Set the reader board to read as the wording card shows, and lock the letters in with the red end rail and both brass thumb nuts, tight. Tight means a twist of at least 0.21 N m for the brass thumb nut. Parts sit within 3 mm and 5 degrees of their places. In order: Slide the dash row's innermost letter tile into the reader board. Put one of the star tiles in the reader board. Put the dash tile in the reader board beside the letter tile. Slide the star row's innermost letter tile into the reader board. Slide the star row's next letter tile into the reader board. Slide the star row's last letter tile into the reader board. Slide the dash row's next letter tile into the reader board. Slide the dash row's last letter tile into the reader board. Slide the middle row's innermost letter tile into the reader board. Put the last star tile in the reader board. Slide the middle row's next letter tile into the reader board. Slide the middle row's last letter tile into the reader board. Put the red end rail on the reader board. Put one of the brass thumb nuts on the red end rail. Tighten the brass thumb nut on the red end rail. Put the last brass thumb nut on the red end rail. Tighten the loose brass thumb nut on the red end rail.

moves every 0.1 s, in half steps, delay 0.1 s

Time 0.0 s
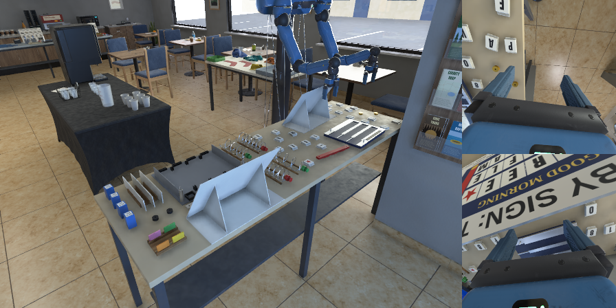C529 R665662729500600500584500554094e623621794 L764662807500600500584500554094e714627864

hold
L490498503498504498500
L473498508492510495500
L449496515484522493500
L422496521477534488500
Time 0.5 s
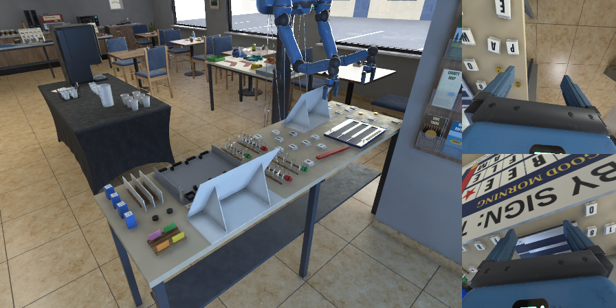C529 R665662729500600500584500554094e623621794 L760661808502600496587500549094e711629866

L404494524475540488500
L394492521478544493500
L391494517482546497500
L389496513484546499500
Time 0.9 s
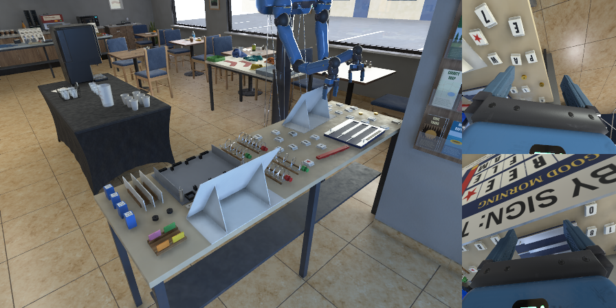C529 R665661729500600500584500554094e623621794 L739660813505597477598500519094e696636882

L387496511486548501500
L387496511488548501500
L385496513488548503500
L383494514488548505500
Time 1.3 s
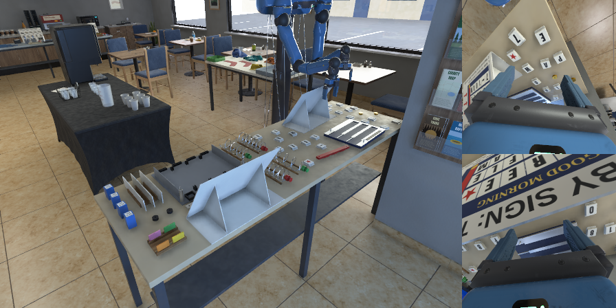C529 R665662729500600500584500554094e623621794 L714659815495594467599499483094e685638897

L385494515488548505500
L385494515488548507500
L385494515490548507500
L383496514489548509500
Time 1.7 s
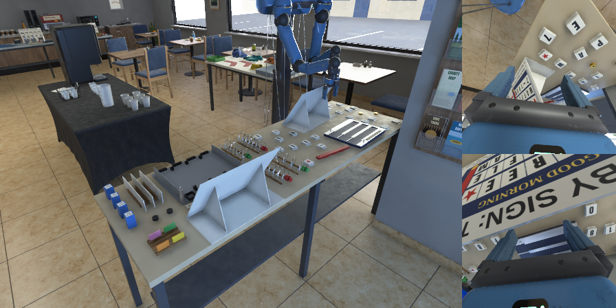C529 R665662729500600500584500554094e623621794 L689657819479591463586500449094e681637909

L383496514489548511500
L383494516491548511500
L385494519491548511500
L389494519493546512500
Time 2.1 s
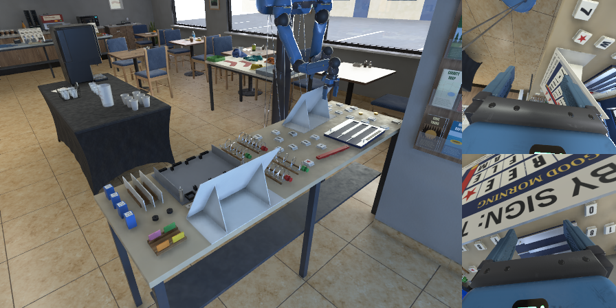C529 R665662729500600500584500554094e623621794 L663656823461586468563500422094e684636915

L409496516495538510500
L435496510497526508500
L464498504500514506500
L486500501500506504500
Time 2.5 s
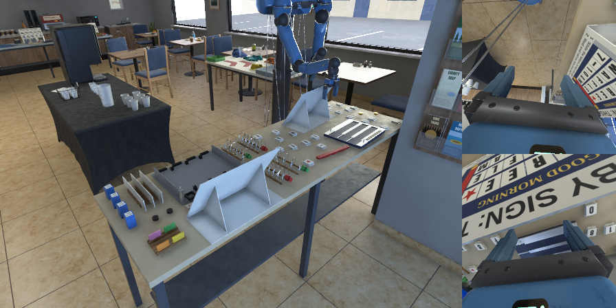C529 R665662729500600500584500554094e623621794 L646655826449583476542500409094e688636914

L498500500
hold
L500500500500500500466
L504508498500506498500
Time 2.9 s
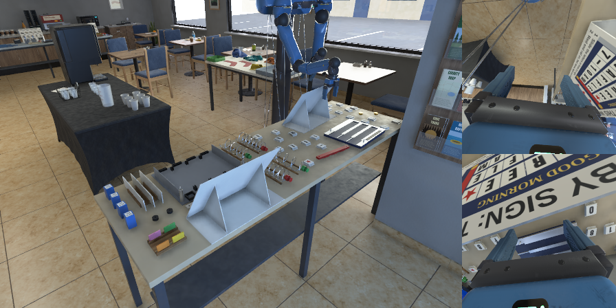C529 R665662729500600500584500554094e623621794 L645655826447582477541500409094e688637913

L514520493502516494500
L529538484505530488500
L548558477505544482500
L560574472504556476500
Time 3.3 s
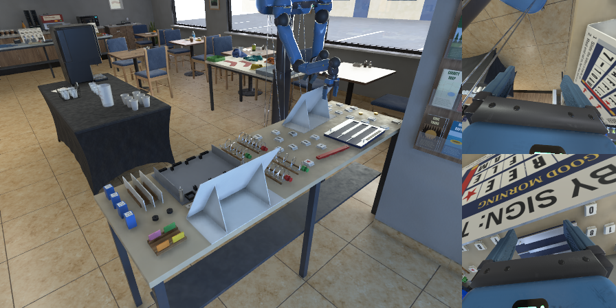C529 R665661729500600500584500554094e623621794 L650662824449585487524500403094e686637908

R500500500 L564578470502560474500
L570576470498562474500
L576572475496562476500
L584568479493562480500
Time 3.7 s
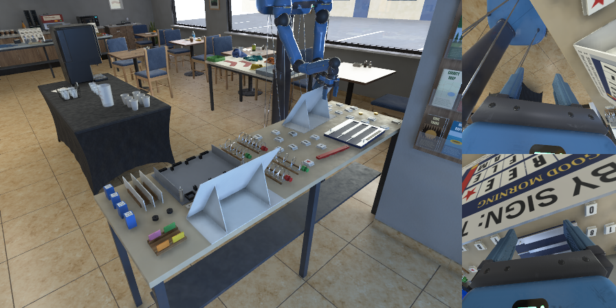C529 R665662729500600500584500554094e623621794 L665679817465593508478500402060e685638893

L589562484491562481500
L589558486491558483500
L587554488491556485500
L573544489491546489500
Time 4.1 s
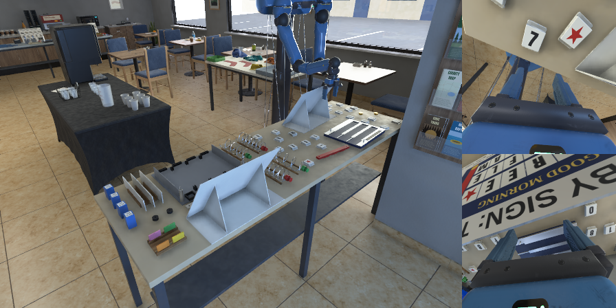C529 R665662729500600500584500554094e623621794 L684693814481597515437500422060e686637885

L551530493493532491500
L526516496494518494500
L510504499
hold
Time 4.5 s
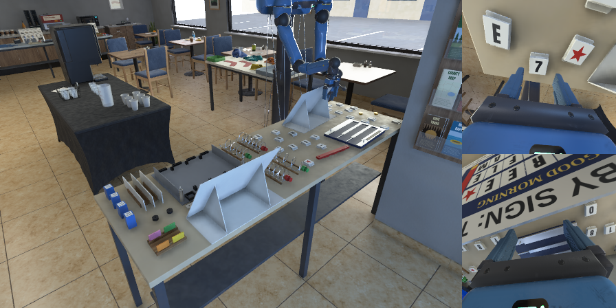C529 R665662729500600500584500554094e623621794 L693698812489598514422500437060e687637883

L500500500500500500500
hold
hold
L500504500500498500500
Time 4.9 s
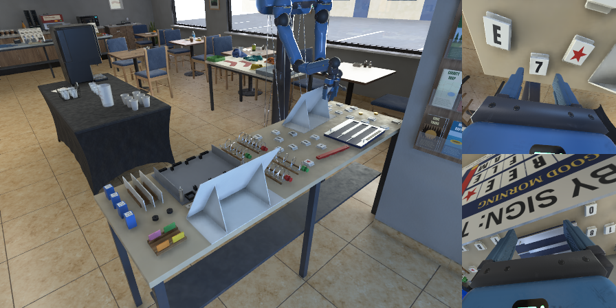C529 R665662729500600500584500554094e623621794 L694698812489598514422500437060e687637883

L500514502498494500500
L502526502498490500500
L502536502500492500500
L502536500500496500500
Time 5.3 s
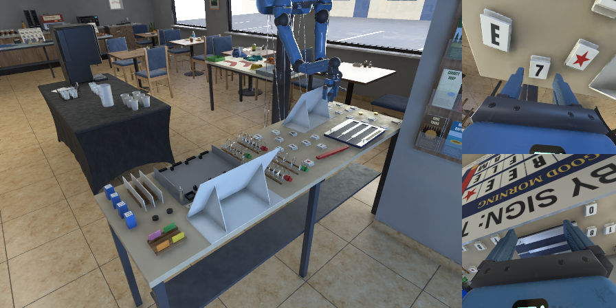C529 R665662729500600500584500554094e623621794 L694703812488598513425500434060e687637883

L500526500
L500514500
hold
hold
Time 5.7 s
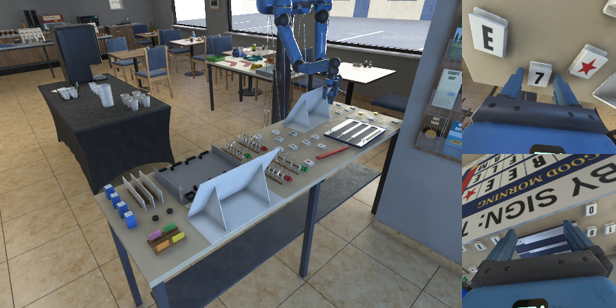C529 R665662729500600500584500554094e623621794 L694708812488598513426500433060e687637883

L500500502500500500472
hold
hold
hold
hold
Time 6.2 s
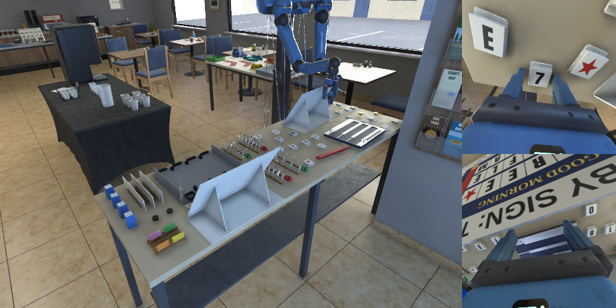C529 R665662729500600500584500554094e623621794 L694708812488598513426500433049e687637883

hold
hold
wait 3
R510500507500490500466 L500490500
R525502516500476500500 L500478500
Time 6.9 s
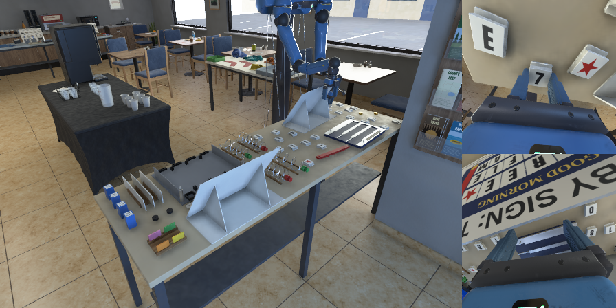C529 R665662729500600500584500555094e623621794 L694708812488598513426500433039e687637883

R544504529500456500500 L500462504
R560506540502440502500 L499450512
R569508547502432502500 L500448534
R573508549500428500500 L502452558
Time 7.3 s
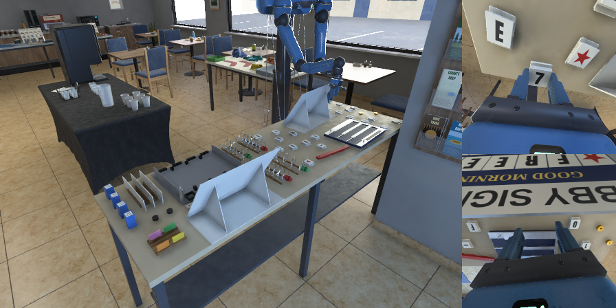C529 R676663736499600501558500581060e627621796 L694699814488599512426500433039e687637885

R573508549500428500500 L503460580
R573508549500428502500 L502468594
R571510553500426502500 L499474602
R567514554500426502500 L501480604
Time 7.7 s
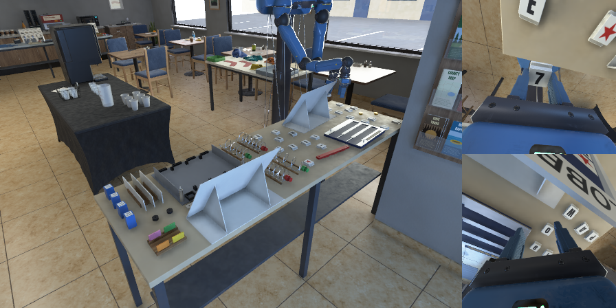C529 R692665747497600500506500600060e635619800 L695690832488599512426499433039e684638900

R558518558500428500500 L502488600
R548524563500428500500 L502496590
R534530564500428500500 L502500568
R524530562502428498500 L499500546
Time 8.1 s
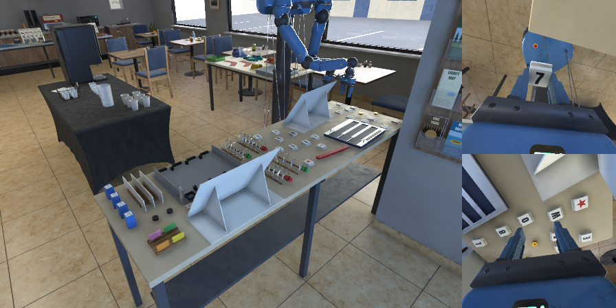C529 R705670760497600498452500588060e641618805 L695688853488598512426499433039e678635920

R516530559502428496500 L499500522
R514534561502428496500
R515540571502430498500
R519542579502430500500
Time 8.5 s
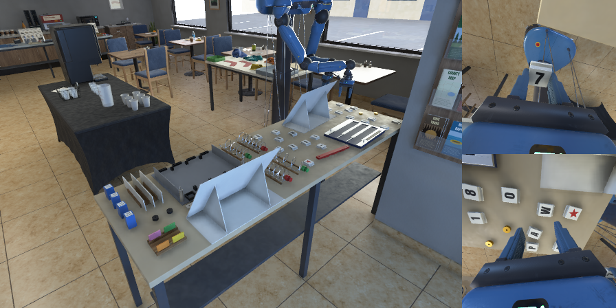C529 R709677774499600498413500549060e639622813 L695688857488598513426500433039e675633925

R520544588502432500500
R520544589500434500500
R518548591500434500500
R520546591502436498500
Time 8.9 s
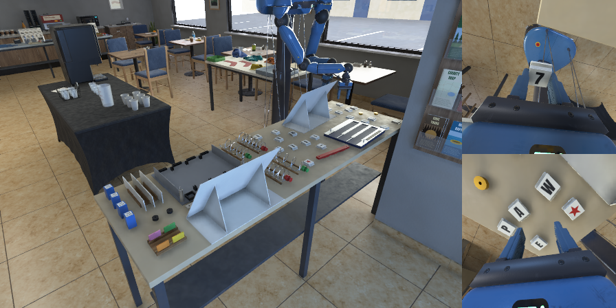C529 R713687793499600499400499499060e639625821 L695688857488598513426500433039e675633925

R518546587502438500500
R517542579502442500500
R514530561502456500500
R510518539500472500500
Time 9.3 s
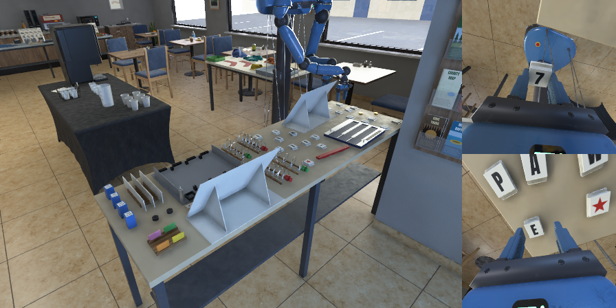C529 R717697811500600500411499455060e640625828 L695688857488598513426500433039e675633925

R505508518500488498500
hold
hold
R500498500500500500500
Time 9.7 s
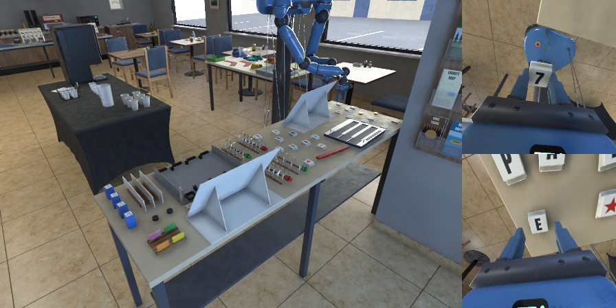C529 R718699815500600500415500447060e641625830 L695688857488598513426500433039e675633925

R500500500
R500508500
R500518500
R502530500
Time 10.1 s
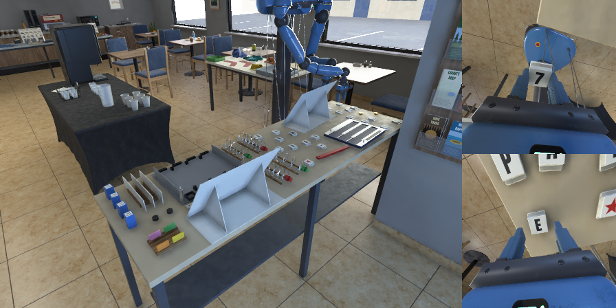C529 R718700815500600500415500447060e641624830 L695688857488598513426500433039e675633925

R502538500
R500534500
R500522502
R500510502
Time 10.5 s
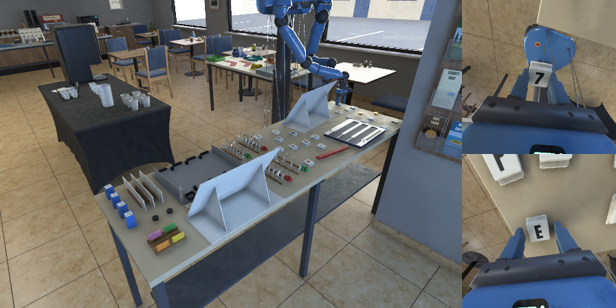C529 R718708815500600500415500447060e644623829 L695688857488598513426500433039e675633925

R500502500
hold
R500500500500498500472
hold
hold
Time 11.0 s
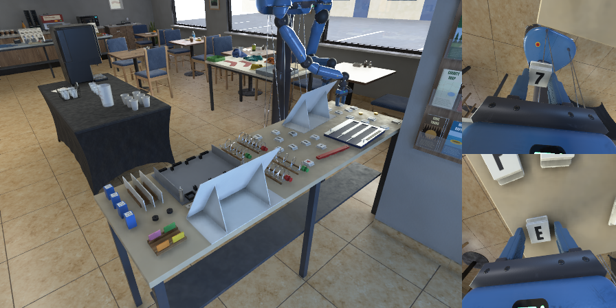C529 R719708815500600500415500447060e645622829 L695688857488598513426500433039e675633925

hold
hold
hold
hold
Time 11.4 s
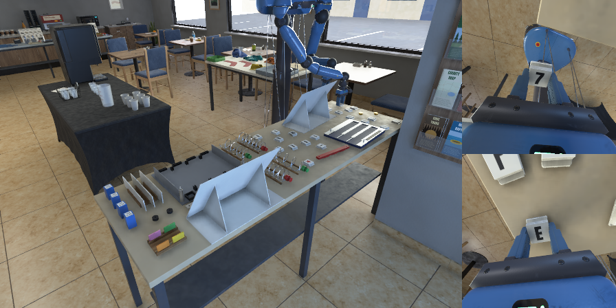C529 R719708815500600500415500447039e645622829 L695688857488598513426500433039e675633925

hold
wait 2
R500488500 L500498500500488500500
R498474500500502500500 L500498500500474500500
R494460500502506500500 L498498502500456500500
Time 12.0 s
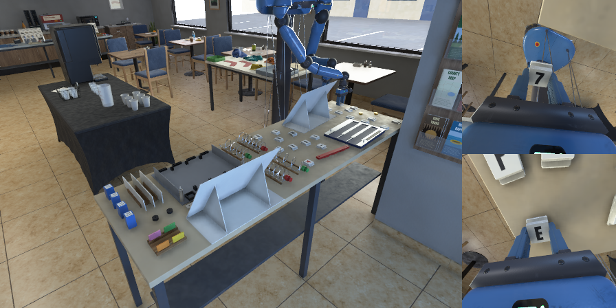C529 R719707815500600500415500447039e644622829 L695688857487598512430500428039e675633925

R488448501502512500500 L498498502500442500500
R470450504502532502500 L498498502500432500500
R450458505502552502500 L498498500500428500500
R433466506502566502500 L496498500500426502500
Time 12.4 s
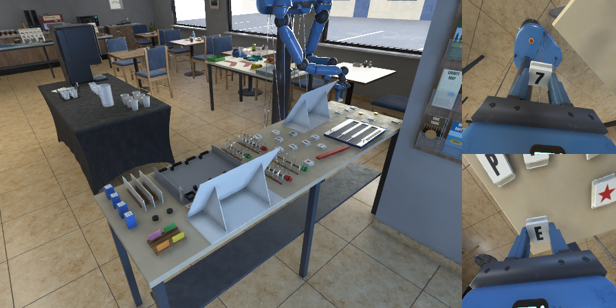C529 R714696816500600501407500463039e638627830 L695688857483598505470500405039e672632926

R427470507504574502500 L498498500500426502500
R425470507504578500500 L500498500500426500500
R426472505504578500500 L500498500500426500500
R426474505504578500500 L500496500500426502500
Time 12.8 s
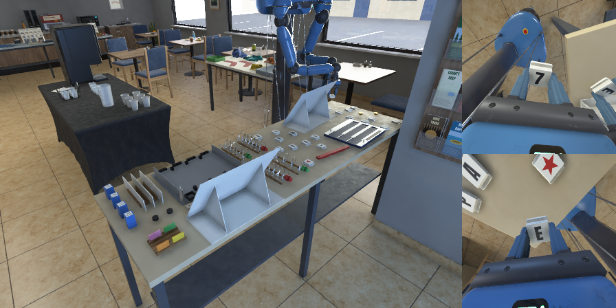C529 R698689817502600503402501518039e622634833 L695687857482598495526500403039e667630929

R425476507504578500500 L500498500500426502500
R425478507502578500500 L502498500500426500500
R426480505502578500500 L502498500498426500500
R426480505502578498500 L502498502498428500500
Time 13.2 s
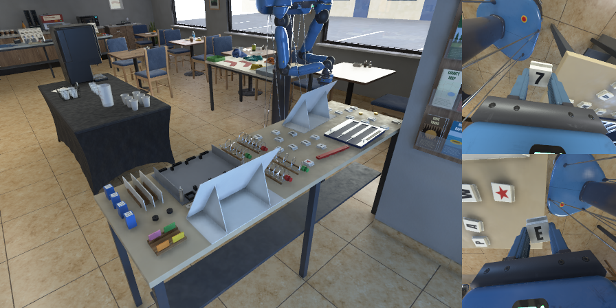C529 R682684819504600504428501570039e605637836 L695687857487598486574500433039e664627934

R426480505502578498500 L502498502498426500500
R428480503502578498500 L504498502500426500500
R428480503502578498500 L504498502500426500500
R428482505500576498500 L504498502498426500500
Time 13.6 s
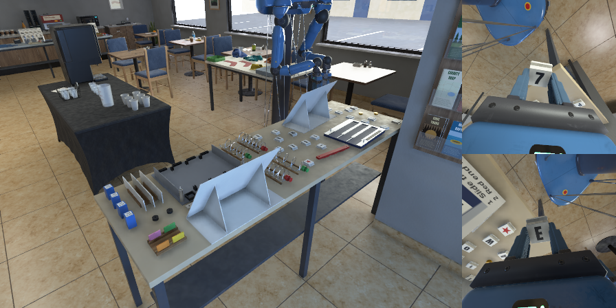C529 R665679820508600502480500598039e588638840 L696687857497598480598500483039e664624941

R428484505500576496500 L504496502498426500500
R426486503500578496500 L504496504498426500500
R426488503498578498500 L504498504498426500500
R428488503498574498500 L502498504498428500500
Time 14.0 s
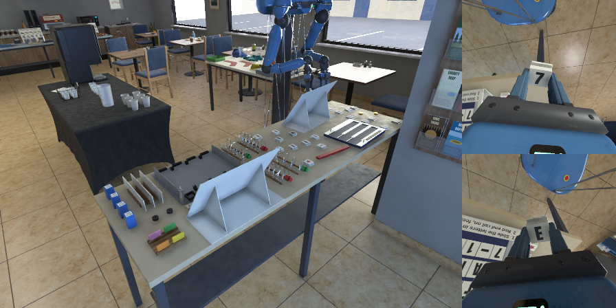C529 R649676821511599496538500592039e570635846 L696686858509598480592499538039e672622947

R432488502498570498500 L502498504500434500500
R448492501498554500500 L502498504500450500500
R466496502500536500500 L502500502500466500500
R484498501500518500500
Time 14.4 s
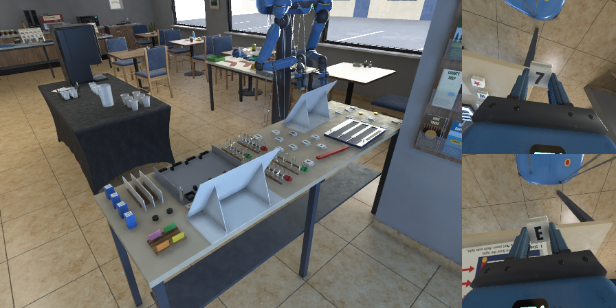C529 R636674821508599490576500566039e557629850 L697686859517598485568500574039e681623947

R494498500 L500500500500496500500
hold
L500500502500500500504
hold
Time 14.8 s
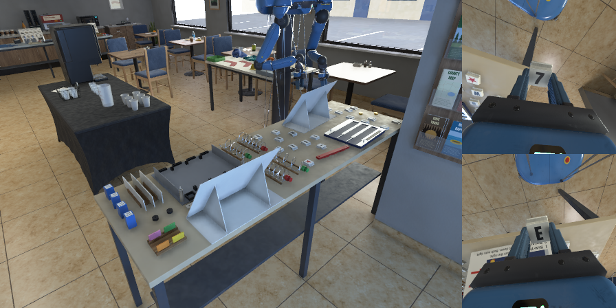C529 R635673821508599490579500562039e554628851 L697686859517598486564500576039e682623947

hold
hold
B500498500
B500496500
R500500500 B499494501
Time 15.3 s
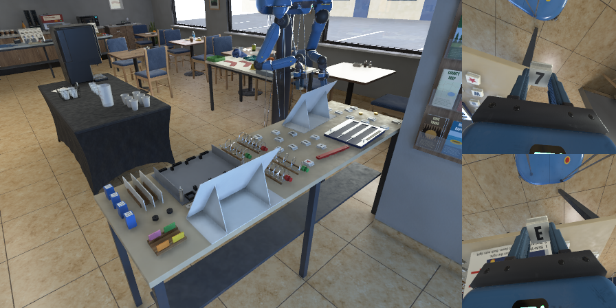C529 R634673821508599490579500562039e554628851 L697686859517598486565500576039e682623947

L498498498 B499492501
B499489501
B498487501
B498486501
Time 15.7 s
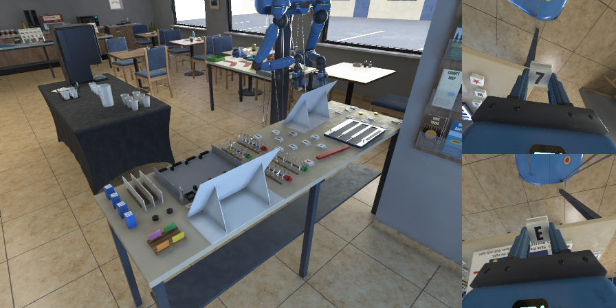C529 R631673819508599490578500562039e551628849 L693686857517598486564500577039e678623945

B498484501
B498482501
B498480501
B498478502
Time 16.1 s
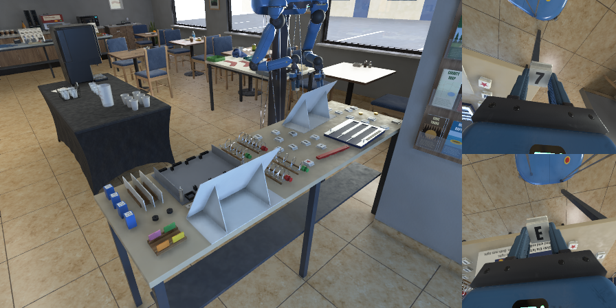C529 R624673816508599490578500562039e545628846 L686686854517598486564500577039e672623942

B497476502
B496474502
B497472502
B497470502
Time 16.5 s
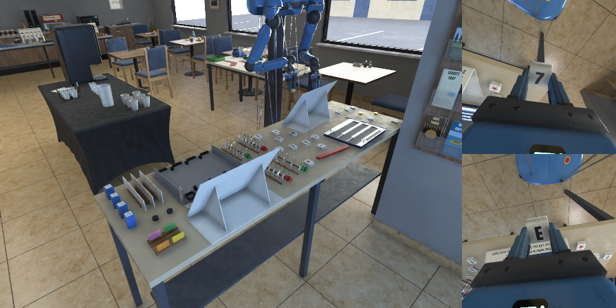C529 R615673811508599490578500563039e536628841 L677686850517598486564500577039e662623938

B496469502
B496467503
B496465503
B496464503
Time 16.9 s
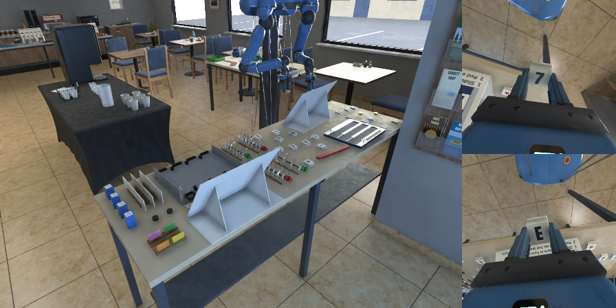C529 R603673805508599490577500563039e523628834 L664686844517598486563500578039e649623932

B496462503
B496460503
B495459503
B495458503
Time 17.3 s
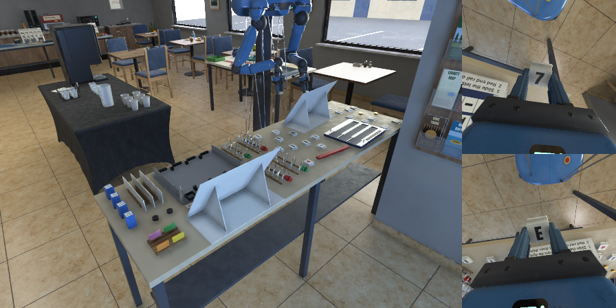C529 R588673797508599490577500564039e509628825 L649686837517598487562500578039e633623925

B495456503
B495455503
B494454504
B494453504
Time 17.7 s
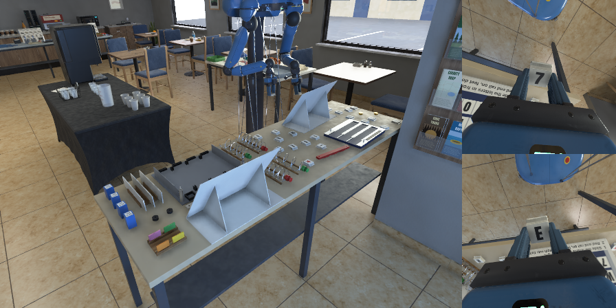C529 R571673788508599490576500565039e492628816 L632686828518598487562500579039e615623916

B494452504
B495450503
B495449503
B494449504
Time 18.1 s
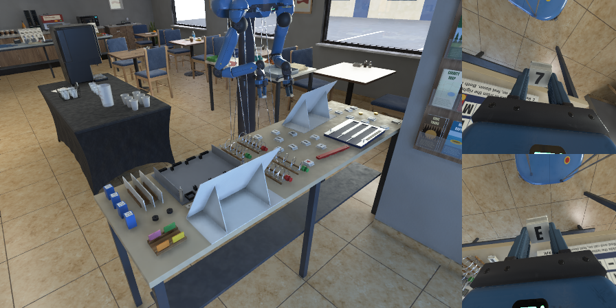C529 R552673778508599490575500566039e473628805 L613686819518598487561500579039e596623907

B494448504
B494447504
B494446504
B493446504
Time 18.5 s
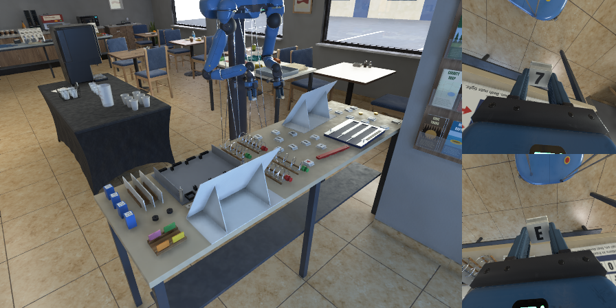C529 R533673767509599490575500567039e453628792 L592686808518598487560500580039e575623896

B494445504
B494445504
B494444505
B493444505
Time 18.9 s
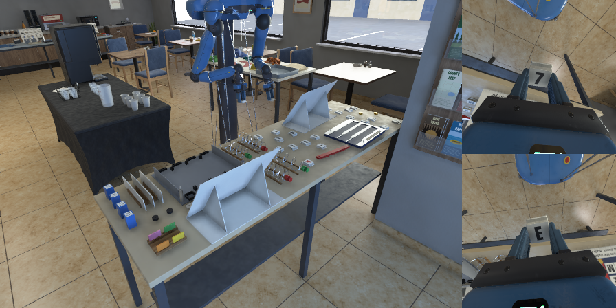C529 R512673755509599490574500568039e433628779 L571686797518598487559500581039e553623885

B493444504
B493444504
B494443504
B494443504
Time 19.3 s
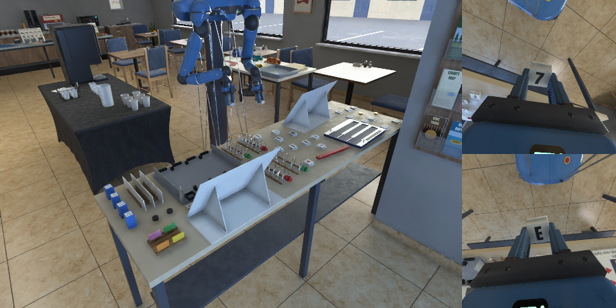C529 R491673742509599490573500569039e411628766 L550686785518598488557500582039e530623873

B494444504
B493444505
B493444505
B494444504
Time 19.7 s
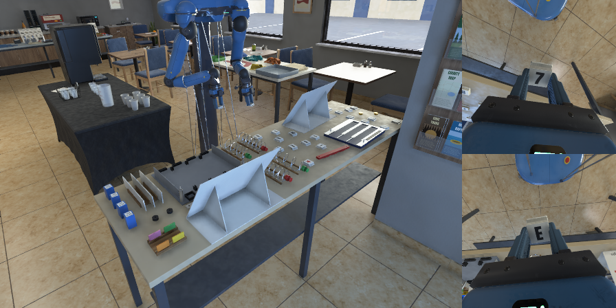C529 R470673729509599491572500570039e390628752 L528686773518598488556499583039e507623860

B494445504
B494445504
B494446504
B494446504
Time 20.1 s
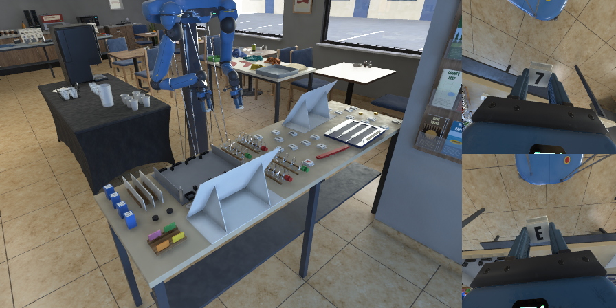C529 R450673716509599491571500570039e370628738 L508686761519598488555500583039e485623848

B493447504
B494448504
B494448504
B494449504
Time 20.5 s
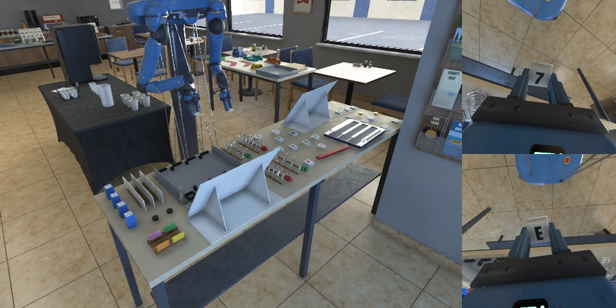C529 R431673704509599491570500571039e350628724 L488686749519598488554500584039e465623835

B494450504
B495452503
B495453503
B495454504
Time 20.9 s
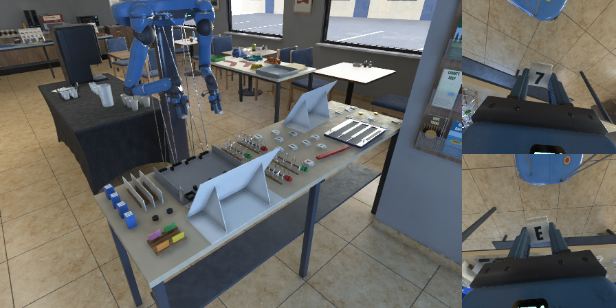C529 R413673691510599491569500572039e332628711 L470686737519598489553499585039e445623824

B495455504
B495456503
B495457503
B495459503
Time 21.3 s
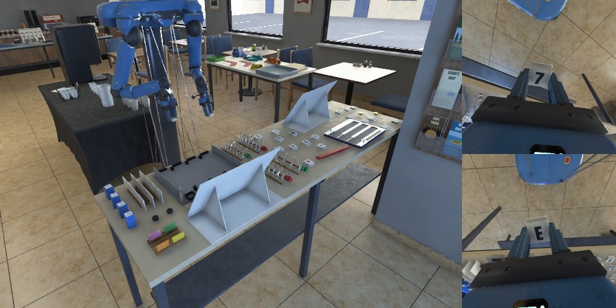C529 R398673680509599491569500573039e316628699 L454686727519598489552500585039e428623813

B495460503
B495462503
B496463503
B496465503
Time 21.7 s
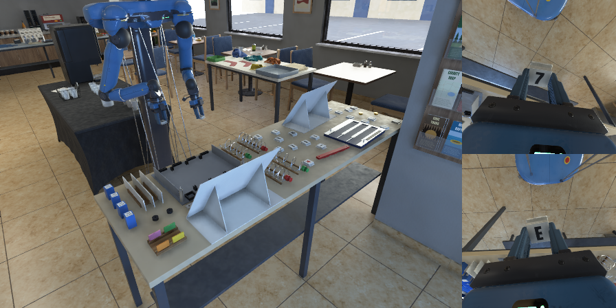C529 R384673671510599491568500574039e302628688 L439686718519598489552499586039e412623803

B496467502
B496469502
B497470502
B497472502
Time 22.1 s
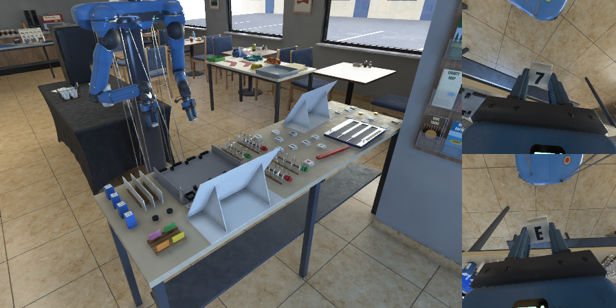C529 R372673662510599491567500574039e290628679 L427686710519598489551499586039e399623795

B497474502
B497475502
B497477502
B497480502
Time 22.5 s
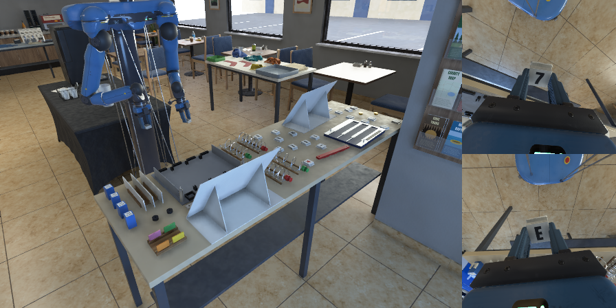C529 R363673656510599491567500574039e280628672 L418686703519598489551500586039e389623788

B498482501
B498483501
B498485501
B499487501
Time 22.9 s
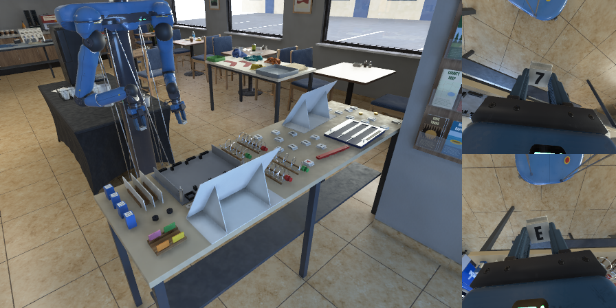C529 R357673651510599491566500575039e274628667 L411686699519598489550500587039e382623783

B499490501
B499492501
B499494501
B500495500
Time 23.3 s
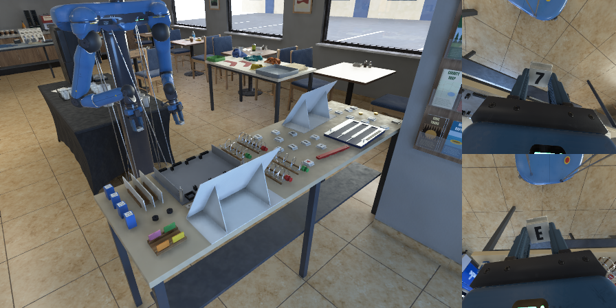C529 R353673649510599491566500575039e270628664 L408686697519598489550499587039e378623781

hold
B500499500
B499498502
B499496503
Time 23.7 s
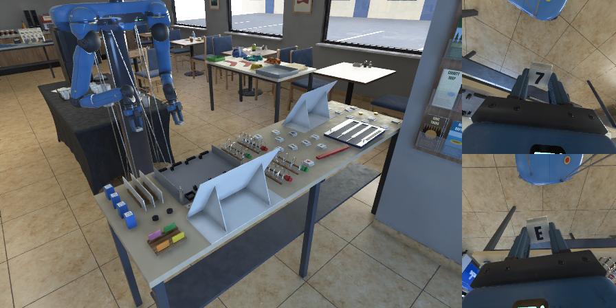C529 R353673648510599491566500575039e269628663 L407686696519598489550500587039e377623780

B499493504
B498491506
B497489508
B497487509
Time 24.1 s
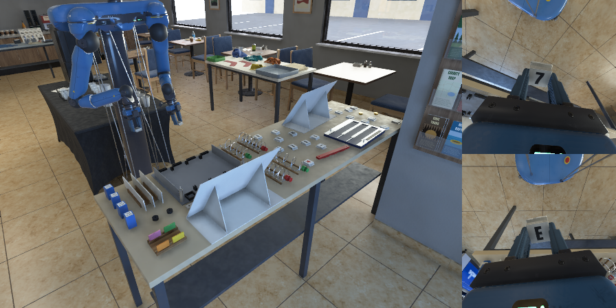C529 R351673647510599491565500576039e267628660 L405686696519598490548500587039e373623779

B497484510
B496482511
B496480513
B496478515
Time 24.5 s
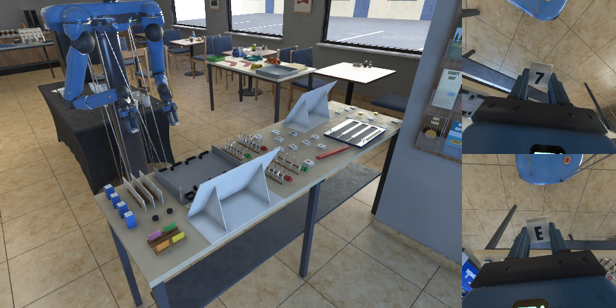C529 R347673643510599492563500578039e263628655 L399686694520598490546500589039e365623777

B495476516
B495474517
B495472518
B494470520
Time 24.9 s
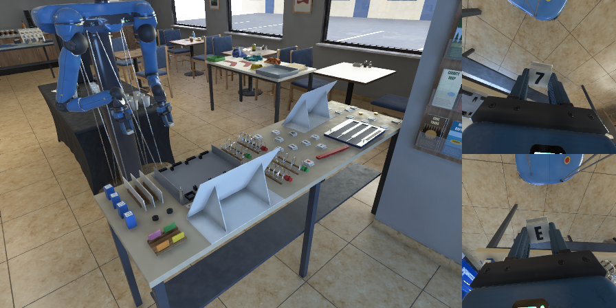C529 R340673638511599492559500581039e256628646 L390686691520598491541500591039e353623772

B493468521
B493466522
B493464523
B493463524
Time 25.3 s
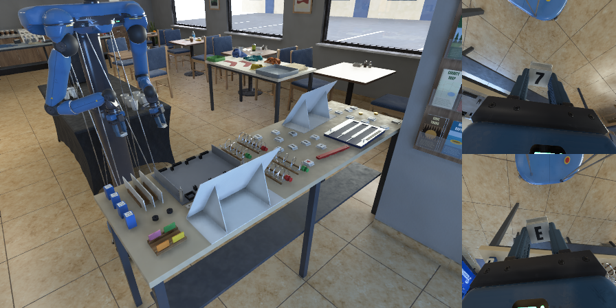C529 R333673631511599493553500585039e248628633 L378686687521598493535500594039e337623766

B493461526
B493460527
B492458527
B492457528
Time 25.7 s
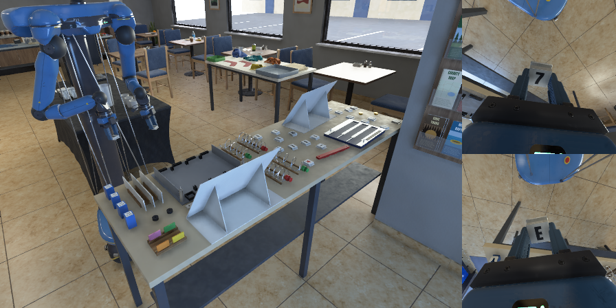C529 R324673621512599494546500589039e240628617 L365686681521598494527500596039e318623756

B491456529
B491454530
B491453531
B492452532
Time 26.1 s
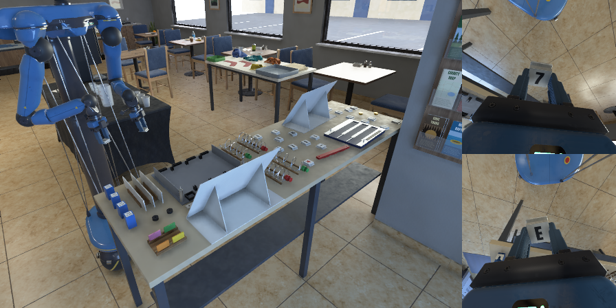C529 R315673609512599495538500593039e232628598 L351686673522598496518500598039e297623743

B491451532
B491450533
B491450533
B490449533
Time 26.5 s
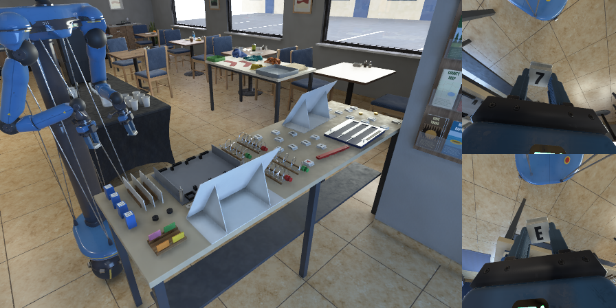C529 R307673595513599496528500596039e225628576 L336686662522598499508500600039e275623727

B490448534
B490447535
B490447535
B490447535
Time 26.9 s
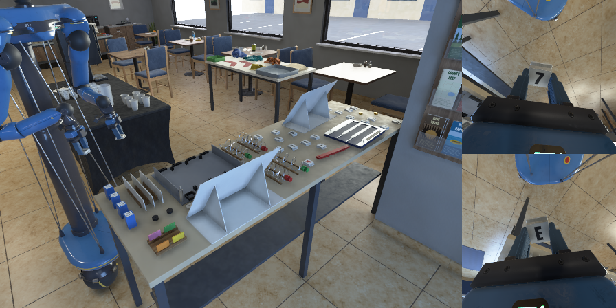C529 R299673580513599497518500598039e220628552 L321686649522598501498500600039e254623708

B491447535
B491447535
B490447535
B490446535
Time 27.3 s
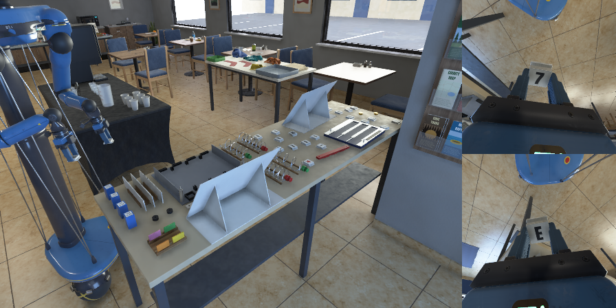C529 R294673563513599499507500600039e218628527 L308686635522598503487500599039e235623686

B490447534
B490447534
B490447535
B491448535
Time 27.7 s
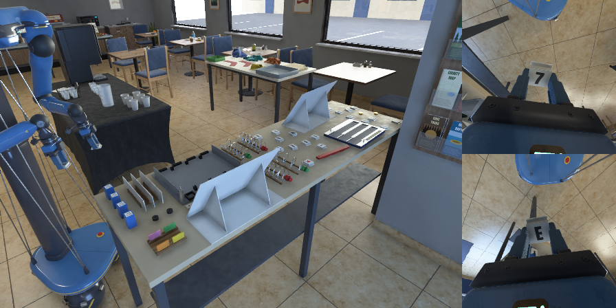C529 R289673546513599500497500600039e218628502 L296686619521598506477500597039e218623662

B491449534
B491449533
B490450532
B491451532
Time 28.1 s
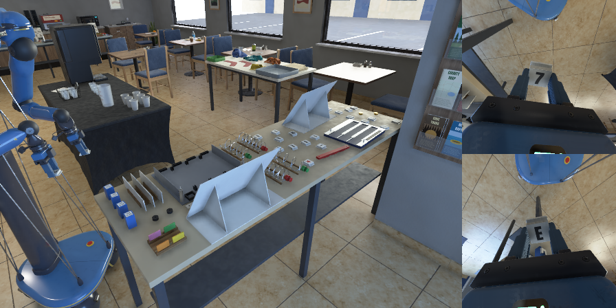C529 R287673530513599502486500599039e221628478 L286686602521598508467500594039e204623637

B491452532
B491453531
B491454530
B492455530
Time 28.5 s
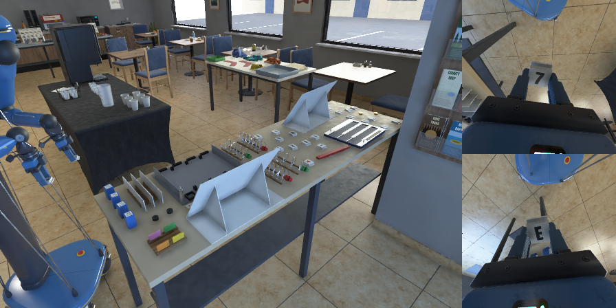C529 R287673514513599503477500597039e226628456 L279686586520598510458500591039e194623612

B492456529
B492458528
B492459527
B492460526
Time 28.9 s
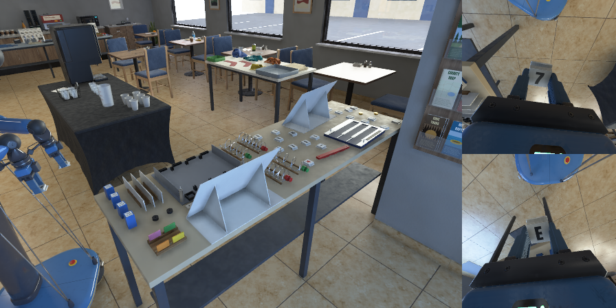C529 R288673500513599504468500595039e233628436 L273686571519598512450499586039e186623589

B493462524
B493464523
B493466523
B493467522
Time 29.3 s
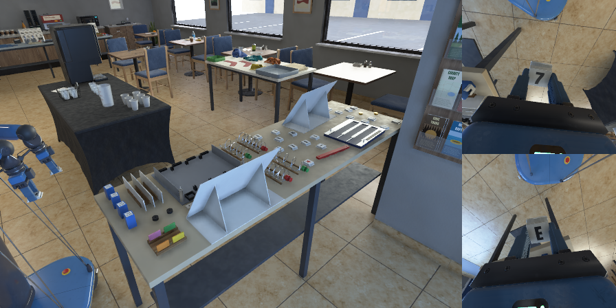C529 R290673487512599505461500592039e239628420 L270686557518598513443499582039e182623568

B494469520
B495471519
B495474518
B495476516
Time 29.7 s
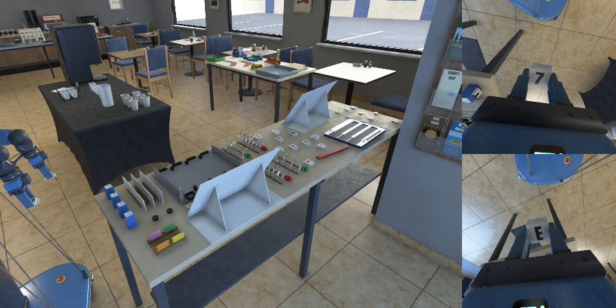C529 R292673478512599506455500589039e246628407 L268686546517598514438500579039e179623551

B495477515
B496479514
B496481512
B496484510
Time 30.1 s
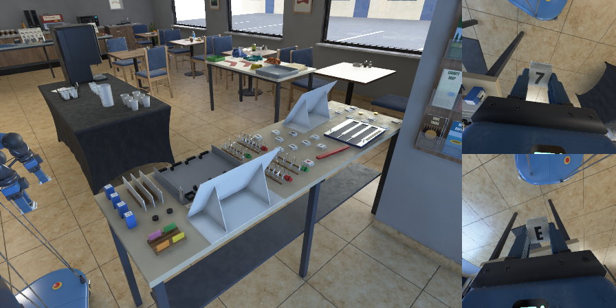C529 R294673471512599506451500587039e252628397 L267686538516598515435500576039e178623539

B497486509
B498488508
B498490507
B498493505
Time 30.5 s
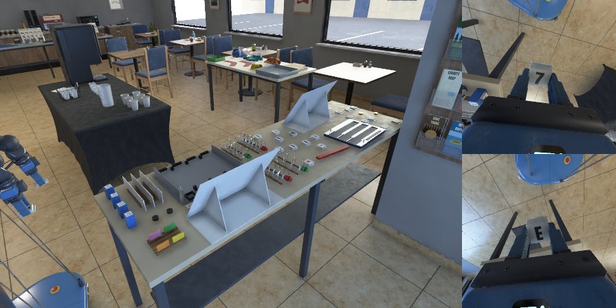C529 R295673466511599507449500586039e255628392 L266686533516598515433499574039e177623531

B499495503
hold
hold
hold
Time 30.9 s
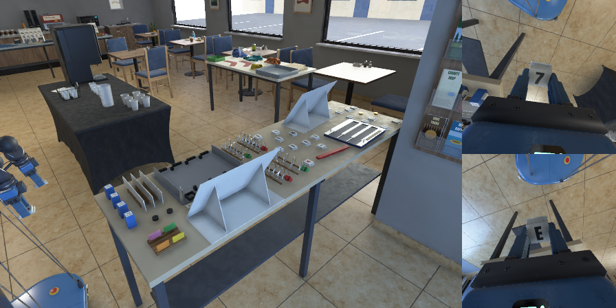C529 R296673465511599507448500586039e257628389 L266686531516598515432499574039e177623528

hold
B500499500
B500496501
B500493503
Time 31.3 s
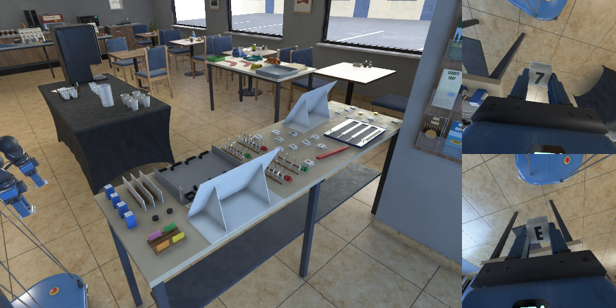C529 R296673465511599507448500586039e257628389 L266686532516598515432500574039e177623528

B501490504
B501487505
B501484507
B501482508
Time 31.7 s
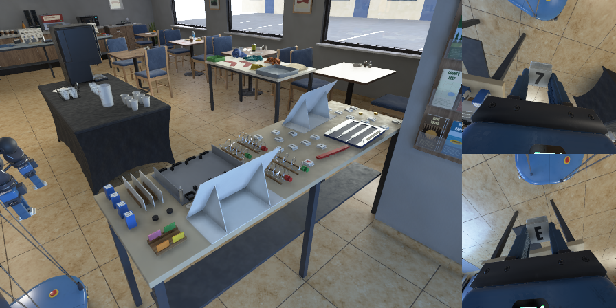C529 R298673462511599507447500585039e260628386 L268686528516598515431500573039e179623523

B502479509
B502476510
B502473511
B502471512
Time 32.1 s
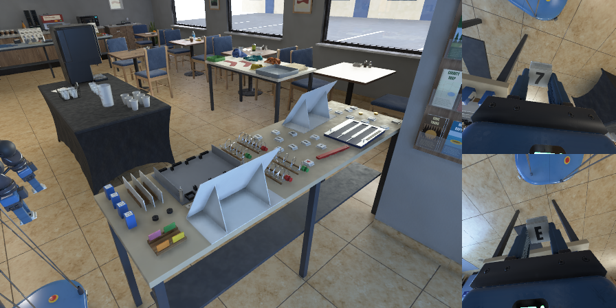C529 R303673455511599507445500583039e266628379 L271686520515598516429500571039e182623514

B502468513
B502465514
B503463515
B503461516
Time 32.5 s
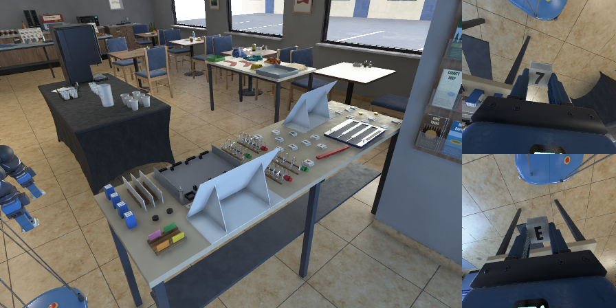C529 R311673445511599508441500581039e277628368 L276686509515598516426500568039e187623499

B503458517
B504456518
B504454519
B504452520
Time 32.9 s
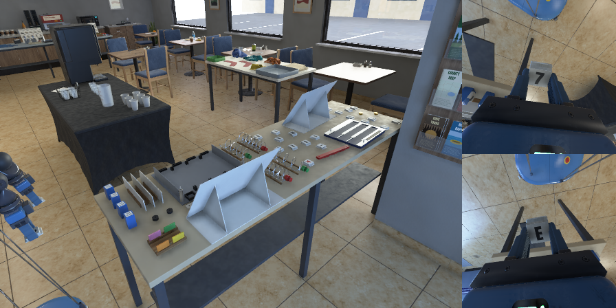C529 R322673433510599508437500578039e291628355 L283686495514598517423500563039e195623481

B504450521
B504449521
B504447522
B505446523
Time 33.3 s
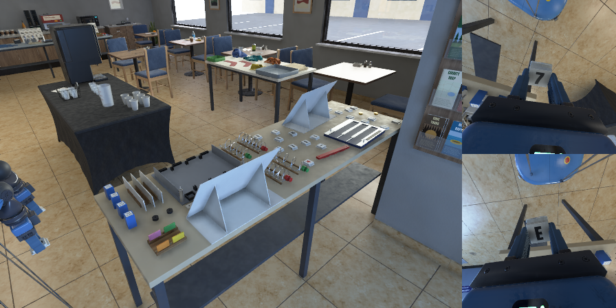C529 R335673420510599509432500573039e310628340 L293686479513598518419500558039e205623460

B505444523
B504443523
B504442524
B505441524
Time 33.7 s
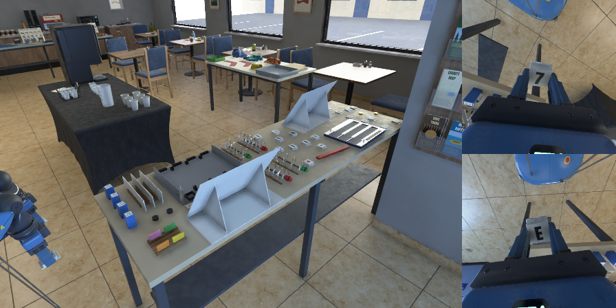C529 R351673406509599509427500568039e331628324 L304686462511598519415500552039e218623437

B506440525
B505440525
B505439525
B505439525
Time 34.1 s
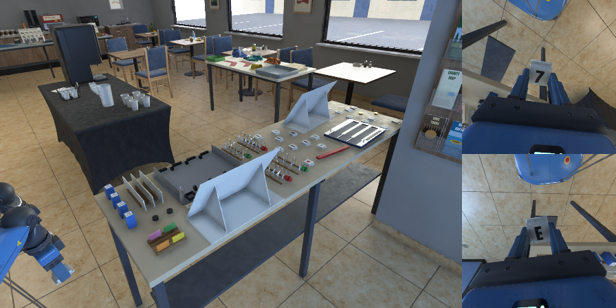C529 R369673392508599510422500563039e355628309 L318686444510598520411500546039e234623413

B505439525
B505439525
B506438526
B506438526
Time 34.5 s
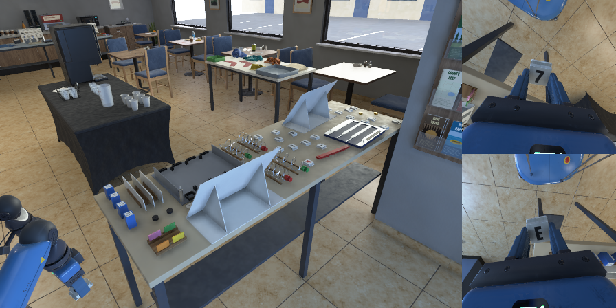C529 R389673380508599511417500556039e381628296 L334686428508598521408500539039e253623390

B505439525
B505440524
B505441524
B505442525
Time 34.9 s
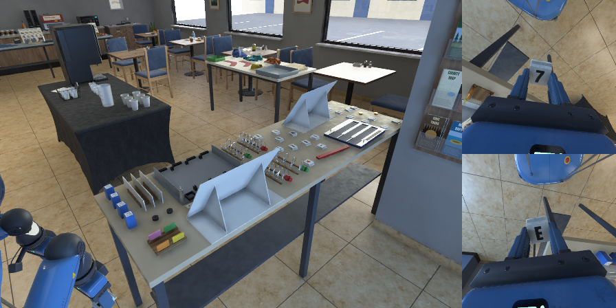C529 R409673369507599511413500550039e408628285 L351686413506598521405499531039e273623368

B504442524
B504443523
B505445523
B505446522
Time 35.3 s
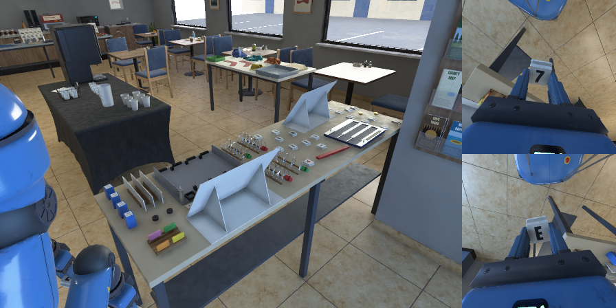C529 R429673360506599512410500543039e435628276 L368686399505598522403500524039e293623349

B504447521
B504449521
B504451521
B504453520
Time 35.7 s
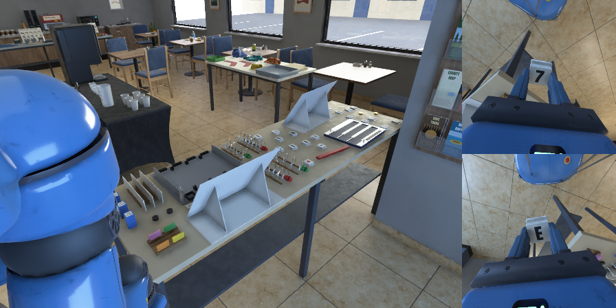C529 R448673354505599512407500537039e459628270 L384686389503598522402499518039e313623334

B503455518
B503457518
B503459517
B503461516
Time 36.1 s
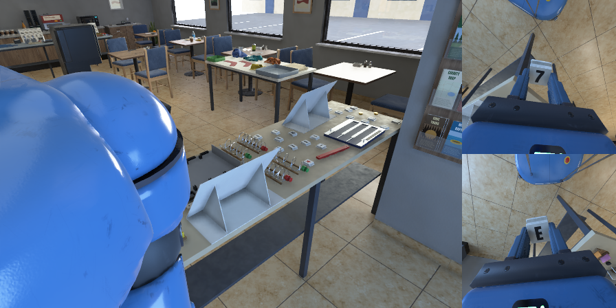C529 R464673349504599513405500532039e480628266 L398686380502598522401499512039e331623321

B503464515
B503466514
B502469513
B502472512
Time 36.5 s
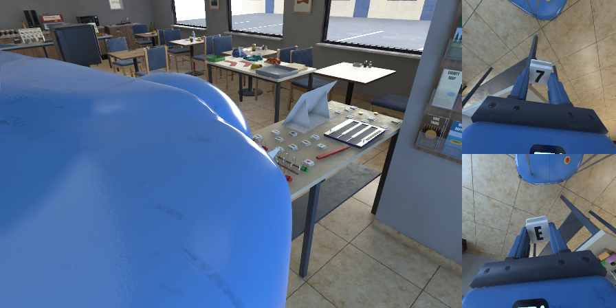C529 R477673346504599513404500527039e498628264 L410686374501598522400499508039e346623312

B502474510
B502476509
B501480509
B501483508
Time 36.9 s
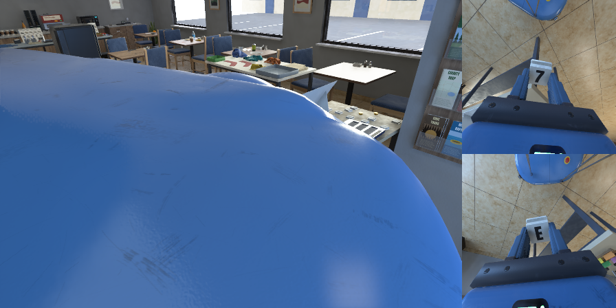C529 R486673344503599513403500524039e511628263 L418686370500598522400499504039e357623306

B501485506
B501488504
B501492503
B500495503
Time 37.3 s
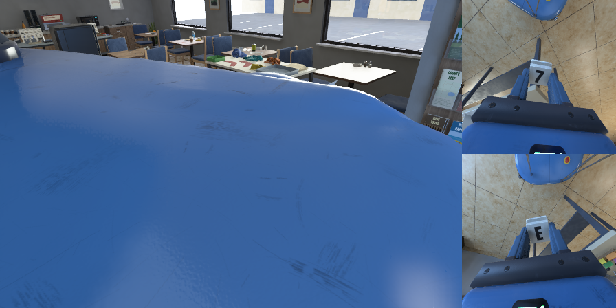C529 R491673343503599513403500523039e518628262 L423686368500598522400499503039e363623302

B500497501
hold
hold
hold
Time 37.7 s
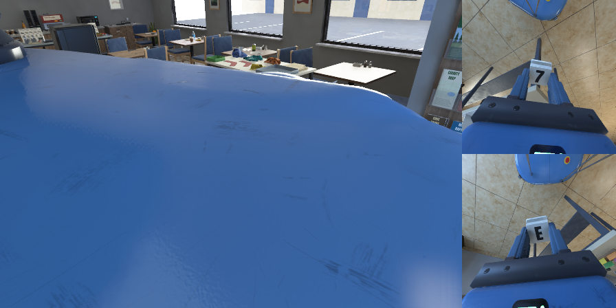C529 R492673343503599513403500523039e519628262 L424686368500598522400500502039e365623301

B501499500
B503497501
B505494502
B508491502
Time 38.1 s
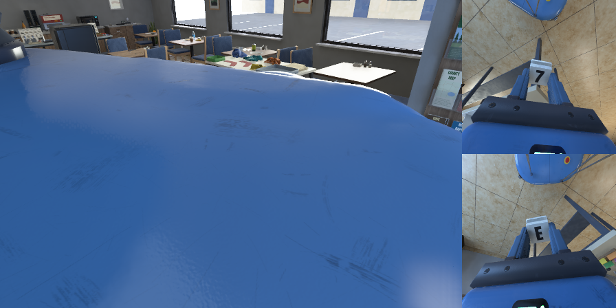C529 R493673344503599513403500522039e520628263 L424686368500598522400500502039e365623302

B510487503
B513485504
B515482505
B518480506
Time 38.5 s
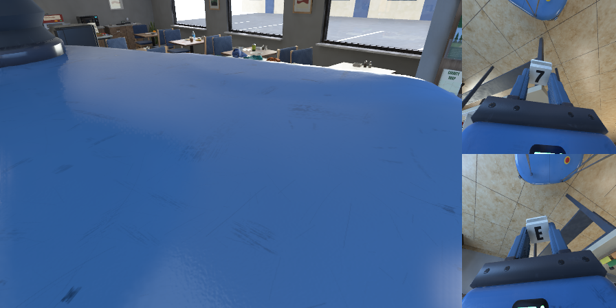C529 R500673347503599513402500521039e527628266 L431686371500598522400500501039e372623303

B520477507
B522474507
B524471508
B526470509
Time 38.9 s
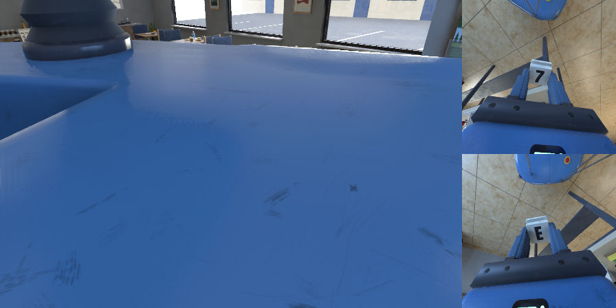C529 R511673353503599513402500519039e540628273 L442686376500598522400500499039e384623307

B528467509
B530464510
B533462511
B535461511
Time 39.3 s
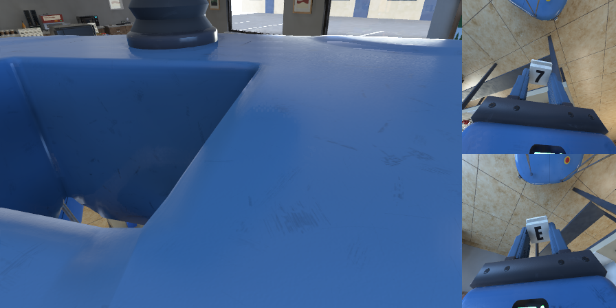C529 R528673363502599513401500516039e558628282 L458686383499598522400500496039e402623312

B536458511
B537456512
B539455513
B541453514
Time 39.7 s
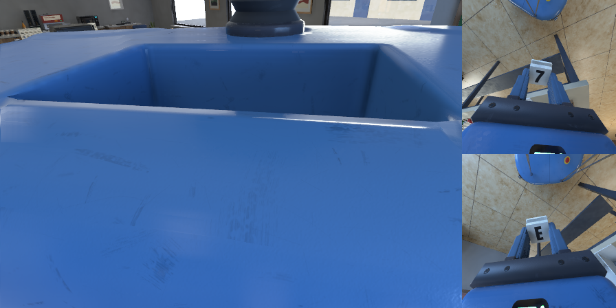C529 R549673375502599513401500513039e581628296 L478686393498598522400500492039e424623320

B542451514
B544450514
B545449514
B546447515
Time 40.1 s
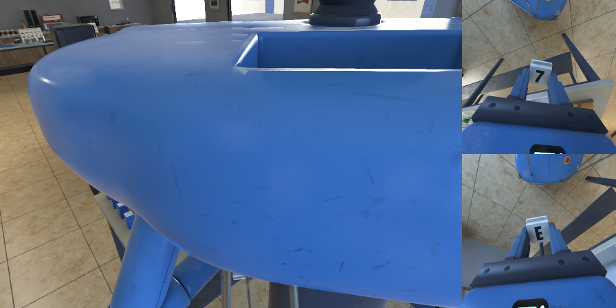C529 R572673391501599513400500508039e607628312 L501686406497598522401500488039e449623330

B546446515
B547446515
B548445516
B548444516
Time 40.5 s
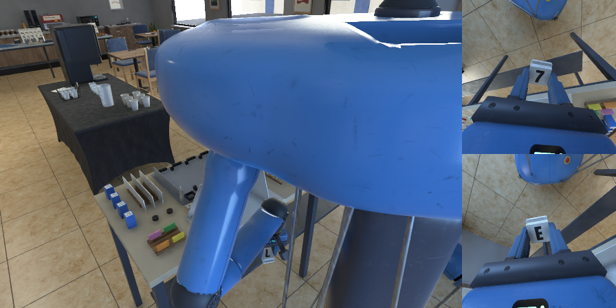C529 R597673409501599513400500504039e635628332 L525686420496598522401500484039e476623342

B549444516
B549444516
B549444516
B549443516
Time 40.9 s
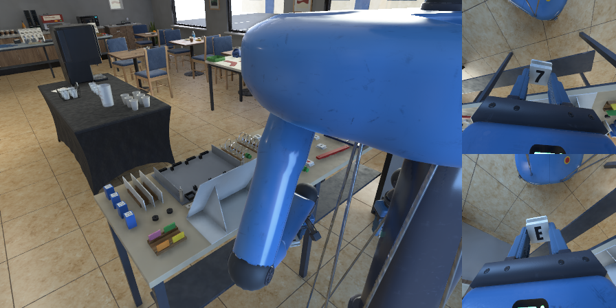C529 R622673429500599513400500499039e664628354 L550686437495598521402500479039e505623356

B549444516
B549444516
B548444515
B548445515
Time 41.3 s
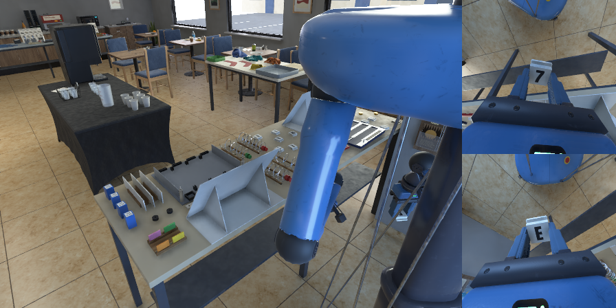C529 R646673450499599513400500494039e691628378 L573686455494598521403500474039e532623372

B547446516
B547447516
B545448515
B544449514
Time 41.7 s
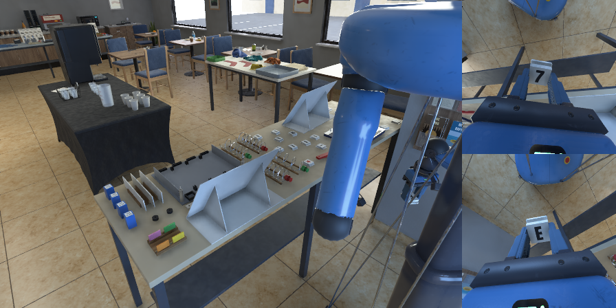C529 R668673472499599513401500489039e717628402 L595686473493598521405499469039e558623388

B543450514
B542451513
B541453513
B539455513
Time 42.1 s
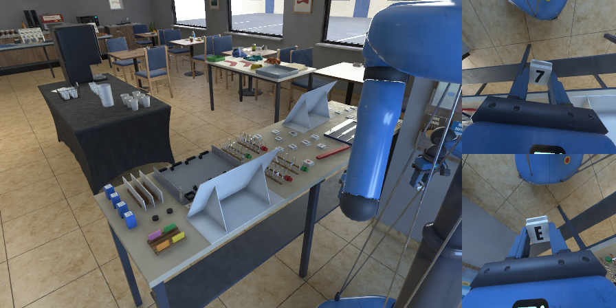C529 R687673492498599513401500485039e739628425 L614686490492598521406500465039e581623404

B538457512
B536458512
B534460511
B532463510
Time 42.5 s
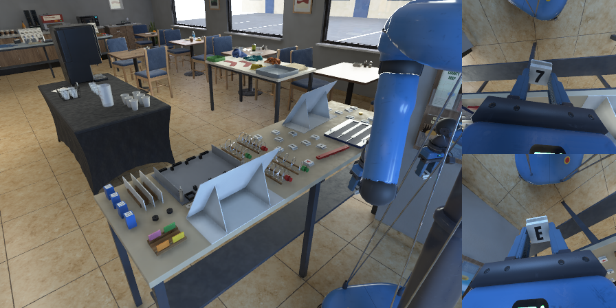C529 R703673511498599513402500481039e758628446 L630686506491598520408499462039e601623420

B530465510
B528467510
B526469509
B524472508
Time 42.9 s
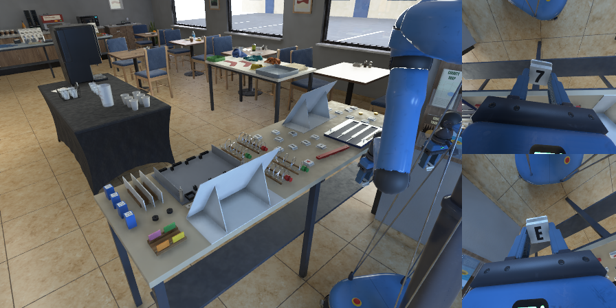C529 R715673526497599513402500478039e773628463 L642686519490598520409499459039e616623432

B522475507
B519478506
B517480505
B515483505
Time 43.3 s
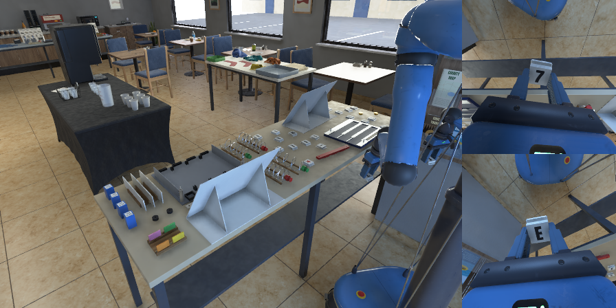C529 R723674537497599513403500476039e783628476 L651686529490598520410499457039e627623442

B512485504
B509488503
B507491503
B505495502
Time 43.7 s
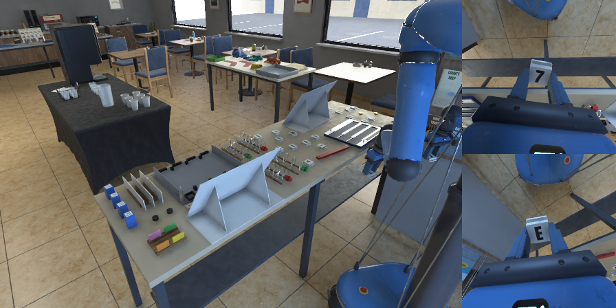C529 R728674543497599513403500475039e789628483 L656686534490598520410499456039e634623447

B503497501
hold
hold
hold
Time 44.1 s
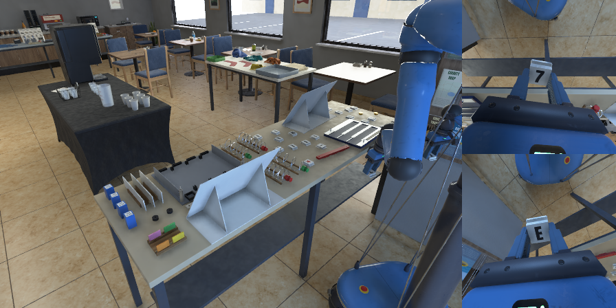C529 R728673545497599513403500475039e790628486 L656686535490598520410500456039e635623448

hold
hold
hold
hold
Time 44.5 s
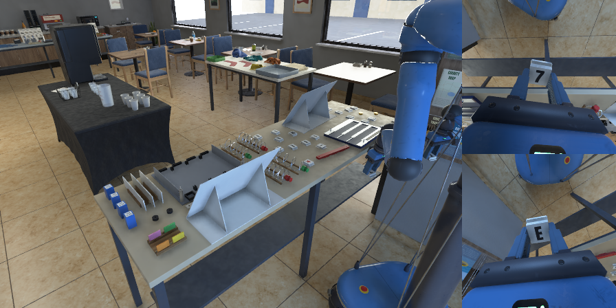C529 R728673544497599513403500475039e790628486 L656686535490598520410500456039e635623448

hold
R487498511
R476494525
R472494530
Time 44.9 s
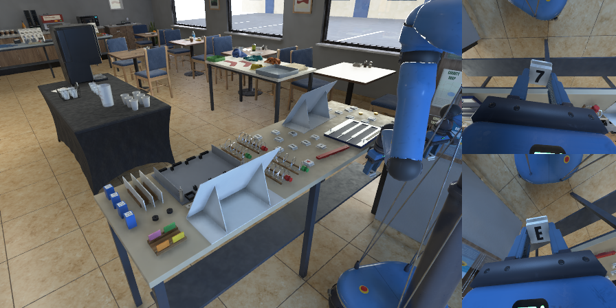C529 R727673546497599513403500475039e789629486 L656686535490598520410500456039e635623448

R472496528
R483496517
hold
hold
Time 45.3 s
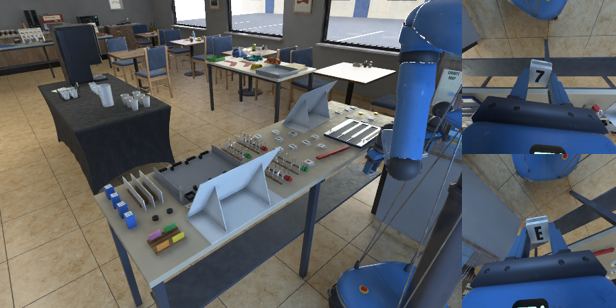C529 R722672551497599513403500475039e782633492 L656686535490598520410500456039e635623448

hold
R500500500
hold
B504499500
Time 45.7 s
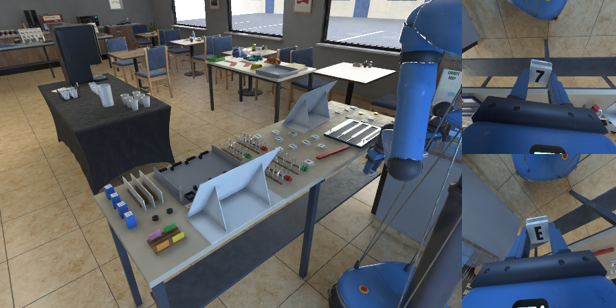C529 R722672551497599513403500475039e782633492 L656686535490598520410500456039e635623448

B510496500
B518494500
B525491499
B531489499
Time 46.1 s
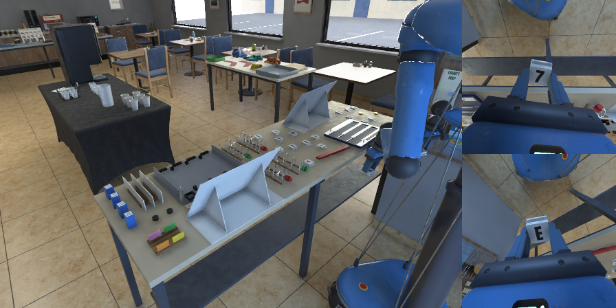C529 R723672556497599513403500475039e783633496 L657686540490597520410500456039e636623453

B535487499
B538487499
B541486499
B542485499
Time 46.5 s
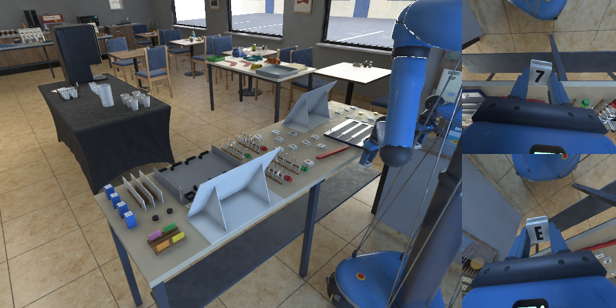C529 R727672574497599513403500475039e786633511 L661686558490598520410499456039e639623469

B541485499
B539486499
B536487499
B533489499
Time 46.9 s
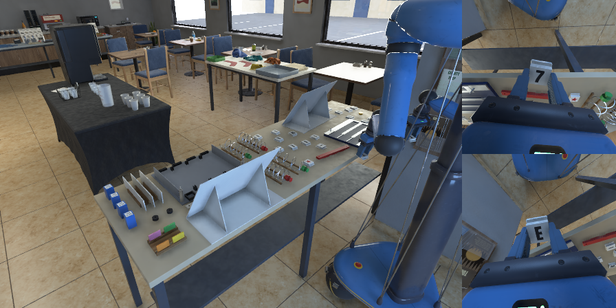C529 R730672592497599513403500475039e789633530 L664686577490598520410499456039e642623488

B527491499
B521493499
B514495500
B507497500
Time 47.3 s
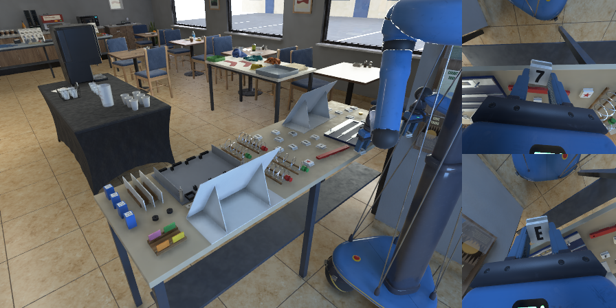C529 R733672604497599512403500476039e792633543 L667686589490598519410499457039e644623501

hold
hold
hold
hold
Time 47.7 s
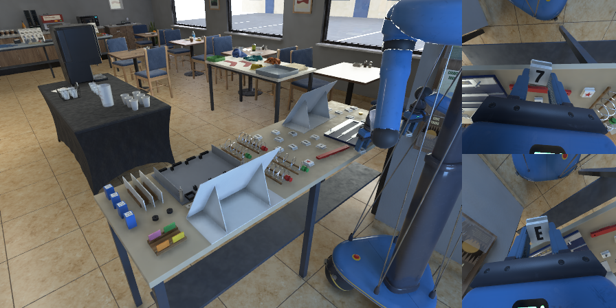C529 R733672604497599513403500476039e792633545 L667686589490598520410500457039e645623503

hold
L499500518500498500500
L498500534
L498500560498494500500
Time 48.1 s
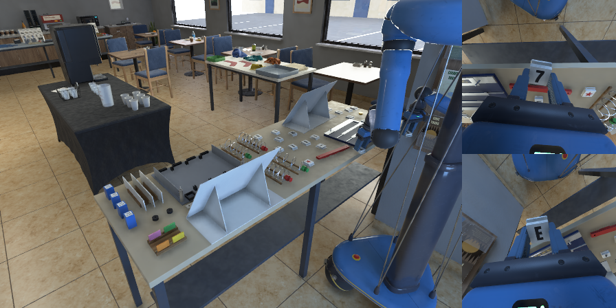C529 R733672605497599513403500476039e792633545 L667686591490598520410500456039e646624503

L499502582498492500500
L498502596498492500500
L495504602500492500500
L493506602500490498500
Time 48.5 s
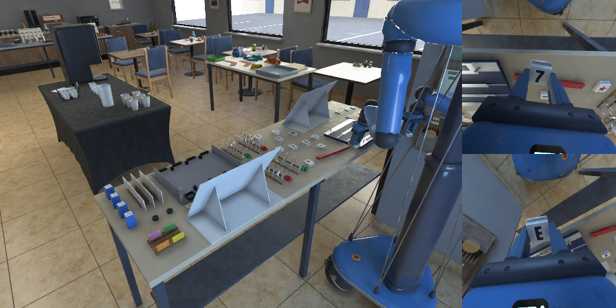C529 R733672604497599513403500476039e792633545 L666687610489598518413499451039e656632518

L496510600498490498500
L496512600500490500500
L496512600500492500500
L496512600500492500500
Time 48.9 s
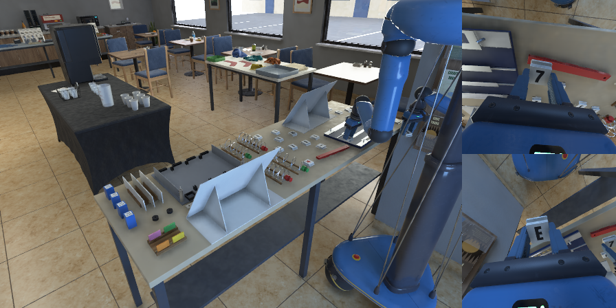C529 R733672605497599513403500476039e792633545 L665689632489598516417500444039e661638541

L496514600500490500500
L496518600500490498500
L496520598500492498500
L498522594500492500500
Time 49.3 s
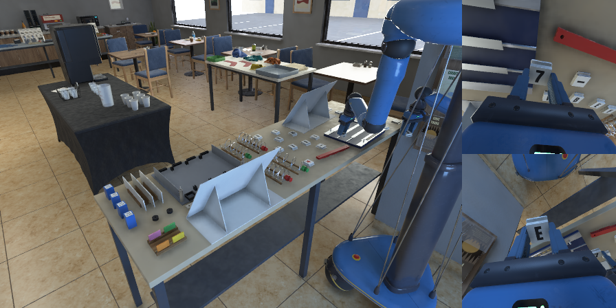C529 R733672605497599513403500476039e792633545 L664693654488598514421500439039e664637564

L498520586500492500500
L498514564500494498500
L497508540
L499504518
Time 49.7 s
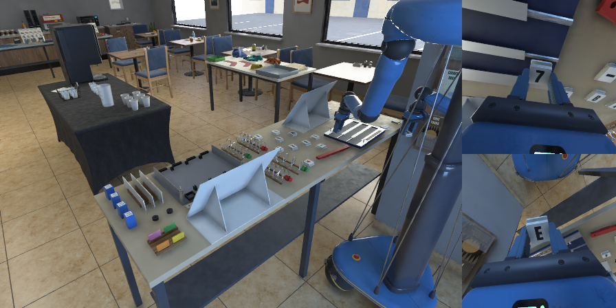C529 R733672605497599513403500476039e792633545 L664697671488599513424499435039e665632583

hold
hold
hold
L500508500
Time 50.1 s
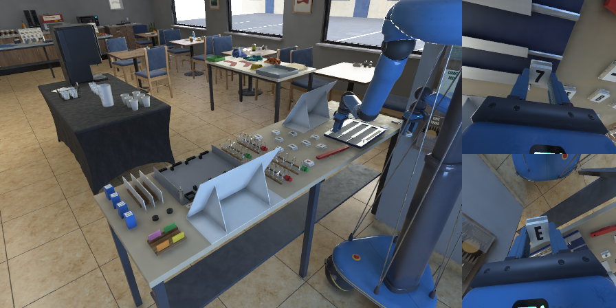C529 R733672604497599513403500476039e792633545 L664698672489598513424500435039e665631585

L500516500498498500500
L500520500
L502522502498498498500
L510516507
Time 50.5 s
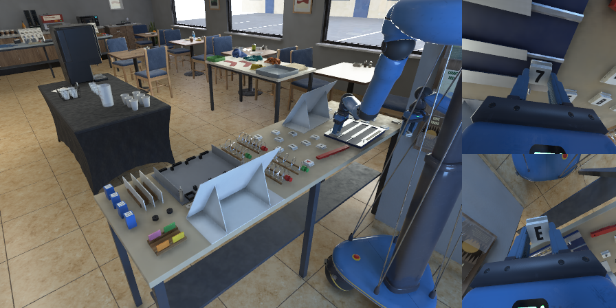C529 R733672605497599513403500476039e792633545 L664701672489599512425499434039e665630586

L517504513
L525500522
L532502528
L536502530
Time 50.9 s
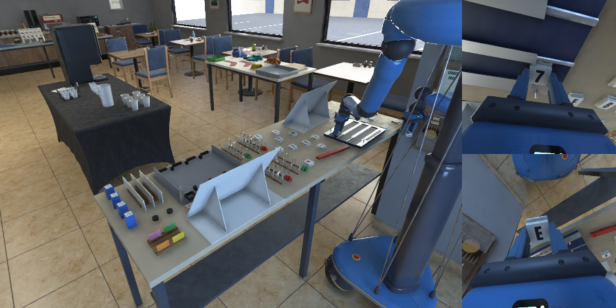C529 R733672604497599513403500476039e792633545 L668703676489599512425500434039e666628591

L532500528
L527502522
L519502517500500500514
L510500507500500500506
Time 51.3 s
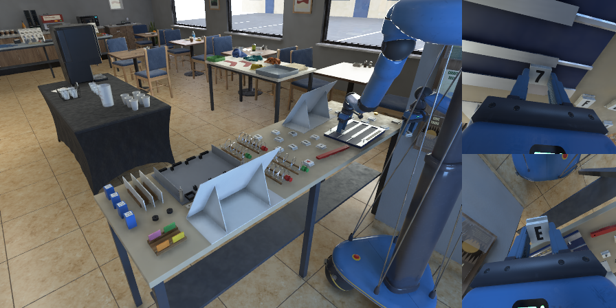C529 R733672605497599513403500476039e792633545 L675703682489599511425500434039e669624598

hold
L500502500
hold
hold
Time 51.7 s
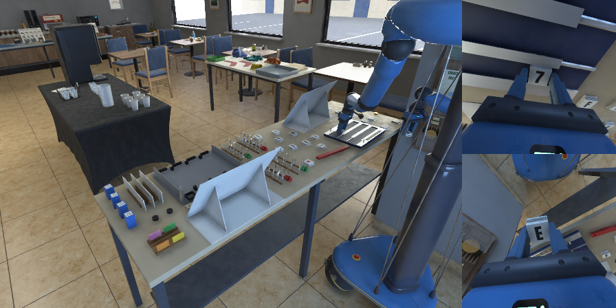C529 R733672605497599513403500476039e792633545 L675703682489599511425500434045e670623600

hold
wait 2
L500488500
L498476498
L491466489
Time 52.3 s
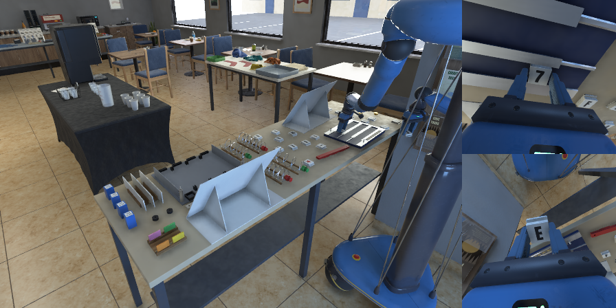C529 R733672605497599513403500476039e792633545 L675702683489599512425500434045e670623599

L481462477
L463468454498502498500
L444482430496502498515
L435490420496502498500
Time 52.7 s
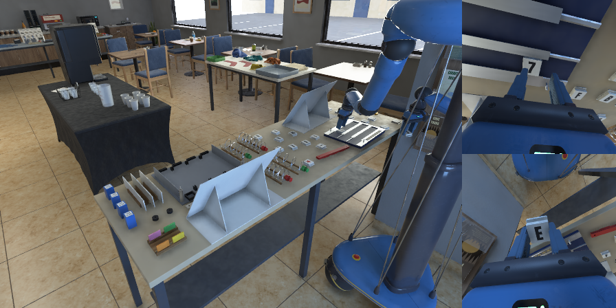C529 R733672605497599513403500476039e792633545 L671694677490599511425500434045e667628591

L431494415496502498500
L430498411496502498500
L430500411496502498500
L429502413496502498500
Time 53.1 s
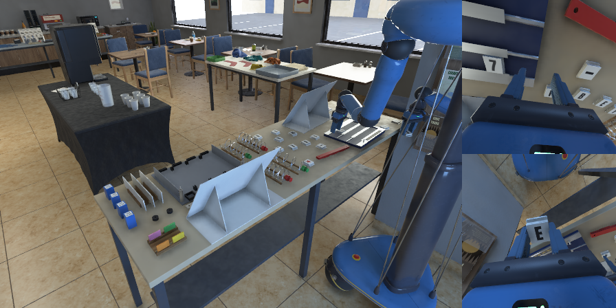C529 R733672604497599513403500476039e792633545 L656693659492599509424500435059e662635574

L429504413496502498500
L429506413496502498500
L429506413494502498500
L429506413
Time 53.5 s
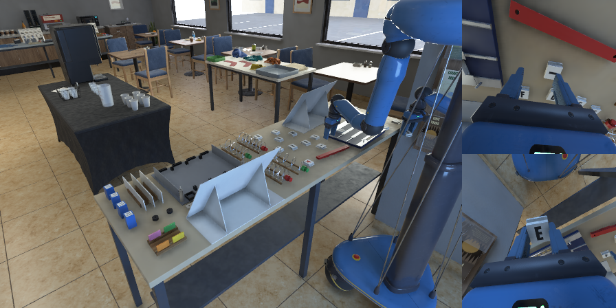C529 R733672605497599513403500476039e792633545 L640693640495600507423501437060e661638558

L429506413496502500500
L429506413496502500500
L429508413494502498500
L429512413
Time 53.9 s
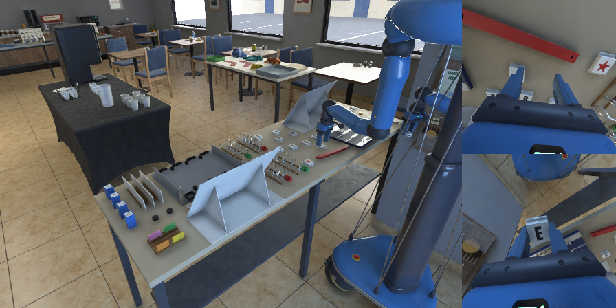C529 R733672604497599513403500476039e792633545 L625694621497600505422501438060e664638548

L429514415496502500500
L431514415494502500500
L437514422496502498500
L452510441
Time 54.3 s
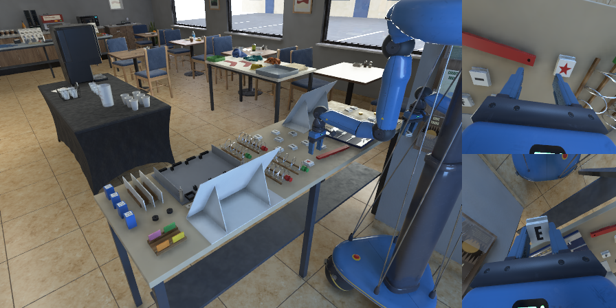C529 R733672604497599513403500476039e792633545 L610697603499600502421500439060e667638545

L466506462496500502500
L483504481496500502500
L494502496
hold
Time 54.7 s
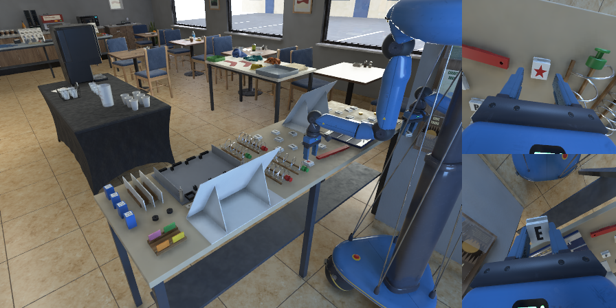C529 R733672604497599513403500476039e792633545 L602699593500600500420500440060e667638547

hold
L498510500
L496520502500498500500
L496532502
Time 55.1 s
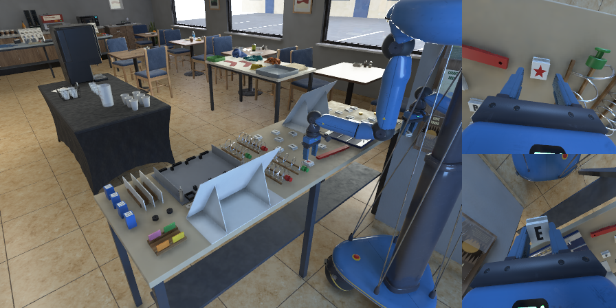C529 R733672605497599513403500476039e792633545 L602700593500600500420500440060e667638547

L498538502
L500532500
L500520500
L500510500
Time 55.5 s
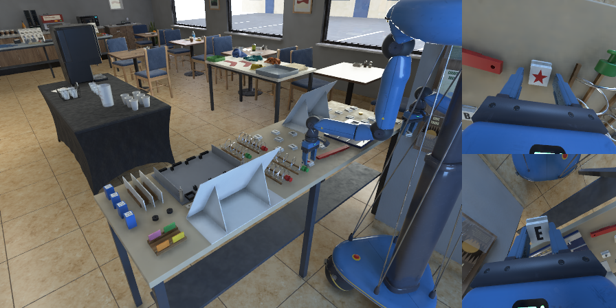C529 R733672605497599513403500476039e792633545 L601707594500600500421500439060e666638548

hold
hold
L500500500500500500472
hold
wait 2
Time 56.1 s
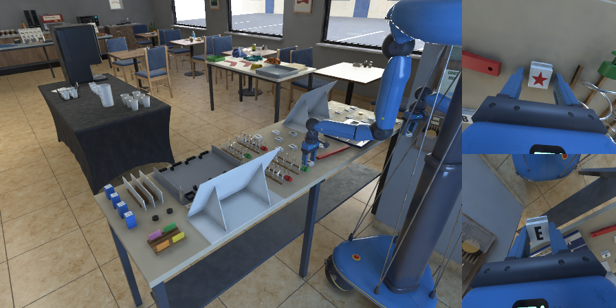C529 R733672605497599513403500476039e792633545 L601708594500600500421500439060e666638548

hold
hold
hold
hold
L500488500
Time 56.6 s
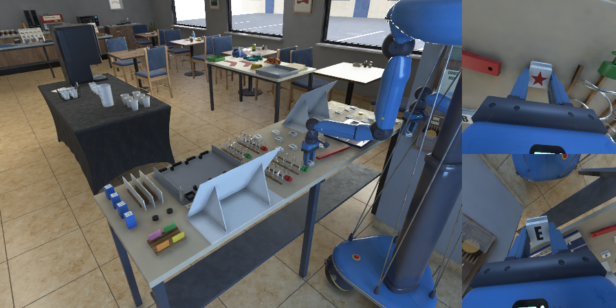C529 R733672605497599513403500476039e792633545 L601708594500600500421500439039e666638548

L500476500500500500504
L506462502
L515452509
L538458525500498500500
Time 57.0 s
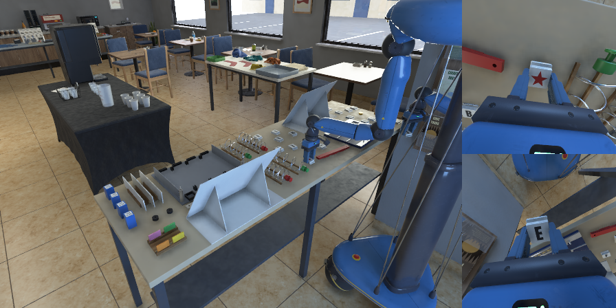C529 R733672605497599513403500476039e792633545 L601703594500600500421500439039e666638547

L562472540
L579482551
L590488558500498498500
L594492558
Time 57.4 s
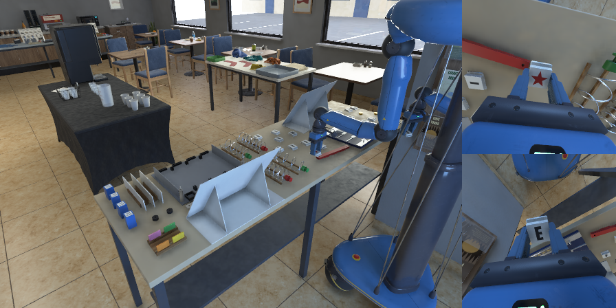C529 R733672604497599513403500476039e792633545 L614696602499600500421499438039e669638543

L594494560502498498500
L594498560502498498500
L592500560
L594502560500498498500
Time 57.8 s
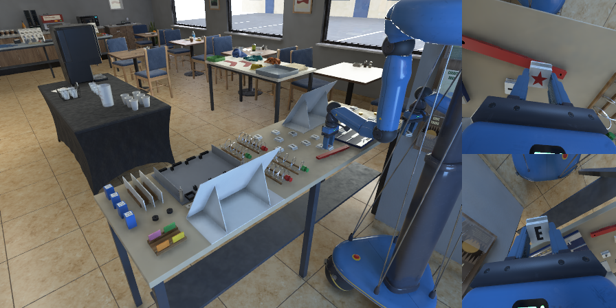C529 R733672605497599513403500476039e792633545 L635695615499600500422499437039e666638541

L594502562
L594502562502498498500
L594502562502498498500
L594506560500498498500
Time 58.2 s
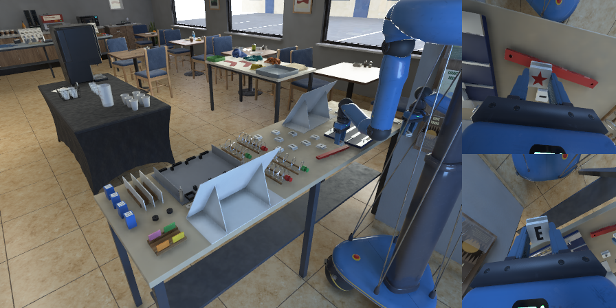C529 R733672605497599513403500476039e792633545 L655695628499600500423499436039e663638548

L594510560500498498500
L590510560
L585510556500498498500
L565508542
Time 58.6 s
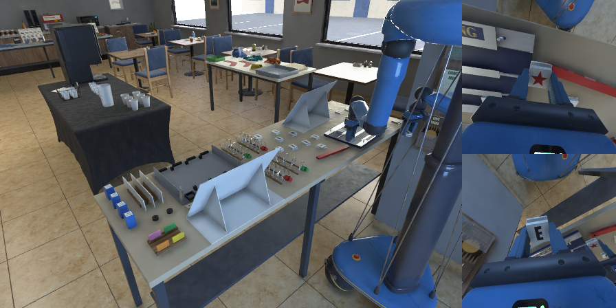C529 R733672605497599513403500476039e792633545 L676697640499600500424499435039e664637562

L542504529
L521500515
hold
L500500500
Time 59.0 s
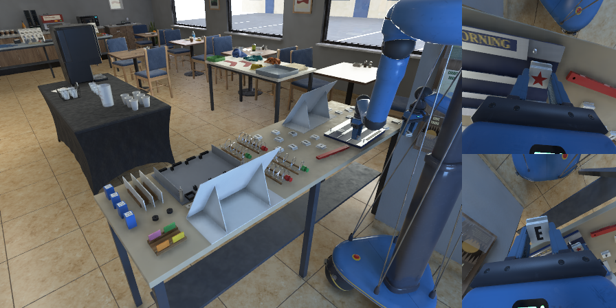C529 R733672605497599513403500476039e792633545 L686698647500600499425499434039e667636570

hold
hold
L500506500
L498512500
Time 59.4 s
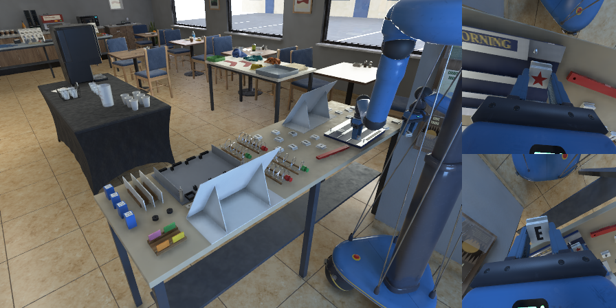C529 R733672604497599513403500476039e792633545 L686698647500600500425500434039e667636570

L498520500
L498524500502500500500
L500520502
L506512504
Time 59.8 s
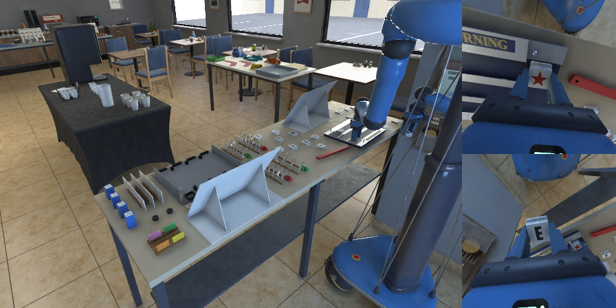C529 R733672605497599513403500476039e792633545 L686703647500600500425500434039e667636570

L515504513
L523502520
L528500526
L530500526
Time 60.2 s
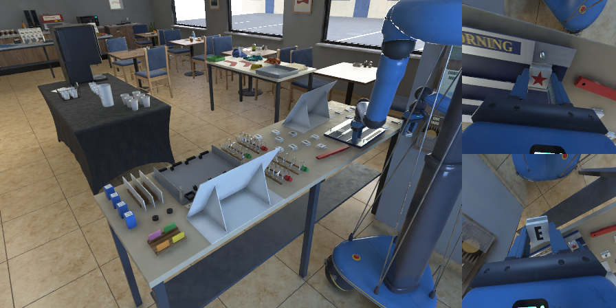C529 R733672604497599513403500476039e792633545 L688704650500600500425500434039e669635573

L530500526
L529500524
L523500520
L515500513500500500514
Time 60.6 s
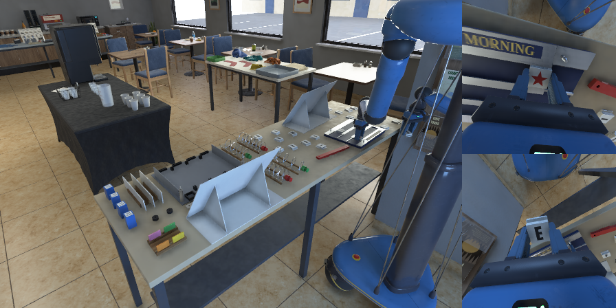C529 R733672605497599513403500476039e792633545 L695704656500600500425500434039e672633580

L508500507500500500506
hold
hold
hold
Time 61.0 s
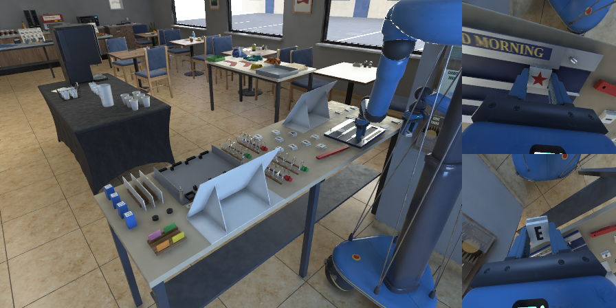C529 R733672605497599513403500476039e792633545 L697704657499600500425500434045e673631582

hold
L500488500
L498476500
L486464495502500502500
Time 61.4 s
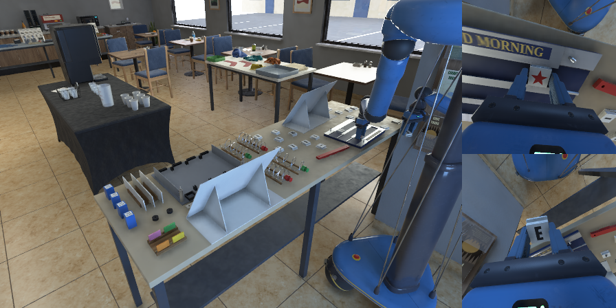C529 R733672605497599513403500476039e792633545 L697703657500600500425500434045e673632582

L468458492504500502515
L441466484506502506500
L413478476509502509500
L398488471511502511500
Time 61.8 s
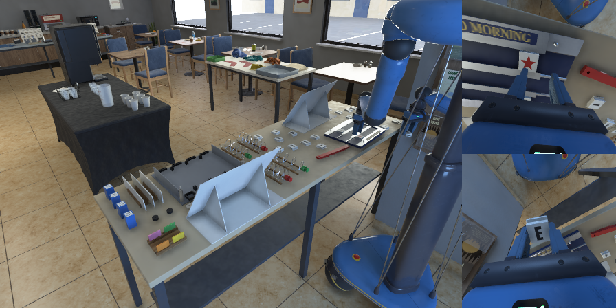C529 R733672605497599513403500476039e792633545 L688695655496600504424500435045e670634577

L392494471511502511500
L392500471513502511500
L392502471513502513500
L392506471511500513500
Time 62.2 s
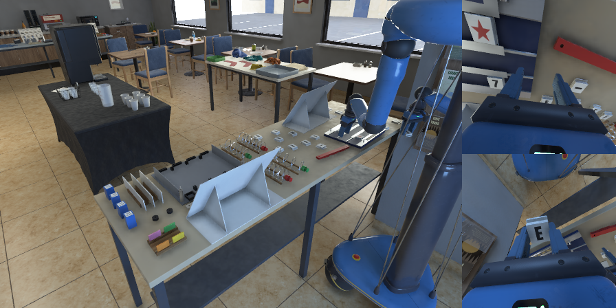C529 R733672605497599513403500476039e792633545 L664694649489598514423501436060e664637563

L392508471511500511500
L394512471513502513500
L400516473513502513500
L423514481509502509500
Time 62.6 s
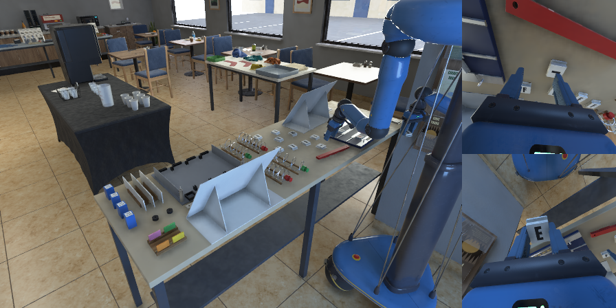C529 R733672605497599513403500476039e792633545 L640696642481596523422500437060e662638551

L451508489506500506500
L476504494
hold
hold
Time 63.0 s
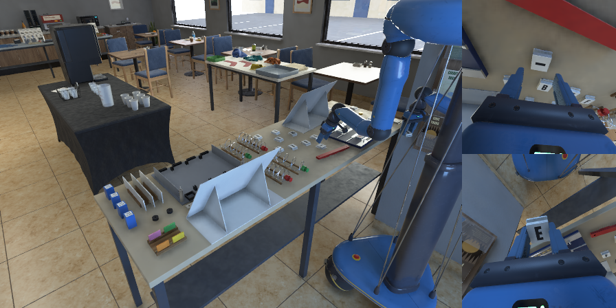C529 R733672604497599513403500476039e792633545 L631698640478594526422500437060e663638547

L500500500
L500502500
L500508500
L500518500
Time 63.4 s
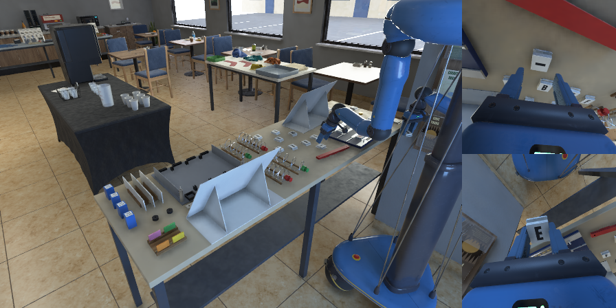C529 R733672605497599513403500476039e792633545 L631698640478594526422500437060e663638547

L500530500500502500500
L500538500
L500534500
L502524500
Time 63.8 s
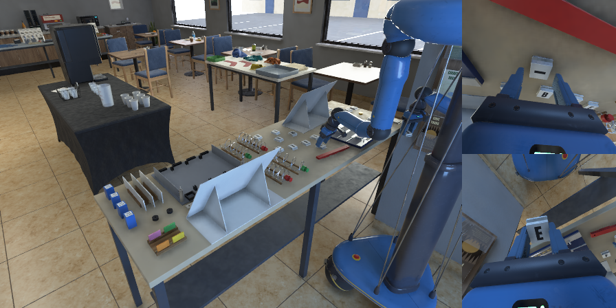C529 R733672605497599513403500476039e792633545 L631705640478594526422500438060e663638548

hold
L500502498
hold
L500500500500500500472
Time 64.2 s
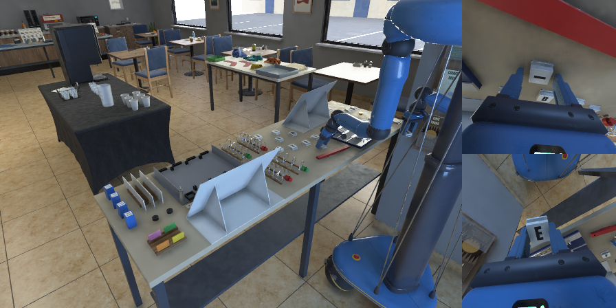C529 R733672605497599513403500476039e792633545 L631707640478594527422500438060e663638548

hold
hold
hold
hold
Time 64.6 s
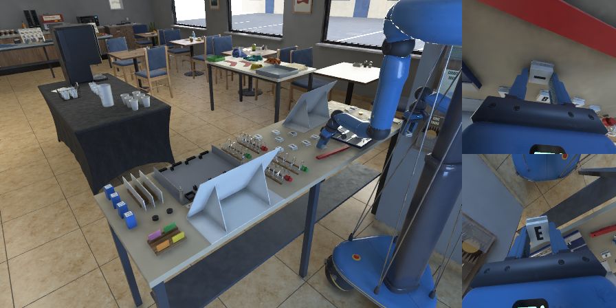C529 R733672605497599513403500476039e792633545 L631707640478594527422500438040e663638548

hold
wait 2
L500490500500500500504
L500476500
L500458498500498500500
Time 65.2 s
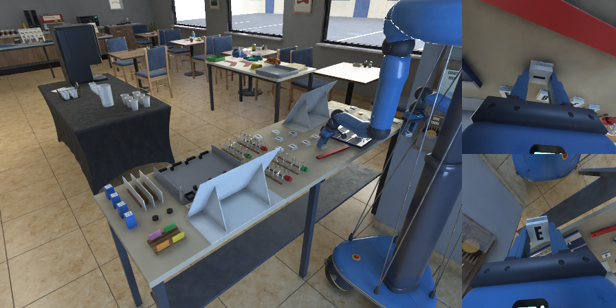C529 R733672605497599513403500476039e792633545 L631706640478594527422500438039e663638548

L502442494500494500500
L507426488500486500500
L511418483500478500500
L513422479500470500500
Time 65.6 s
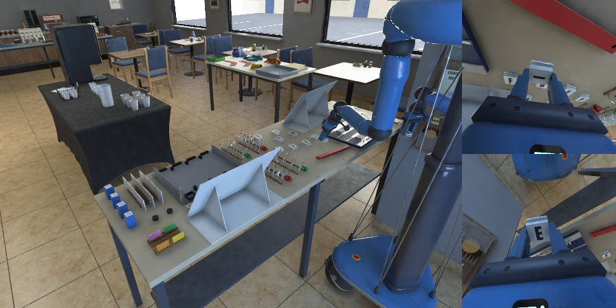C529 R733672605497599513403500476039e792633545 L632692639476594525427500432039e663638546

L514432477500468500500
L509452481500474500500
L507470486498484500500
L504486494498492500500
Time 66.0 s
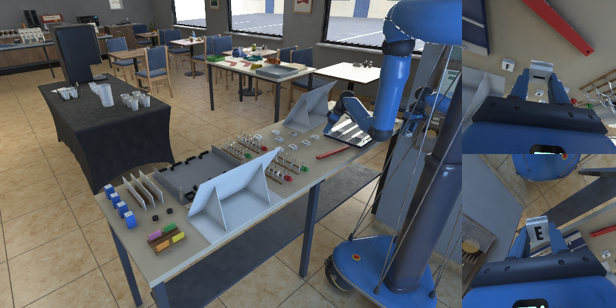C529 R733672604497599513403500476039e792633545 L635679634472594520442500418039e663638544

hold
hold
hold
B500500499
B505500491
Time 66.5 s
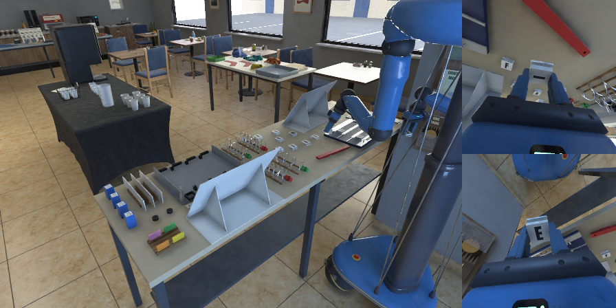C529 R733672605497599513403500476039e792633545 L635678634471594519444500417039e663638545

B514499475
B523498460
B529497449
B532496444
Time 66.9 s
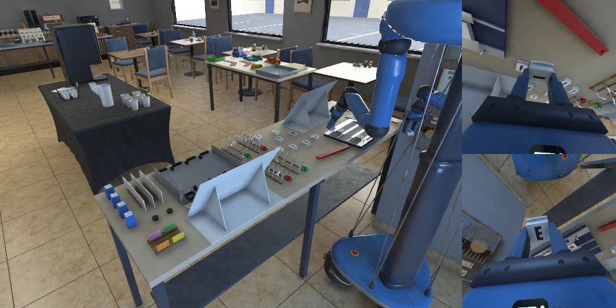C529 R738672609498599514401500484039e792633545 L643677647473594522437500423039e663638554

B531496446
B526497454
B518498467
B508499484
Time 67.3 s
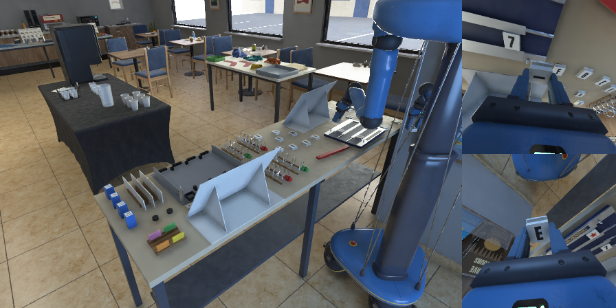C529 R750673620500599513400500500039e792633546 L662678672477594525426499433039e667638576

L497496490502500498500
hold
hold
L500500504
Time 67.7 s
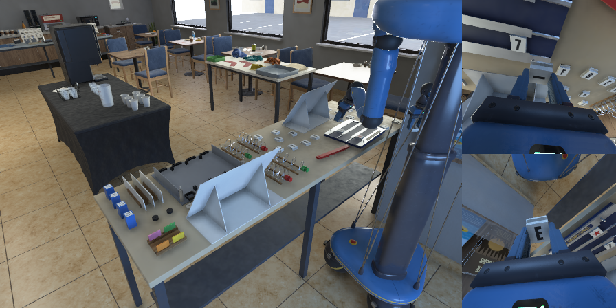C529 R750672619500599513400500501039e792633546 L663678672478594526425500434039e668638579

hold
hold
hold
hold
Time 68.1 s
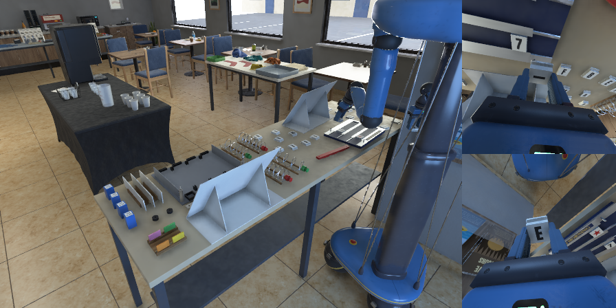C529 R751672620500599513400500501039e792633546 L663678673477594526425500434039e668638579

hold
hold
R500506500e500508500 L500508500e500508500
R502522502e500522500 L500522502e500522500
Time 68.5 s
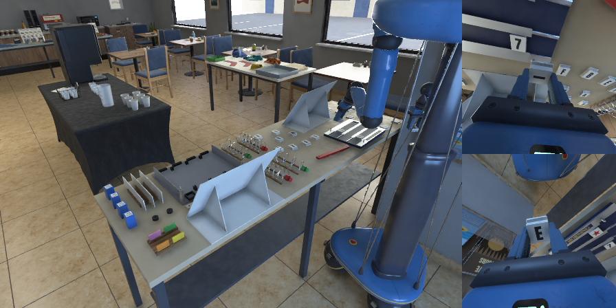C529 R750672619500599513400500501039e792633546 L663678672478594526425500434039e668638579

R502538502e500536500 L500536502e500536500
R500548500e500542498 L500546500e500542500
R498550498e502542498 L500550498e500542498
R498546500e502540498 L500548498e500540498
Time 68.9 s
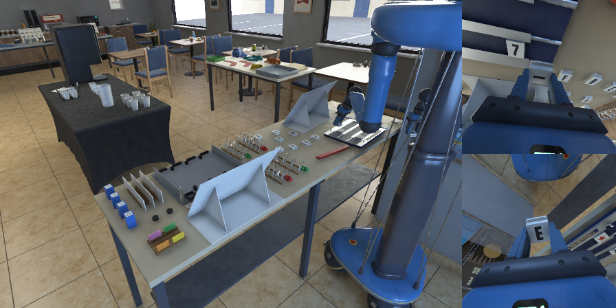C529 R751682619500599513400500501039e793639546 L663687673478594526425500434039e668645579

R500538500e500540500 L500540500e500540500
R500536500e500540500 L500536500e500540502
R500530500e498540502 L500530500e500540502
R500516500e498530502 L500516500e500530502
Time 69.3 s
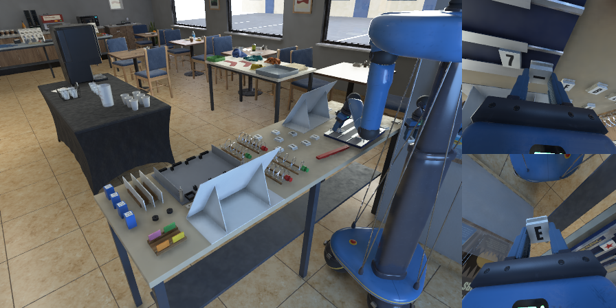C529 R750691619500599513400500501039e793648546 L663696673478594526425500434039e668654579

R500504500
hold
hold
hold
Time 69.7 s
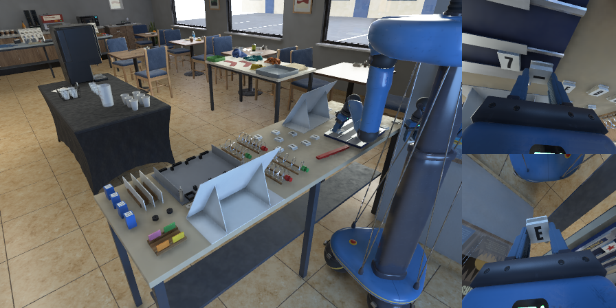C529 R750692619500599513400500501039e792652546 L663697673478594526425500434039e668658579

L500506500
L502514500
L502522500
L500526500500498500500
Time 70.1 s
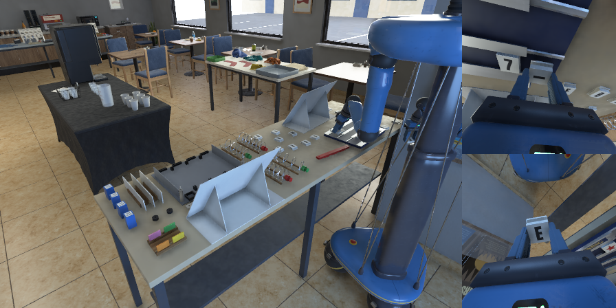C529 R750692619500599513400500501039e792652546 L663699673478594526425500434039e668657579

L502520502
L506514504
L513506513
L523502518
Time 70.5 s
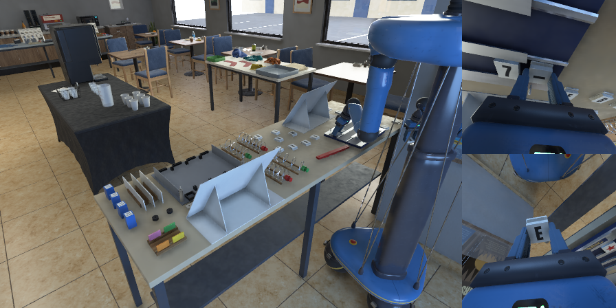C529 R750692619500599513400500501039e792652546 L664703674477594526425500434039e668657579

L529500524
L530500526
L530500526
L530500526
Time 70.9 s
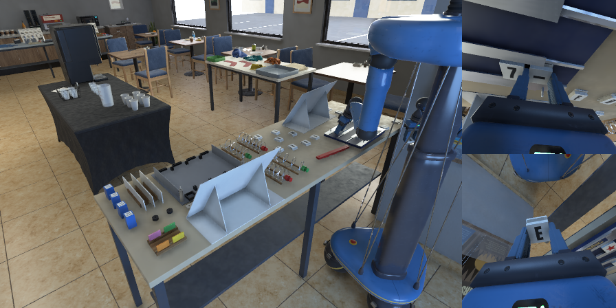C529 R750692619500599513400500501039e792652546 L670703679477594526425500434039e668658585

L523500520
L515500513500500500514
L508500507500500500506
hold
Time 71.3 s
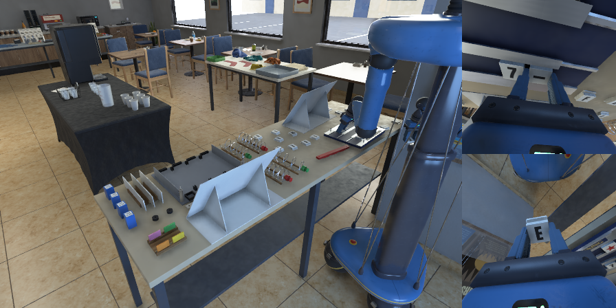C529 R750692619500599513400500501039e792652546 L675703683477594526425500434039e670657590

hold
hold
hold
hold
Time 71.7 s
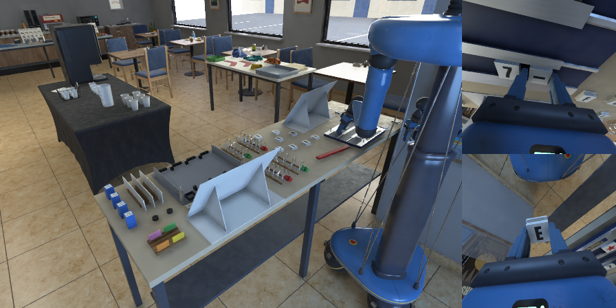C529 R750692619500599513400500501039e792652546 L675703683477594526425500434045e670657590

hold
L500488500
L498474500
L486462501502500500500
L468458504502500500515
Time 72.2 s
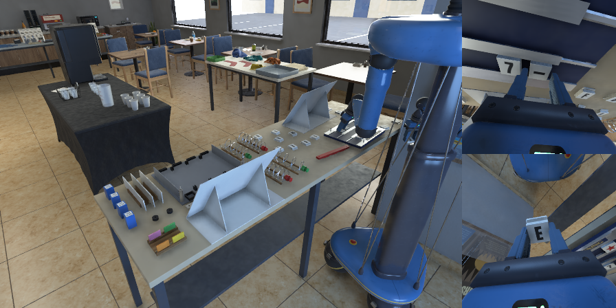C529 R750692619500599513400500501039e792652546 L674699683477594526425500434045e670657591

L435470506502498502500
L409482510
L395490511504498504500
L389492513
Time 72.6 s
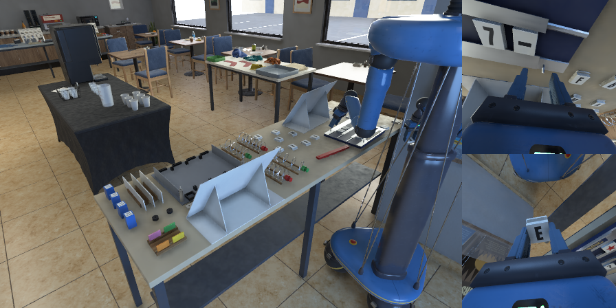C529 R750692619500599513400500501039e792652546 L658694685476593527426501433052e669657591

L389496513504500504500
L389498513506498504500
L389500513506498506500
L389500513504498506500
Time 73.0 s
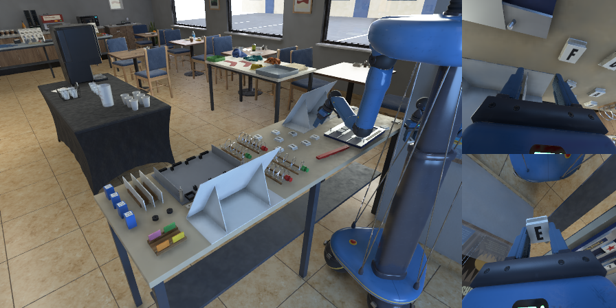C529 R750692619500599513400500501039e792652546 L634693688473592530426501432060e667657593

L389502511504498504500
L387502513504498504500
L387504513504498504500
L389504513504498504500
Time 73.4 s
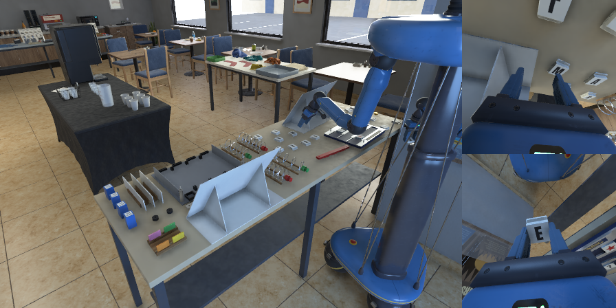C529 R750692619500599513400500501039e792652546 L609693691471590532427501432060e662656600

L391508513504498506500
L389510513504498506500
L391512513504498504500
L397510511504498504500
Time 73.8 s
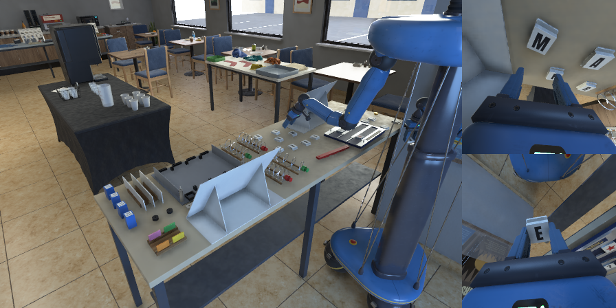C529 R750692619500599513400500501039e792652546 L585695693467588534428500431060e652653608

L419508509504500504500
L445504506
L474502504
hold
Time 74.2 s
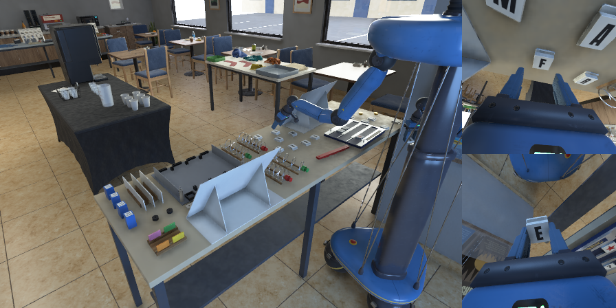C529 R750692619500599513400500501039e792652546 L569697695466587536428500430060e643649614

hold
hold
hold
hold
L498510500
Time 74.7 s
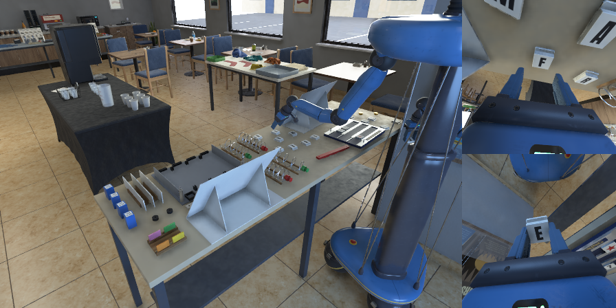C529 R750692619500599513400500501039e792652546 L569697695465587536428500430060e642649614

L496520502500502500500
L494530502500504500500
L496538502
L498532500
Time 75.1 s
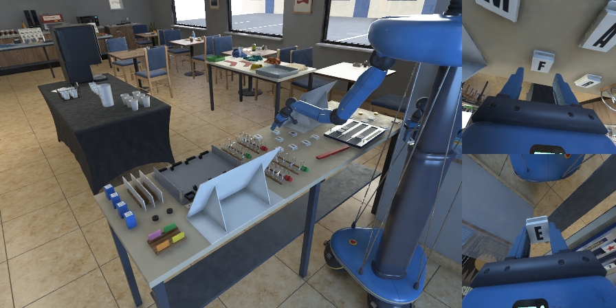C529 R750692619500599513400500501039e792652546 L568701696466587536427500432060e641648615

L500520500
L500510500
hold
hold
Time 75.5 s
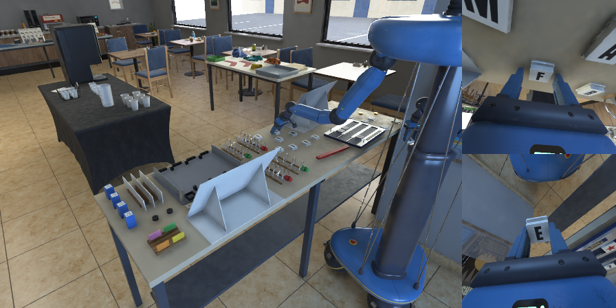C529 R750692619500599513400500501039e792652546 L568707696466587536427500432060e641648615

L500498500500500500472
hold
hold
hold
L500500498
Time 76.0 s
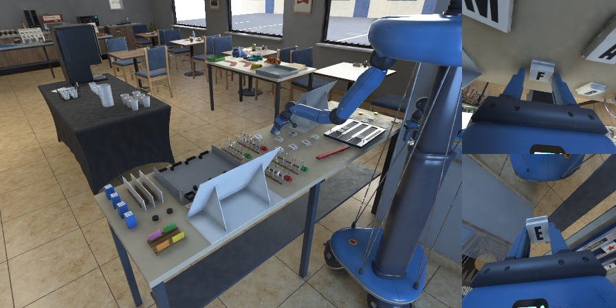C529 R750692619500599513400500501039e792652546 L568707696466587536427500432047e641648615

hold
hold
L500500500
L500500500500500500504
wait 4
L500488500
L502476500
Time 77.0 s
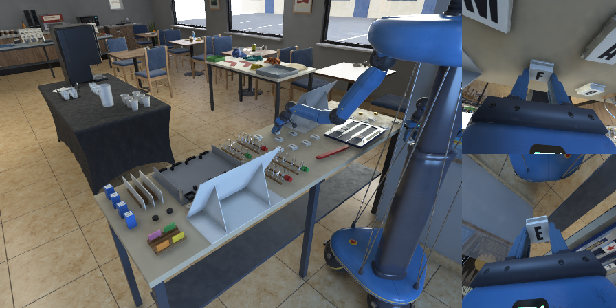C529 R750692619500599513400500501039e792652546 L568707696466587537427500432039e641648615

L506460498
L516452493
L543460483
L572474471
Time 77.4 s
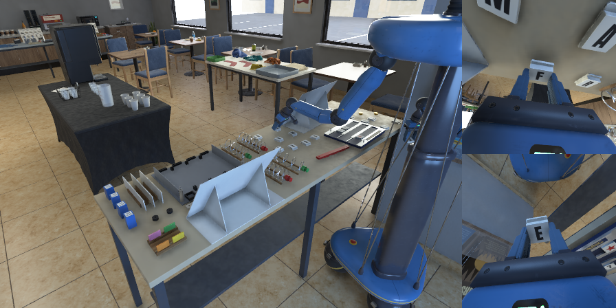C529 R750692619500599513400500501039e792652546 L570699695466587537427500432039e643649614

L591484464500502500500
L601490460
L605492461
L605494461
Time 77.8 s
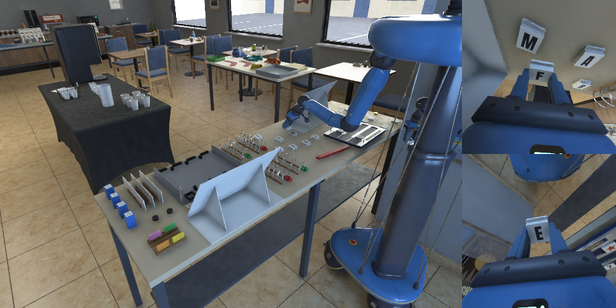C529 R750692619500599513400500501039e792652546 L588694688466586537427500432039e655655602

L603498459
L603500459
L603500461
L605502461500502500500
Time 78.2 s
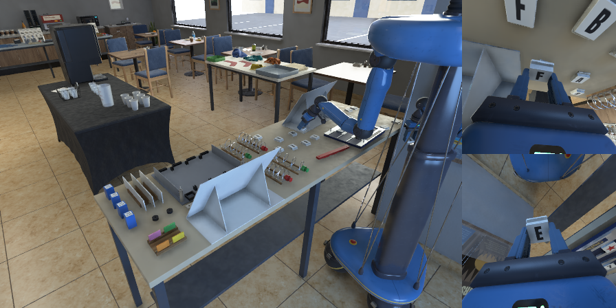C529 R750692619500599513400500501039e792652546 L611693678466586537427500432039e667658587

L605502459
L605502459
L605502461
L605504461500502498500
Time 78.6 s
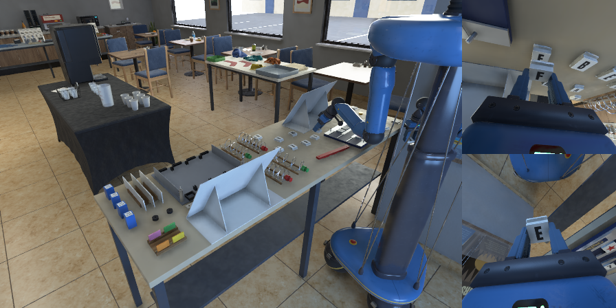C529 R750692619500599513400500501039e792652546 L633693669466586537426500433039e672657571

L603506459
L603508459
L605510461
L605510461
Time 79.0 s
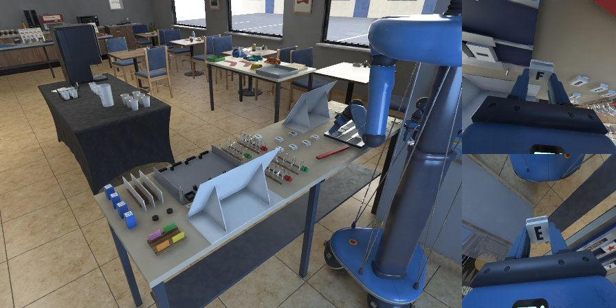C529 R750692619500599513400500501039e792652546 L656694660466586538426500433039e665654560

L603510461
L597512462
L574510471
L549506481
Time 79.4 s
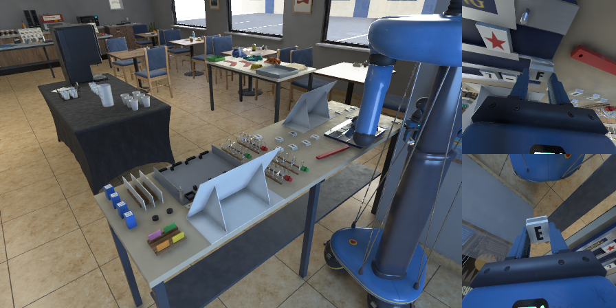C529 R750692619500599513400500501039e792652546 L678696651466586538426500433039e654654563

L527504492
L510502497
hold
L500500500500502500500
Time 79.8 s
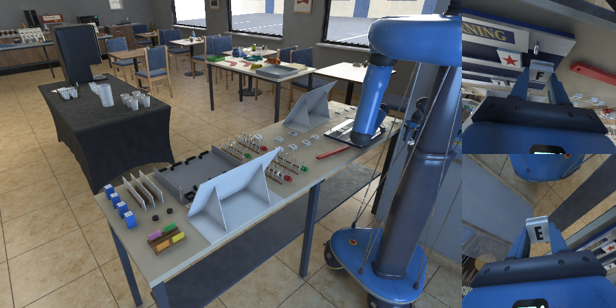C529 R750692619500599513400500501039e792652546 L685697649466587537426500433039e653654566

hold
hold
L500506500
L500512500
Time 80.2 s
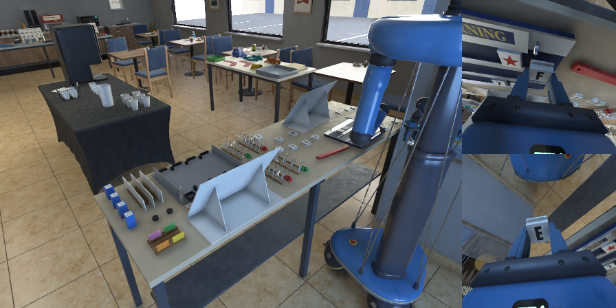C529 R750692619500599513400500501039e792652546 L685697649467587538425500434039e653654566

L498520500
L498524500500502500500
L502520502
L506514504
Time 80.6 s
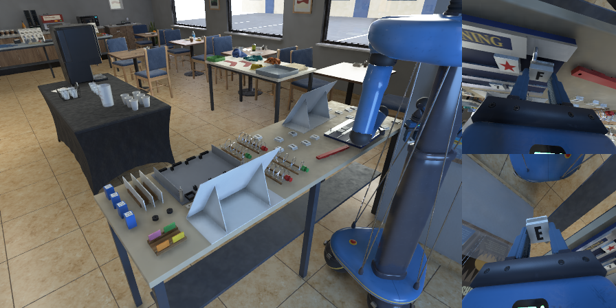C529 R750692619500599513400500501039e792652546 L684701649467586538425500434039e652654566

L515506513
L523502520
L527500524
L528500526
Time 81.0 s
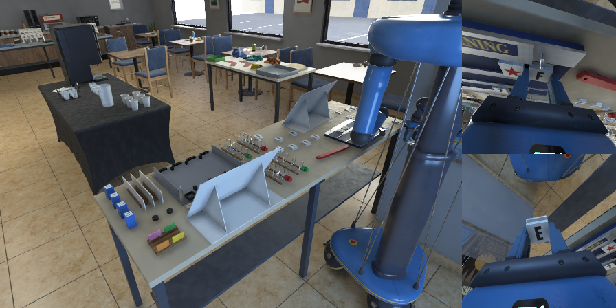C529 R750692619500599513400500501039e792652546 L687703651467587538425500434039e655655569

L530500528
L528500526
L523500520
L515500513500502498514
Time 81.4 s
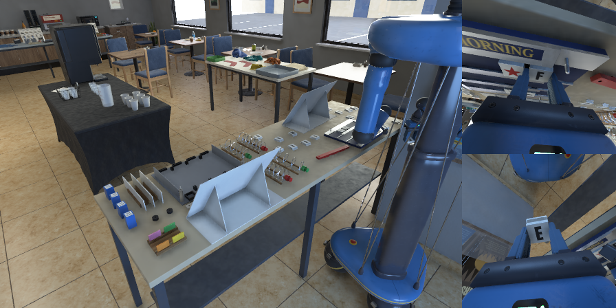C529 R750692619500599513400500501039e792652546 L694703657467587538425500434039e660657575

L508500507500502498506
L502500502500500500500
hold
hold
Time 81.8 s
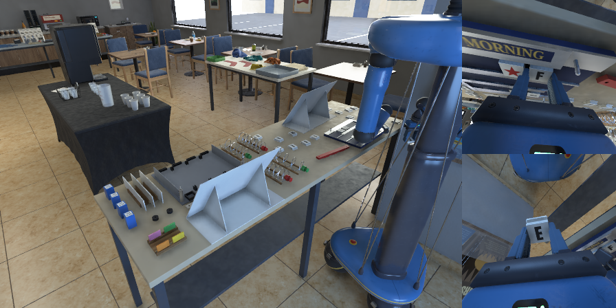C529 R750692619500599513400500501039e792652546 L696703659468587538424500435039e662657577

hold
hold
hold
hold
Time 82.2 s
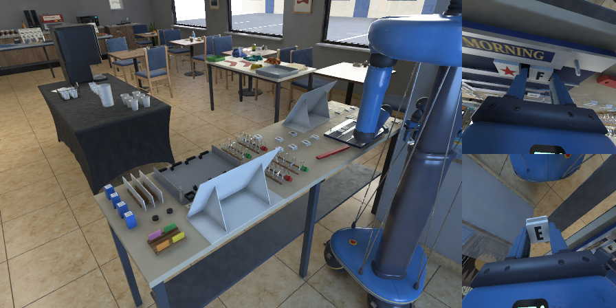C529 R750692619500599513400500501039e792652546 L696703659468587538424500435045e662657577

hold
L500490500
L498480500
L488468501
L474460502
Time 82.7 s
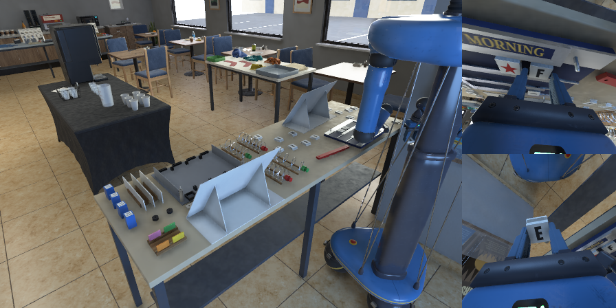C529 R750692619500599513400500501039e792652546 L696701659468587538424500435045e662657577

L445468506
L419480509500500500515
L401490512500502500500
L395494513
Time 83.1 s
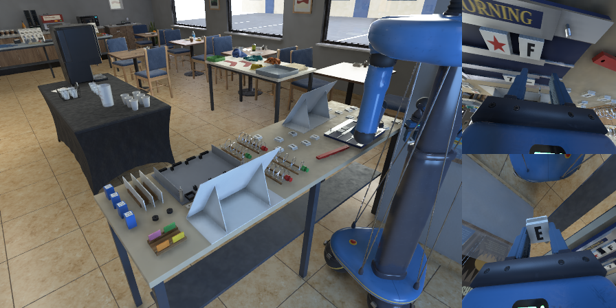C529 R751692619500599513400500501039e792652546 L685694660468587538424500435045e660656572

L391494513
L391494513502502502500
L393496515
L393496513
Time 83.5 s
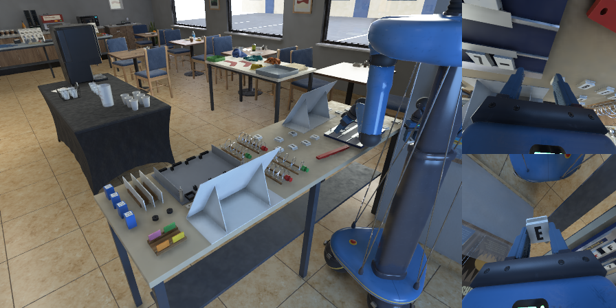C529 R750692619500599513400500501039e792652546 L661693663469587538423501436060e664655563

L391498515
L389500515500502502500
L389502515
L391502513
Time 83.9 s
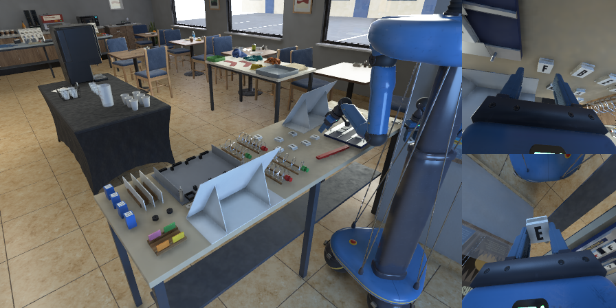C529 R750692619500599513400500501039e792652546 L637692666469587539422501437060e672656567

L391502513
L391500515500502502500
L391500515
L391502515
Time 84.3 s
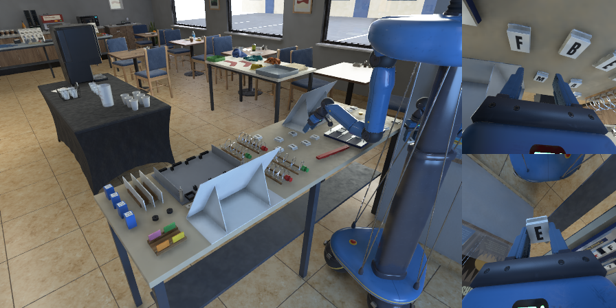C529 R750692619500599513400500501039e792652546 L613693670469587539422500438060e672657579

L391502515500502500500
L391502513
L391504513
L391504513500500502500
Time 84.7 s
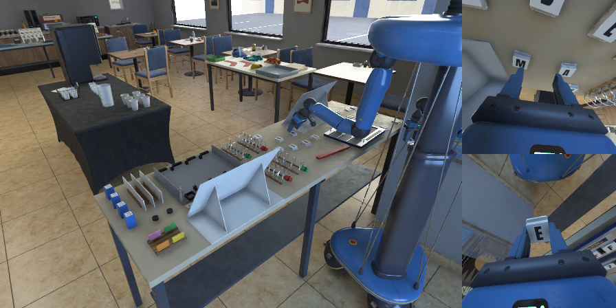C529 R750692619500599513400500501039e792652546 L590693673470587540421501439060e661657592

L391504513
L393506515500502500500
L393508515
L393508513
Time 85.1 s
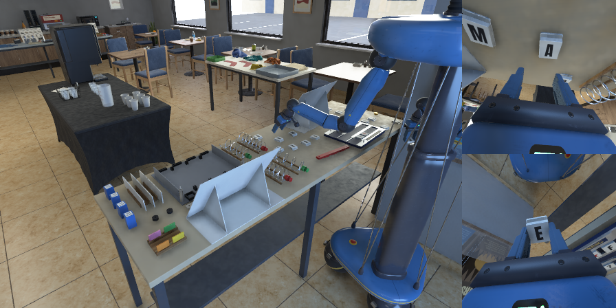C529 R750692619500599513400500501039e792652546 L566695676470587540420500440060e645653603

L397506513500500502500
L405506512
L429504509
L456502505500502500500
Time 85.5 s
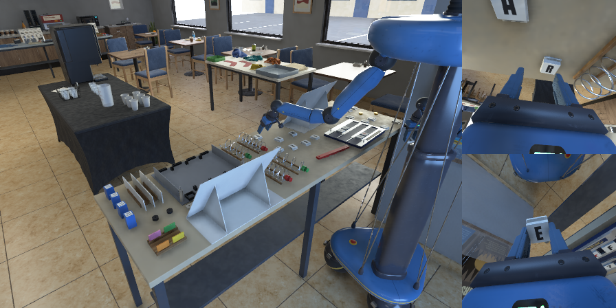C529 R750692619500599513400500501039e792652546 L543697679470587540420500440060e627643612

L480500503
hold
hold
hold
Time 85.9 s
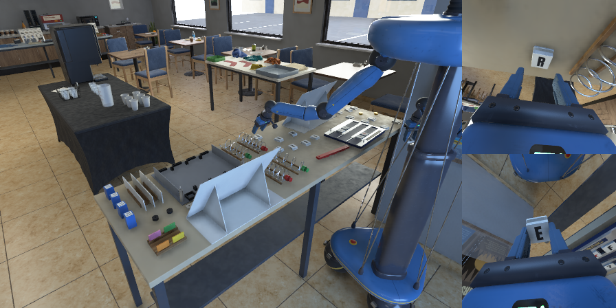C529 R750692619500599513400500501039e792652546 L537697680471587540419500441060e621639614

hold
L500500502
hold
hold
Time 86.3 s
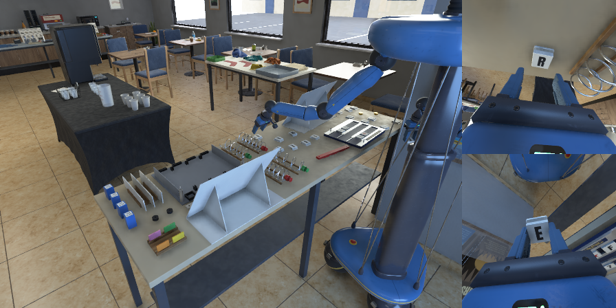C529 R750692619500599513400500501039e792652546 L537697680471587540419500441060e622639614

hold
L500508500
L500518502
L500530502
L498538500
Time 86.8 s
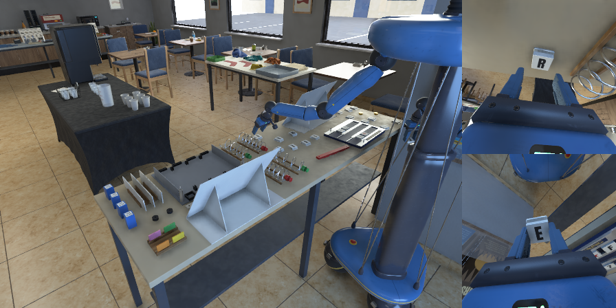C529 R750692619500599513400500501039e792652546 L537699680471587540419500441060e621639614

L498534500
L500522500
L500510500
hold
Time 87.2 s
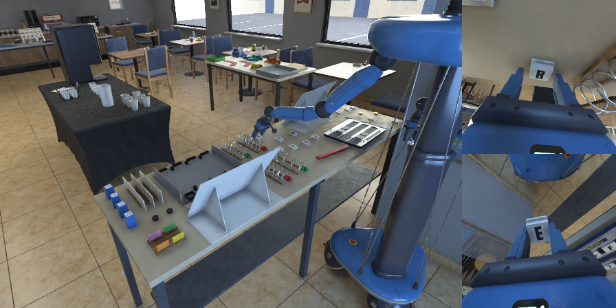C529 R750692619500599513400500501039e792652546 L537706680471587540419500441060e620637615

hold
L500498500500500500472
hold
L500500500
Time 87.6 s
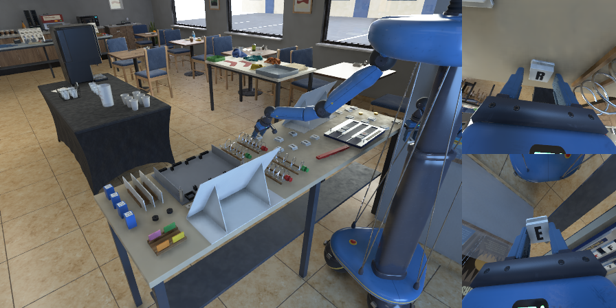C529 R750692619500599513400500501039e792652546 L537707680471587540419500441060e619637615

hold
hold
hold
hold
L500500500500500500504
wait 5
L500490500
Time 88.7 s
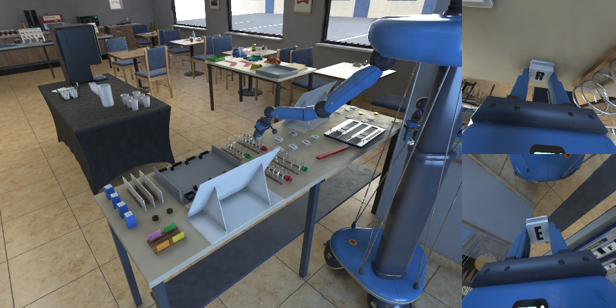C529 R750692619500599513400500501039e792652546 L536707680471587540419500441039e619637615

L502476500
L502458498
L504440498
L512424497
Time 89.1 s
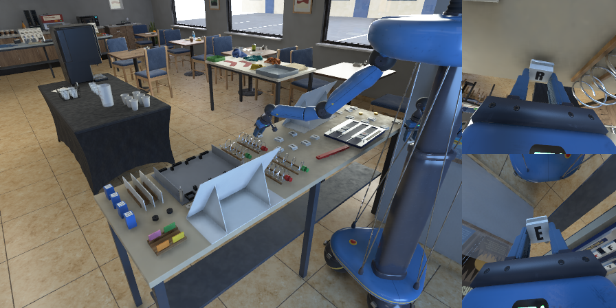C529 R750692619500599513400500501039e792652546 L537702680471587540419500441039e621638614

L520414495
L535414492500498500500
L549422491
L569448488
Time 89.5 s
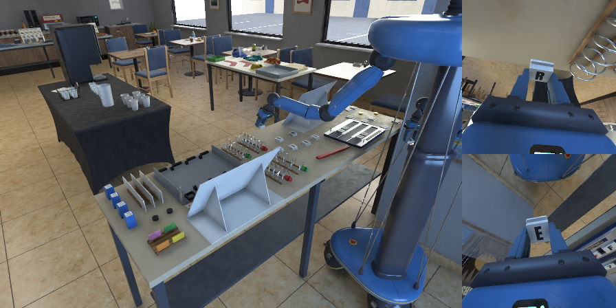C529 R750692619500599513400500501039e792652546 L541684679470586540420500440039e626642612

L587474484
L599492480500498500500
L606498479
L608500479
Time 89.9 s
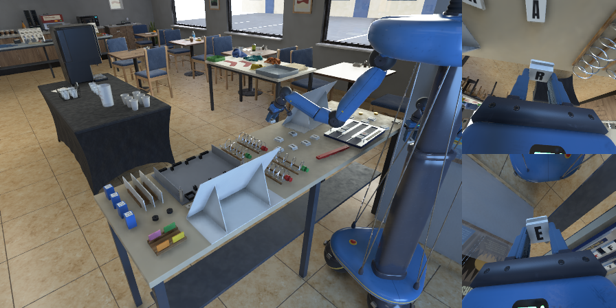C529 R750692619500599513400500501039e792652546 L559676675469586540420500440039e638650607

L608502479500500498500
L608504479500498498500
L608502479
L610502479
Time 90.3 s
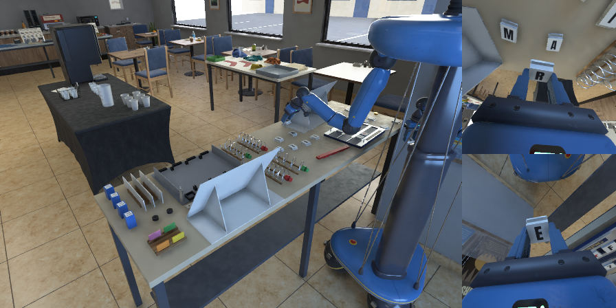C529 R750692619500599513400500501039e792652546 L583676670469586540421500439039e655656597

L610502479500498500500
L608502479
L608500479
L608502479500500498500
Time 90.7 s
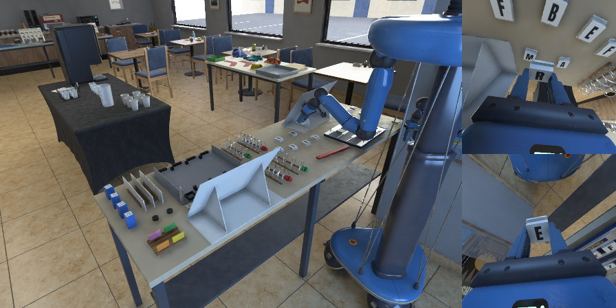C529 R750692619500599513400500501039e792652546 L606676665468586539422499437039e669658584

L608502479
L608502479500498498500
L608502479
L608502479
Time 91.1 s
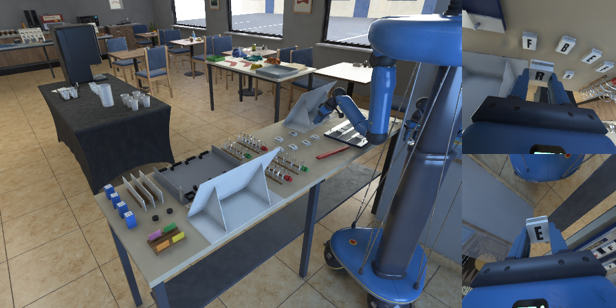C529 R750692619500599513400500501039e792652546 L630676660468586539423500437039e674656568

L608502479500500500500
L608502479
L608502479500498498500
L607504481
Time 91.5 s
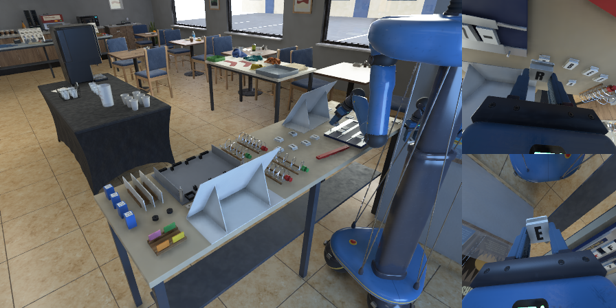C529 R750692619500599513400500501039e792652546 L653676655467586539423499436039e666654558

L603508481
L591528484498500498500
L575550487
L553570489
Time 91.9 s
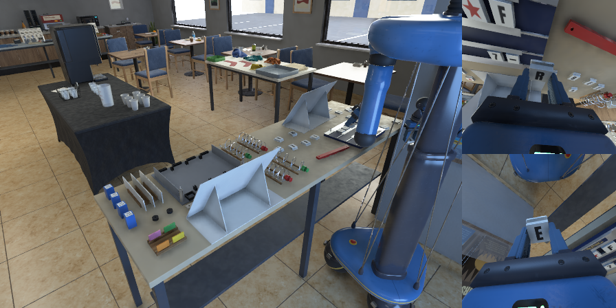C529 R750692619500599513400500501039e792652546 L675678651467586539424500435039e656654563

L537582492
L524570496
L514546497
L506522498
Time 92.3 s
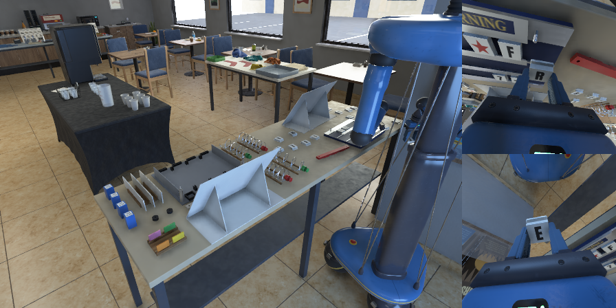C529 R750692619500599513400500501039e792652546 L684694649467586538424500435039e653654566

L502508498500500500500
hold
hold
L500504500
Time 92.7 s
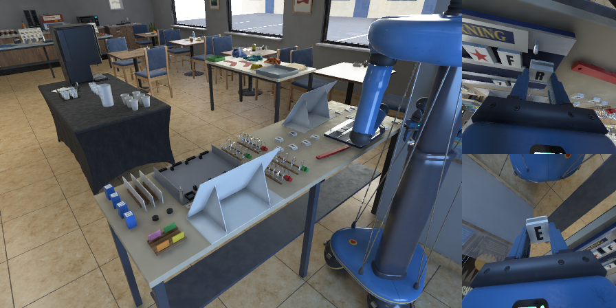C529 R750692619500599513400500501039e792652546 L684697649467587538424500435039e652654566

L500512500
L500520500
L500526500
L502522502500498500500
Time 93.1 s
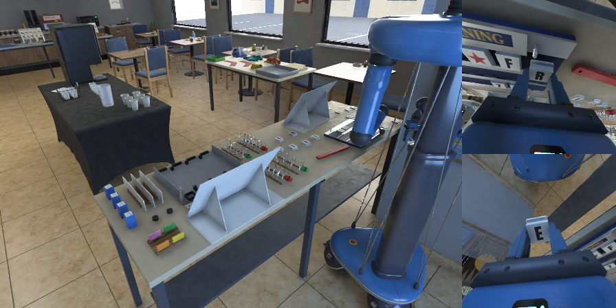C529 R750692619500599513400500501039e792652546 L684699649467587538424500435039e652654566

L506514504
L515504513
L523500520
L528500526
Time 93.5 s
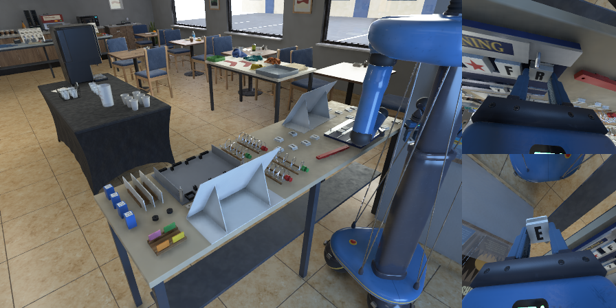C529 R750692619500599513400500501039e792652546 L686703650467587538425500434039e654655567

L530500526
L530500526
L528500526
L523500520
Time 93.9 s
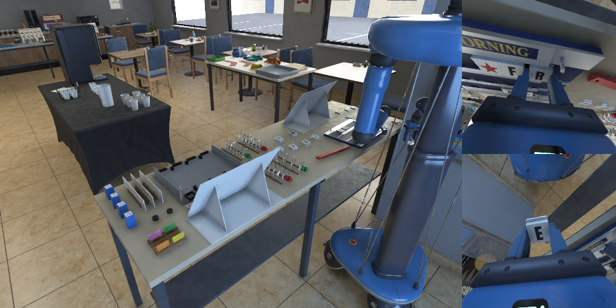C529 R750692619500599513400500501039e792652546 L692703656467587538425500434039e659656574

L515500513500500500514
L508500507500500500506
L502500502
hold
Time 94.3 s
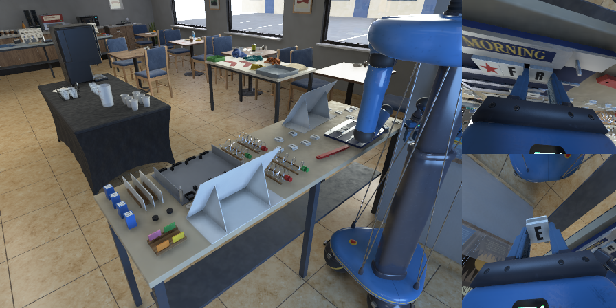C529 R750692619500599513400500501039e792652546 L696703659467587537425500434039e662657578

hold
hold
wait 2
L500490500
L498478500
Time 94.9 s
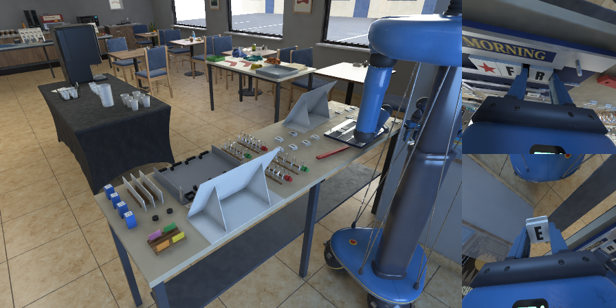C529 R750692619500599513400500501039e792652546 L696703659467587538425500434045e662657578

L488468499498502498500
L474462500
L446470500494504496500
L420484501492506493515
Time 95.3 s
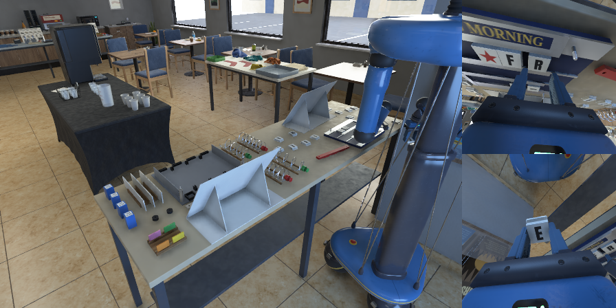C529 R750692619500599513400500501039e792652546 L693696659468587537424500435045e662657576

L404492500491508491500
L396496499489508491500
L394498501488508493500
L394498501490508493500
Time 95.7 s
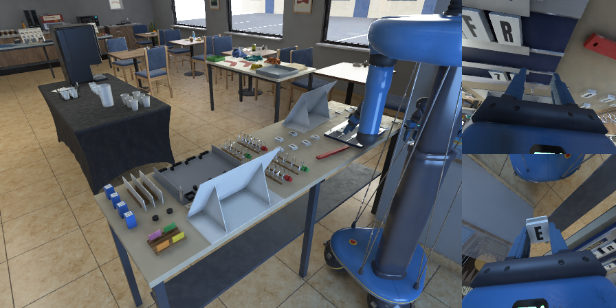C529 R750692619500599513400500501039e792652546 L673694659476592532421501439058e662656566

L394498501490508493500
L394498501488508493500
L394500499488508495500
L392502495490506495500
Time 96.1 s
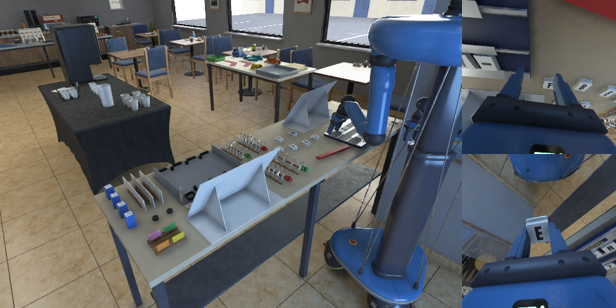C529 R751692619500599513400500501039e793652546 L650694660484595525417501445060e671656568

L395504483490506495500
L398506471492504497500
L398508463494504500500
L398510459496504500500
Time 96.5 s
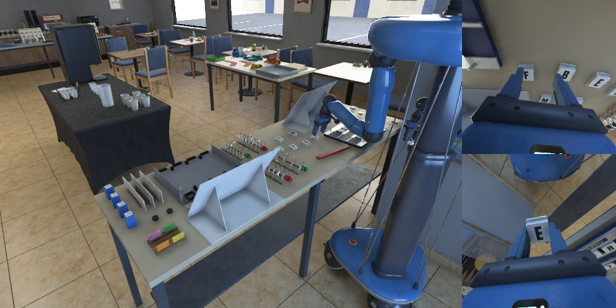C529 R750692620500599513400500501039e792652546 L627694656489597520414501449060e672657578

L398512459496502500500
L400512459494502500500
L402510462494504500500
L410508464
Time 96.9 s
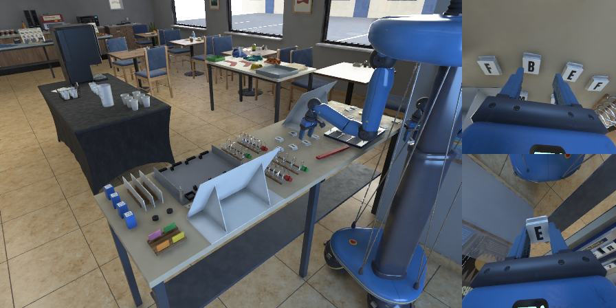C529 R750692619500599513400500501039e792652546 L605697647491598518413501451060e668658585

L432506472496502500500
L457504481
L480502493
L494500498
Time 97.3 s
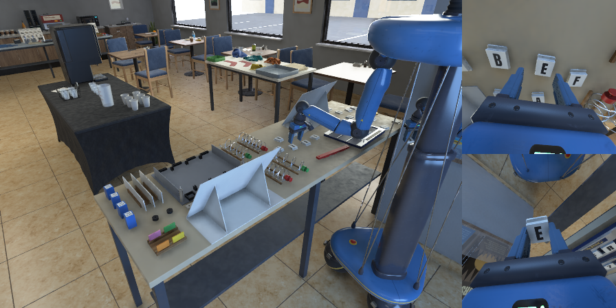C529 R750692619500599513400500501039e792652546 L590698641492598516412501453060e660657590

hold
hold
L498510500
L494522500500498500500
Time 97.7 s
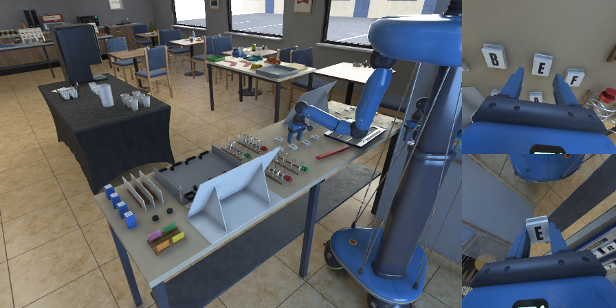C529 R750692619500599513400500501039e792652546 L589698641492598515412500453060e660657590

L494532500500496500500
L496536500
L498532500
L500522500
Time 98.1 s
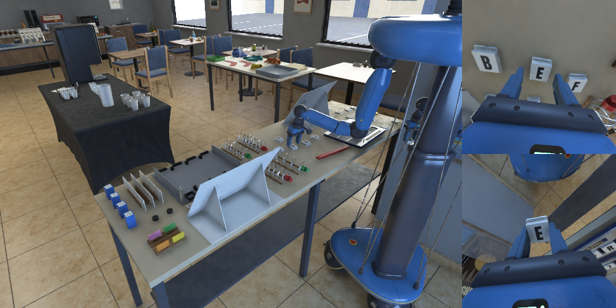C529 R750692619500599513400500501039e792652546 L588705641492598515413500451060e660657590

L500510498
hold
L500500500
L500500500500500500472
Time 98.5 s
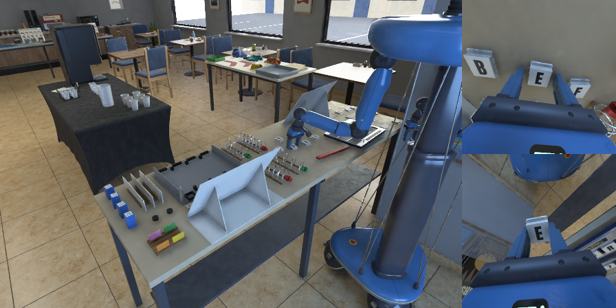C529 R750692619500599513400500501039e792652546 L588708641492598515413500451060e660657590

hold
hold
hold
hold
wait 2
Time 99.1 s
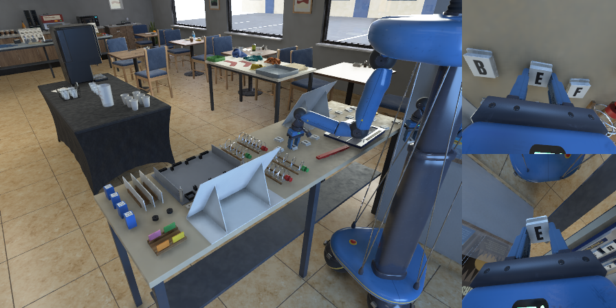C529 R750692619500599513400500501039e792652546 L588708641492598515413500451039e660657590

hold
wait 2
L500488500
L502476500
L508462503
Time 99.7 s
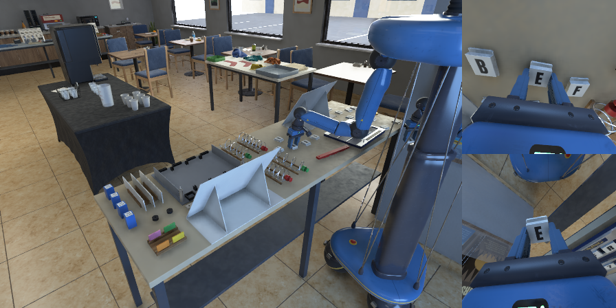C529 R750692619500599513400500501039e792652546 L588706641491598515413500451039e660657590

L518452505500498500500
L543456511498496500500
L571468517498494498500
L591478522498494498500
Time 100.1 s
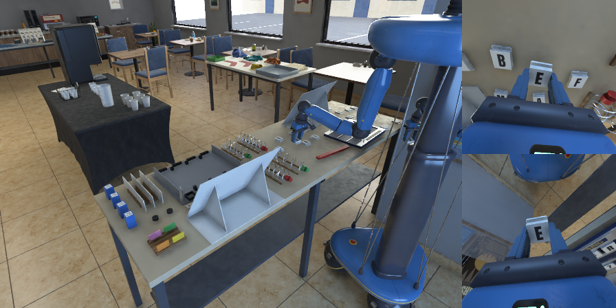C529 R750692619500599513400500501039e792652546 L595697643491599514414499449039e662657589

L603484525498492498500
L606486527498492498500
L606486527498492496500
L607488525498492496500
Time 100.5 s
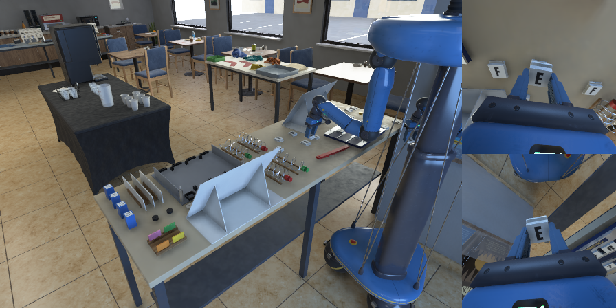C529 R751692619500599513400500501039e792652546 L617693648491599512417499444039e670658582

L607490523500492496500
L609496517500494498500
L610502507500494498500
L608508499502494498500
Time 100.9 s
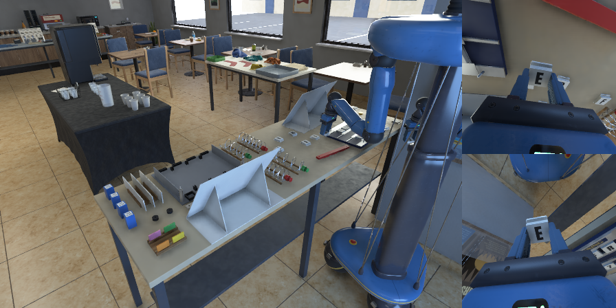C529 R750692619500599513400500501039e792652546 L641692652491599510420499439039e672657575

L609514493504496498500
L609518489504496500500
L609518489
L607516491502496500500
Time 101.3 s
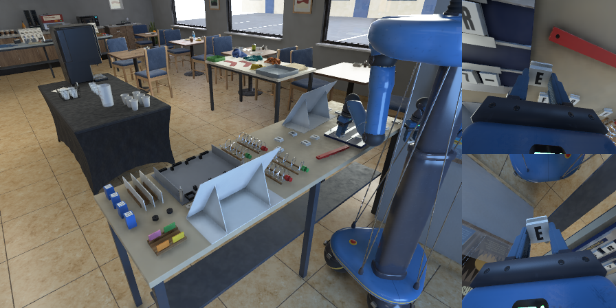C529 R750692619500599513400500501039e792652546 L665695650489599512423499436039e669656566

L601516491
L577512493502498498500
L550508495
L526504498
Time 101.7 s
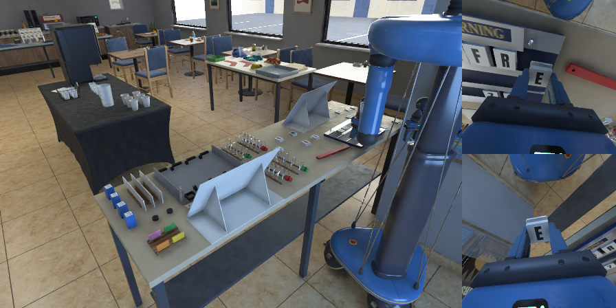C529 R750692619500599513400500501039e792652546 L683697648488598514424500435039e662656567

hold
hold
hold
L500506502
L500514500
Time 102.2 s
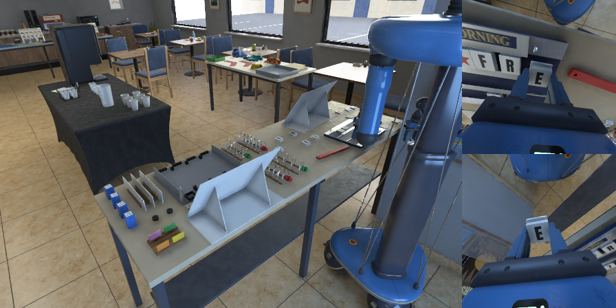C529 R750692619500599513400500501039e792652546 L685698648489598513424500435039e661656568

L500522500500498500504
L500524500
L502520500
L506514504
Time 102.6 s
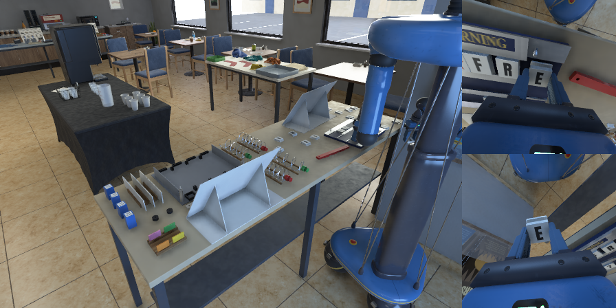C529 R750692619500599513400500501039e792652546 L685702648489598513425500434039e661656567

L513508511
L523502520
L528500526
L530500526
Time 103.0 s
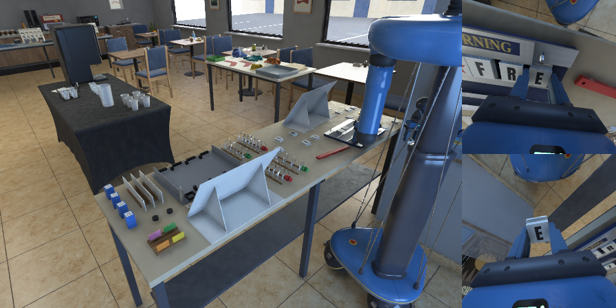C529 R750692619500599513400500501039e792652546 L688704650489598513425500434039e662656570

L530500526
L528500526
L523500520
L515500513500500500514
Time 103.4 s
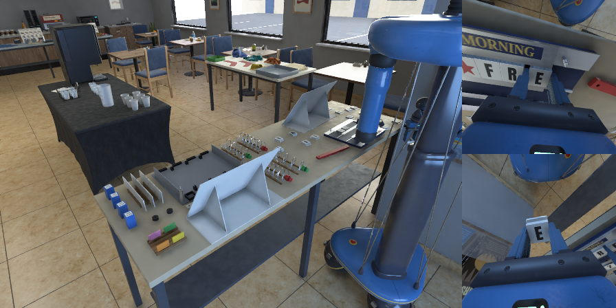C529 R750692619500599513400500501039e792652546 L695704656489598513425500434039e665657578

L508500507500500500506
hold
hold
hold
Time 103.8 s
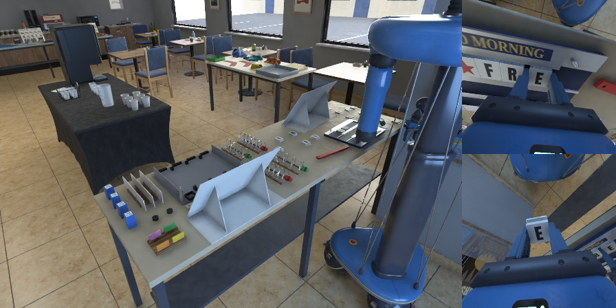C529 R750692619500599513400500501039e792652546 L697704658488598513425500434041e666657580

hold
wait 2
R506502502498504500500 L500492500
R514508503496512500500 L500482500
R526514506492520501500 L500472502
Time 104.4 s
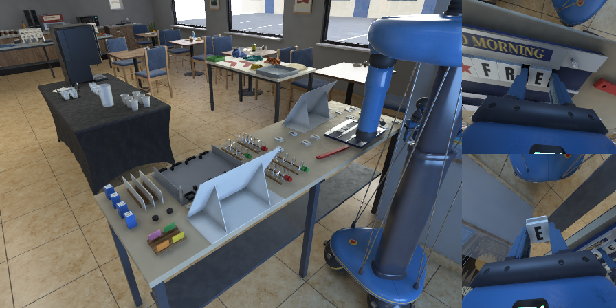C529 R751692620500599513400500502039e792652546 L697703658489598513425500434045e666657580

R536518508490526501500 L500466500
R540520509488530501500 L500468500
R538520508488530501500 L500478500
R528514508492522501500
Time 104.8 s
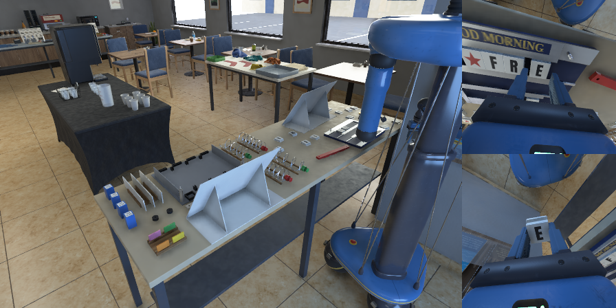C529 R758696621501600505402500521039e786653545 L697697658489598513425500434045e667658581

R518508505494514502504
hold
R502502500 L500498500
R500500500
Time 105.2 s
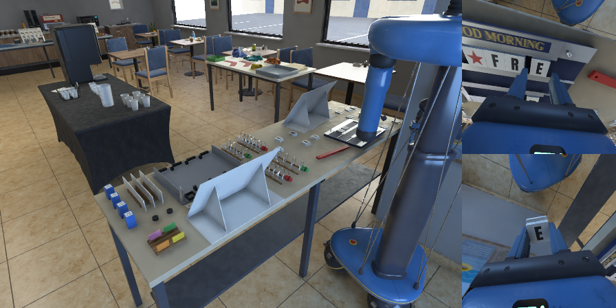C529 R762698622500600500405500533039e782653546 L697696658489598513425500434045e667658582

hold
hold
hold
B499500504
B494501518
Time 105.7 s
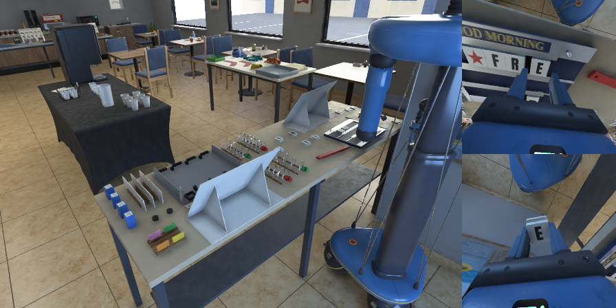C529 R762698622500600500405500532039e782653546 L697695658489598513425500434045e667658582

B487501535
B481501549
B478501559
B477501562
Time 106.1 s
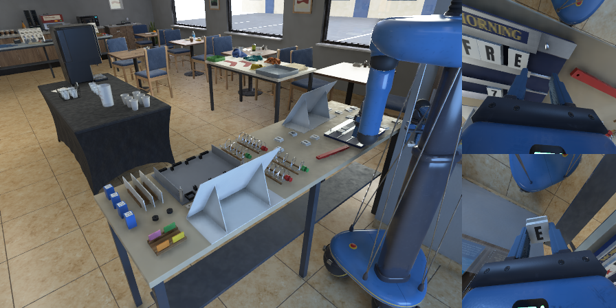C529 R753699621500600499402500521039e782653547 L684696649487598511433500426045e664658572

B479501557
B483501546
B489501532
B496500515
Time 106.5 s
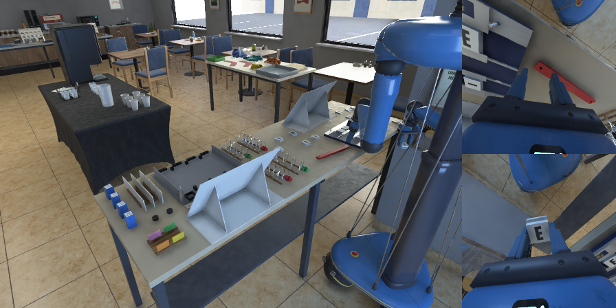C529 R742698616500600500400500505039e782653549 L669695632486598510446500416045e661658553

B503498513
B508495527
B513492544
B515491553
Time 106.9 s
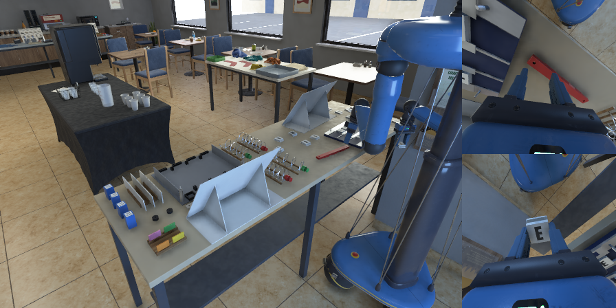C529 R738698620500600500400500498039e783653554 L664695631485598509452500412045e662658550

B515491552
B512493543
B508495528
hold
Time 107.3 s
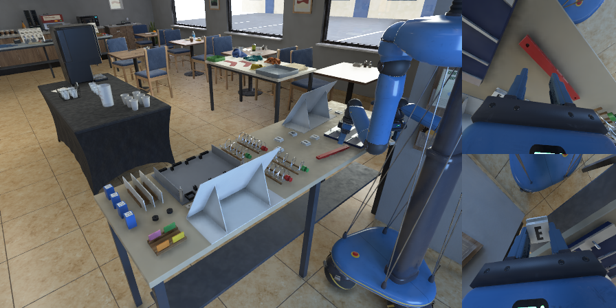C529 R729699629500600499401500484039e783653570 L655696630484598506465500406045e664658548

B500500502
B500500502
B501499505
B502499506
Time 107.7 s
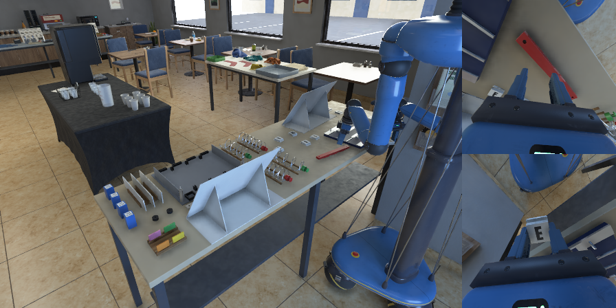C529 R728698629500600500402500482039e782653573 L654695628484598506466500406045e664658548

B503499507
B503498509
B503498511
B503498512
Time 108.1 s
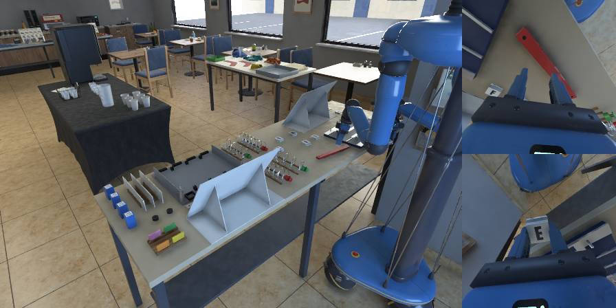C529 R726698631500600499402500480039e782653575 L652696628484598505469500405045e665658548

B504497513
B504497514
B504497515
B504497516
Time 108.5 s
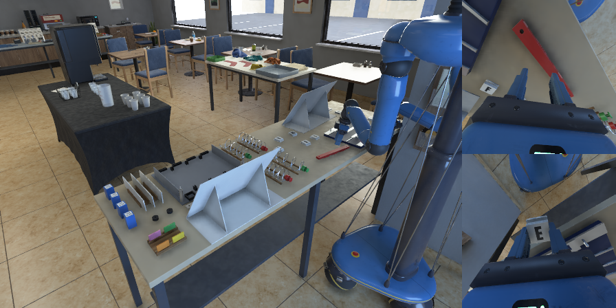C529 R723698633500600500403500476039e782653580 L649695627483598505473500404045e665658547

B505497516
B505497516
B505497517
B505497518
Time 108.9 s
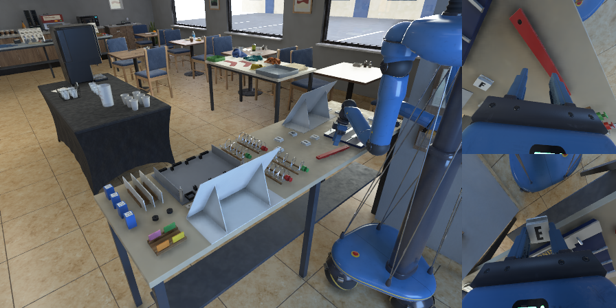C529 R720698635500600500404500471039e781653585 L646695626483598504478500403045e666658547

L500500500 B505497518
B504497517
B504497516
B505497516
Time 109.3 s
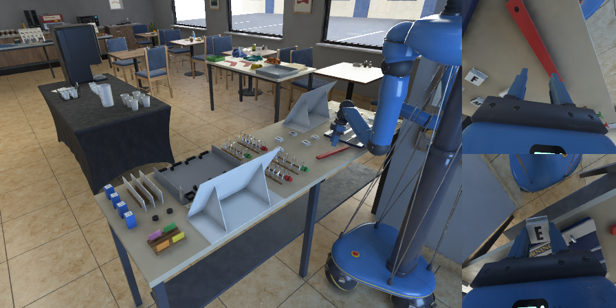C529 R716698638500600500406500466039e779653591 L643696624483598503483500401045e667658546

B505497516
B504498514
B503498513
B503498513
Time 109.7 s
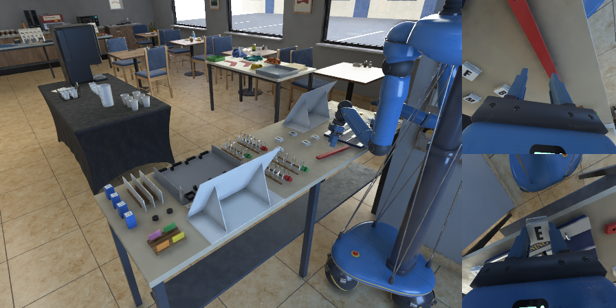C529 R712698640500600500408500462039e778653595 L640696623483598502487500401045e668658546

B503498512
B503498509
B503498508
B502499507
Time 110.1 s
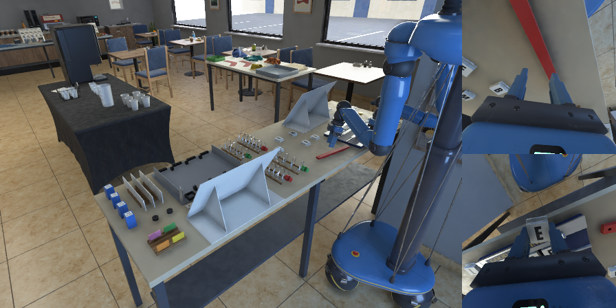C529 R710698641500600500409500459039e777653599 L638695621483598502491500400045e668658546

B501499505
B501499503
hold
B500500501
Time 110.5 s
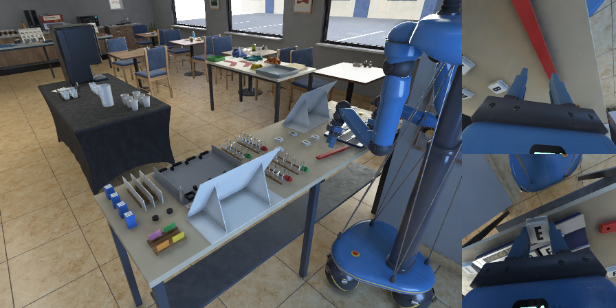C529 R709698641500600500410500457039e776653601 L637696621483598501492500400045e668658546

hold
B500500501
B501500502
B501500503
B501499503
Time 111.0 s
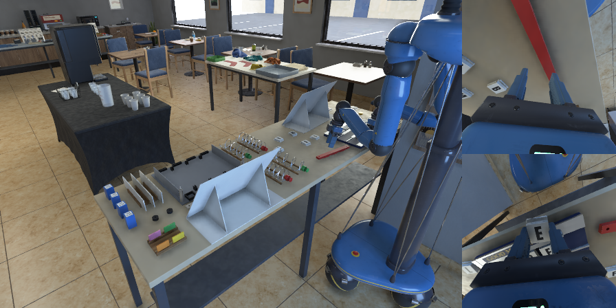C529 R708698641500600500410500457039e776653601 L637695621483598501493500400045e668658546

B501499503
B501499504
B501499505
B501499505
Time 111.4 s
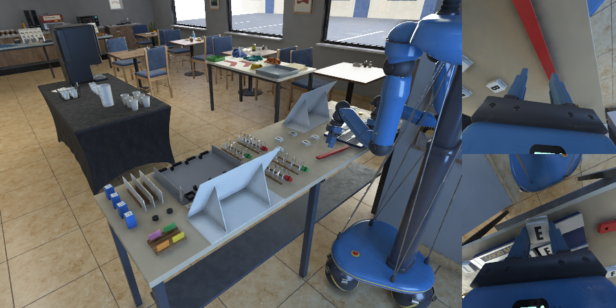C529 R707698642500600500410500456039e775653602 L636696620483598501494500400045e669658545

B502499505
B502499506
B502499507
B502499507
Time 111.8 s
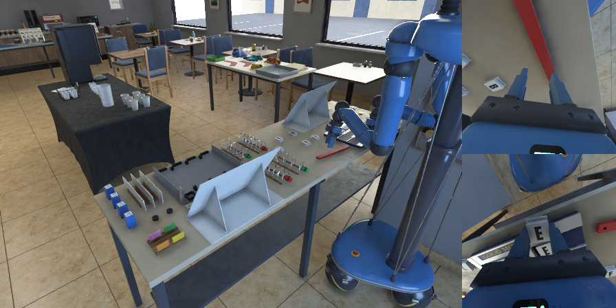C529 R706698642500600500411500454039e775653604 L635695620483598501495500400045e669658545

B502499507
B502499507
B502499508
B502498508
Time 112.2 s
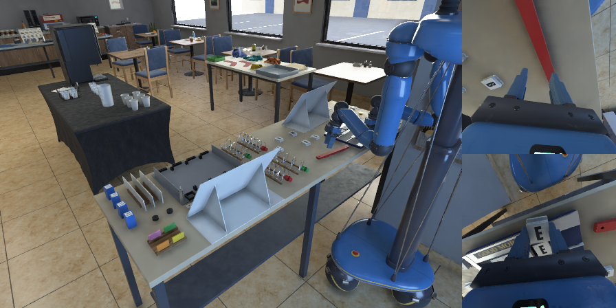C529 R704698643500600500412500452039e774653606 L634696619483598500497500400045e669658545

B502498508
B503499509
R490500503502502502500 B503499509
B503499509
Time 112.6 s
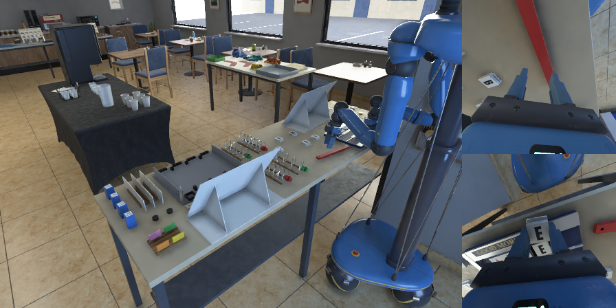C529 R704698643501600499413501450039e773653608 L633695618482598500500500400045e670658545

B502498509
B503498509
B503499509
B503499509
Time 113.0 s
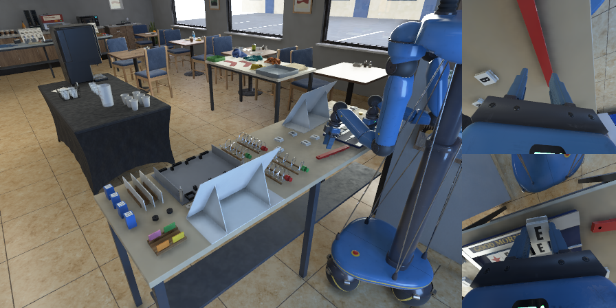C529 R702698644502600500415501448039e772653611 L632695617482598500503500400045e670658545

B502498509
B502498509
B502499508
B502499508
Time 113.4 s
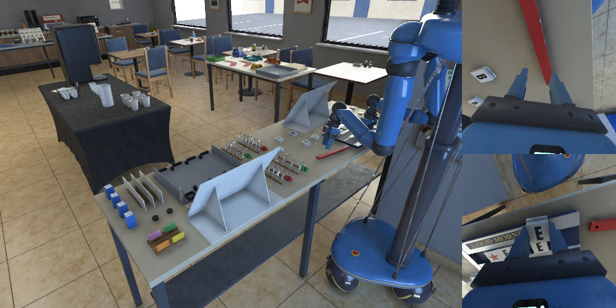C529 R700698645502600500416502446039e770653614 L630695615482598499505500400045e671658545

B502499508
B502499508
B502499507
B502499507
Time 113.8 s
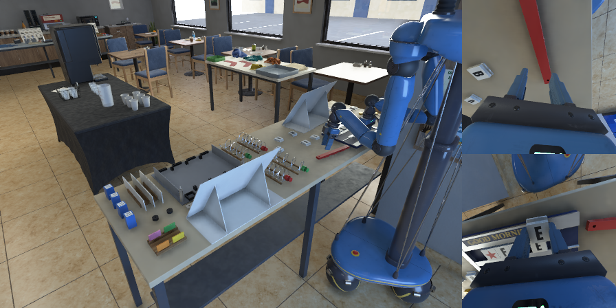C529 R697698645501600500417501444039e769653616 L629695614482598499508500400045e671658545

B502499507
B502498506
B502498505
B501499505
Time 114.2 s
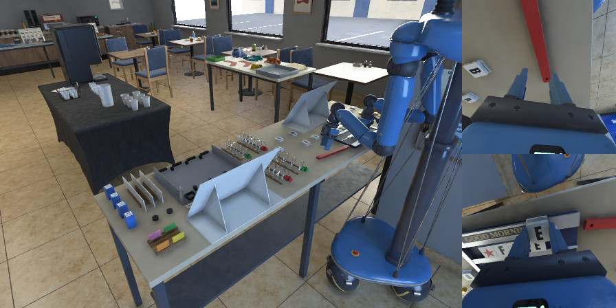C529 R696698646502600500419501442039e768653618 L628695613482598498510500400045e671658545

B501500505
B501499504
B501499503
B501500503
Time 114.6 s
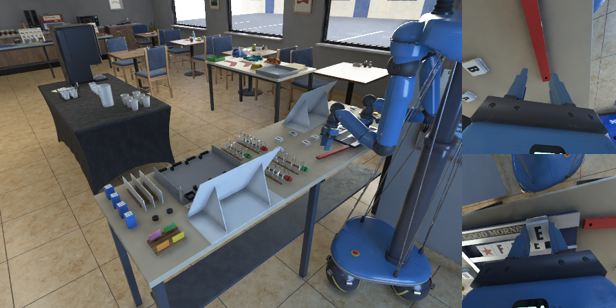C529 R695698646502600500419501441039e767653619 L627695613482598498511500401045e672658545

B501500503
hold
B500500501
hold
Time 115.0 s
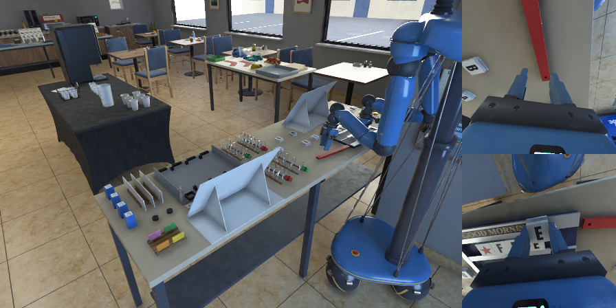C529 R694698646502600500420501440039e767653620 L627695612483598498512500401045e672658545

B502499505
B505497517
B508495528
B508495528
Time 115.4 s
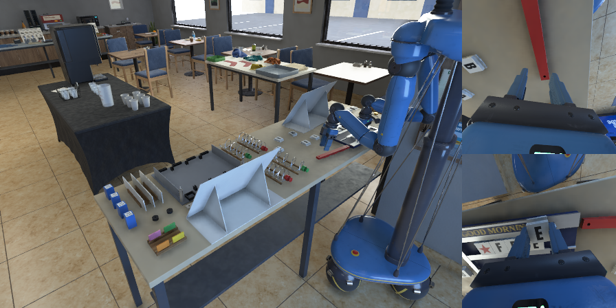C529 R693698647502600500421502438039e765653622 L626695611482598498514500401045e672658545

B505497516
hold
hold
hold
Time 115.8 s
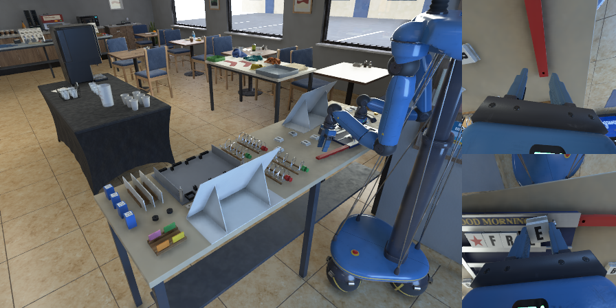C529 R687698648502600500425501434039e762653627 L623696609483598496520500402045e673658545

hold
hold
R500498502500500500500
R504494504
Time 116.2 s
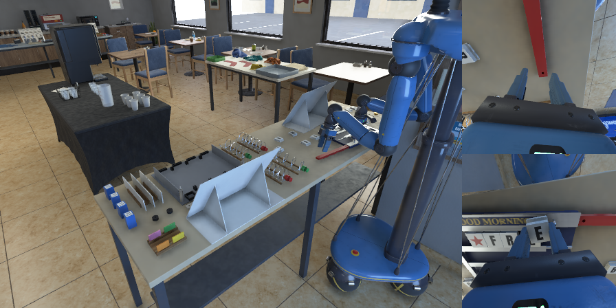C529 R687698648501600501425502434039e762653627 L623695609483598497520500402045e673658544

R506486502
R500478502500502500500
R480480505500508500500
R456490505500516500500
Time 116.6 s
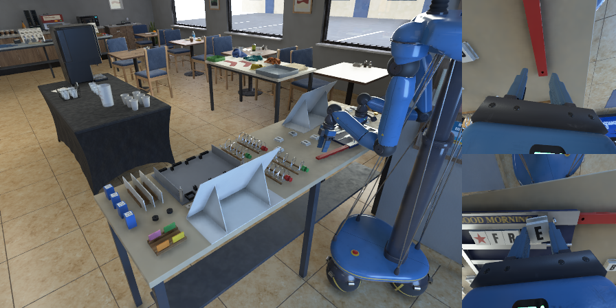C529 R687695649501600501424502435039e762653626 L622696608483598497520500402045e673658544

R440502504500520498500
R438512502500518500500
R458520501500512500500
R484522501
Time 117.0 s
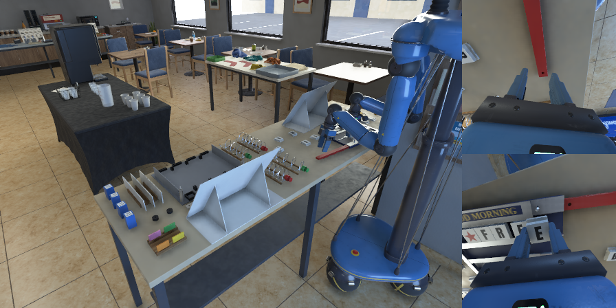C529 R676695650502600501416502445039e750656630 L622696609483598497520500402045e673658545

R500514500
hold
hold
hold
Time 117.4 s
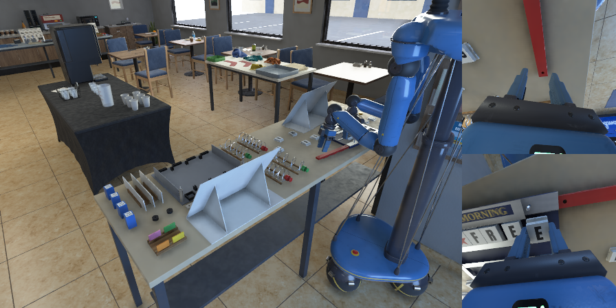C529 R674699650502600501415502447039e749657631 L623695608483598497520500402045e673658545

hold
hold
hold
R498498500
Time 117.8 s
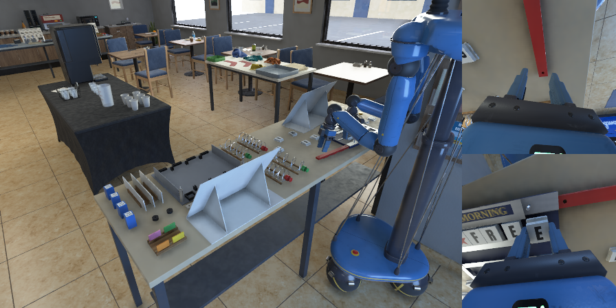C529 R674699650502600501415502447039e749657631 L622696608483598497520500402045e673658544

hold
hold
hold
R500506498
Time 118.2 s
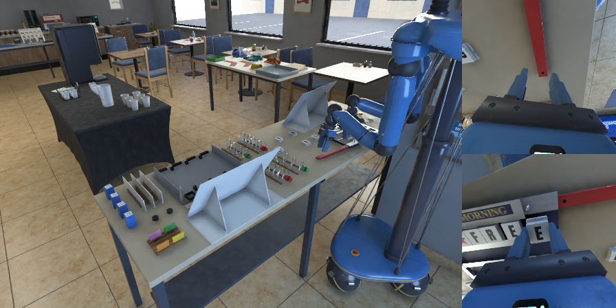C529 R674699650502600501415502447039e748657631 L622696608483598497520500402045e673658544

R500512498
R500520500500502502500
R500526502
R502522502
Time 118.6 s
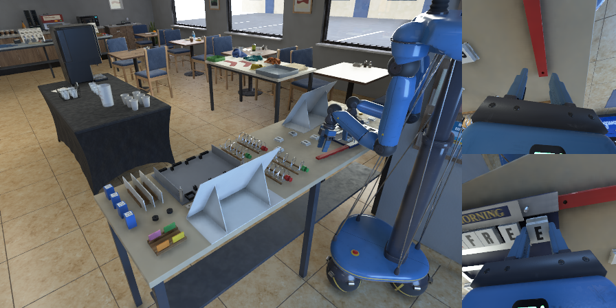C529 R673702650501600501415502448039e749657631 L622696608483598497520500402045e673658544

R506512504
R515506509
R525502516
R533502520
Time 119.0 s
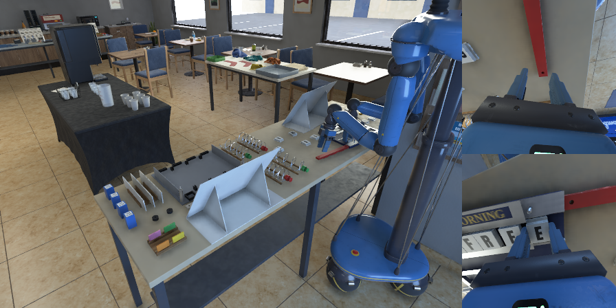C529 R676704651501600500415501448039e751656630 L622696608483598497520500402045e673658544

R537500522
R537500522
R533500520
R525500514
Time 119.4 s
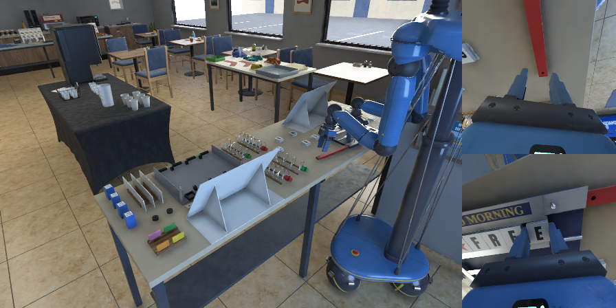C529 R683704656501600500415501448039e756655626 L622696608483598497520500402045e673658544

R517500509500500498515
R510500507500500498506
hold
hold
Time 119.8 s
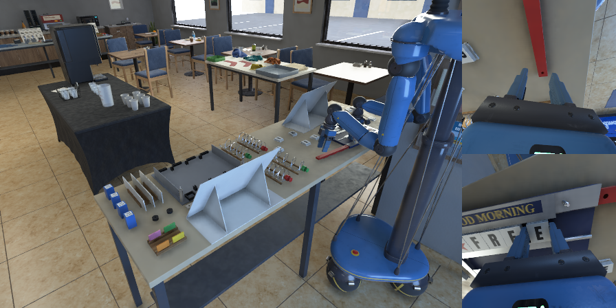C529 R686704658502600500415501448049e757654624 L622696608483598497520500402045e673658544

hold
hold
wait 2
R500490500
R500476502
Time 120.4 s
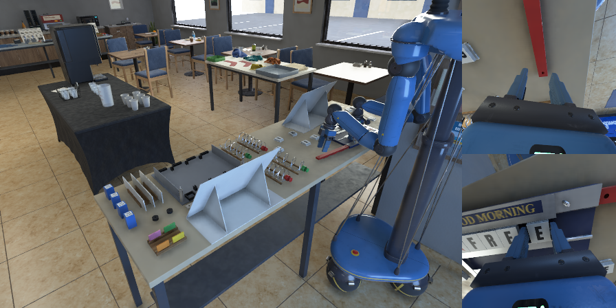C529 R687704658502600500415502448045e757654624 L622696608483598497520500402045e673658544

R505464512502498502500
R512460527502496502515
R525468554502494500500
R537478579502492500500
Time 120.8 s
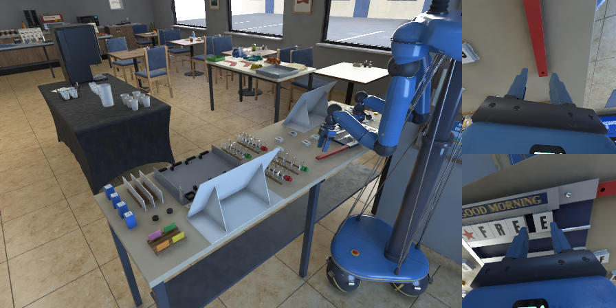C529 R688697662501600501416501446045e756654623 L622696608483598497520500402045e673658544

R544486593504490502500
R546490599506490502500
R548492601506490502500
R552492600506490502500
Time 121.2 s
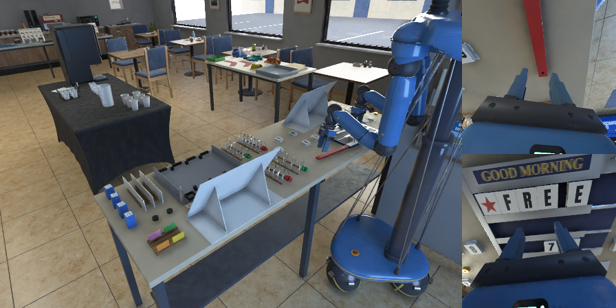C529 R698693683498600504420501440060e748656619 L622696608483598497520500402045e673658544

R558496594506492502500
R566500588506494502500
R575504581506496502500
R579508577506496502500
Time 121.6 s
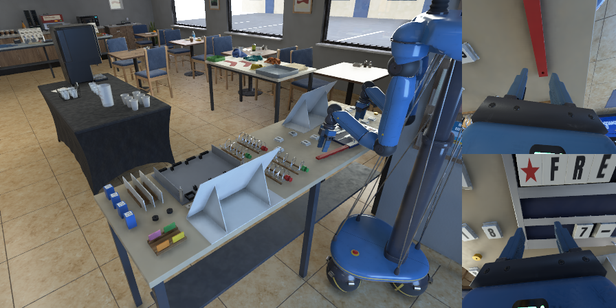C529 R712693703495600507423500436060e739657625 L622696608483598497520500402045e673658544

R581508575506496502500
R581508577506496500500
R581508577506496502500
R581508577
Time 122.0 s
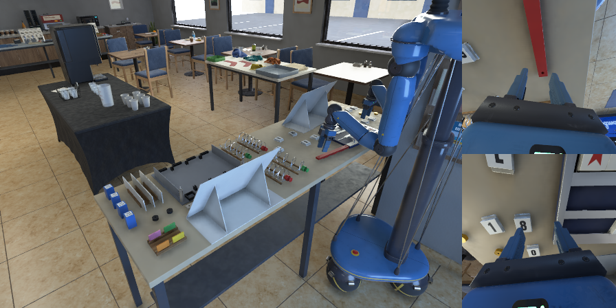C529 R730695719492599510425501434060e735658634 L622696608483598497520500402045e673658544

R579508573504498502500
R574508569506496502500
R559506554
R538502535502500500500
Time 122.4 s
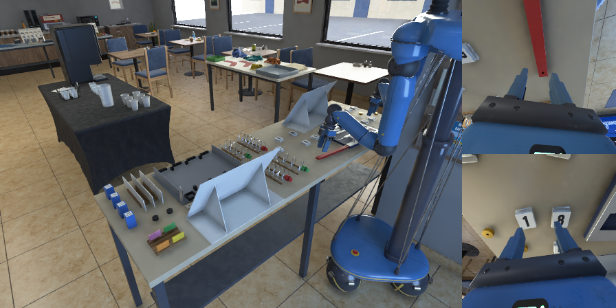C529 R747696734490599513427501432060e738656649 L622696608483598497520500402045e673658544

R517500517502500500500
hold
hold
R500512500
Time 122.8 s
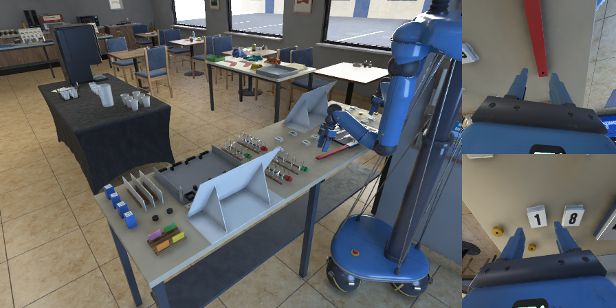C529 R750697737489599513427501432060e740655653 L622696608483598497520500402045e673658544

R502526502
R504538502500500502500
R504544502
R502536500
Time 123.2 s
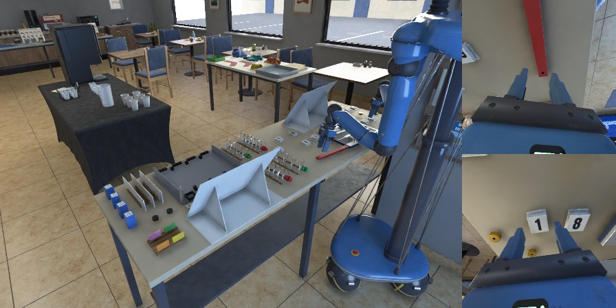C529 R751703738488598513427501432060e740656653 L622696608483598497520500402045e673658544

R500524500500500500500
R500512500
hold
hold
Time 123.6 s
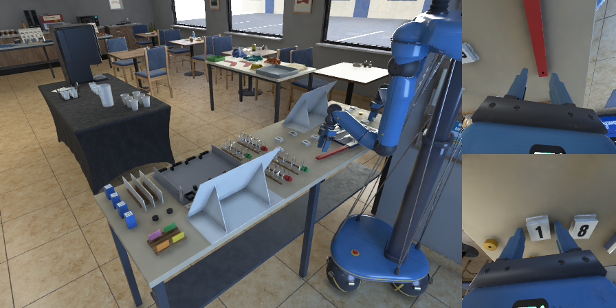C529 R751708738488598513427500432060e740656652 L622696608483598497520500402045e673658544

R500498500500500500472
hold
hold
hold
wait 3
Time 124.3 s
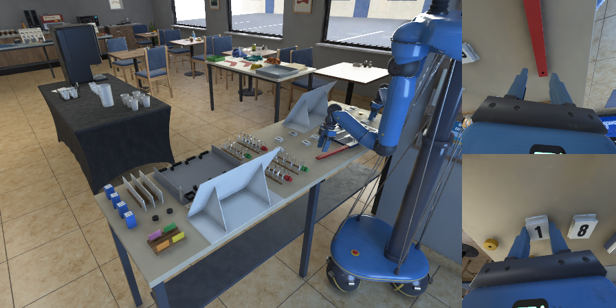C529 R751708738488598513427500432039e740656652 L622696608483598497520500402045e673658544

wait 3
R500488500
R498476498
R494462496
R485452491
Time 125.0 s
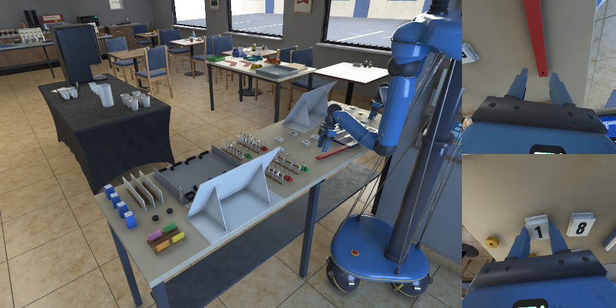C529 R750705738488598513427501432039e740656652 L622696608483598497520500402045e673658544

R462458475500502500500
R438472460498504500500
R419484449498506500500
R410490442500506502500
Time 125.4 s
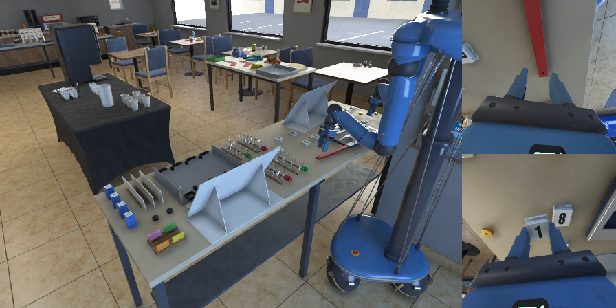C529 R742697733489599513426501433039e737657648 L623696608483598497520500402045e673658545

R408492440500506502500
R408494440500506502500
R408498440500504502500
R408500440500504502500
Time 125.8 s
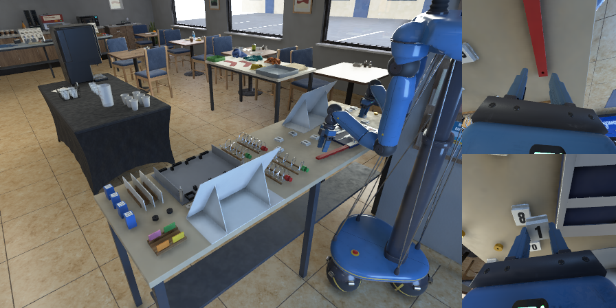C529 R722695720490599514423501437039e735658635 L622696608483598497520500402045e673658544

R406500442500506502500
R406500442500506502500
R406502440498504502500
R406502440498504502500
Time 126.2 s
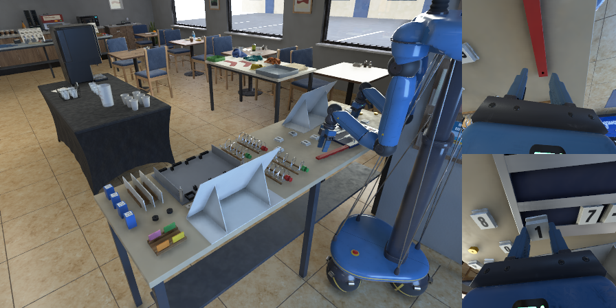C529 R702695707491598515420501440039e738657628 L622696608483598497520500402045e673658545

R406504442500506502500
R406506442500506502500
R406508440498506502500
R406510442498504502500
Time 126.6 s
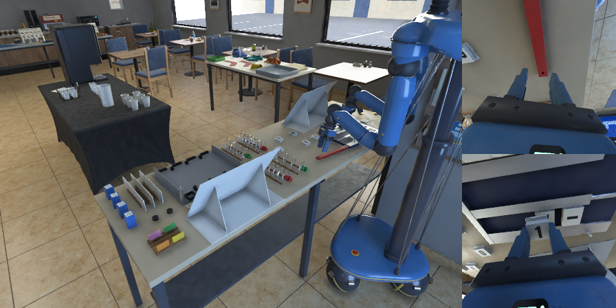C529 R681695694491598515417501444039e740657629 L622696608483598497520500402045e673658545

R408512442498504502500
R413510446500506502500
R432506460
R456504473498502500500
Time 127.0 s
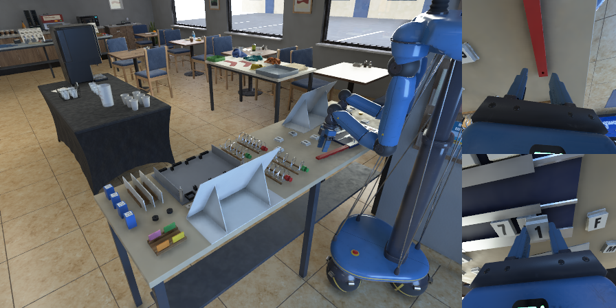C529 R661698682491598516415501447039e734658635 L622696608483598497520500402045e673658545

R477502486
hold
R500500500500500502500
hold
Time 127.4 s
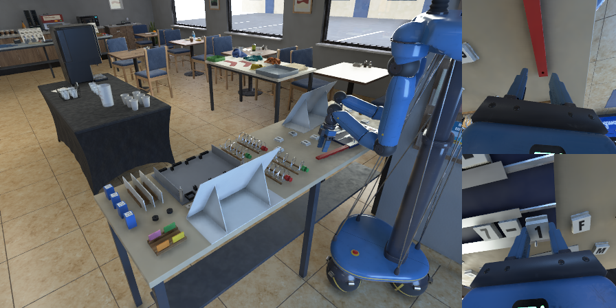C529 R655698678492599515415501448039e731657636 L622696608483598497520500402045e673658544

hold
R500504500
R500512500
R500520500
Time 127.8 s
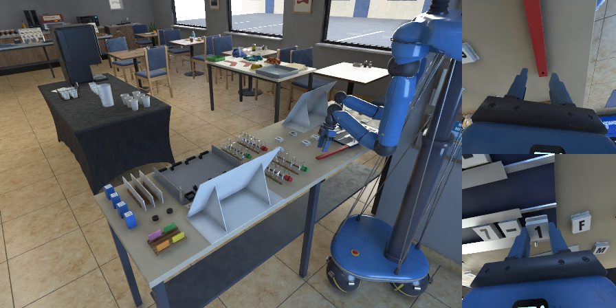C529 R655699678491598515415500448039e731657636 L622696608483598497520500402045e673658544

R500526500
R504520502
R508512505
R515506509
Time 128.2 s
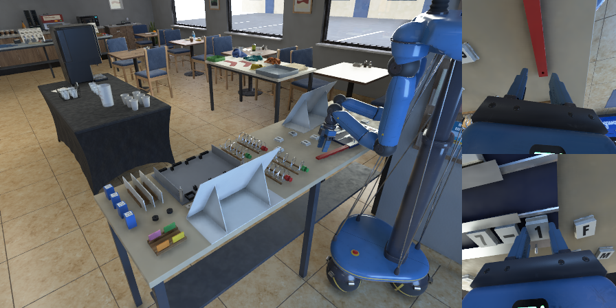C529 R655703678491598515415500448039e732658636 L622696608483598497520500402045e673658544

R527504516
R533504520
R535504522
R537504522
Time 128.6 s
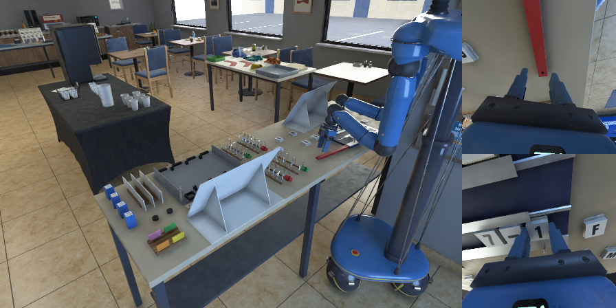C529 R660704681491598515415500448039e735658634 L622696608483598497520500402045e673658544

R535502520
R527502516
R517504511500500500515
R510504507500500500506
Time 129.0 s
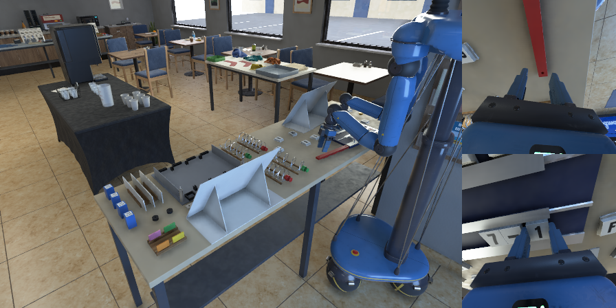C529 R667704685491598515415500448039e738658632 L622696608483598497520500402045e673658544

hold
hold
R500500500
hold
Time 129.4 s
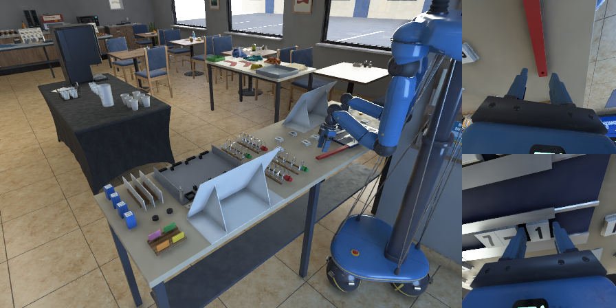C529 R668704686491598515415500448047e738658632 L622696608483598497520500402045e673658544

hold
hold
hold
hold
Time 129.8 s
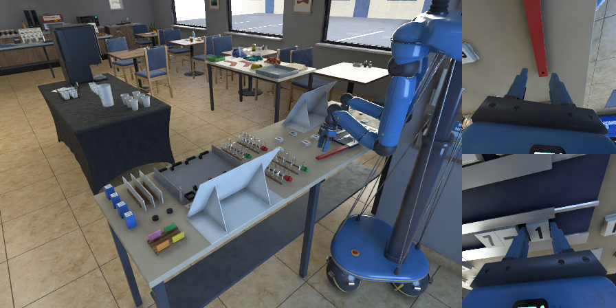C529 R668704686491598515415500448045e738658632 L622695608483598497520500402045e673658545

R500490500
R502478502
R507466510502498500500
R517460521
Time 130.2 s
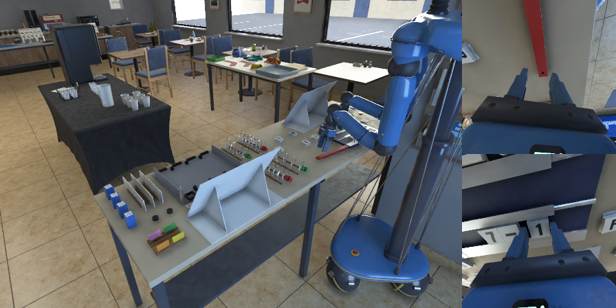C529 R668701686491598515415500448045e738658632 L622696608483598497520500402045e673658545

R531466544502498502500
R548476567504496502515
R559486580506496502500
R565492586506496502500
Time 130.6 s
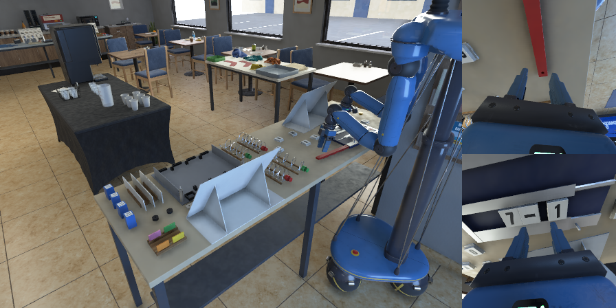C529 R677694698489598517416500445045e737658632 L622696608483598497520500402045e673658544

R564496588506496502500
R564500588508496503500
R564502588508494505500
R566504588508494505500
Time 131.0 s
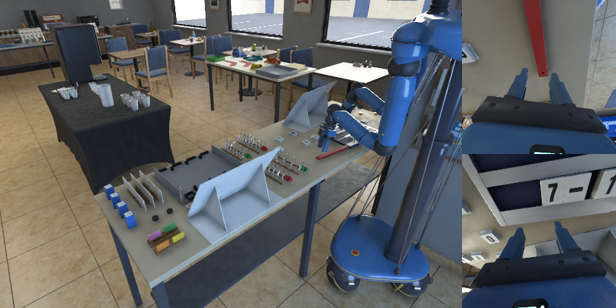C529 R691694717485597521418500443060e735658635 L622696608483598497520500402045e673658544

R566508590508496503500
R564510588506496502500
R563512584506496502500
R557514578506496502500
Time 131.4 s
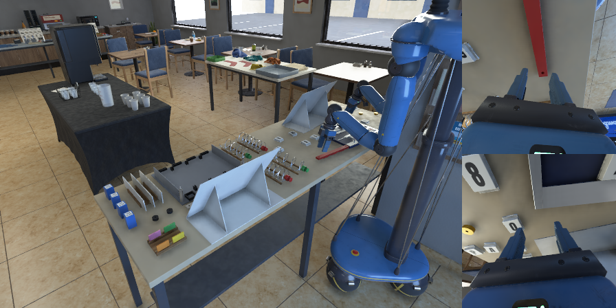C529 R705695736481595524420500439060e733657644 L622696608483598497520500402045e673658544

R542512559506498502500
R528508538
R513502517502500500500
R504500504
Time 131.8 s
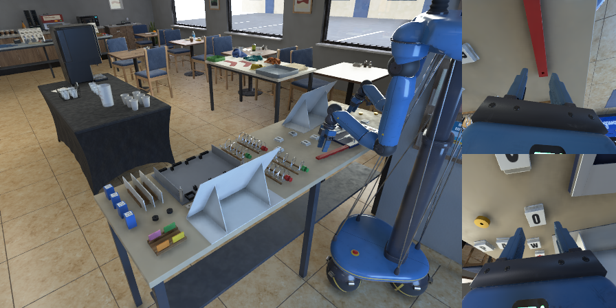C529 R714698748479594527421500438060e734656653 L623696609483598497520500402045e673658544

hold
hold
R500508500
R500518500
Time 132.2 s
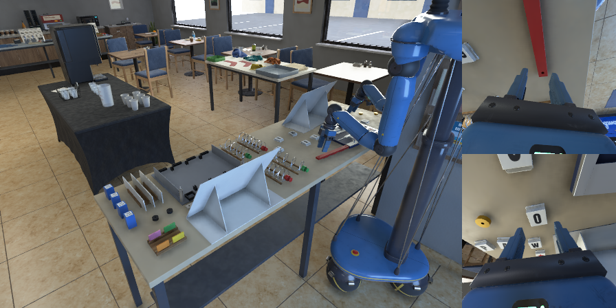C529 R714698748479594527421500438060e734656653 L622696608483598497520500402045e673658544

R500530502500498500500
R500538502
R500532502
R500522500
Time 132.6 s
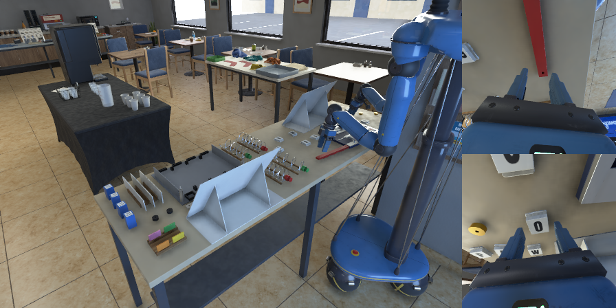C529 R714705748479594527422500437060e734656653 L622696608483598497520500402045e673658544

R500512498
hold
hold
R500498500500500500472
hold
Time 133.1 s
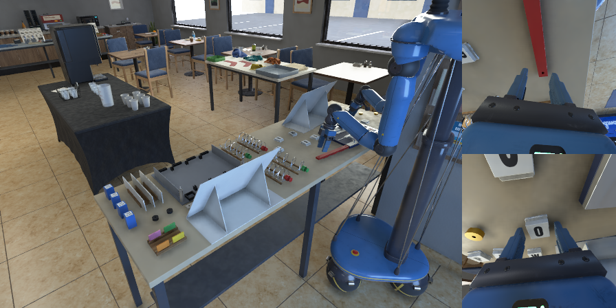C529 R714707748479594527422500437060e734656653 L622696608483598497520500402045e673658544

hold
hold
hold
hold
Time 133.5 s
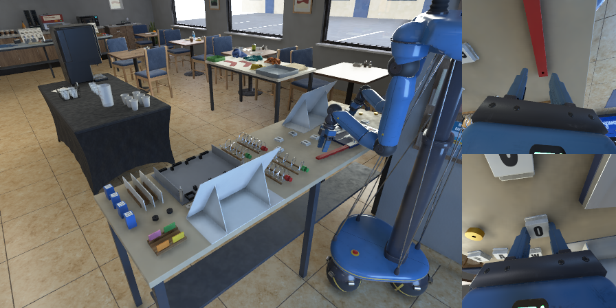C529 R714707748479594527422500437039e734656653 L622696608483598497520500402045e673658544

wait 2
R500490500
R500478500
R498462498
R493450491
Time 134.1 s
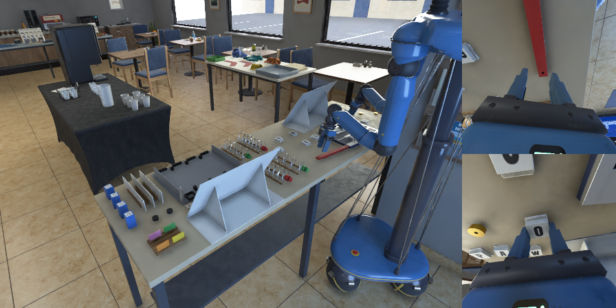C529 R714704748479594527422500437039e734656653 L622696608483598497520500402045e673658544

R480450475500502500500
R463460454
R448478436500502500500
R437490426500504500500
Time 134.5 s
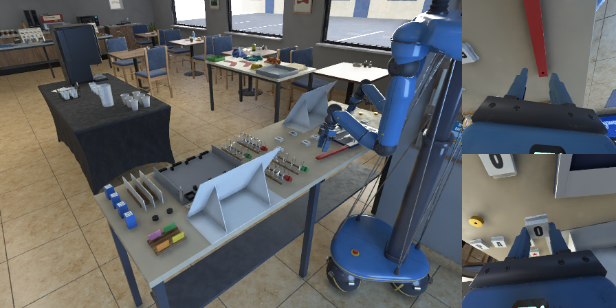C529 R708694741479594528421501439039e733656649 L622696608483598497520500402045e673658545

R433498419
R433500419500504502500
R433500419498504502500
R433500419498504502500
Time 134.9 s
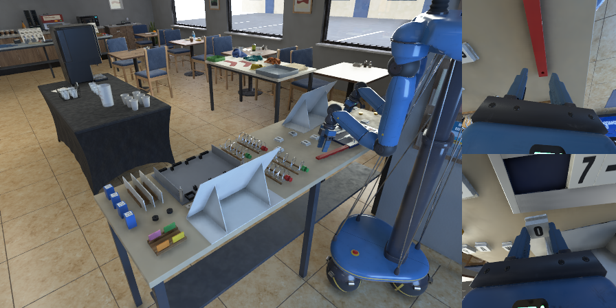C529 R693694723480594528419501441039e734658636 L622696608483598497520500402045e673658545

R433502419500504500500
R431502419500504500500
R431500419
R431500419498502502500
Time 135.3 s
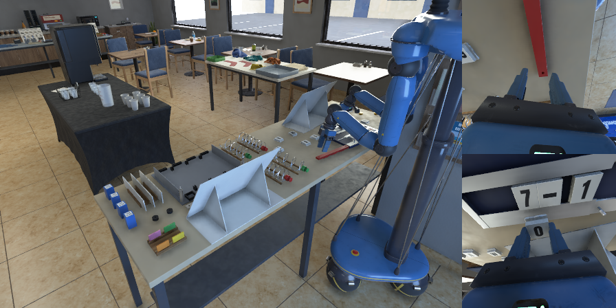C529 R678694705482594529417501444039e739657630 L622696608483598497520500402045e673658545

R431500419498504502500
R433502419500504502500
R437508426500504500500
R442512434
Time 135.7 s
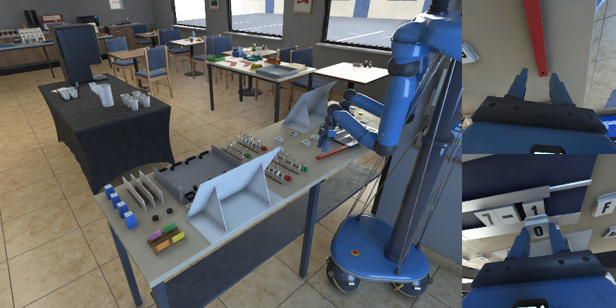C529 R663694688482594530416501447039e741657630 L622696608483598497520500402045e673658545

R457514451498502502500
R474516470
R489510487
hold
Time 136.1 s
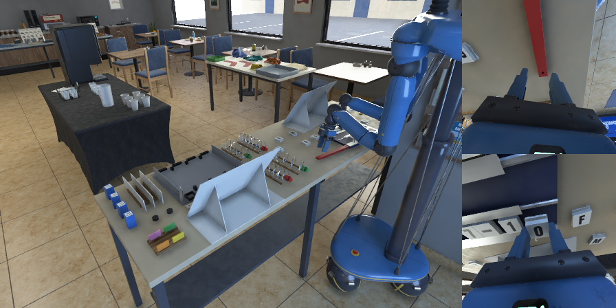C529 R655697679482594529415500448039e739658633 L622696608483598497520500402045e673658545

R500500500
hold
hold
R500506500
R500512500
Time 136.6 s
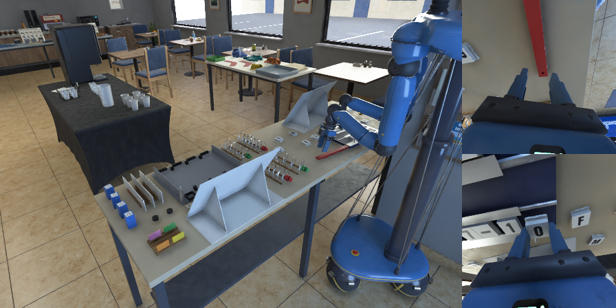C529 R655698678482594529415500448039e739658633 L622696608483598497520500402045e673658544

R500520500
R500524500
R504520502
R508514505
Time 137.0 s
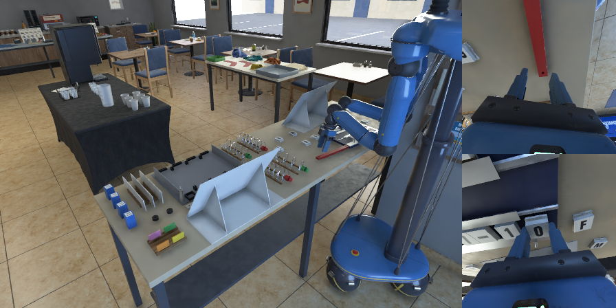C529 R655702678482594529415500448039e739658633 L622696608483598497520500402045e673658544

R515506509
R525502514
R533502520
R535502522
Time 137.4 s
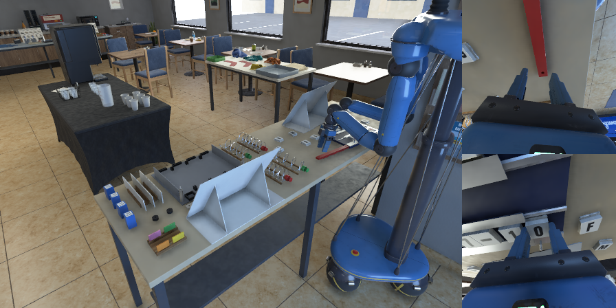C529 R658703680482594529415500448039e741657631 L622696608483598497520500402045e673658544

R535502522
R533502520
R527502516
R519502511500500498514
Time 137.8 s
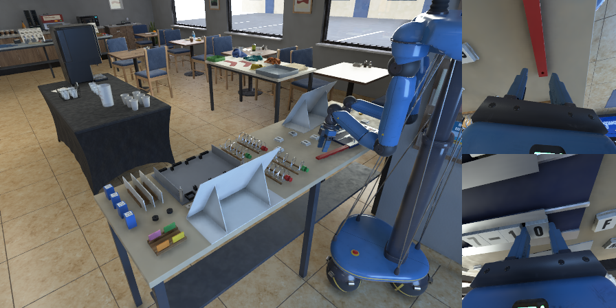C529 R665703685482594529415500448039e745657629 L622696608483598497520500402045e673658544

R510502507500500498506
R502502502500500500500
hold
hold
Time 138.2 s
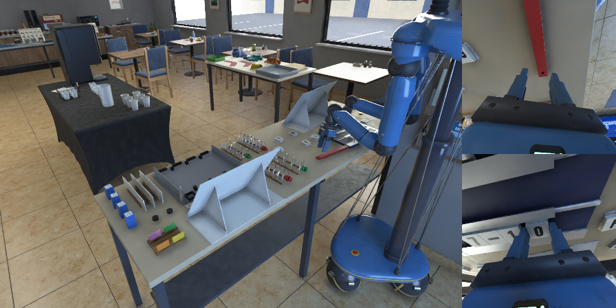C529 R668703686482594529415500448050e746657628 L622696608483598497520500402045e673658544

hold
hold
hold
hold
R500490500
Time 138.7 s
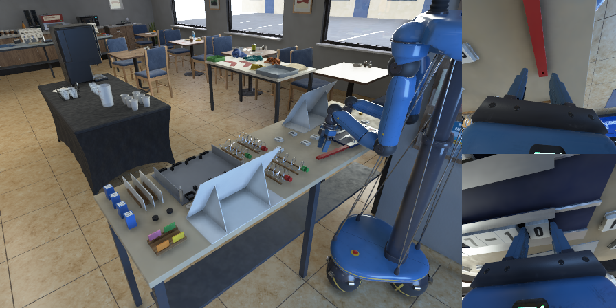C529 R668704687482594529415500448045e746657628 L622695608483598497520500402045e673658545

R502478502
R505466510
R513460523
R527468548502502502500
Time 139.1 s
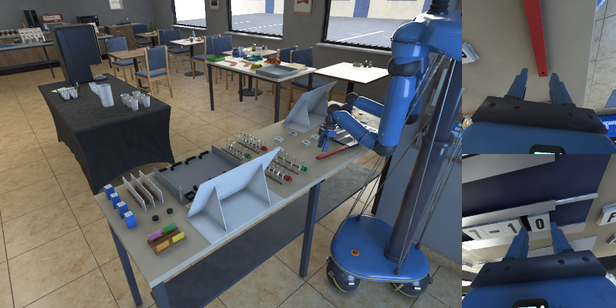C529 R669698688482594529415500448045e745657628 L622696608483598497520500402045e673658545

R541480573504504502515
R548486587504504502500
R552490594506504500500
R554494596506504500500
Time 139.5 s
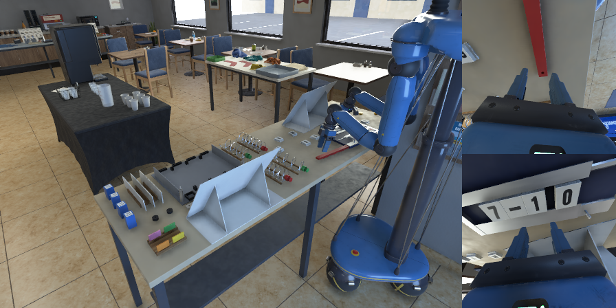C529 R678694704481593531414500449046e742657628 L622696608483598497520500402045e673658544

R554496596506504502500
R554498598506504502500
R554500598
R554500598504504500500
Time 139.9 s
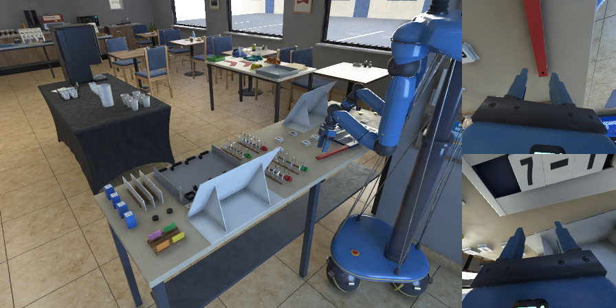C529 R690693725480592535412500452060e736658633 L622696608483598497520500402045e673658544

R554502596506504502500
R554502596506504502500
R554502598506504502500
R552504596506504502500
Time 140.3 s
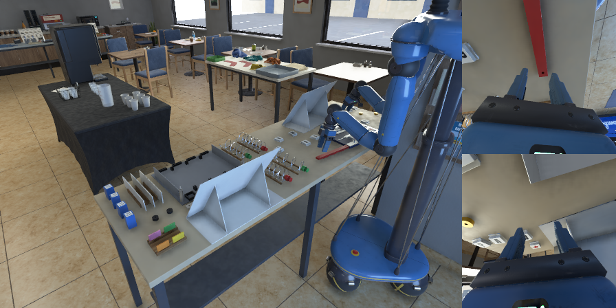C529 R702693747480590539411500454060e732657646 L622696608483598497520500402045e673658544

R554506596506504500500
R554508598506504500500
R552510596504504502500
R550510591504504502500
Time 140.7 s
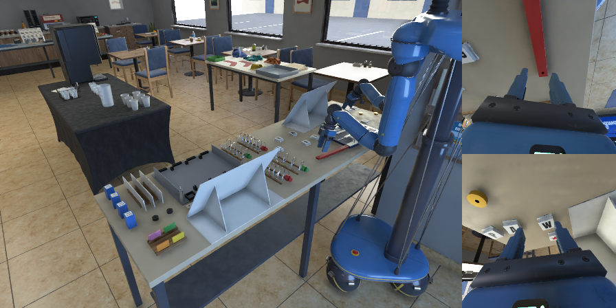C529 R714695768479588542410500456060e733653662 L622696608483598497520500402045e673658544

R547508583506504500500
R536506562504504500500
R521504541
R509502519
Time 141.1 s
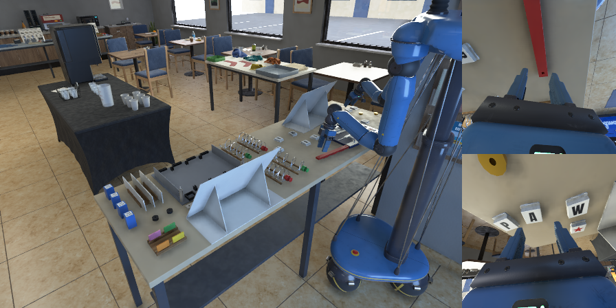C529 R723697784479587545409500459060e735647676 L623696609483598497520500402045e673658544

R502500504502500500500
hold
hold
R500508500
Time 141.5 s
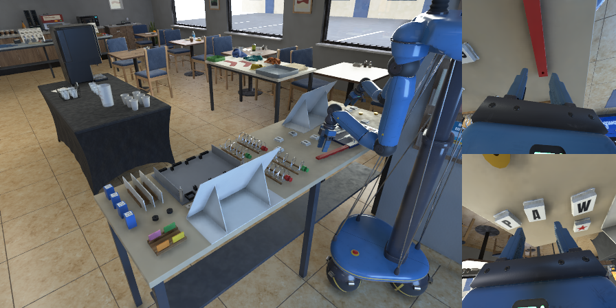C529 R724697785479587546409500459060e736646679 L622696608483598497520500402045e673658544

R500518500
R502530500500502500500
R502538500
R502534500
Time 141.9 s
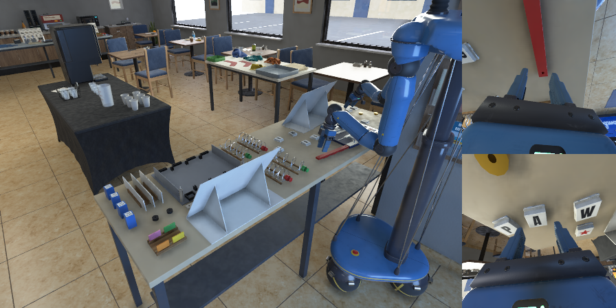C529 R724702785480587546409500459060e736646679 L622696608483598497520500402045e673658544

R502522500
R500510500
hold
hold
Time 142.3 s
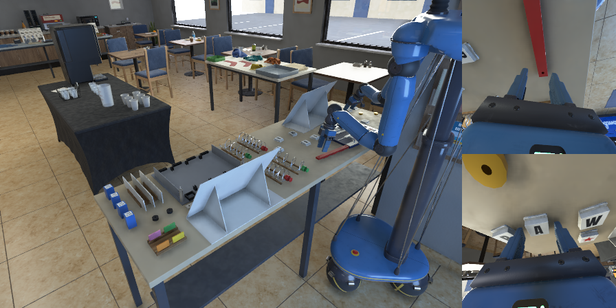C529 R724707785480587546409500459060e736646679 L622696608483598497520500402045e673658544

R500498500500500500472
hold
hold
hold
hold
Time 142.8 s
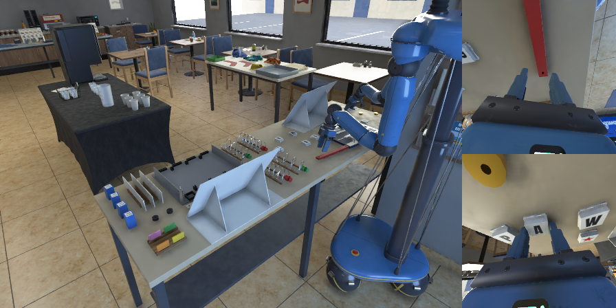C529 R724706786480587546409500459039e736646679 L622696608483598497520500402045e673658544

hold
hold
R500500498500500500504
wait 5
R500490500
R500478500
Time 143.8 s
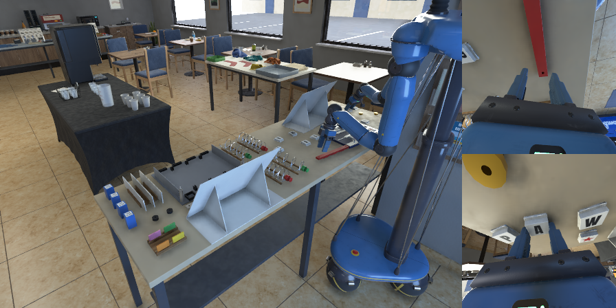C529 R724706785480587546409500459039e736646679 L622696608483598497520500402045e673658544

R498462498
R495450490
R482452471
R467460450500498500500
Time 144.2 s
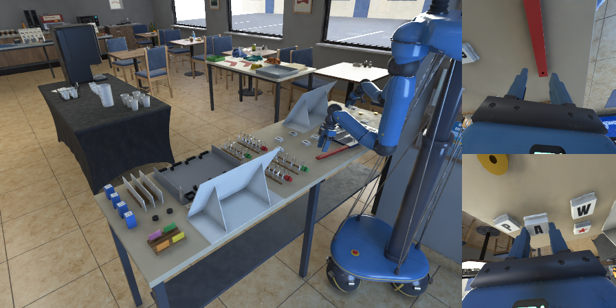C529 R723698784480587546409500459039e735647677 L622696609483598497520500402045e673658545

R454476431500496500500
R445490418
R442498412500496500500
R442500410
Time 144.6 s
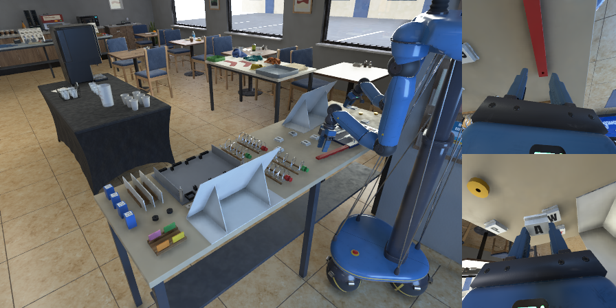C529 R713693768479587546409500458039e733652664 L622696608483598497520500402045e673658545

R442502410500496500500
R444502412
R444500412500496502500
R444500412
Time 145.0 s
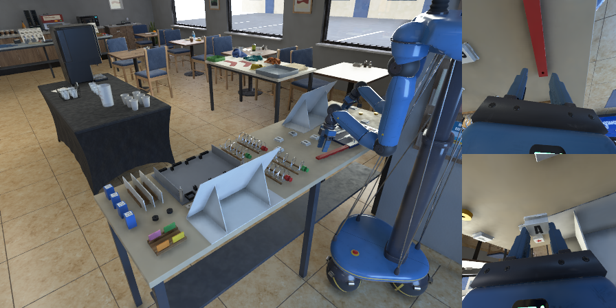C529 R700693748479587545410501456039e732657647 L622696608483598497520500402045e673658545

R442500412498496500500
R442500412498496500500
R442502412500496502500
R444502412500496502500
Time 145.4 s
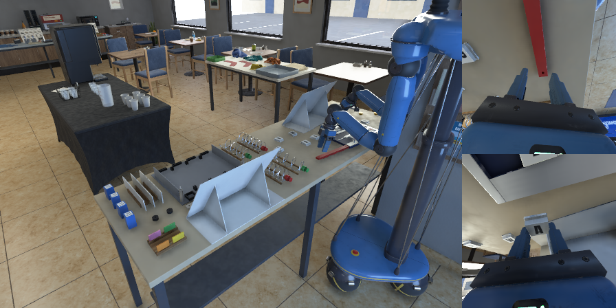C529 R687693729477587544411501453039e735658634 L622696608483598497520500402045e673658545

R444500412500496500500
R442500412498496500500
R442500412498496502500
R442500412500496502500
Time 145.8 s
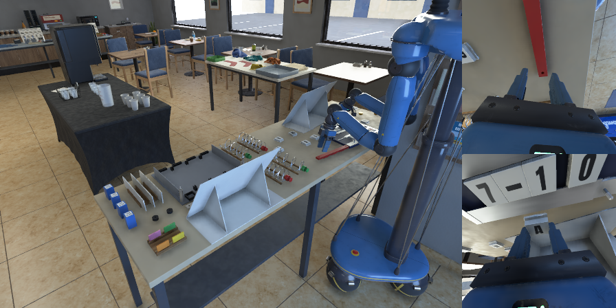C529 R674693709476587544413501451039e742657627 L622696608483598497520500402045e673658545

R444502410500496500500
R444502412498496500500
R445508418498496500500
R449514427
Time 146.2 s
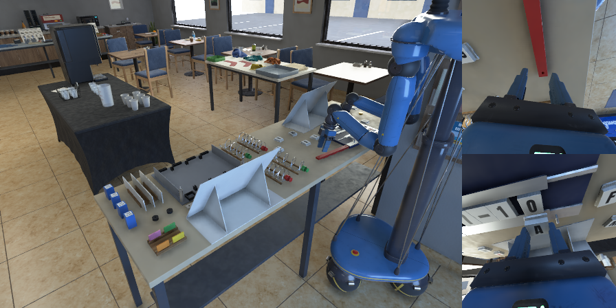C529 R662693690475587544414501449039e746657628 L622695608483598497520500402045e673658545

R461516445
R476514466498498502500
R491510483
R498502494500498500500
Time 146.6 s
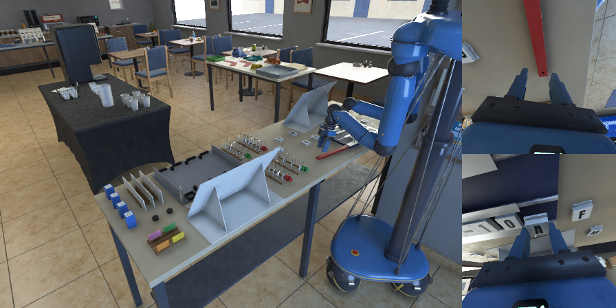C529 R654697679474587543415500448039e745657631 L622696608483598497520500402045e673658545

R500500500
hold
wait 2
R500504500
R500512500
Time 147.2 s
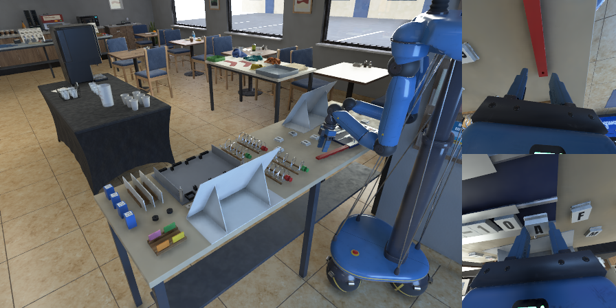C529 R654697679474587543415500447039e745657631 L622696608483598497520500402045e673658544

R500520500
R500526498
R504520500
R508512505
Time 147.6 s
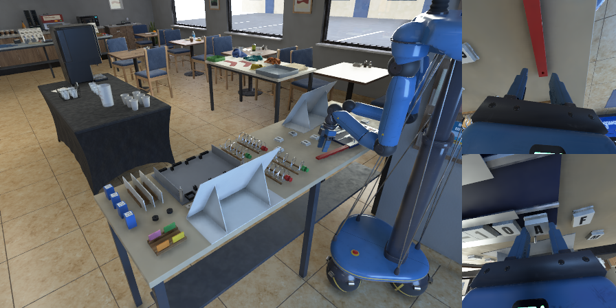C529 R654701679474587543415500448039e746657631 L622696608483598497520500402045e673658544

R515506509
R525502516
R533502520
R535502522
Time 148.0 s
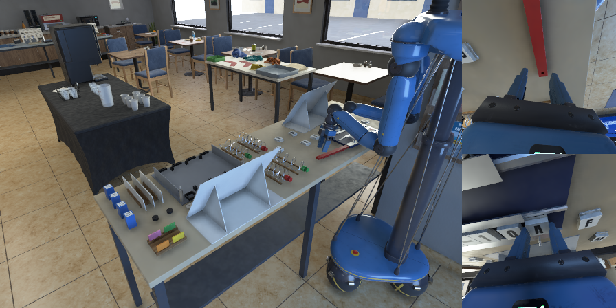C529 R657703681474587542415500447039e748657629 L622696608483598497520500402045e673658544

R535502522
R535502522
R527502516
R517502511500500500514
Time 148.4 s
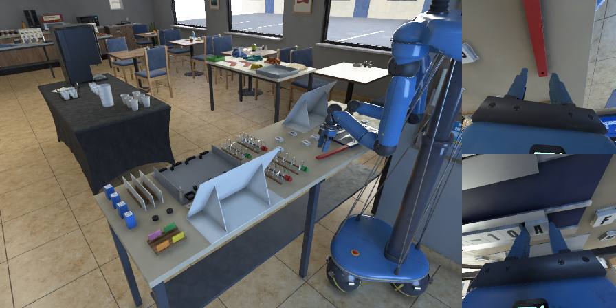C529 R665703686474587542415500447039e752656626 L622696608483598497520500402045e673658544

R510502507500500500506
hold
hold
hold
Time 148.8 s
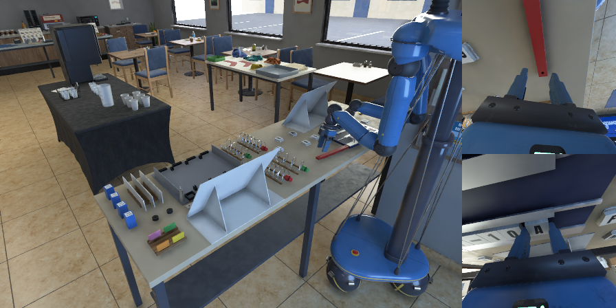C529 R667703687473587542415500447039e753655625 L622696608483598497520500402045e673658544

hold
hold
hold
hold
R500498500
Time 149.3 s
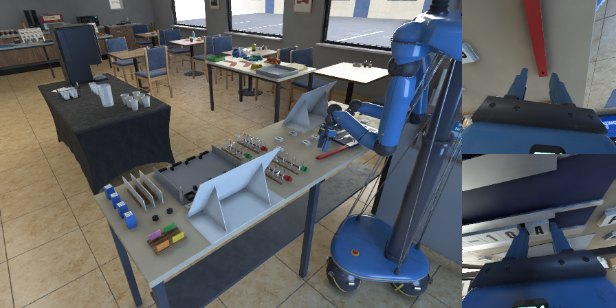C529 R667703687474587542415500447045e753655625 L622696608483598497520500402045e673658545

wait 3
R500490500
R500480500
R492468499
R478460501498500498500
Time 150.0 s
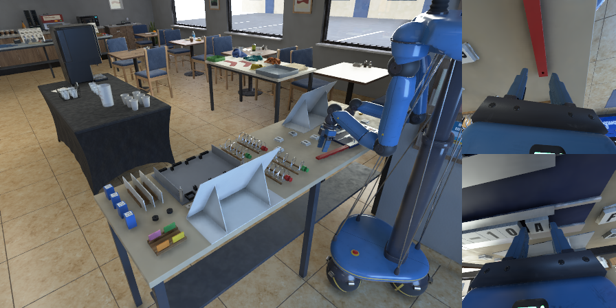C529 R667701687474587542415500447045e753655625 L622696608483598497520500402045e673658544

R452466501
R426476501496500498515
R410486500494500496500
R402494500492502495500
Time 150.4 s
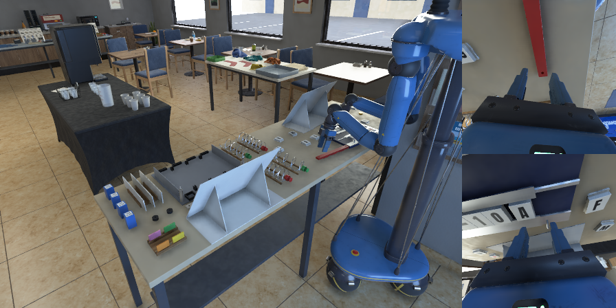C529 R657694687475588541415500447045e743657630 L623695608483598497520500402045e673658544

R400498500492502495500
R400500498494500498500
R400502498494500498500
R400504500494500498500
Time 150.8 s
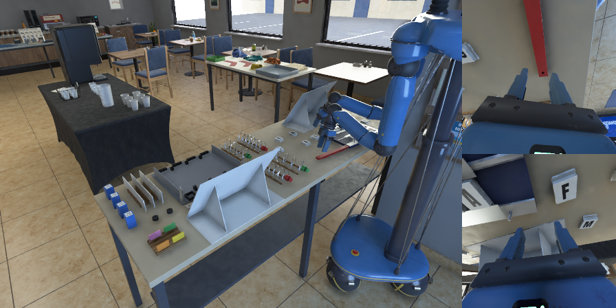C529 R635693687478590537414500448060e722656639 L622696608483598497520500402045e673658545

R400508500494500498500
R400512498492500497500
R406514500492502497500
R414514500494500498500
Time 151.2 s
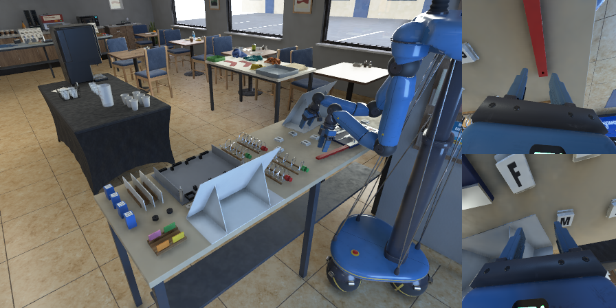C529 R613695687481593533414500449060e700650645 L622695608483598497520500402045e673658544

R434512498496500498500
R458508497
R482504499
hold
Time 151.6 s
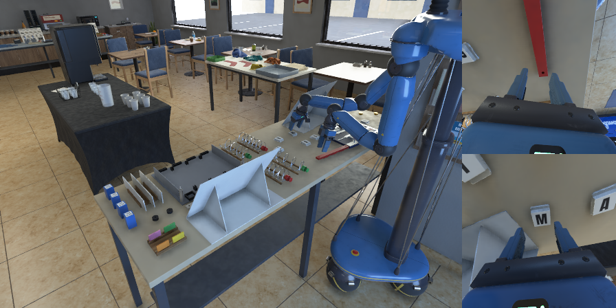C529 R598698687483594530414501449060e685641648 L622696608483598497520500402045e673658544

hold
hold
hold
R498510502500502500500
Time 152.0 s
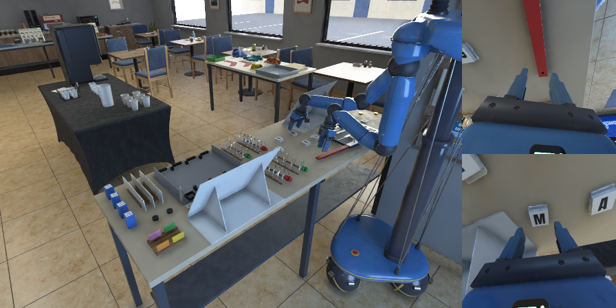C529 R598698687483594530414500449060e685641648 L623695608483598497520500402045e673658544

R496520504500504500500
R494530502500504500500
R496536502498504500500
R500532500
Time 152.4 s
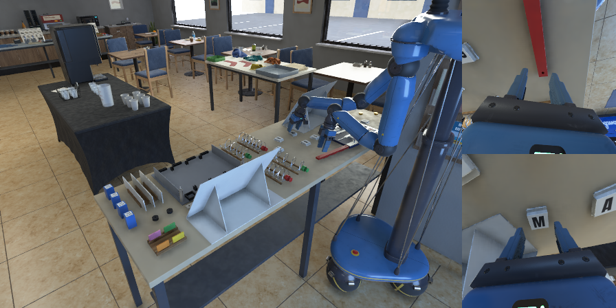C529 R597702688484594530413500451060e683640649 L622696608483598497520500402045e673658544

R500520500
R500510500
hold
hold
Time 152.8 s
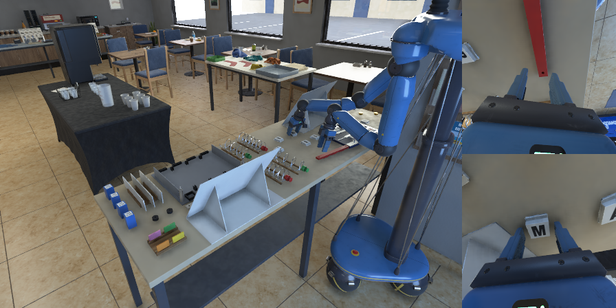C529 R596707688484594530412500452060e682639649 L622696608483598497520500402045e673658544

R502500498500500500472
hold
R500500500
hold
hold
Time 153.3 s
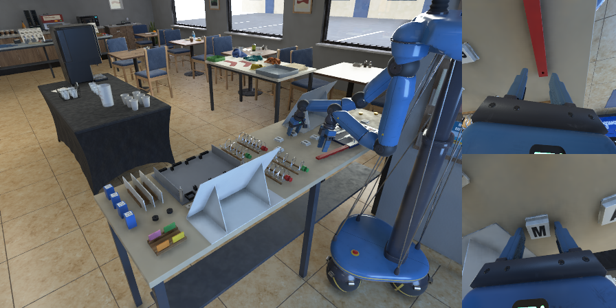C529 R596708688484594530412500452058e682639649 L622696608483598497520500402045e673658544

hold
hold
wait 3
R500490500
R502478500
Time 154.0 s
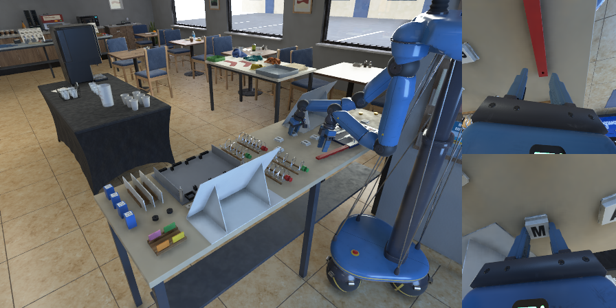C529 R596707688484594530412500452039e682639649 L622696608483598497520500402045e673658544

R506462498
R514452497
R536456494
R563466492502498500500
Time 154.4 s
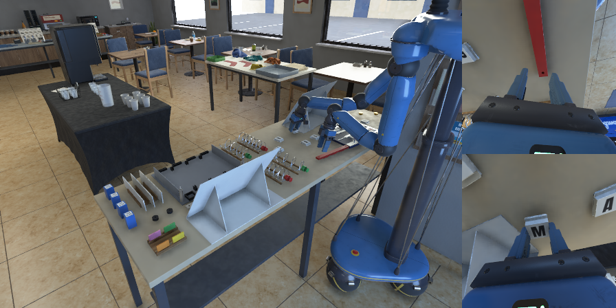C529 R598700687484594530412500452039e684641648 L622696608483598497520500402045e673658545

R587478488
R601486485500498500500
R607494485
R607500485500498498500
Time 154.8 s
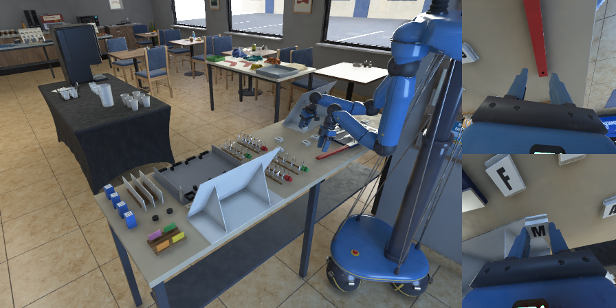C529 R615694685482594530413499451039e701650644 L622696608483598497520500402045e673658545

R605504485500496498500
R605508485
R601512485500498498500
R593514486500498498500
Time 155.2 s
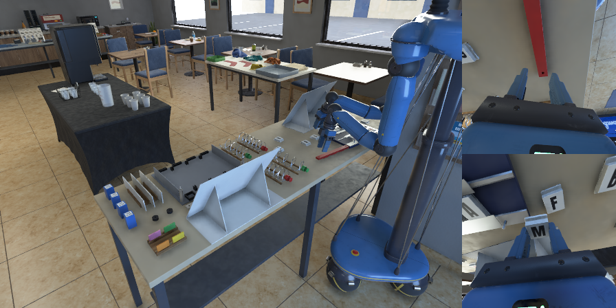C529 R638695681482594529414499449039e723657638 L622696608483598497520500402045e673658545

R571512489
R545508493500498500500
R520506497
hold
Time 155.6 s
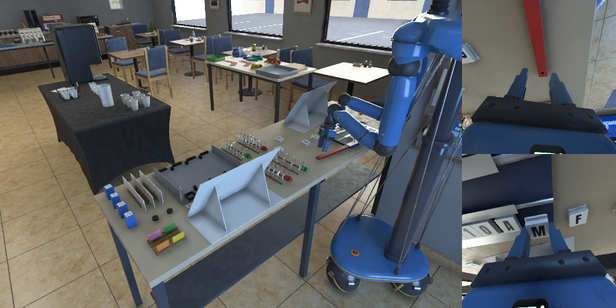C529 R654697678482594529415500447039e738658633 L623695608483598497520500402045e673658545

hold
hold
R500504500
R500512500
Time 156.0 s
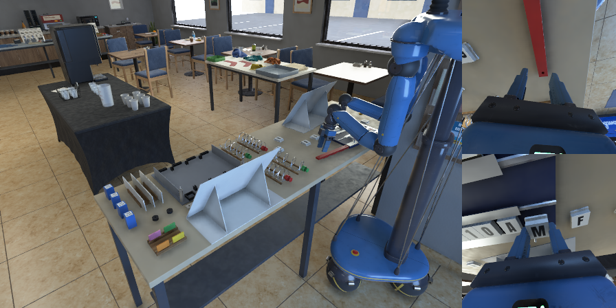C529 R655697678482594529415500447039e738658633 L622696608483598497520500402045e673658544

R500522500
R500528500
R502522502
R508514507
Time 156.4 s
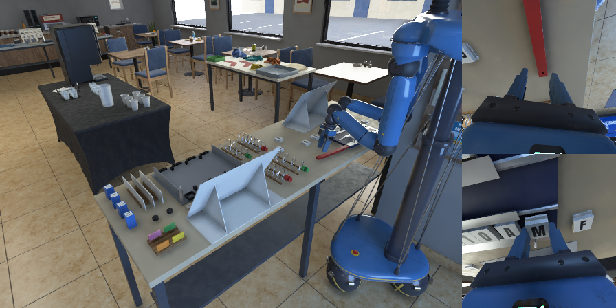C529 R655702678482594529415500447039e739658633 L622696608483598497520500402045e673658544

R521506513
R531502518
R527502516
R519502511500500498514
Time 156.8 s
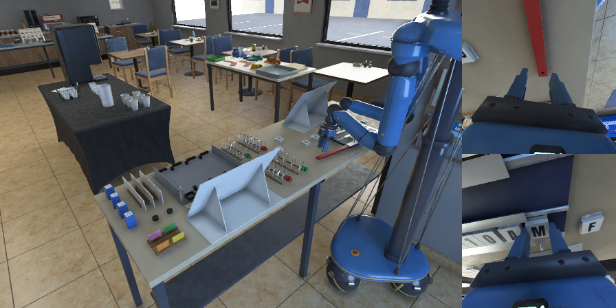C529 R659703681482594529415500447039e741657631 L622696608483598497520500402045e673658544

R510502507500500498506
R504502502500500500500
hold
hold
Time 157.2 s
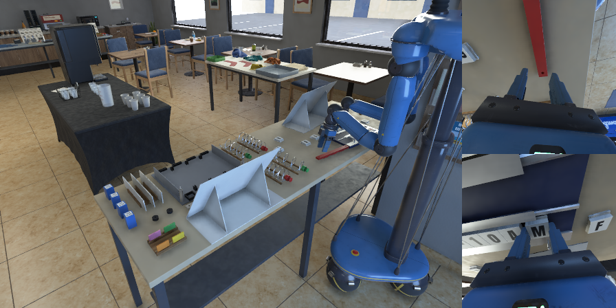C529 R661703683482594529415500447039e743657630 L622696608483598497520500402045e673658544

R500500500
hold
hold
R500484500
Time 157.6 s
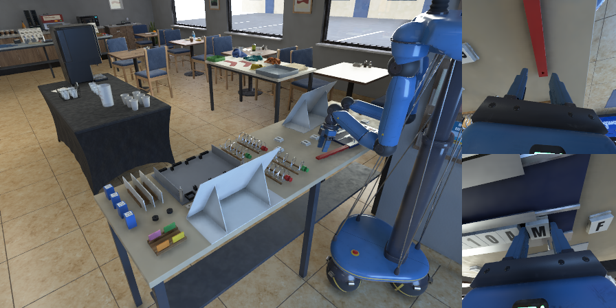C529 R661704683482594529415500447045e743657630 L622696608483598497520500402045e673658545

R496470498
R483468489
R467474480
R450486469
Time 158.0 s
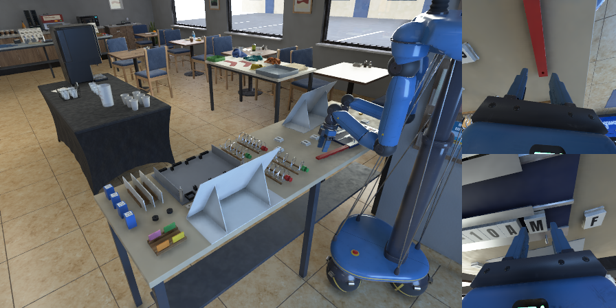C529 R660699682482594529415500447045e741657631 L622695608483598497520500402045e673658545

R444502464
R458518475
R479532487
R500528498
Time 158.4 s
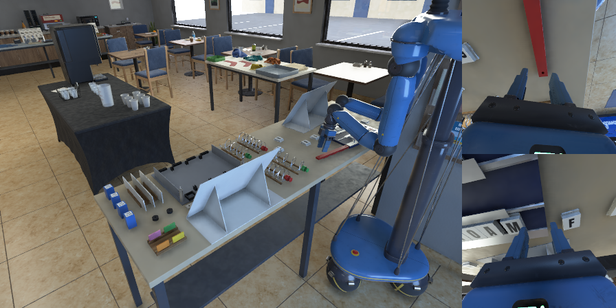C529 R649699675483594529415501447045e734658634 L622696608483598497520500402045e673658544

R516516507
R523506514
R521502513
R517500511
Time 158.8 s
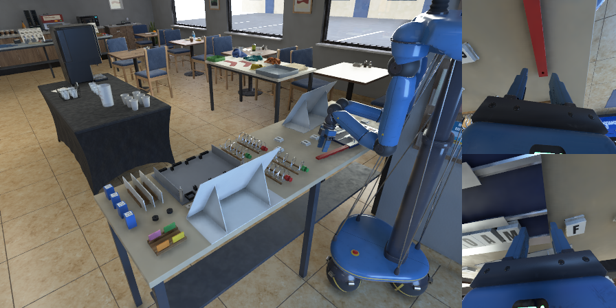C529 R651703676483594529415500447045e736658634 L622695608483598497520500402045e673658544

R513500509
hold
hold
hold
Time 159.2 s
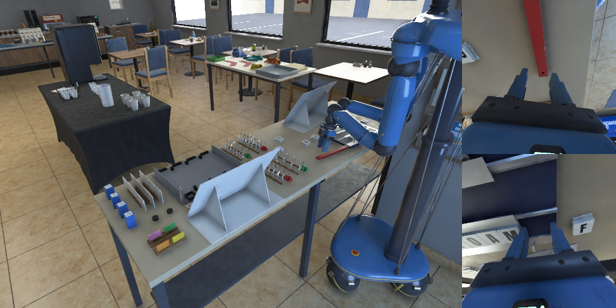C529 R654703678482594529415500447045e738658633 L622696608483598497520500402045e673658544

R502490500
R502478502
R505466510
R511460523
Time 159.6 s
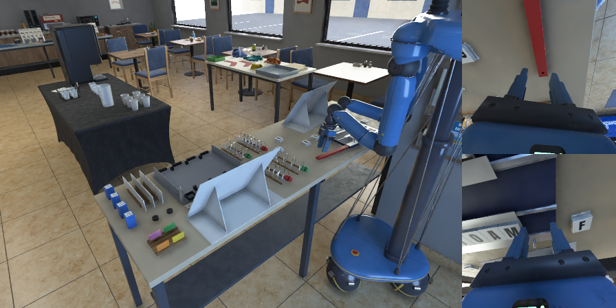C529 R654700678482594528415500447045e738658633 L622696608483598497520500402045e673658544

R521466545502498502500
R534478570504498502515
R543488585504498502500
R544490593506498502500
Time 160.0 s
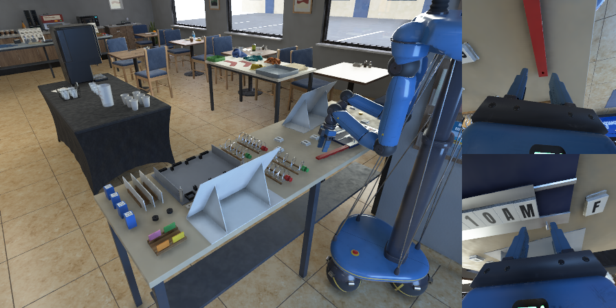C529 R660694690481593530416500446045e738658633 L622696608483598497520500402045e673658544

R544492595506498502500
R544496595506496502500
R544498595
R546500595504498502500
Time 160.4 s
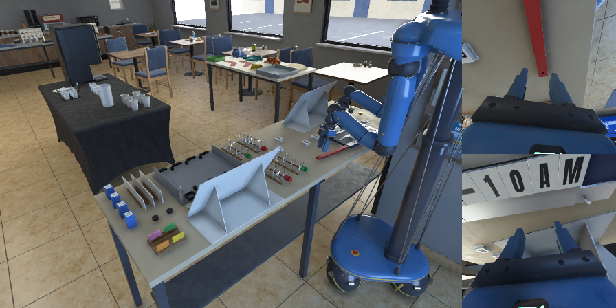C529 R670693711478592532417500444060e736658634 L622696608483598497520500402045e673658544

R546502595506498502500
R546502595506498502500
R544502595506498502500
R544502595506498502500
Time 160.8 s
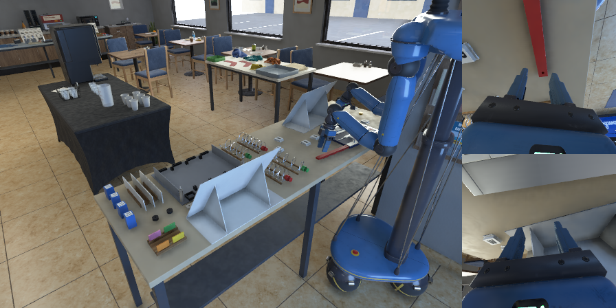C529 R680693732475590535418499443060e731657641 L622696608483598497520500402045e673658544

R546504595506496502500
R546506595
R544508595504498502500
R544510593506498502500
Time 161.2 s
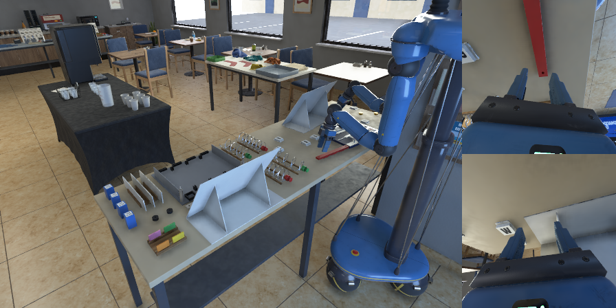C529 R690694753473589537420500441060e729655654 L622696608483598497520500402045e673658544

R544510589506498502500
R539508583504498502500
R528506562504498502500
R517504539
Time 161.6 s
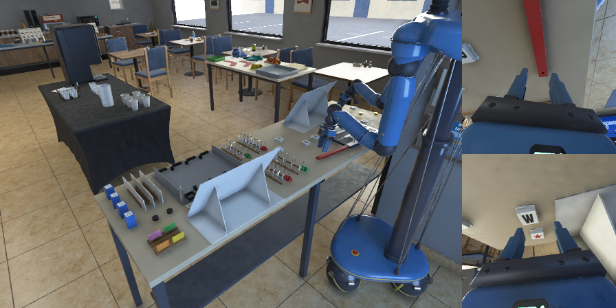C529 R700697772470587539421500439060e730650669 L622696608483598497520500402045e673658544

R509502517
R502498504
hold
hold
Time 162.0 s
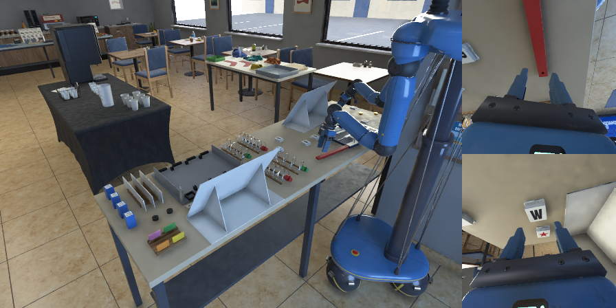C529 R701697776470587539421500439060e730649673 L622696608483598497520500402045e673658544

R500508500
R500520500
R500532500
R500538500
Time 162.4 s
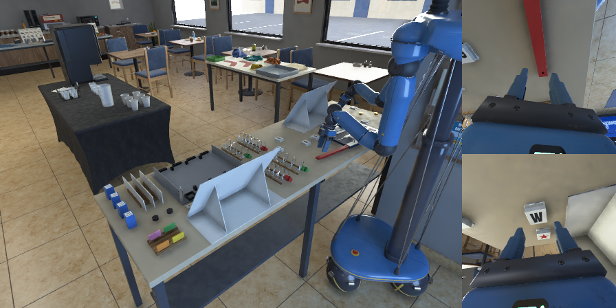C529 R701700776470587540421500439060e730649673 L622696608483598497520500402045e673658544

R500532500
R500522500
R500510500
hold
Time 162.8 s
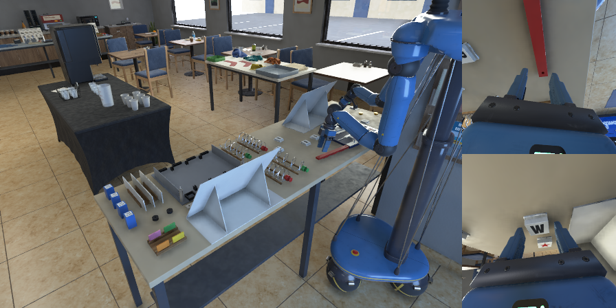C529 R701707776470587540421500439060e730648674 L622696608483598497520500402045e673658544

hold
R502500498500500500472
hold
R500500500
hold
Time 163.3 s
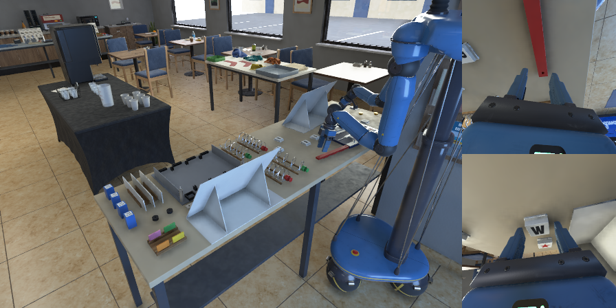C529 R701707776470587540421500439060e730648673 L622696608483598497520500402045e673658544

hold
hold
hold
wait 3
R500488500
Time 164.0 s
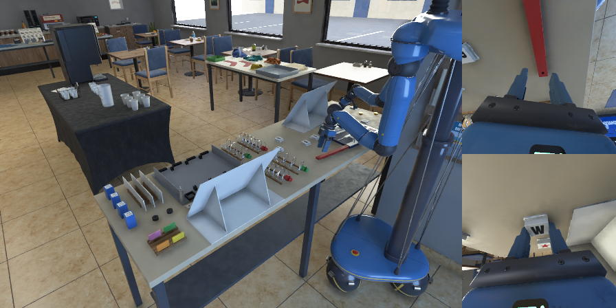C529 R701707776470587540421500439039e730648674 L622696608483598497520500402045e673658544

R500476498
R498462494
R495452488
R488452465
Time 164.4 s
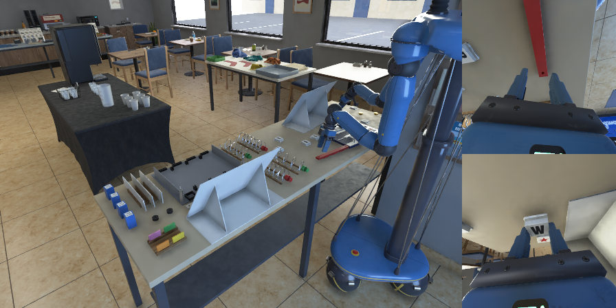C529 R701700775470587540421500439039e730649673 L622696608483598497520500402045e673658544

R480456441500502500500
R473466420
R468476408500502502500
R464486399500502502500
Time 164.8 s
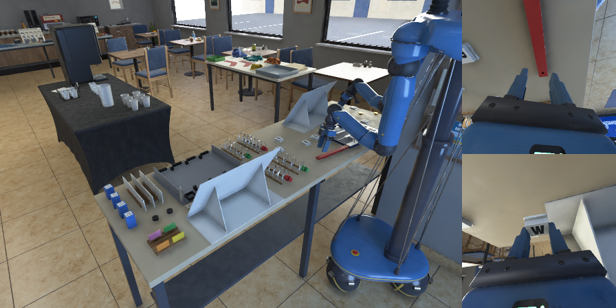C529 R696692761470587540420501440039e730653662 L622696608483598497520500402045e673658545

R465494397498502500500
R465500397498502500500
R466502400500502500500
R466502400500504500500
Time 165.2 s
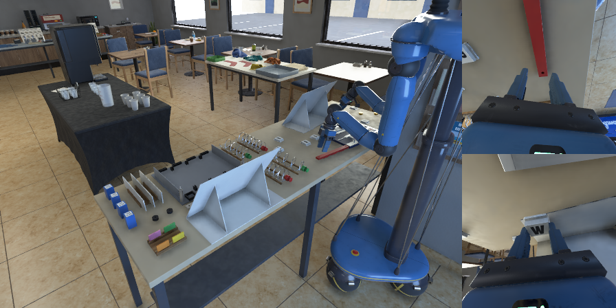C529 R689691739471587541419500442039e732657644 L622696608483598497520500402045e673658545

R465500397
R465500397500502502500
R467502398
R466502400498502500500
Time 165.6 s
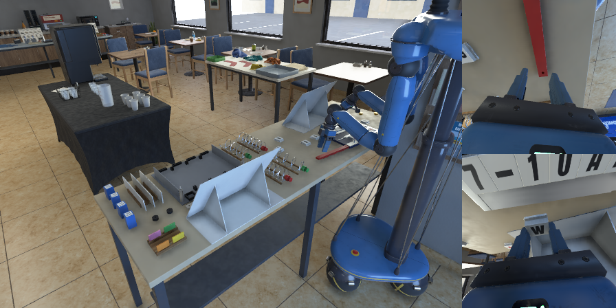C529 R681691716472586542417501444039e739657628 L622696608483598497520500402045e673658545

R464500399498502500500
R464500399500502502500
R464502399500502502500
R466506400
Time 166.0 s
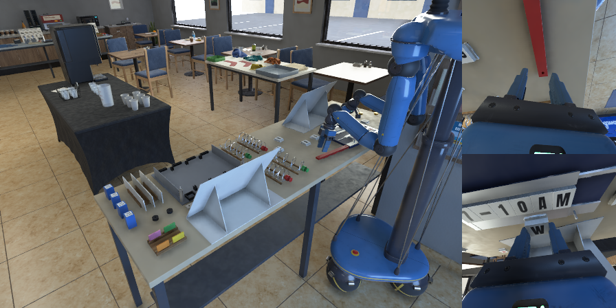C529 R673691694473586543416501446039e750656622 L622696608483598497520500402045e673658545

R466512402498502500500
R468522406498502500500
R470526414
R476524434498500500500
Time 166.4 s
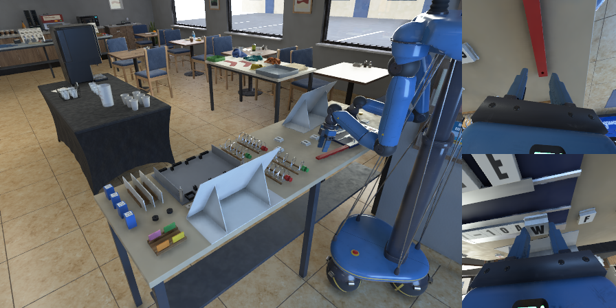C529 R666694673474586543415501447039e758655627 L622696608483598497520500402045e673658545

R483516459498502500500
R491508479
hold
hold
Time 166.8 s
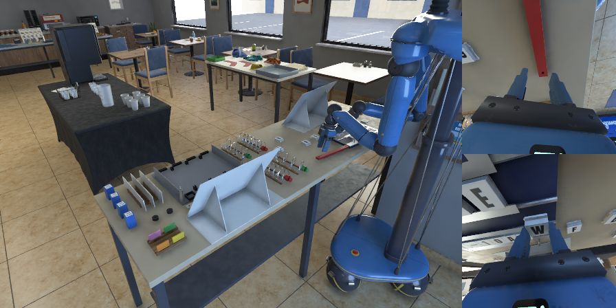C529 R663697665474587543415500448039e757655632 L622696608483598497520500402045e673658545

hold
hold
R500506500
R500512500
R500520500500498500500
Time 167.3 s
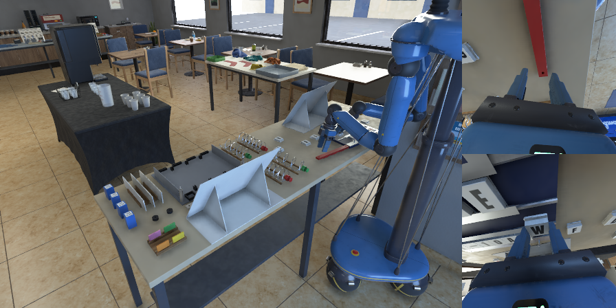C529 R663698665474587542415500448039e757655632 L622696608483598497520500402045e673658544

R500526500
R502522502
R506514504
R515506509
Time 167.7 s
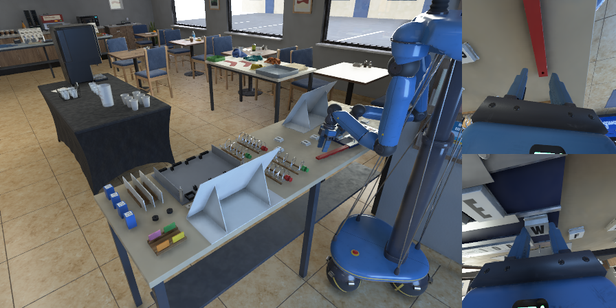C529 R663703665474587542415500447039e758655631 L622696608483598497520500402045e673658544

R525500516
R531502520
R535502522
R535502522
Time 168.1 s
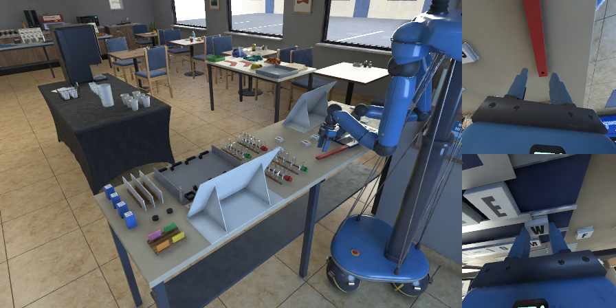C529 R669703669473587542415500447039e762653629 L622696608483598497520500402045e673658544

R535502520
R527502516
R517502511500500500514
R510502507500500500506
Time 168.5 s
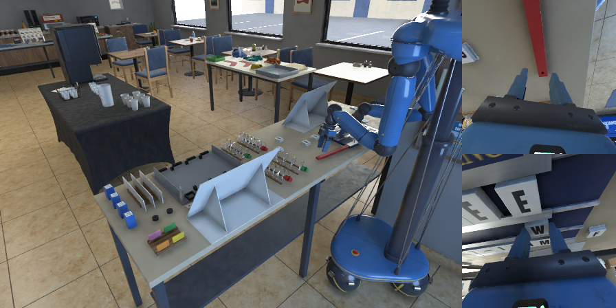C529 R675703673473587542415500447039e767651624 L622696608483598497520500402045e673658544

hold
hold
hold
hold
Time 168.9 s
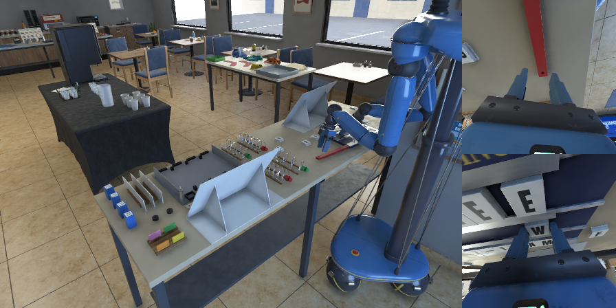C529 R676703673474587542415500447045e768651623 L622696608483598497520500402045e673658544

hold
hold
R500488500
R500478502
R503468510
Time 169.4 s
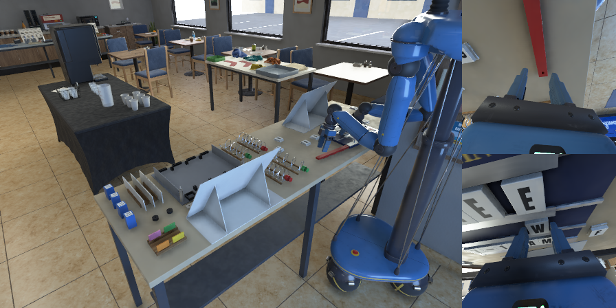C529 R676701673474587542415500447045e768651623 L622695608483598497520500402045e673658545

R504462526
R510468555502502500500
R517480579504504502515
R520490595
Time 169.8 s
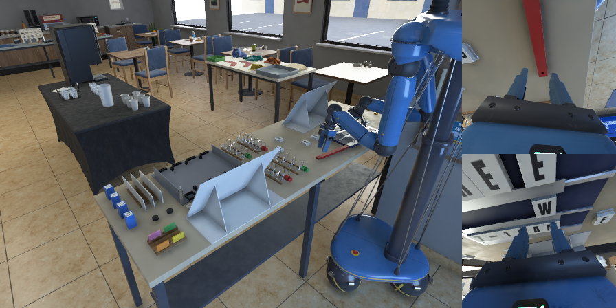C529 R678695682474586543415500448045e764652620 L622695608483598497520500402045e673658544

R521494604504502502500
R523496608506504502500
R523496608
R523496608504502502500
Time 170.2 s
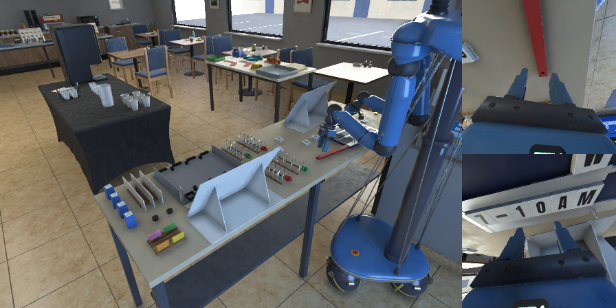C529 R683693705473585546414500449060e751654616 L622696608483598497520500402045e673658544

R523496608506500502500
R521498608506498502500
R521498608506496502500
R521498608506496502500
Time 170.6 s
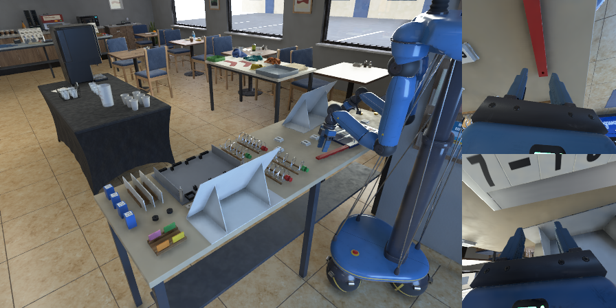C529 R688693729470582548414499448060e739657626 L622696608483598497520500402045e673658544

R521498606506498502500
R521498606506498502500
R519498605506496502500
R511500605506498502500
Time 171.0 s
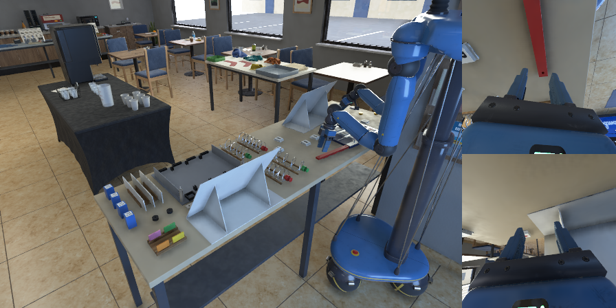C529 R693693752467580551416500446060e733657643 L622696608483598497520500402045e673658544

R499504604504500502500
R485508603504500502500
R473510600
R470512596502502500500
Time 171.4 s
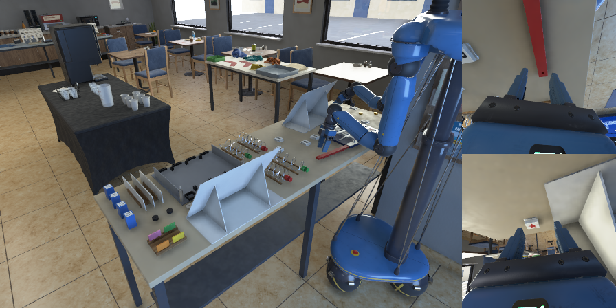C529 R692694775465578553416500445060e729652664 L623695608483598497520500402045e673658544

R470512588502502500500
R476510567502502500500
R483506541
R491502517
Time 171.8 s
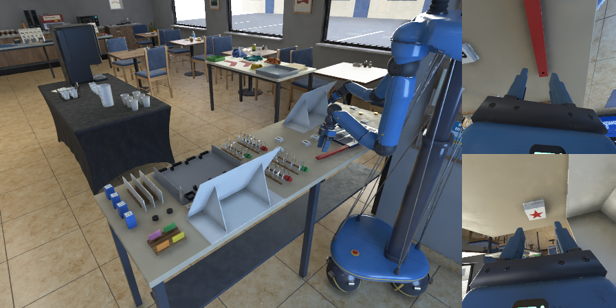C529 R687697793466577554416500446060e725643682 L622696609483598497520500402045e673658544

hold
hold
hold
R500508500
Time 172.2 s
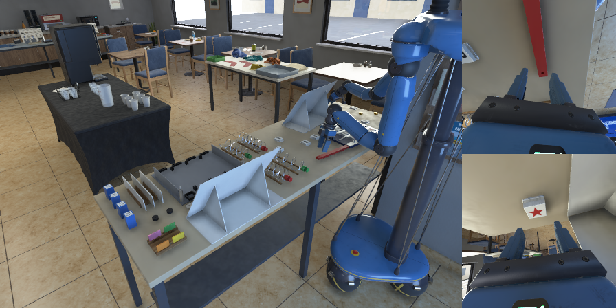C529 R686697794466577554416500446060e724641685 L622696608483598497520500402045e673658544

R500520500
R500532500
R500538500
R500532500500502502500
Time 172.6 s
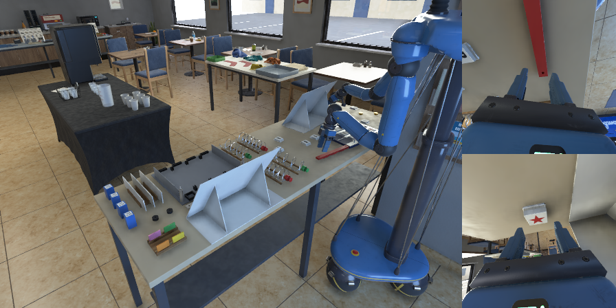C529 R686702794466577554416500446060e724641686 L622696608483598497520500402045e673658544

R500522498
R502510498
hold
R500500500
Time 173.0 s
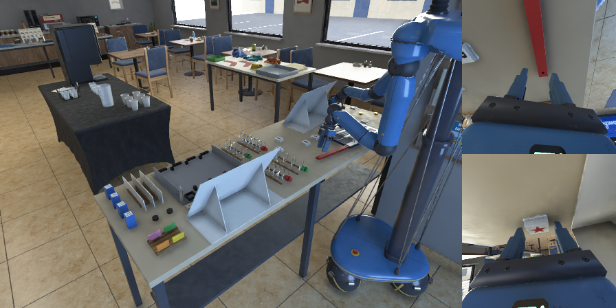C529 R686706794466577554415500447060e723640687 L622696608483598497520500402045e673658544

R500500500500500500472
hold
hold
hold
hold
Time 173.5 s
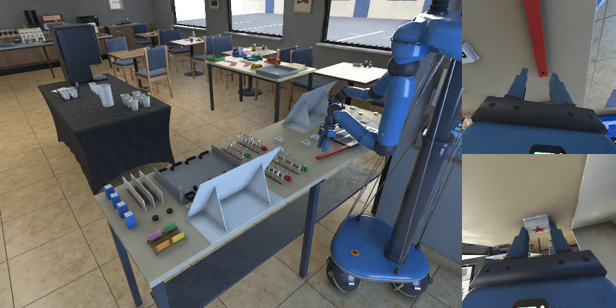C529 R686706794466577554415500447039e723640687 L622696608483598497520500402045e673658544

hold
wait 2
R500490500 L484496497500502502515
R500478498 L466490496500506506500
R500462494 L440482494497510512500
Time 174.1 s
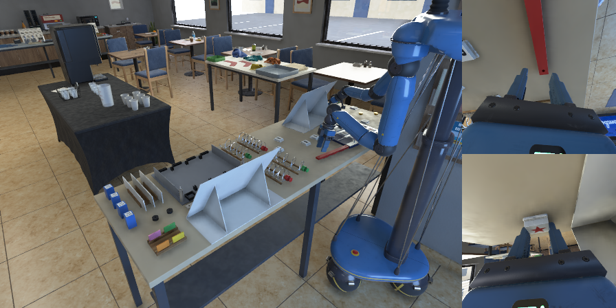C529 R686705794466577554415499447039e724640687 L620695608482598497518500402045e673658545

R503452484500498500500 L416476491497514516500
R509452460500496500500 L402474490497516518500
R514460435500496500500 L396476489499516520500
R518468413502494500500 L394478489499518522500
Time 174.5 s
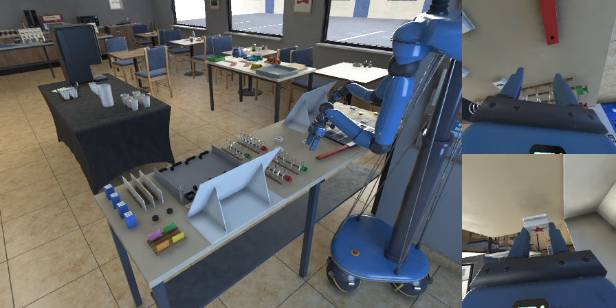C529 R688695788465577554416500446039e725644680 L601690607470595498508500400060e670658549

R521474399500492500500 L394480489499518522500
R521478393500492500500 L394482489501518522500
R517478395500492500500 L394484491501518522500
R505480396500490500500 L394486491501518522500
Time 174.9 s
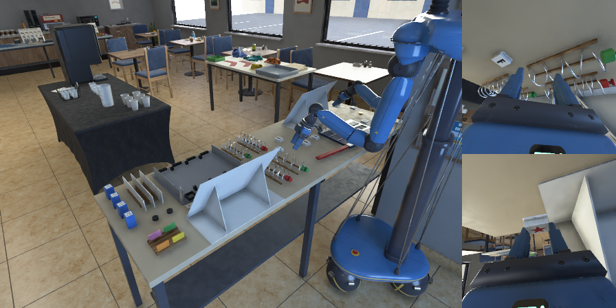C529 R692689766462576552419500441039e730654660 L578686604456590503494500400060e664657554

R487482399500488500500 L394488493503518522500
R464488403498488500500 L398492493503516520500
R448496406498490500500 L406496492503516518500
R438504408500490500500 L428498495503512514500
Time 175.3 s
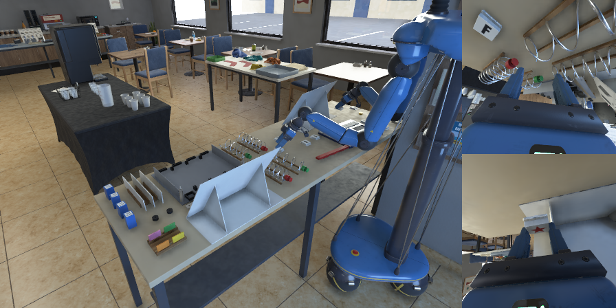C529 R688686744459577549424500435039e733657642 L555684603444582510481500402060e656656557

R436506408500490502500 L454498497503508510500
R436506408500490502500 L480498501
R436504410500490502500
R436506410500490500500
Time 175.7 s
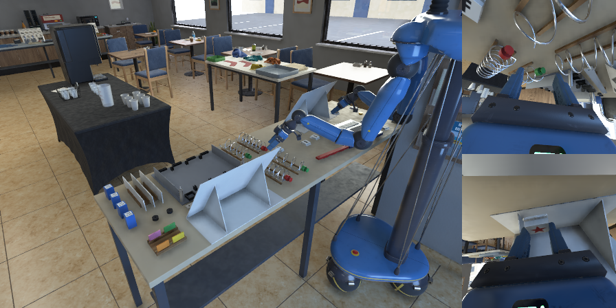C529 R673687724455577546428500430039e738657630 L546684602440578515476500403060e651655558

R436506410500490500500
R436506410500490502500 L500500500
R436506410498490502500
R434506410498490500500
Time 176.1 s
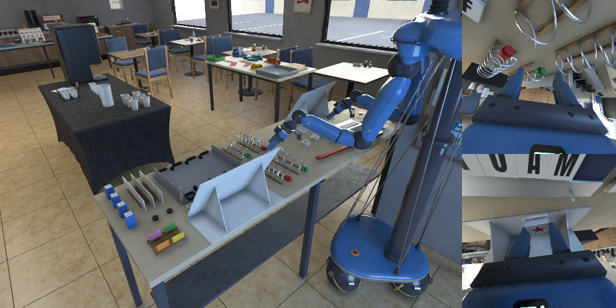C529 R659688704452576543433501426039e744657625 L547684602440578515476500403060e651655558

R436506408500490500500
R436506408500490502500
R436506410498490500500
R434506410498488500500
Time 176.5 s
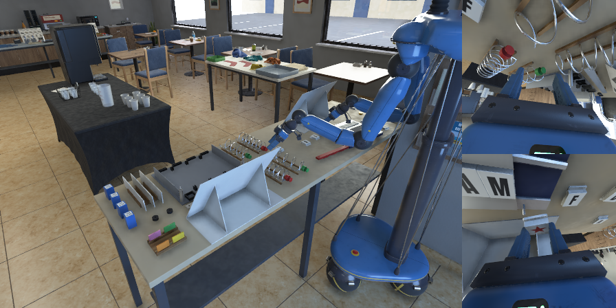C529 R645689684449576540438501421039e747657628 L547684602440578515476500403060e651655558

R434506410498490500500
R438506412498490500500
R441504420500490500500
R456504439
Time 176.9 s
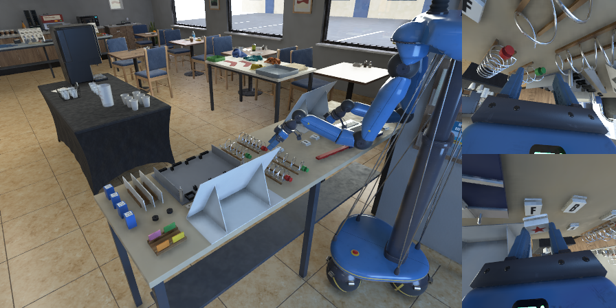C529 R631690664447576536444500417039e741657633 L547684602440578515476500403060e651655558

R473502460498496500504
R487500481
hold
hold
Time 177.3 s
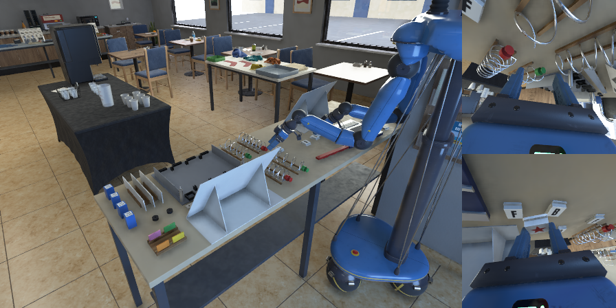C529 R625691657446577534447500416039e736658634 L547684602440578515476500403060e651655558

hold
hold
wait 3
L502500498
hold
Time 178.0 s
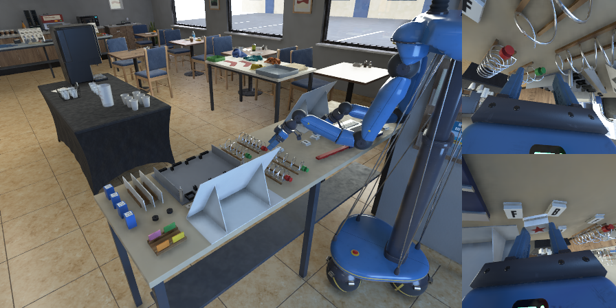C529 R625691657446577534447500415039e736658634 L547684602440578515476500403060e651655558

hold
hold
B499501497
L500498500 B495502487
B489505473
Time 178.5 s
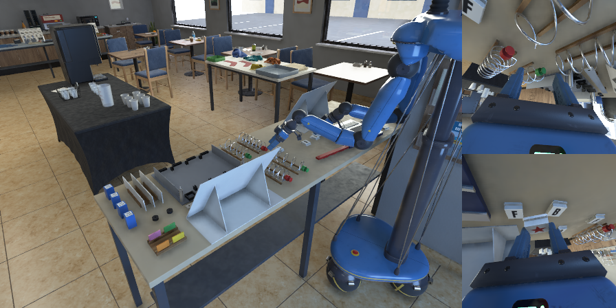C529 R626691658446577535446500416039e736658634 L547684603440578515476500403060e652655557

B483507459
B478509447
B475511438
B473513433
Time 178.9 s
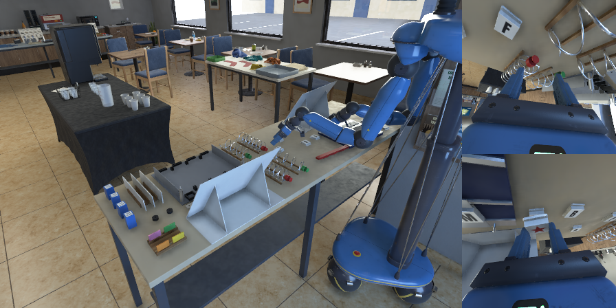C529 R642691662451577542435500424039e746658625 L556684619442578523462500407060e653655559

B472514429
B472514429
B473513432
B475511438
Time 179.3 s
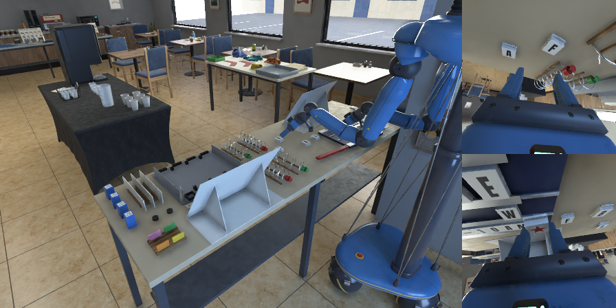C529 R668691664461577551420500440039e761658606 L575684641449578535444500417060e656655562

B479509447
B484507458
B489505471
B494502486
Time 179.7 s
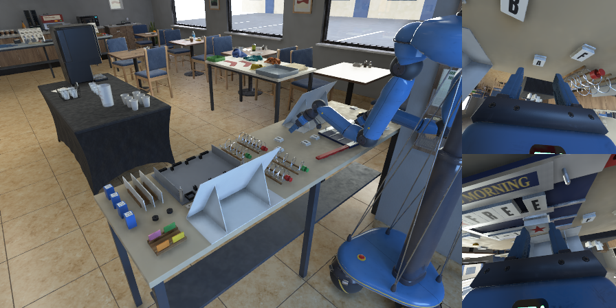C529 R686691662469577556412500452039e770658589 L590683653454578543432500427060e659655563

hold
hold
hold
hold
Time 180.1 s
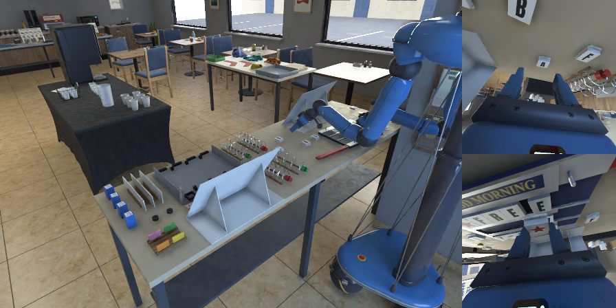C529 R687691663470577557411500454039e771658587 L591684655455578543431500428060e660655563

hold
hold
hold
hold
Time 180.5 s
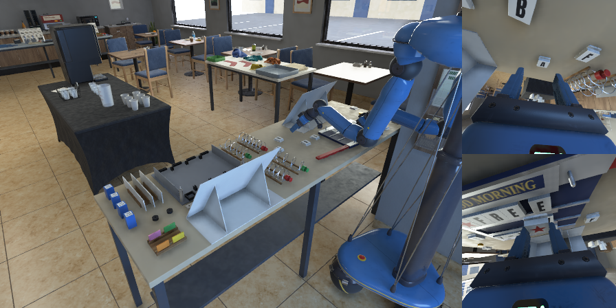C529 R687691662470577557411500454039e771658587 L592684654455578543431500428060e660655563

R487502491500498500500
R469504476500496500500
R448512461500494500500
R435522452500492500500
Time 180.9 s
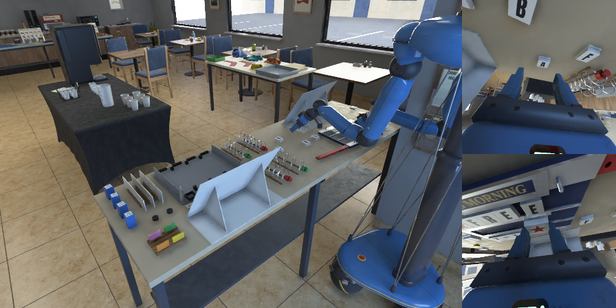C529 R682692659469577556412500452039e770658588 L592684654455578543431500428060e660655563

R444522460500492500500
R462516473
R483508487
R496502496
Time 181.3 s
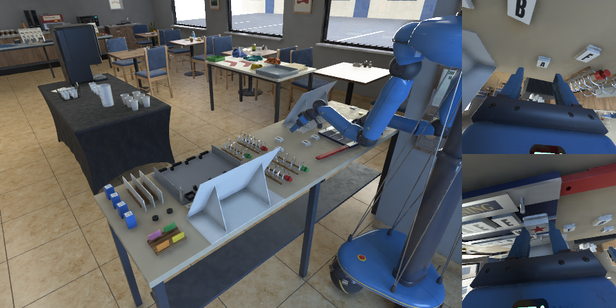C529 R671696652467577555414500448039e765657590 L591684654455578543431500428060e660655563

R502500498
hold
hold
hold
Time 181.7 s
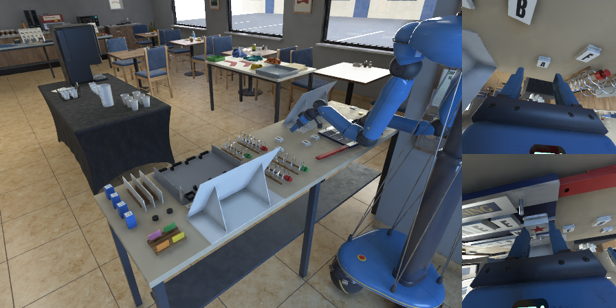C529 R672696651467577555414500448039e765657590 L592684654455578543431500428060e660655563

hold
R502500500
hold
hold
hold
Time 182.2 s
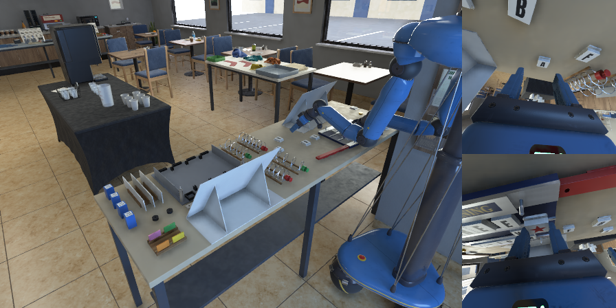C529 R672696651467577555414500448039e765657590 L592684654455578543431500428060e660655563

R500506500
R500512500
R500520500
R500526500500498500500
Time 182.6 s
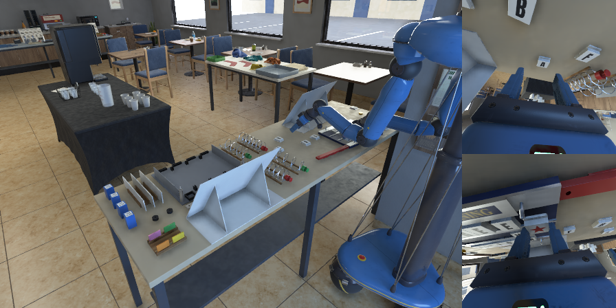C529 R672698651467577555414500448039e765657590 L592684654455578543431500428060e660655563

R504520502
R510512507
R521506511
R531502516
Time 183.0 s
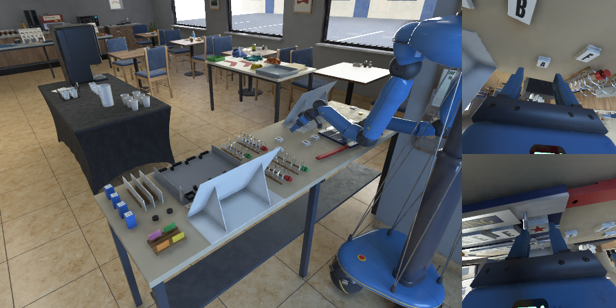C529 R673702652466577555415500447039e766657589 L591684654455578543431500428060e660655563

R529502516
R521502511500500500514
R512502505500500500506
hold
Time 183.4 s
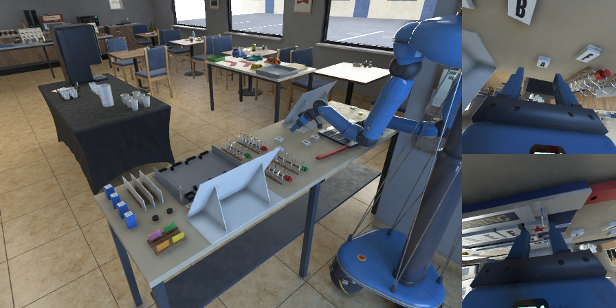C529 R678702656466576555415500447039e769658588 L592684654455578543431500428060e660655563

hold
hold
hold
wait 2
R500486500
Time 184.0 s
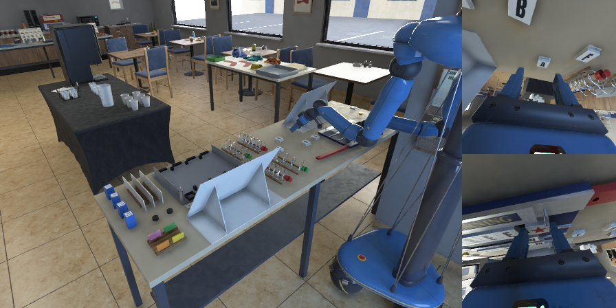C529 R678702655466577555415500448045e770658588 L592684654455578543431500428060e660655563

R496474498
R485468491
R471470482
R454482471
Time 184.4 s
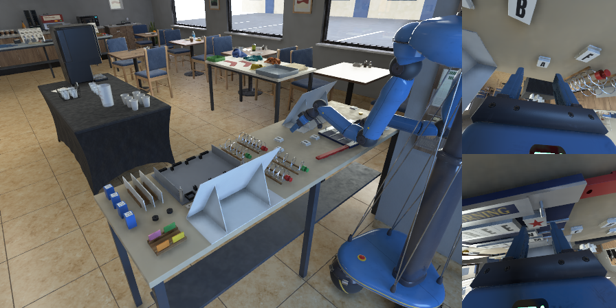C529 R677698655466577555415500447045e769658588 L592684654455578543431500428060e660655563

R444500464
R456518473
R477530486
R498528498
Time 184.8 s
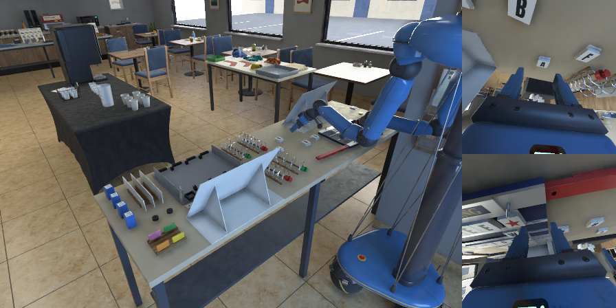C529 R667697648466577555415500448045e762657590 L591684654455578543431500428060e660655563

R514518507
R521508511
R523502514
R517500511
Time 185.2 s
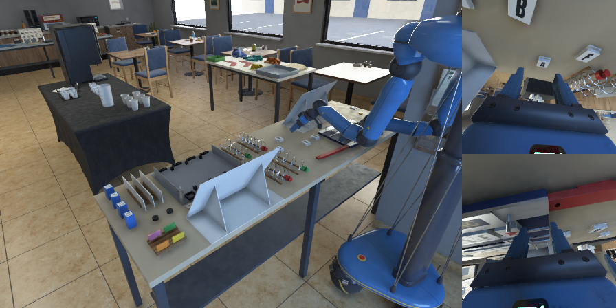C529 R668702649466577555415500448045e763657590 L592684654455578543431500428060e660655563

R512500507
hold
hold
R502500500
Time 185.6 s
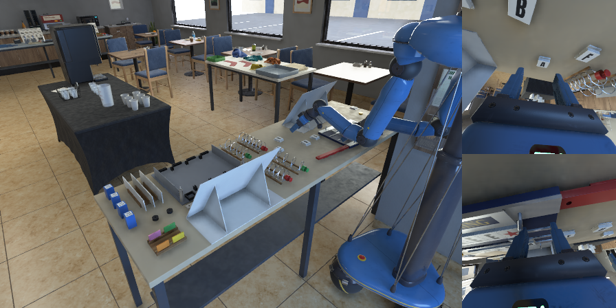C529 R671702651466577555415500447045e765657590 L591684654455578543431500428060e660655563

hold
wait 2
R502488500 L488504507498500498500
R504474500 L473510518496502496500
R514458497 L452520533492504493500
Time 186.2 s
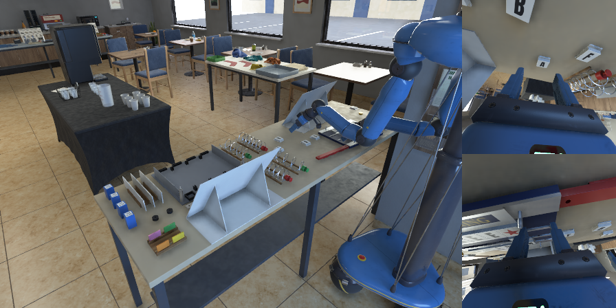C529 R671700651466577554415500447045e765657589 L589685655456579542431500428060e659654564

R529448490 L435532544491504491500
R554454473 L429540545491504489500
R577464461 L433544542491502491500
R591472456 L452536531494502494500
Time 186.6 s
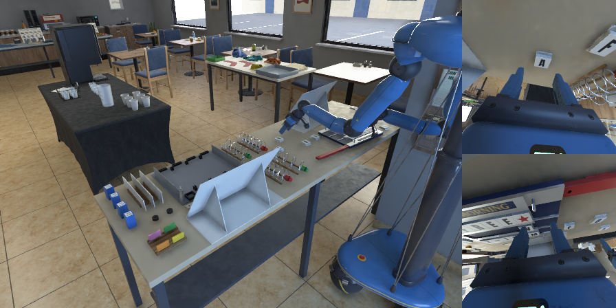C529 R680690647466577554415500447045e772658587 L575693665463585538429500430060e647648577

R599482454 L471522518496502496500
R599492452 L488510507
R593498454
R574502465
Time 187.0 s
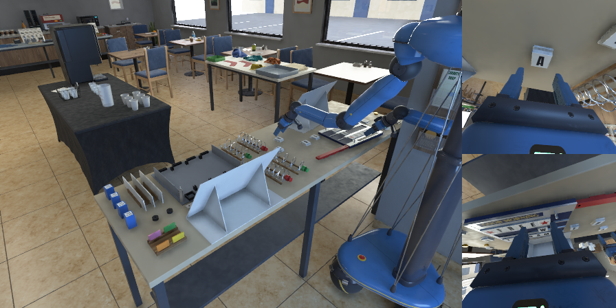C529 R701687636466577555415500447045e793655580 L570697669466587536428500430060e640641585

R549504479
R523504489
hold
hold
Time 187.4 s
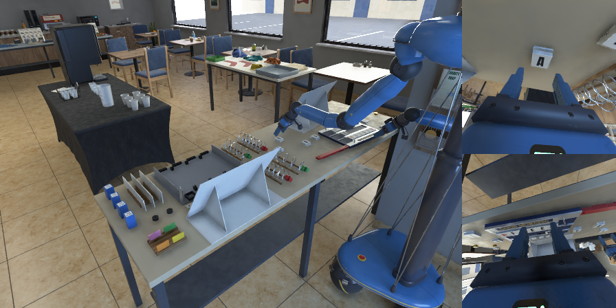C529 R710688632466577555415500447045e806650576 L570697669465587536428500430060e640641585

hold
L500508500
L500518500
L500530502
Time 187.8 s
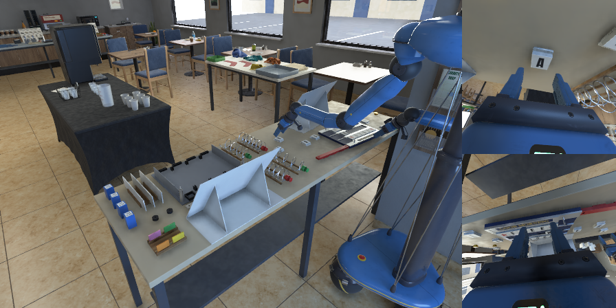C529 R710688632466577555415500447045e806650576 L570699669465587536428500431060e640641585

L498538502
L498534500
L500522500
L500510500
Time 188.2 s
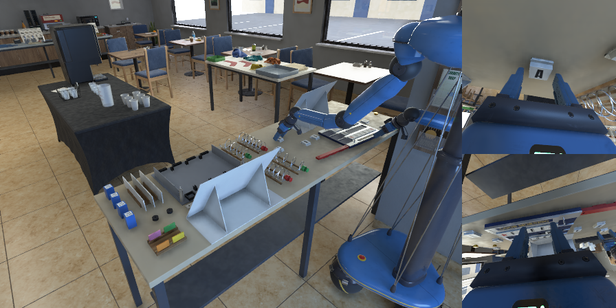C529 R710688632466577555415500448045e806650576 L569706669465587536428500430060e639640586

hold
hold
L502498500500498500472
hold
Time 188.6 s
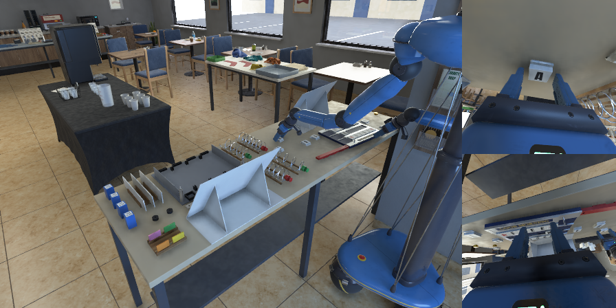C529 R710688632466577555415500448045e806650576 L570707669465587536428500430060e638640586

L500500500
hold
hold
hold
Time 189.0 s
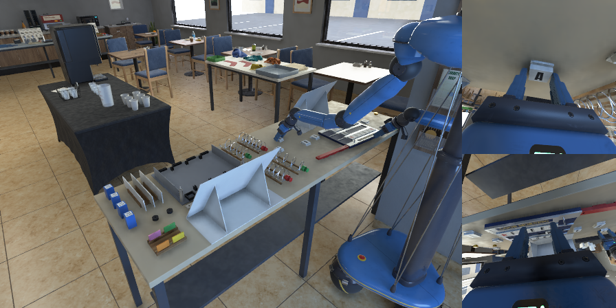C529 R710688632466577555415500448045e806650576 L570707669465587536429500430040e639640586

hold
hold
hold
L500500500500500500504
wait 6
L500490500
L502478498
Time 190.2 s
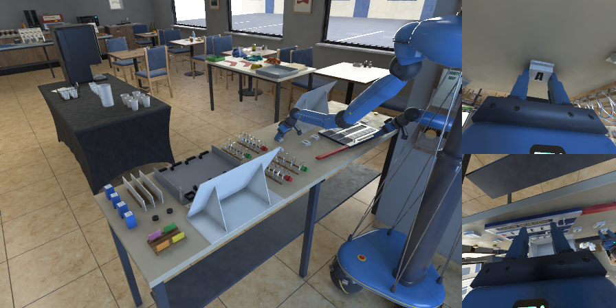C529 R710688632466577555415500448045e806650576 L570707669465587536429500430039e639640586

L504462498
L512454499500502500500
L536458500500504500500
L564468498500504500500
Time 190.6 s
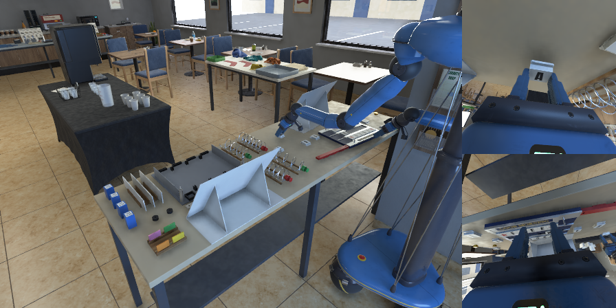C529 R710688632466577555415500448045e806650576 L572698669465587536428500431039e640642585

L586478498500504500500
L598486496500506500500
L604492497500508500500
L606494497500508500500
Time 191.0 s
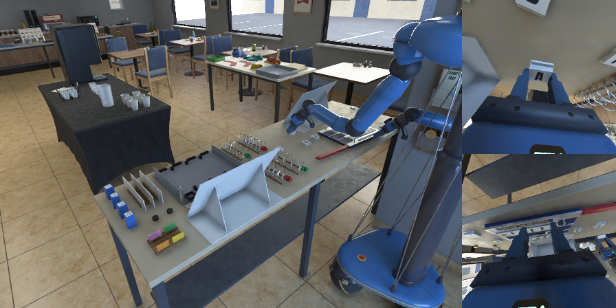C529 R710688632466577555415500448045e806650576 L591694668467586538425500434039e650648579

L606498497500508500500
L606500497500508498500
L606500497500506498500
L605502495500506500500
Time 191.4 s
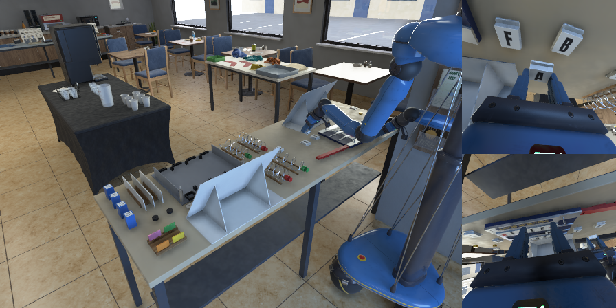C529 R710688632466577555415500448045e806650576 L615693667469587539422500438039e661653571

L604504497500508500500
L606504497500508500500
L606506497500508500500
L604508497500508498500
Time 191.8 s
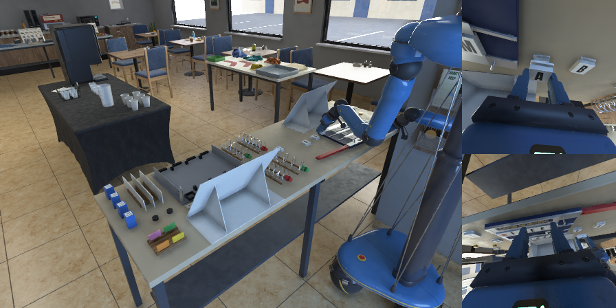C529 R710688632466577555415500448045e806650576 L638694666471586541418500442039e668655565

L600510497500508498500
L592510496500506498500
L568508496500504500500
L544506499500504500500
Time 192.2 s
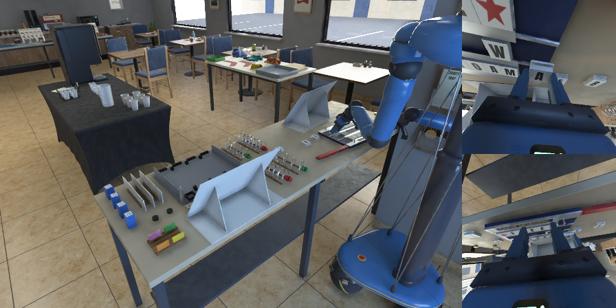C529 R710688632466577555415500448045e806650576 L659696665473586542416500446039e672656561

L522502499
L506500500
hold
hold
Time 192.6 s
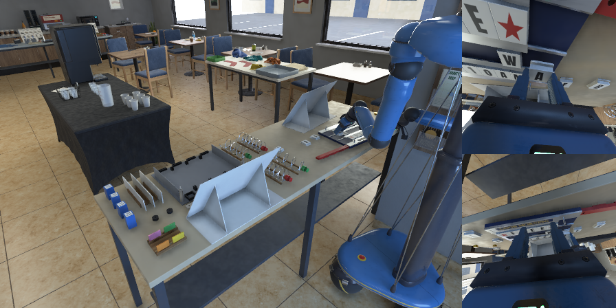C529 R710688632466577555415500448045e806650576 L664696665474587543415500447039e673656560

L500504500
L500512500
L500520498
L500526498
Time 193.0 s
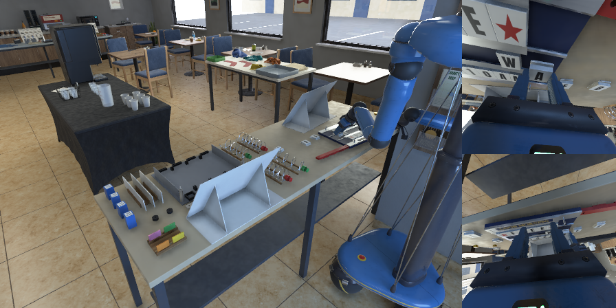C529 R710688632466577555415500448045e806650576 L663698665474586543415500447039e673656560

L502522500
L508514503
L517506509
L525500516
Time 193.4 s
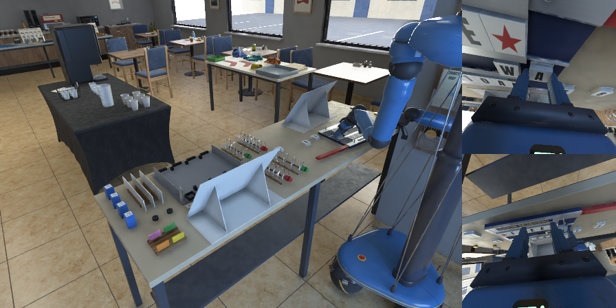C529 R710688632466577555415500448045e806650576 L665703665474586543415500447039e673656560

L531498520
L533500520
L535500520
L533498520
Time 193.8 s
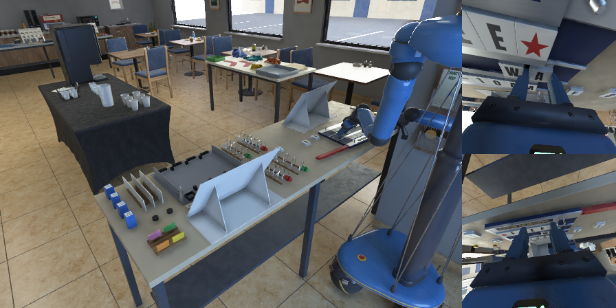C529 R710688632466577555415500448045e806650576 L671703669473586543415500447039e675655565

L525498516
L517500511500498500514
L510500505500498500506
hold
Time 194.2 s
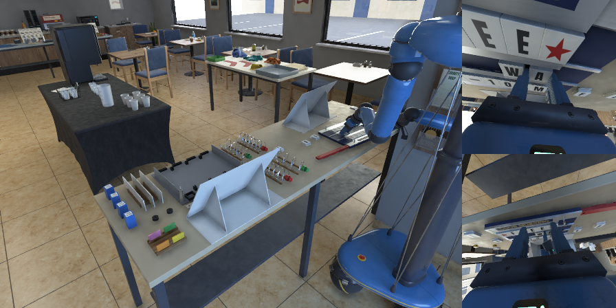C529 R710688632466577555415500448045e806650576 L677703673473586542415500447039e677654569

hold
hold
hold
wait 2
L500488500
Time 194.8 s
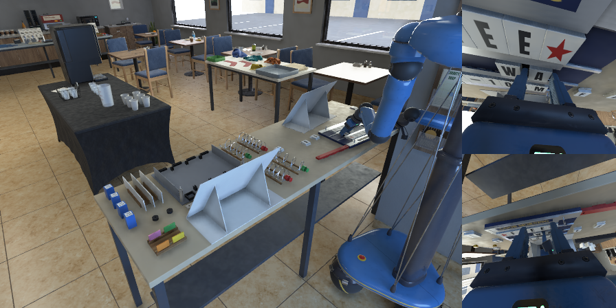C529 R710688632466577555415500448045e806650576 L677703672473587542415500447045e677654569

L496474500
L486462495498500498500
L469460490496500498510
L439470480496500498500
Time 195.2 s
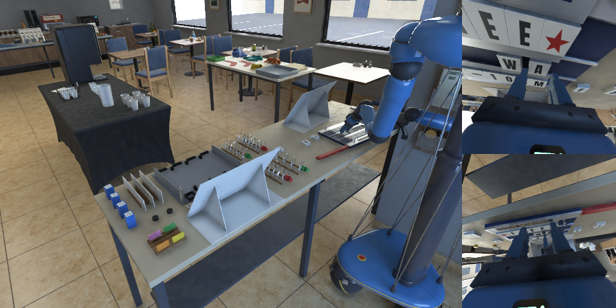C529 R710688632466577555415500448045e806650576 L675698672474587542415500447045e676654569

L414484470494498496500
L400492463492496495500
L396494463492496495500
L396496463492496495500
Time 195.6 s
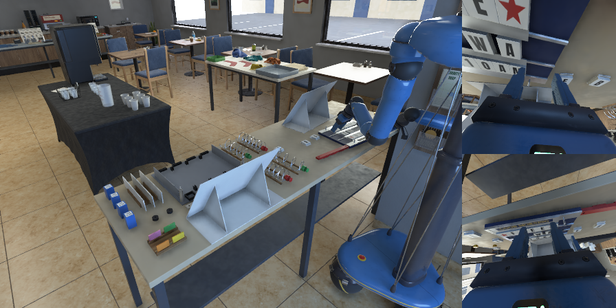C529 R710688632466577555415500447045e806650576 L658693666476589538416500446055e672655565

L398498463490498495500
L398500463490498495500
L396502465492496495500
L396504463492496495500
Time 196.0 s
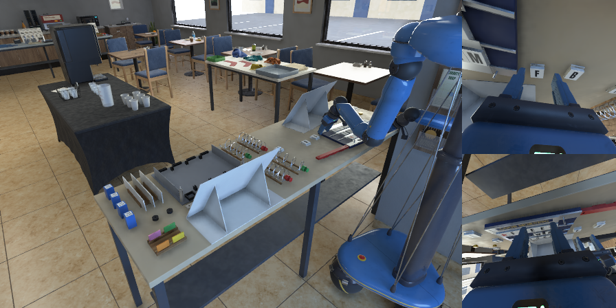C529 R710688632466577555415500447045e806650576 L635693658479593532417500444055e667655564

L396504463492496495500
L396504463492496495500
L396504463492496495500
L396504463492498495500
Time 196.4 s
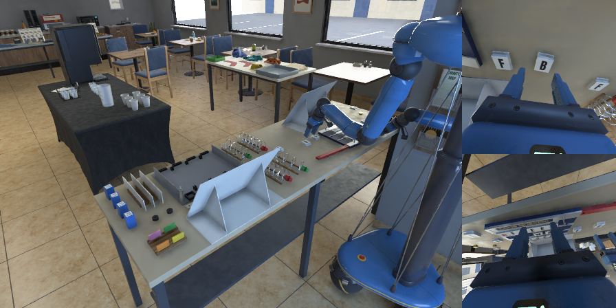C529 R710688632466577555415500447045e806650576 L612694650482595526419501442055e660654567

L398506463492498495500
L398510463492496495500
L398512463492496495500
L398512465492496495500
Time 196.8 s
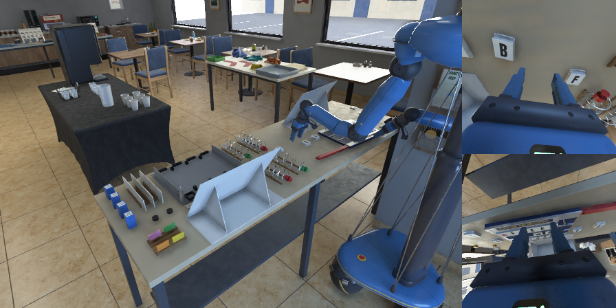C529 R710688632466577555415500447045e806650576 L589695643486597520420501440055e649650571

L404510466492498495500
L426506473494498498500
L451504483496498500500
L476502492
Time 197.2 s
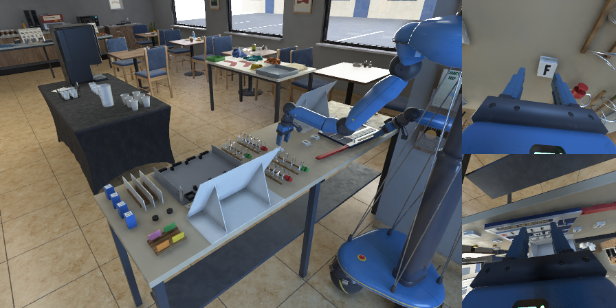C529 R710688632466577555415500447045e806650576 L569698636490598515421501439055e636644575

L494498498
hold
hold
hold
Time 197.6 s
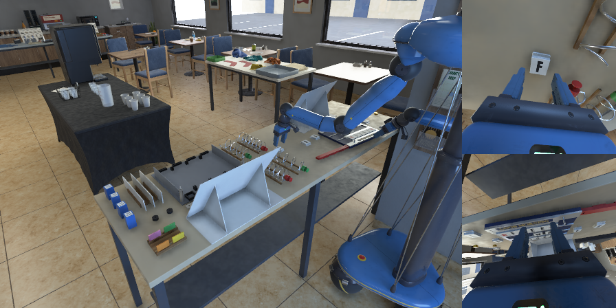C529 R710688632466577555415500448045e806650576 L566698635489598514421500438055e634643576

hold
L500510500
L500520500
L502530500
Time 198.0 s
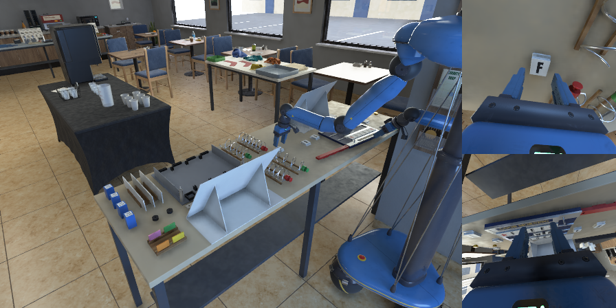C529 R710688632466577555415500448045e806650576 L566700635489598514421500438055e634643576

L502536498
L502534498
L500524500
L500510500
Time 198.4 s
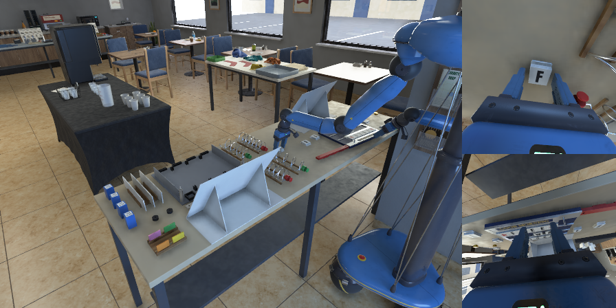C529 R710688632466577555415500448045e806650576 L566707634489598514421500438055e634643576

hold
L500500500500500500477
L500500500
hold
hold
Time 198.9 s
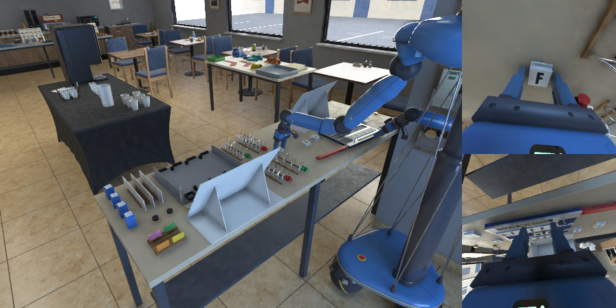C529 R710688632466577555415500448045e806650576 L566708635489598514421500438055e634643576

hold
hold
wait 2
L500488500500500500504
L502474500
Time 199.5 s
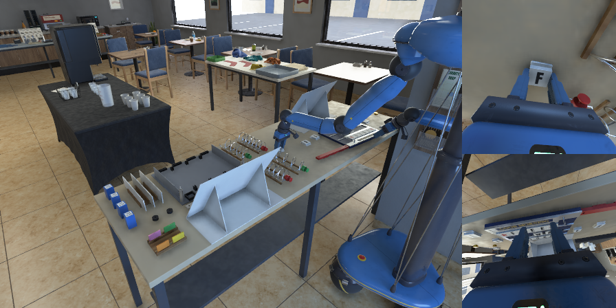C529 R710688632466577555415500448045e806650576 L566708635489598514421500438039e634643576

L508458503
L520450505
L547458513
L575472523500502498500
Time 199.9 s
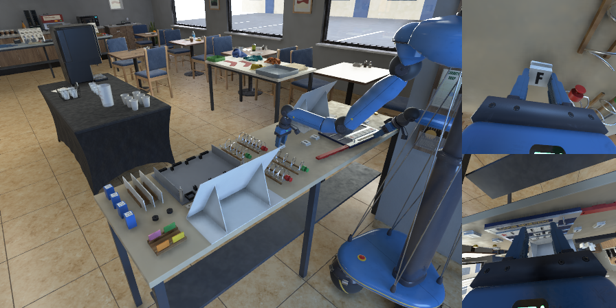C529 R710688632466577555415500448045e806650576 L568700635489598514421500438039e635644575

L594484530500504498500
L604488533500504500500
L606492531498504500500
L606494531
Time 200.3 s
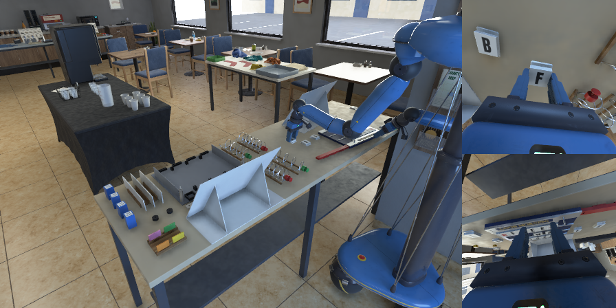C529 R710688632466577555415500448045e806650576 L587695641489598514420500440039e646649573

L606498533500504498500
L606500533
L604500531500504498500
L606500531500504500500
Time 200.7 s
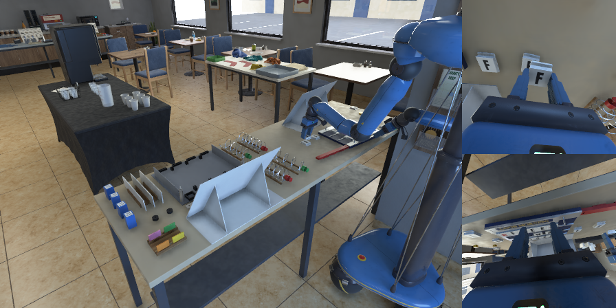C529 R710688632466577555415500448045e806650576 L611694648490599514419500442039e656652572

L606502533502504500500
L606504533502504498500
L604506533500504498500
L604508533
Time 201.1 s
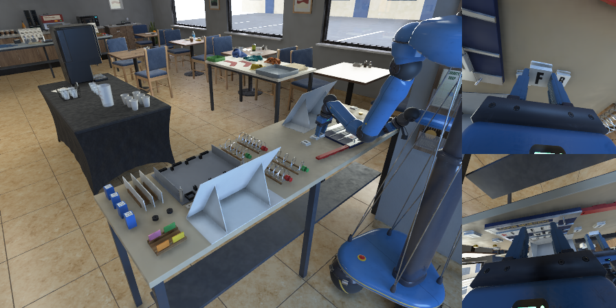C529 R710688632466577555415500448045e806650576 L634695655490598514417500444039e663653571

L604510531500504498500
L598510528
L577506523500504500500
L551504515
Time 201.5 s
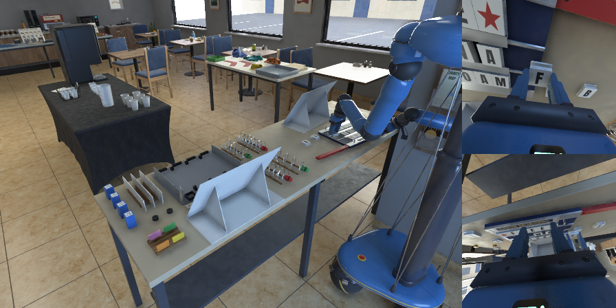C529 R710688632466577555415500448045e806650576 L657697661491599514416500446039e669652574

L526502508
hold
hold
hold
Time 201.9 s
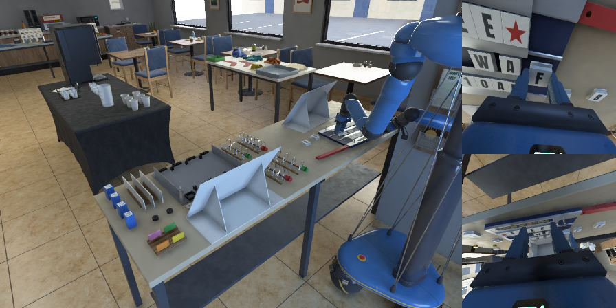C529 R710688632466577555415500448045e806650576 L664698663491599514415500447039e671652576

L500506500
L500512500
L500520500
L500526500
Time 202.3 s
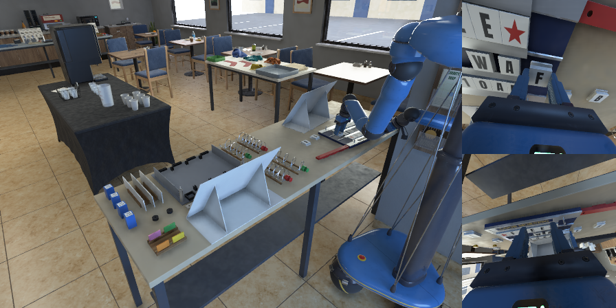C529 R710688632466577555415500448045e806650576 L664699663491599514415500447039e671652576

L502522502502500500500
L506512504
L515506509
L525500516
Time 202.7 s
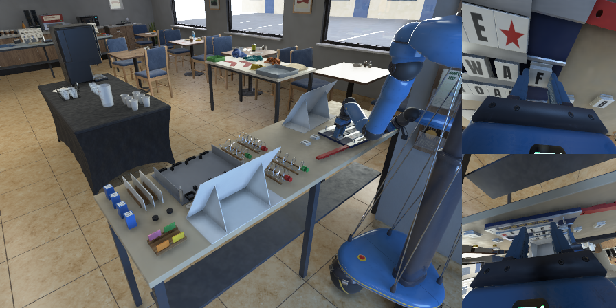C529 R710688632466577555415500448045e806650576 L665704664491598515415500447039e671652575

L533498520
L535500520
L535498520
L531498520
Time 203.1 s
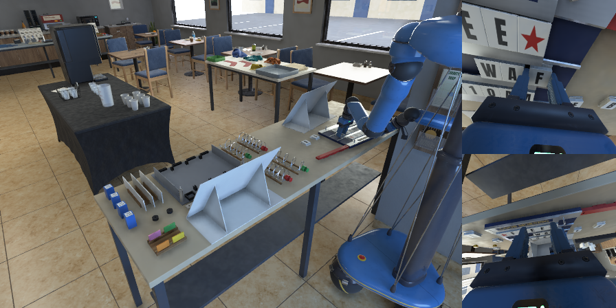C529 R710688632466577555415500448045e806650576 L671704668491598515415500447039e673651579

L525500516
L517500509500500498515
L510498505500500498506
L502498502500500500500
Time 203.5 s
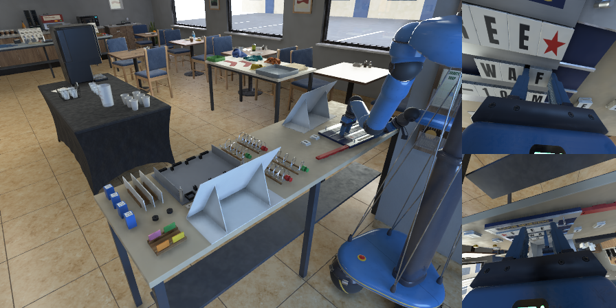C529 R710688632466577555415500448045e806650576 L677704671491598515415500447039e675649583

hold
L500500498
hold
hold
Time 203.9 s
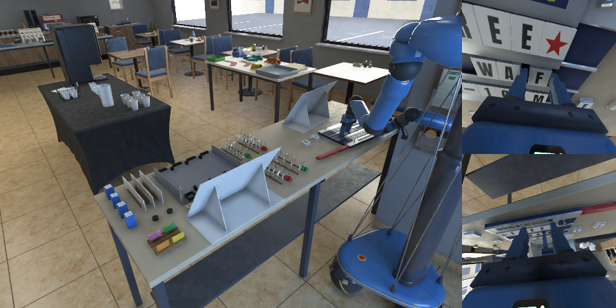C529 R710688632466577555415500448045e806650576 L677704672491598515415500447045e675649583

hold
L500488500
L498476500
L488464495504500502500
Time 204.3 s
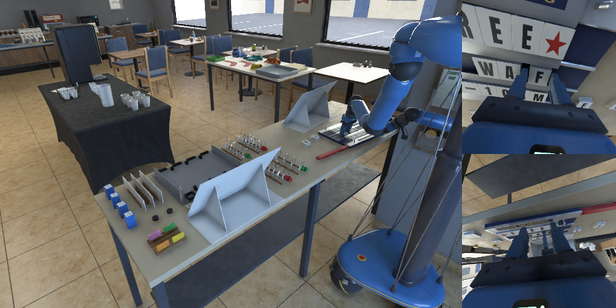C529 R710688632466577555415500448045e806650576 L677702671491598515415500447045e675649583

L475456490508500505500
L451460481515500509500
L434472474519500513500
L439488476517500513500
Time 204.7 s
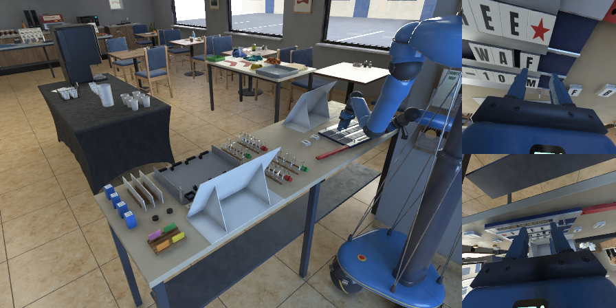C529 R710688632466577555415500447045e806650576 L669694669486596523415501447045e674651578

L457496483513500509500
L479500491
L494500498
hold
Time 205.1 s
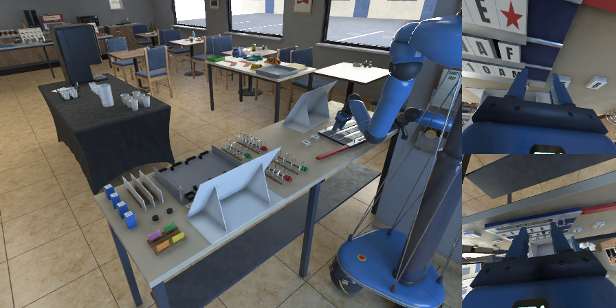C529 R710688632466577555415500448045e806650576 L661693665481593531415500448045e672654569

hold
R500498500
R500490500e498492500 L500490500e500490500
R500474500e498476500 L500474500e500476500
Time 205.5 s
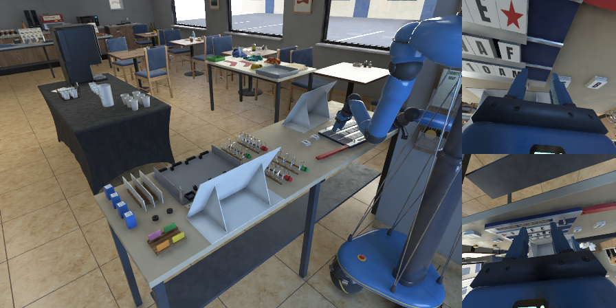C529 R710687632466577555415500448045e806650576 L661692666481593531415500448045e672654569

R500460500e498464502 L500460500e500464500
R500450500e498460502 L500450500e500460500
R500452500e498460502 L500452500e500460500
R500460498e500460500 L500460498e500460498
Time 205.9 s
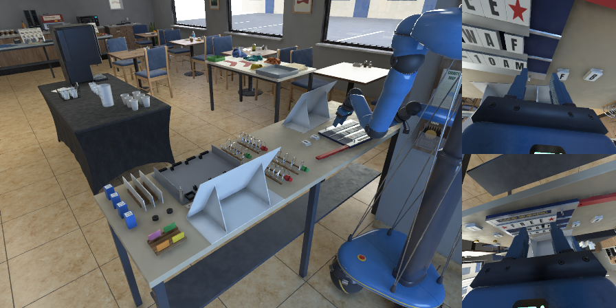C529 R710678632466577555415500448045e806643576 L661683666481593531415500448045e672647570

R500462500e500460500 L500462498e500460498
R500460500e500460500 L500460500e500460500
R500468500e500460500 L500468500e500460498
R500482500e500470500 L500482500e500472496
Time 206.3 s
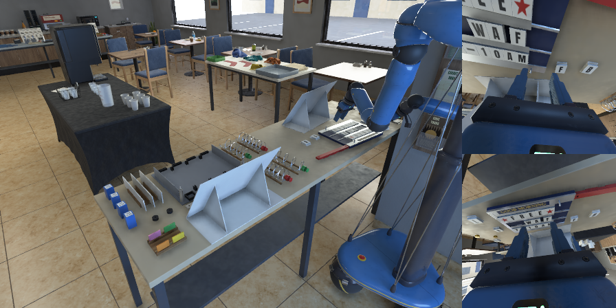C529 R710669632466577555415500448045e806634576 L661674666481593531415500448045e672638570

R500496500
L500500500
hold
hold
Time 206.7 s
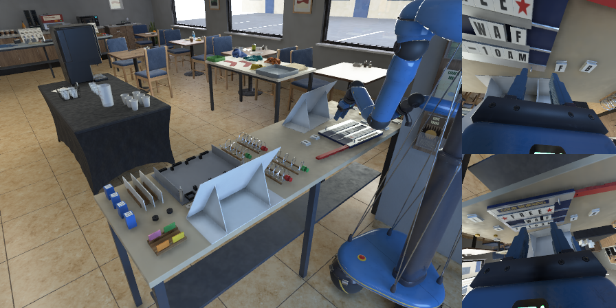C529 R710668632466577555415500448045e806630576 L661673666481593531415500448045e672635569

hold
B500501505
B500503516
B500506530
B500508543
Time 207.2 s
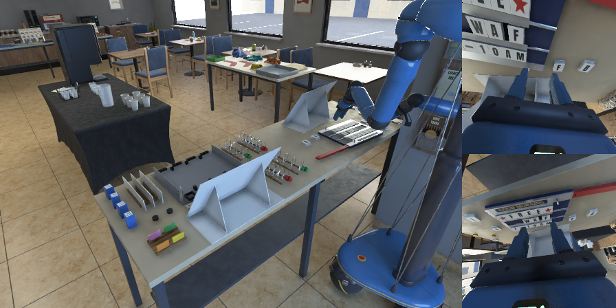C529 R708668632465577554416500446045e805630578 L659673664480593530416500446045e671635568

B500510555
B500512564
B499513569
B499513571
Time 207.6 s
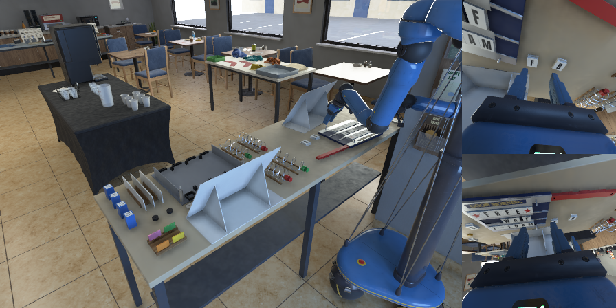C529 R691668625457577547426500433045e795630588 L637673649476593527426500433045e665635556

R502498498 B500513571
B500512568
B499511561
B499509551
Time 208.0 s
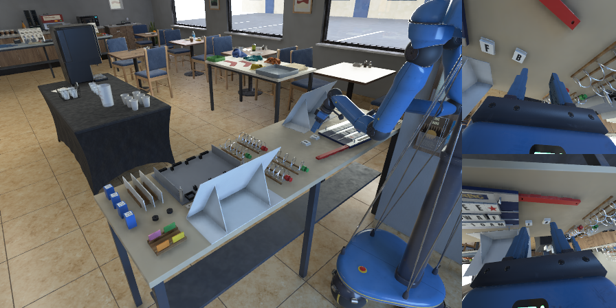C529 R670668612448577537442500419045e780630598 L612673624471593521442500419045e659635540

B500507539
B501505525
B500502511
hold
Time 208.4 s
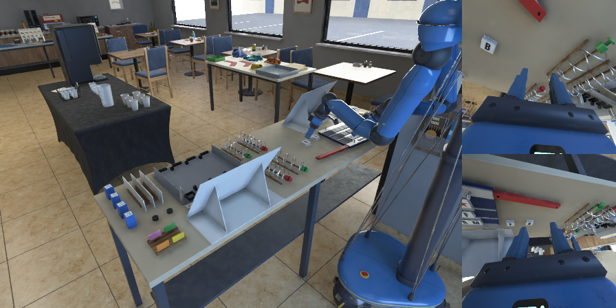C529 R659668603444577531452500412045e770630603 L600673607469593518452501412045e658635529

hold
hold
hold
hold
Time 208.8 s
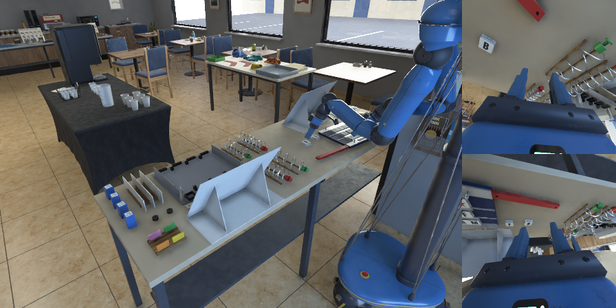C529 R659668603443577530453500412045e770630603 L601673607468593517453500412045e658635529

R491504515498502496515
R483512539496506494500
R474520564493510490500
R466526584491512483500
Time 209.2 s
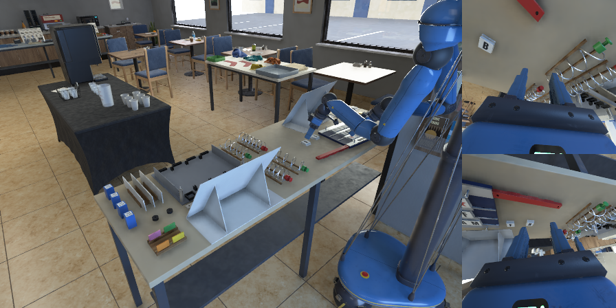C529 R657669607446578530451500413045e768632599 L600673607468593517453500412045e658635529

R460528594489514481500
R458532593489514481500
R460536594489514483500
R462538592489514483500
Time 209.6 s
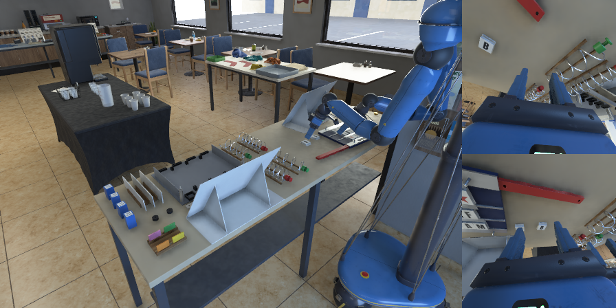C529 R649676627459587528443500418060e750637591 L600673607468593517453500412045e658635529

R462538592489514483500
R462540590487514485500
R462542590487514485500
R462544588489514485500
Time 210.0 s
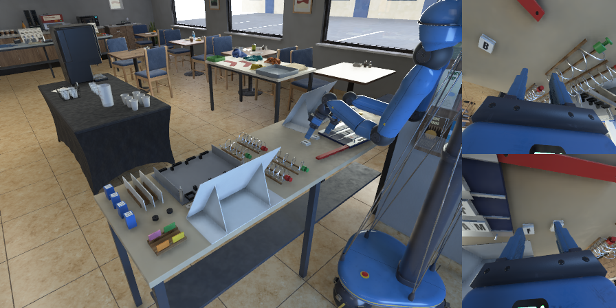C529 R641685647473593523434499425060e728638598 L600673607468593517453500412045e658635529

R462546586489514485500
R463544580489512487500
R472534562491510491500
R483522541494506494500
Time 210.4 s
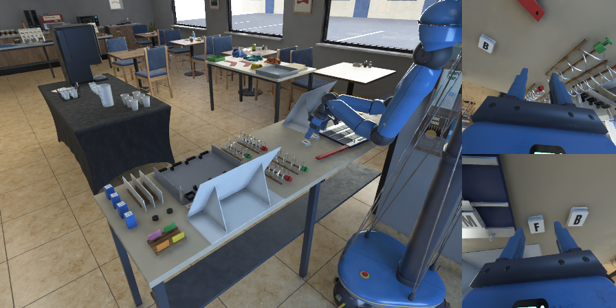C529 R632695666485598516427500432060e707632613 L600673607468593517453500412045e658635529

R491510517
R498500504500502500500
hold
R500498498500500500500
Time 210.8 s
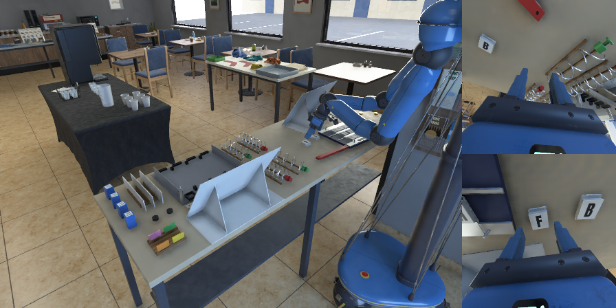C529 R630698672488598513425500434060e701629618 L600673607468593517453500412045e658635529

R500502498
R500510500
R498518500
R498530502
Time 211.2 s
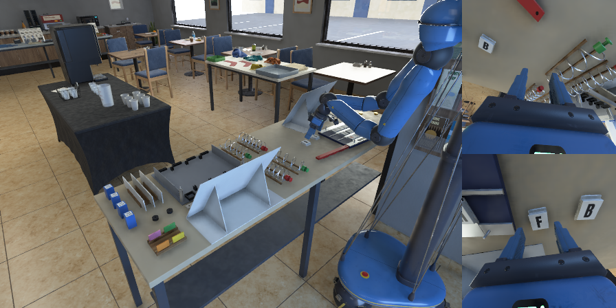C529 R630699672489599513425500434060e701629618 L600673607468593517453500412045e658635529

R500538500500502500500
R500532500
R498522500
R498510500
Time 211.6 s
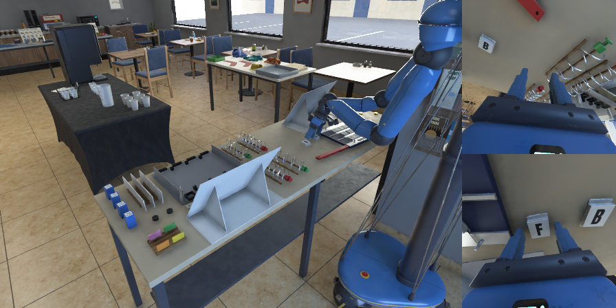C529 R630706672489599513424500435060e699627620 L600673607468593517453500412045e658635529

hold
hold
R502500500500500500472
hold
hold
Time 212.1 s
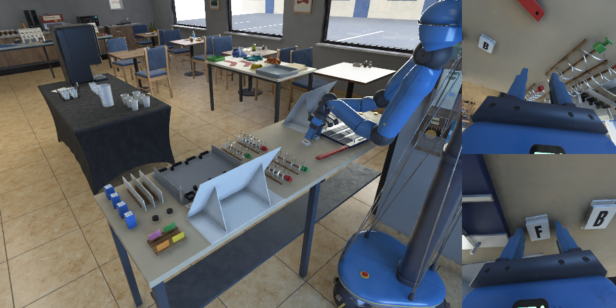C529 R630708672489599513424500435060e699627620 L600673607468593517453500412045e658635529

hold
hold
hold
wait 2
R500490498
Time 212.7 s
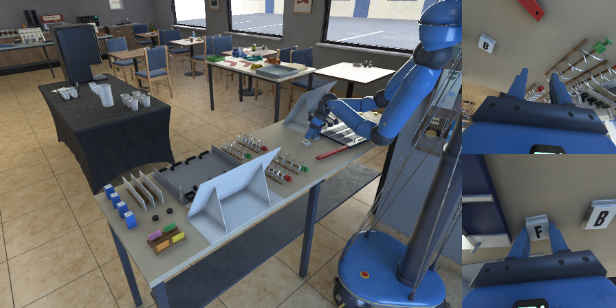C529 R630708672489599513424500435039e699627620 L600673607468593517453500412045e658635529

R500478498
R506462498
R514452497500502500500
R537456492500506500500
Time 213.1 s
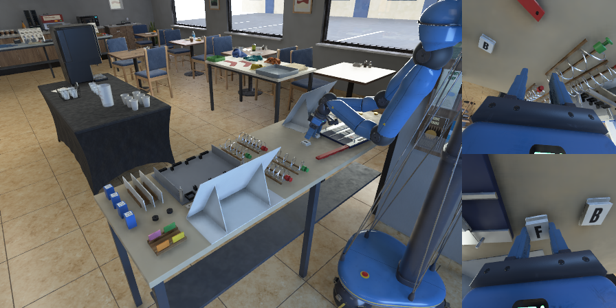C529 R630703672489598513424500435039e700628619 L600673607468593517453500412045e658635529

R561466486500510500500
R585480481500512500500
R600494478500512498500
R602506477500512498500
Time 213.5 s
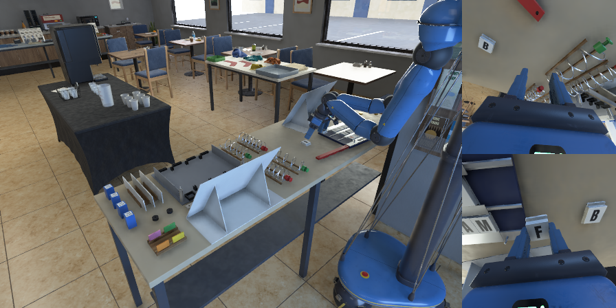C529 R642695669489598514420500440039e712634612 L600673607468593517453500412045e658635529

R592512478500512500500
R569512482500510500500
R545508491500508498500
R520506495
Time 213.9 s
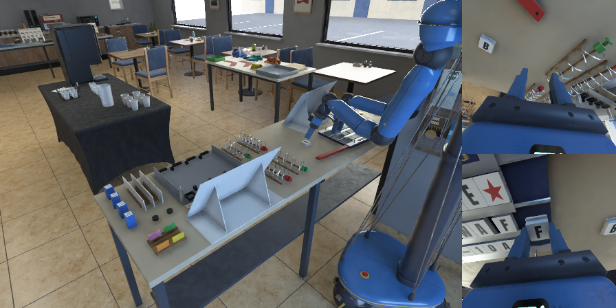C529 R662697664490598515415499447039e726638602 L600673607468593517453500412045e658635529

hold
R500500500
hold
hold
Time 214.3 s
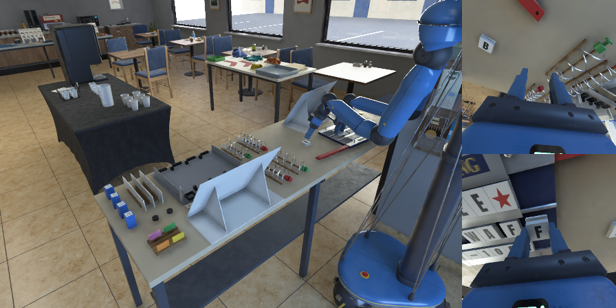C529 R664698664491599515414500448039e728638600 L600673607468593517453500412045e658635529

R500504500
R500512500
R498522500
R498526500500498500500
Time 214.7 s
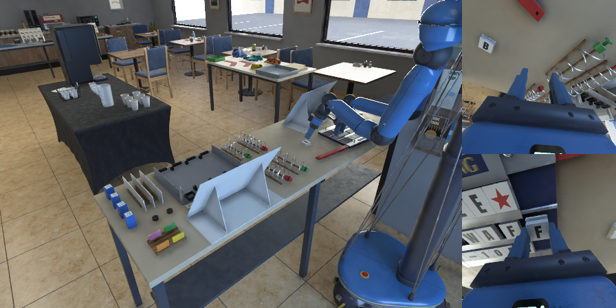C529 R664700664491599515414500448039e728638601 L600673607468593517453500412045e658635529

R500520500
R506512502
R515506509
R525502516
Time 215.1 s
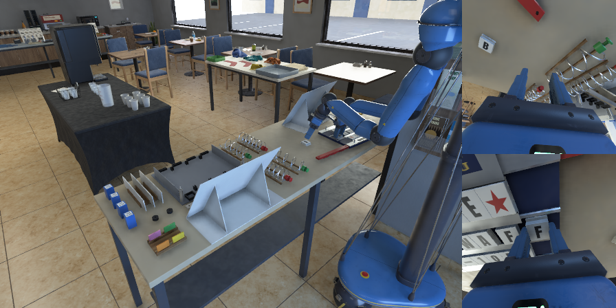C529 R665704665491599515415500447039e727638601 L600673607468593517453500412045e658635529

R533500518
R535500520
R535500520
R533500520
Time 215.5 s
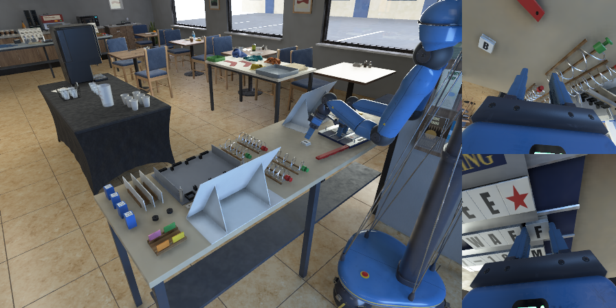C529 R672704669491599515415500447039e729638600 L600673607468593517453500412045e658635529

R525500516
R517500509500500500514
R510500505500500500506
hold
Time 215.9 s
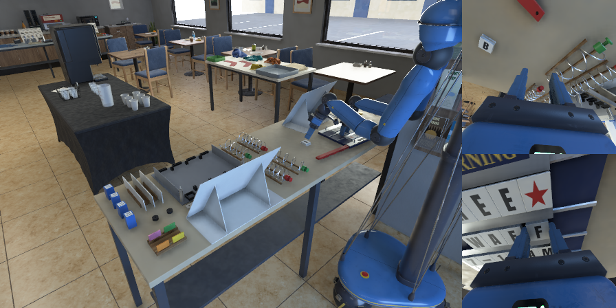C529 R677704672491598515415500447039e730638600 L600673607468593517453500412045e658635529

hold
hold
hold
hold
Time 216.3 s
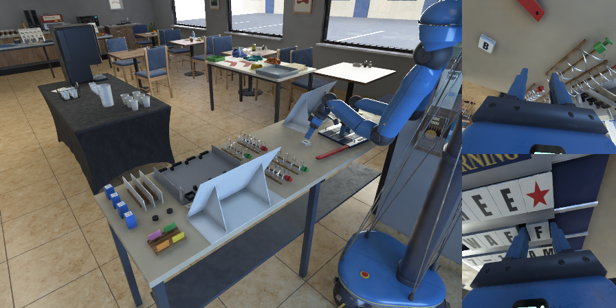C529 R677704672491599515415500447045e730638600 L600673607468593517453500412045e658635529

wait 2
R500490500
R502480500
R510468503
R522460507496502498500
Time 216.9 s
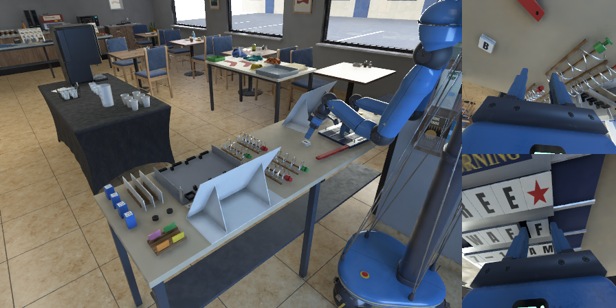C529 R677701672491599515415500447045e730638600 L600673607468593517453500412045e658635529

R545466515492504495500
R569478524490504493515
R586486530488504493500
R594490534486504493500
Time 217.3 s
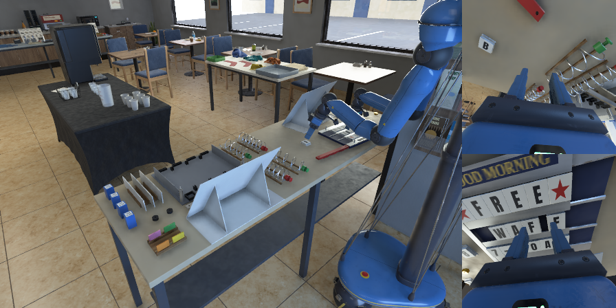C529 R689694676495599509414500449045e731638600 L600673607468593517453500412045e658635529

R598496534487506491500
R598500534487506491500
R598502532487506491500
R598502534487506491500
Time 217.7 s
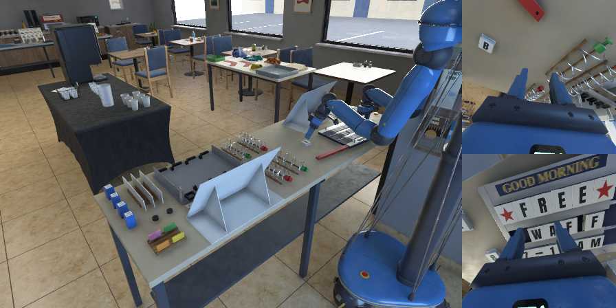C529 R710694683499600499412499453060e731638606 L600673607468593517453500412045e658635529

R598504534487504491500
R598504534487504491500
R598508534487506491500
R596512534487506491500
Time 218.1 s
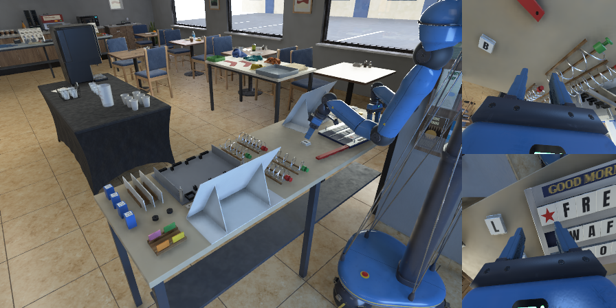C529 R732695690505599488410499457060e733636616 L600673607468593517453500412045e658635529

R594512532487506491500
R586512530488504493500
R565508522492502493500
R541504515494502496500
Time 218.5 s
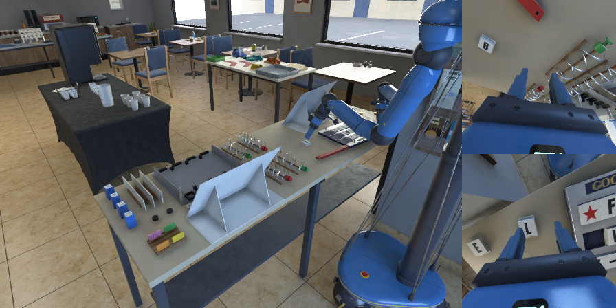C529 R751698697509597478408499460060e737631629 L600673607468593517453500412045e658635529

R520502507
hold
hold
hold
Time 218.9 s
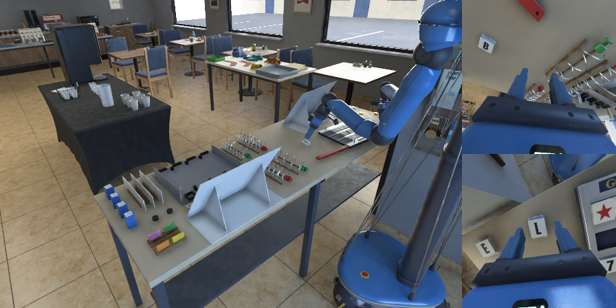C529 R755698698510597476408500461060e739629634 L600673607468593517453500412045e658635529

R502510500500498500500
R506520502500496500500
R508532503
R506538502500498500500
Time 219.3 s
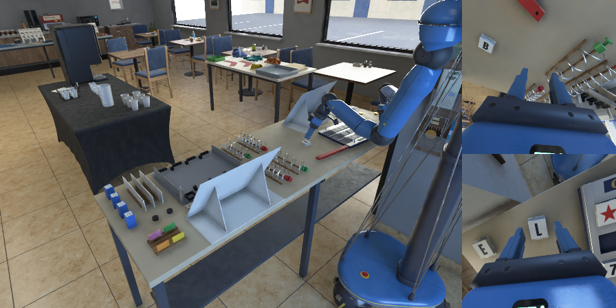C529 R756701698510597476409500459060e739629634 L600673607468593517453500412045e658635529

R502532502
R500520502
R500510500
hold
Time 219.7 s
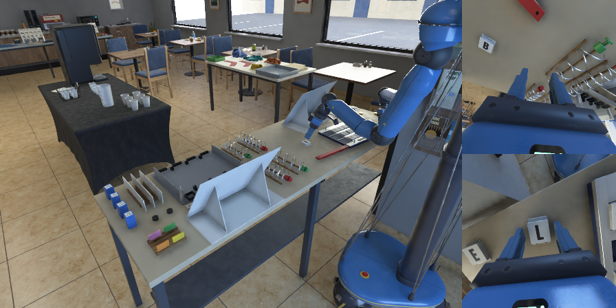C529 R756708699510597476409500459060e740628637 L600673607468593517453500412045e658635529

hold
R500498500500500500472
hold
hold
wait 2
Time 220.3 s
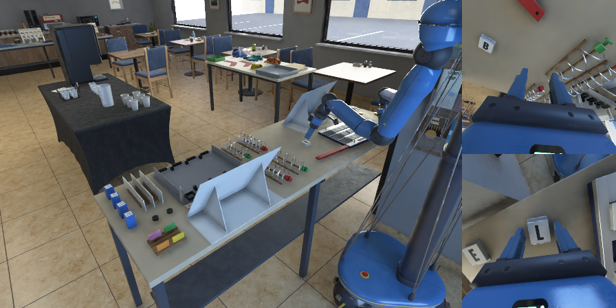C529 R756708699510597476409500459052e740628637 L600673607468593517453500412045e658635529

hold
hold
hold
R500490498
R500478498
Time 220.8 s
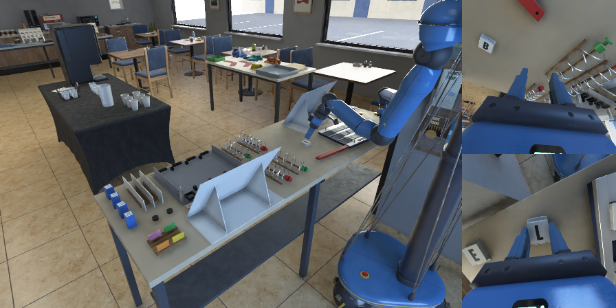C529 R756708699510597476409500459039e740628637 L600673607468593517453500412045e658635529

R494462498
R484452493
R461458483500498500500
R436470474
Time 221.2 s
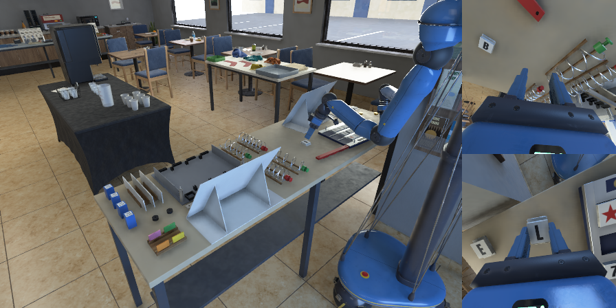C529 R755700698510597477409500458039e739629634 L600673607468593517453500412045e658635529

R414480464500496500500
R402488460498496500500
R398492459498496500500
R398494459500496500500
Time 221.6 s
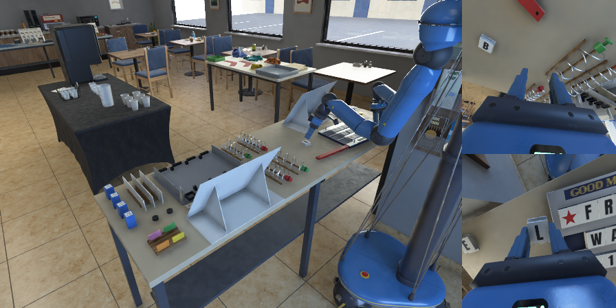C529 R737695691512597477410500456039e733633625 L600673607468593517453500412045e658635529

R399498457500496502500
R399500457
R399502457498498502500
R396502459500496500500
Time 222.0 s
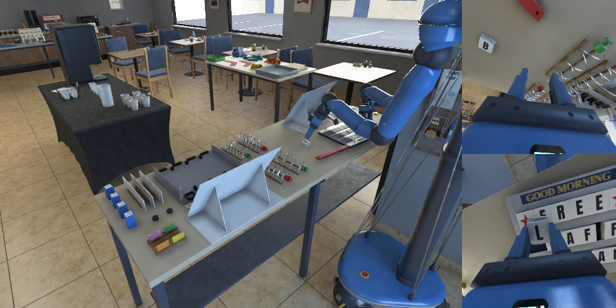C529 R715694682512597477411501453039e728635618 L600673607468593517453500412045e658635529

R396502459500496500500
R396504459500496502500
R396506459498496502500
R398508459498496502500
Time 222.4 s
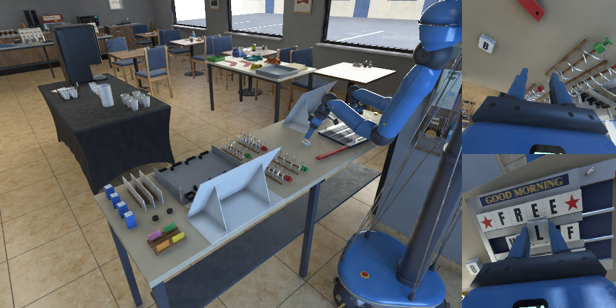C529 R692695673514597478413501451039e722635616 L600673607468593517453500412045e658635529

R400510461
R408510466500498502500
R430508473
R455506483500498502500
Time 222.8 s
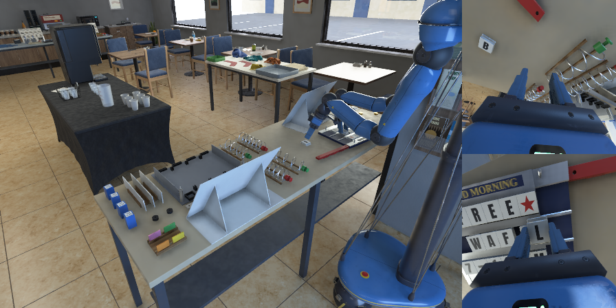C529 R671697665514596478414501448039e714633617 L600673607468593517453500412045e658635529

R480502493
hold
R500500500
R500500500
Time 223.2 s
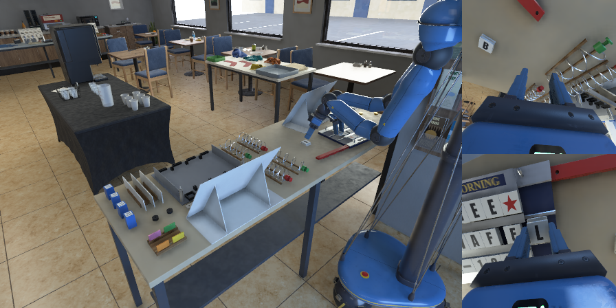C529 R665698663514597478415500447039e712632618 L600673607468593517453500412045e658635529

hold
R500504500
R500512500
R500520502
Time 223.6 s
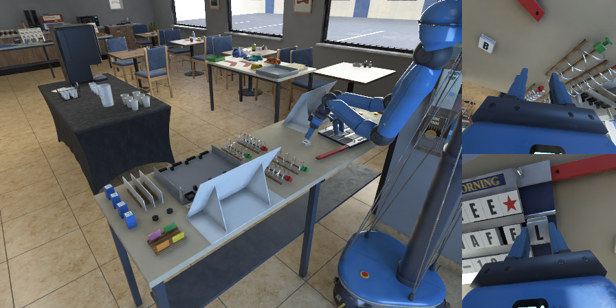C529 R665698663513597478415500448039e712632618 L600673607468593517453500412045e658635529

R500524502
R502522502
R506514504
R515506509
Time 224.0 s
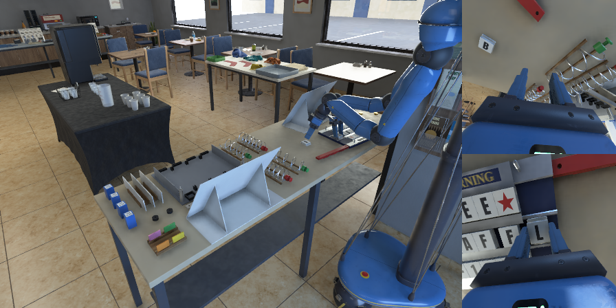C529 R665703663514596478415500448039e711632619 L600673607468593517453500412045e658635529

R527502514
R533502518
R535502520
R537502522
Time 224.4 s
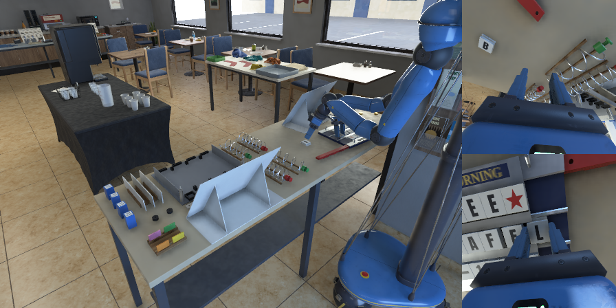C529 R669704666513597478415499448039e713632619 L600673607468593517453500412045e658635529

R535502520
R527502516
R519502511500500498514
R510502505500500498506
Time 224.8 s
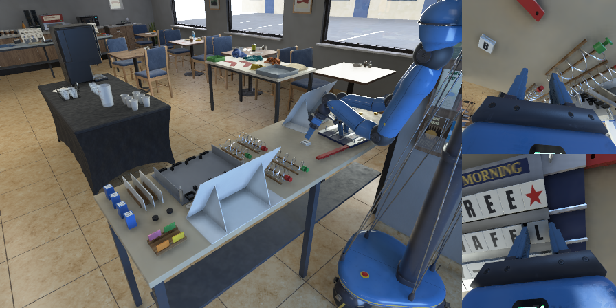C529 R676704670513597478415499448039e715632620 L600673607468593517453500412045e658635529

R504502500
hold
hold
hold
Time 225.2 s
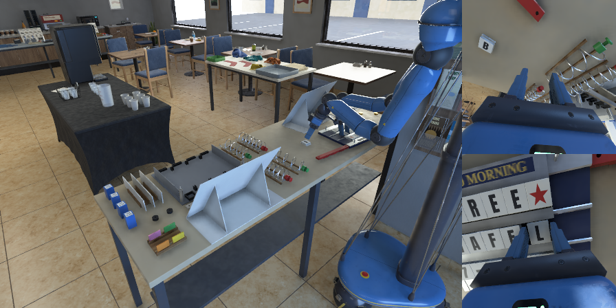C529 R678704671514596478415500448045e716633620 L600673607468593517453500412045e658635529

hold
hold
R500490500
R502478500
R510466505502504502500
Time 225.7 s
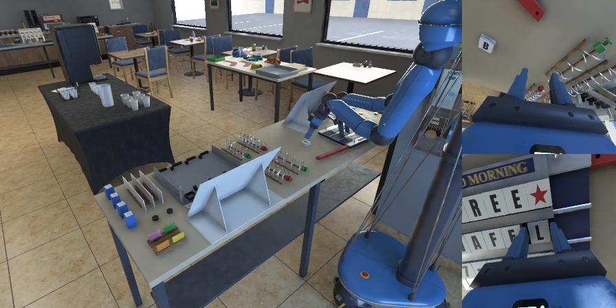C529 R678702671514596478415500448045e716633620 L600673607468593517453500412045e658635529

R519462511506508504500
R543468521510518505500
R566478532516528507518
R581488541520534507500
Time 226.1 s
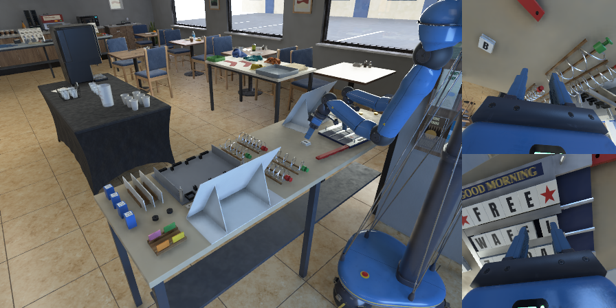C529 R685695675509598482410500457045e720634617 L600673607468593517453500412045e658635529

R591492546522536507500
R593494548524538506500
R593494548524538504500
R593496548526538502500
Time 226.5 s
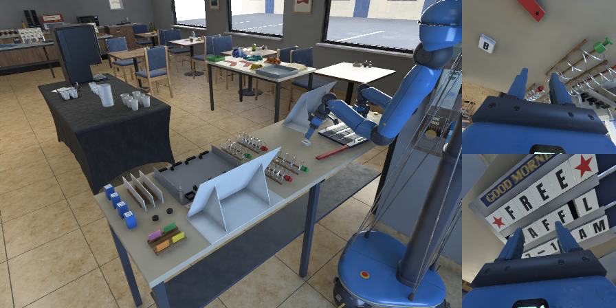C529 R705693685500600498401500484063e728637611 L600673607468593517453500412045e658635529

R595498548526538500500
R597500548524538500500
R597500548524538498500
R599500549524538494500
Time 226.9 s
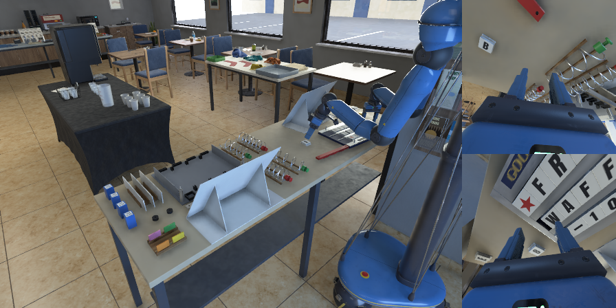C529 R726693695502599516401499513063e733637606 L600673607468593517453500412045e658635529

R599500549525538492500
R599500549525538492500
R601500547525538490500
R601502547523538487500
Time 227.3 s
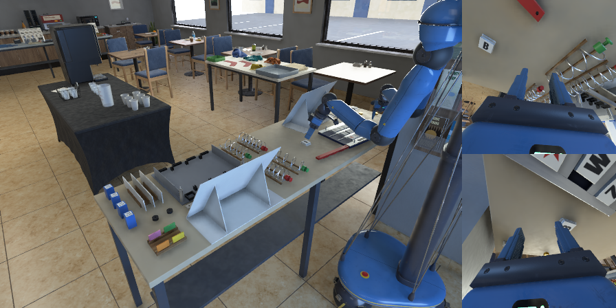C529 R748693705514594531409500541063e735637607 L600673607468593517453500412045e658635529

R601502547523538485500
R601504547521538485500
R599506545519536483500
R597506542517536483500
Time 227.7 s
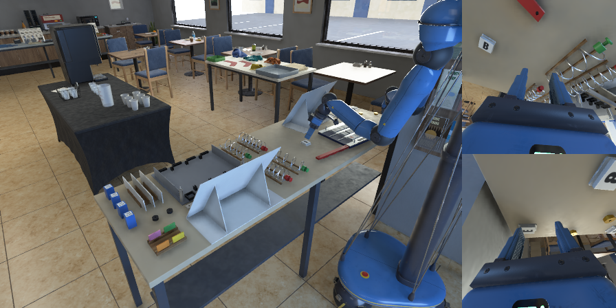C529 R771694715533586539424500565063e737636612 L600673607468593517453500412045e658635529

R590504538515534483500
R566502528513524487500
R543500519509516491500
R519500509
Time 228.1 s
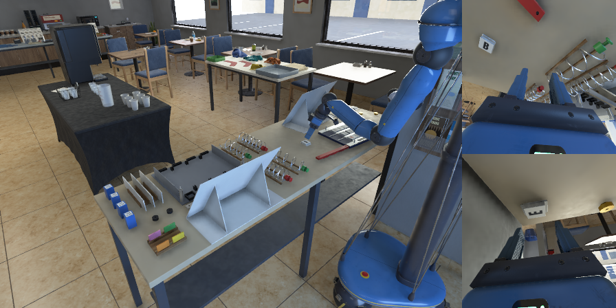C529 R788695722550578538440500580063e740634622 L600673607468593517453500412045e658635529

hold
hold
hold
hold
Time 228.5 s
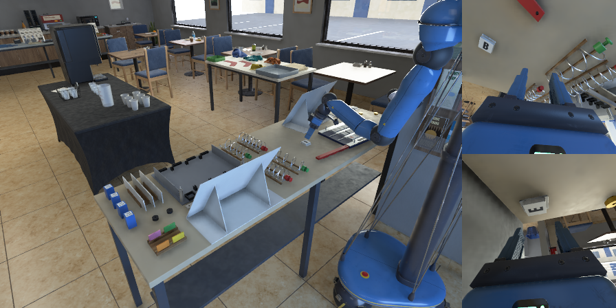C529 R789695722552577538442500581063e741633624 L600673607468593517453500412045e658635529

hold
R500508500
R500518500
R500530500
R500538498
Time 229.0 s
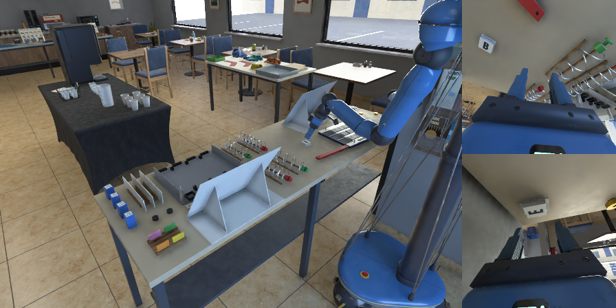C529 R789697722552577538441500581063e741633625 L600673607468593517453500412045e658635529

R500534498
R500522498
R500510500
hold
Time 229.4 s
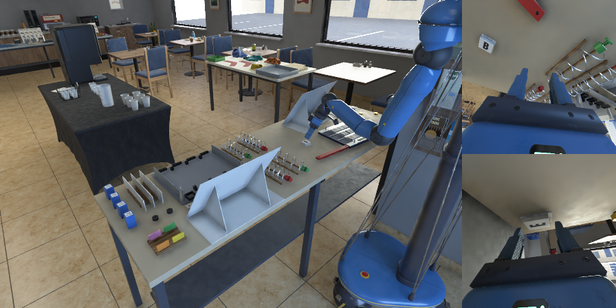C529 R789704722552577538441500581063e742632627 L600673607468593517453500412045e658635529

hold
R498500498500500500472
hold
hold
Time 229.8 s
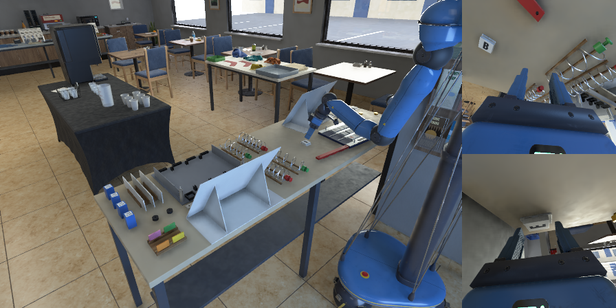C529 R789705722552577538442500581063e742632627 L600673607468593517453500412045e658635529

hold
hold
hold
hold
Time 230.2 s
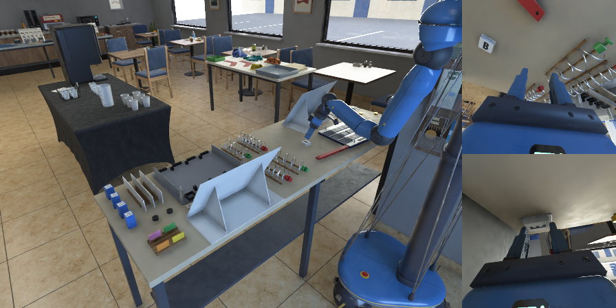C529 R789705722552577538442500581042e742632627 L600673607468593517453500412045e658635529

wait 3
R500488500
R500476500
R496462498
R486454493
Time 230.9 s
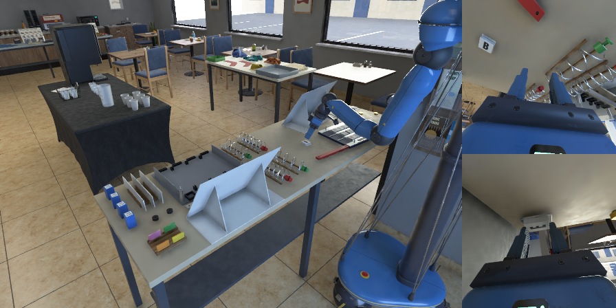C529 R789702722552577538442500581042e741632626 L600673607468593517453500412045e658635529

R461460481500502500500
R438470470
R419482459
R407490454500502500500
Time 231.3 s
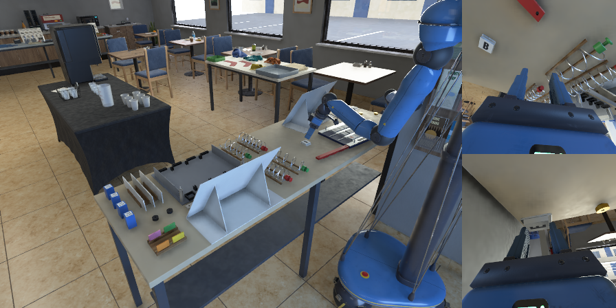C529 R781694718552577537442500582042e738635619 L600673607468593517453500412045e658635529

R401494453
R401494453500502500500
R401496451
R401498451500502500500
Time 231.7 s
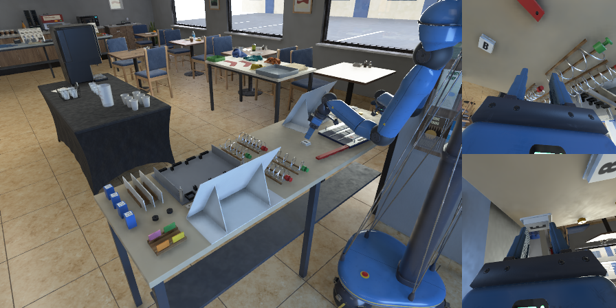C529 R759692708553577537443500582042e733637607 L600673607468593517453500412045e658635529

R401500453
R399500453498502500500
R399502453498502500500
R399502453500502500500
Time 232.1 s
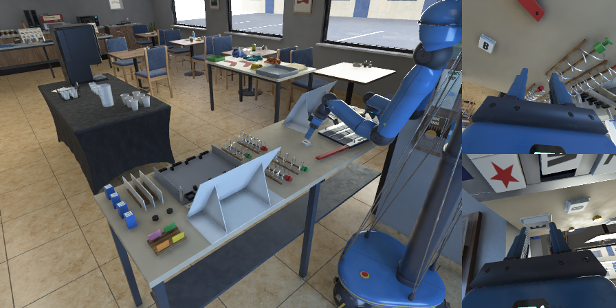C529 R737691698554576536444500583042e732638602 L600673607468593517453500412045e658635529

R401502453
R401502453500502502500
R399502453
R399502453498502500500
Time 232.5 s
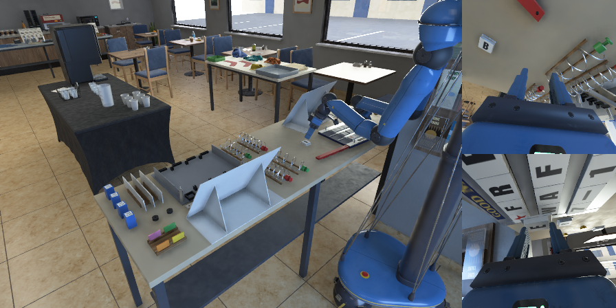C529 R715691688554576536445500584042e729638602 L600673607468593517453500412045e658635529

R399506451498504500500
R399508453
R399508453
R399508453500502502500
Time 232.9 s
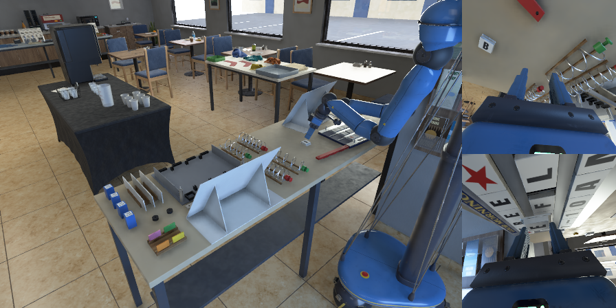C529 R693692677555576535446500584042e721637606 L600673607468593517453500412045e658635529

R403508454
R411508458
R432506470498502500500
R457504479
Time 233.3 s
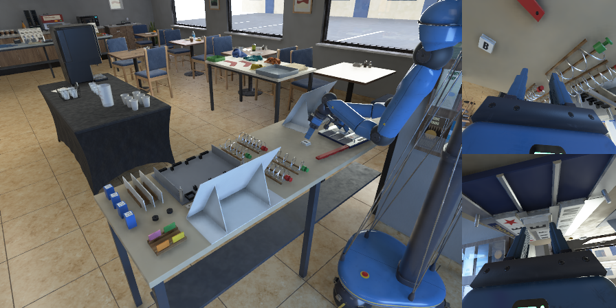C529 R672694668555576534447500585042e708633609 L600673607468593517453500412045e658635529

R481502491
R494500498
hold
hold
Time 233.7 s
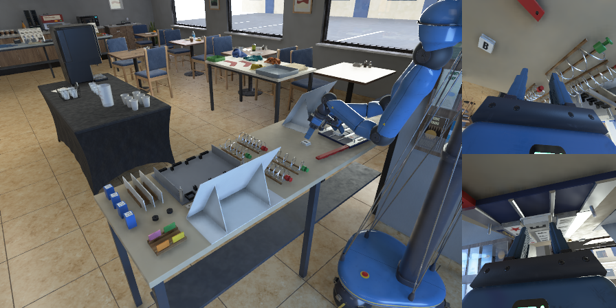C529 R666695665555576533448501585042e703631610 L600673607468593517453500412045e658635529

R500506500
R500514500
R500522500
R500526500
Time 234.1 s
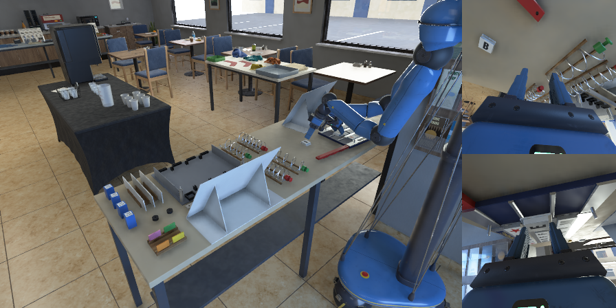C529 R666696665555577533448501585042e703631610 L600673607468593517453500412045e658635529

R504520502502500502500
R510512507
R521506513
R529500518
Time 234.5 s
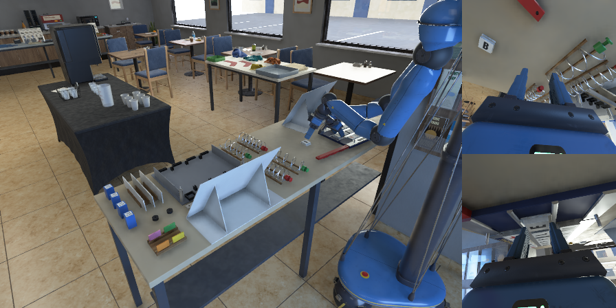C529 R667701666555577534448500585042e703631611 L600673607468593517453500412045e658635529

R535500522
R537500522
R529500518
R519500511500500500514
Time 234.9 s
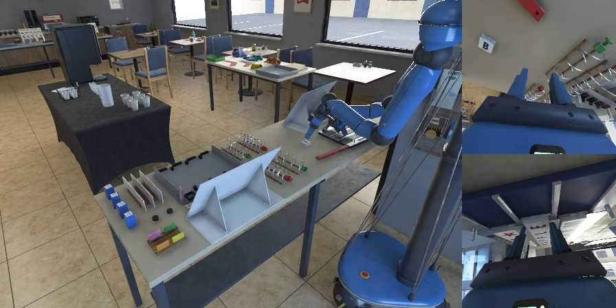C529 R674701670555577533448500585042e708633610 L600673607468593517453500412045e658635529

R510500507500500500507
hold
hold
hold
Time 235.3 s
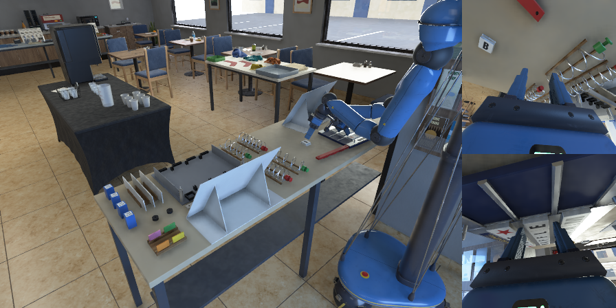C529 R677701672555577533448500585056e710633610 L600673607468593517453500412045e658635529

hold
hold
hold
R500490498
R500480498500498500500
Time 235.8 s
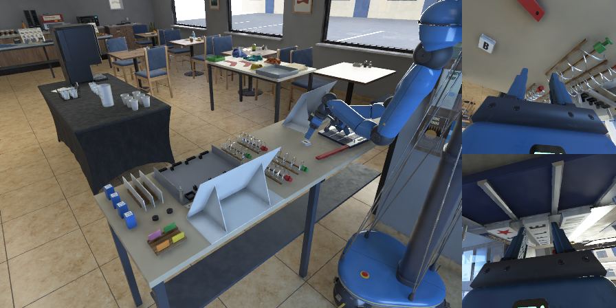C529 R677701672555577534448500585049e710633610 L600673607468593517453500412045e658635529

R496468498500492500500
R492460493498484502500
R485466483494466506500
R478478474491448507495
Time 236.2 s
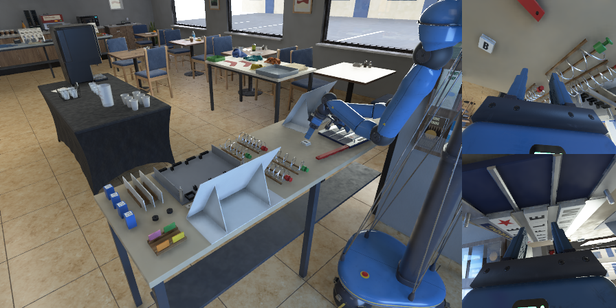C529 R676694671552577536442500582049e713635608 L600673607468593517453500412045e658635529

R470486468489436509500
R468490464487430509500
R466490462488428507500
R466492462486428505500
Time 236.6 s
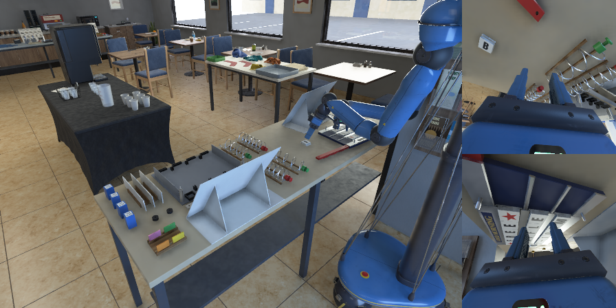C529 R670691664526584548412500548044e725638599 L600673607468593517453500412045e658635529

R467494460484428503500
R469496458484428501500
R469498456484428499500
R469498456484430497500
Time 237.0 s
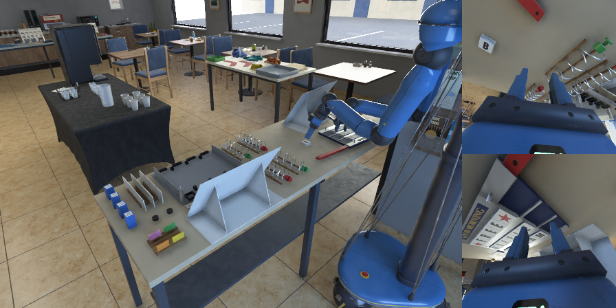C529 R662689655498590545400501494044e736638594 L600673607468593517453500412045e658635529

R473498454484430495500
R473498454484428493500
R475498454487428489500
R475498454489428487500
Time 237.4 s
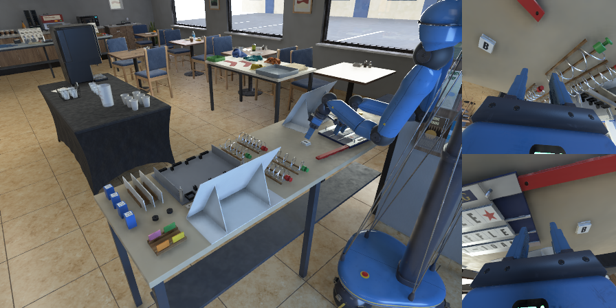C529 R656689645481594527418500443044e738638593 L600673607468593517453500412045e658635529

R475500454489428487500
R477500454491428485500
R479502455493428486500
R481504455495428484500
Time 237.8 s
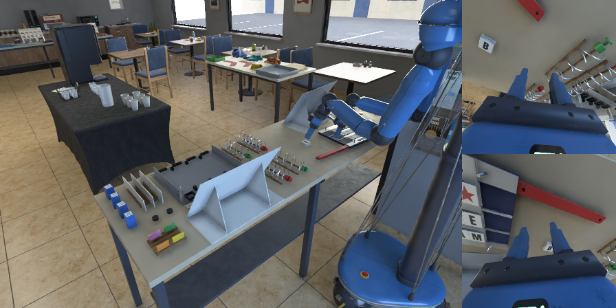C529 R650688635481598509460501408044e733638595 L600673607468593517453500412045e658635529

R481504457497428484500
R481504459499428484500
R483504461503430484500
R484504465505438486500
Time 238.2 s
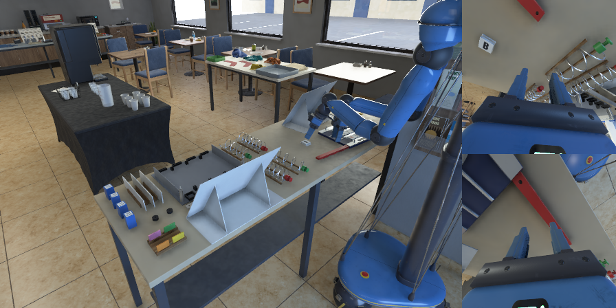C529 R646690625491600499515500401044e726638598 L600673607468593517453500412045e658635529

R488502475503452490500
R493500486502470494500
R497500492500486498500
R500500498500496500500
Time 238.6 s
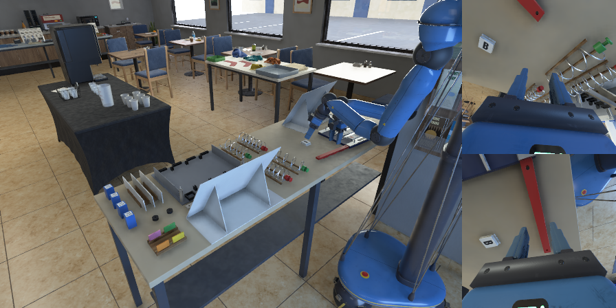C529 R643690620500600500550500413044e720637598 L600673607468593517453500412045e658635529

R500500500
hold
hold
R500510500
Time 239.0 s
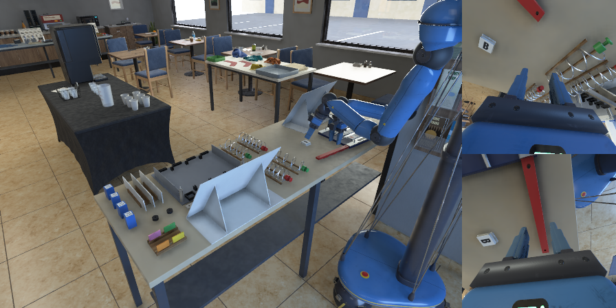C529 R643690619500600500551500414044e720637598 L600673607468593517453500412045e658635529

R500524500
R500540500
R498550502
R498550502500500500500
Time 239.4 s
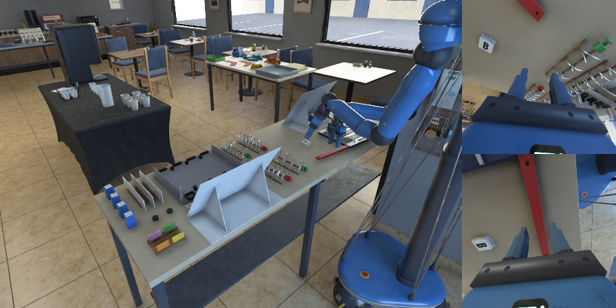C529 R643697619500600500551500414044e720637598 L600673607468593517453500412045e658635529

R500544500
R500532500
R500520500
R500508500
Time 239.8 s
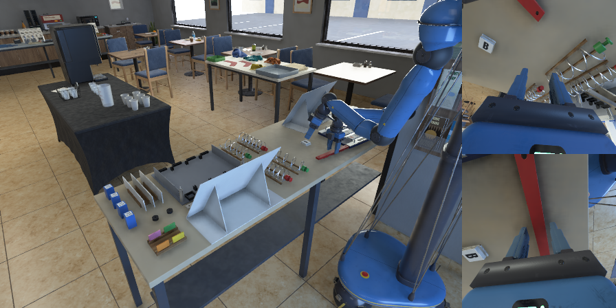C529 R642706620500600500551500414044e719637599 L600673607468593517453500412045e658635529

hold
hold
R500500500500500500468
hold
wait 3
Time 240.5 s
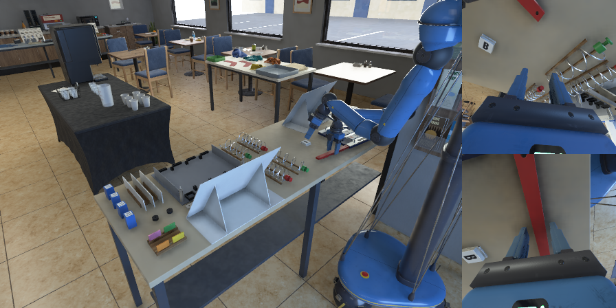C529 R642707620500600500551500414044e719637599 L600673607468593517453500412045e658635529

hold
hold
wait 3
R498498498
R496498496
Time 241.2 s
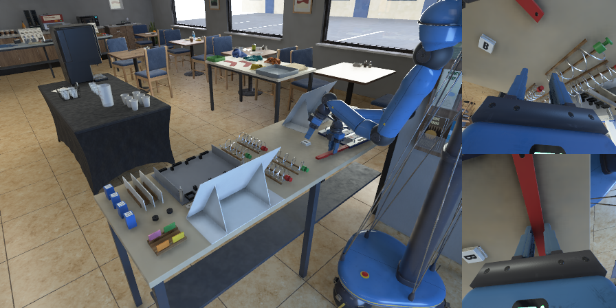C529 R642707620500600500551500414023e719637599 L600673607468593517453500412045e658635529

R496494496
R496486498
R498470500
R500456502500502500500
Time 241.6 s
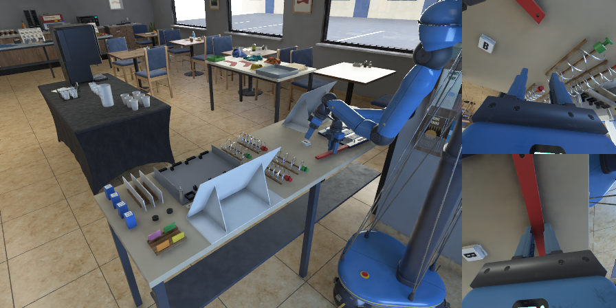C529 R642705619500600500551500414023e719637599 L600673607468593517453500412045e658635529

R507454510500512500500
R515460523500524500500
R522470537500536498500
R527480550500546498500
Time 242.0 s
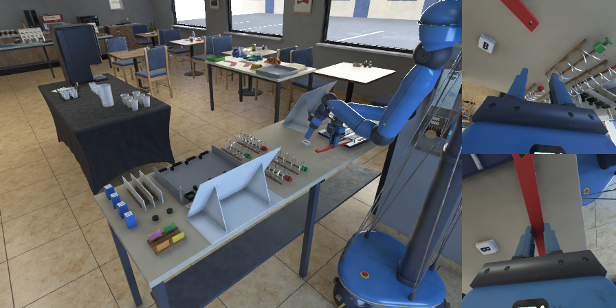C529 R643696621499600500543500410023e720637599 L600673607468593517453500412045e658635529

R529486554500550500500
R531488554500552500500
R531490554500552500500
R531492554500552500500
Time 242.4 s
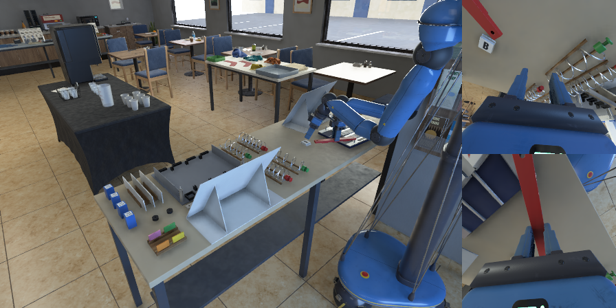C529 R649692633500600500507500400023e722637600 L600673607468593517453500412045e658635529

R529494554502552500500
R529496554502552498500
R531498554500552498500
R530498556500552500500
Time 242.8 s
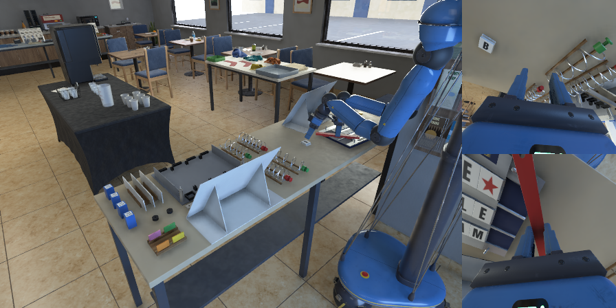C529 R656691645500600500467500406023e723637602 L600673607468593517453500412045e658635529

R530500556502552500500
R529504554502550500500
R529506550500548500500
R527506546500546500500
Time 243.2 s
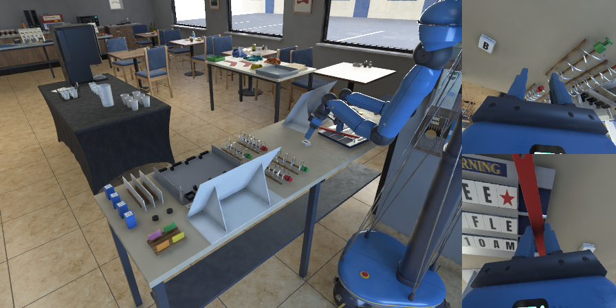C529 R663692657500600500433500426023e723637604 L600673607468593517453500412045e658635529

R520504535500534500500
R513502523500522500500
R505500510
R502500502502502498500
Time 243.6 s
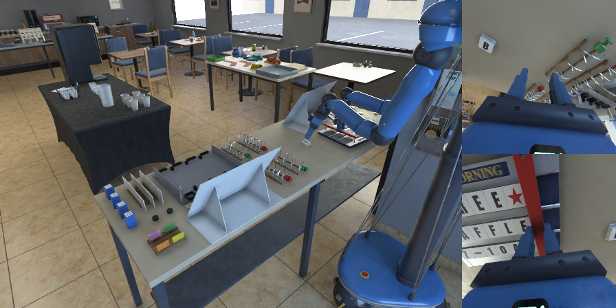C529 R667693665500600499415499447023e722637607 L600673607468593517453500412045e658635529

hold
R500500498500500500500
hold
R500504500
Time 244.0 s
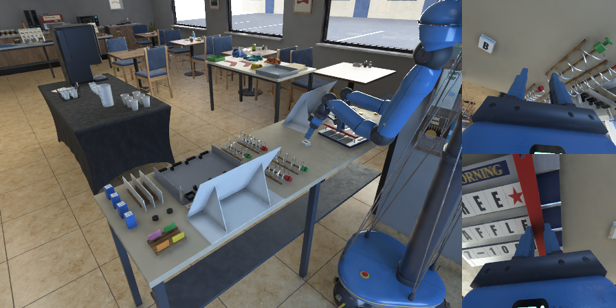C529 R667693665500600500415500448023e722637607 L600673607468593517453500412045e658635529

R500508500
R500510500
R500508500
R500506500
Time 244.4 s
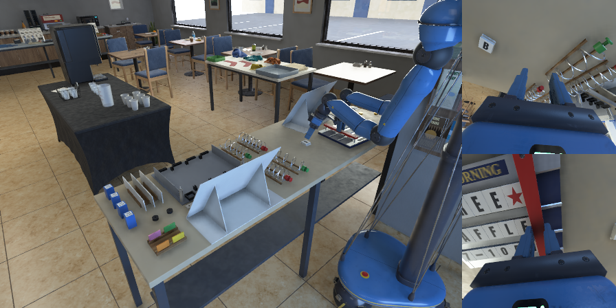C529 R667695666500600500415500448023e722637607 L600673607468593517453500412045e658635529

R502504498
R502502500
hold
R500500502
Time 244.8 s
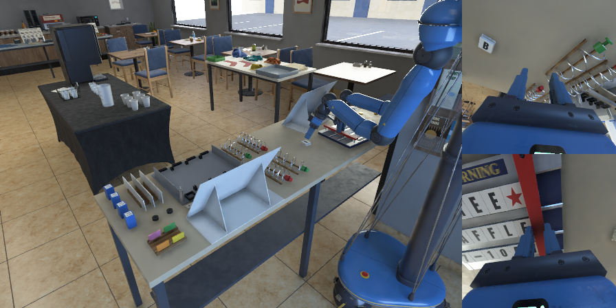C529 R667696666500600500415500448023e722637607 L600673607468593517453500412045e658635529

R500502502
R498502502
R498500500
hold
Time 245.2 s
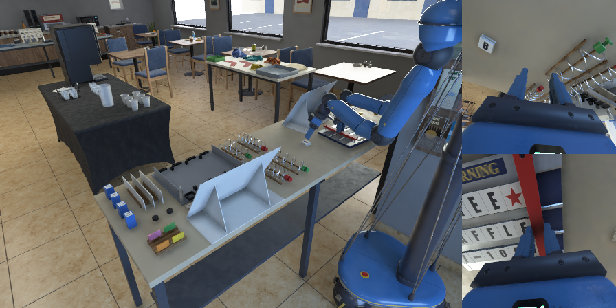C529 R667696666500600500415500448023e722636607 L600673607468593517453500412045e658635529

R500500498
R502500498
R504500500
R502500502
R502500504
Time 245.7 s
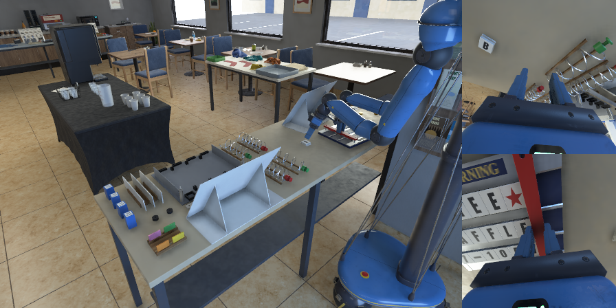C529 R668697665500600500415500448023e722637607 L600673607468593517453500412045e658635529

R500502502
R500504500
R500506500
R500506500
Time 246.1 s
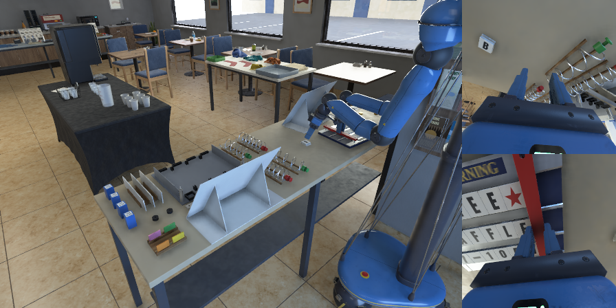C529 R667697666500600500415500448023e722637607 L600673607468593517453500412045e658635529

R500508500
R500508500
R500508500
R500508500
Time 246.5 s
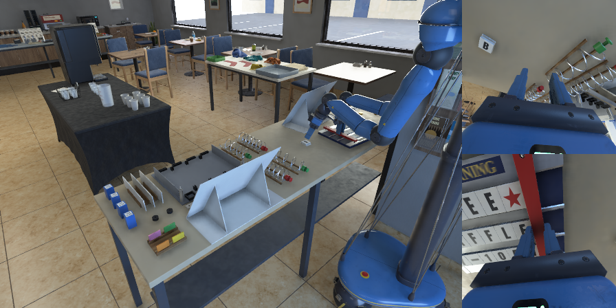C529 R667699666500600500415500448023e722637607 L600673607468593517453500412045e658635529

R500510500
R500510500
hold
hold
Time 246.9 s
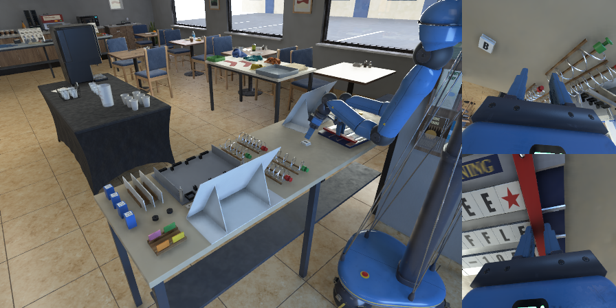C529 R667701666500600500415500448023e722637607 L600673607468593517453500412045e658635529

hold
R500500500500500500515
R500500500500500500511
hold
hold
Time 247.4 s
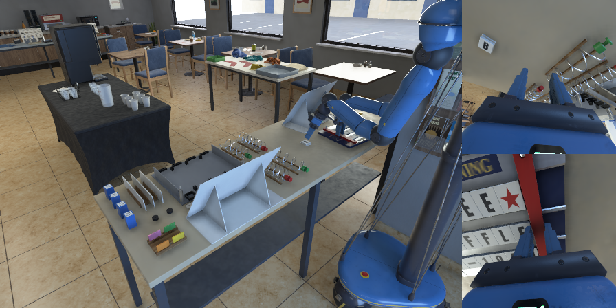C529 R667702666500600500415500448033e722636607 L600673607468593517453500412045e658635529

R500496500
R500486500
R504476502
R515466509500496500500
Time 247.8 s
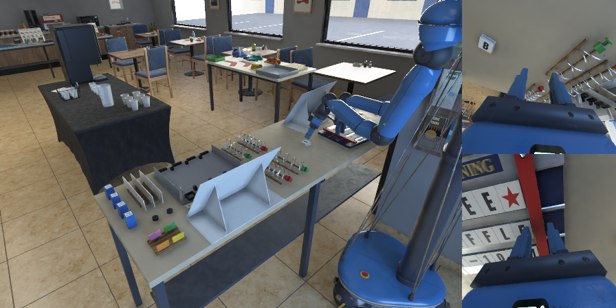C529 R667699666500600500415500448034e722636607 L600673607468593517453500412045e658635529

R531460522500490500500
R552468539500484500500
R571478555500478500513
R580486561500474500500
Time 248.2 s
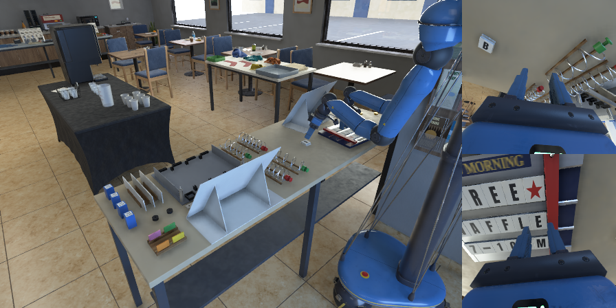C529 R676692672500600500420500440034e724637608 L600673607468593517453500412045e658635529

R584490566500472500500
R586494568500472498500
R586498568500472498500
R586498566500472498500
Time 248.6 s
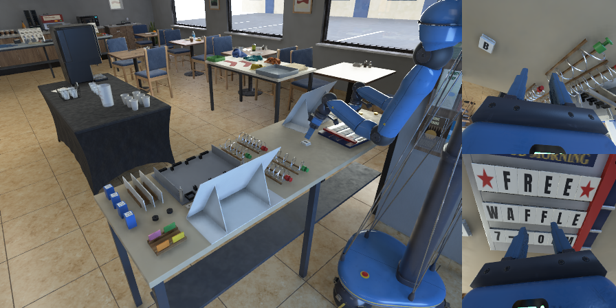C529 R695690687499600500434499424047e726636612 L600673607468593517453500412045e658635529

R586500566500472498500
R586504568502472500500
R584508566502472500500
R580510561500474498500
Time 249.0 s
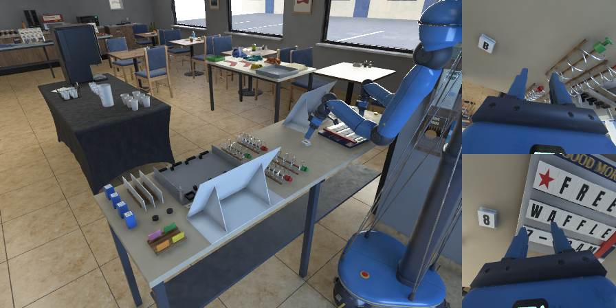C529 R714691701499600500452499412047e728634621 L600673607468593517453500412045e658635529

R571510555502478498500
R550506539502484498500
R529504524500490498500
R513500511
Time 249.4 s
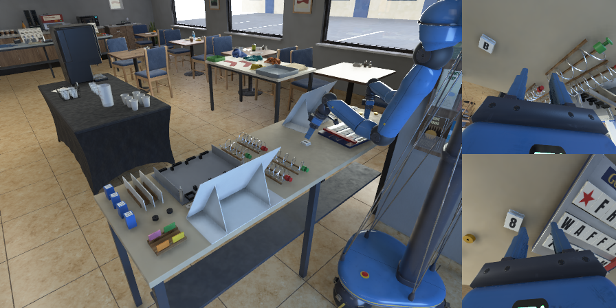C529 R727693711500600500466500406047e732631631 L600673607468593517453500412045e658635529

hold
R498498500502500500500
R498500500
hold
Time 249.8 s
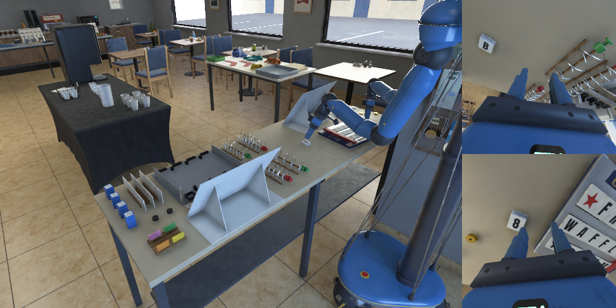C529 R728693712500600500467500406047e732630632 L600673607468593517453500412045e658635529

B501498500
B506491500
B514481500
B522471499
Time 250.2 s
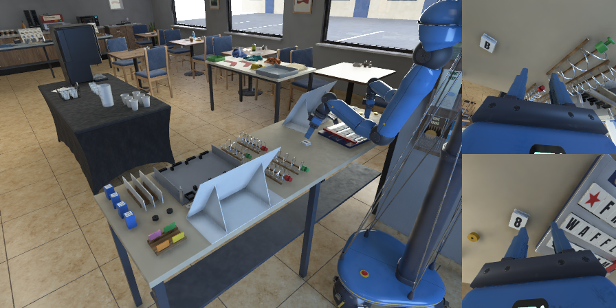C529 R728692714500600501467501406047e732630634 L600673609468593518453501412045e658635531

B527463499
B529459499
B530459498
B528462498
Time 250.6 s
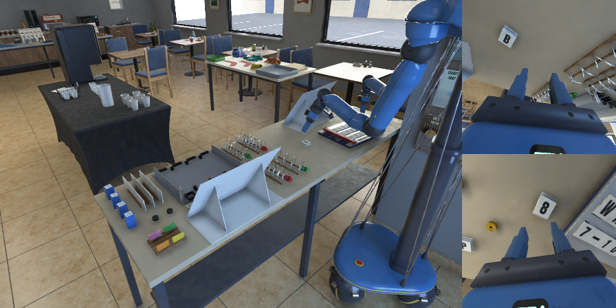C529 R729694736500600500467500406047e733630652 L601673632468593517452500412045e658635550

B523469499
B516478500
B508489500
hold
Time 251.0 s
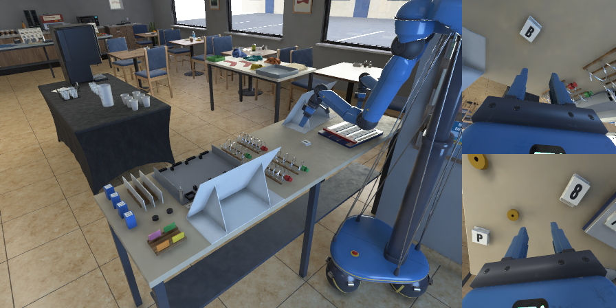C529 R729694751500600500466500406047e733630670 L601673648468593517452500412045e658635568

hold
R512498505500498500500
R525506524500494500500
R537518546500490500500
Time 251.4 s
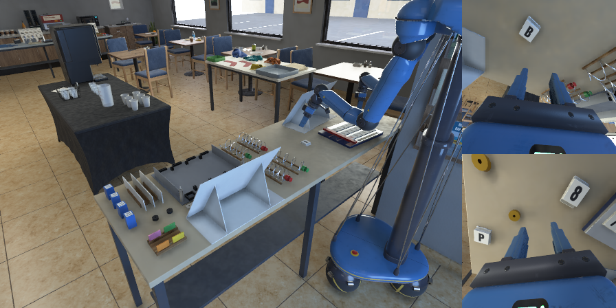C529 R731693752500600500468500405047e733630672 L601673646468593518452500412045e658635568

R547528555500486500500
R541524545500488500500
R528514528500494500500
R513504511
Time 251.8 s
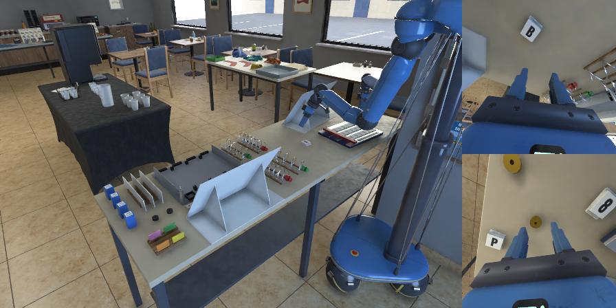C529 R740699762500600499476499403047e736624683 L601673647468593517452500412045e658635568

R504498500502498500500
hold
hold
hold
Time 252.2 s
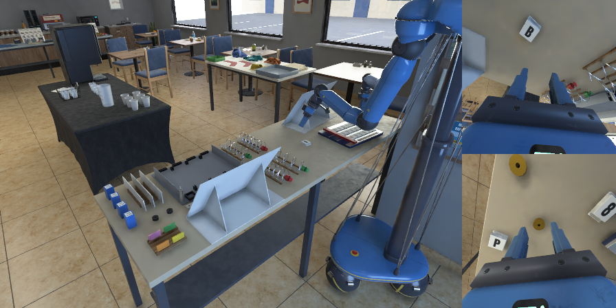C529 R741699762500600500477500403047e737622685 L601673646468593517452500412045e658635568

hold
R500502502
hold
hold
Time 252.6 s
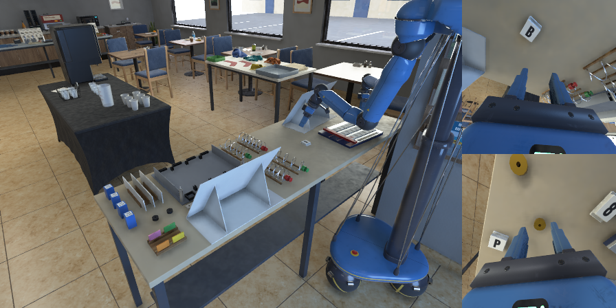C529 R741699763500600500477500403047e737622685 L601673647468593517452500412045e658635568

R500506500
R500518500
R500530500
R500538500
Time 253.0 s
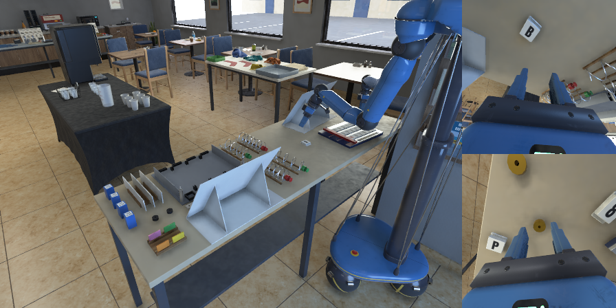C529 R741702763500600500477500403047e737621686 L601673647468593517452500412045e658635568

R500532500
R500522500
R500510500
hold
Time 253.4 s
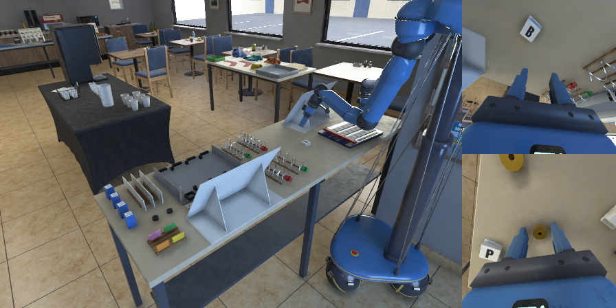C529 R741708763500600500477500403047e737619689 L601673647468593517452500412045e658635568

hold
R500500500500500500468
R500500500
hold
hold
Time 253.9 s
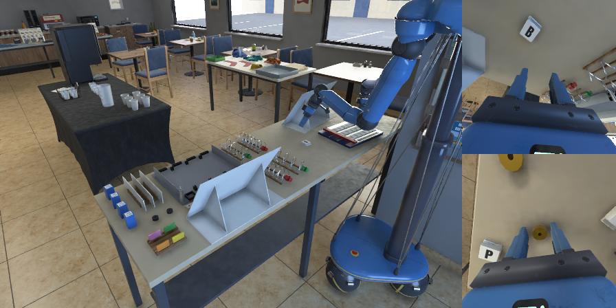C529 R741709763500600500477500403039e737619689 L601673647468593517452500412045e658635568

hold
hold
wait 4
R500498498
hold
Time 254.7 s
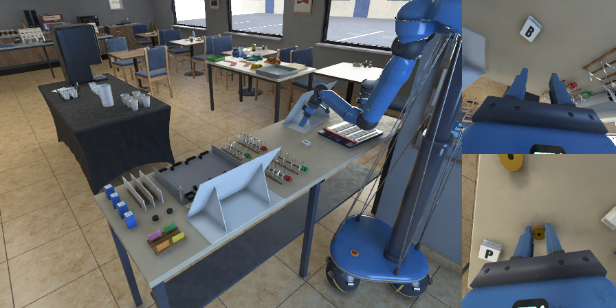C529 R741709763500600500477500403027e737619689 L601673647468593517452500412045e658635568

hold
R500498500
hold
R500496500
R500486500
R500474498
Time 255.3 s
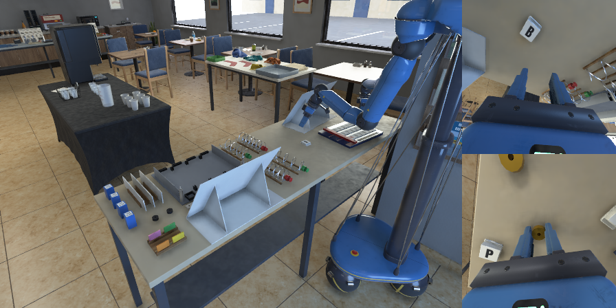C529 R741708763500600500477500403027e737619689 L601673647468593517452500412045e658635568

R494458496500496500500
R485450487500488500500
R462456467500470500500
R439470448500452500500
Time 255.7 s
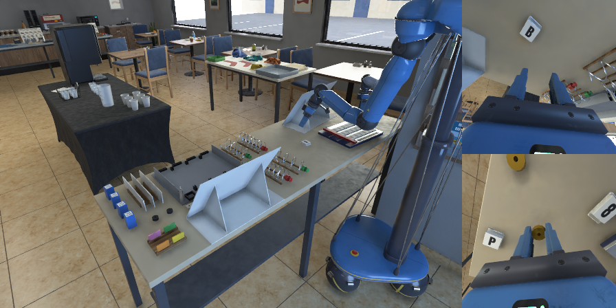C529 R738699761500600500484500401027e736623684 L601673647468593517452500412045e658635568

R424478435500440500500
R416482430500434500500
R414486428498434500500
R414488428498432500500
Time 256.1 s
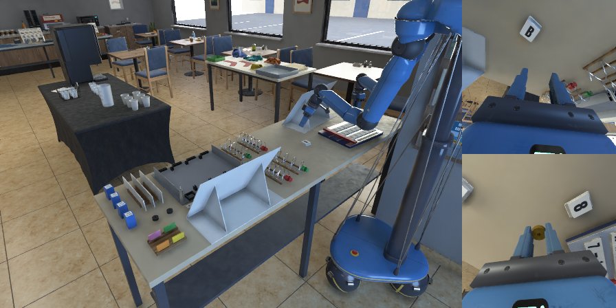C529 R721694747500600501529501404027e731631669 L601673647468593517452500412045e658635568

R414490428498432500500
R414494428498432500500
R414494428500432502500
R414494428500432502500
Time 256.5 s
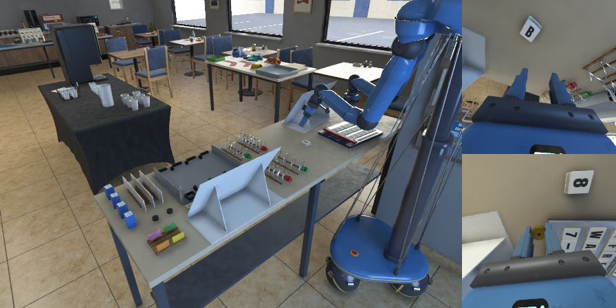C529 R702692731501600500572500431027e728635657 L601673647468593517452500412045e658635568

R414494428498432500500
R414494428498432500500
R414496428498432502500
R414498428498432502500
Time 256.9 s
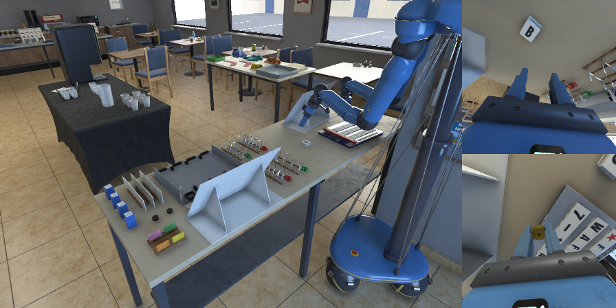C529 R683690716501600500597499476027e726636649 L601673647468593517452500412045e658635568

R414500428500432502500
R414502430500432502500
R414502430498434500500
R418502433498436500500
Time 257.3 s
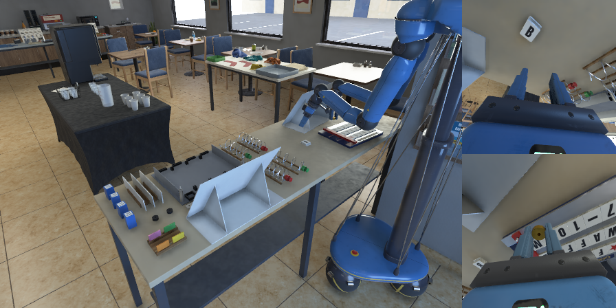C529 R665690700500600500596499527027e723637645 L601673647468593517452500412045e658635568

R435502446500450502500
R456502465500466502500
R477500482498482500500
hold
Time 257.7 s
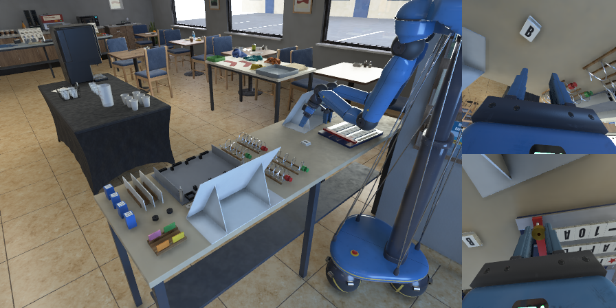C529 R652691690500600500582499557027e718636645 L601673647468593517452500412045e658635568

R500500500
hold
hold
R500504500
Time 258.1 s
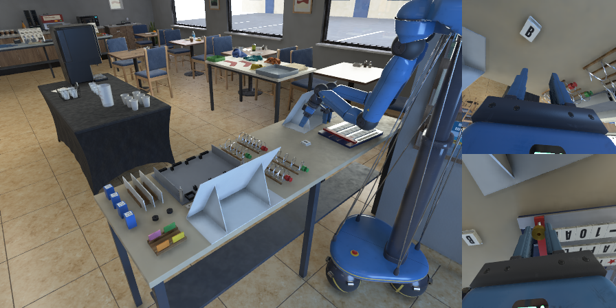C529 R652691690501600500582500558027e717636645 L601673647468593517452500412045e658635568

R500508500
R500510500
R502510498
R502510498
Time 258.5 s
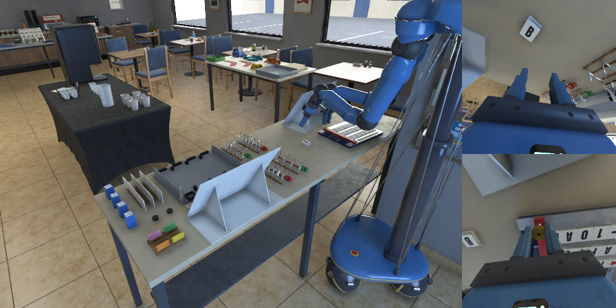C529 R652693690501600500582500558027e718636645 L601673647468593517452500412045e658635568

R500510498
R500508500
R500508500
R500510500
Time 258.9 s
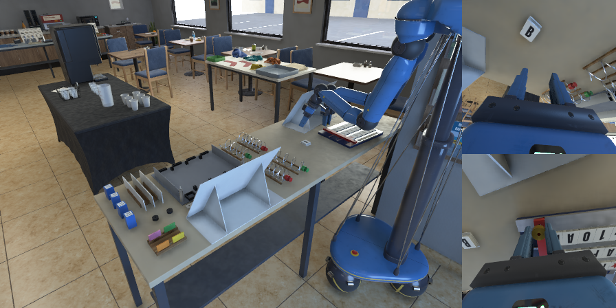C529 R652695690501600500582500558027e718636645 L601673647468593517452500412045e658635568

R500510500
R500506500
R502502498
hold
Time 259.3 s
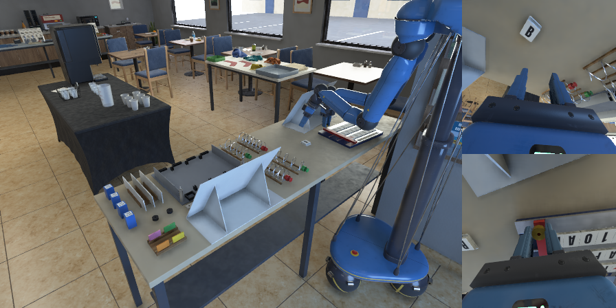C529 R652697690501600500582500558027e718636645 L601673647468593517452500412045e658635568

R502500500
R500500502
R498500502
hold
R498502500
hold
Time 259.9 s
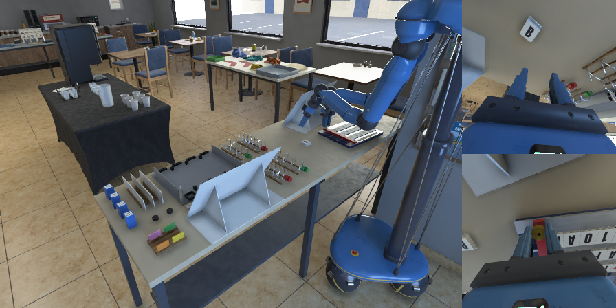C529 R652697690501600500582500558027e718636645 L601673647468593517452500412045e658635568

R500502498
R502502498
hold
R502504500
R502504502500500500500
R500504502
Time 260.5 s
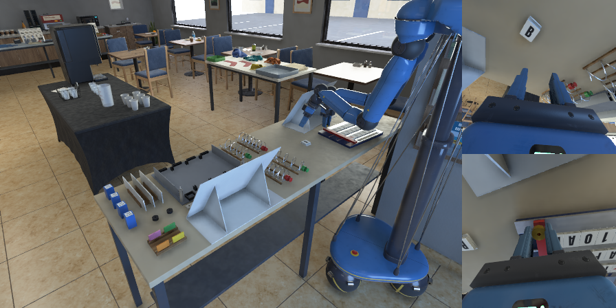C529 R652697690500600500582500558027e718636645 L601673647468593517452500412045e658635568

R498506500
hold
R500508500
R500512498
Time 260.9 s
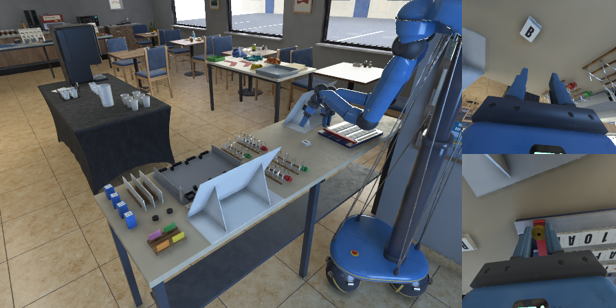C529 R652697690500600500582500558027e718636645 L601673647468593517452500412045e658635568

R500514498
R500500500
hold
hold
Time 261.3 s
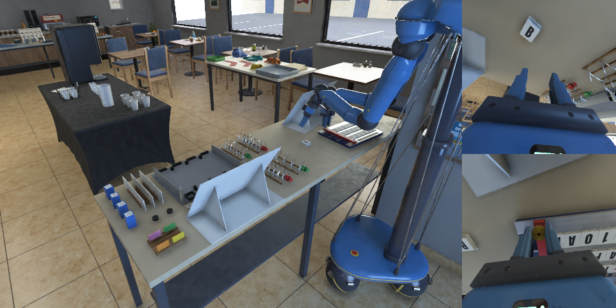C529 R652697690500600500582500558026e718636645 L601673647468593517452500412045e658635568

hold
hold
hold
R502492500
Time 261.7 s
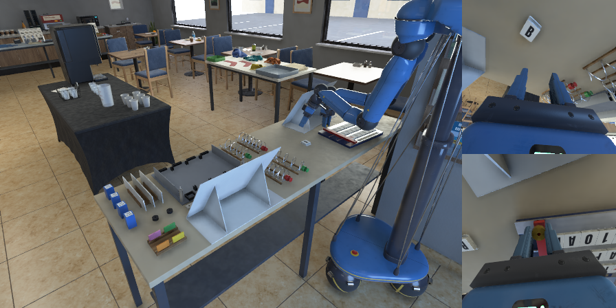C529 R652697690500600500582500558026e718636645 L601673647468593517452500412045e658635568

R502486500
R500478500
R500472498
R502476498
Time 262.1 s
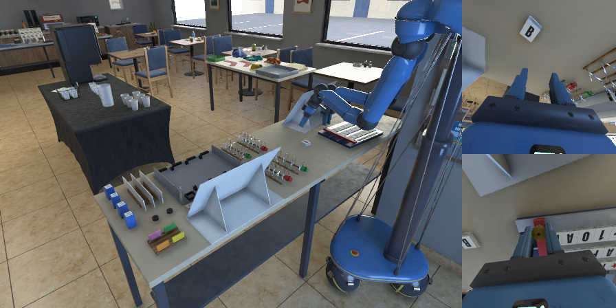C529 R652694690500600500582500558026e718636645 L601673647468593517452500412045e658635568

R502484498
hold
R500496500
hold
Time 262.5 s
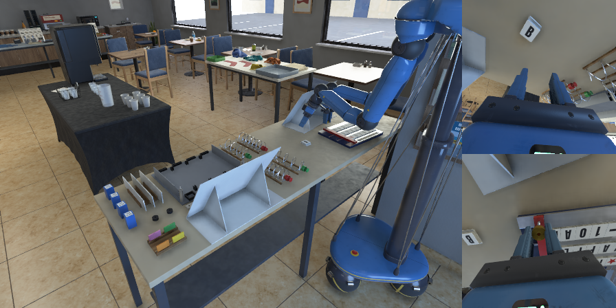C529 R652691690500600500582500558026e718636645 L601673647468593517452500412045e658635568

hold
R500500500
hold
hold
R500500498
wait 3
R502502500502498502500
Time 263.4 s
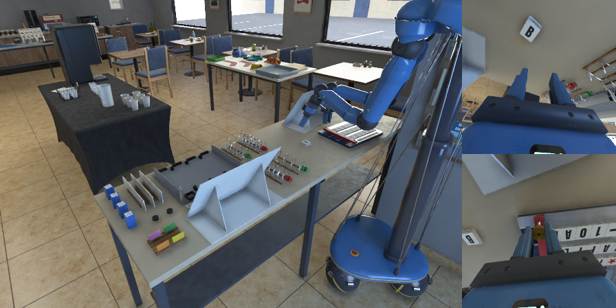C529 R652691690500600500582500558026e718636645 L601673647468593517452500412045e658635568

R500506500502498504500
R500508500504500504500
R500508498504500504500
R500510498504500506500
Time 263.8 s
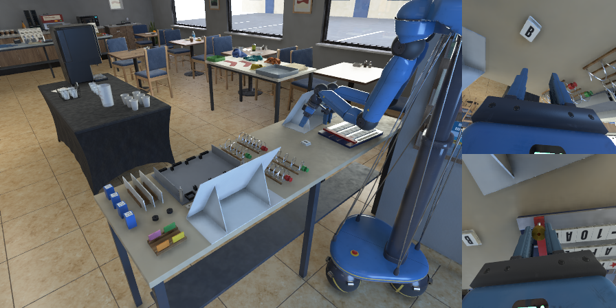C529 R652692690498600502581501558026e719636644 L601673647468593517452500412045e658635568

R500510500504500506500
R500510500504500504500
R500510500504500504500
R500510500
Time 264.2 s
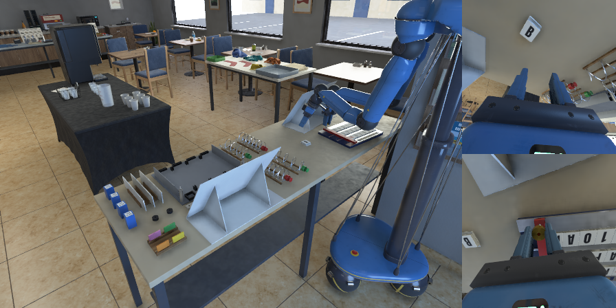C529 R652695690494600505581502559026e722637642 L601673647468593517452500412045e658635568

R500510500502500502500
R500508500
R502504498
hold
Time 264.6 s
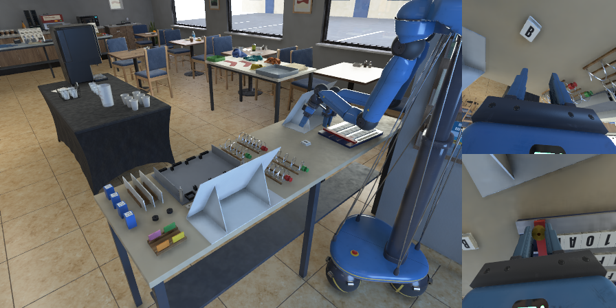C529 R652697690493600506581503559026e723637641 L601673647468593517452500412045e658635568

R500500500
R500500502
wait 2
R498500500
R498500498
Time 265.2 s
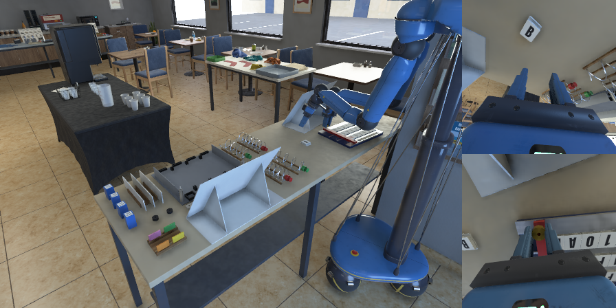C529 R652697690493600506581503559026e723637641 L601673647468593517452500412045e658635568

hold
R502500498
hold
R502498500
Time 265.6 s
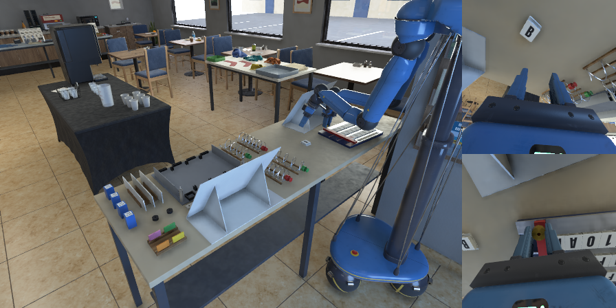C529 R652697689493600506581503559026e723637641 L601673647468593517452500412045e658635568

R502498502
R500500502
R498500502
R496500500
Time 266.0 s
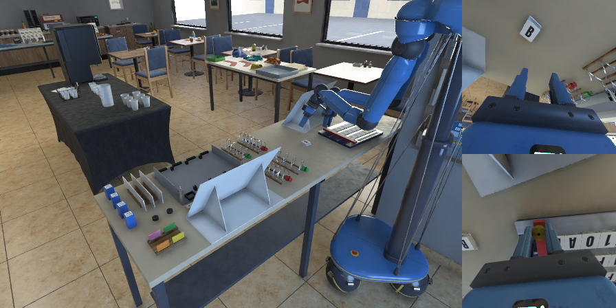C529 R652697690493600506581503559026e723637641 L601673647468593517452500412045e658635568

R498500498
R500500496
R502500496
R504500498
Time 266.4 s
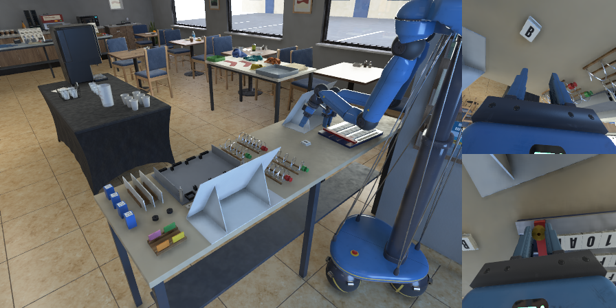C529 R652697690493600506581503559026e723637641 L601673647468593517452500412045e658635568

R504500502
R502500504
R498500504
R496500502
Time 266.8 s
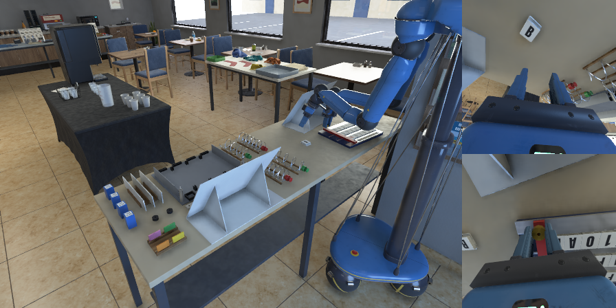C529 R653697690492600506581503559026e723637641 L601673647468593517452500412045e658635568

R496500500
R498502498
R500504498
R502506498
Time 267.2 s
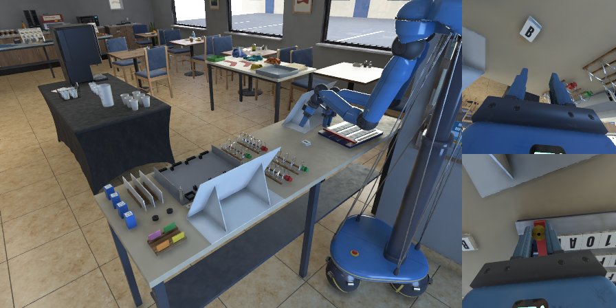C529 R652697690493600506581502559026e722637641 L601673647468593517452500412045e658635568

R502506500
R500506500
R500506500
hold
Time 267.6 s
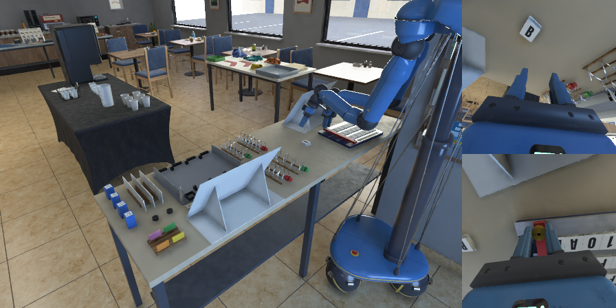C529 R652699690493600506581503559026e723637641 L601673647469593517452500412045e658635568

hold
R500500500500548500500
R502500500498598500500
R504500500498614502500
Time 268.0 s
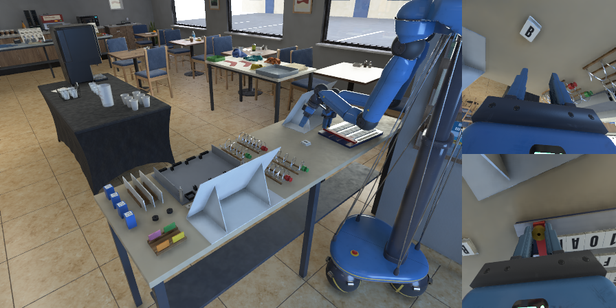C529 R652699690494600507589502546025e722637641 L601673647468593517452500412045e658635568

R504500500500614502500
R504500500498616502500
R504500500498616502500
R504500500500616502500
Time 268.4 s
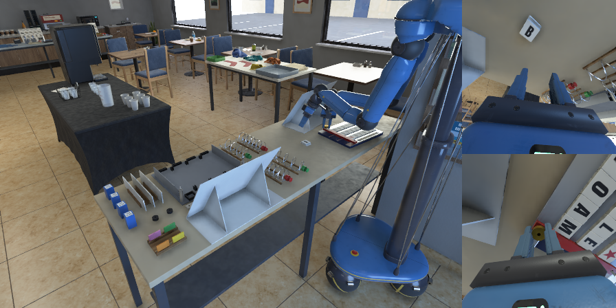C529 R653699690501600509592502461025e720637642 L601673647469593517452500412045e658635568

R506498498500616500500
R506498498500616500500
R506498498500616500500
R506498496500616500500
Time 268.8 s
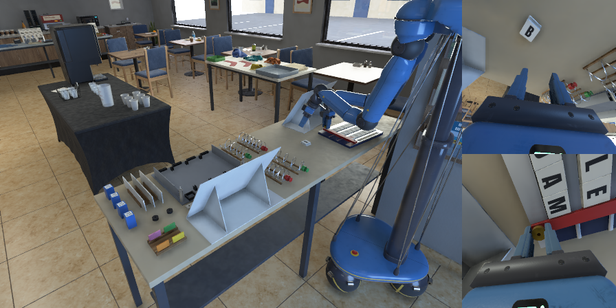C529 R653700690507600504529502404025e717636645 L601673647469593517452500412045e658635568

R504498496500614500500
R504498496500614500500
R504498496500616500500
R504498496500616500500
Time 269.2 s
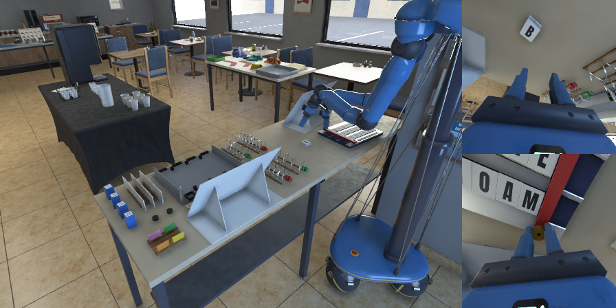C529 R653700689508600497445502417025e715635646 L601673647469593517452500412045e658635568

R504498494498616500500
R502498494498616500500
R502498496498616500500
R502498496498616500500
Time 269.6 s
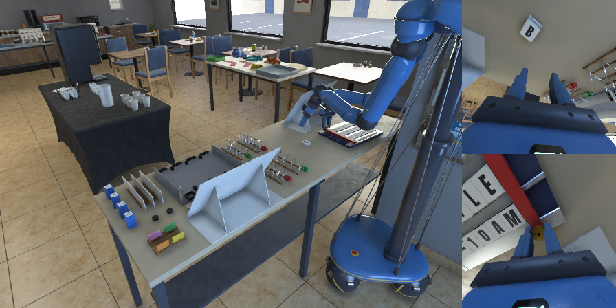C529 R653700689502600492401502490025e716635647 L601673647469593517452500412045e658635568

R502498496498614500500
R500498496498614500500
R500498496498616500500
R500498498498616500500
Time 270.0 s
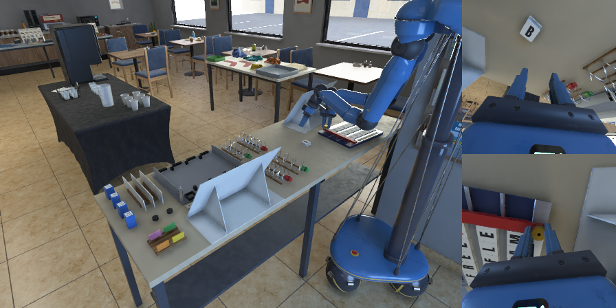C529 R652700689495600493428501570025e719636645 L601673647469593517452500412045e658635568

R500498498498616500500
R500498498498616500500
R500498498498606500500
R500498498498566502500
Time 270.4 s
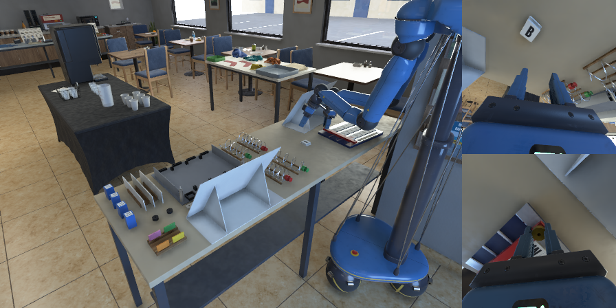C529 R652700689491600499509502600025e722637643 L601673647468593517452500412045e658635568

R500498498498524502500
hold
hold
R500498498498500500514
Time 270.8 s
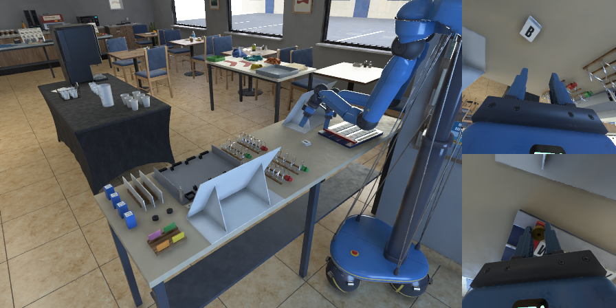C529 R652700690491600502538502593025e722637642 L601673647468593517452500412045e658635568

R500498498498500500512
hold
hold
R500498498500492500500
R500500498500452500500
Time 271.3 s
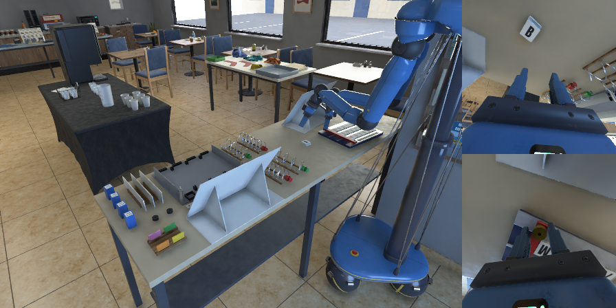C529 R652699689491600501538502593037e722637642 L601673647468593517452500412045e658635568

R502500498500410500500
R502500500500394500500
R500500498500390500500
R500498498500388500500
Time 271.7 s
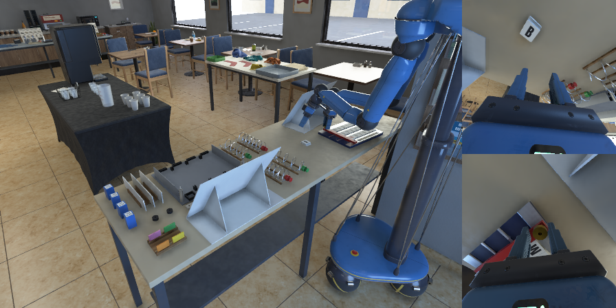C529 R652700689492600496483502598037e721637643 L601673647468593517452500412045e658635568

R502498498500390500500
R502500498500390500500
R502500498500390500500
R504500498500388500500
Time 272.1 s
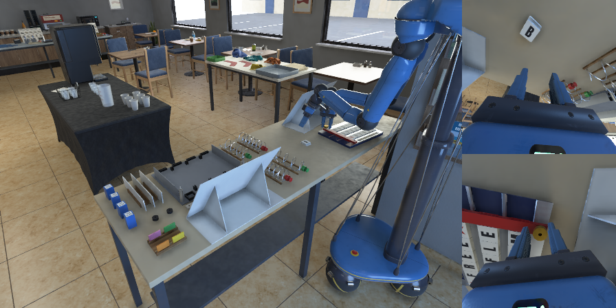C529 R652700689497600492415502552037e718636646 L601673647468593517452500412045e658635568

R504498500500388500500
R502498502500390500500
R502500502500390500500
R502500502500390500500
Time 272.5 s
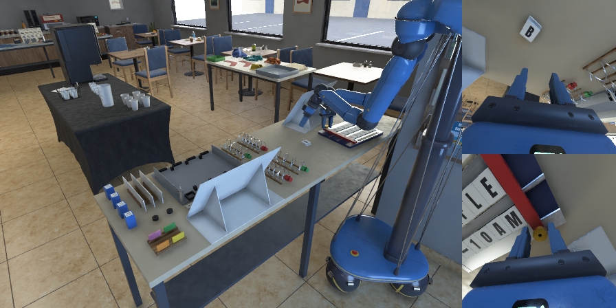C529 R653699689504600492404502471037e716635647 L601673647468593517452500412045e658635568

R502498502502390500500
R502498502502390500500
R502500502500388500500
R500500500500388500500
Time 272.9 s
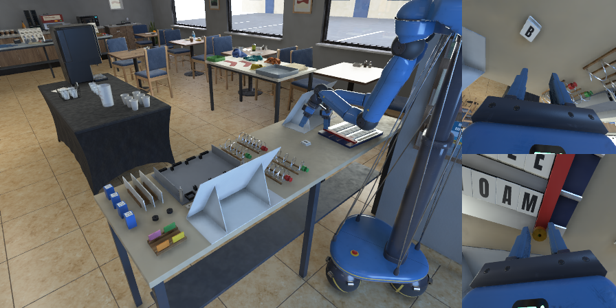C529 R653699689508600499458502409037e715635646 L601673647468593517452500412045e658635568

R500500502500390500500
R498500502500390500500
R498498502502390500500
R500500502502390500500
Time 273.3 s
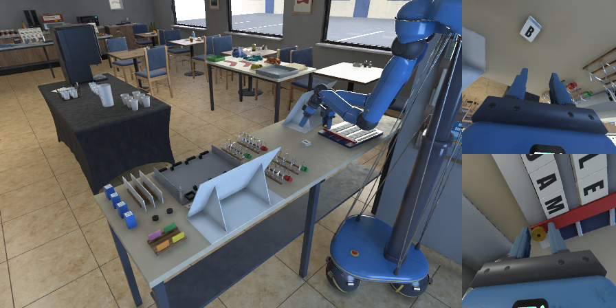C529 R653699690506600505541502409037e717636644 L601673647468593517452500412045e658635568

R498500502500390500500
R498500500500390500500
R498500500500388500500
R498500500500388500500
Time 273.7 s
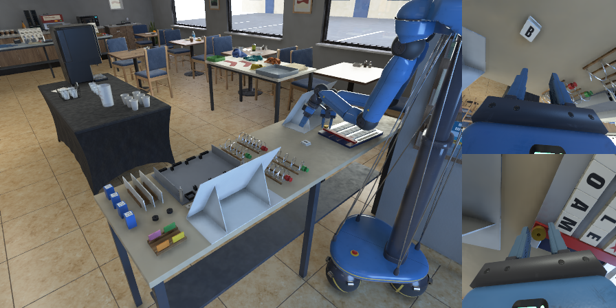C529 R653700690500600509595503469037e720637642 L601673647468593517452500412045e658635568

R498498498500398500500
R500500496492436495500
R500500494487478489477
R500500498491498491500
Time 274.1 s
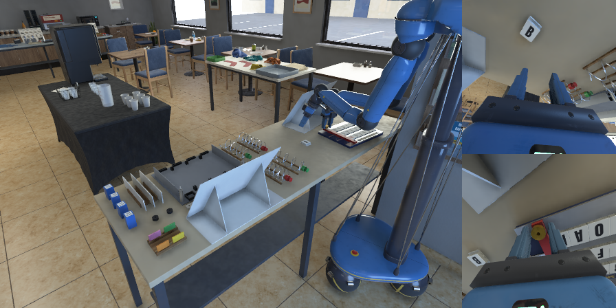C529 R653700689496600504593502538037e721637642 L601673647468593517452500412045e658635568

hold
hold
R500498500500508500500
R500498500500546500500
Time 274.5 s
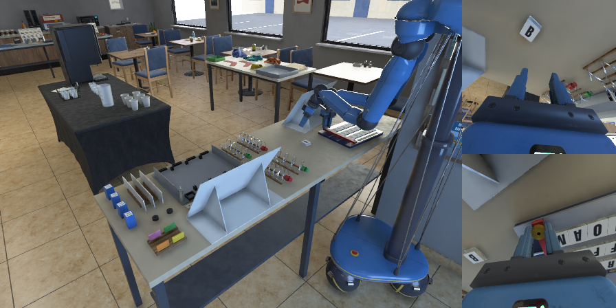C529 R653700689500600500592500539025e719636644 L601673647469593517452500412045e658635568

R500500500500588500500
R500498500500608500500
R502498500500610500500
R502498500500610500500
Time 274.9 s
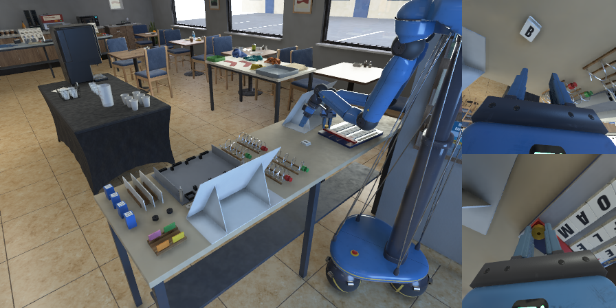C529 R652700689500600500599500484025e719636644 L601673647469593517452500412045e658635568

R502498500500612500500
R502498500500612500500
R504498498500610500500
R504498498500610500500
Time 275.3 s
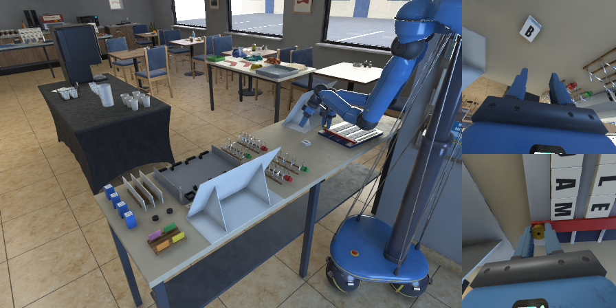C529 R652700689500600500553500415025e718636644 L601673647469593517452500412045e658635568

R504498498500610500500
R504498498500612500500
R504498496500612500500
R504498496500610500500
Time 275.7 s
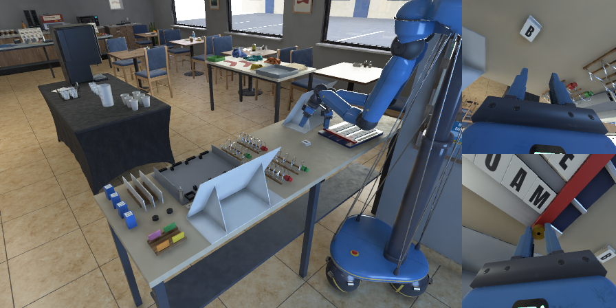C529 R652700690500600500472500404025e718636644 L601673647469593517452500412045e658635568

R504498496500610500500
R504498496500610500500
R504498494500612500500
R504498494500612500500
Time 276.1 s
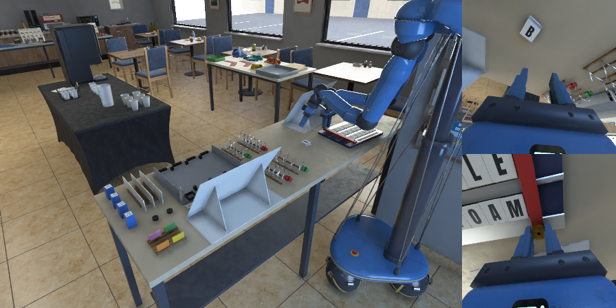C529 R652700690500600500410500457025e718636644 L601673647469593517452500412045e658635568

R502498494500610500500
R502498494500610500500
R502498494500610500500
R500498494500610500500
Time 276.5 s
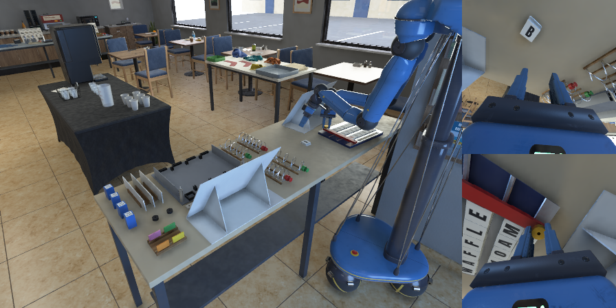C529 R653700690500600500408500539025e719636644 L601673647468593517452500412045e658635568

R500498494500612500500
R500498496500612500500
R500498496500610502500
R498498496500610502500
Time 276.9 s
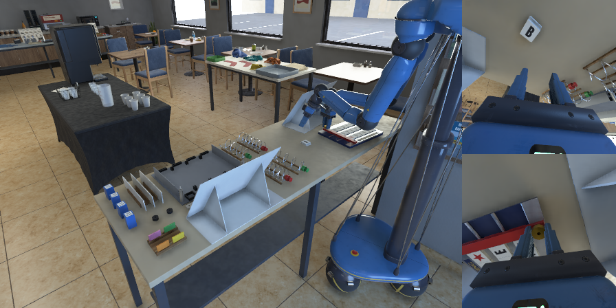C529 R653700690500600500469500595025e719636644 L601673647468593517452500412045e658635568

R498498496500602500500
R498498498500564500500
hold
hold
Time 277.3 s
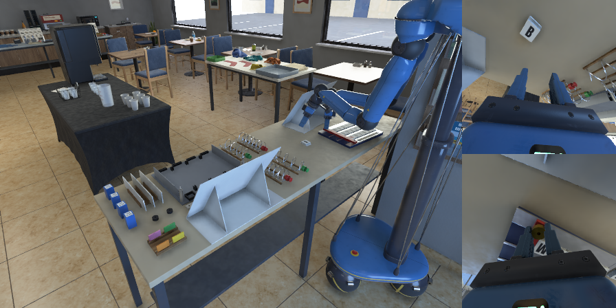C529 R653700689500600500536500593025e719636644 L601673647468593517452500412045e658635568

R498498498500500500500
hold
R498498498500500500515
R498498498500500500512
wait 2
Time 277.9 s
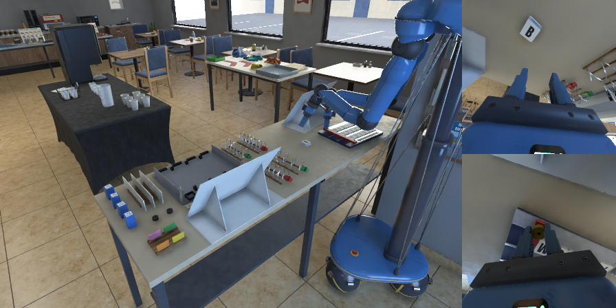C529 R653700689500600500538500592029e719636644 L601673647468593517452500412045e658635568

hold
hold
R502498500500492500500
R502498500500452500500
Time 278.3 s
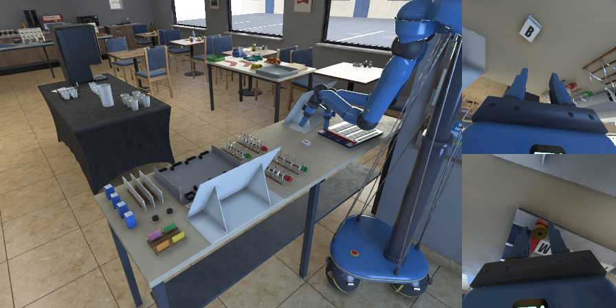C529 R652700689500600500537500593037e719636644 L601673647468593517452500412045e658635568

R500500500500410500500
R500500500500392500500
R500500500500390500500
R500500500500390500500
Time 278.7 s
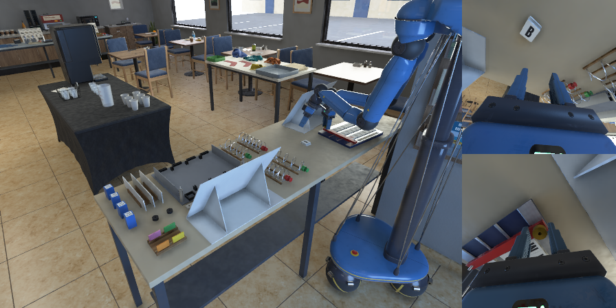C529 R653700689500600500472500596037e719636644 L601673647468593517452500412045e658635568

R500500500500390500500
R500500500500390500500
R502498500500390500500
R502498500500388500500
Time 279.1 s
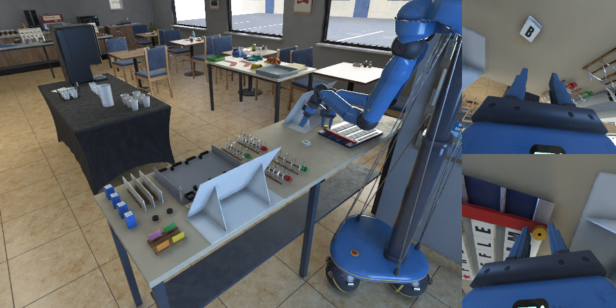C529 R653700689500600500410499543037e719636644 L601673647468593517452500412045e658635568

R500500500500388500500
R500500498500390500500
R500500500500390500500
R500500500500390500500
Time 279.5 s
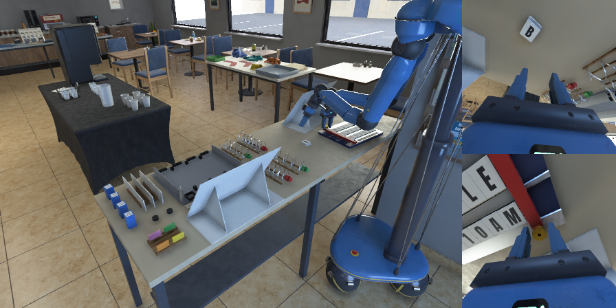C529 R653700689499600500408499461037e719636644 L601673647468593517452500412045e658635568

R500498500500390500500
R500498500502390500500
R500500500502390500500
R500500498500388498500
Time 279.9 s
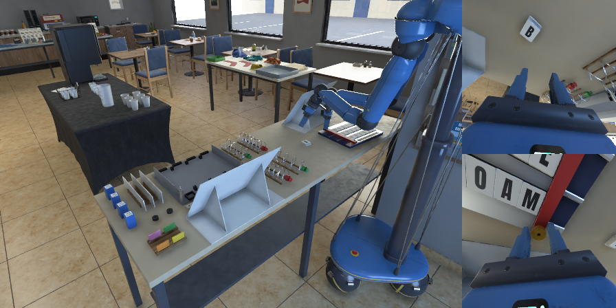C529 R653700689499600500468500405037e719636644 L601673647468593517452500412045e658635568

R500498500500388498500
R500498500500390500500
R500500500500390500500
R500500500500390500500
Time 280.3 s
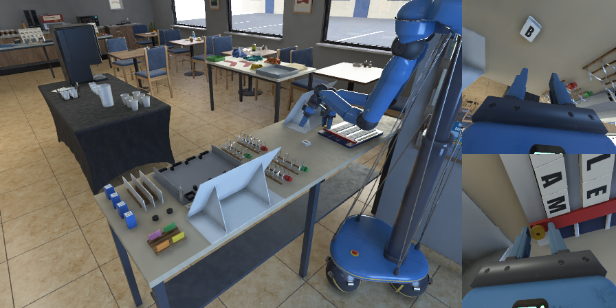C529 R653700689500600500550500413037e719636644 L601673647468593517452500412045e658635568

R500500500500390500500
R500500500500390500500
R500500500500390500500
R500498500500388502500
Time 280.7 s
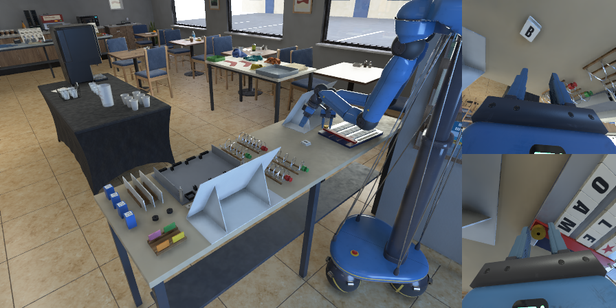C529 R653700689500600500598500479037e718636644 L601673647468593517452500412045e658635568

R502498500500396502500
R502500500500436500500
R500502500500478500477
hold
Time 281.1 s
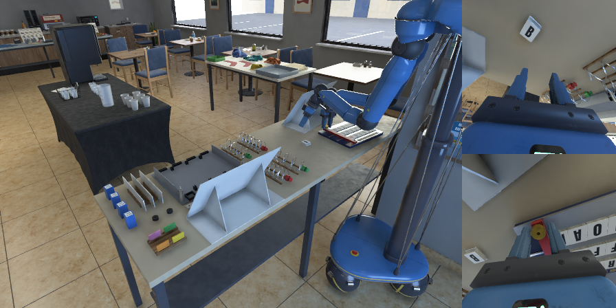C529 R653700689500600500592500539037e719636644 L601673647468593517452500412045e658635568

hold
hold
hold
hold
R500500498502508500500
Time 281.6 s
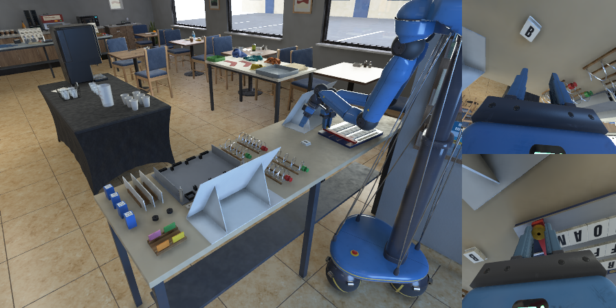C529 R653700689499600500592501539025e719636644 L601673647468593517452500412045e658635568

R500500498500548500500
R500500498500588500500
R502500500500608500500
R502500500500610500500
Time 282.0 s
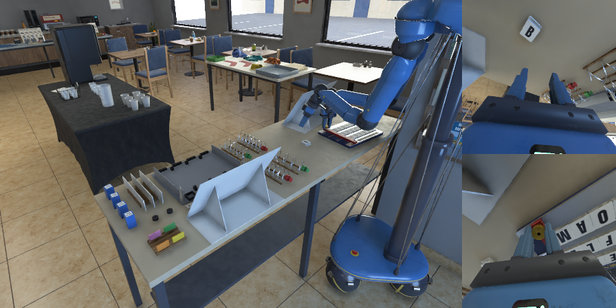C529 R652700689499600500600501505025e719636644 L601673647468593517452500412045e658635568

R502500498500610500500
R502500498498612500500
R502500498498612500500
R502498498500610500500
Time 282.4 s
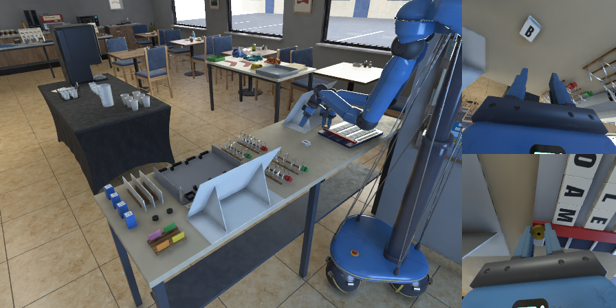C529 R652700689500600500570501429025e719636644 L601673647469593517452500412045e658635568

R504498498500610500500
R504498498500610500500
R504498498500612500500
R504498496500612500500
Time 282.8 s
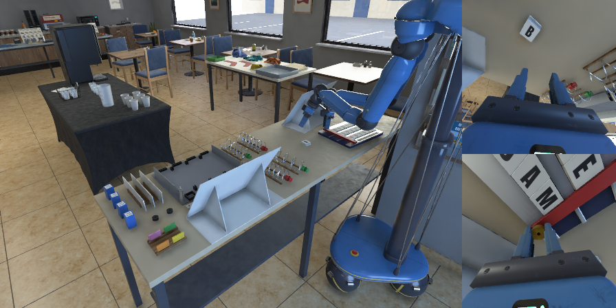C529 R652700689500600500493500400025e719636644 L601673647469593517452500412045e658635568

R504498496500610500500
R504498496500610500500
R502498496500610502500
R502498496500610502500
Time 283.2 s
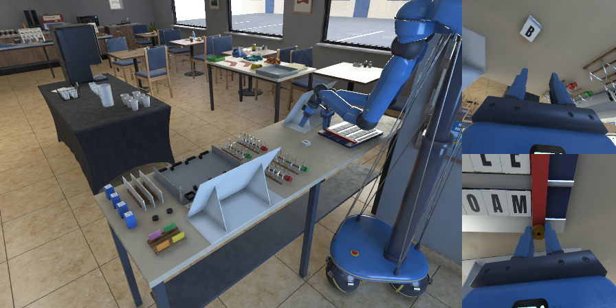C529 R652700690500600500421500439025e718636644 L601673647469593517452500412045e658635568

R502498496498612500500
R502498496498612500500
R502498496498610502500
R502498496500610502500
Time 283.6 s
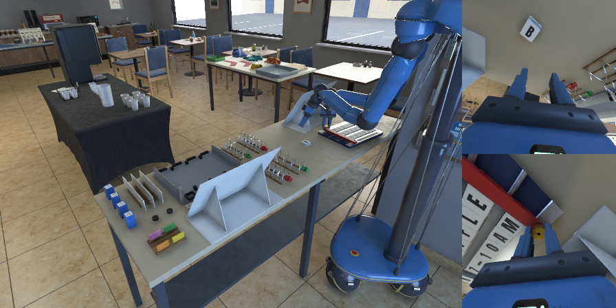C529 R653700690500600501402500519025e718636644 L601673647468593517452500412045e658635568

R500498496500610500500
R500498496500610500500
R500498496500612502500
R500498496500612502500
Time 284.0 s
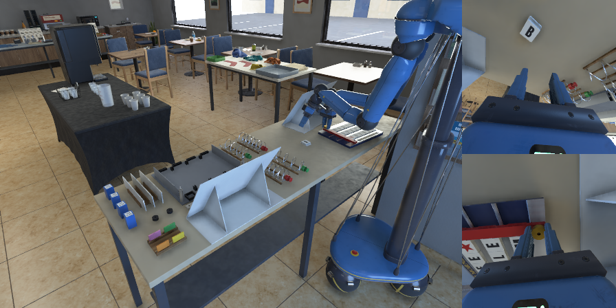C529 R653700690500600500449500586025e718636644 L601673647468593517452500412045e658635568

R500498496500610500500
R500498496500602500500
R500498498500564500500
R500498498500522500500
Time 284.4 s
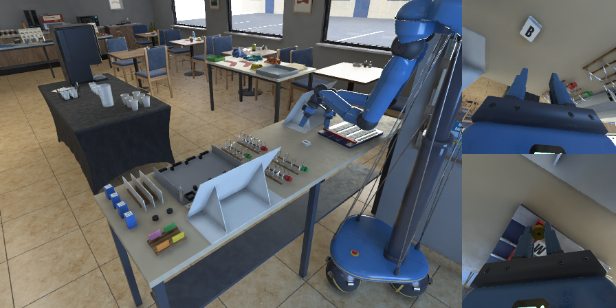C529 R653700689500600500528500596025e719636644 L601673647468593517452500412045e658635568

hold
hold
R500498498500500500514
R500498498500500500512
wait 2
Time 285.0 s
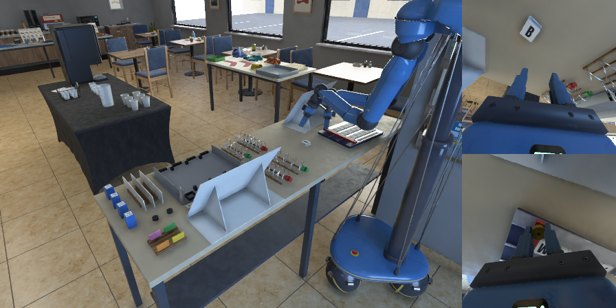C529 R653700689500600500538500593025e719636644 L601673647468593517452500412045e658635568

hold
hold
R500498500500474500500
R500500500500430500500
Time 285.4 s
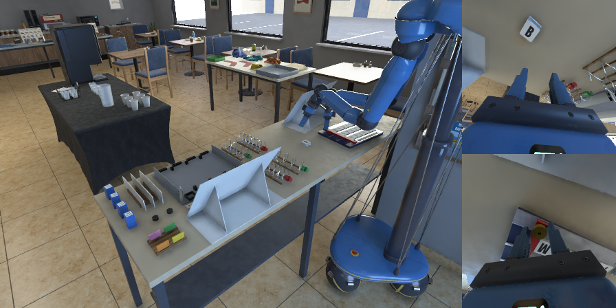C529 R653700689500600500535500594037e719636644 L601673647468593517452500412045e658635568

R500500500500400500500
R500500500500390500500
R500498500500390500500
R500498500500390500500
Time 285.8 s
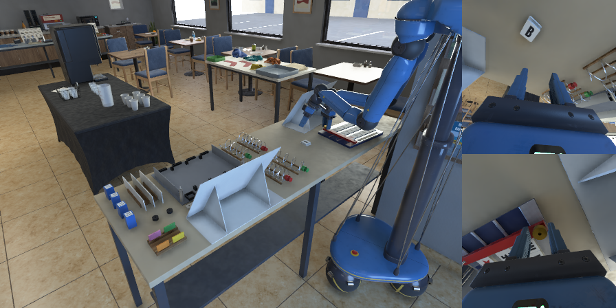C529 R653700689500600500462500593037e719636644 L601673647468593517452500412045e658635568

R500500500500388500500
R500500500500388500500
R500500500500390500500
R500500500500390500500
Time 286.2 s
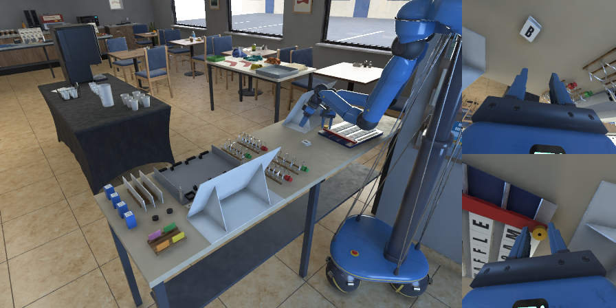C529 R653700689500600500406500533037e719636644 L601673647468593517452500412045e658635568

R502500500500390500500
R502498500500390500500
R500498500500390500500
R500500500500388500500
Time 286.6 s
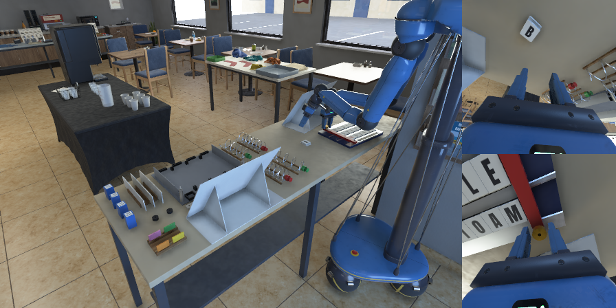C529 R653700689499600500412500452037e719636644 L601673647468593517452500412045e658635568

R500500500500388500500
R500500500500390500500
R500498500502390500500
R500498500502390500500
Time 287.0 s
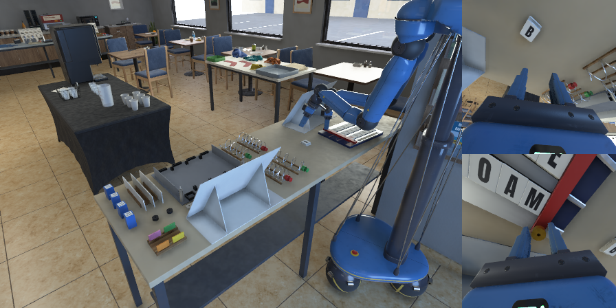C529 R653700689499600500478500402037e719636644 L601673647468593517452500412045e658635568

R500500498500390498500
R500500498500388498500
R500500500500388500500
R500500500500390500500
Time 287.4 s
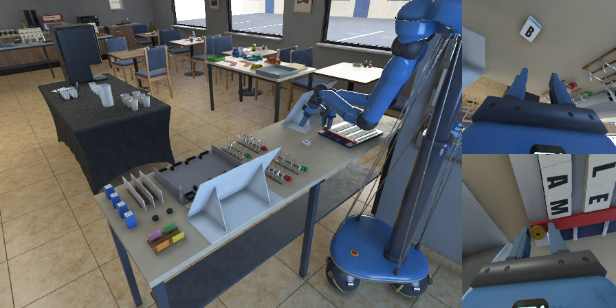C529 R653700689500600500559500419037e719636644 L601673647468593517452500412045e658635568

R500500500500390500500
R500498500500390500500
R500498500500390500500
R500500500500388502500
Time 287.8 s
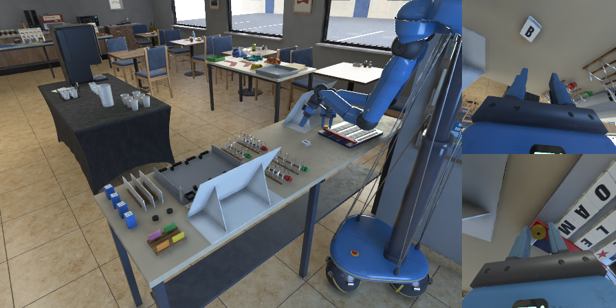C529 R653700689500600500599500490037e718636644 L601673647468593517452500412045e658635568

R500500500500414502500
R502500500500460500500
R502500500500490500477
hold
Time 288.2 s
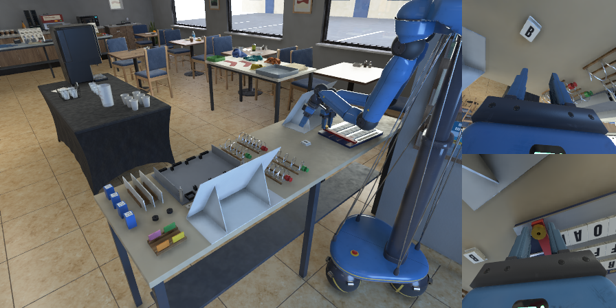C529 R653700689500600500592500539037e719636644 L601673647468593517452500412045e658635568

hold
hold
R500500500
hold
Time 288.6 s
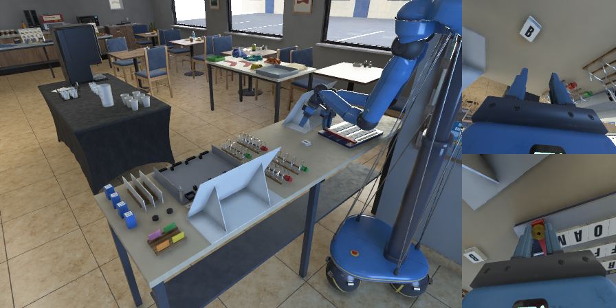C529 R653700689499600500592501539025e719636644 L601673647468593517452500412045e658635568

R500500500500526500500
R500500500500570498500
R500500500500600498500
R502500500500610500500
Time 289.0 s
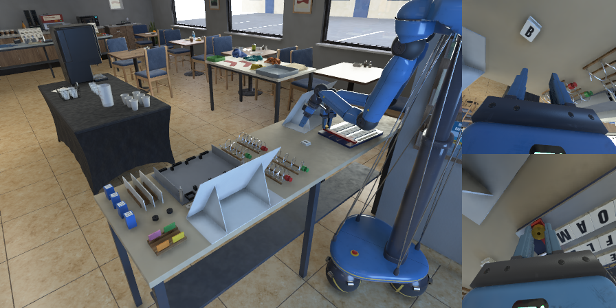C529 R652700689499600500600501505025e719636644 L601673647468593517452500412045e658635568

R502500500500610500500
R502500500500610500500
R502500500500610500500
R504500498500612500500
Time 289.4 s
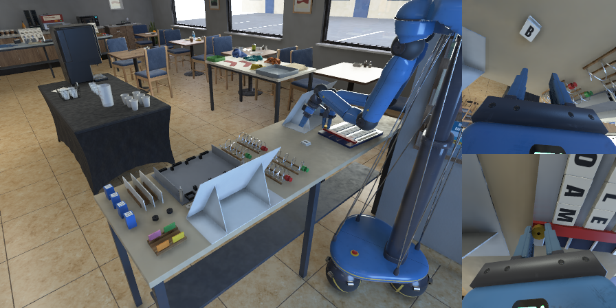C529 R652700689499600500570501429025e719636644 L601673647469593517452500412045e658635568

R504500498500612500500
R504500498498610500500
R504500498498610500500
R504500496498612500500
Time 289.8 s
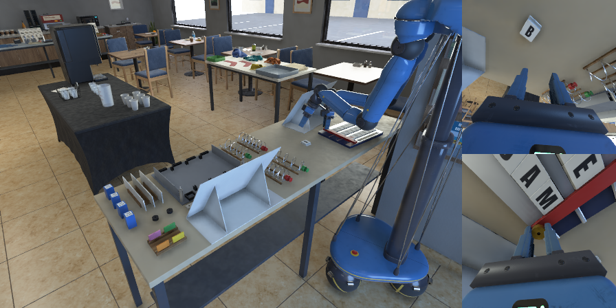C529 R652700689499600501493500400025e719636644 L601673647469593517452500412045e658635568

R504500496498612500500
R504500496498610500500
R504500496498610500500
R504500494498610500500
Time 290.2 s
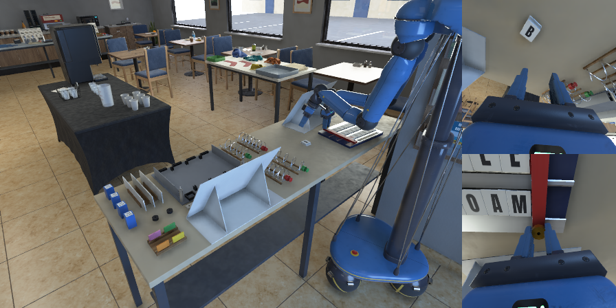C529 R652700690500600501421500439025e718636644 L601673647469593517452500412045e658635568

R504500494498612502500
R502498494498612502500
R502498494498610500500
R502498494498610500500
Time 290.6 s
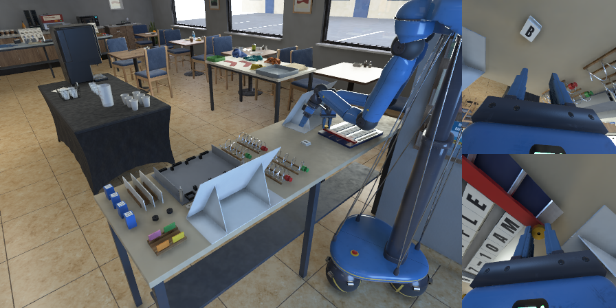C529 R653700690500600501402500519025e719636644 L601673647469593517452500412045e658635568

R500498494498610502500
R500498494500610502500
R500498496500612502500
R500498496500612502500
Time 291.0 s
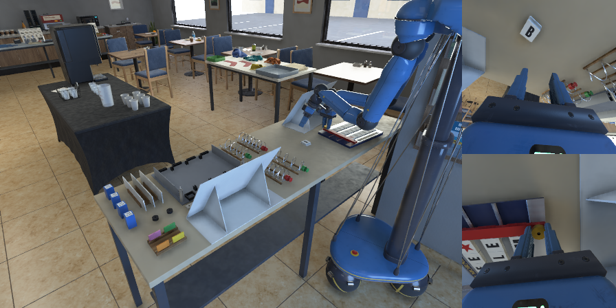C529 R653700690500600500449500586025e719636644 L601673647468593517452500412045e658635568

R500498496500610502500
R498498496500610502500
R498498496500586502500
R498498498500540502500
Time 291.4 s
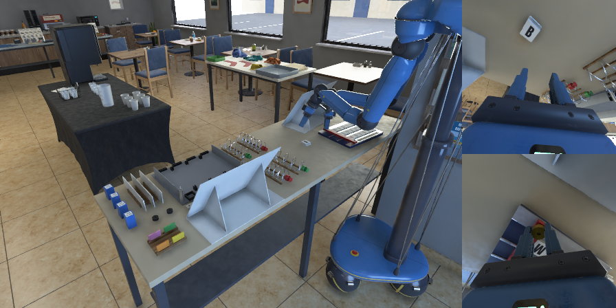C529 R653700689500600500528500596025e719636644 L601673647468593517452500412045e658635568

hold
hold
R500498498500500500515
R500498498500500500512
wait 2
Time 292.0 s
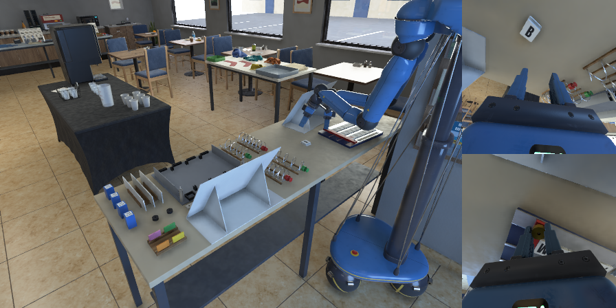C529 R653700689500600500538500593025e719636644 L601673647468593517452500412045e658635568

hold
hold
R500500500500492500500
R500500500500452500500
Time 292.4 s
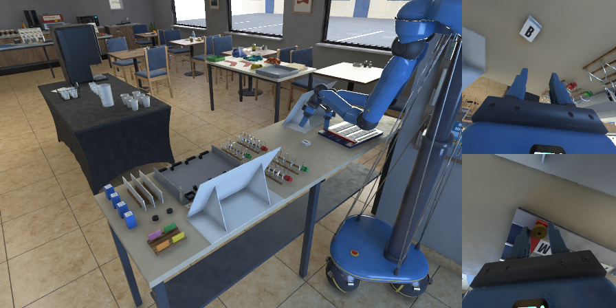C529 R653700689500600500538500593037e719636644 L601673647468593517452500412045e658635568

R500500500500408500500
R500500500500390500500
R500498500500386500500
R500498500500386500500
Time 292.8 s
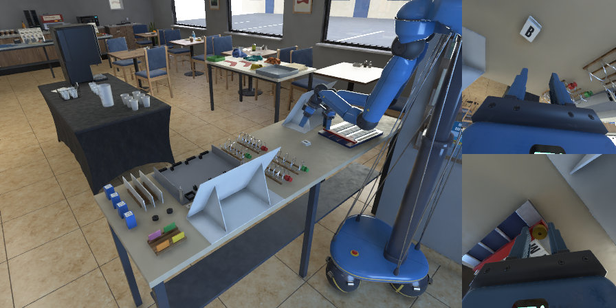C529 R653700689500600500481500598037e719636644 L601673647468593517452500412045e658635568

R500500500500386500500
R500500500500386500500
R500500500500386500500
R500500500500386500500
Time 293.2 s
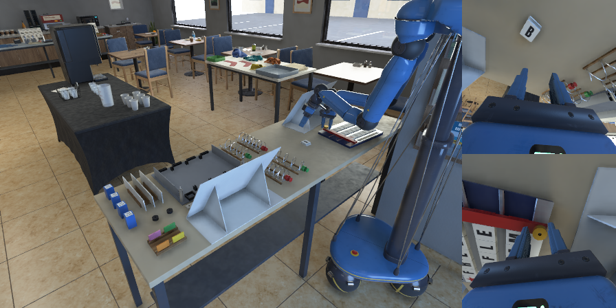C529 R653700689500600500413500548037e719636644 L601673647468593517452500412045e658635568

R500500500500386500500
R500498500500386500500
R500498500500386500500
R500498500500386500500
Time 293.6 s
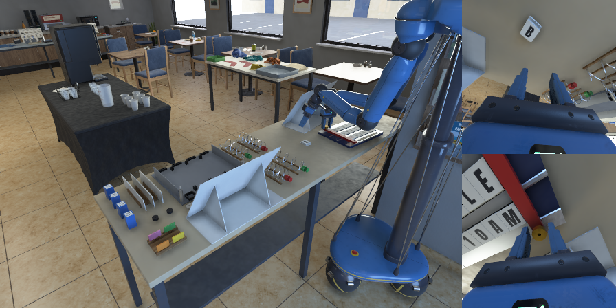C529 R653700689499600500407500464037e719636644 L601673647468593517452500412045e658635568

R500500500500386500500
R500500500500386500500
R500500500502386500500
R500500500502386500500
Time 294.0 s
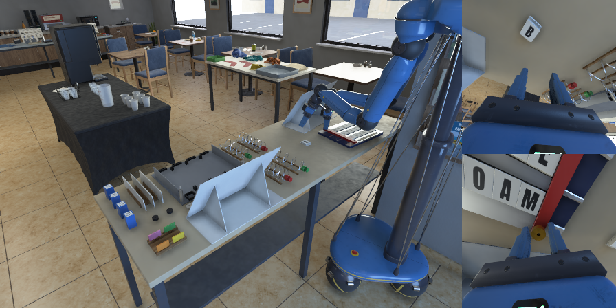C529 R653700689499600500467499406037e719636644 L601673647468593517452500412045e658635568

R502500498500394500500
R500500500500434500500
R500500500500476500477
hold
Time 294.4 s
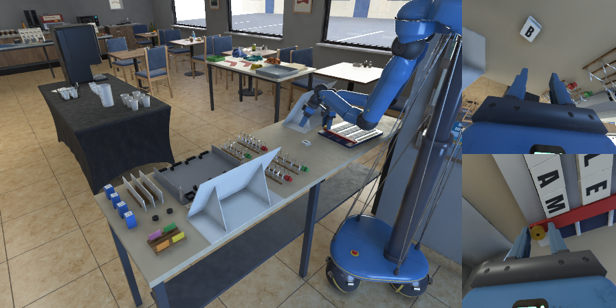C529 R653700689499600500537500407037e719636644 L601673647468593517452500412045e658635568

hold
hold
hold
hold
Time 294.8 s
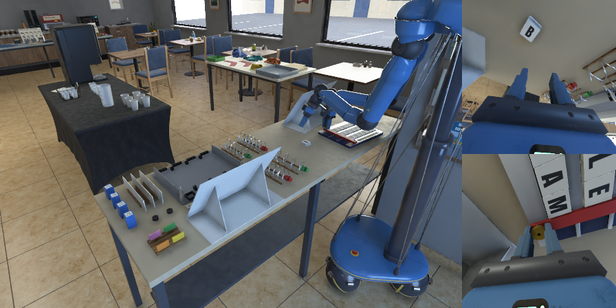C529 R652700689499600500539500408025e719636644 L601673647468593517452500412045e658635568

R502500498500508498500
R502500498500548498500
R502500498500588500500
R502500498500606500500
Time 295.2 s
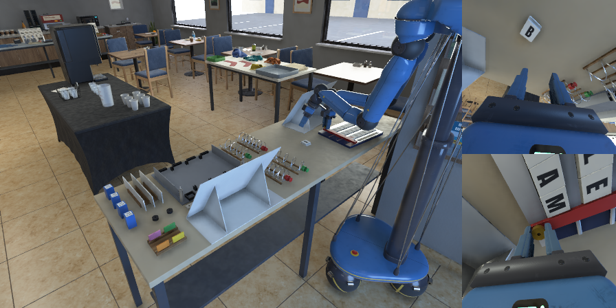C529 R652700689500600500524500403025e719636644 L601673647468593517452500412045e658635568

R502500498500610500500
R502500498500612500500
R502500498500612500500
R502500498500610500500
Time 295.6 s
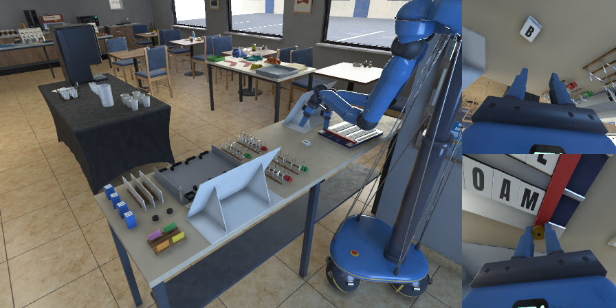C529 R652700689500600500446500416025e719636644 L601673647469593517452500412045e658635568

R502500498500610500500
R502500498500612500500
R502500498500612500500
R502500498500610502500
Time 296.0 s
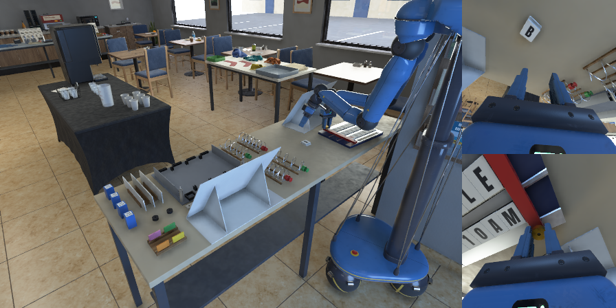C529 R652700689500600500401500484025e718636644 L601673647469593517452500412045e658635568

R502500498500610502500
R502500498500610500500
R502500498500608500500
R502500498500588502500
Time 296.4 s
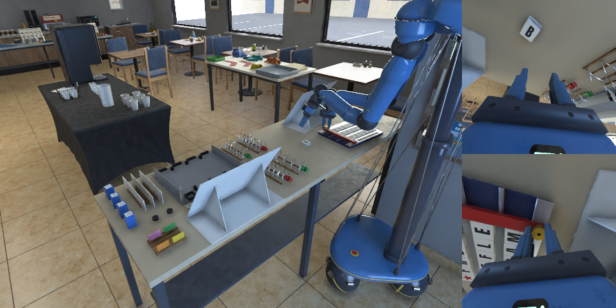C529 R652700689500600500422500563025e718636644 L601673647469593517452500412045e658635568

R502498498500566502500
R502498498500558500500
R502498498500556500500
R502498498500556500500
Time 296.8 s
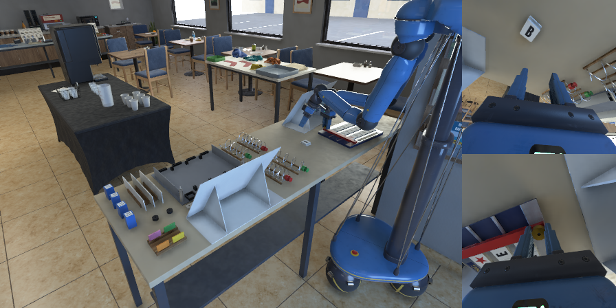C529 R652700689500600500468500595025e719636644 L601673647469593517452500412045e658635568

R502498498500552500500
R502498498500532500500
hold
hold
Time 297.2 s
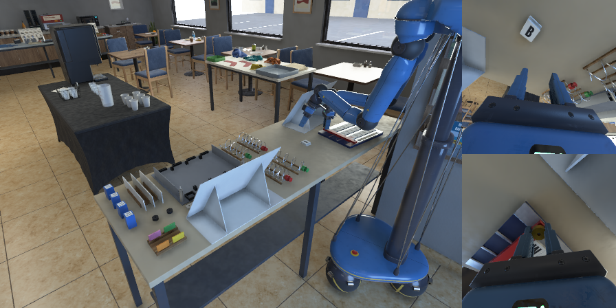C529 R652700689500600500500500600025e719636644 L601673647469593517452500412045e658635568

R502498498500504500519
hold
hold
hold
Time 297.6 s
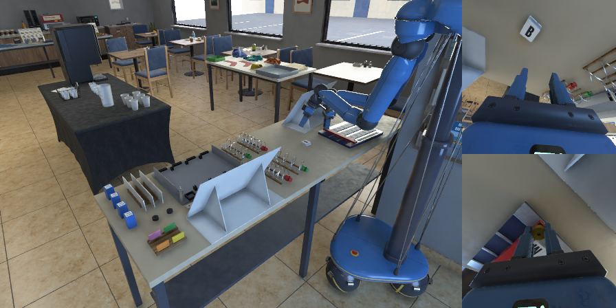C529 R653700689500600500502500600027e719636644 L601673647469593517452500412045e658635568

hold
hold
hold
R498490500
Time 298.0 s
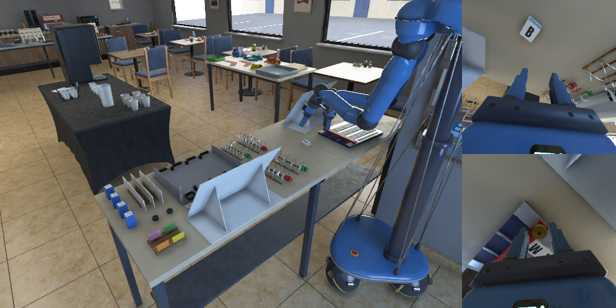C529 R653700689500600500503500600044e719636644 L601673647468593517452500412045e658635568

R502480500
R514470507
R529466516500502500500
R552474531
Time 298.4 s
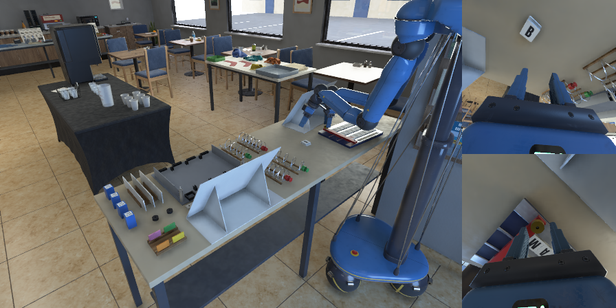C529 R655695690500600500503500600044e720636644 L601673647469593517452500412045e658635568

R573486545500504500503
R585492554500504500500
R591496554500504498500
R591498556500504498500
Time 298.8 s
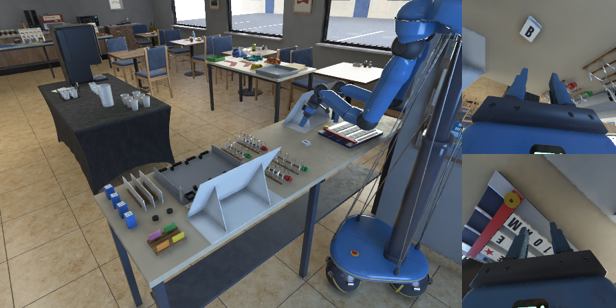C529 R671692700499600500506500600044e726637642 L601673647469593517452500412045e658635568

R591498556500506500500
R591500556
R591502556500504498500
R590504558500506498500
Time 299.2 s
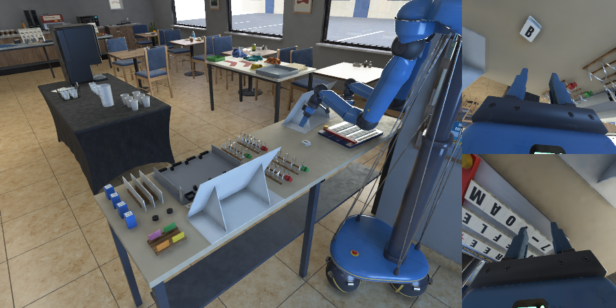C529 R691692712499600500509501600047e730638642 L601673647469593517452500412045e658635568

R590504558
R592504558502504498500
R593504556502506498500
R593506556
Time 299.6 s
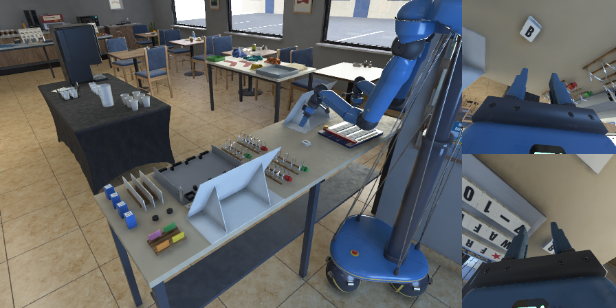C529 R711693725499600500513500599047e731637646 L601673647469593517452500412045e658635568

R590506558500504498500
R590504560500506498500
R590506558
R591508556502504498500
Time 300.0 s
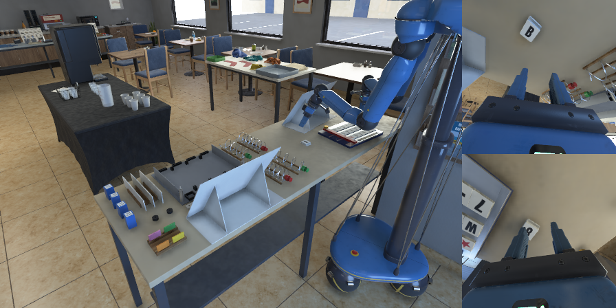C529 R732694737499600500517501599047e734635656 L601673647469593517452500412045e658635568

R590510558502506498500
R590512558500506500500
R591512556500504500500
R587510554502504498500
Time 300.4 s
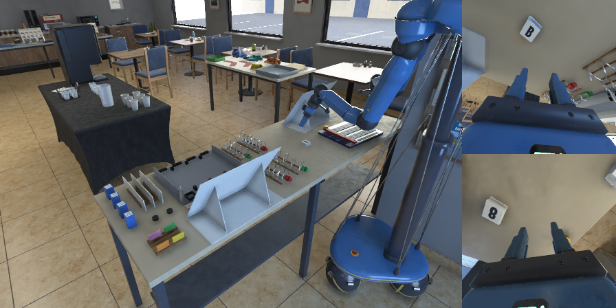C529 R752697749499600499520501598047e739631669 L601673647469593517452500412045e658635568

R581508549502504498500
R560506538
R538504525500502500500
R517500511
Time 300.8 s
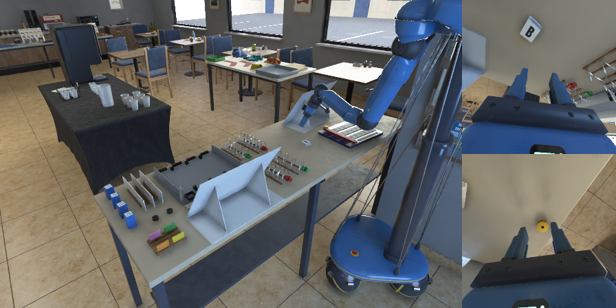C529 R767699759499600500523500597047e747623682 L601673647468593517452500412045e658635568

R504498502
hold
hold
hold
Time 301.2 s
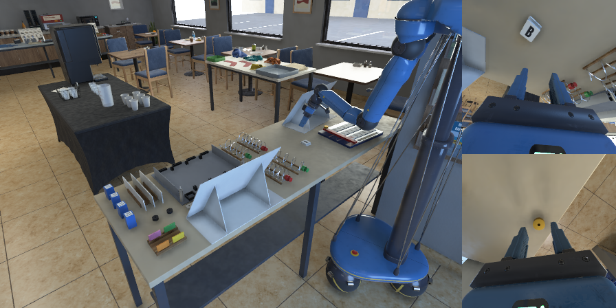C529 R768699759499600500523500597047e749621685 L601673647468593517452500412045e658635568

hold
R500508500
R500518500
R500530500
R498538498
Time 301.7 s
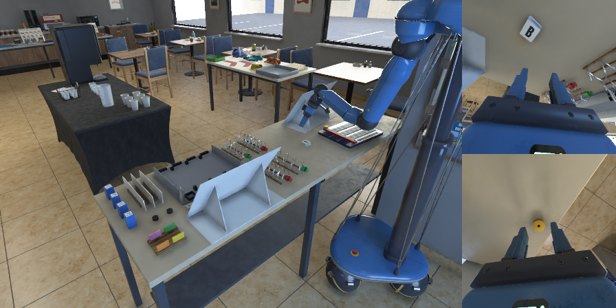C529 R769701759499600500523500597047e749621685 L601673647468593517452500412045e658635568

R498532498
R500522500
hold
R500502500
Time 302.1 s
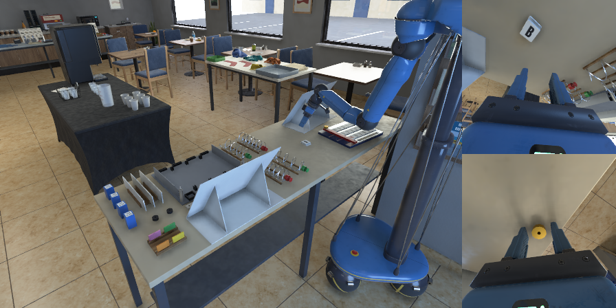C529 R768708759499600500523500597047e750618688 L601673647468593517452500412045e658635568

hold
R500500500500500498468
hold
hold
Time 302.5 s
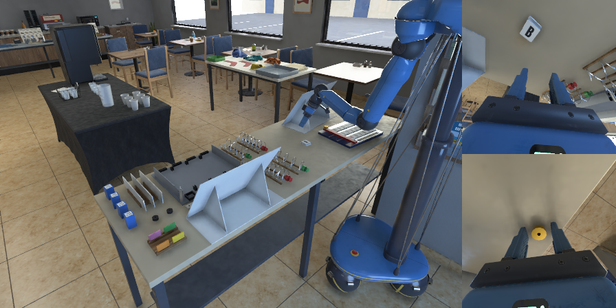C529 R768709759500600500523500597047e749618688 L601673647468593517452500412045e658635568

hold
hold
hold
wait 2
R500488500
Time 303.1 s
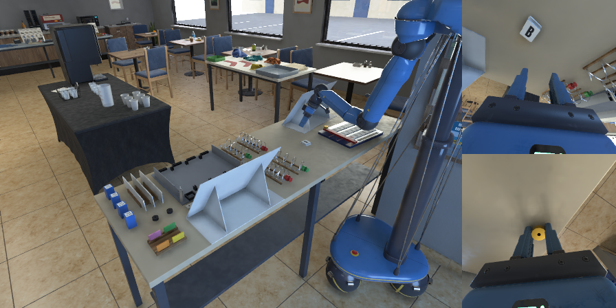C529 R768709759500600500523500597027e749618688 L601673647468593517452500412045e658635568

R500474500
R498460496500496500500
R493452490500486500500
R481458479500468500500
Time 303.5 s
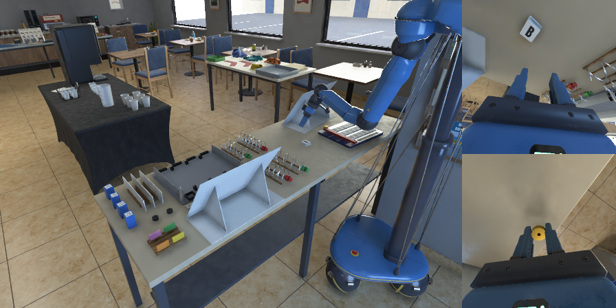C529 R768702759500600500520500598027e749621685 L601673647468593517452500412045e658635568

R470472468500448500500
R463486457500432500500
R459492453500426500500
R459494453498424500500
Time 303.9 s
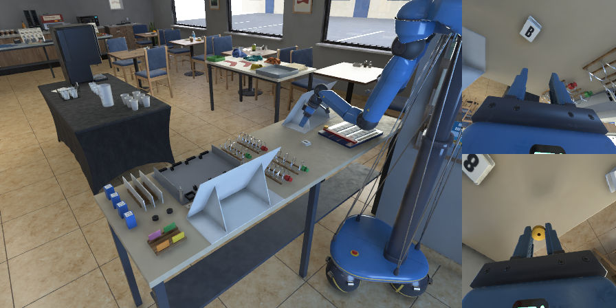C529 R761697751500600501478499598027e744628675 L601673647468593517452500412045e658635568

R459492453498422500500
R457492453498422502500
R457492453500424502500
R459492453500424500500
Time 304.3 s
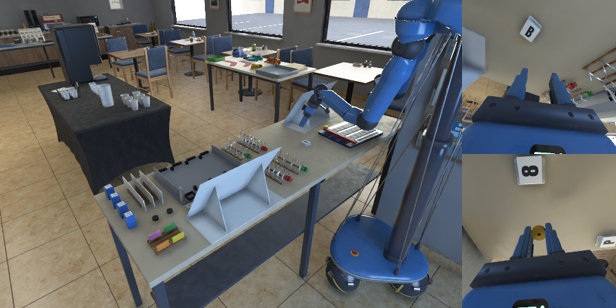C529 R752695741500600500427500569027e740633663 L601673647468593517452500412045e658635568

R459494451500422500500
R459494453500422500500
R459492453498424500500
R459492453498424500500
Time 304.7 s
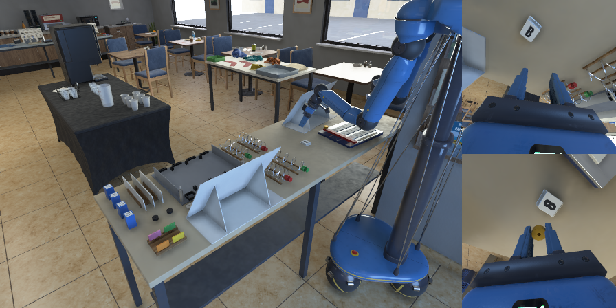C529 R742693731500600501401500516027e736636652 L601673647468593517452500412045e658635568

R457492453500422500500
R457492453500422500500
R459492453500424500500
R459492453498424500500
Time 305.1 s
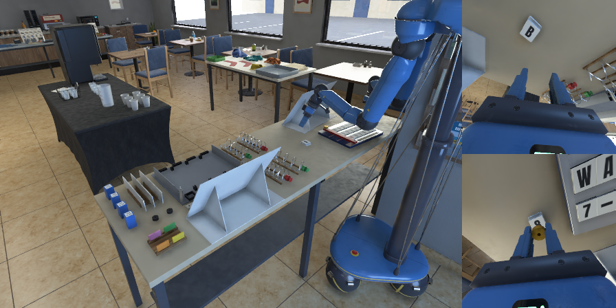C529 R733692721500600501409501458027e735638642 L601673647468593517452500412045e658635568

R459492453498422500500
R459492453500422502500
R459494453500424502500
R457494453500424500500
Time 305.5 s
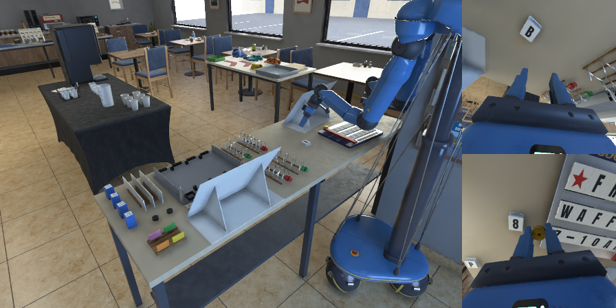C529 R724690710500600500448500415027e735638632 L601673647468593517452500412045e658635568

R457492453500424500500
R459492453498424500500
R459492453498422500500
R459492453500422502500
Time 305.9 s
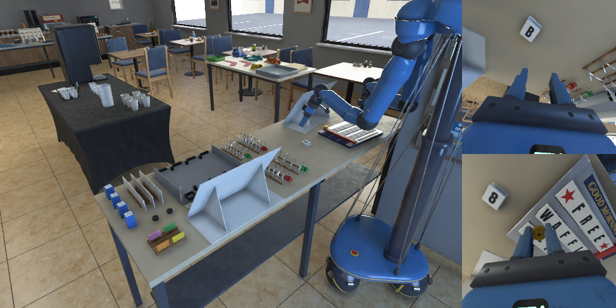C529 R714688700501600500504500400027e737638625 L601673647468593517452500412045e658635568

R461494451500424502500
R463496446500424500500
R466500442500424500500
R468502440498424502500
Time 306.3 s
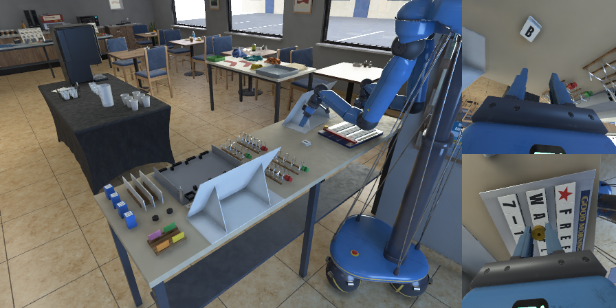C529 R705687689501600501560500420027e742637619 L601673647468593517452500412045e658635568

R470504438498424502500
R470506436500422500500
R470504436500422500500
R470504436498424502500
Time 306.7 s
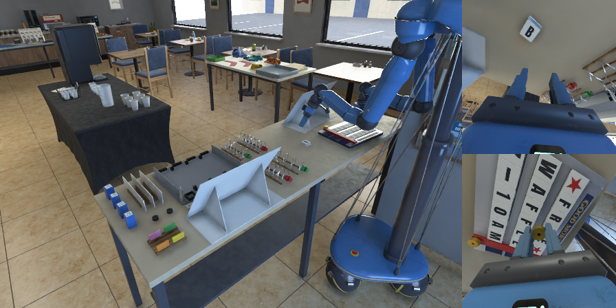C529 R698688675501600501595500467027e750635615 L601673647468593517452500412045e658635568

R470506436498424502500
R468506438500424500500
R468504436500424500500
R470504436498424502500
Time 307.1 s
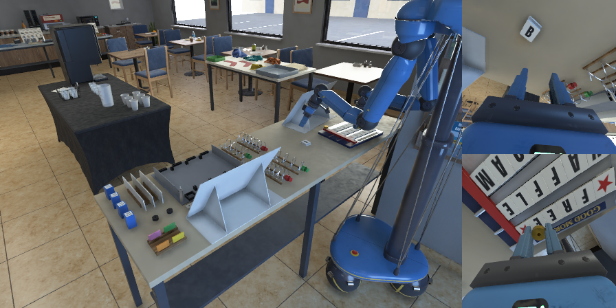C529 R692690661501600501597499525027e758634617 L601673647468593517452500412045e658635568

R470504438498424502500
R470504438498424500500
R470504440498430500500
R475504454498446500500
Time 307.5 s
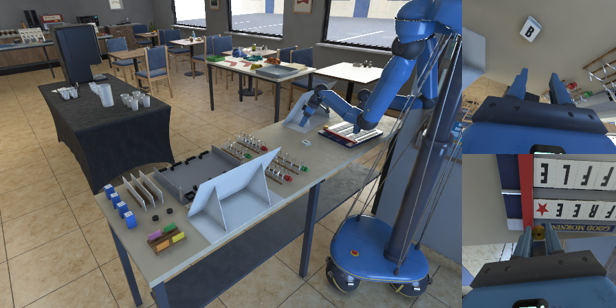C529 R685691647500600501567499575027e762634625 L601673647468593517452500412045e658635568

R484502471500464500500
R493500486500482500500
hold
hold
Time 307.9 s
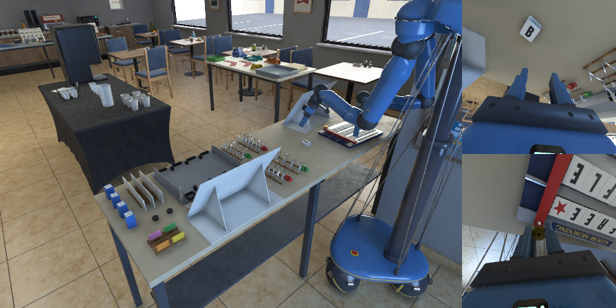C529 R682691641500600501547499588027e761634629 L601673647468593517452500412045e658635568

R500500500
hold
R500504500
R500508500
R500510500
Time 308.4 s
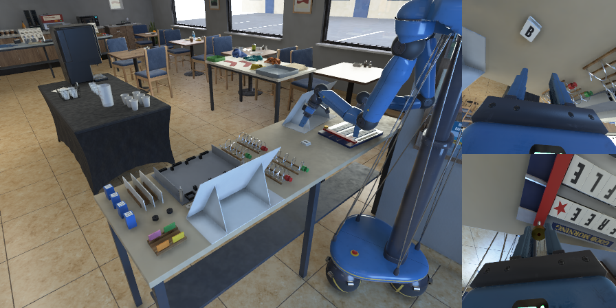C529 R682692641500600500547499588027e761634629 L601673647468593517452500412045e658635568

R500510500
R500510500
R500510500
R500510500
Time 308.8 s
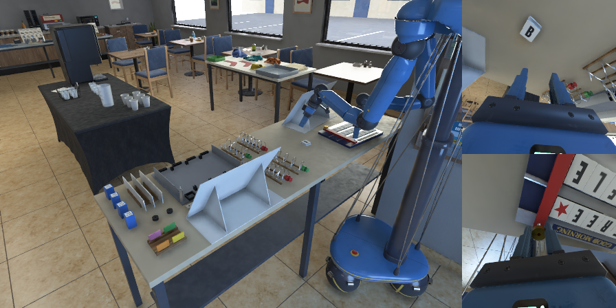C529 R682694641500600500548499588027e761634629 L601673647468593517452500412045e658635568

R500510500
R500510500
R500508500
R500506500
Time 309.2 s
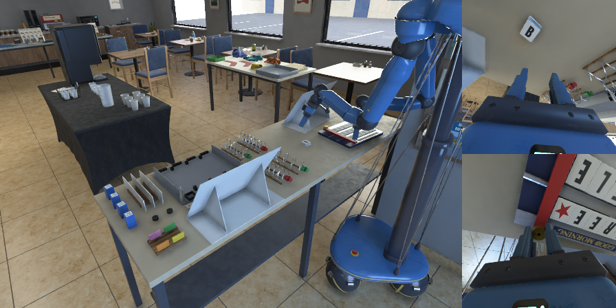C529 R682697641500600500548499588027e761634629 L601673647468593517452500412045e658635568

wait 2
R500500500
hold
R500502500
hold
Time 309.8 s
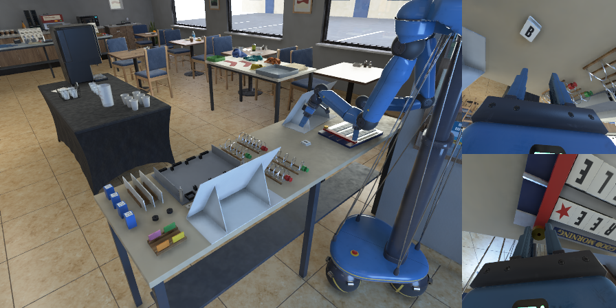C529 R682698641500600500548500588027e761634629 L601673647468593517452500412045e658635568

R498500500
R498500498
R500500498
R502500498
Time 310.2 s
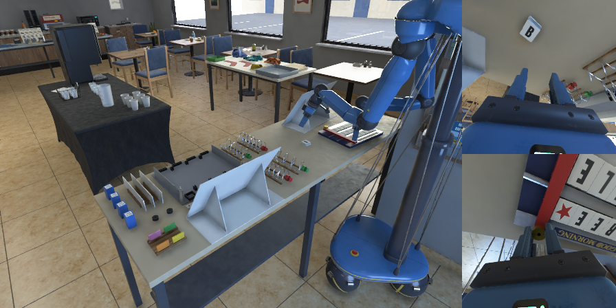C529 R682698641500600501548499588027e761634629 L601673647468593517452500412045e658635568

R504500500
R502500502
R500500502
R498500502
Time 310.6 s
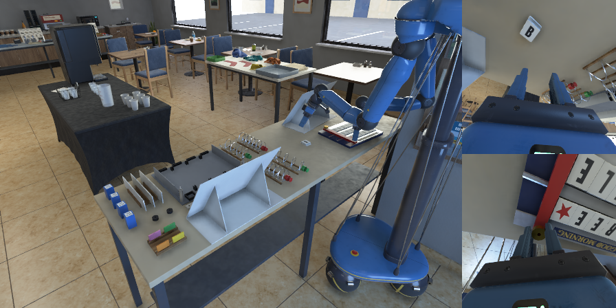C529 R682698641500600500548500588027e761634629 L601673647468593517452500412045e658635568

hold
R498502500
R500504498
R500504498
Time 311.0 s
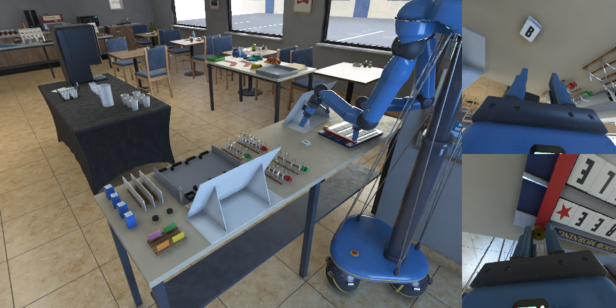C529 R682699641500600500548499588027e761634629 L601673647468593517452500412045e658635568

R502504500
R500504500
R500504500
R500504500
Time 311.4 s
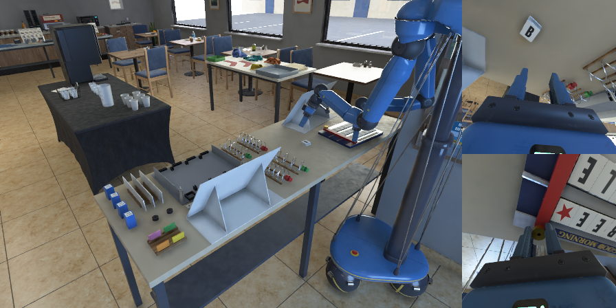C529 R682699641500600500548500588027e761634629 L601673647468593517452500412045e658635568

hold
hold
R500504500500550500500
R500504500500598500500
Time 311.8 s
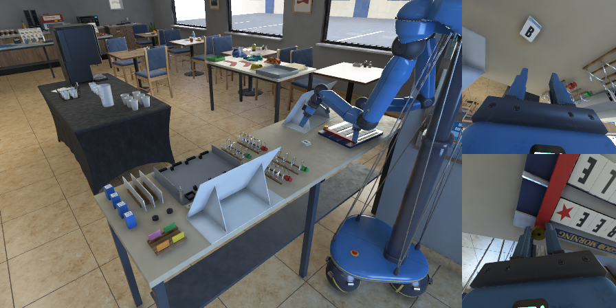C529 R682699641500600500552500585027e761634629 L601673647468593517452500412045e658635568

R500504500500614500500
R500504500500616500500
R500504500500618500500
R500502500500618500500
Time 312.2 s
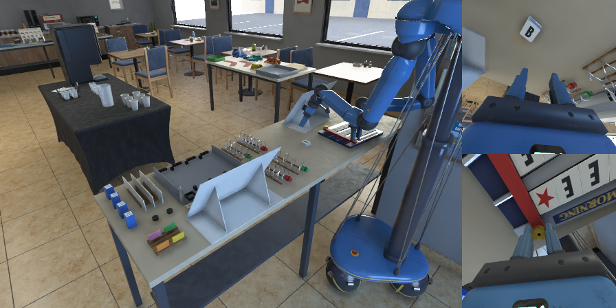C529 R682699641500600500599500517027e761634629 L601673647468593517452500412045e658635568

R500502500500616500500
R500502500500616500500
R500502500500618500500
R500502500500618500500
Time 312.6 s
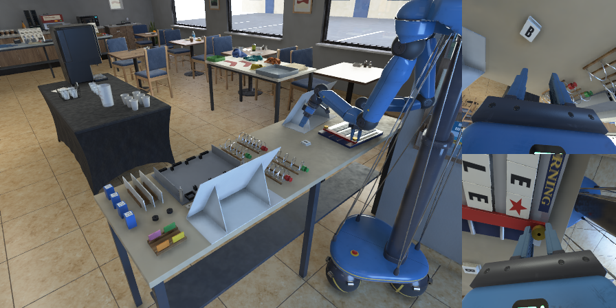C529 R682700641500600500576500435027e761634629 L601673647468593517452500412045e658635568

R498502500500616500500
R498502500500618500500
R498502500500618500500
R500502500500616500500
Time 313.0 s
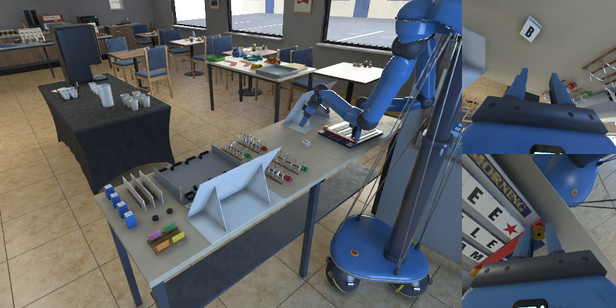C529 R682700641500600500497500400027e761634629 L601673647468593517452500412045e658635568

R500502500500616500500
R500502500500616500500
R500502500500616500500
R500502500500616500500
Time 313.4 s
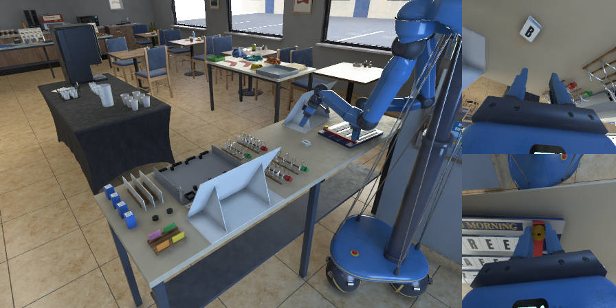C529 R682700641500600500421500438027e761634629 L601673647468593517452500412045e658635568

R500502500500616500500
R500502500500618500500
R500502500500618500500
R500502500500616500500
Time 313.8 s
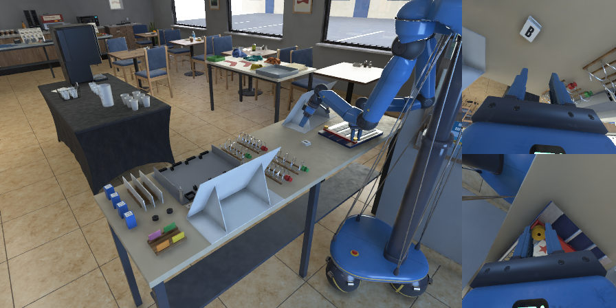C529 R682700641500600500403500522027e761634629 L601673647468593517452500412045e658635568

R500502500500616500500
R500502500500616500500
R500502500500616500500
R500502500500608500500
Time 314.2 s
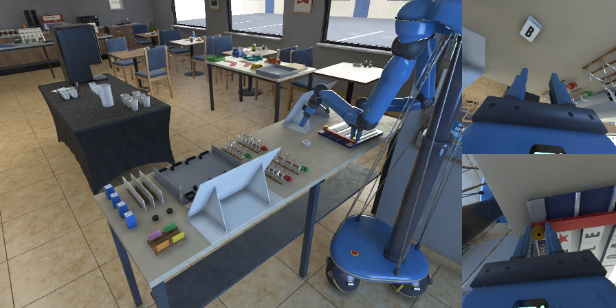C529 R682700641500600500455500589027e761634629 L601673647468593517452500412045e658635568

R500502500500568500500
hold
R500502500500504500500
hold
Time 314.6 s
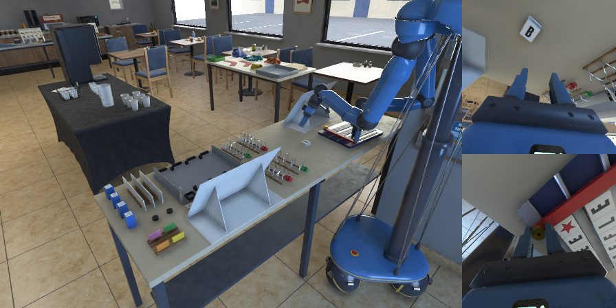C529 R682700641500600500494500600027e761634629 L601673647468593517452500412045e658635568

R500502500500500500514
R500502500500500500510
hold
hold
R500500500500492500500
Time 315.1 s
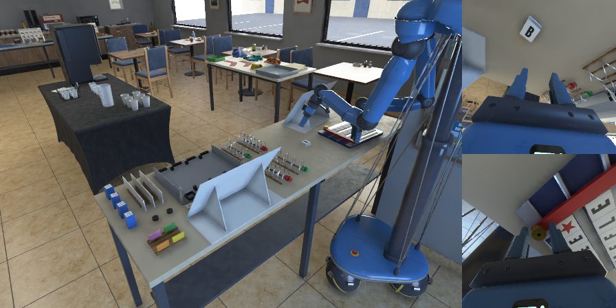C529 R682700641500600500495500600041e761634629 L601673647468593517452500412045e658635568

R500500500500452500500
R500500500500412500500
R500498500500394500500
R500498500500390500500
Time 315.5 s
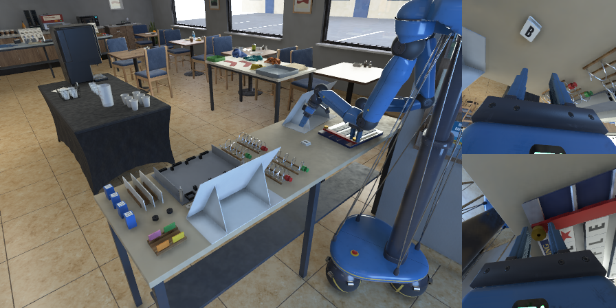C529 R682700641500600500451500587037e761634629 L601673647468593517452500412045e658635568

R500500500500388500500
R500500500500388500500
R502500500500390500500
R500500500500390500500
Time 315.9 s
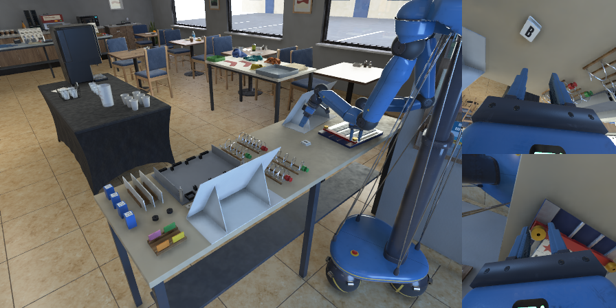C529 R682700641500600500402499521037e761634629 L601673647468593517452500412045e658635568

R500500500500390500500
R500500500500390498500
R500500500500390498500
R500500500500388500500
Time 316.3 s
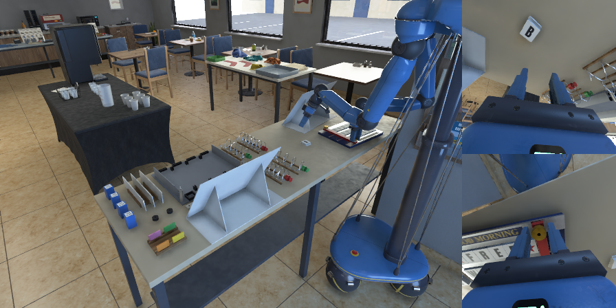C529 R682700641500600500419500441037e761634629 L601673647468593517452500412045e658635568

R500498500500388500500
R500498498500390500500
R500500498500390500500
R500500500500390500500
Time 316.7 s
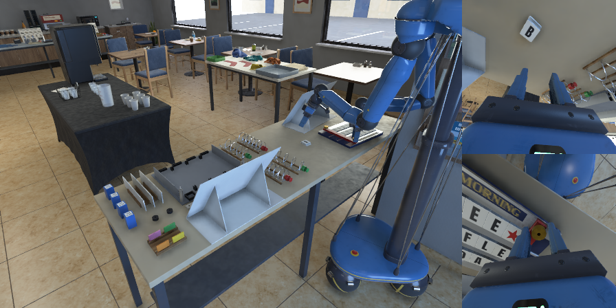C529 R682700641500600500490500400037e761634629 L601673647468593517452500412045e658635568

R500500500500390500500
R500500500500390500500
R500500500500388500500
R500500500500388500500
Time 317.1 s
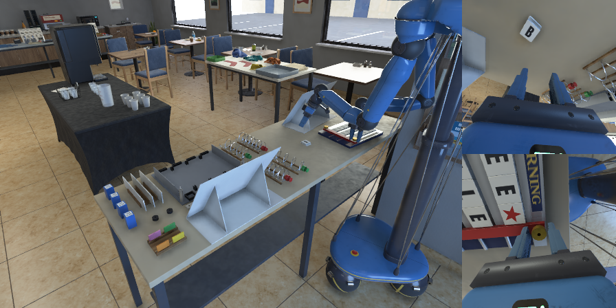C529 R682700641500600500568500427037e761634629 L601673647468593517452500412045e658635568

R500500500500390500500
R500498500500390500500
R500498500500390500500
R500500500500390500500
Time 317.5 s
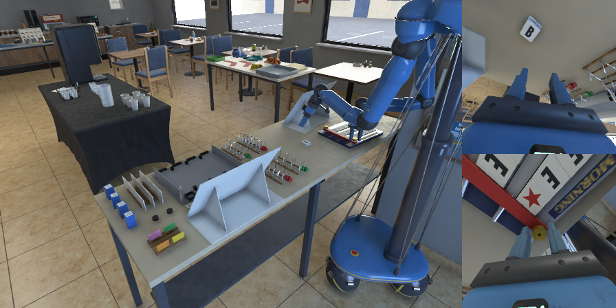C529 R682700641500600500600500503037e761634629 L601673647468593517452500412045e658635568

R500500500500390500500
R500500500500396502500
R502500498500436502500
R502500498500478500477
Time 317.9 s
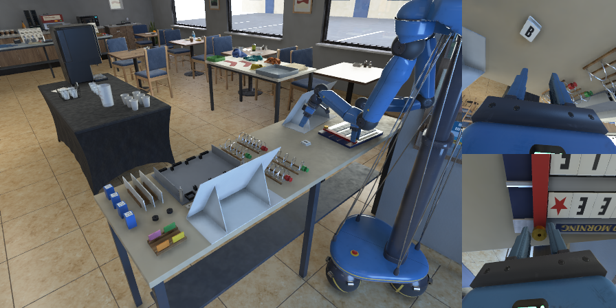C529 R682700641500600500570500572037e761634629 L601673647468593517452500412045e658635568

hold
hold
hold
hold
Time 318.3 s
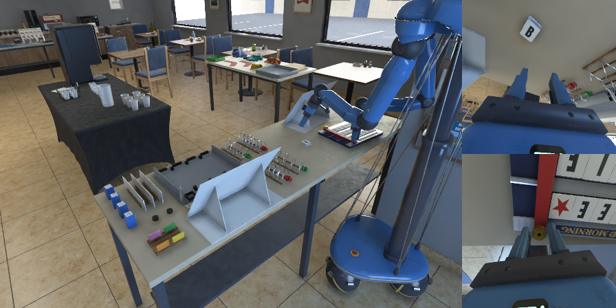C529 R682700641500600500567500575033e761634629 L601673647468593517452500412045e658635568

R500500498
R500500498500508500500
R500500498500546500500
R500500498500588500500
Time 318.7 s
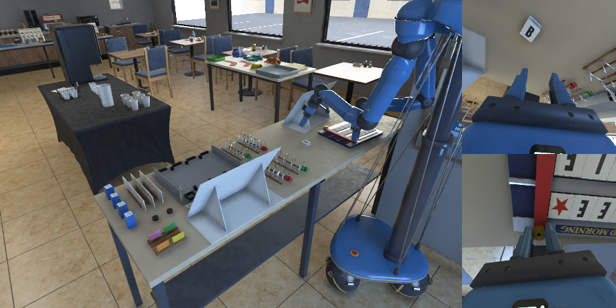C529 R682700641500600500572500570027e761634629 L601673647468593517452500412045e658635568

R500500498500608500500
R500500498500610500500
R500500498500610500500
R500500498500612500500
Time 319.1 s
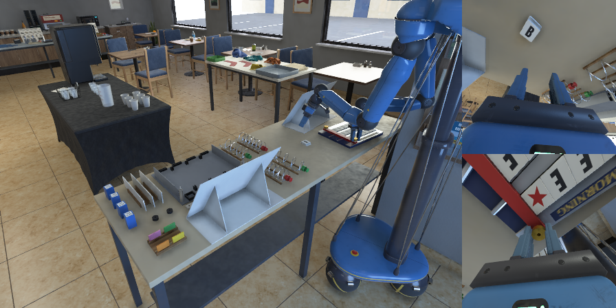C529 R682700641500600500600500497027e761634629 L601673647468593517452500412045e658635568

R500500498500612500500
R502500498500610500500
R502500498500610500500
R502500498500612500500
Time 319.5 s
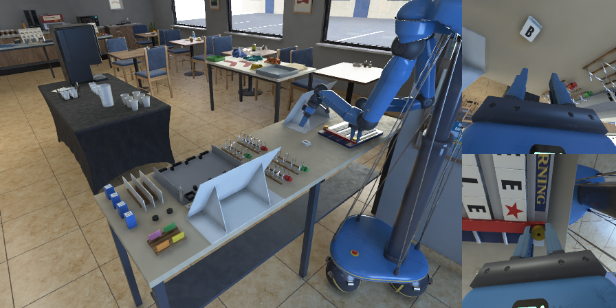C529 R682700641500600500564500423027e761634629 L601673647468593517452500412045e658635568

R502500498500612500500
R502500498500610500500
R502500498500610500500
R502500498500610500500
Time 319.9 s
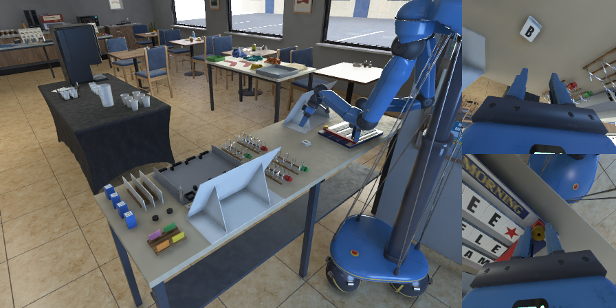C529 R682700641500600500484500401027e761634629 L601673647468593517452500412045e658635568

R502500498500610500500
R502500498500612500500
R502498498500612500500
R502498496500610500500
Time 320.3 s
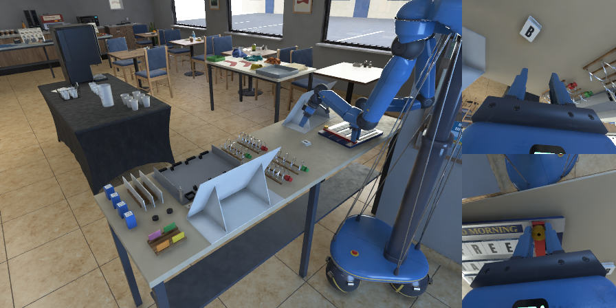C529 R682700641500600500416500446027e761634629 L601673647468593517452500412045e658635568

R502498496500610500500
R502498496500612500500
R500498496500610500500
R500498496500610500500
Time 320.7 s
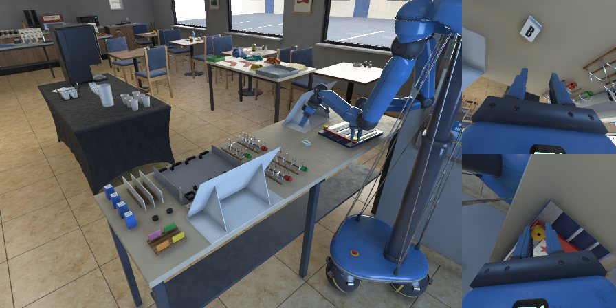C529 R682700641500600500404500528027e761634629 L601673647468593517452500412045e658635568

R500498496500612500500
R500498498500612500500
R500498498500610500500
R500498498500602500500
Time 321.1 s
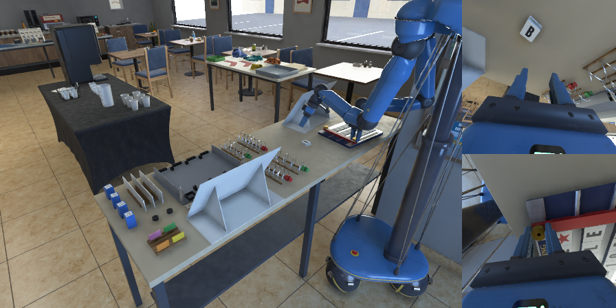C529 R682700641500600500457500590027e761634629 L601673647468593517452500412045e658635568

R500498498500564502500
R500498498500522500500
R500498498500504500500
hold
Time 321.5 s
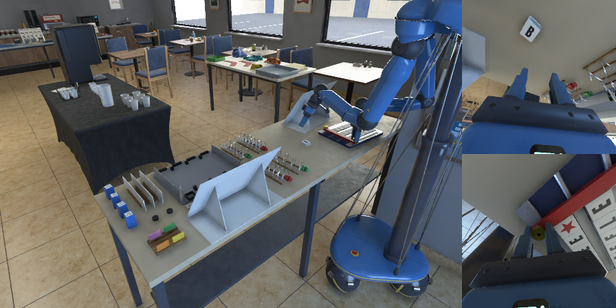C529 R682700641500600500495500600027e761634629 L601673647468593517452500412045e658635568

R500498498500500500515
R500498498500498500510
hold
hold
R500498498500500500500
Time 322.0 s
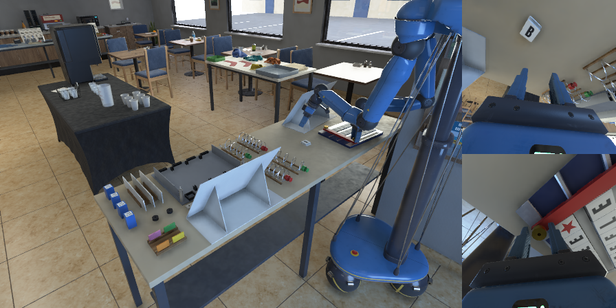C529 R682700641500600500494500600042e761634629 L601673647468593517452500412045e658635568

R500500500
R500500500500492500500
R500500500500452500500
R500500500500412500500
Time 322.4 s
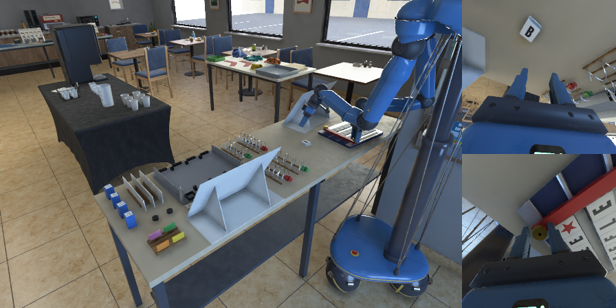C529 R682700641500600500487500599037e761634629 L601673647468593517452500412045e658635568

R500500500500394500500
R500500500500390500500
R500500500500388500500
R500500500500388500500
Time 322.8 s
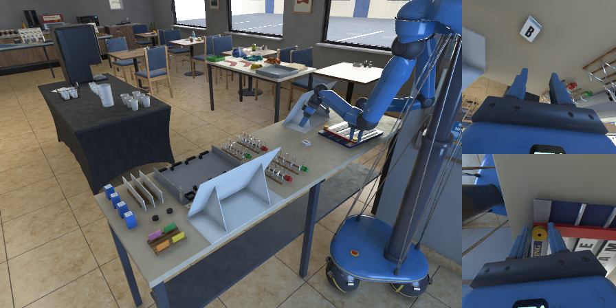C529 R682700641500600500420500560037e761634629 L601673647468593517452500412045e658635568

R500498500500390500500
R500498500500390500500
R502500500500390500500
R502500500500390500500
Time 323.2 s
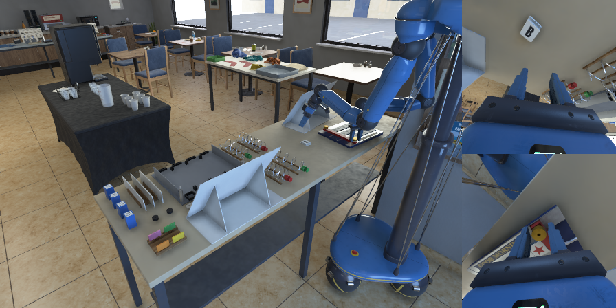C529 R682700641500600500402500479037e761634629 L601673647468593517452500412045e658635568

R500500500500390500500
R500500500500390500500
R500500500500388500500
R500500500500388500500
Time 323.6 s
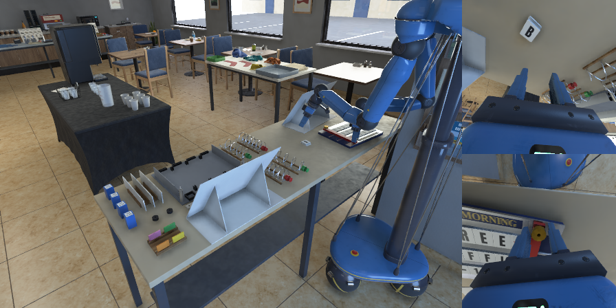C529 R682700641499600500450500413037e761634629 L601673647468593517452500412045e658635568

R500498500500390500500
R500498500502390500500
R500500500502390500500
R500500500500390500500
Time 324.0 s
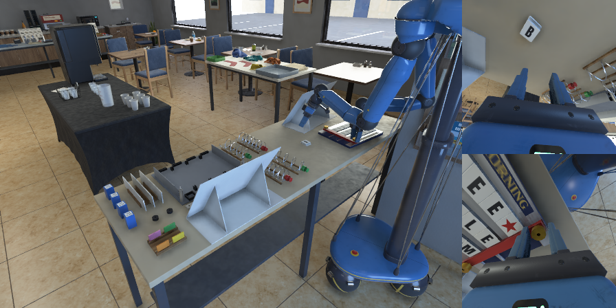C529 R682700641499600500532500405037e761634629 L601673647468593517452500412045e658635568

R500500500500390500500
R500500500500390500500
R500500500500388500500
R500498500502388500500
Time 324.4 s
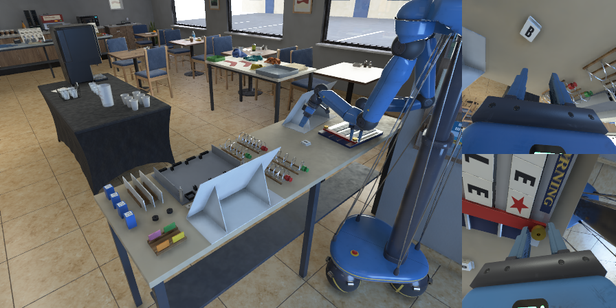C529 R682700641500600500592500461037e761634629 L601673647468593517452500412045e658635568

R500498500502390500500
R500500498500390500500
R500500500500390500500
R500500500500398500500
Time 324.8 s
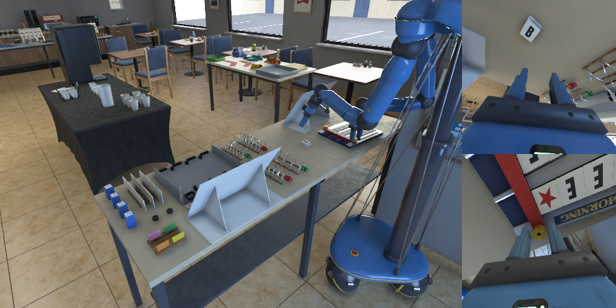C529 R682700641500600500590500543037e761634629 L601673647468593517452500412045e658635568

R500500500500436500500
R500502500500478500477
R500500500500496500500
hold
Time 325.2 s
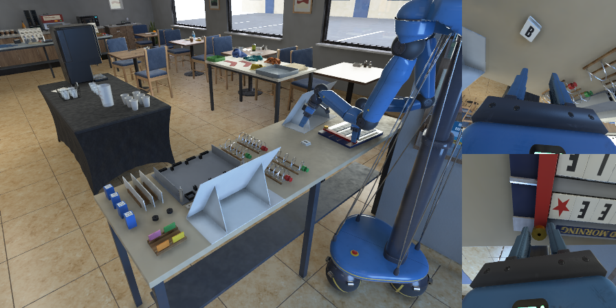C529 R682700641500600500567500575037e761634629 L601673647468593517452500412045e658635568

hold
R500500498
hold
R500500498500508500500
R500500498500548500500
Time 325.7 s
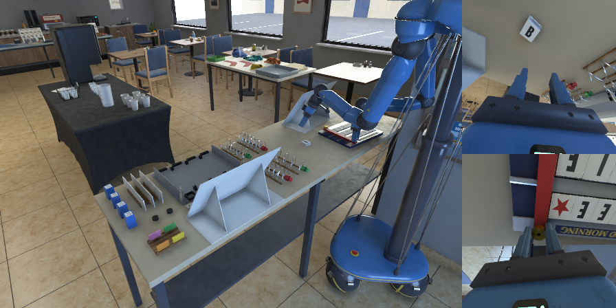C529 R682700641500600500567500575027e761634629 L601673647468593517452500412045e658635568

R500500498500590500500
R500500498500606500500
R500500500500610500500
R500500500500612500500
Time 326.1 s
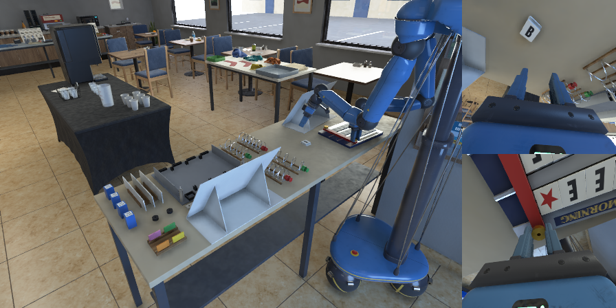C529 R682700641500600500596500528027e761634629 L601673647468593517452500412045e658635568

R500500500500610500500
R500500498500610500500
R502500498500612500500
R502500498500612500500
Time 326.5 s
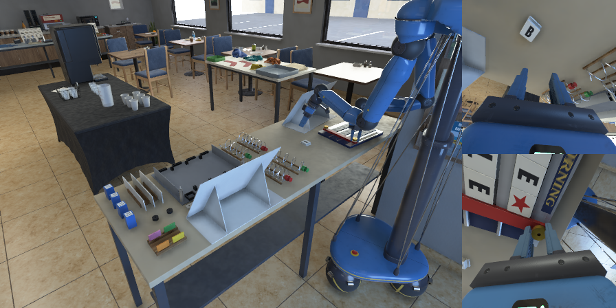C529 R682700641500600500585500447027e761634629 L601673647468593517452500412045e658635568

R502500498500610500500
R502500498500610500500
R502500498500612500500
R502500498500612500500
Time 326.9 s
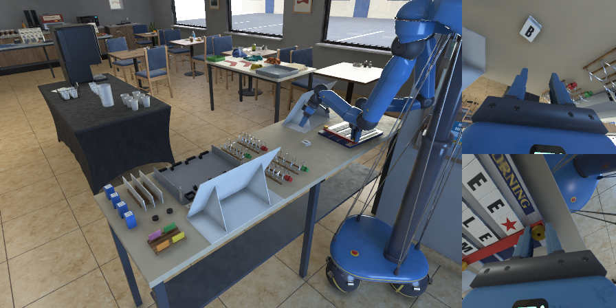C529 R682700641500600500516500401027e761634629 L601673647469593517452500412045e658635568

R502500498500610500500
R502500498500610500500
R502498498500610500500
R502498496500612500500
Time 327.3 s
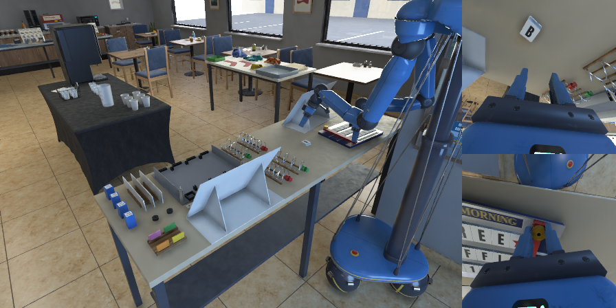C529 R682700641500600500437500423027e761634629 L601673647468593517452500412045e658635568

R502498496500612500500
R502498496500610500500
R502498496500610500500
R500498496500612500500
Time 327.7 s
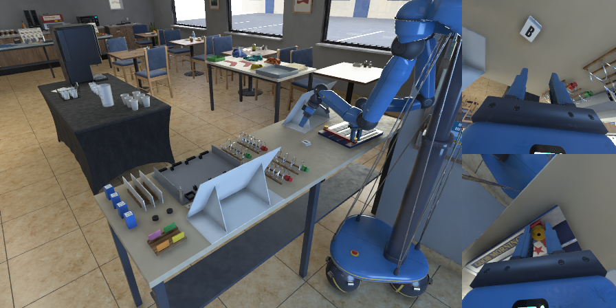C529 R682700641500600500400500496027e761634629 L601673647468593517452500412045e658635568

R500498496500612500500
R500498496500610500500
R500498496500610500500
R500498496500610500500
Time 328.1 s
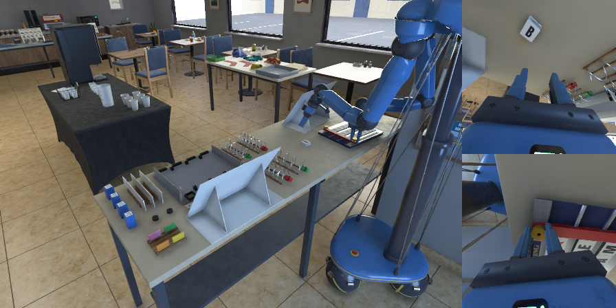C529 R682700641500600500431500572027e761634629 L601673647468593517452500412045e658635568

R500498498500602500500
R500498498500564500500
R500498498500522500500
hold
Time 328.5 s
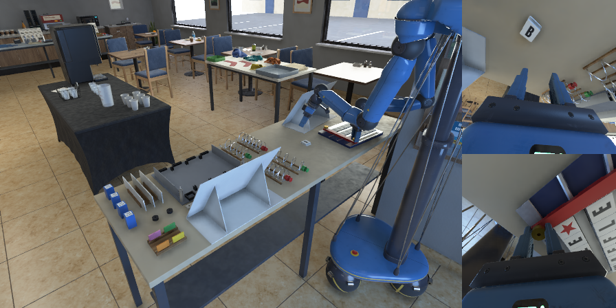C529 R682700641500600500493500600027e761634629 L601673647468593517452500412045e658635568

R500498498500500500500
hold
R500498498500500500515
R500498498500500500510
hold
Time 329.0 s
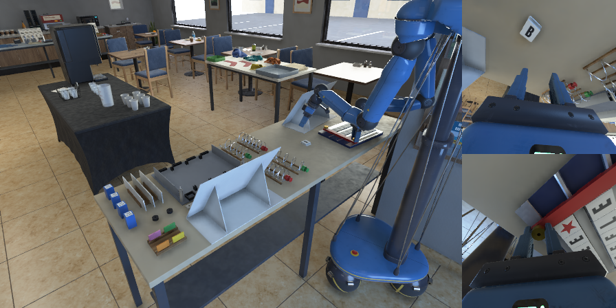C529 R682700641500600500495500600029e761634629 L601673647468593517452500412045e658635568

hold
hold
hold
R500500500500492500500
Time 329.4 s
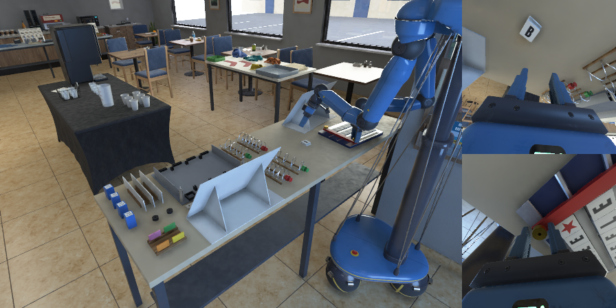C529 R682700641500600500495500600037e761634629 L601673647468593517452500412045e658635568

R500500500500452500500
R500500500500410500500
R500500500500394500500
R500500500500390500500
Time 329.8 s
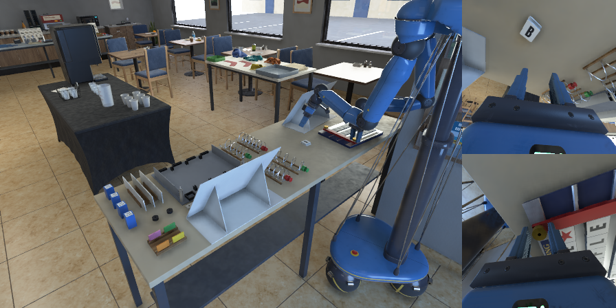C529 R682700641500600500451500587037e761634629 L601673647468593517452500412045e658635568

R500498500500388500500
R500498500500390500500
R500500500500390500500
R500500500500390500500
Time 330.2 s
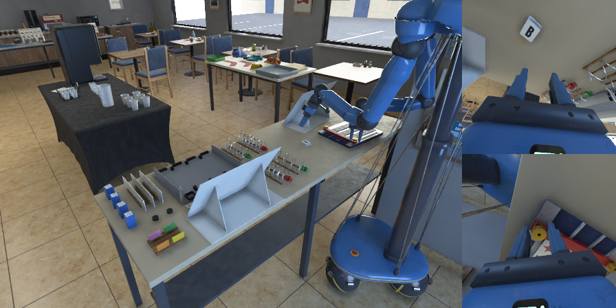C529 R682700641500600500402500521037e761634629 L601673647468593517452500412045e658635568

R500500498500390500500
R500500498500390500500
R502500500500388498500
R502500500500388498500
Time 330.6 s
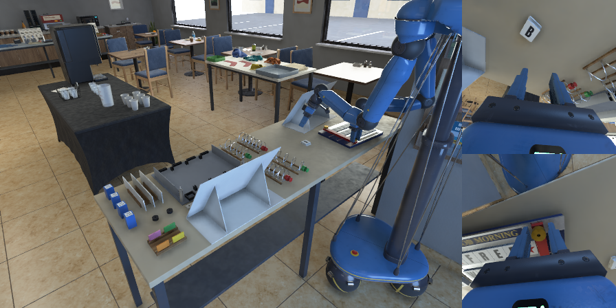C529 R682700641500600500419500441037e761634629 L601673647468593517452500412045e658635568

R500498500500390500500
R498498500500390500500
R500500500500390500500
R500500500500390500500
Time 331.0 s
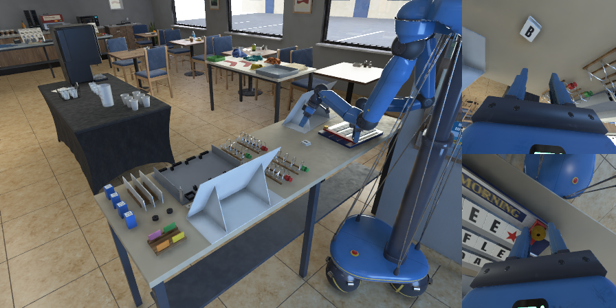C529 R682700641500600500491500400037e761634629 L601673647468593517452500412045e658635568

R500500500500390500500
R500500500500390500500
R500500500500388500500
R500498500500388500500
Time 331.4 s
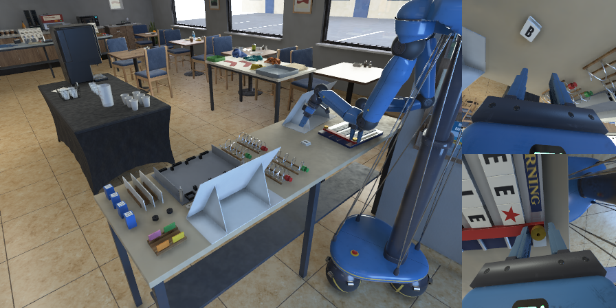C529 R682700641500600500568500427037e761634629 L601673647468593517452500412045e658635568

R500498500500390500500
R500500500500390500500
R500500500500390500500
R500500500500390500500
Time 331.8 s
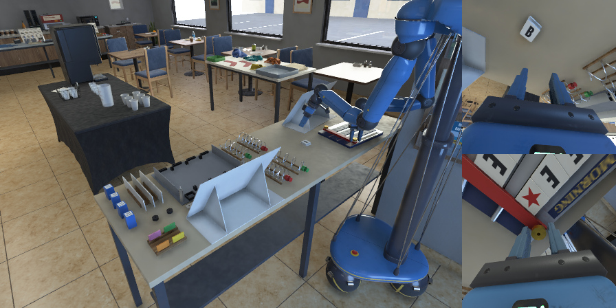C529 R682700641500600500600500503037e761634629 L601673647468593517452500412045e658635568

R500500500500388502500
R500500500500396502500
R500500500500436500500
R500500500500478500477
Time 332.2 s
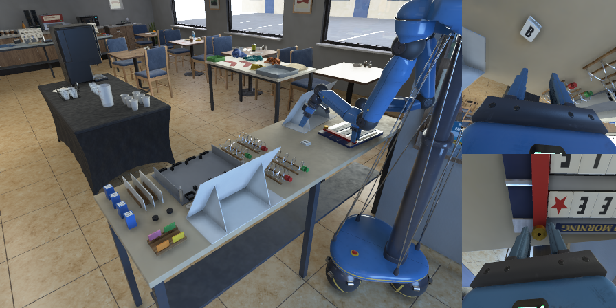C529 R682700641500600500570500572037e761634629 L601673647468593517452500412045e658635568

hold
hold
hold
R500500498500508500500
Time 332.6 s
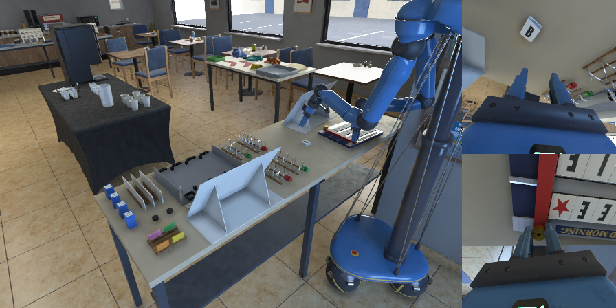C529 R682700641500600500566500575027e761634629 L601673647468593517452500412045e658635568

R500500498500548500500
R500500498500590500500
R500500498500608500500
R500500500500610500500
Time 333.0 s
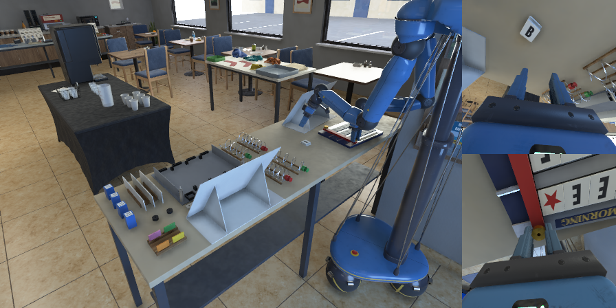C529 R682701641500600500593500537027e761634629 L601673647468593517452500412045e658635568

R500500500500610500500
R500500500500612500500
R502500498500612500500
R502500498500610500500
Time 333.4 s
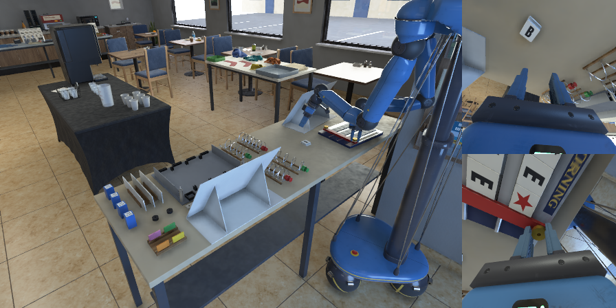C529 R682701641500600500589500455027e761634629 L601673647468593517452500412045e658635568

R502500498500610500500
R502500498500610500500
R502500498500610500500
R502500498500612500500
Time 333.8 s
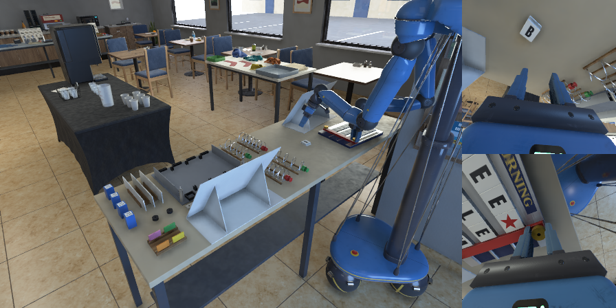C529 R682701641500600500526500404027e761634629 L601673647469593517452500412045e658635568

R502500498500612500500
R502500498500610500500
R502500498500610500500
R502500498500612500500
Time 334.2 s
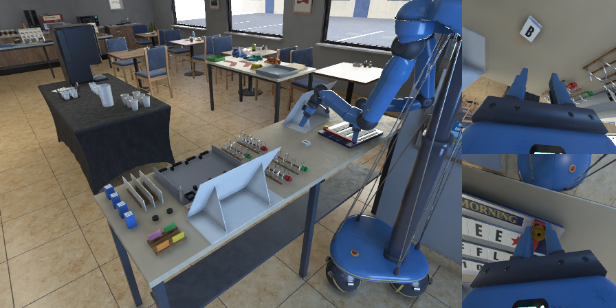C529 R682701641500600500445500416027e761634629 L601673647469593517452500412045e658635568

R502498496500612500500
R502498496500610500500
R502498496500610500500
R502498496500610500500
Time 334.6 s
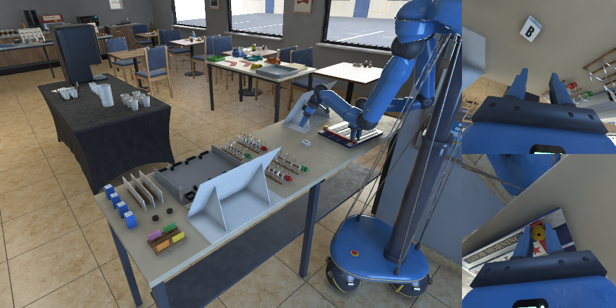C529 R682701641500600500401500486027e761634629 L601673647469593517452500412045e658635568

R500498496500610500500
R500498496500612500500
R500498496500612500500
R500498496500610502500
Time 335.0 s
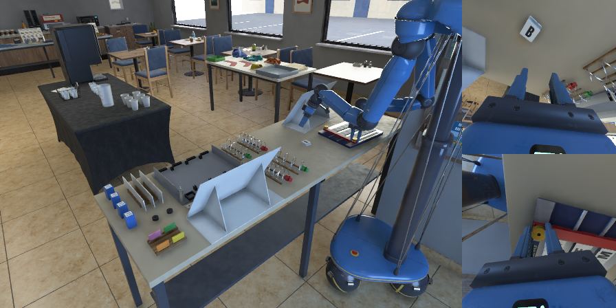C529 R682701641500600500424500565027e761634629 L601673647468593517452500412045e658635568

R500498498500610502500
R500498498500604500500
R500498498500564500500
R500498498500522500500
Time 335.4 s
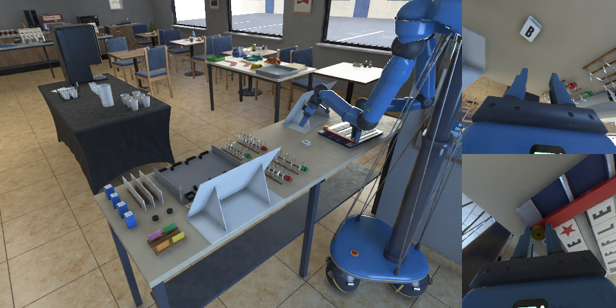C529 R682701641500600500491500600027e761634629 L601673647468593517452500412045e658635568

hold
hold
R500498498500500500515
R500498498500500500510
hold
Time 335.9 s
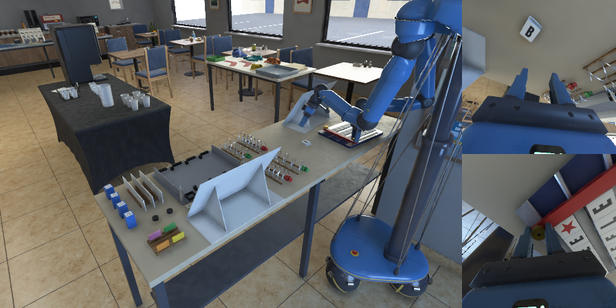C529 R682701641500600500495500600027e761634629 L601673647468593517452500412045e658635568

hold
hold
hold
R500500500500492500500
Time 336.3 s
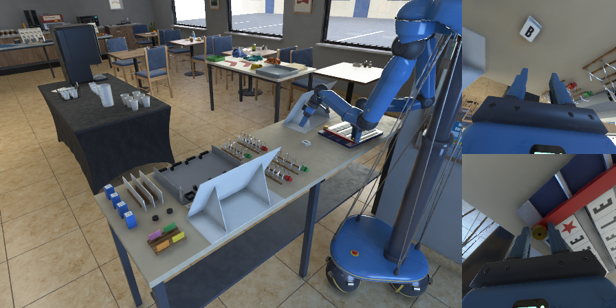C529 R682700641500600500495500600037e761634629 L601673647468593517452500412045e658635568

R500500500500450500500
R500500500500408500500
R500500500500390500500
R500500500500386500500
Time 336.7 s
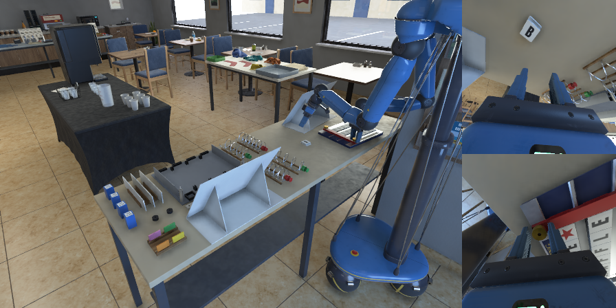C529 R682701641500600500460500591037e761634629 L601673647468593517452500412045e658635568

R500498500500386500500
R500498500500386500500
R500500500500386500500
R500500500500386500500
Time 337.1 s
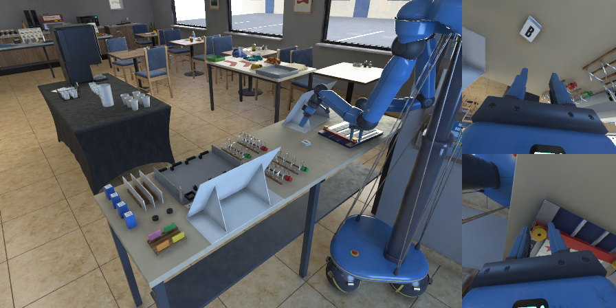C529 R682700641500600500404500528037e761634629 L601673647468593517452500412045e658635568

R500500500500386500500
R500500498500386500500
R500500498500386500500
R500500500500386500500
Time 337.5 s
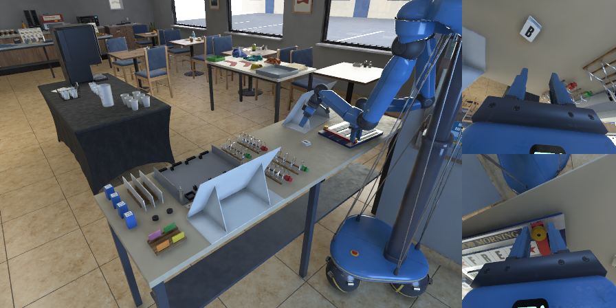C529 R682701641500600500417500445037e761634629 L601673647468593517452500412045e658635568

R500500500500386500500
R500498500500384500500
R500498500500386500500
R500500500500386500500
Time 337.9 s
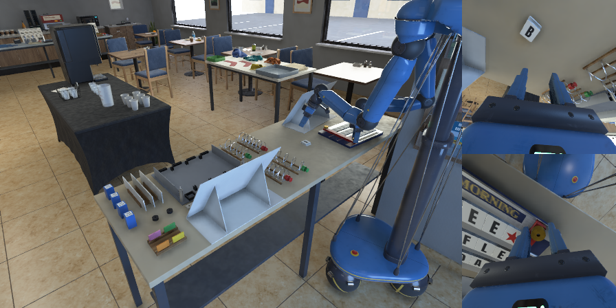C529 R682701641500600500489500401037e761634629 L601673647468593517452500412045e658635568

R500500500502386500500
R500500500502394500500
R502500500500434500500
R502500500500476500477
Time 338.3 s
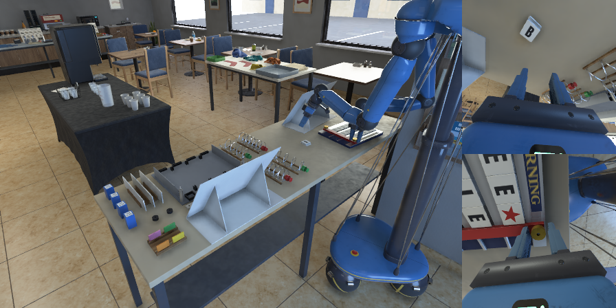C529 R682701641500600500567500426037e761634629 L601673647468593517452500412045e658635568

R500500500
hold
hold
R500500500
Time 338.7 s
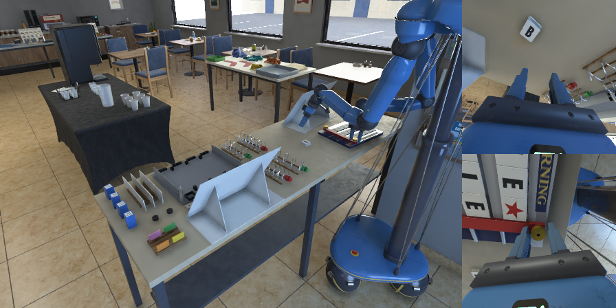C529 R682701641500600500575500434036e761634629 L601673647468593517452500412045e658635568

hold
R502500498500508498500
R502500498500548500500
R502500498498588500500
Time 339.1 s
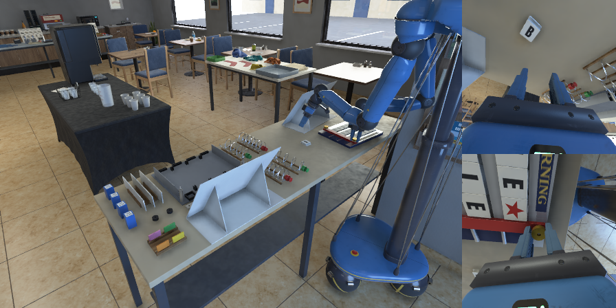C529 R682701641500600501573501432027e761634629 L601673647468593517452500412045e658635568

R502500498498606500500
R502500498498610500500
R502500498498610500500
R502500498498610500500
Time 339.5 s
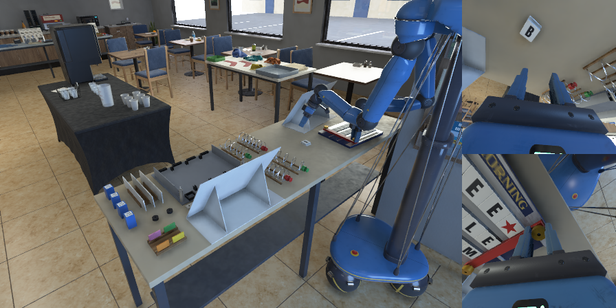C529 R682701641500600500508500400027e761634629 L601673647469593517452500412045e658635568

R502500498498610500500
R502500498498610500500
R502500498498610500500
R502500496498610500500
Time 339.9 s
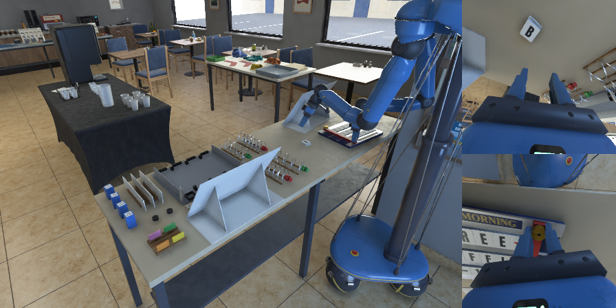C529 R682701641500600500431500427027e761634629 L601673647469593517452500412045e658635568

R502500496500610500500
R502500496500610500500
R500500496500610502500
R500500496500606502500
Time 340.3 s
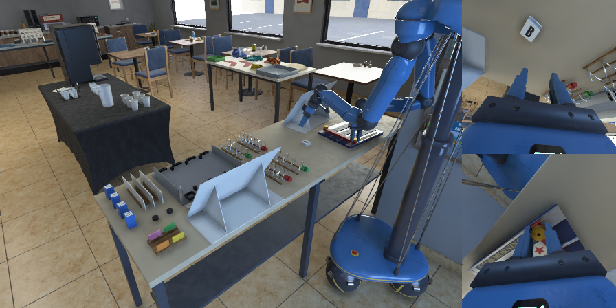C529 R682701641500600500400500502027e761634629 L601673647468593517452500412045e658635568

R500500496500588502500
R500500496498566502500
R500498498498556502500
R500498498500556500500
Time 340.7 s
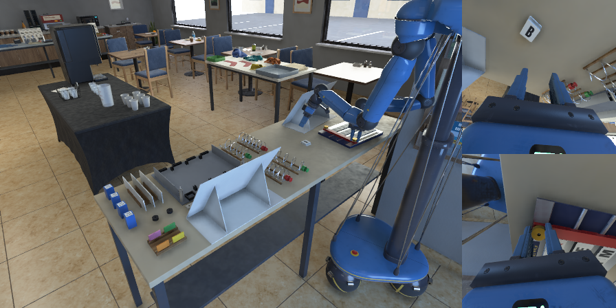C529 R682701641500600500422500563027e761634629 L601673647468593517452500412045e658635568

R500498498500558500500
R500500498500554500500
R502500498500532500500
R502500498500510500500
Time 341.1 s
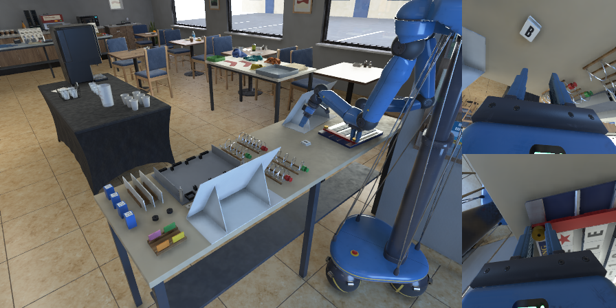C529 R682701641500600500454500589026e761634629 L601673647469593517452500412045e658635568

hold
hold
R502500498500514500500
R502500498500530500500
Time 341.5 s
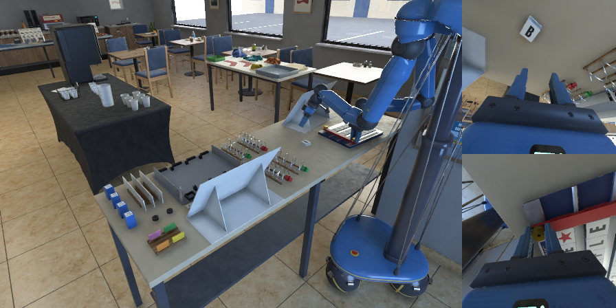C529 R682701641500600500459500591026e761634629 L601673647468593517452500412045e658635568

R502500498500534500500
R502500498500534500500
R502500498500522500500
hold
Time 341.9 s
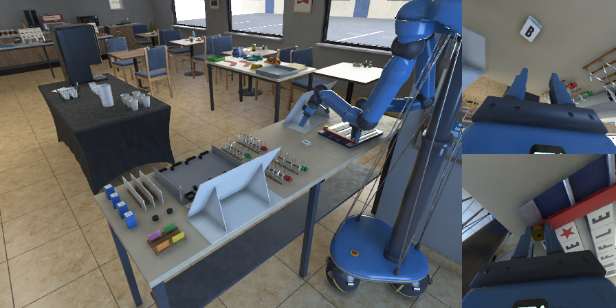C529 R682701641499600500481499598025e761634629 L601673647469593517452500412045e658635568

hold
R500500498500500500500
hold
hold
hold
R500500498500500500519
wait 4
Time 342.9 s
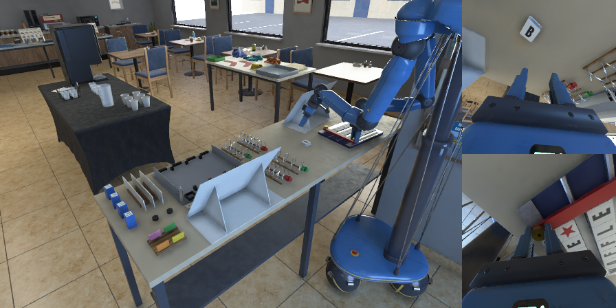C529 R682701641499600500484499599025e761634629 L601673647468593517452500412045e658635568

R500498500
hold
R502492500
R502482500500502500500
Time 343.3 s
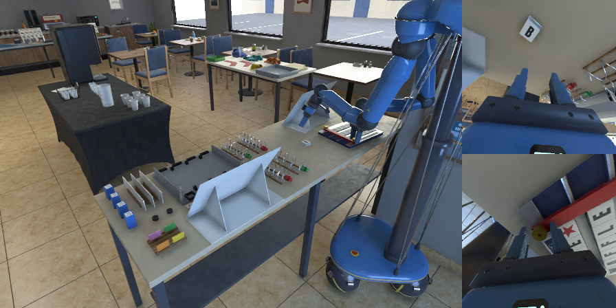C529 R682701641499600500484499599044e761634629 L601673647468593517452500412045e658635568

R502462500
R502442500498502498500
R500426498
R500418500500500500500
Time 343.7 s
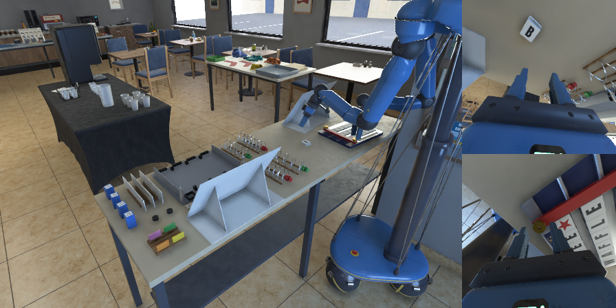C529 R682693641500600500485500599044e762634629 L601673647468593517452500412045e658635568

R500432500
R500454500
R500474500
hold
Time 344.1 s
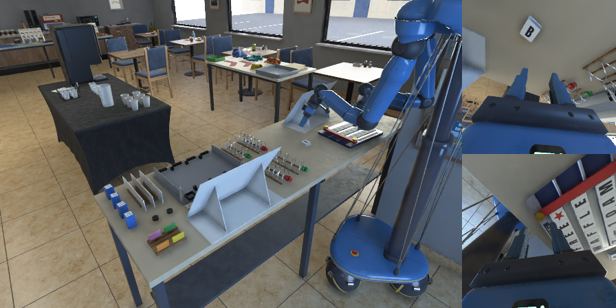C529 R682678641500600500485500599044e760634629 L601673647468593517452500412045e658635568

hold
hold
hold
hold
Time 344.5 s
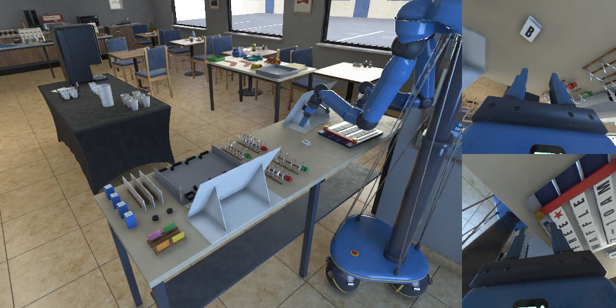C529 R682677641500600500485500599044e760635629 L601673647468593517452500412045e658635568

hold
hold
hold
hold
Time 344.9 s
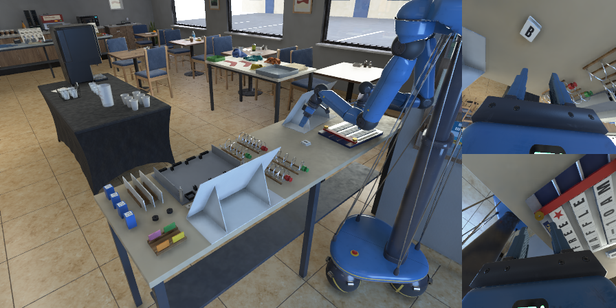C529 R682677641500600500485500599044e760635629 L601673647468593517452500412045e658635568

hold
hold
hold
hold
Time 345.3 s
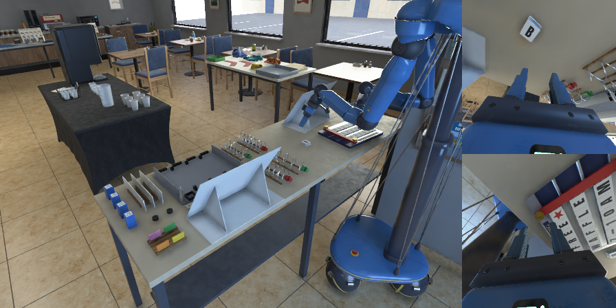C529 R682677641500600500485500599044e760635629 L601673647468593517452500412045e658635568

done
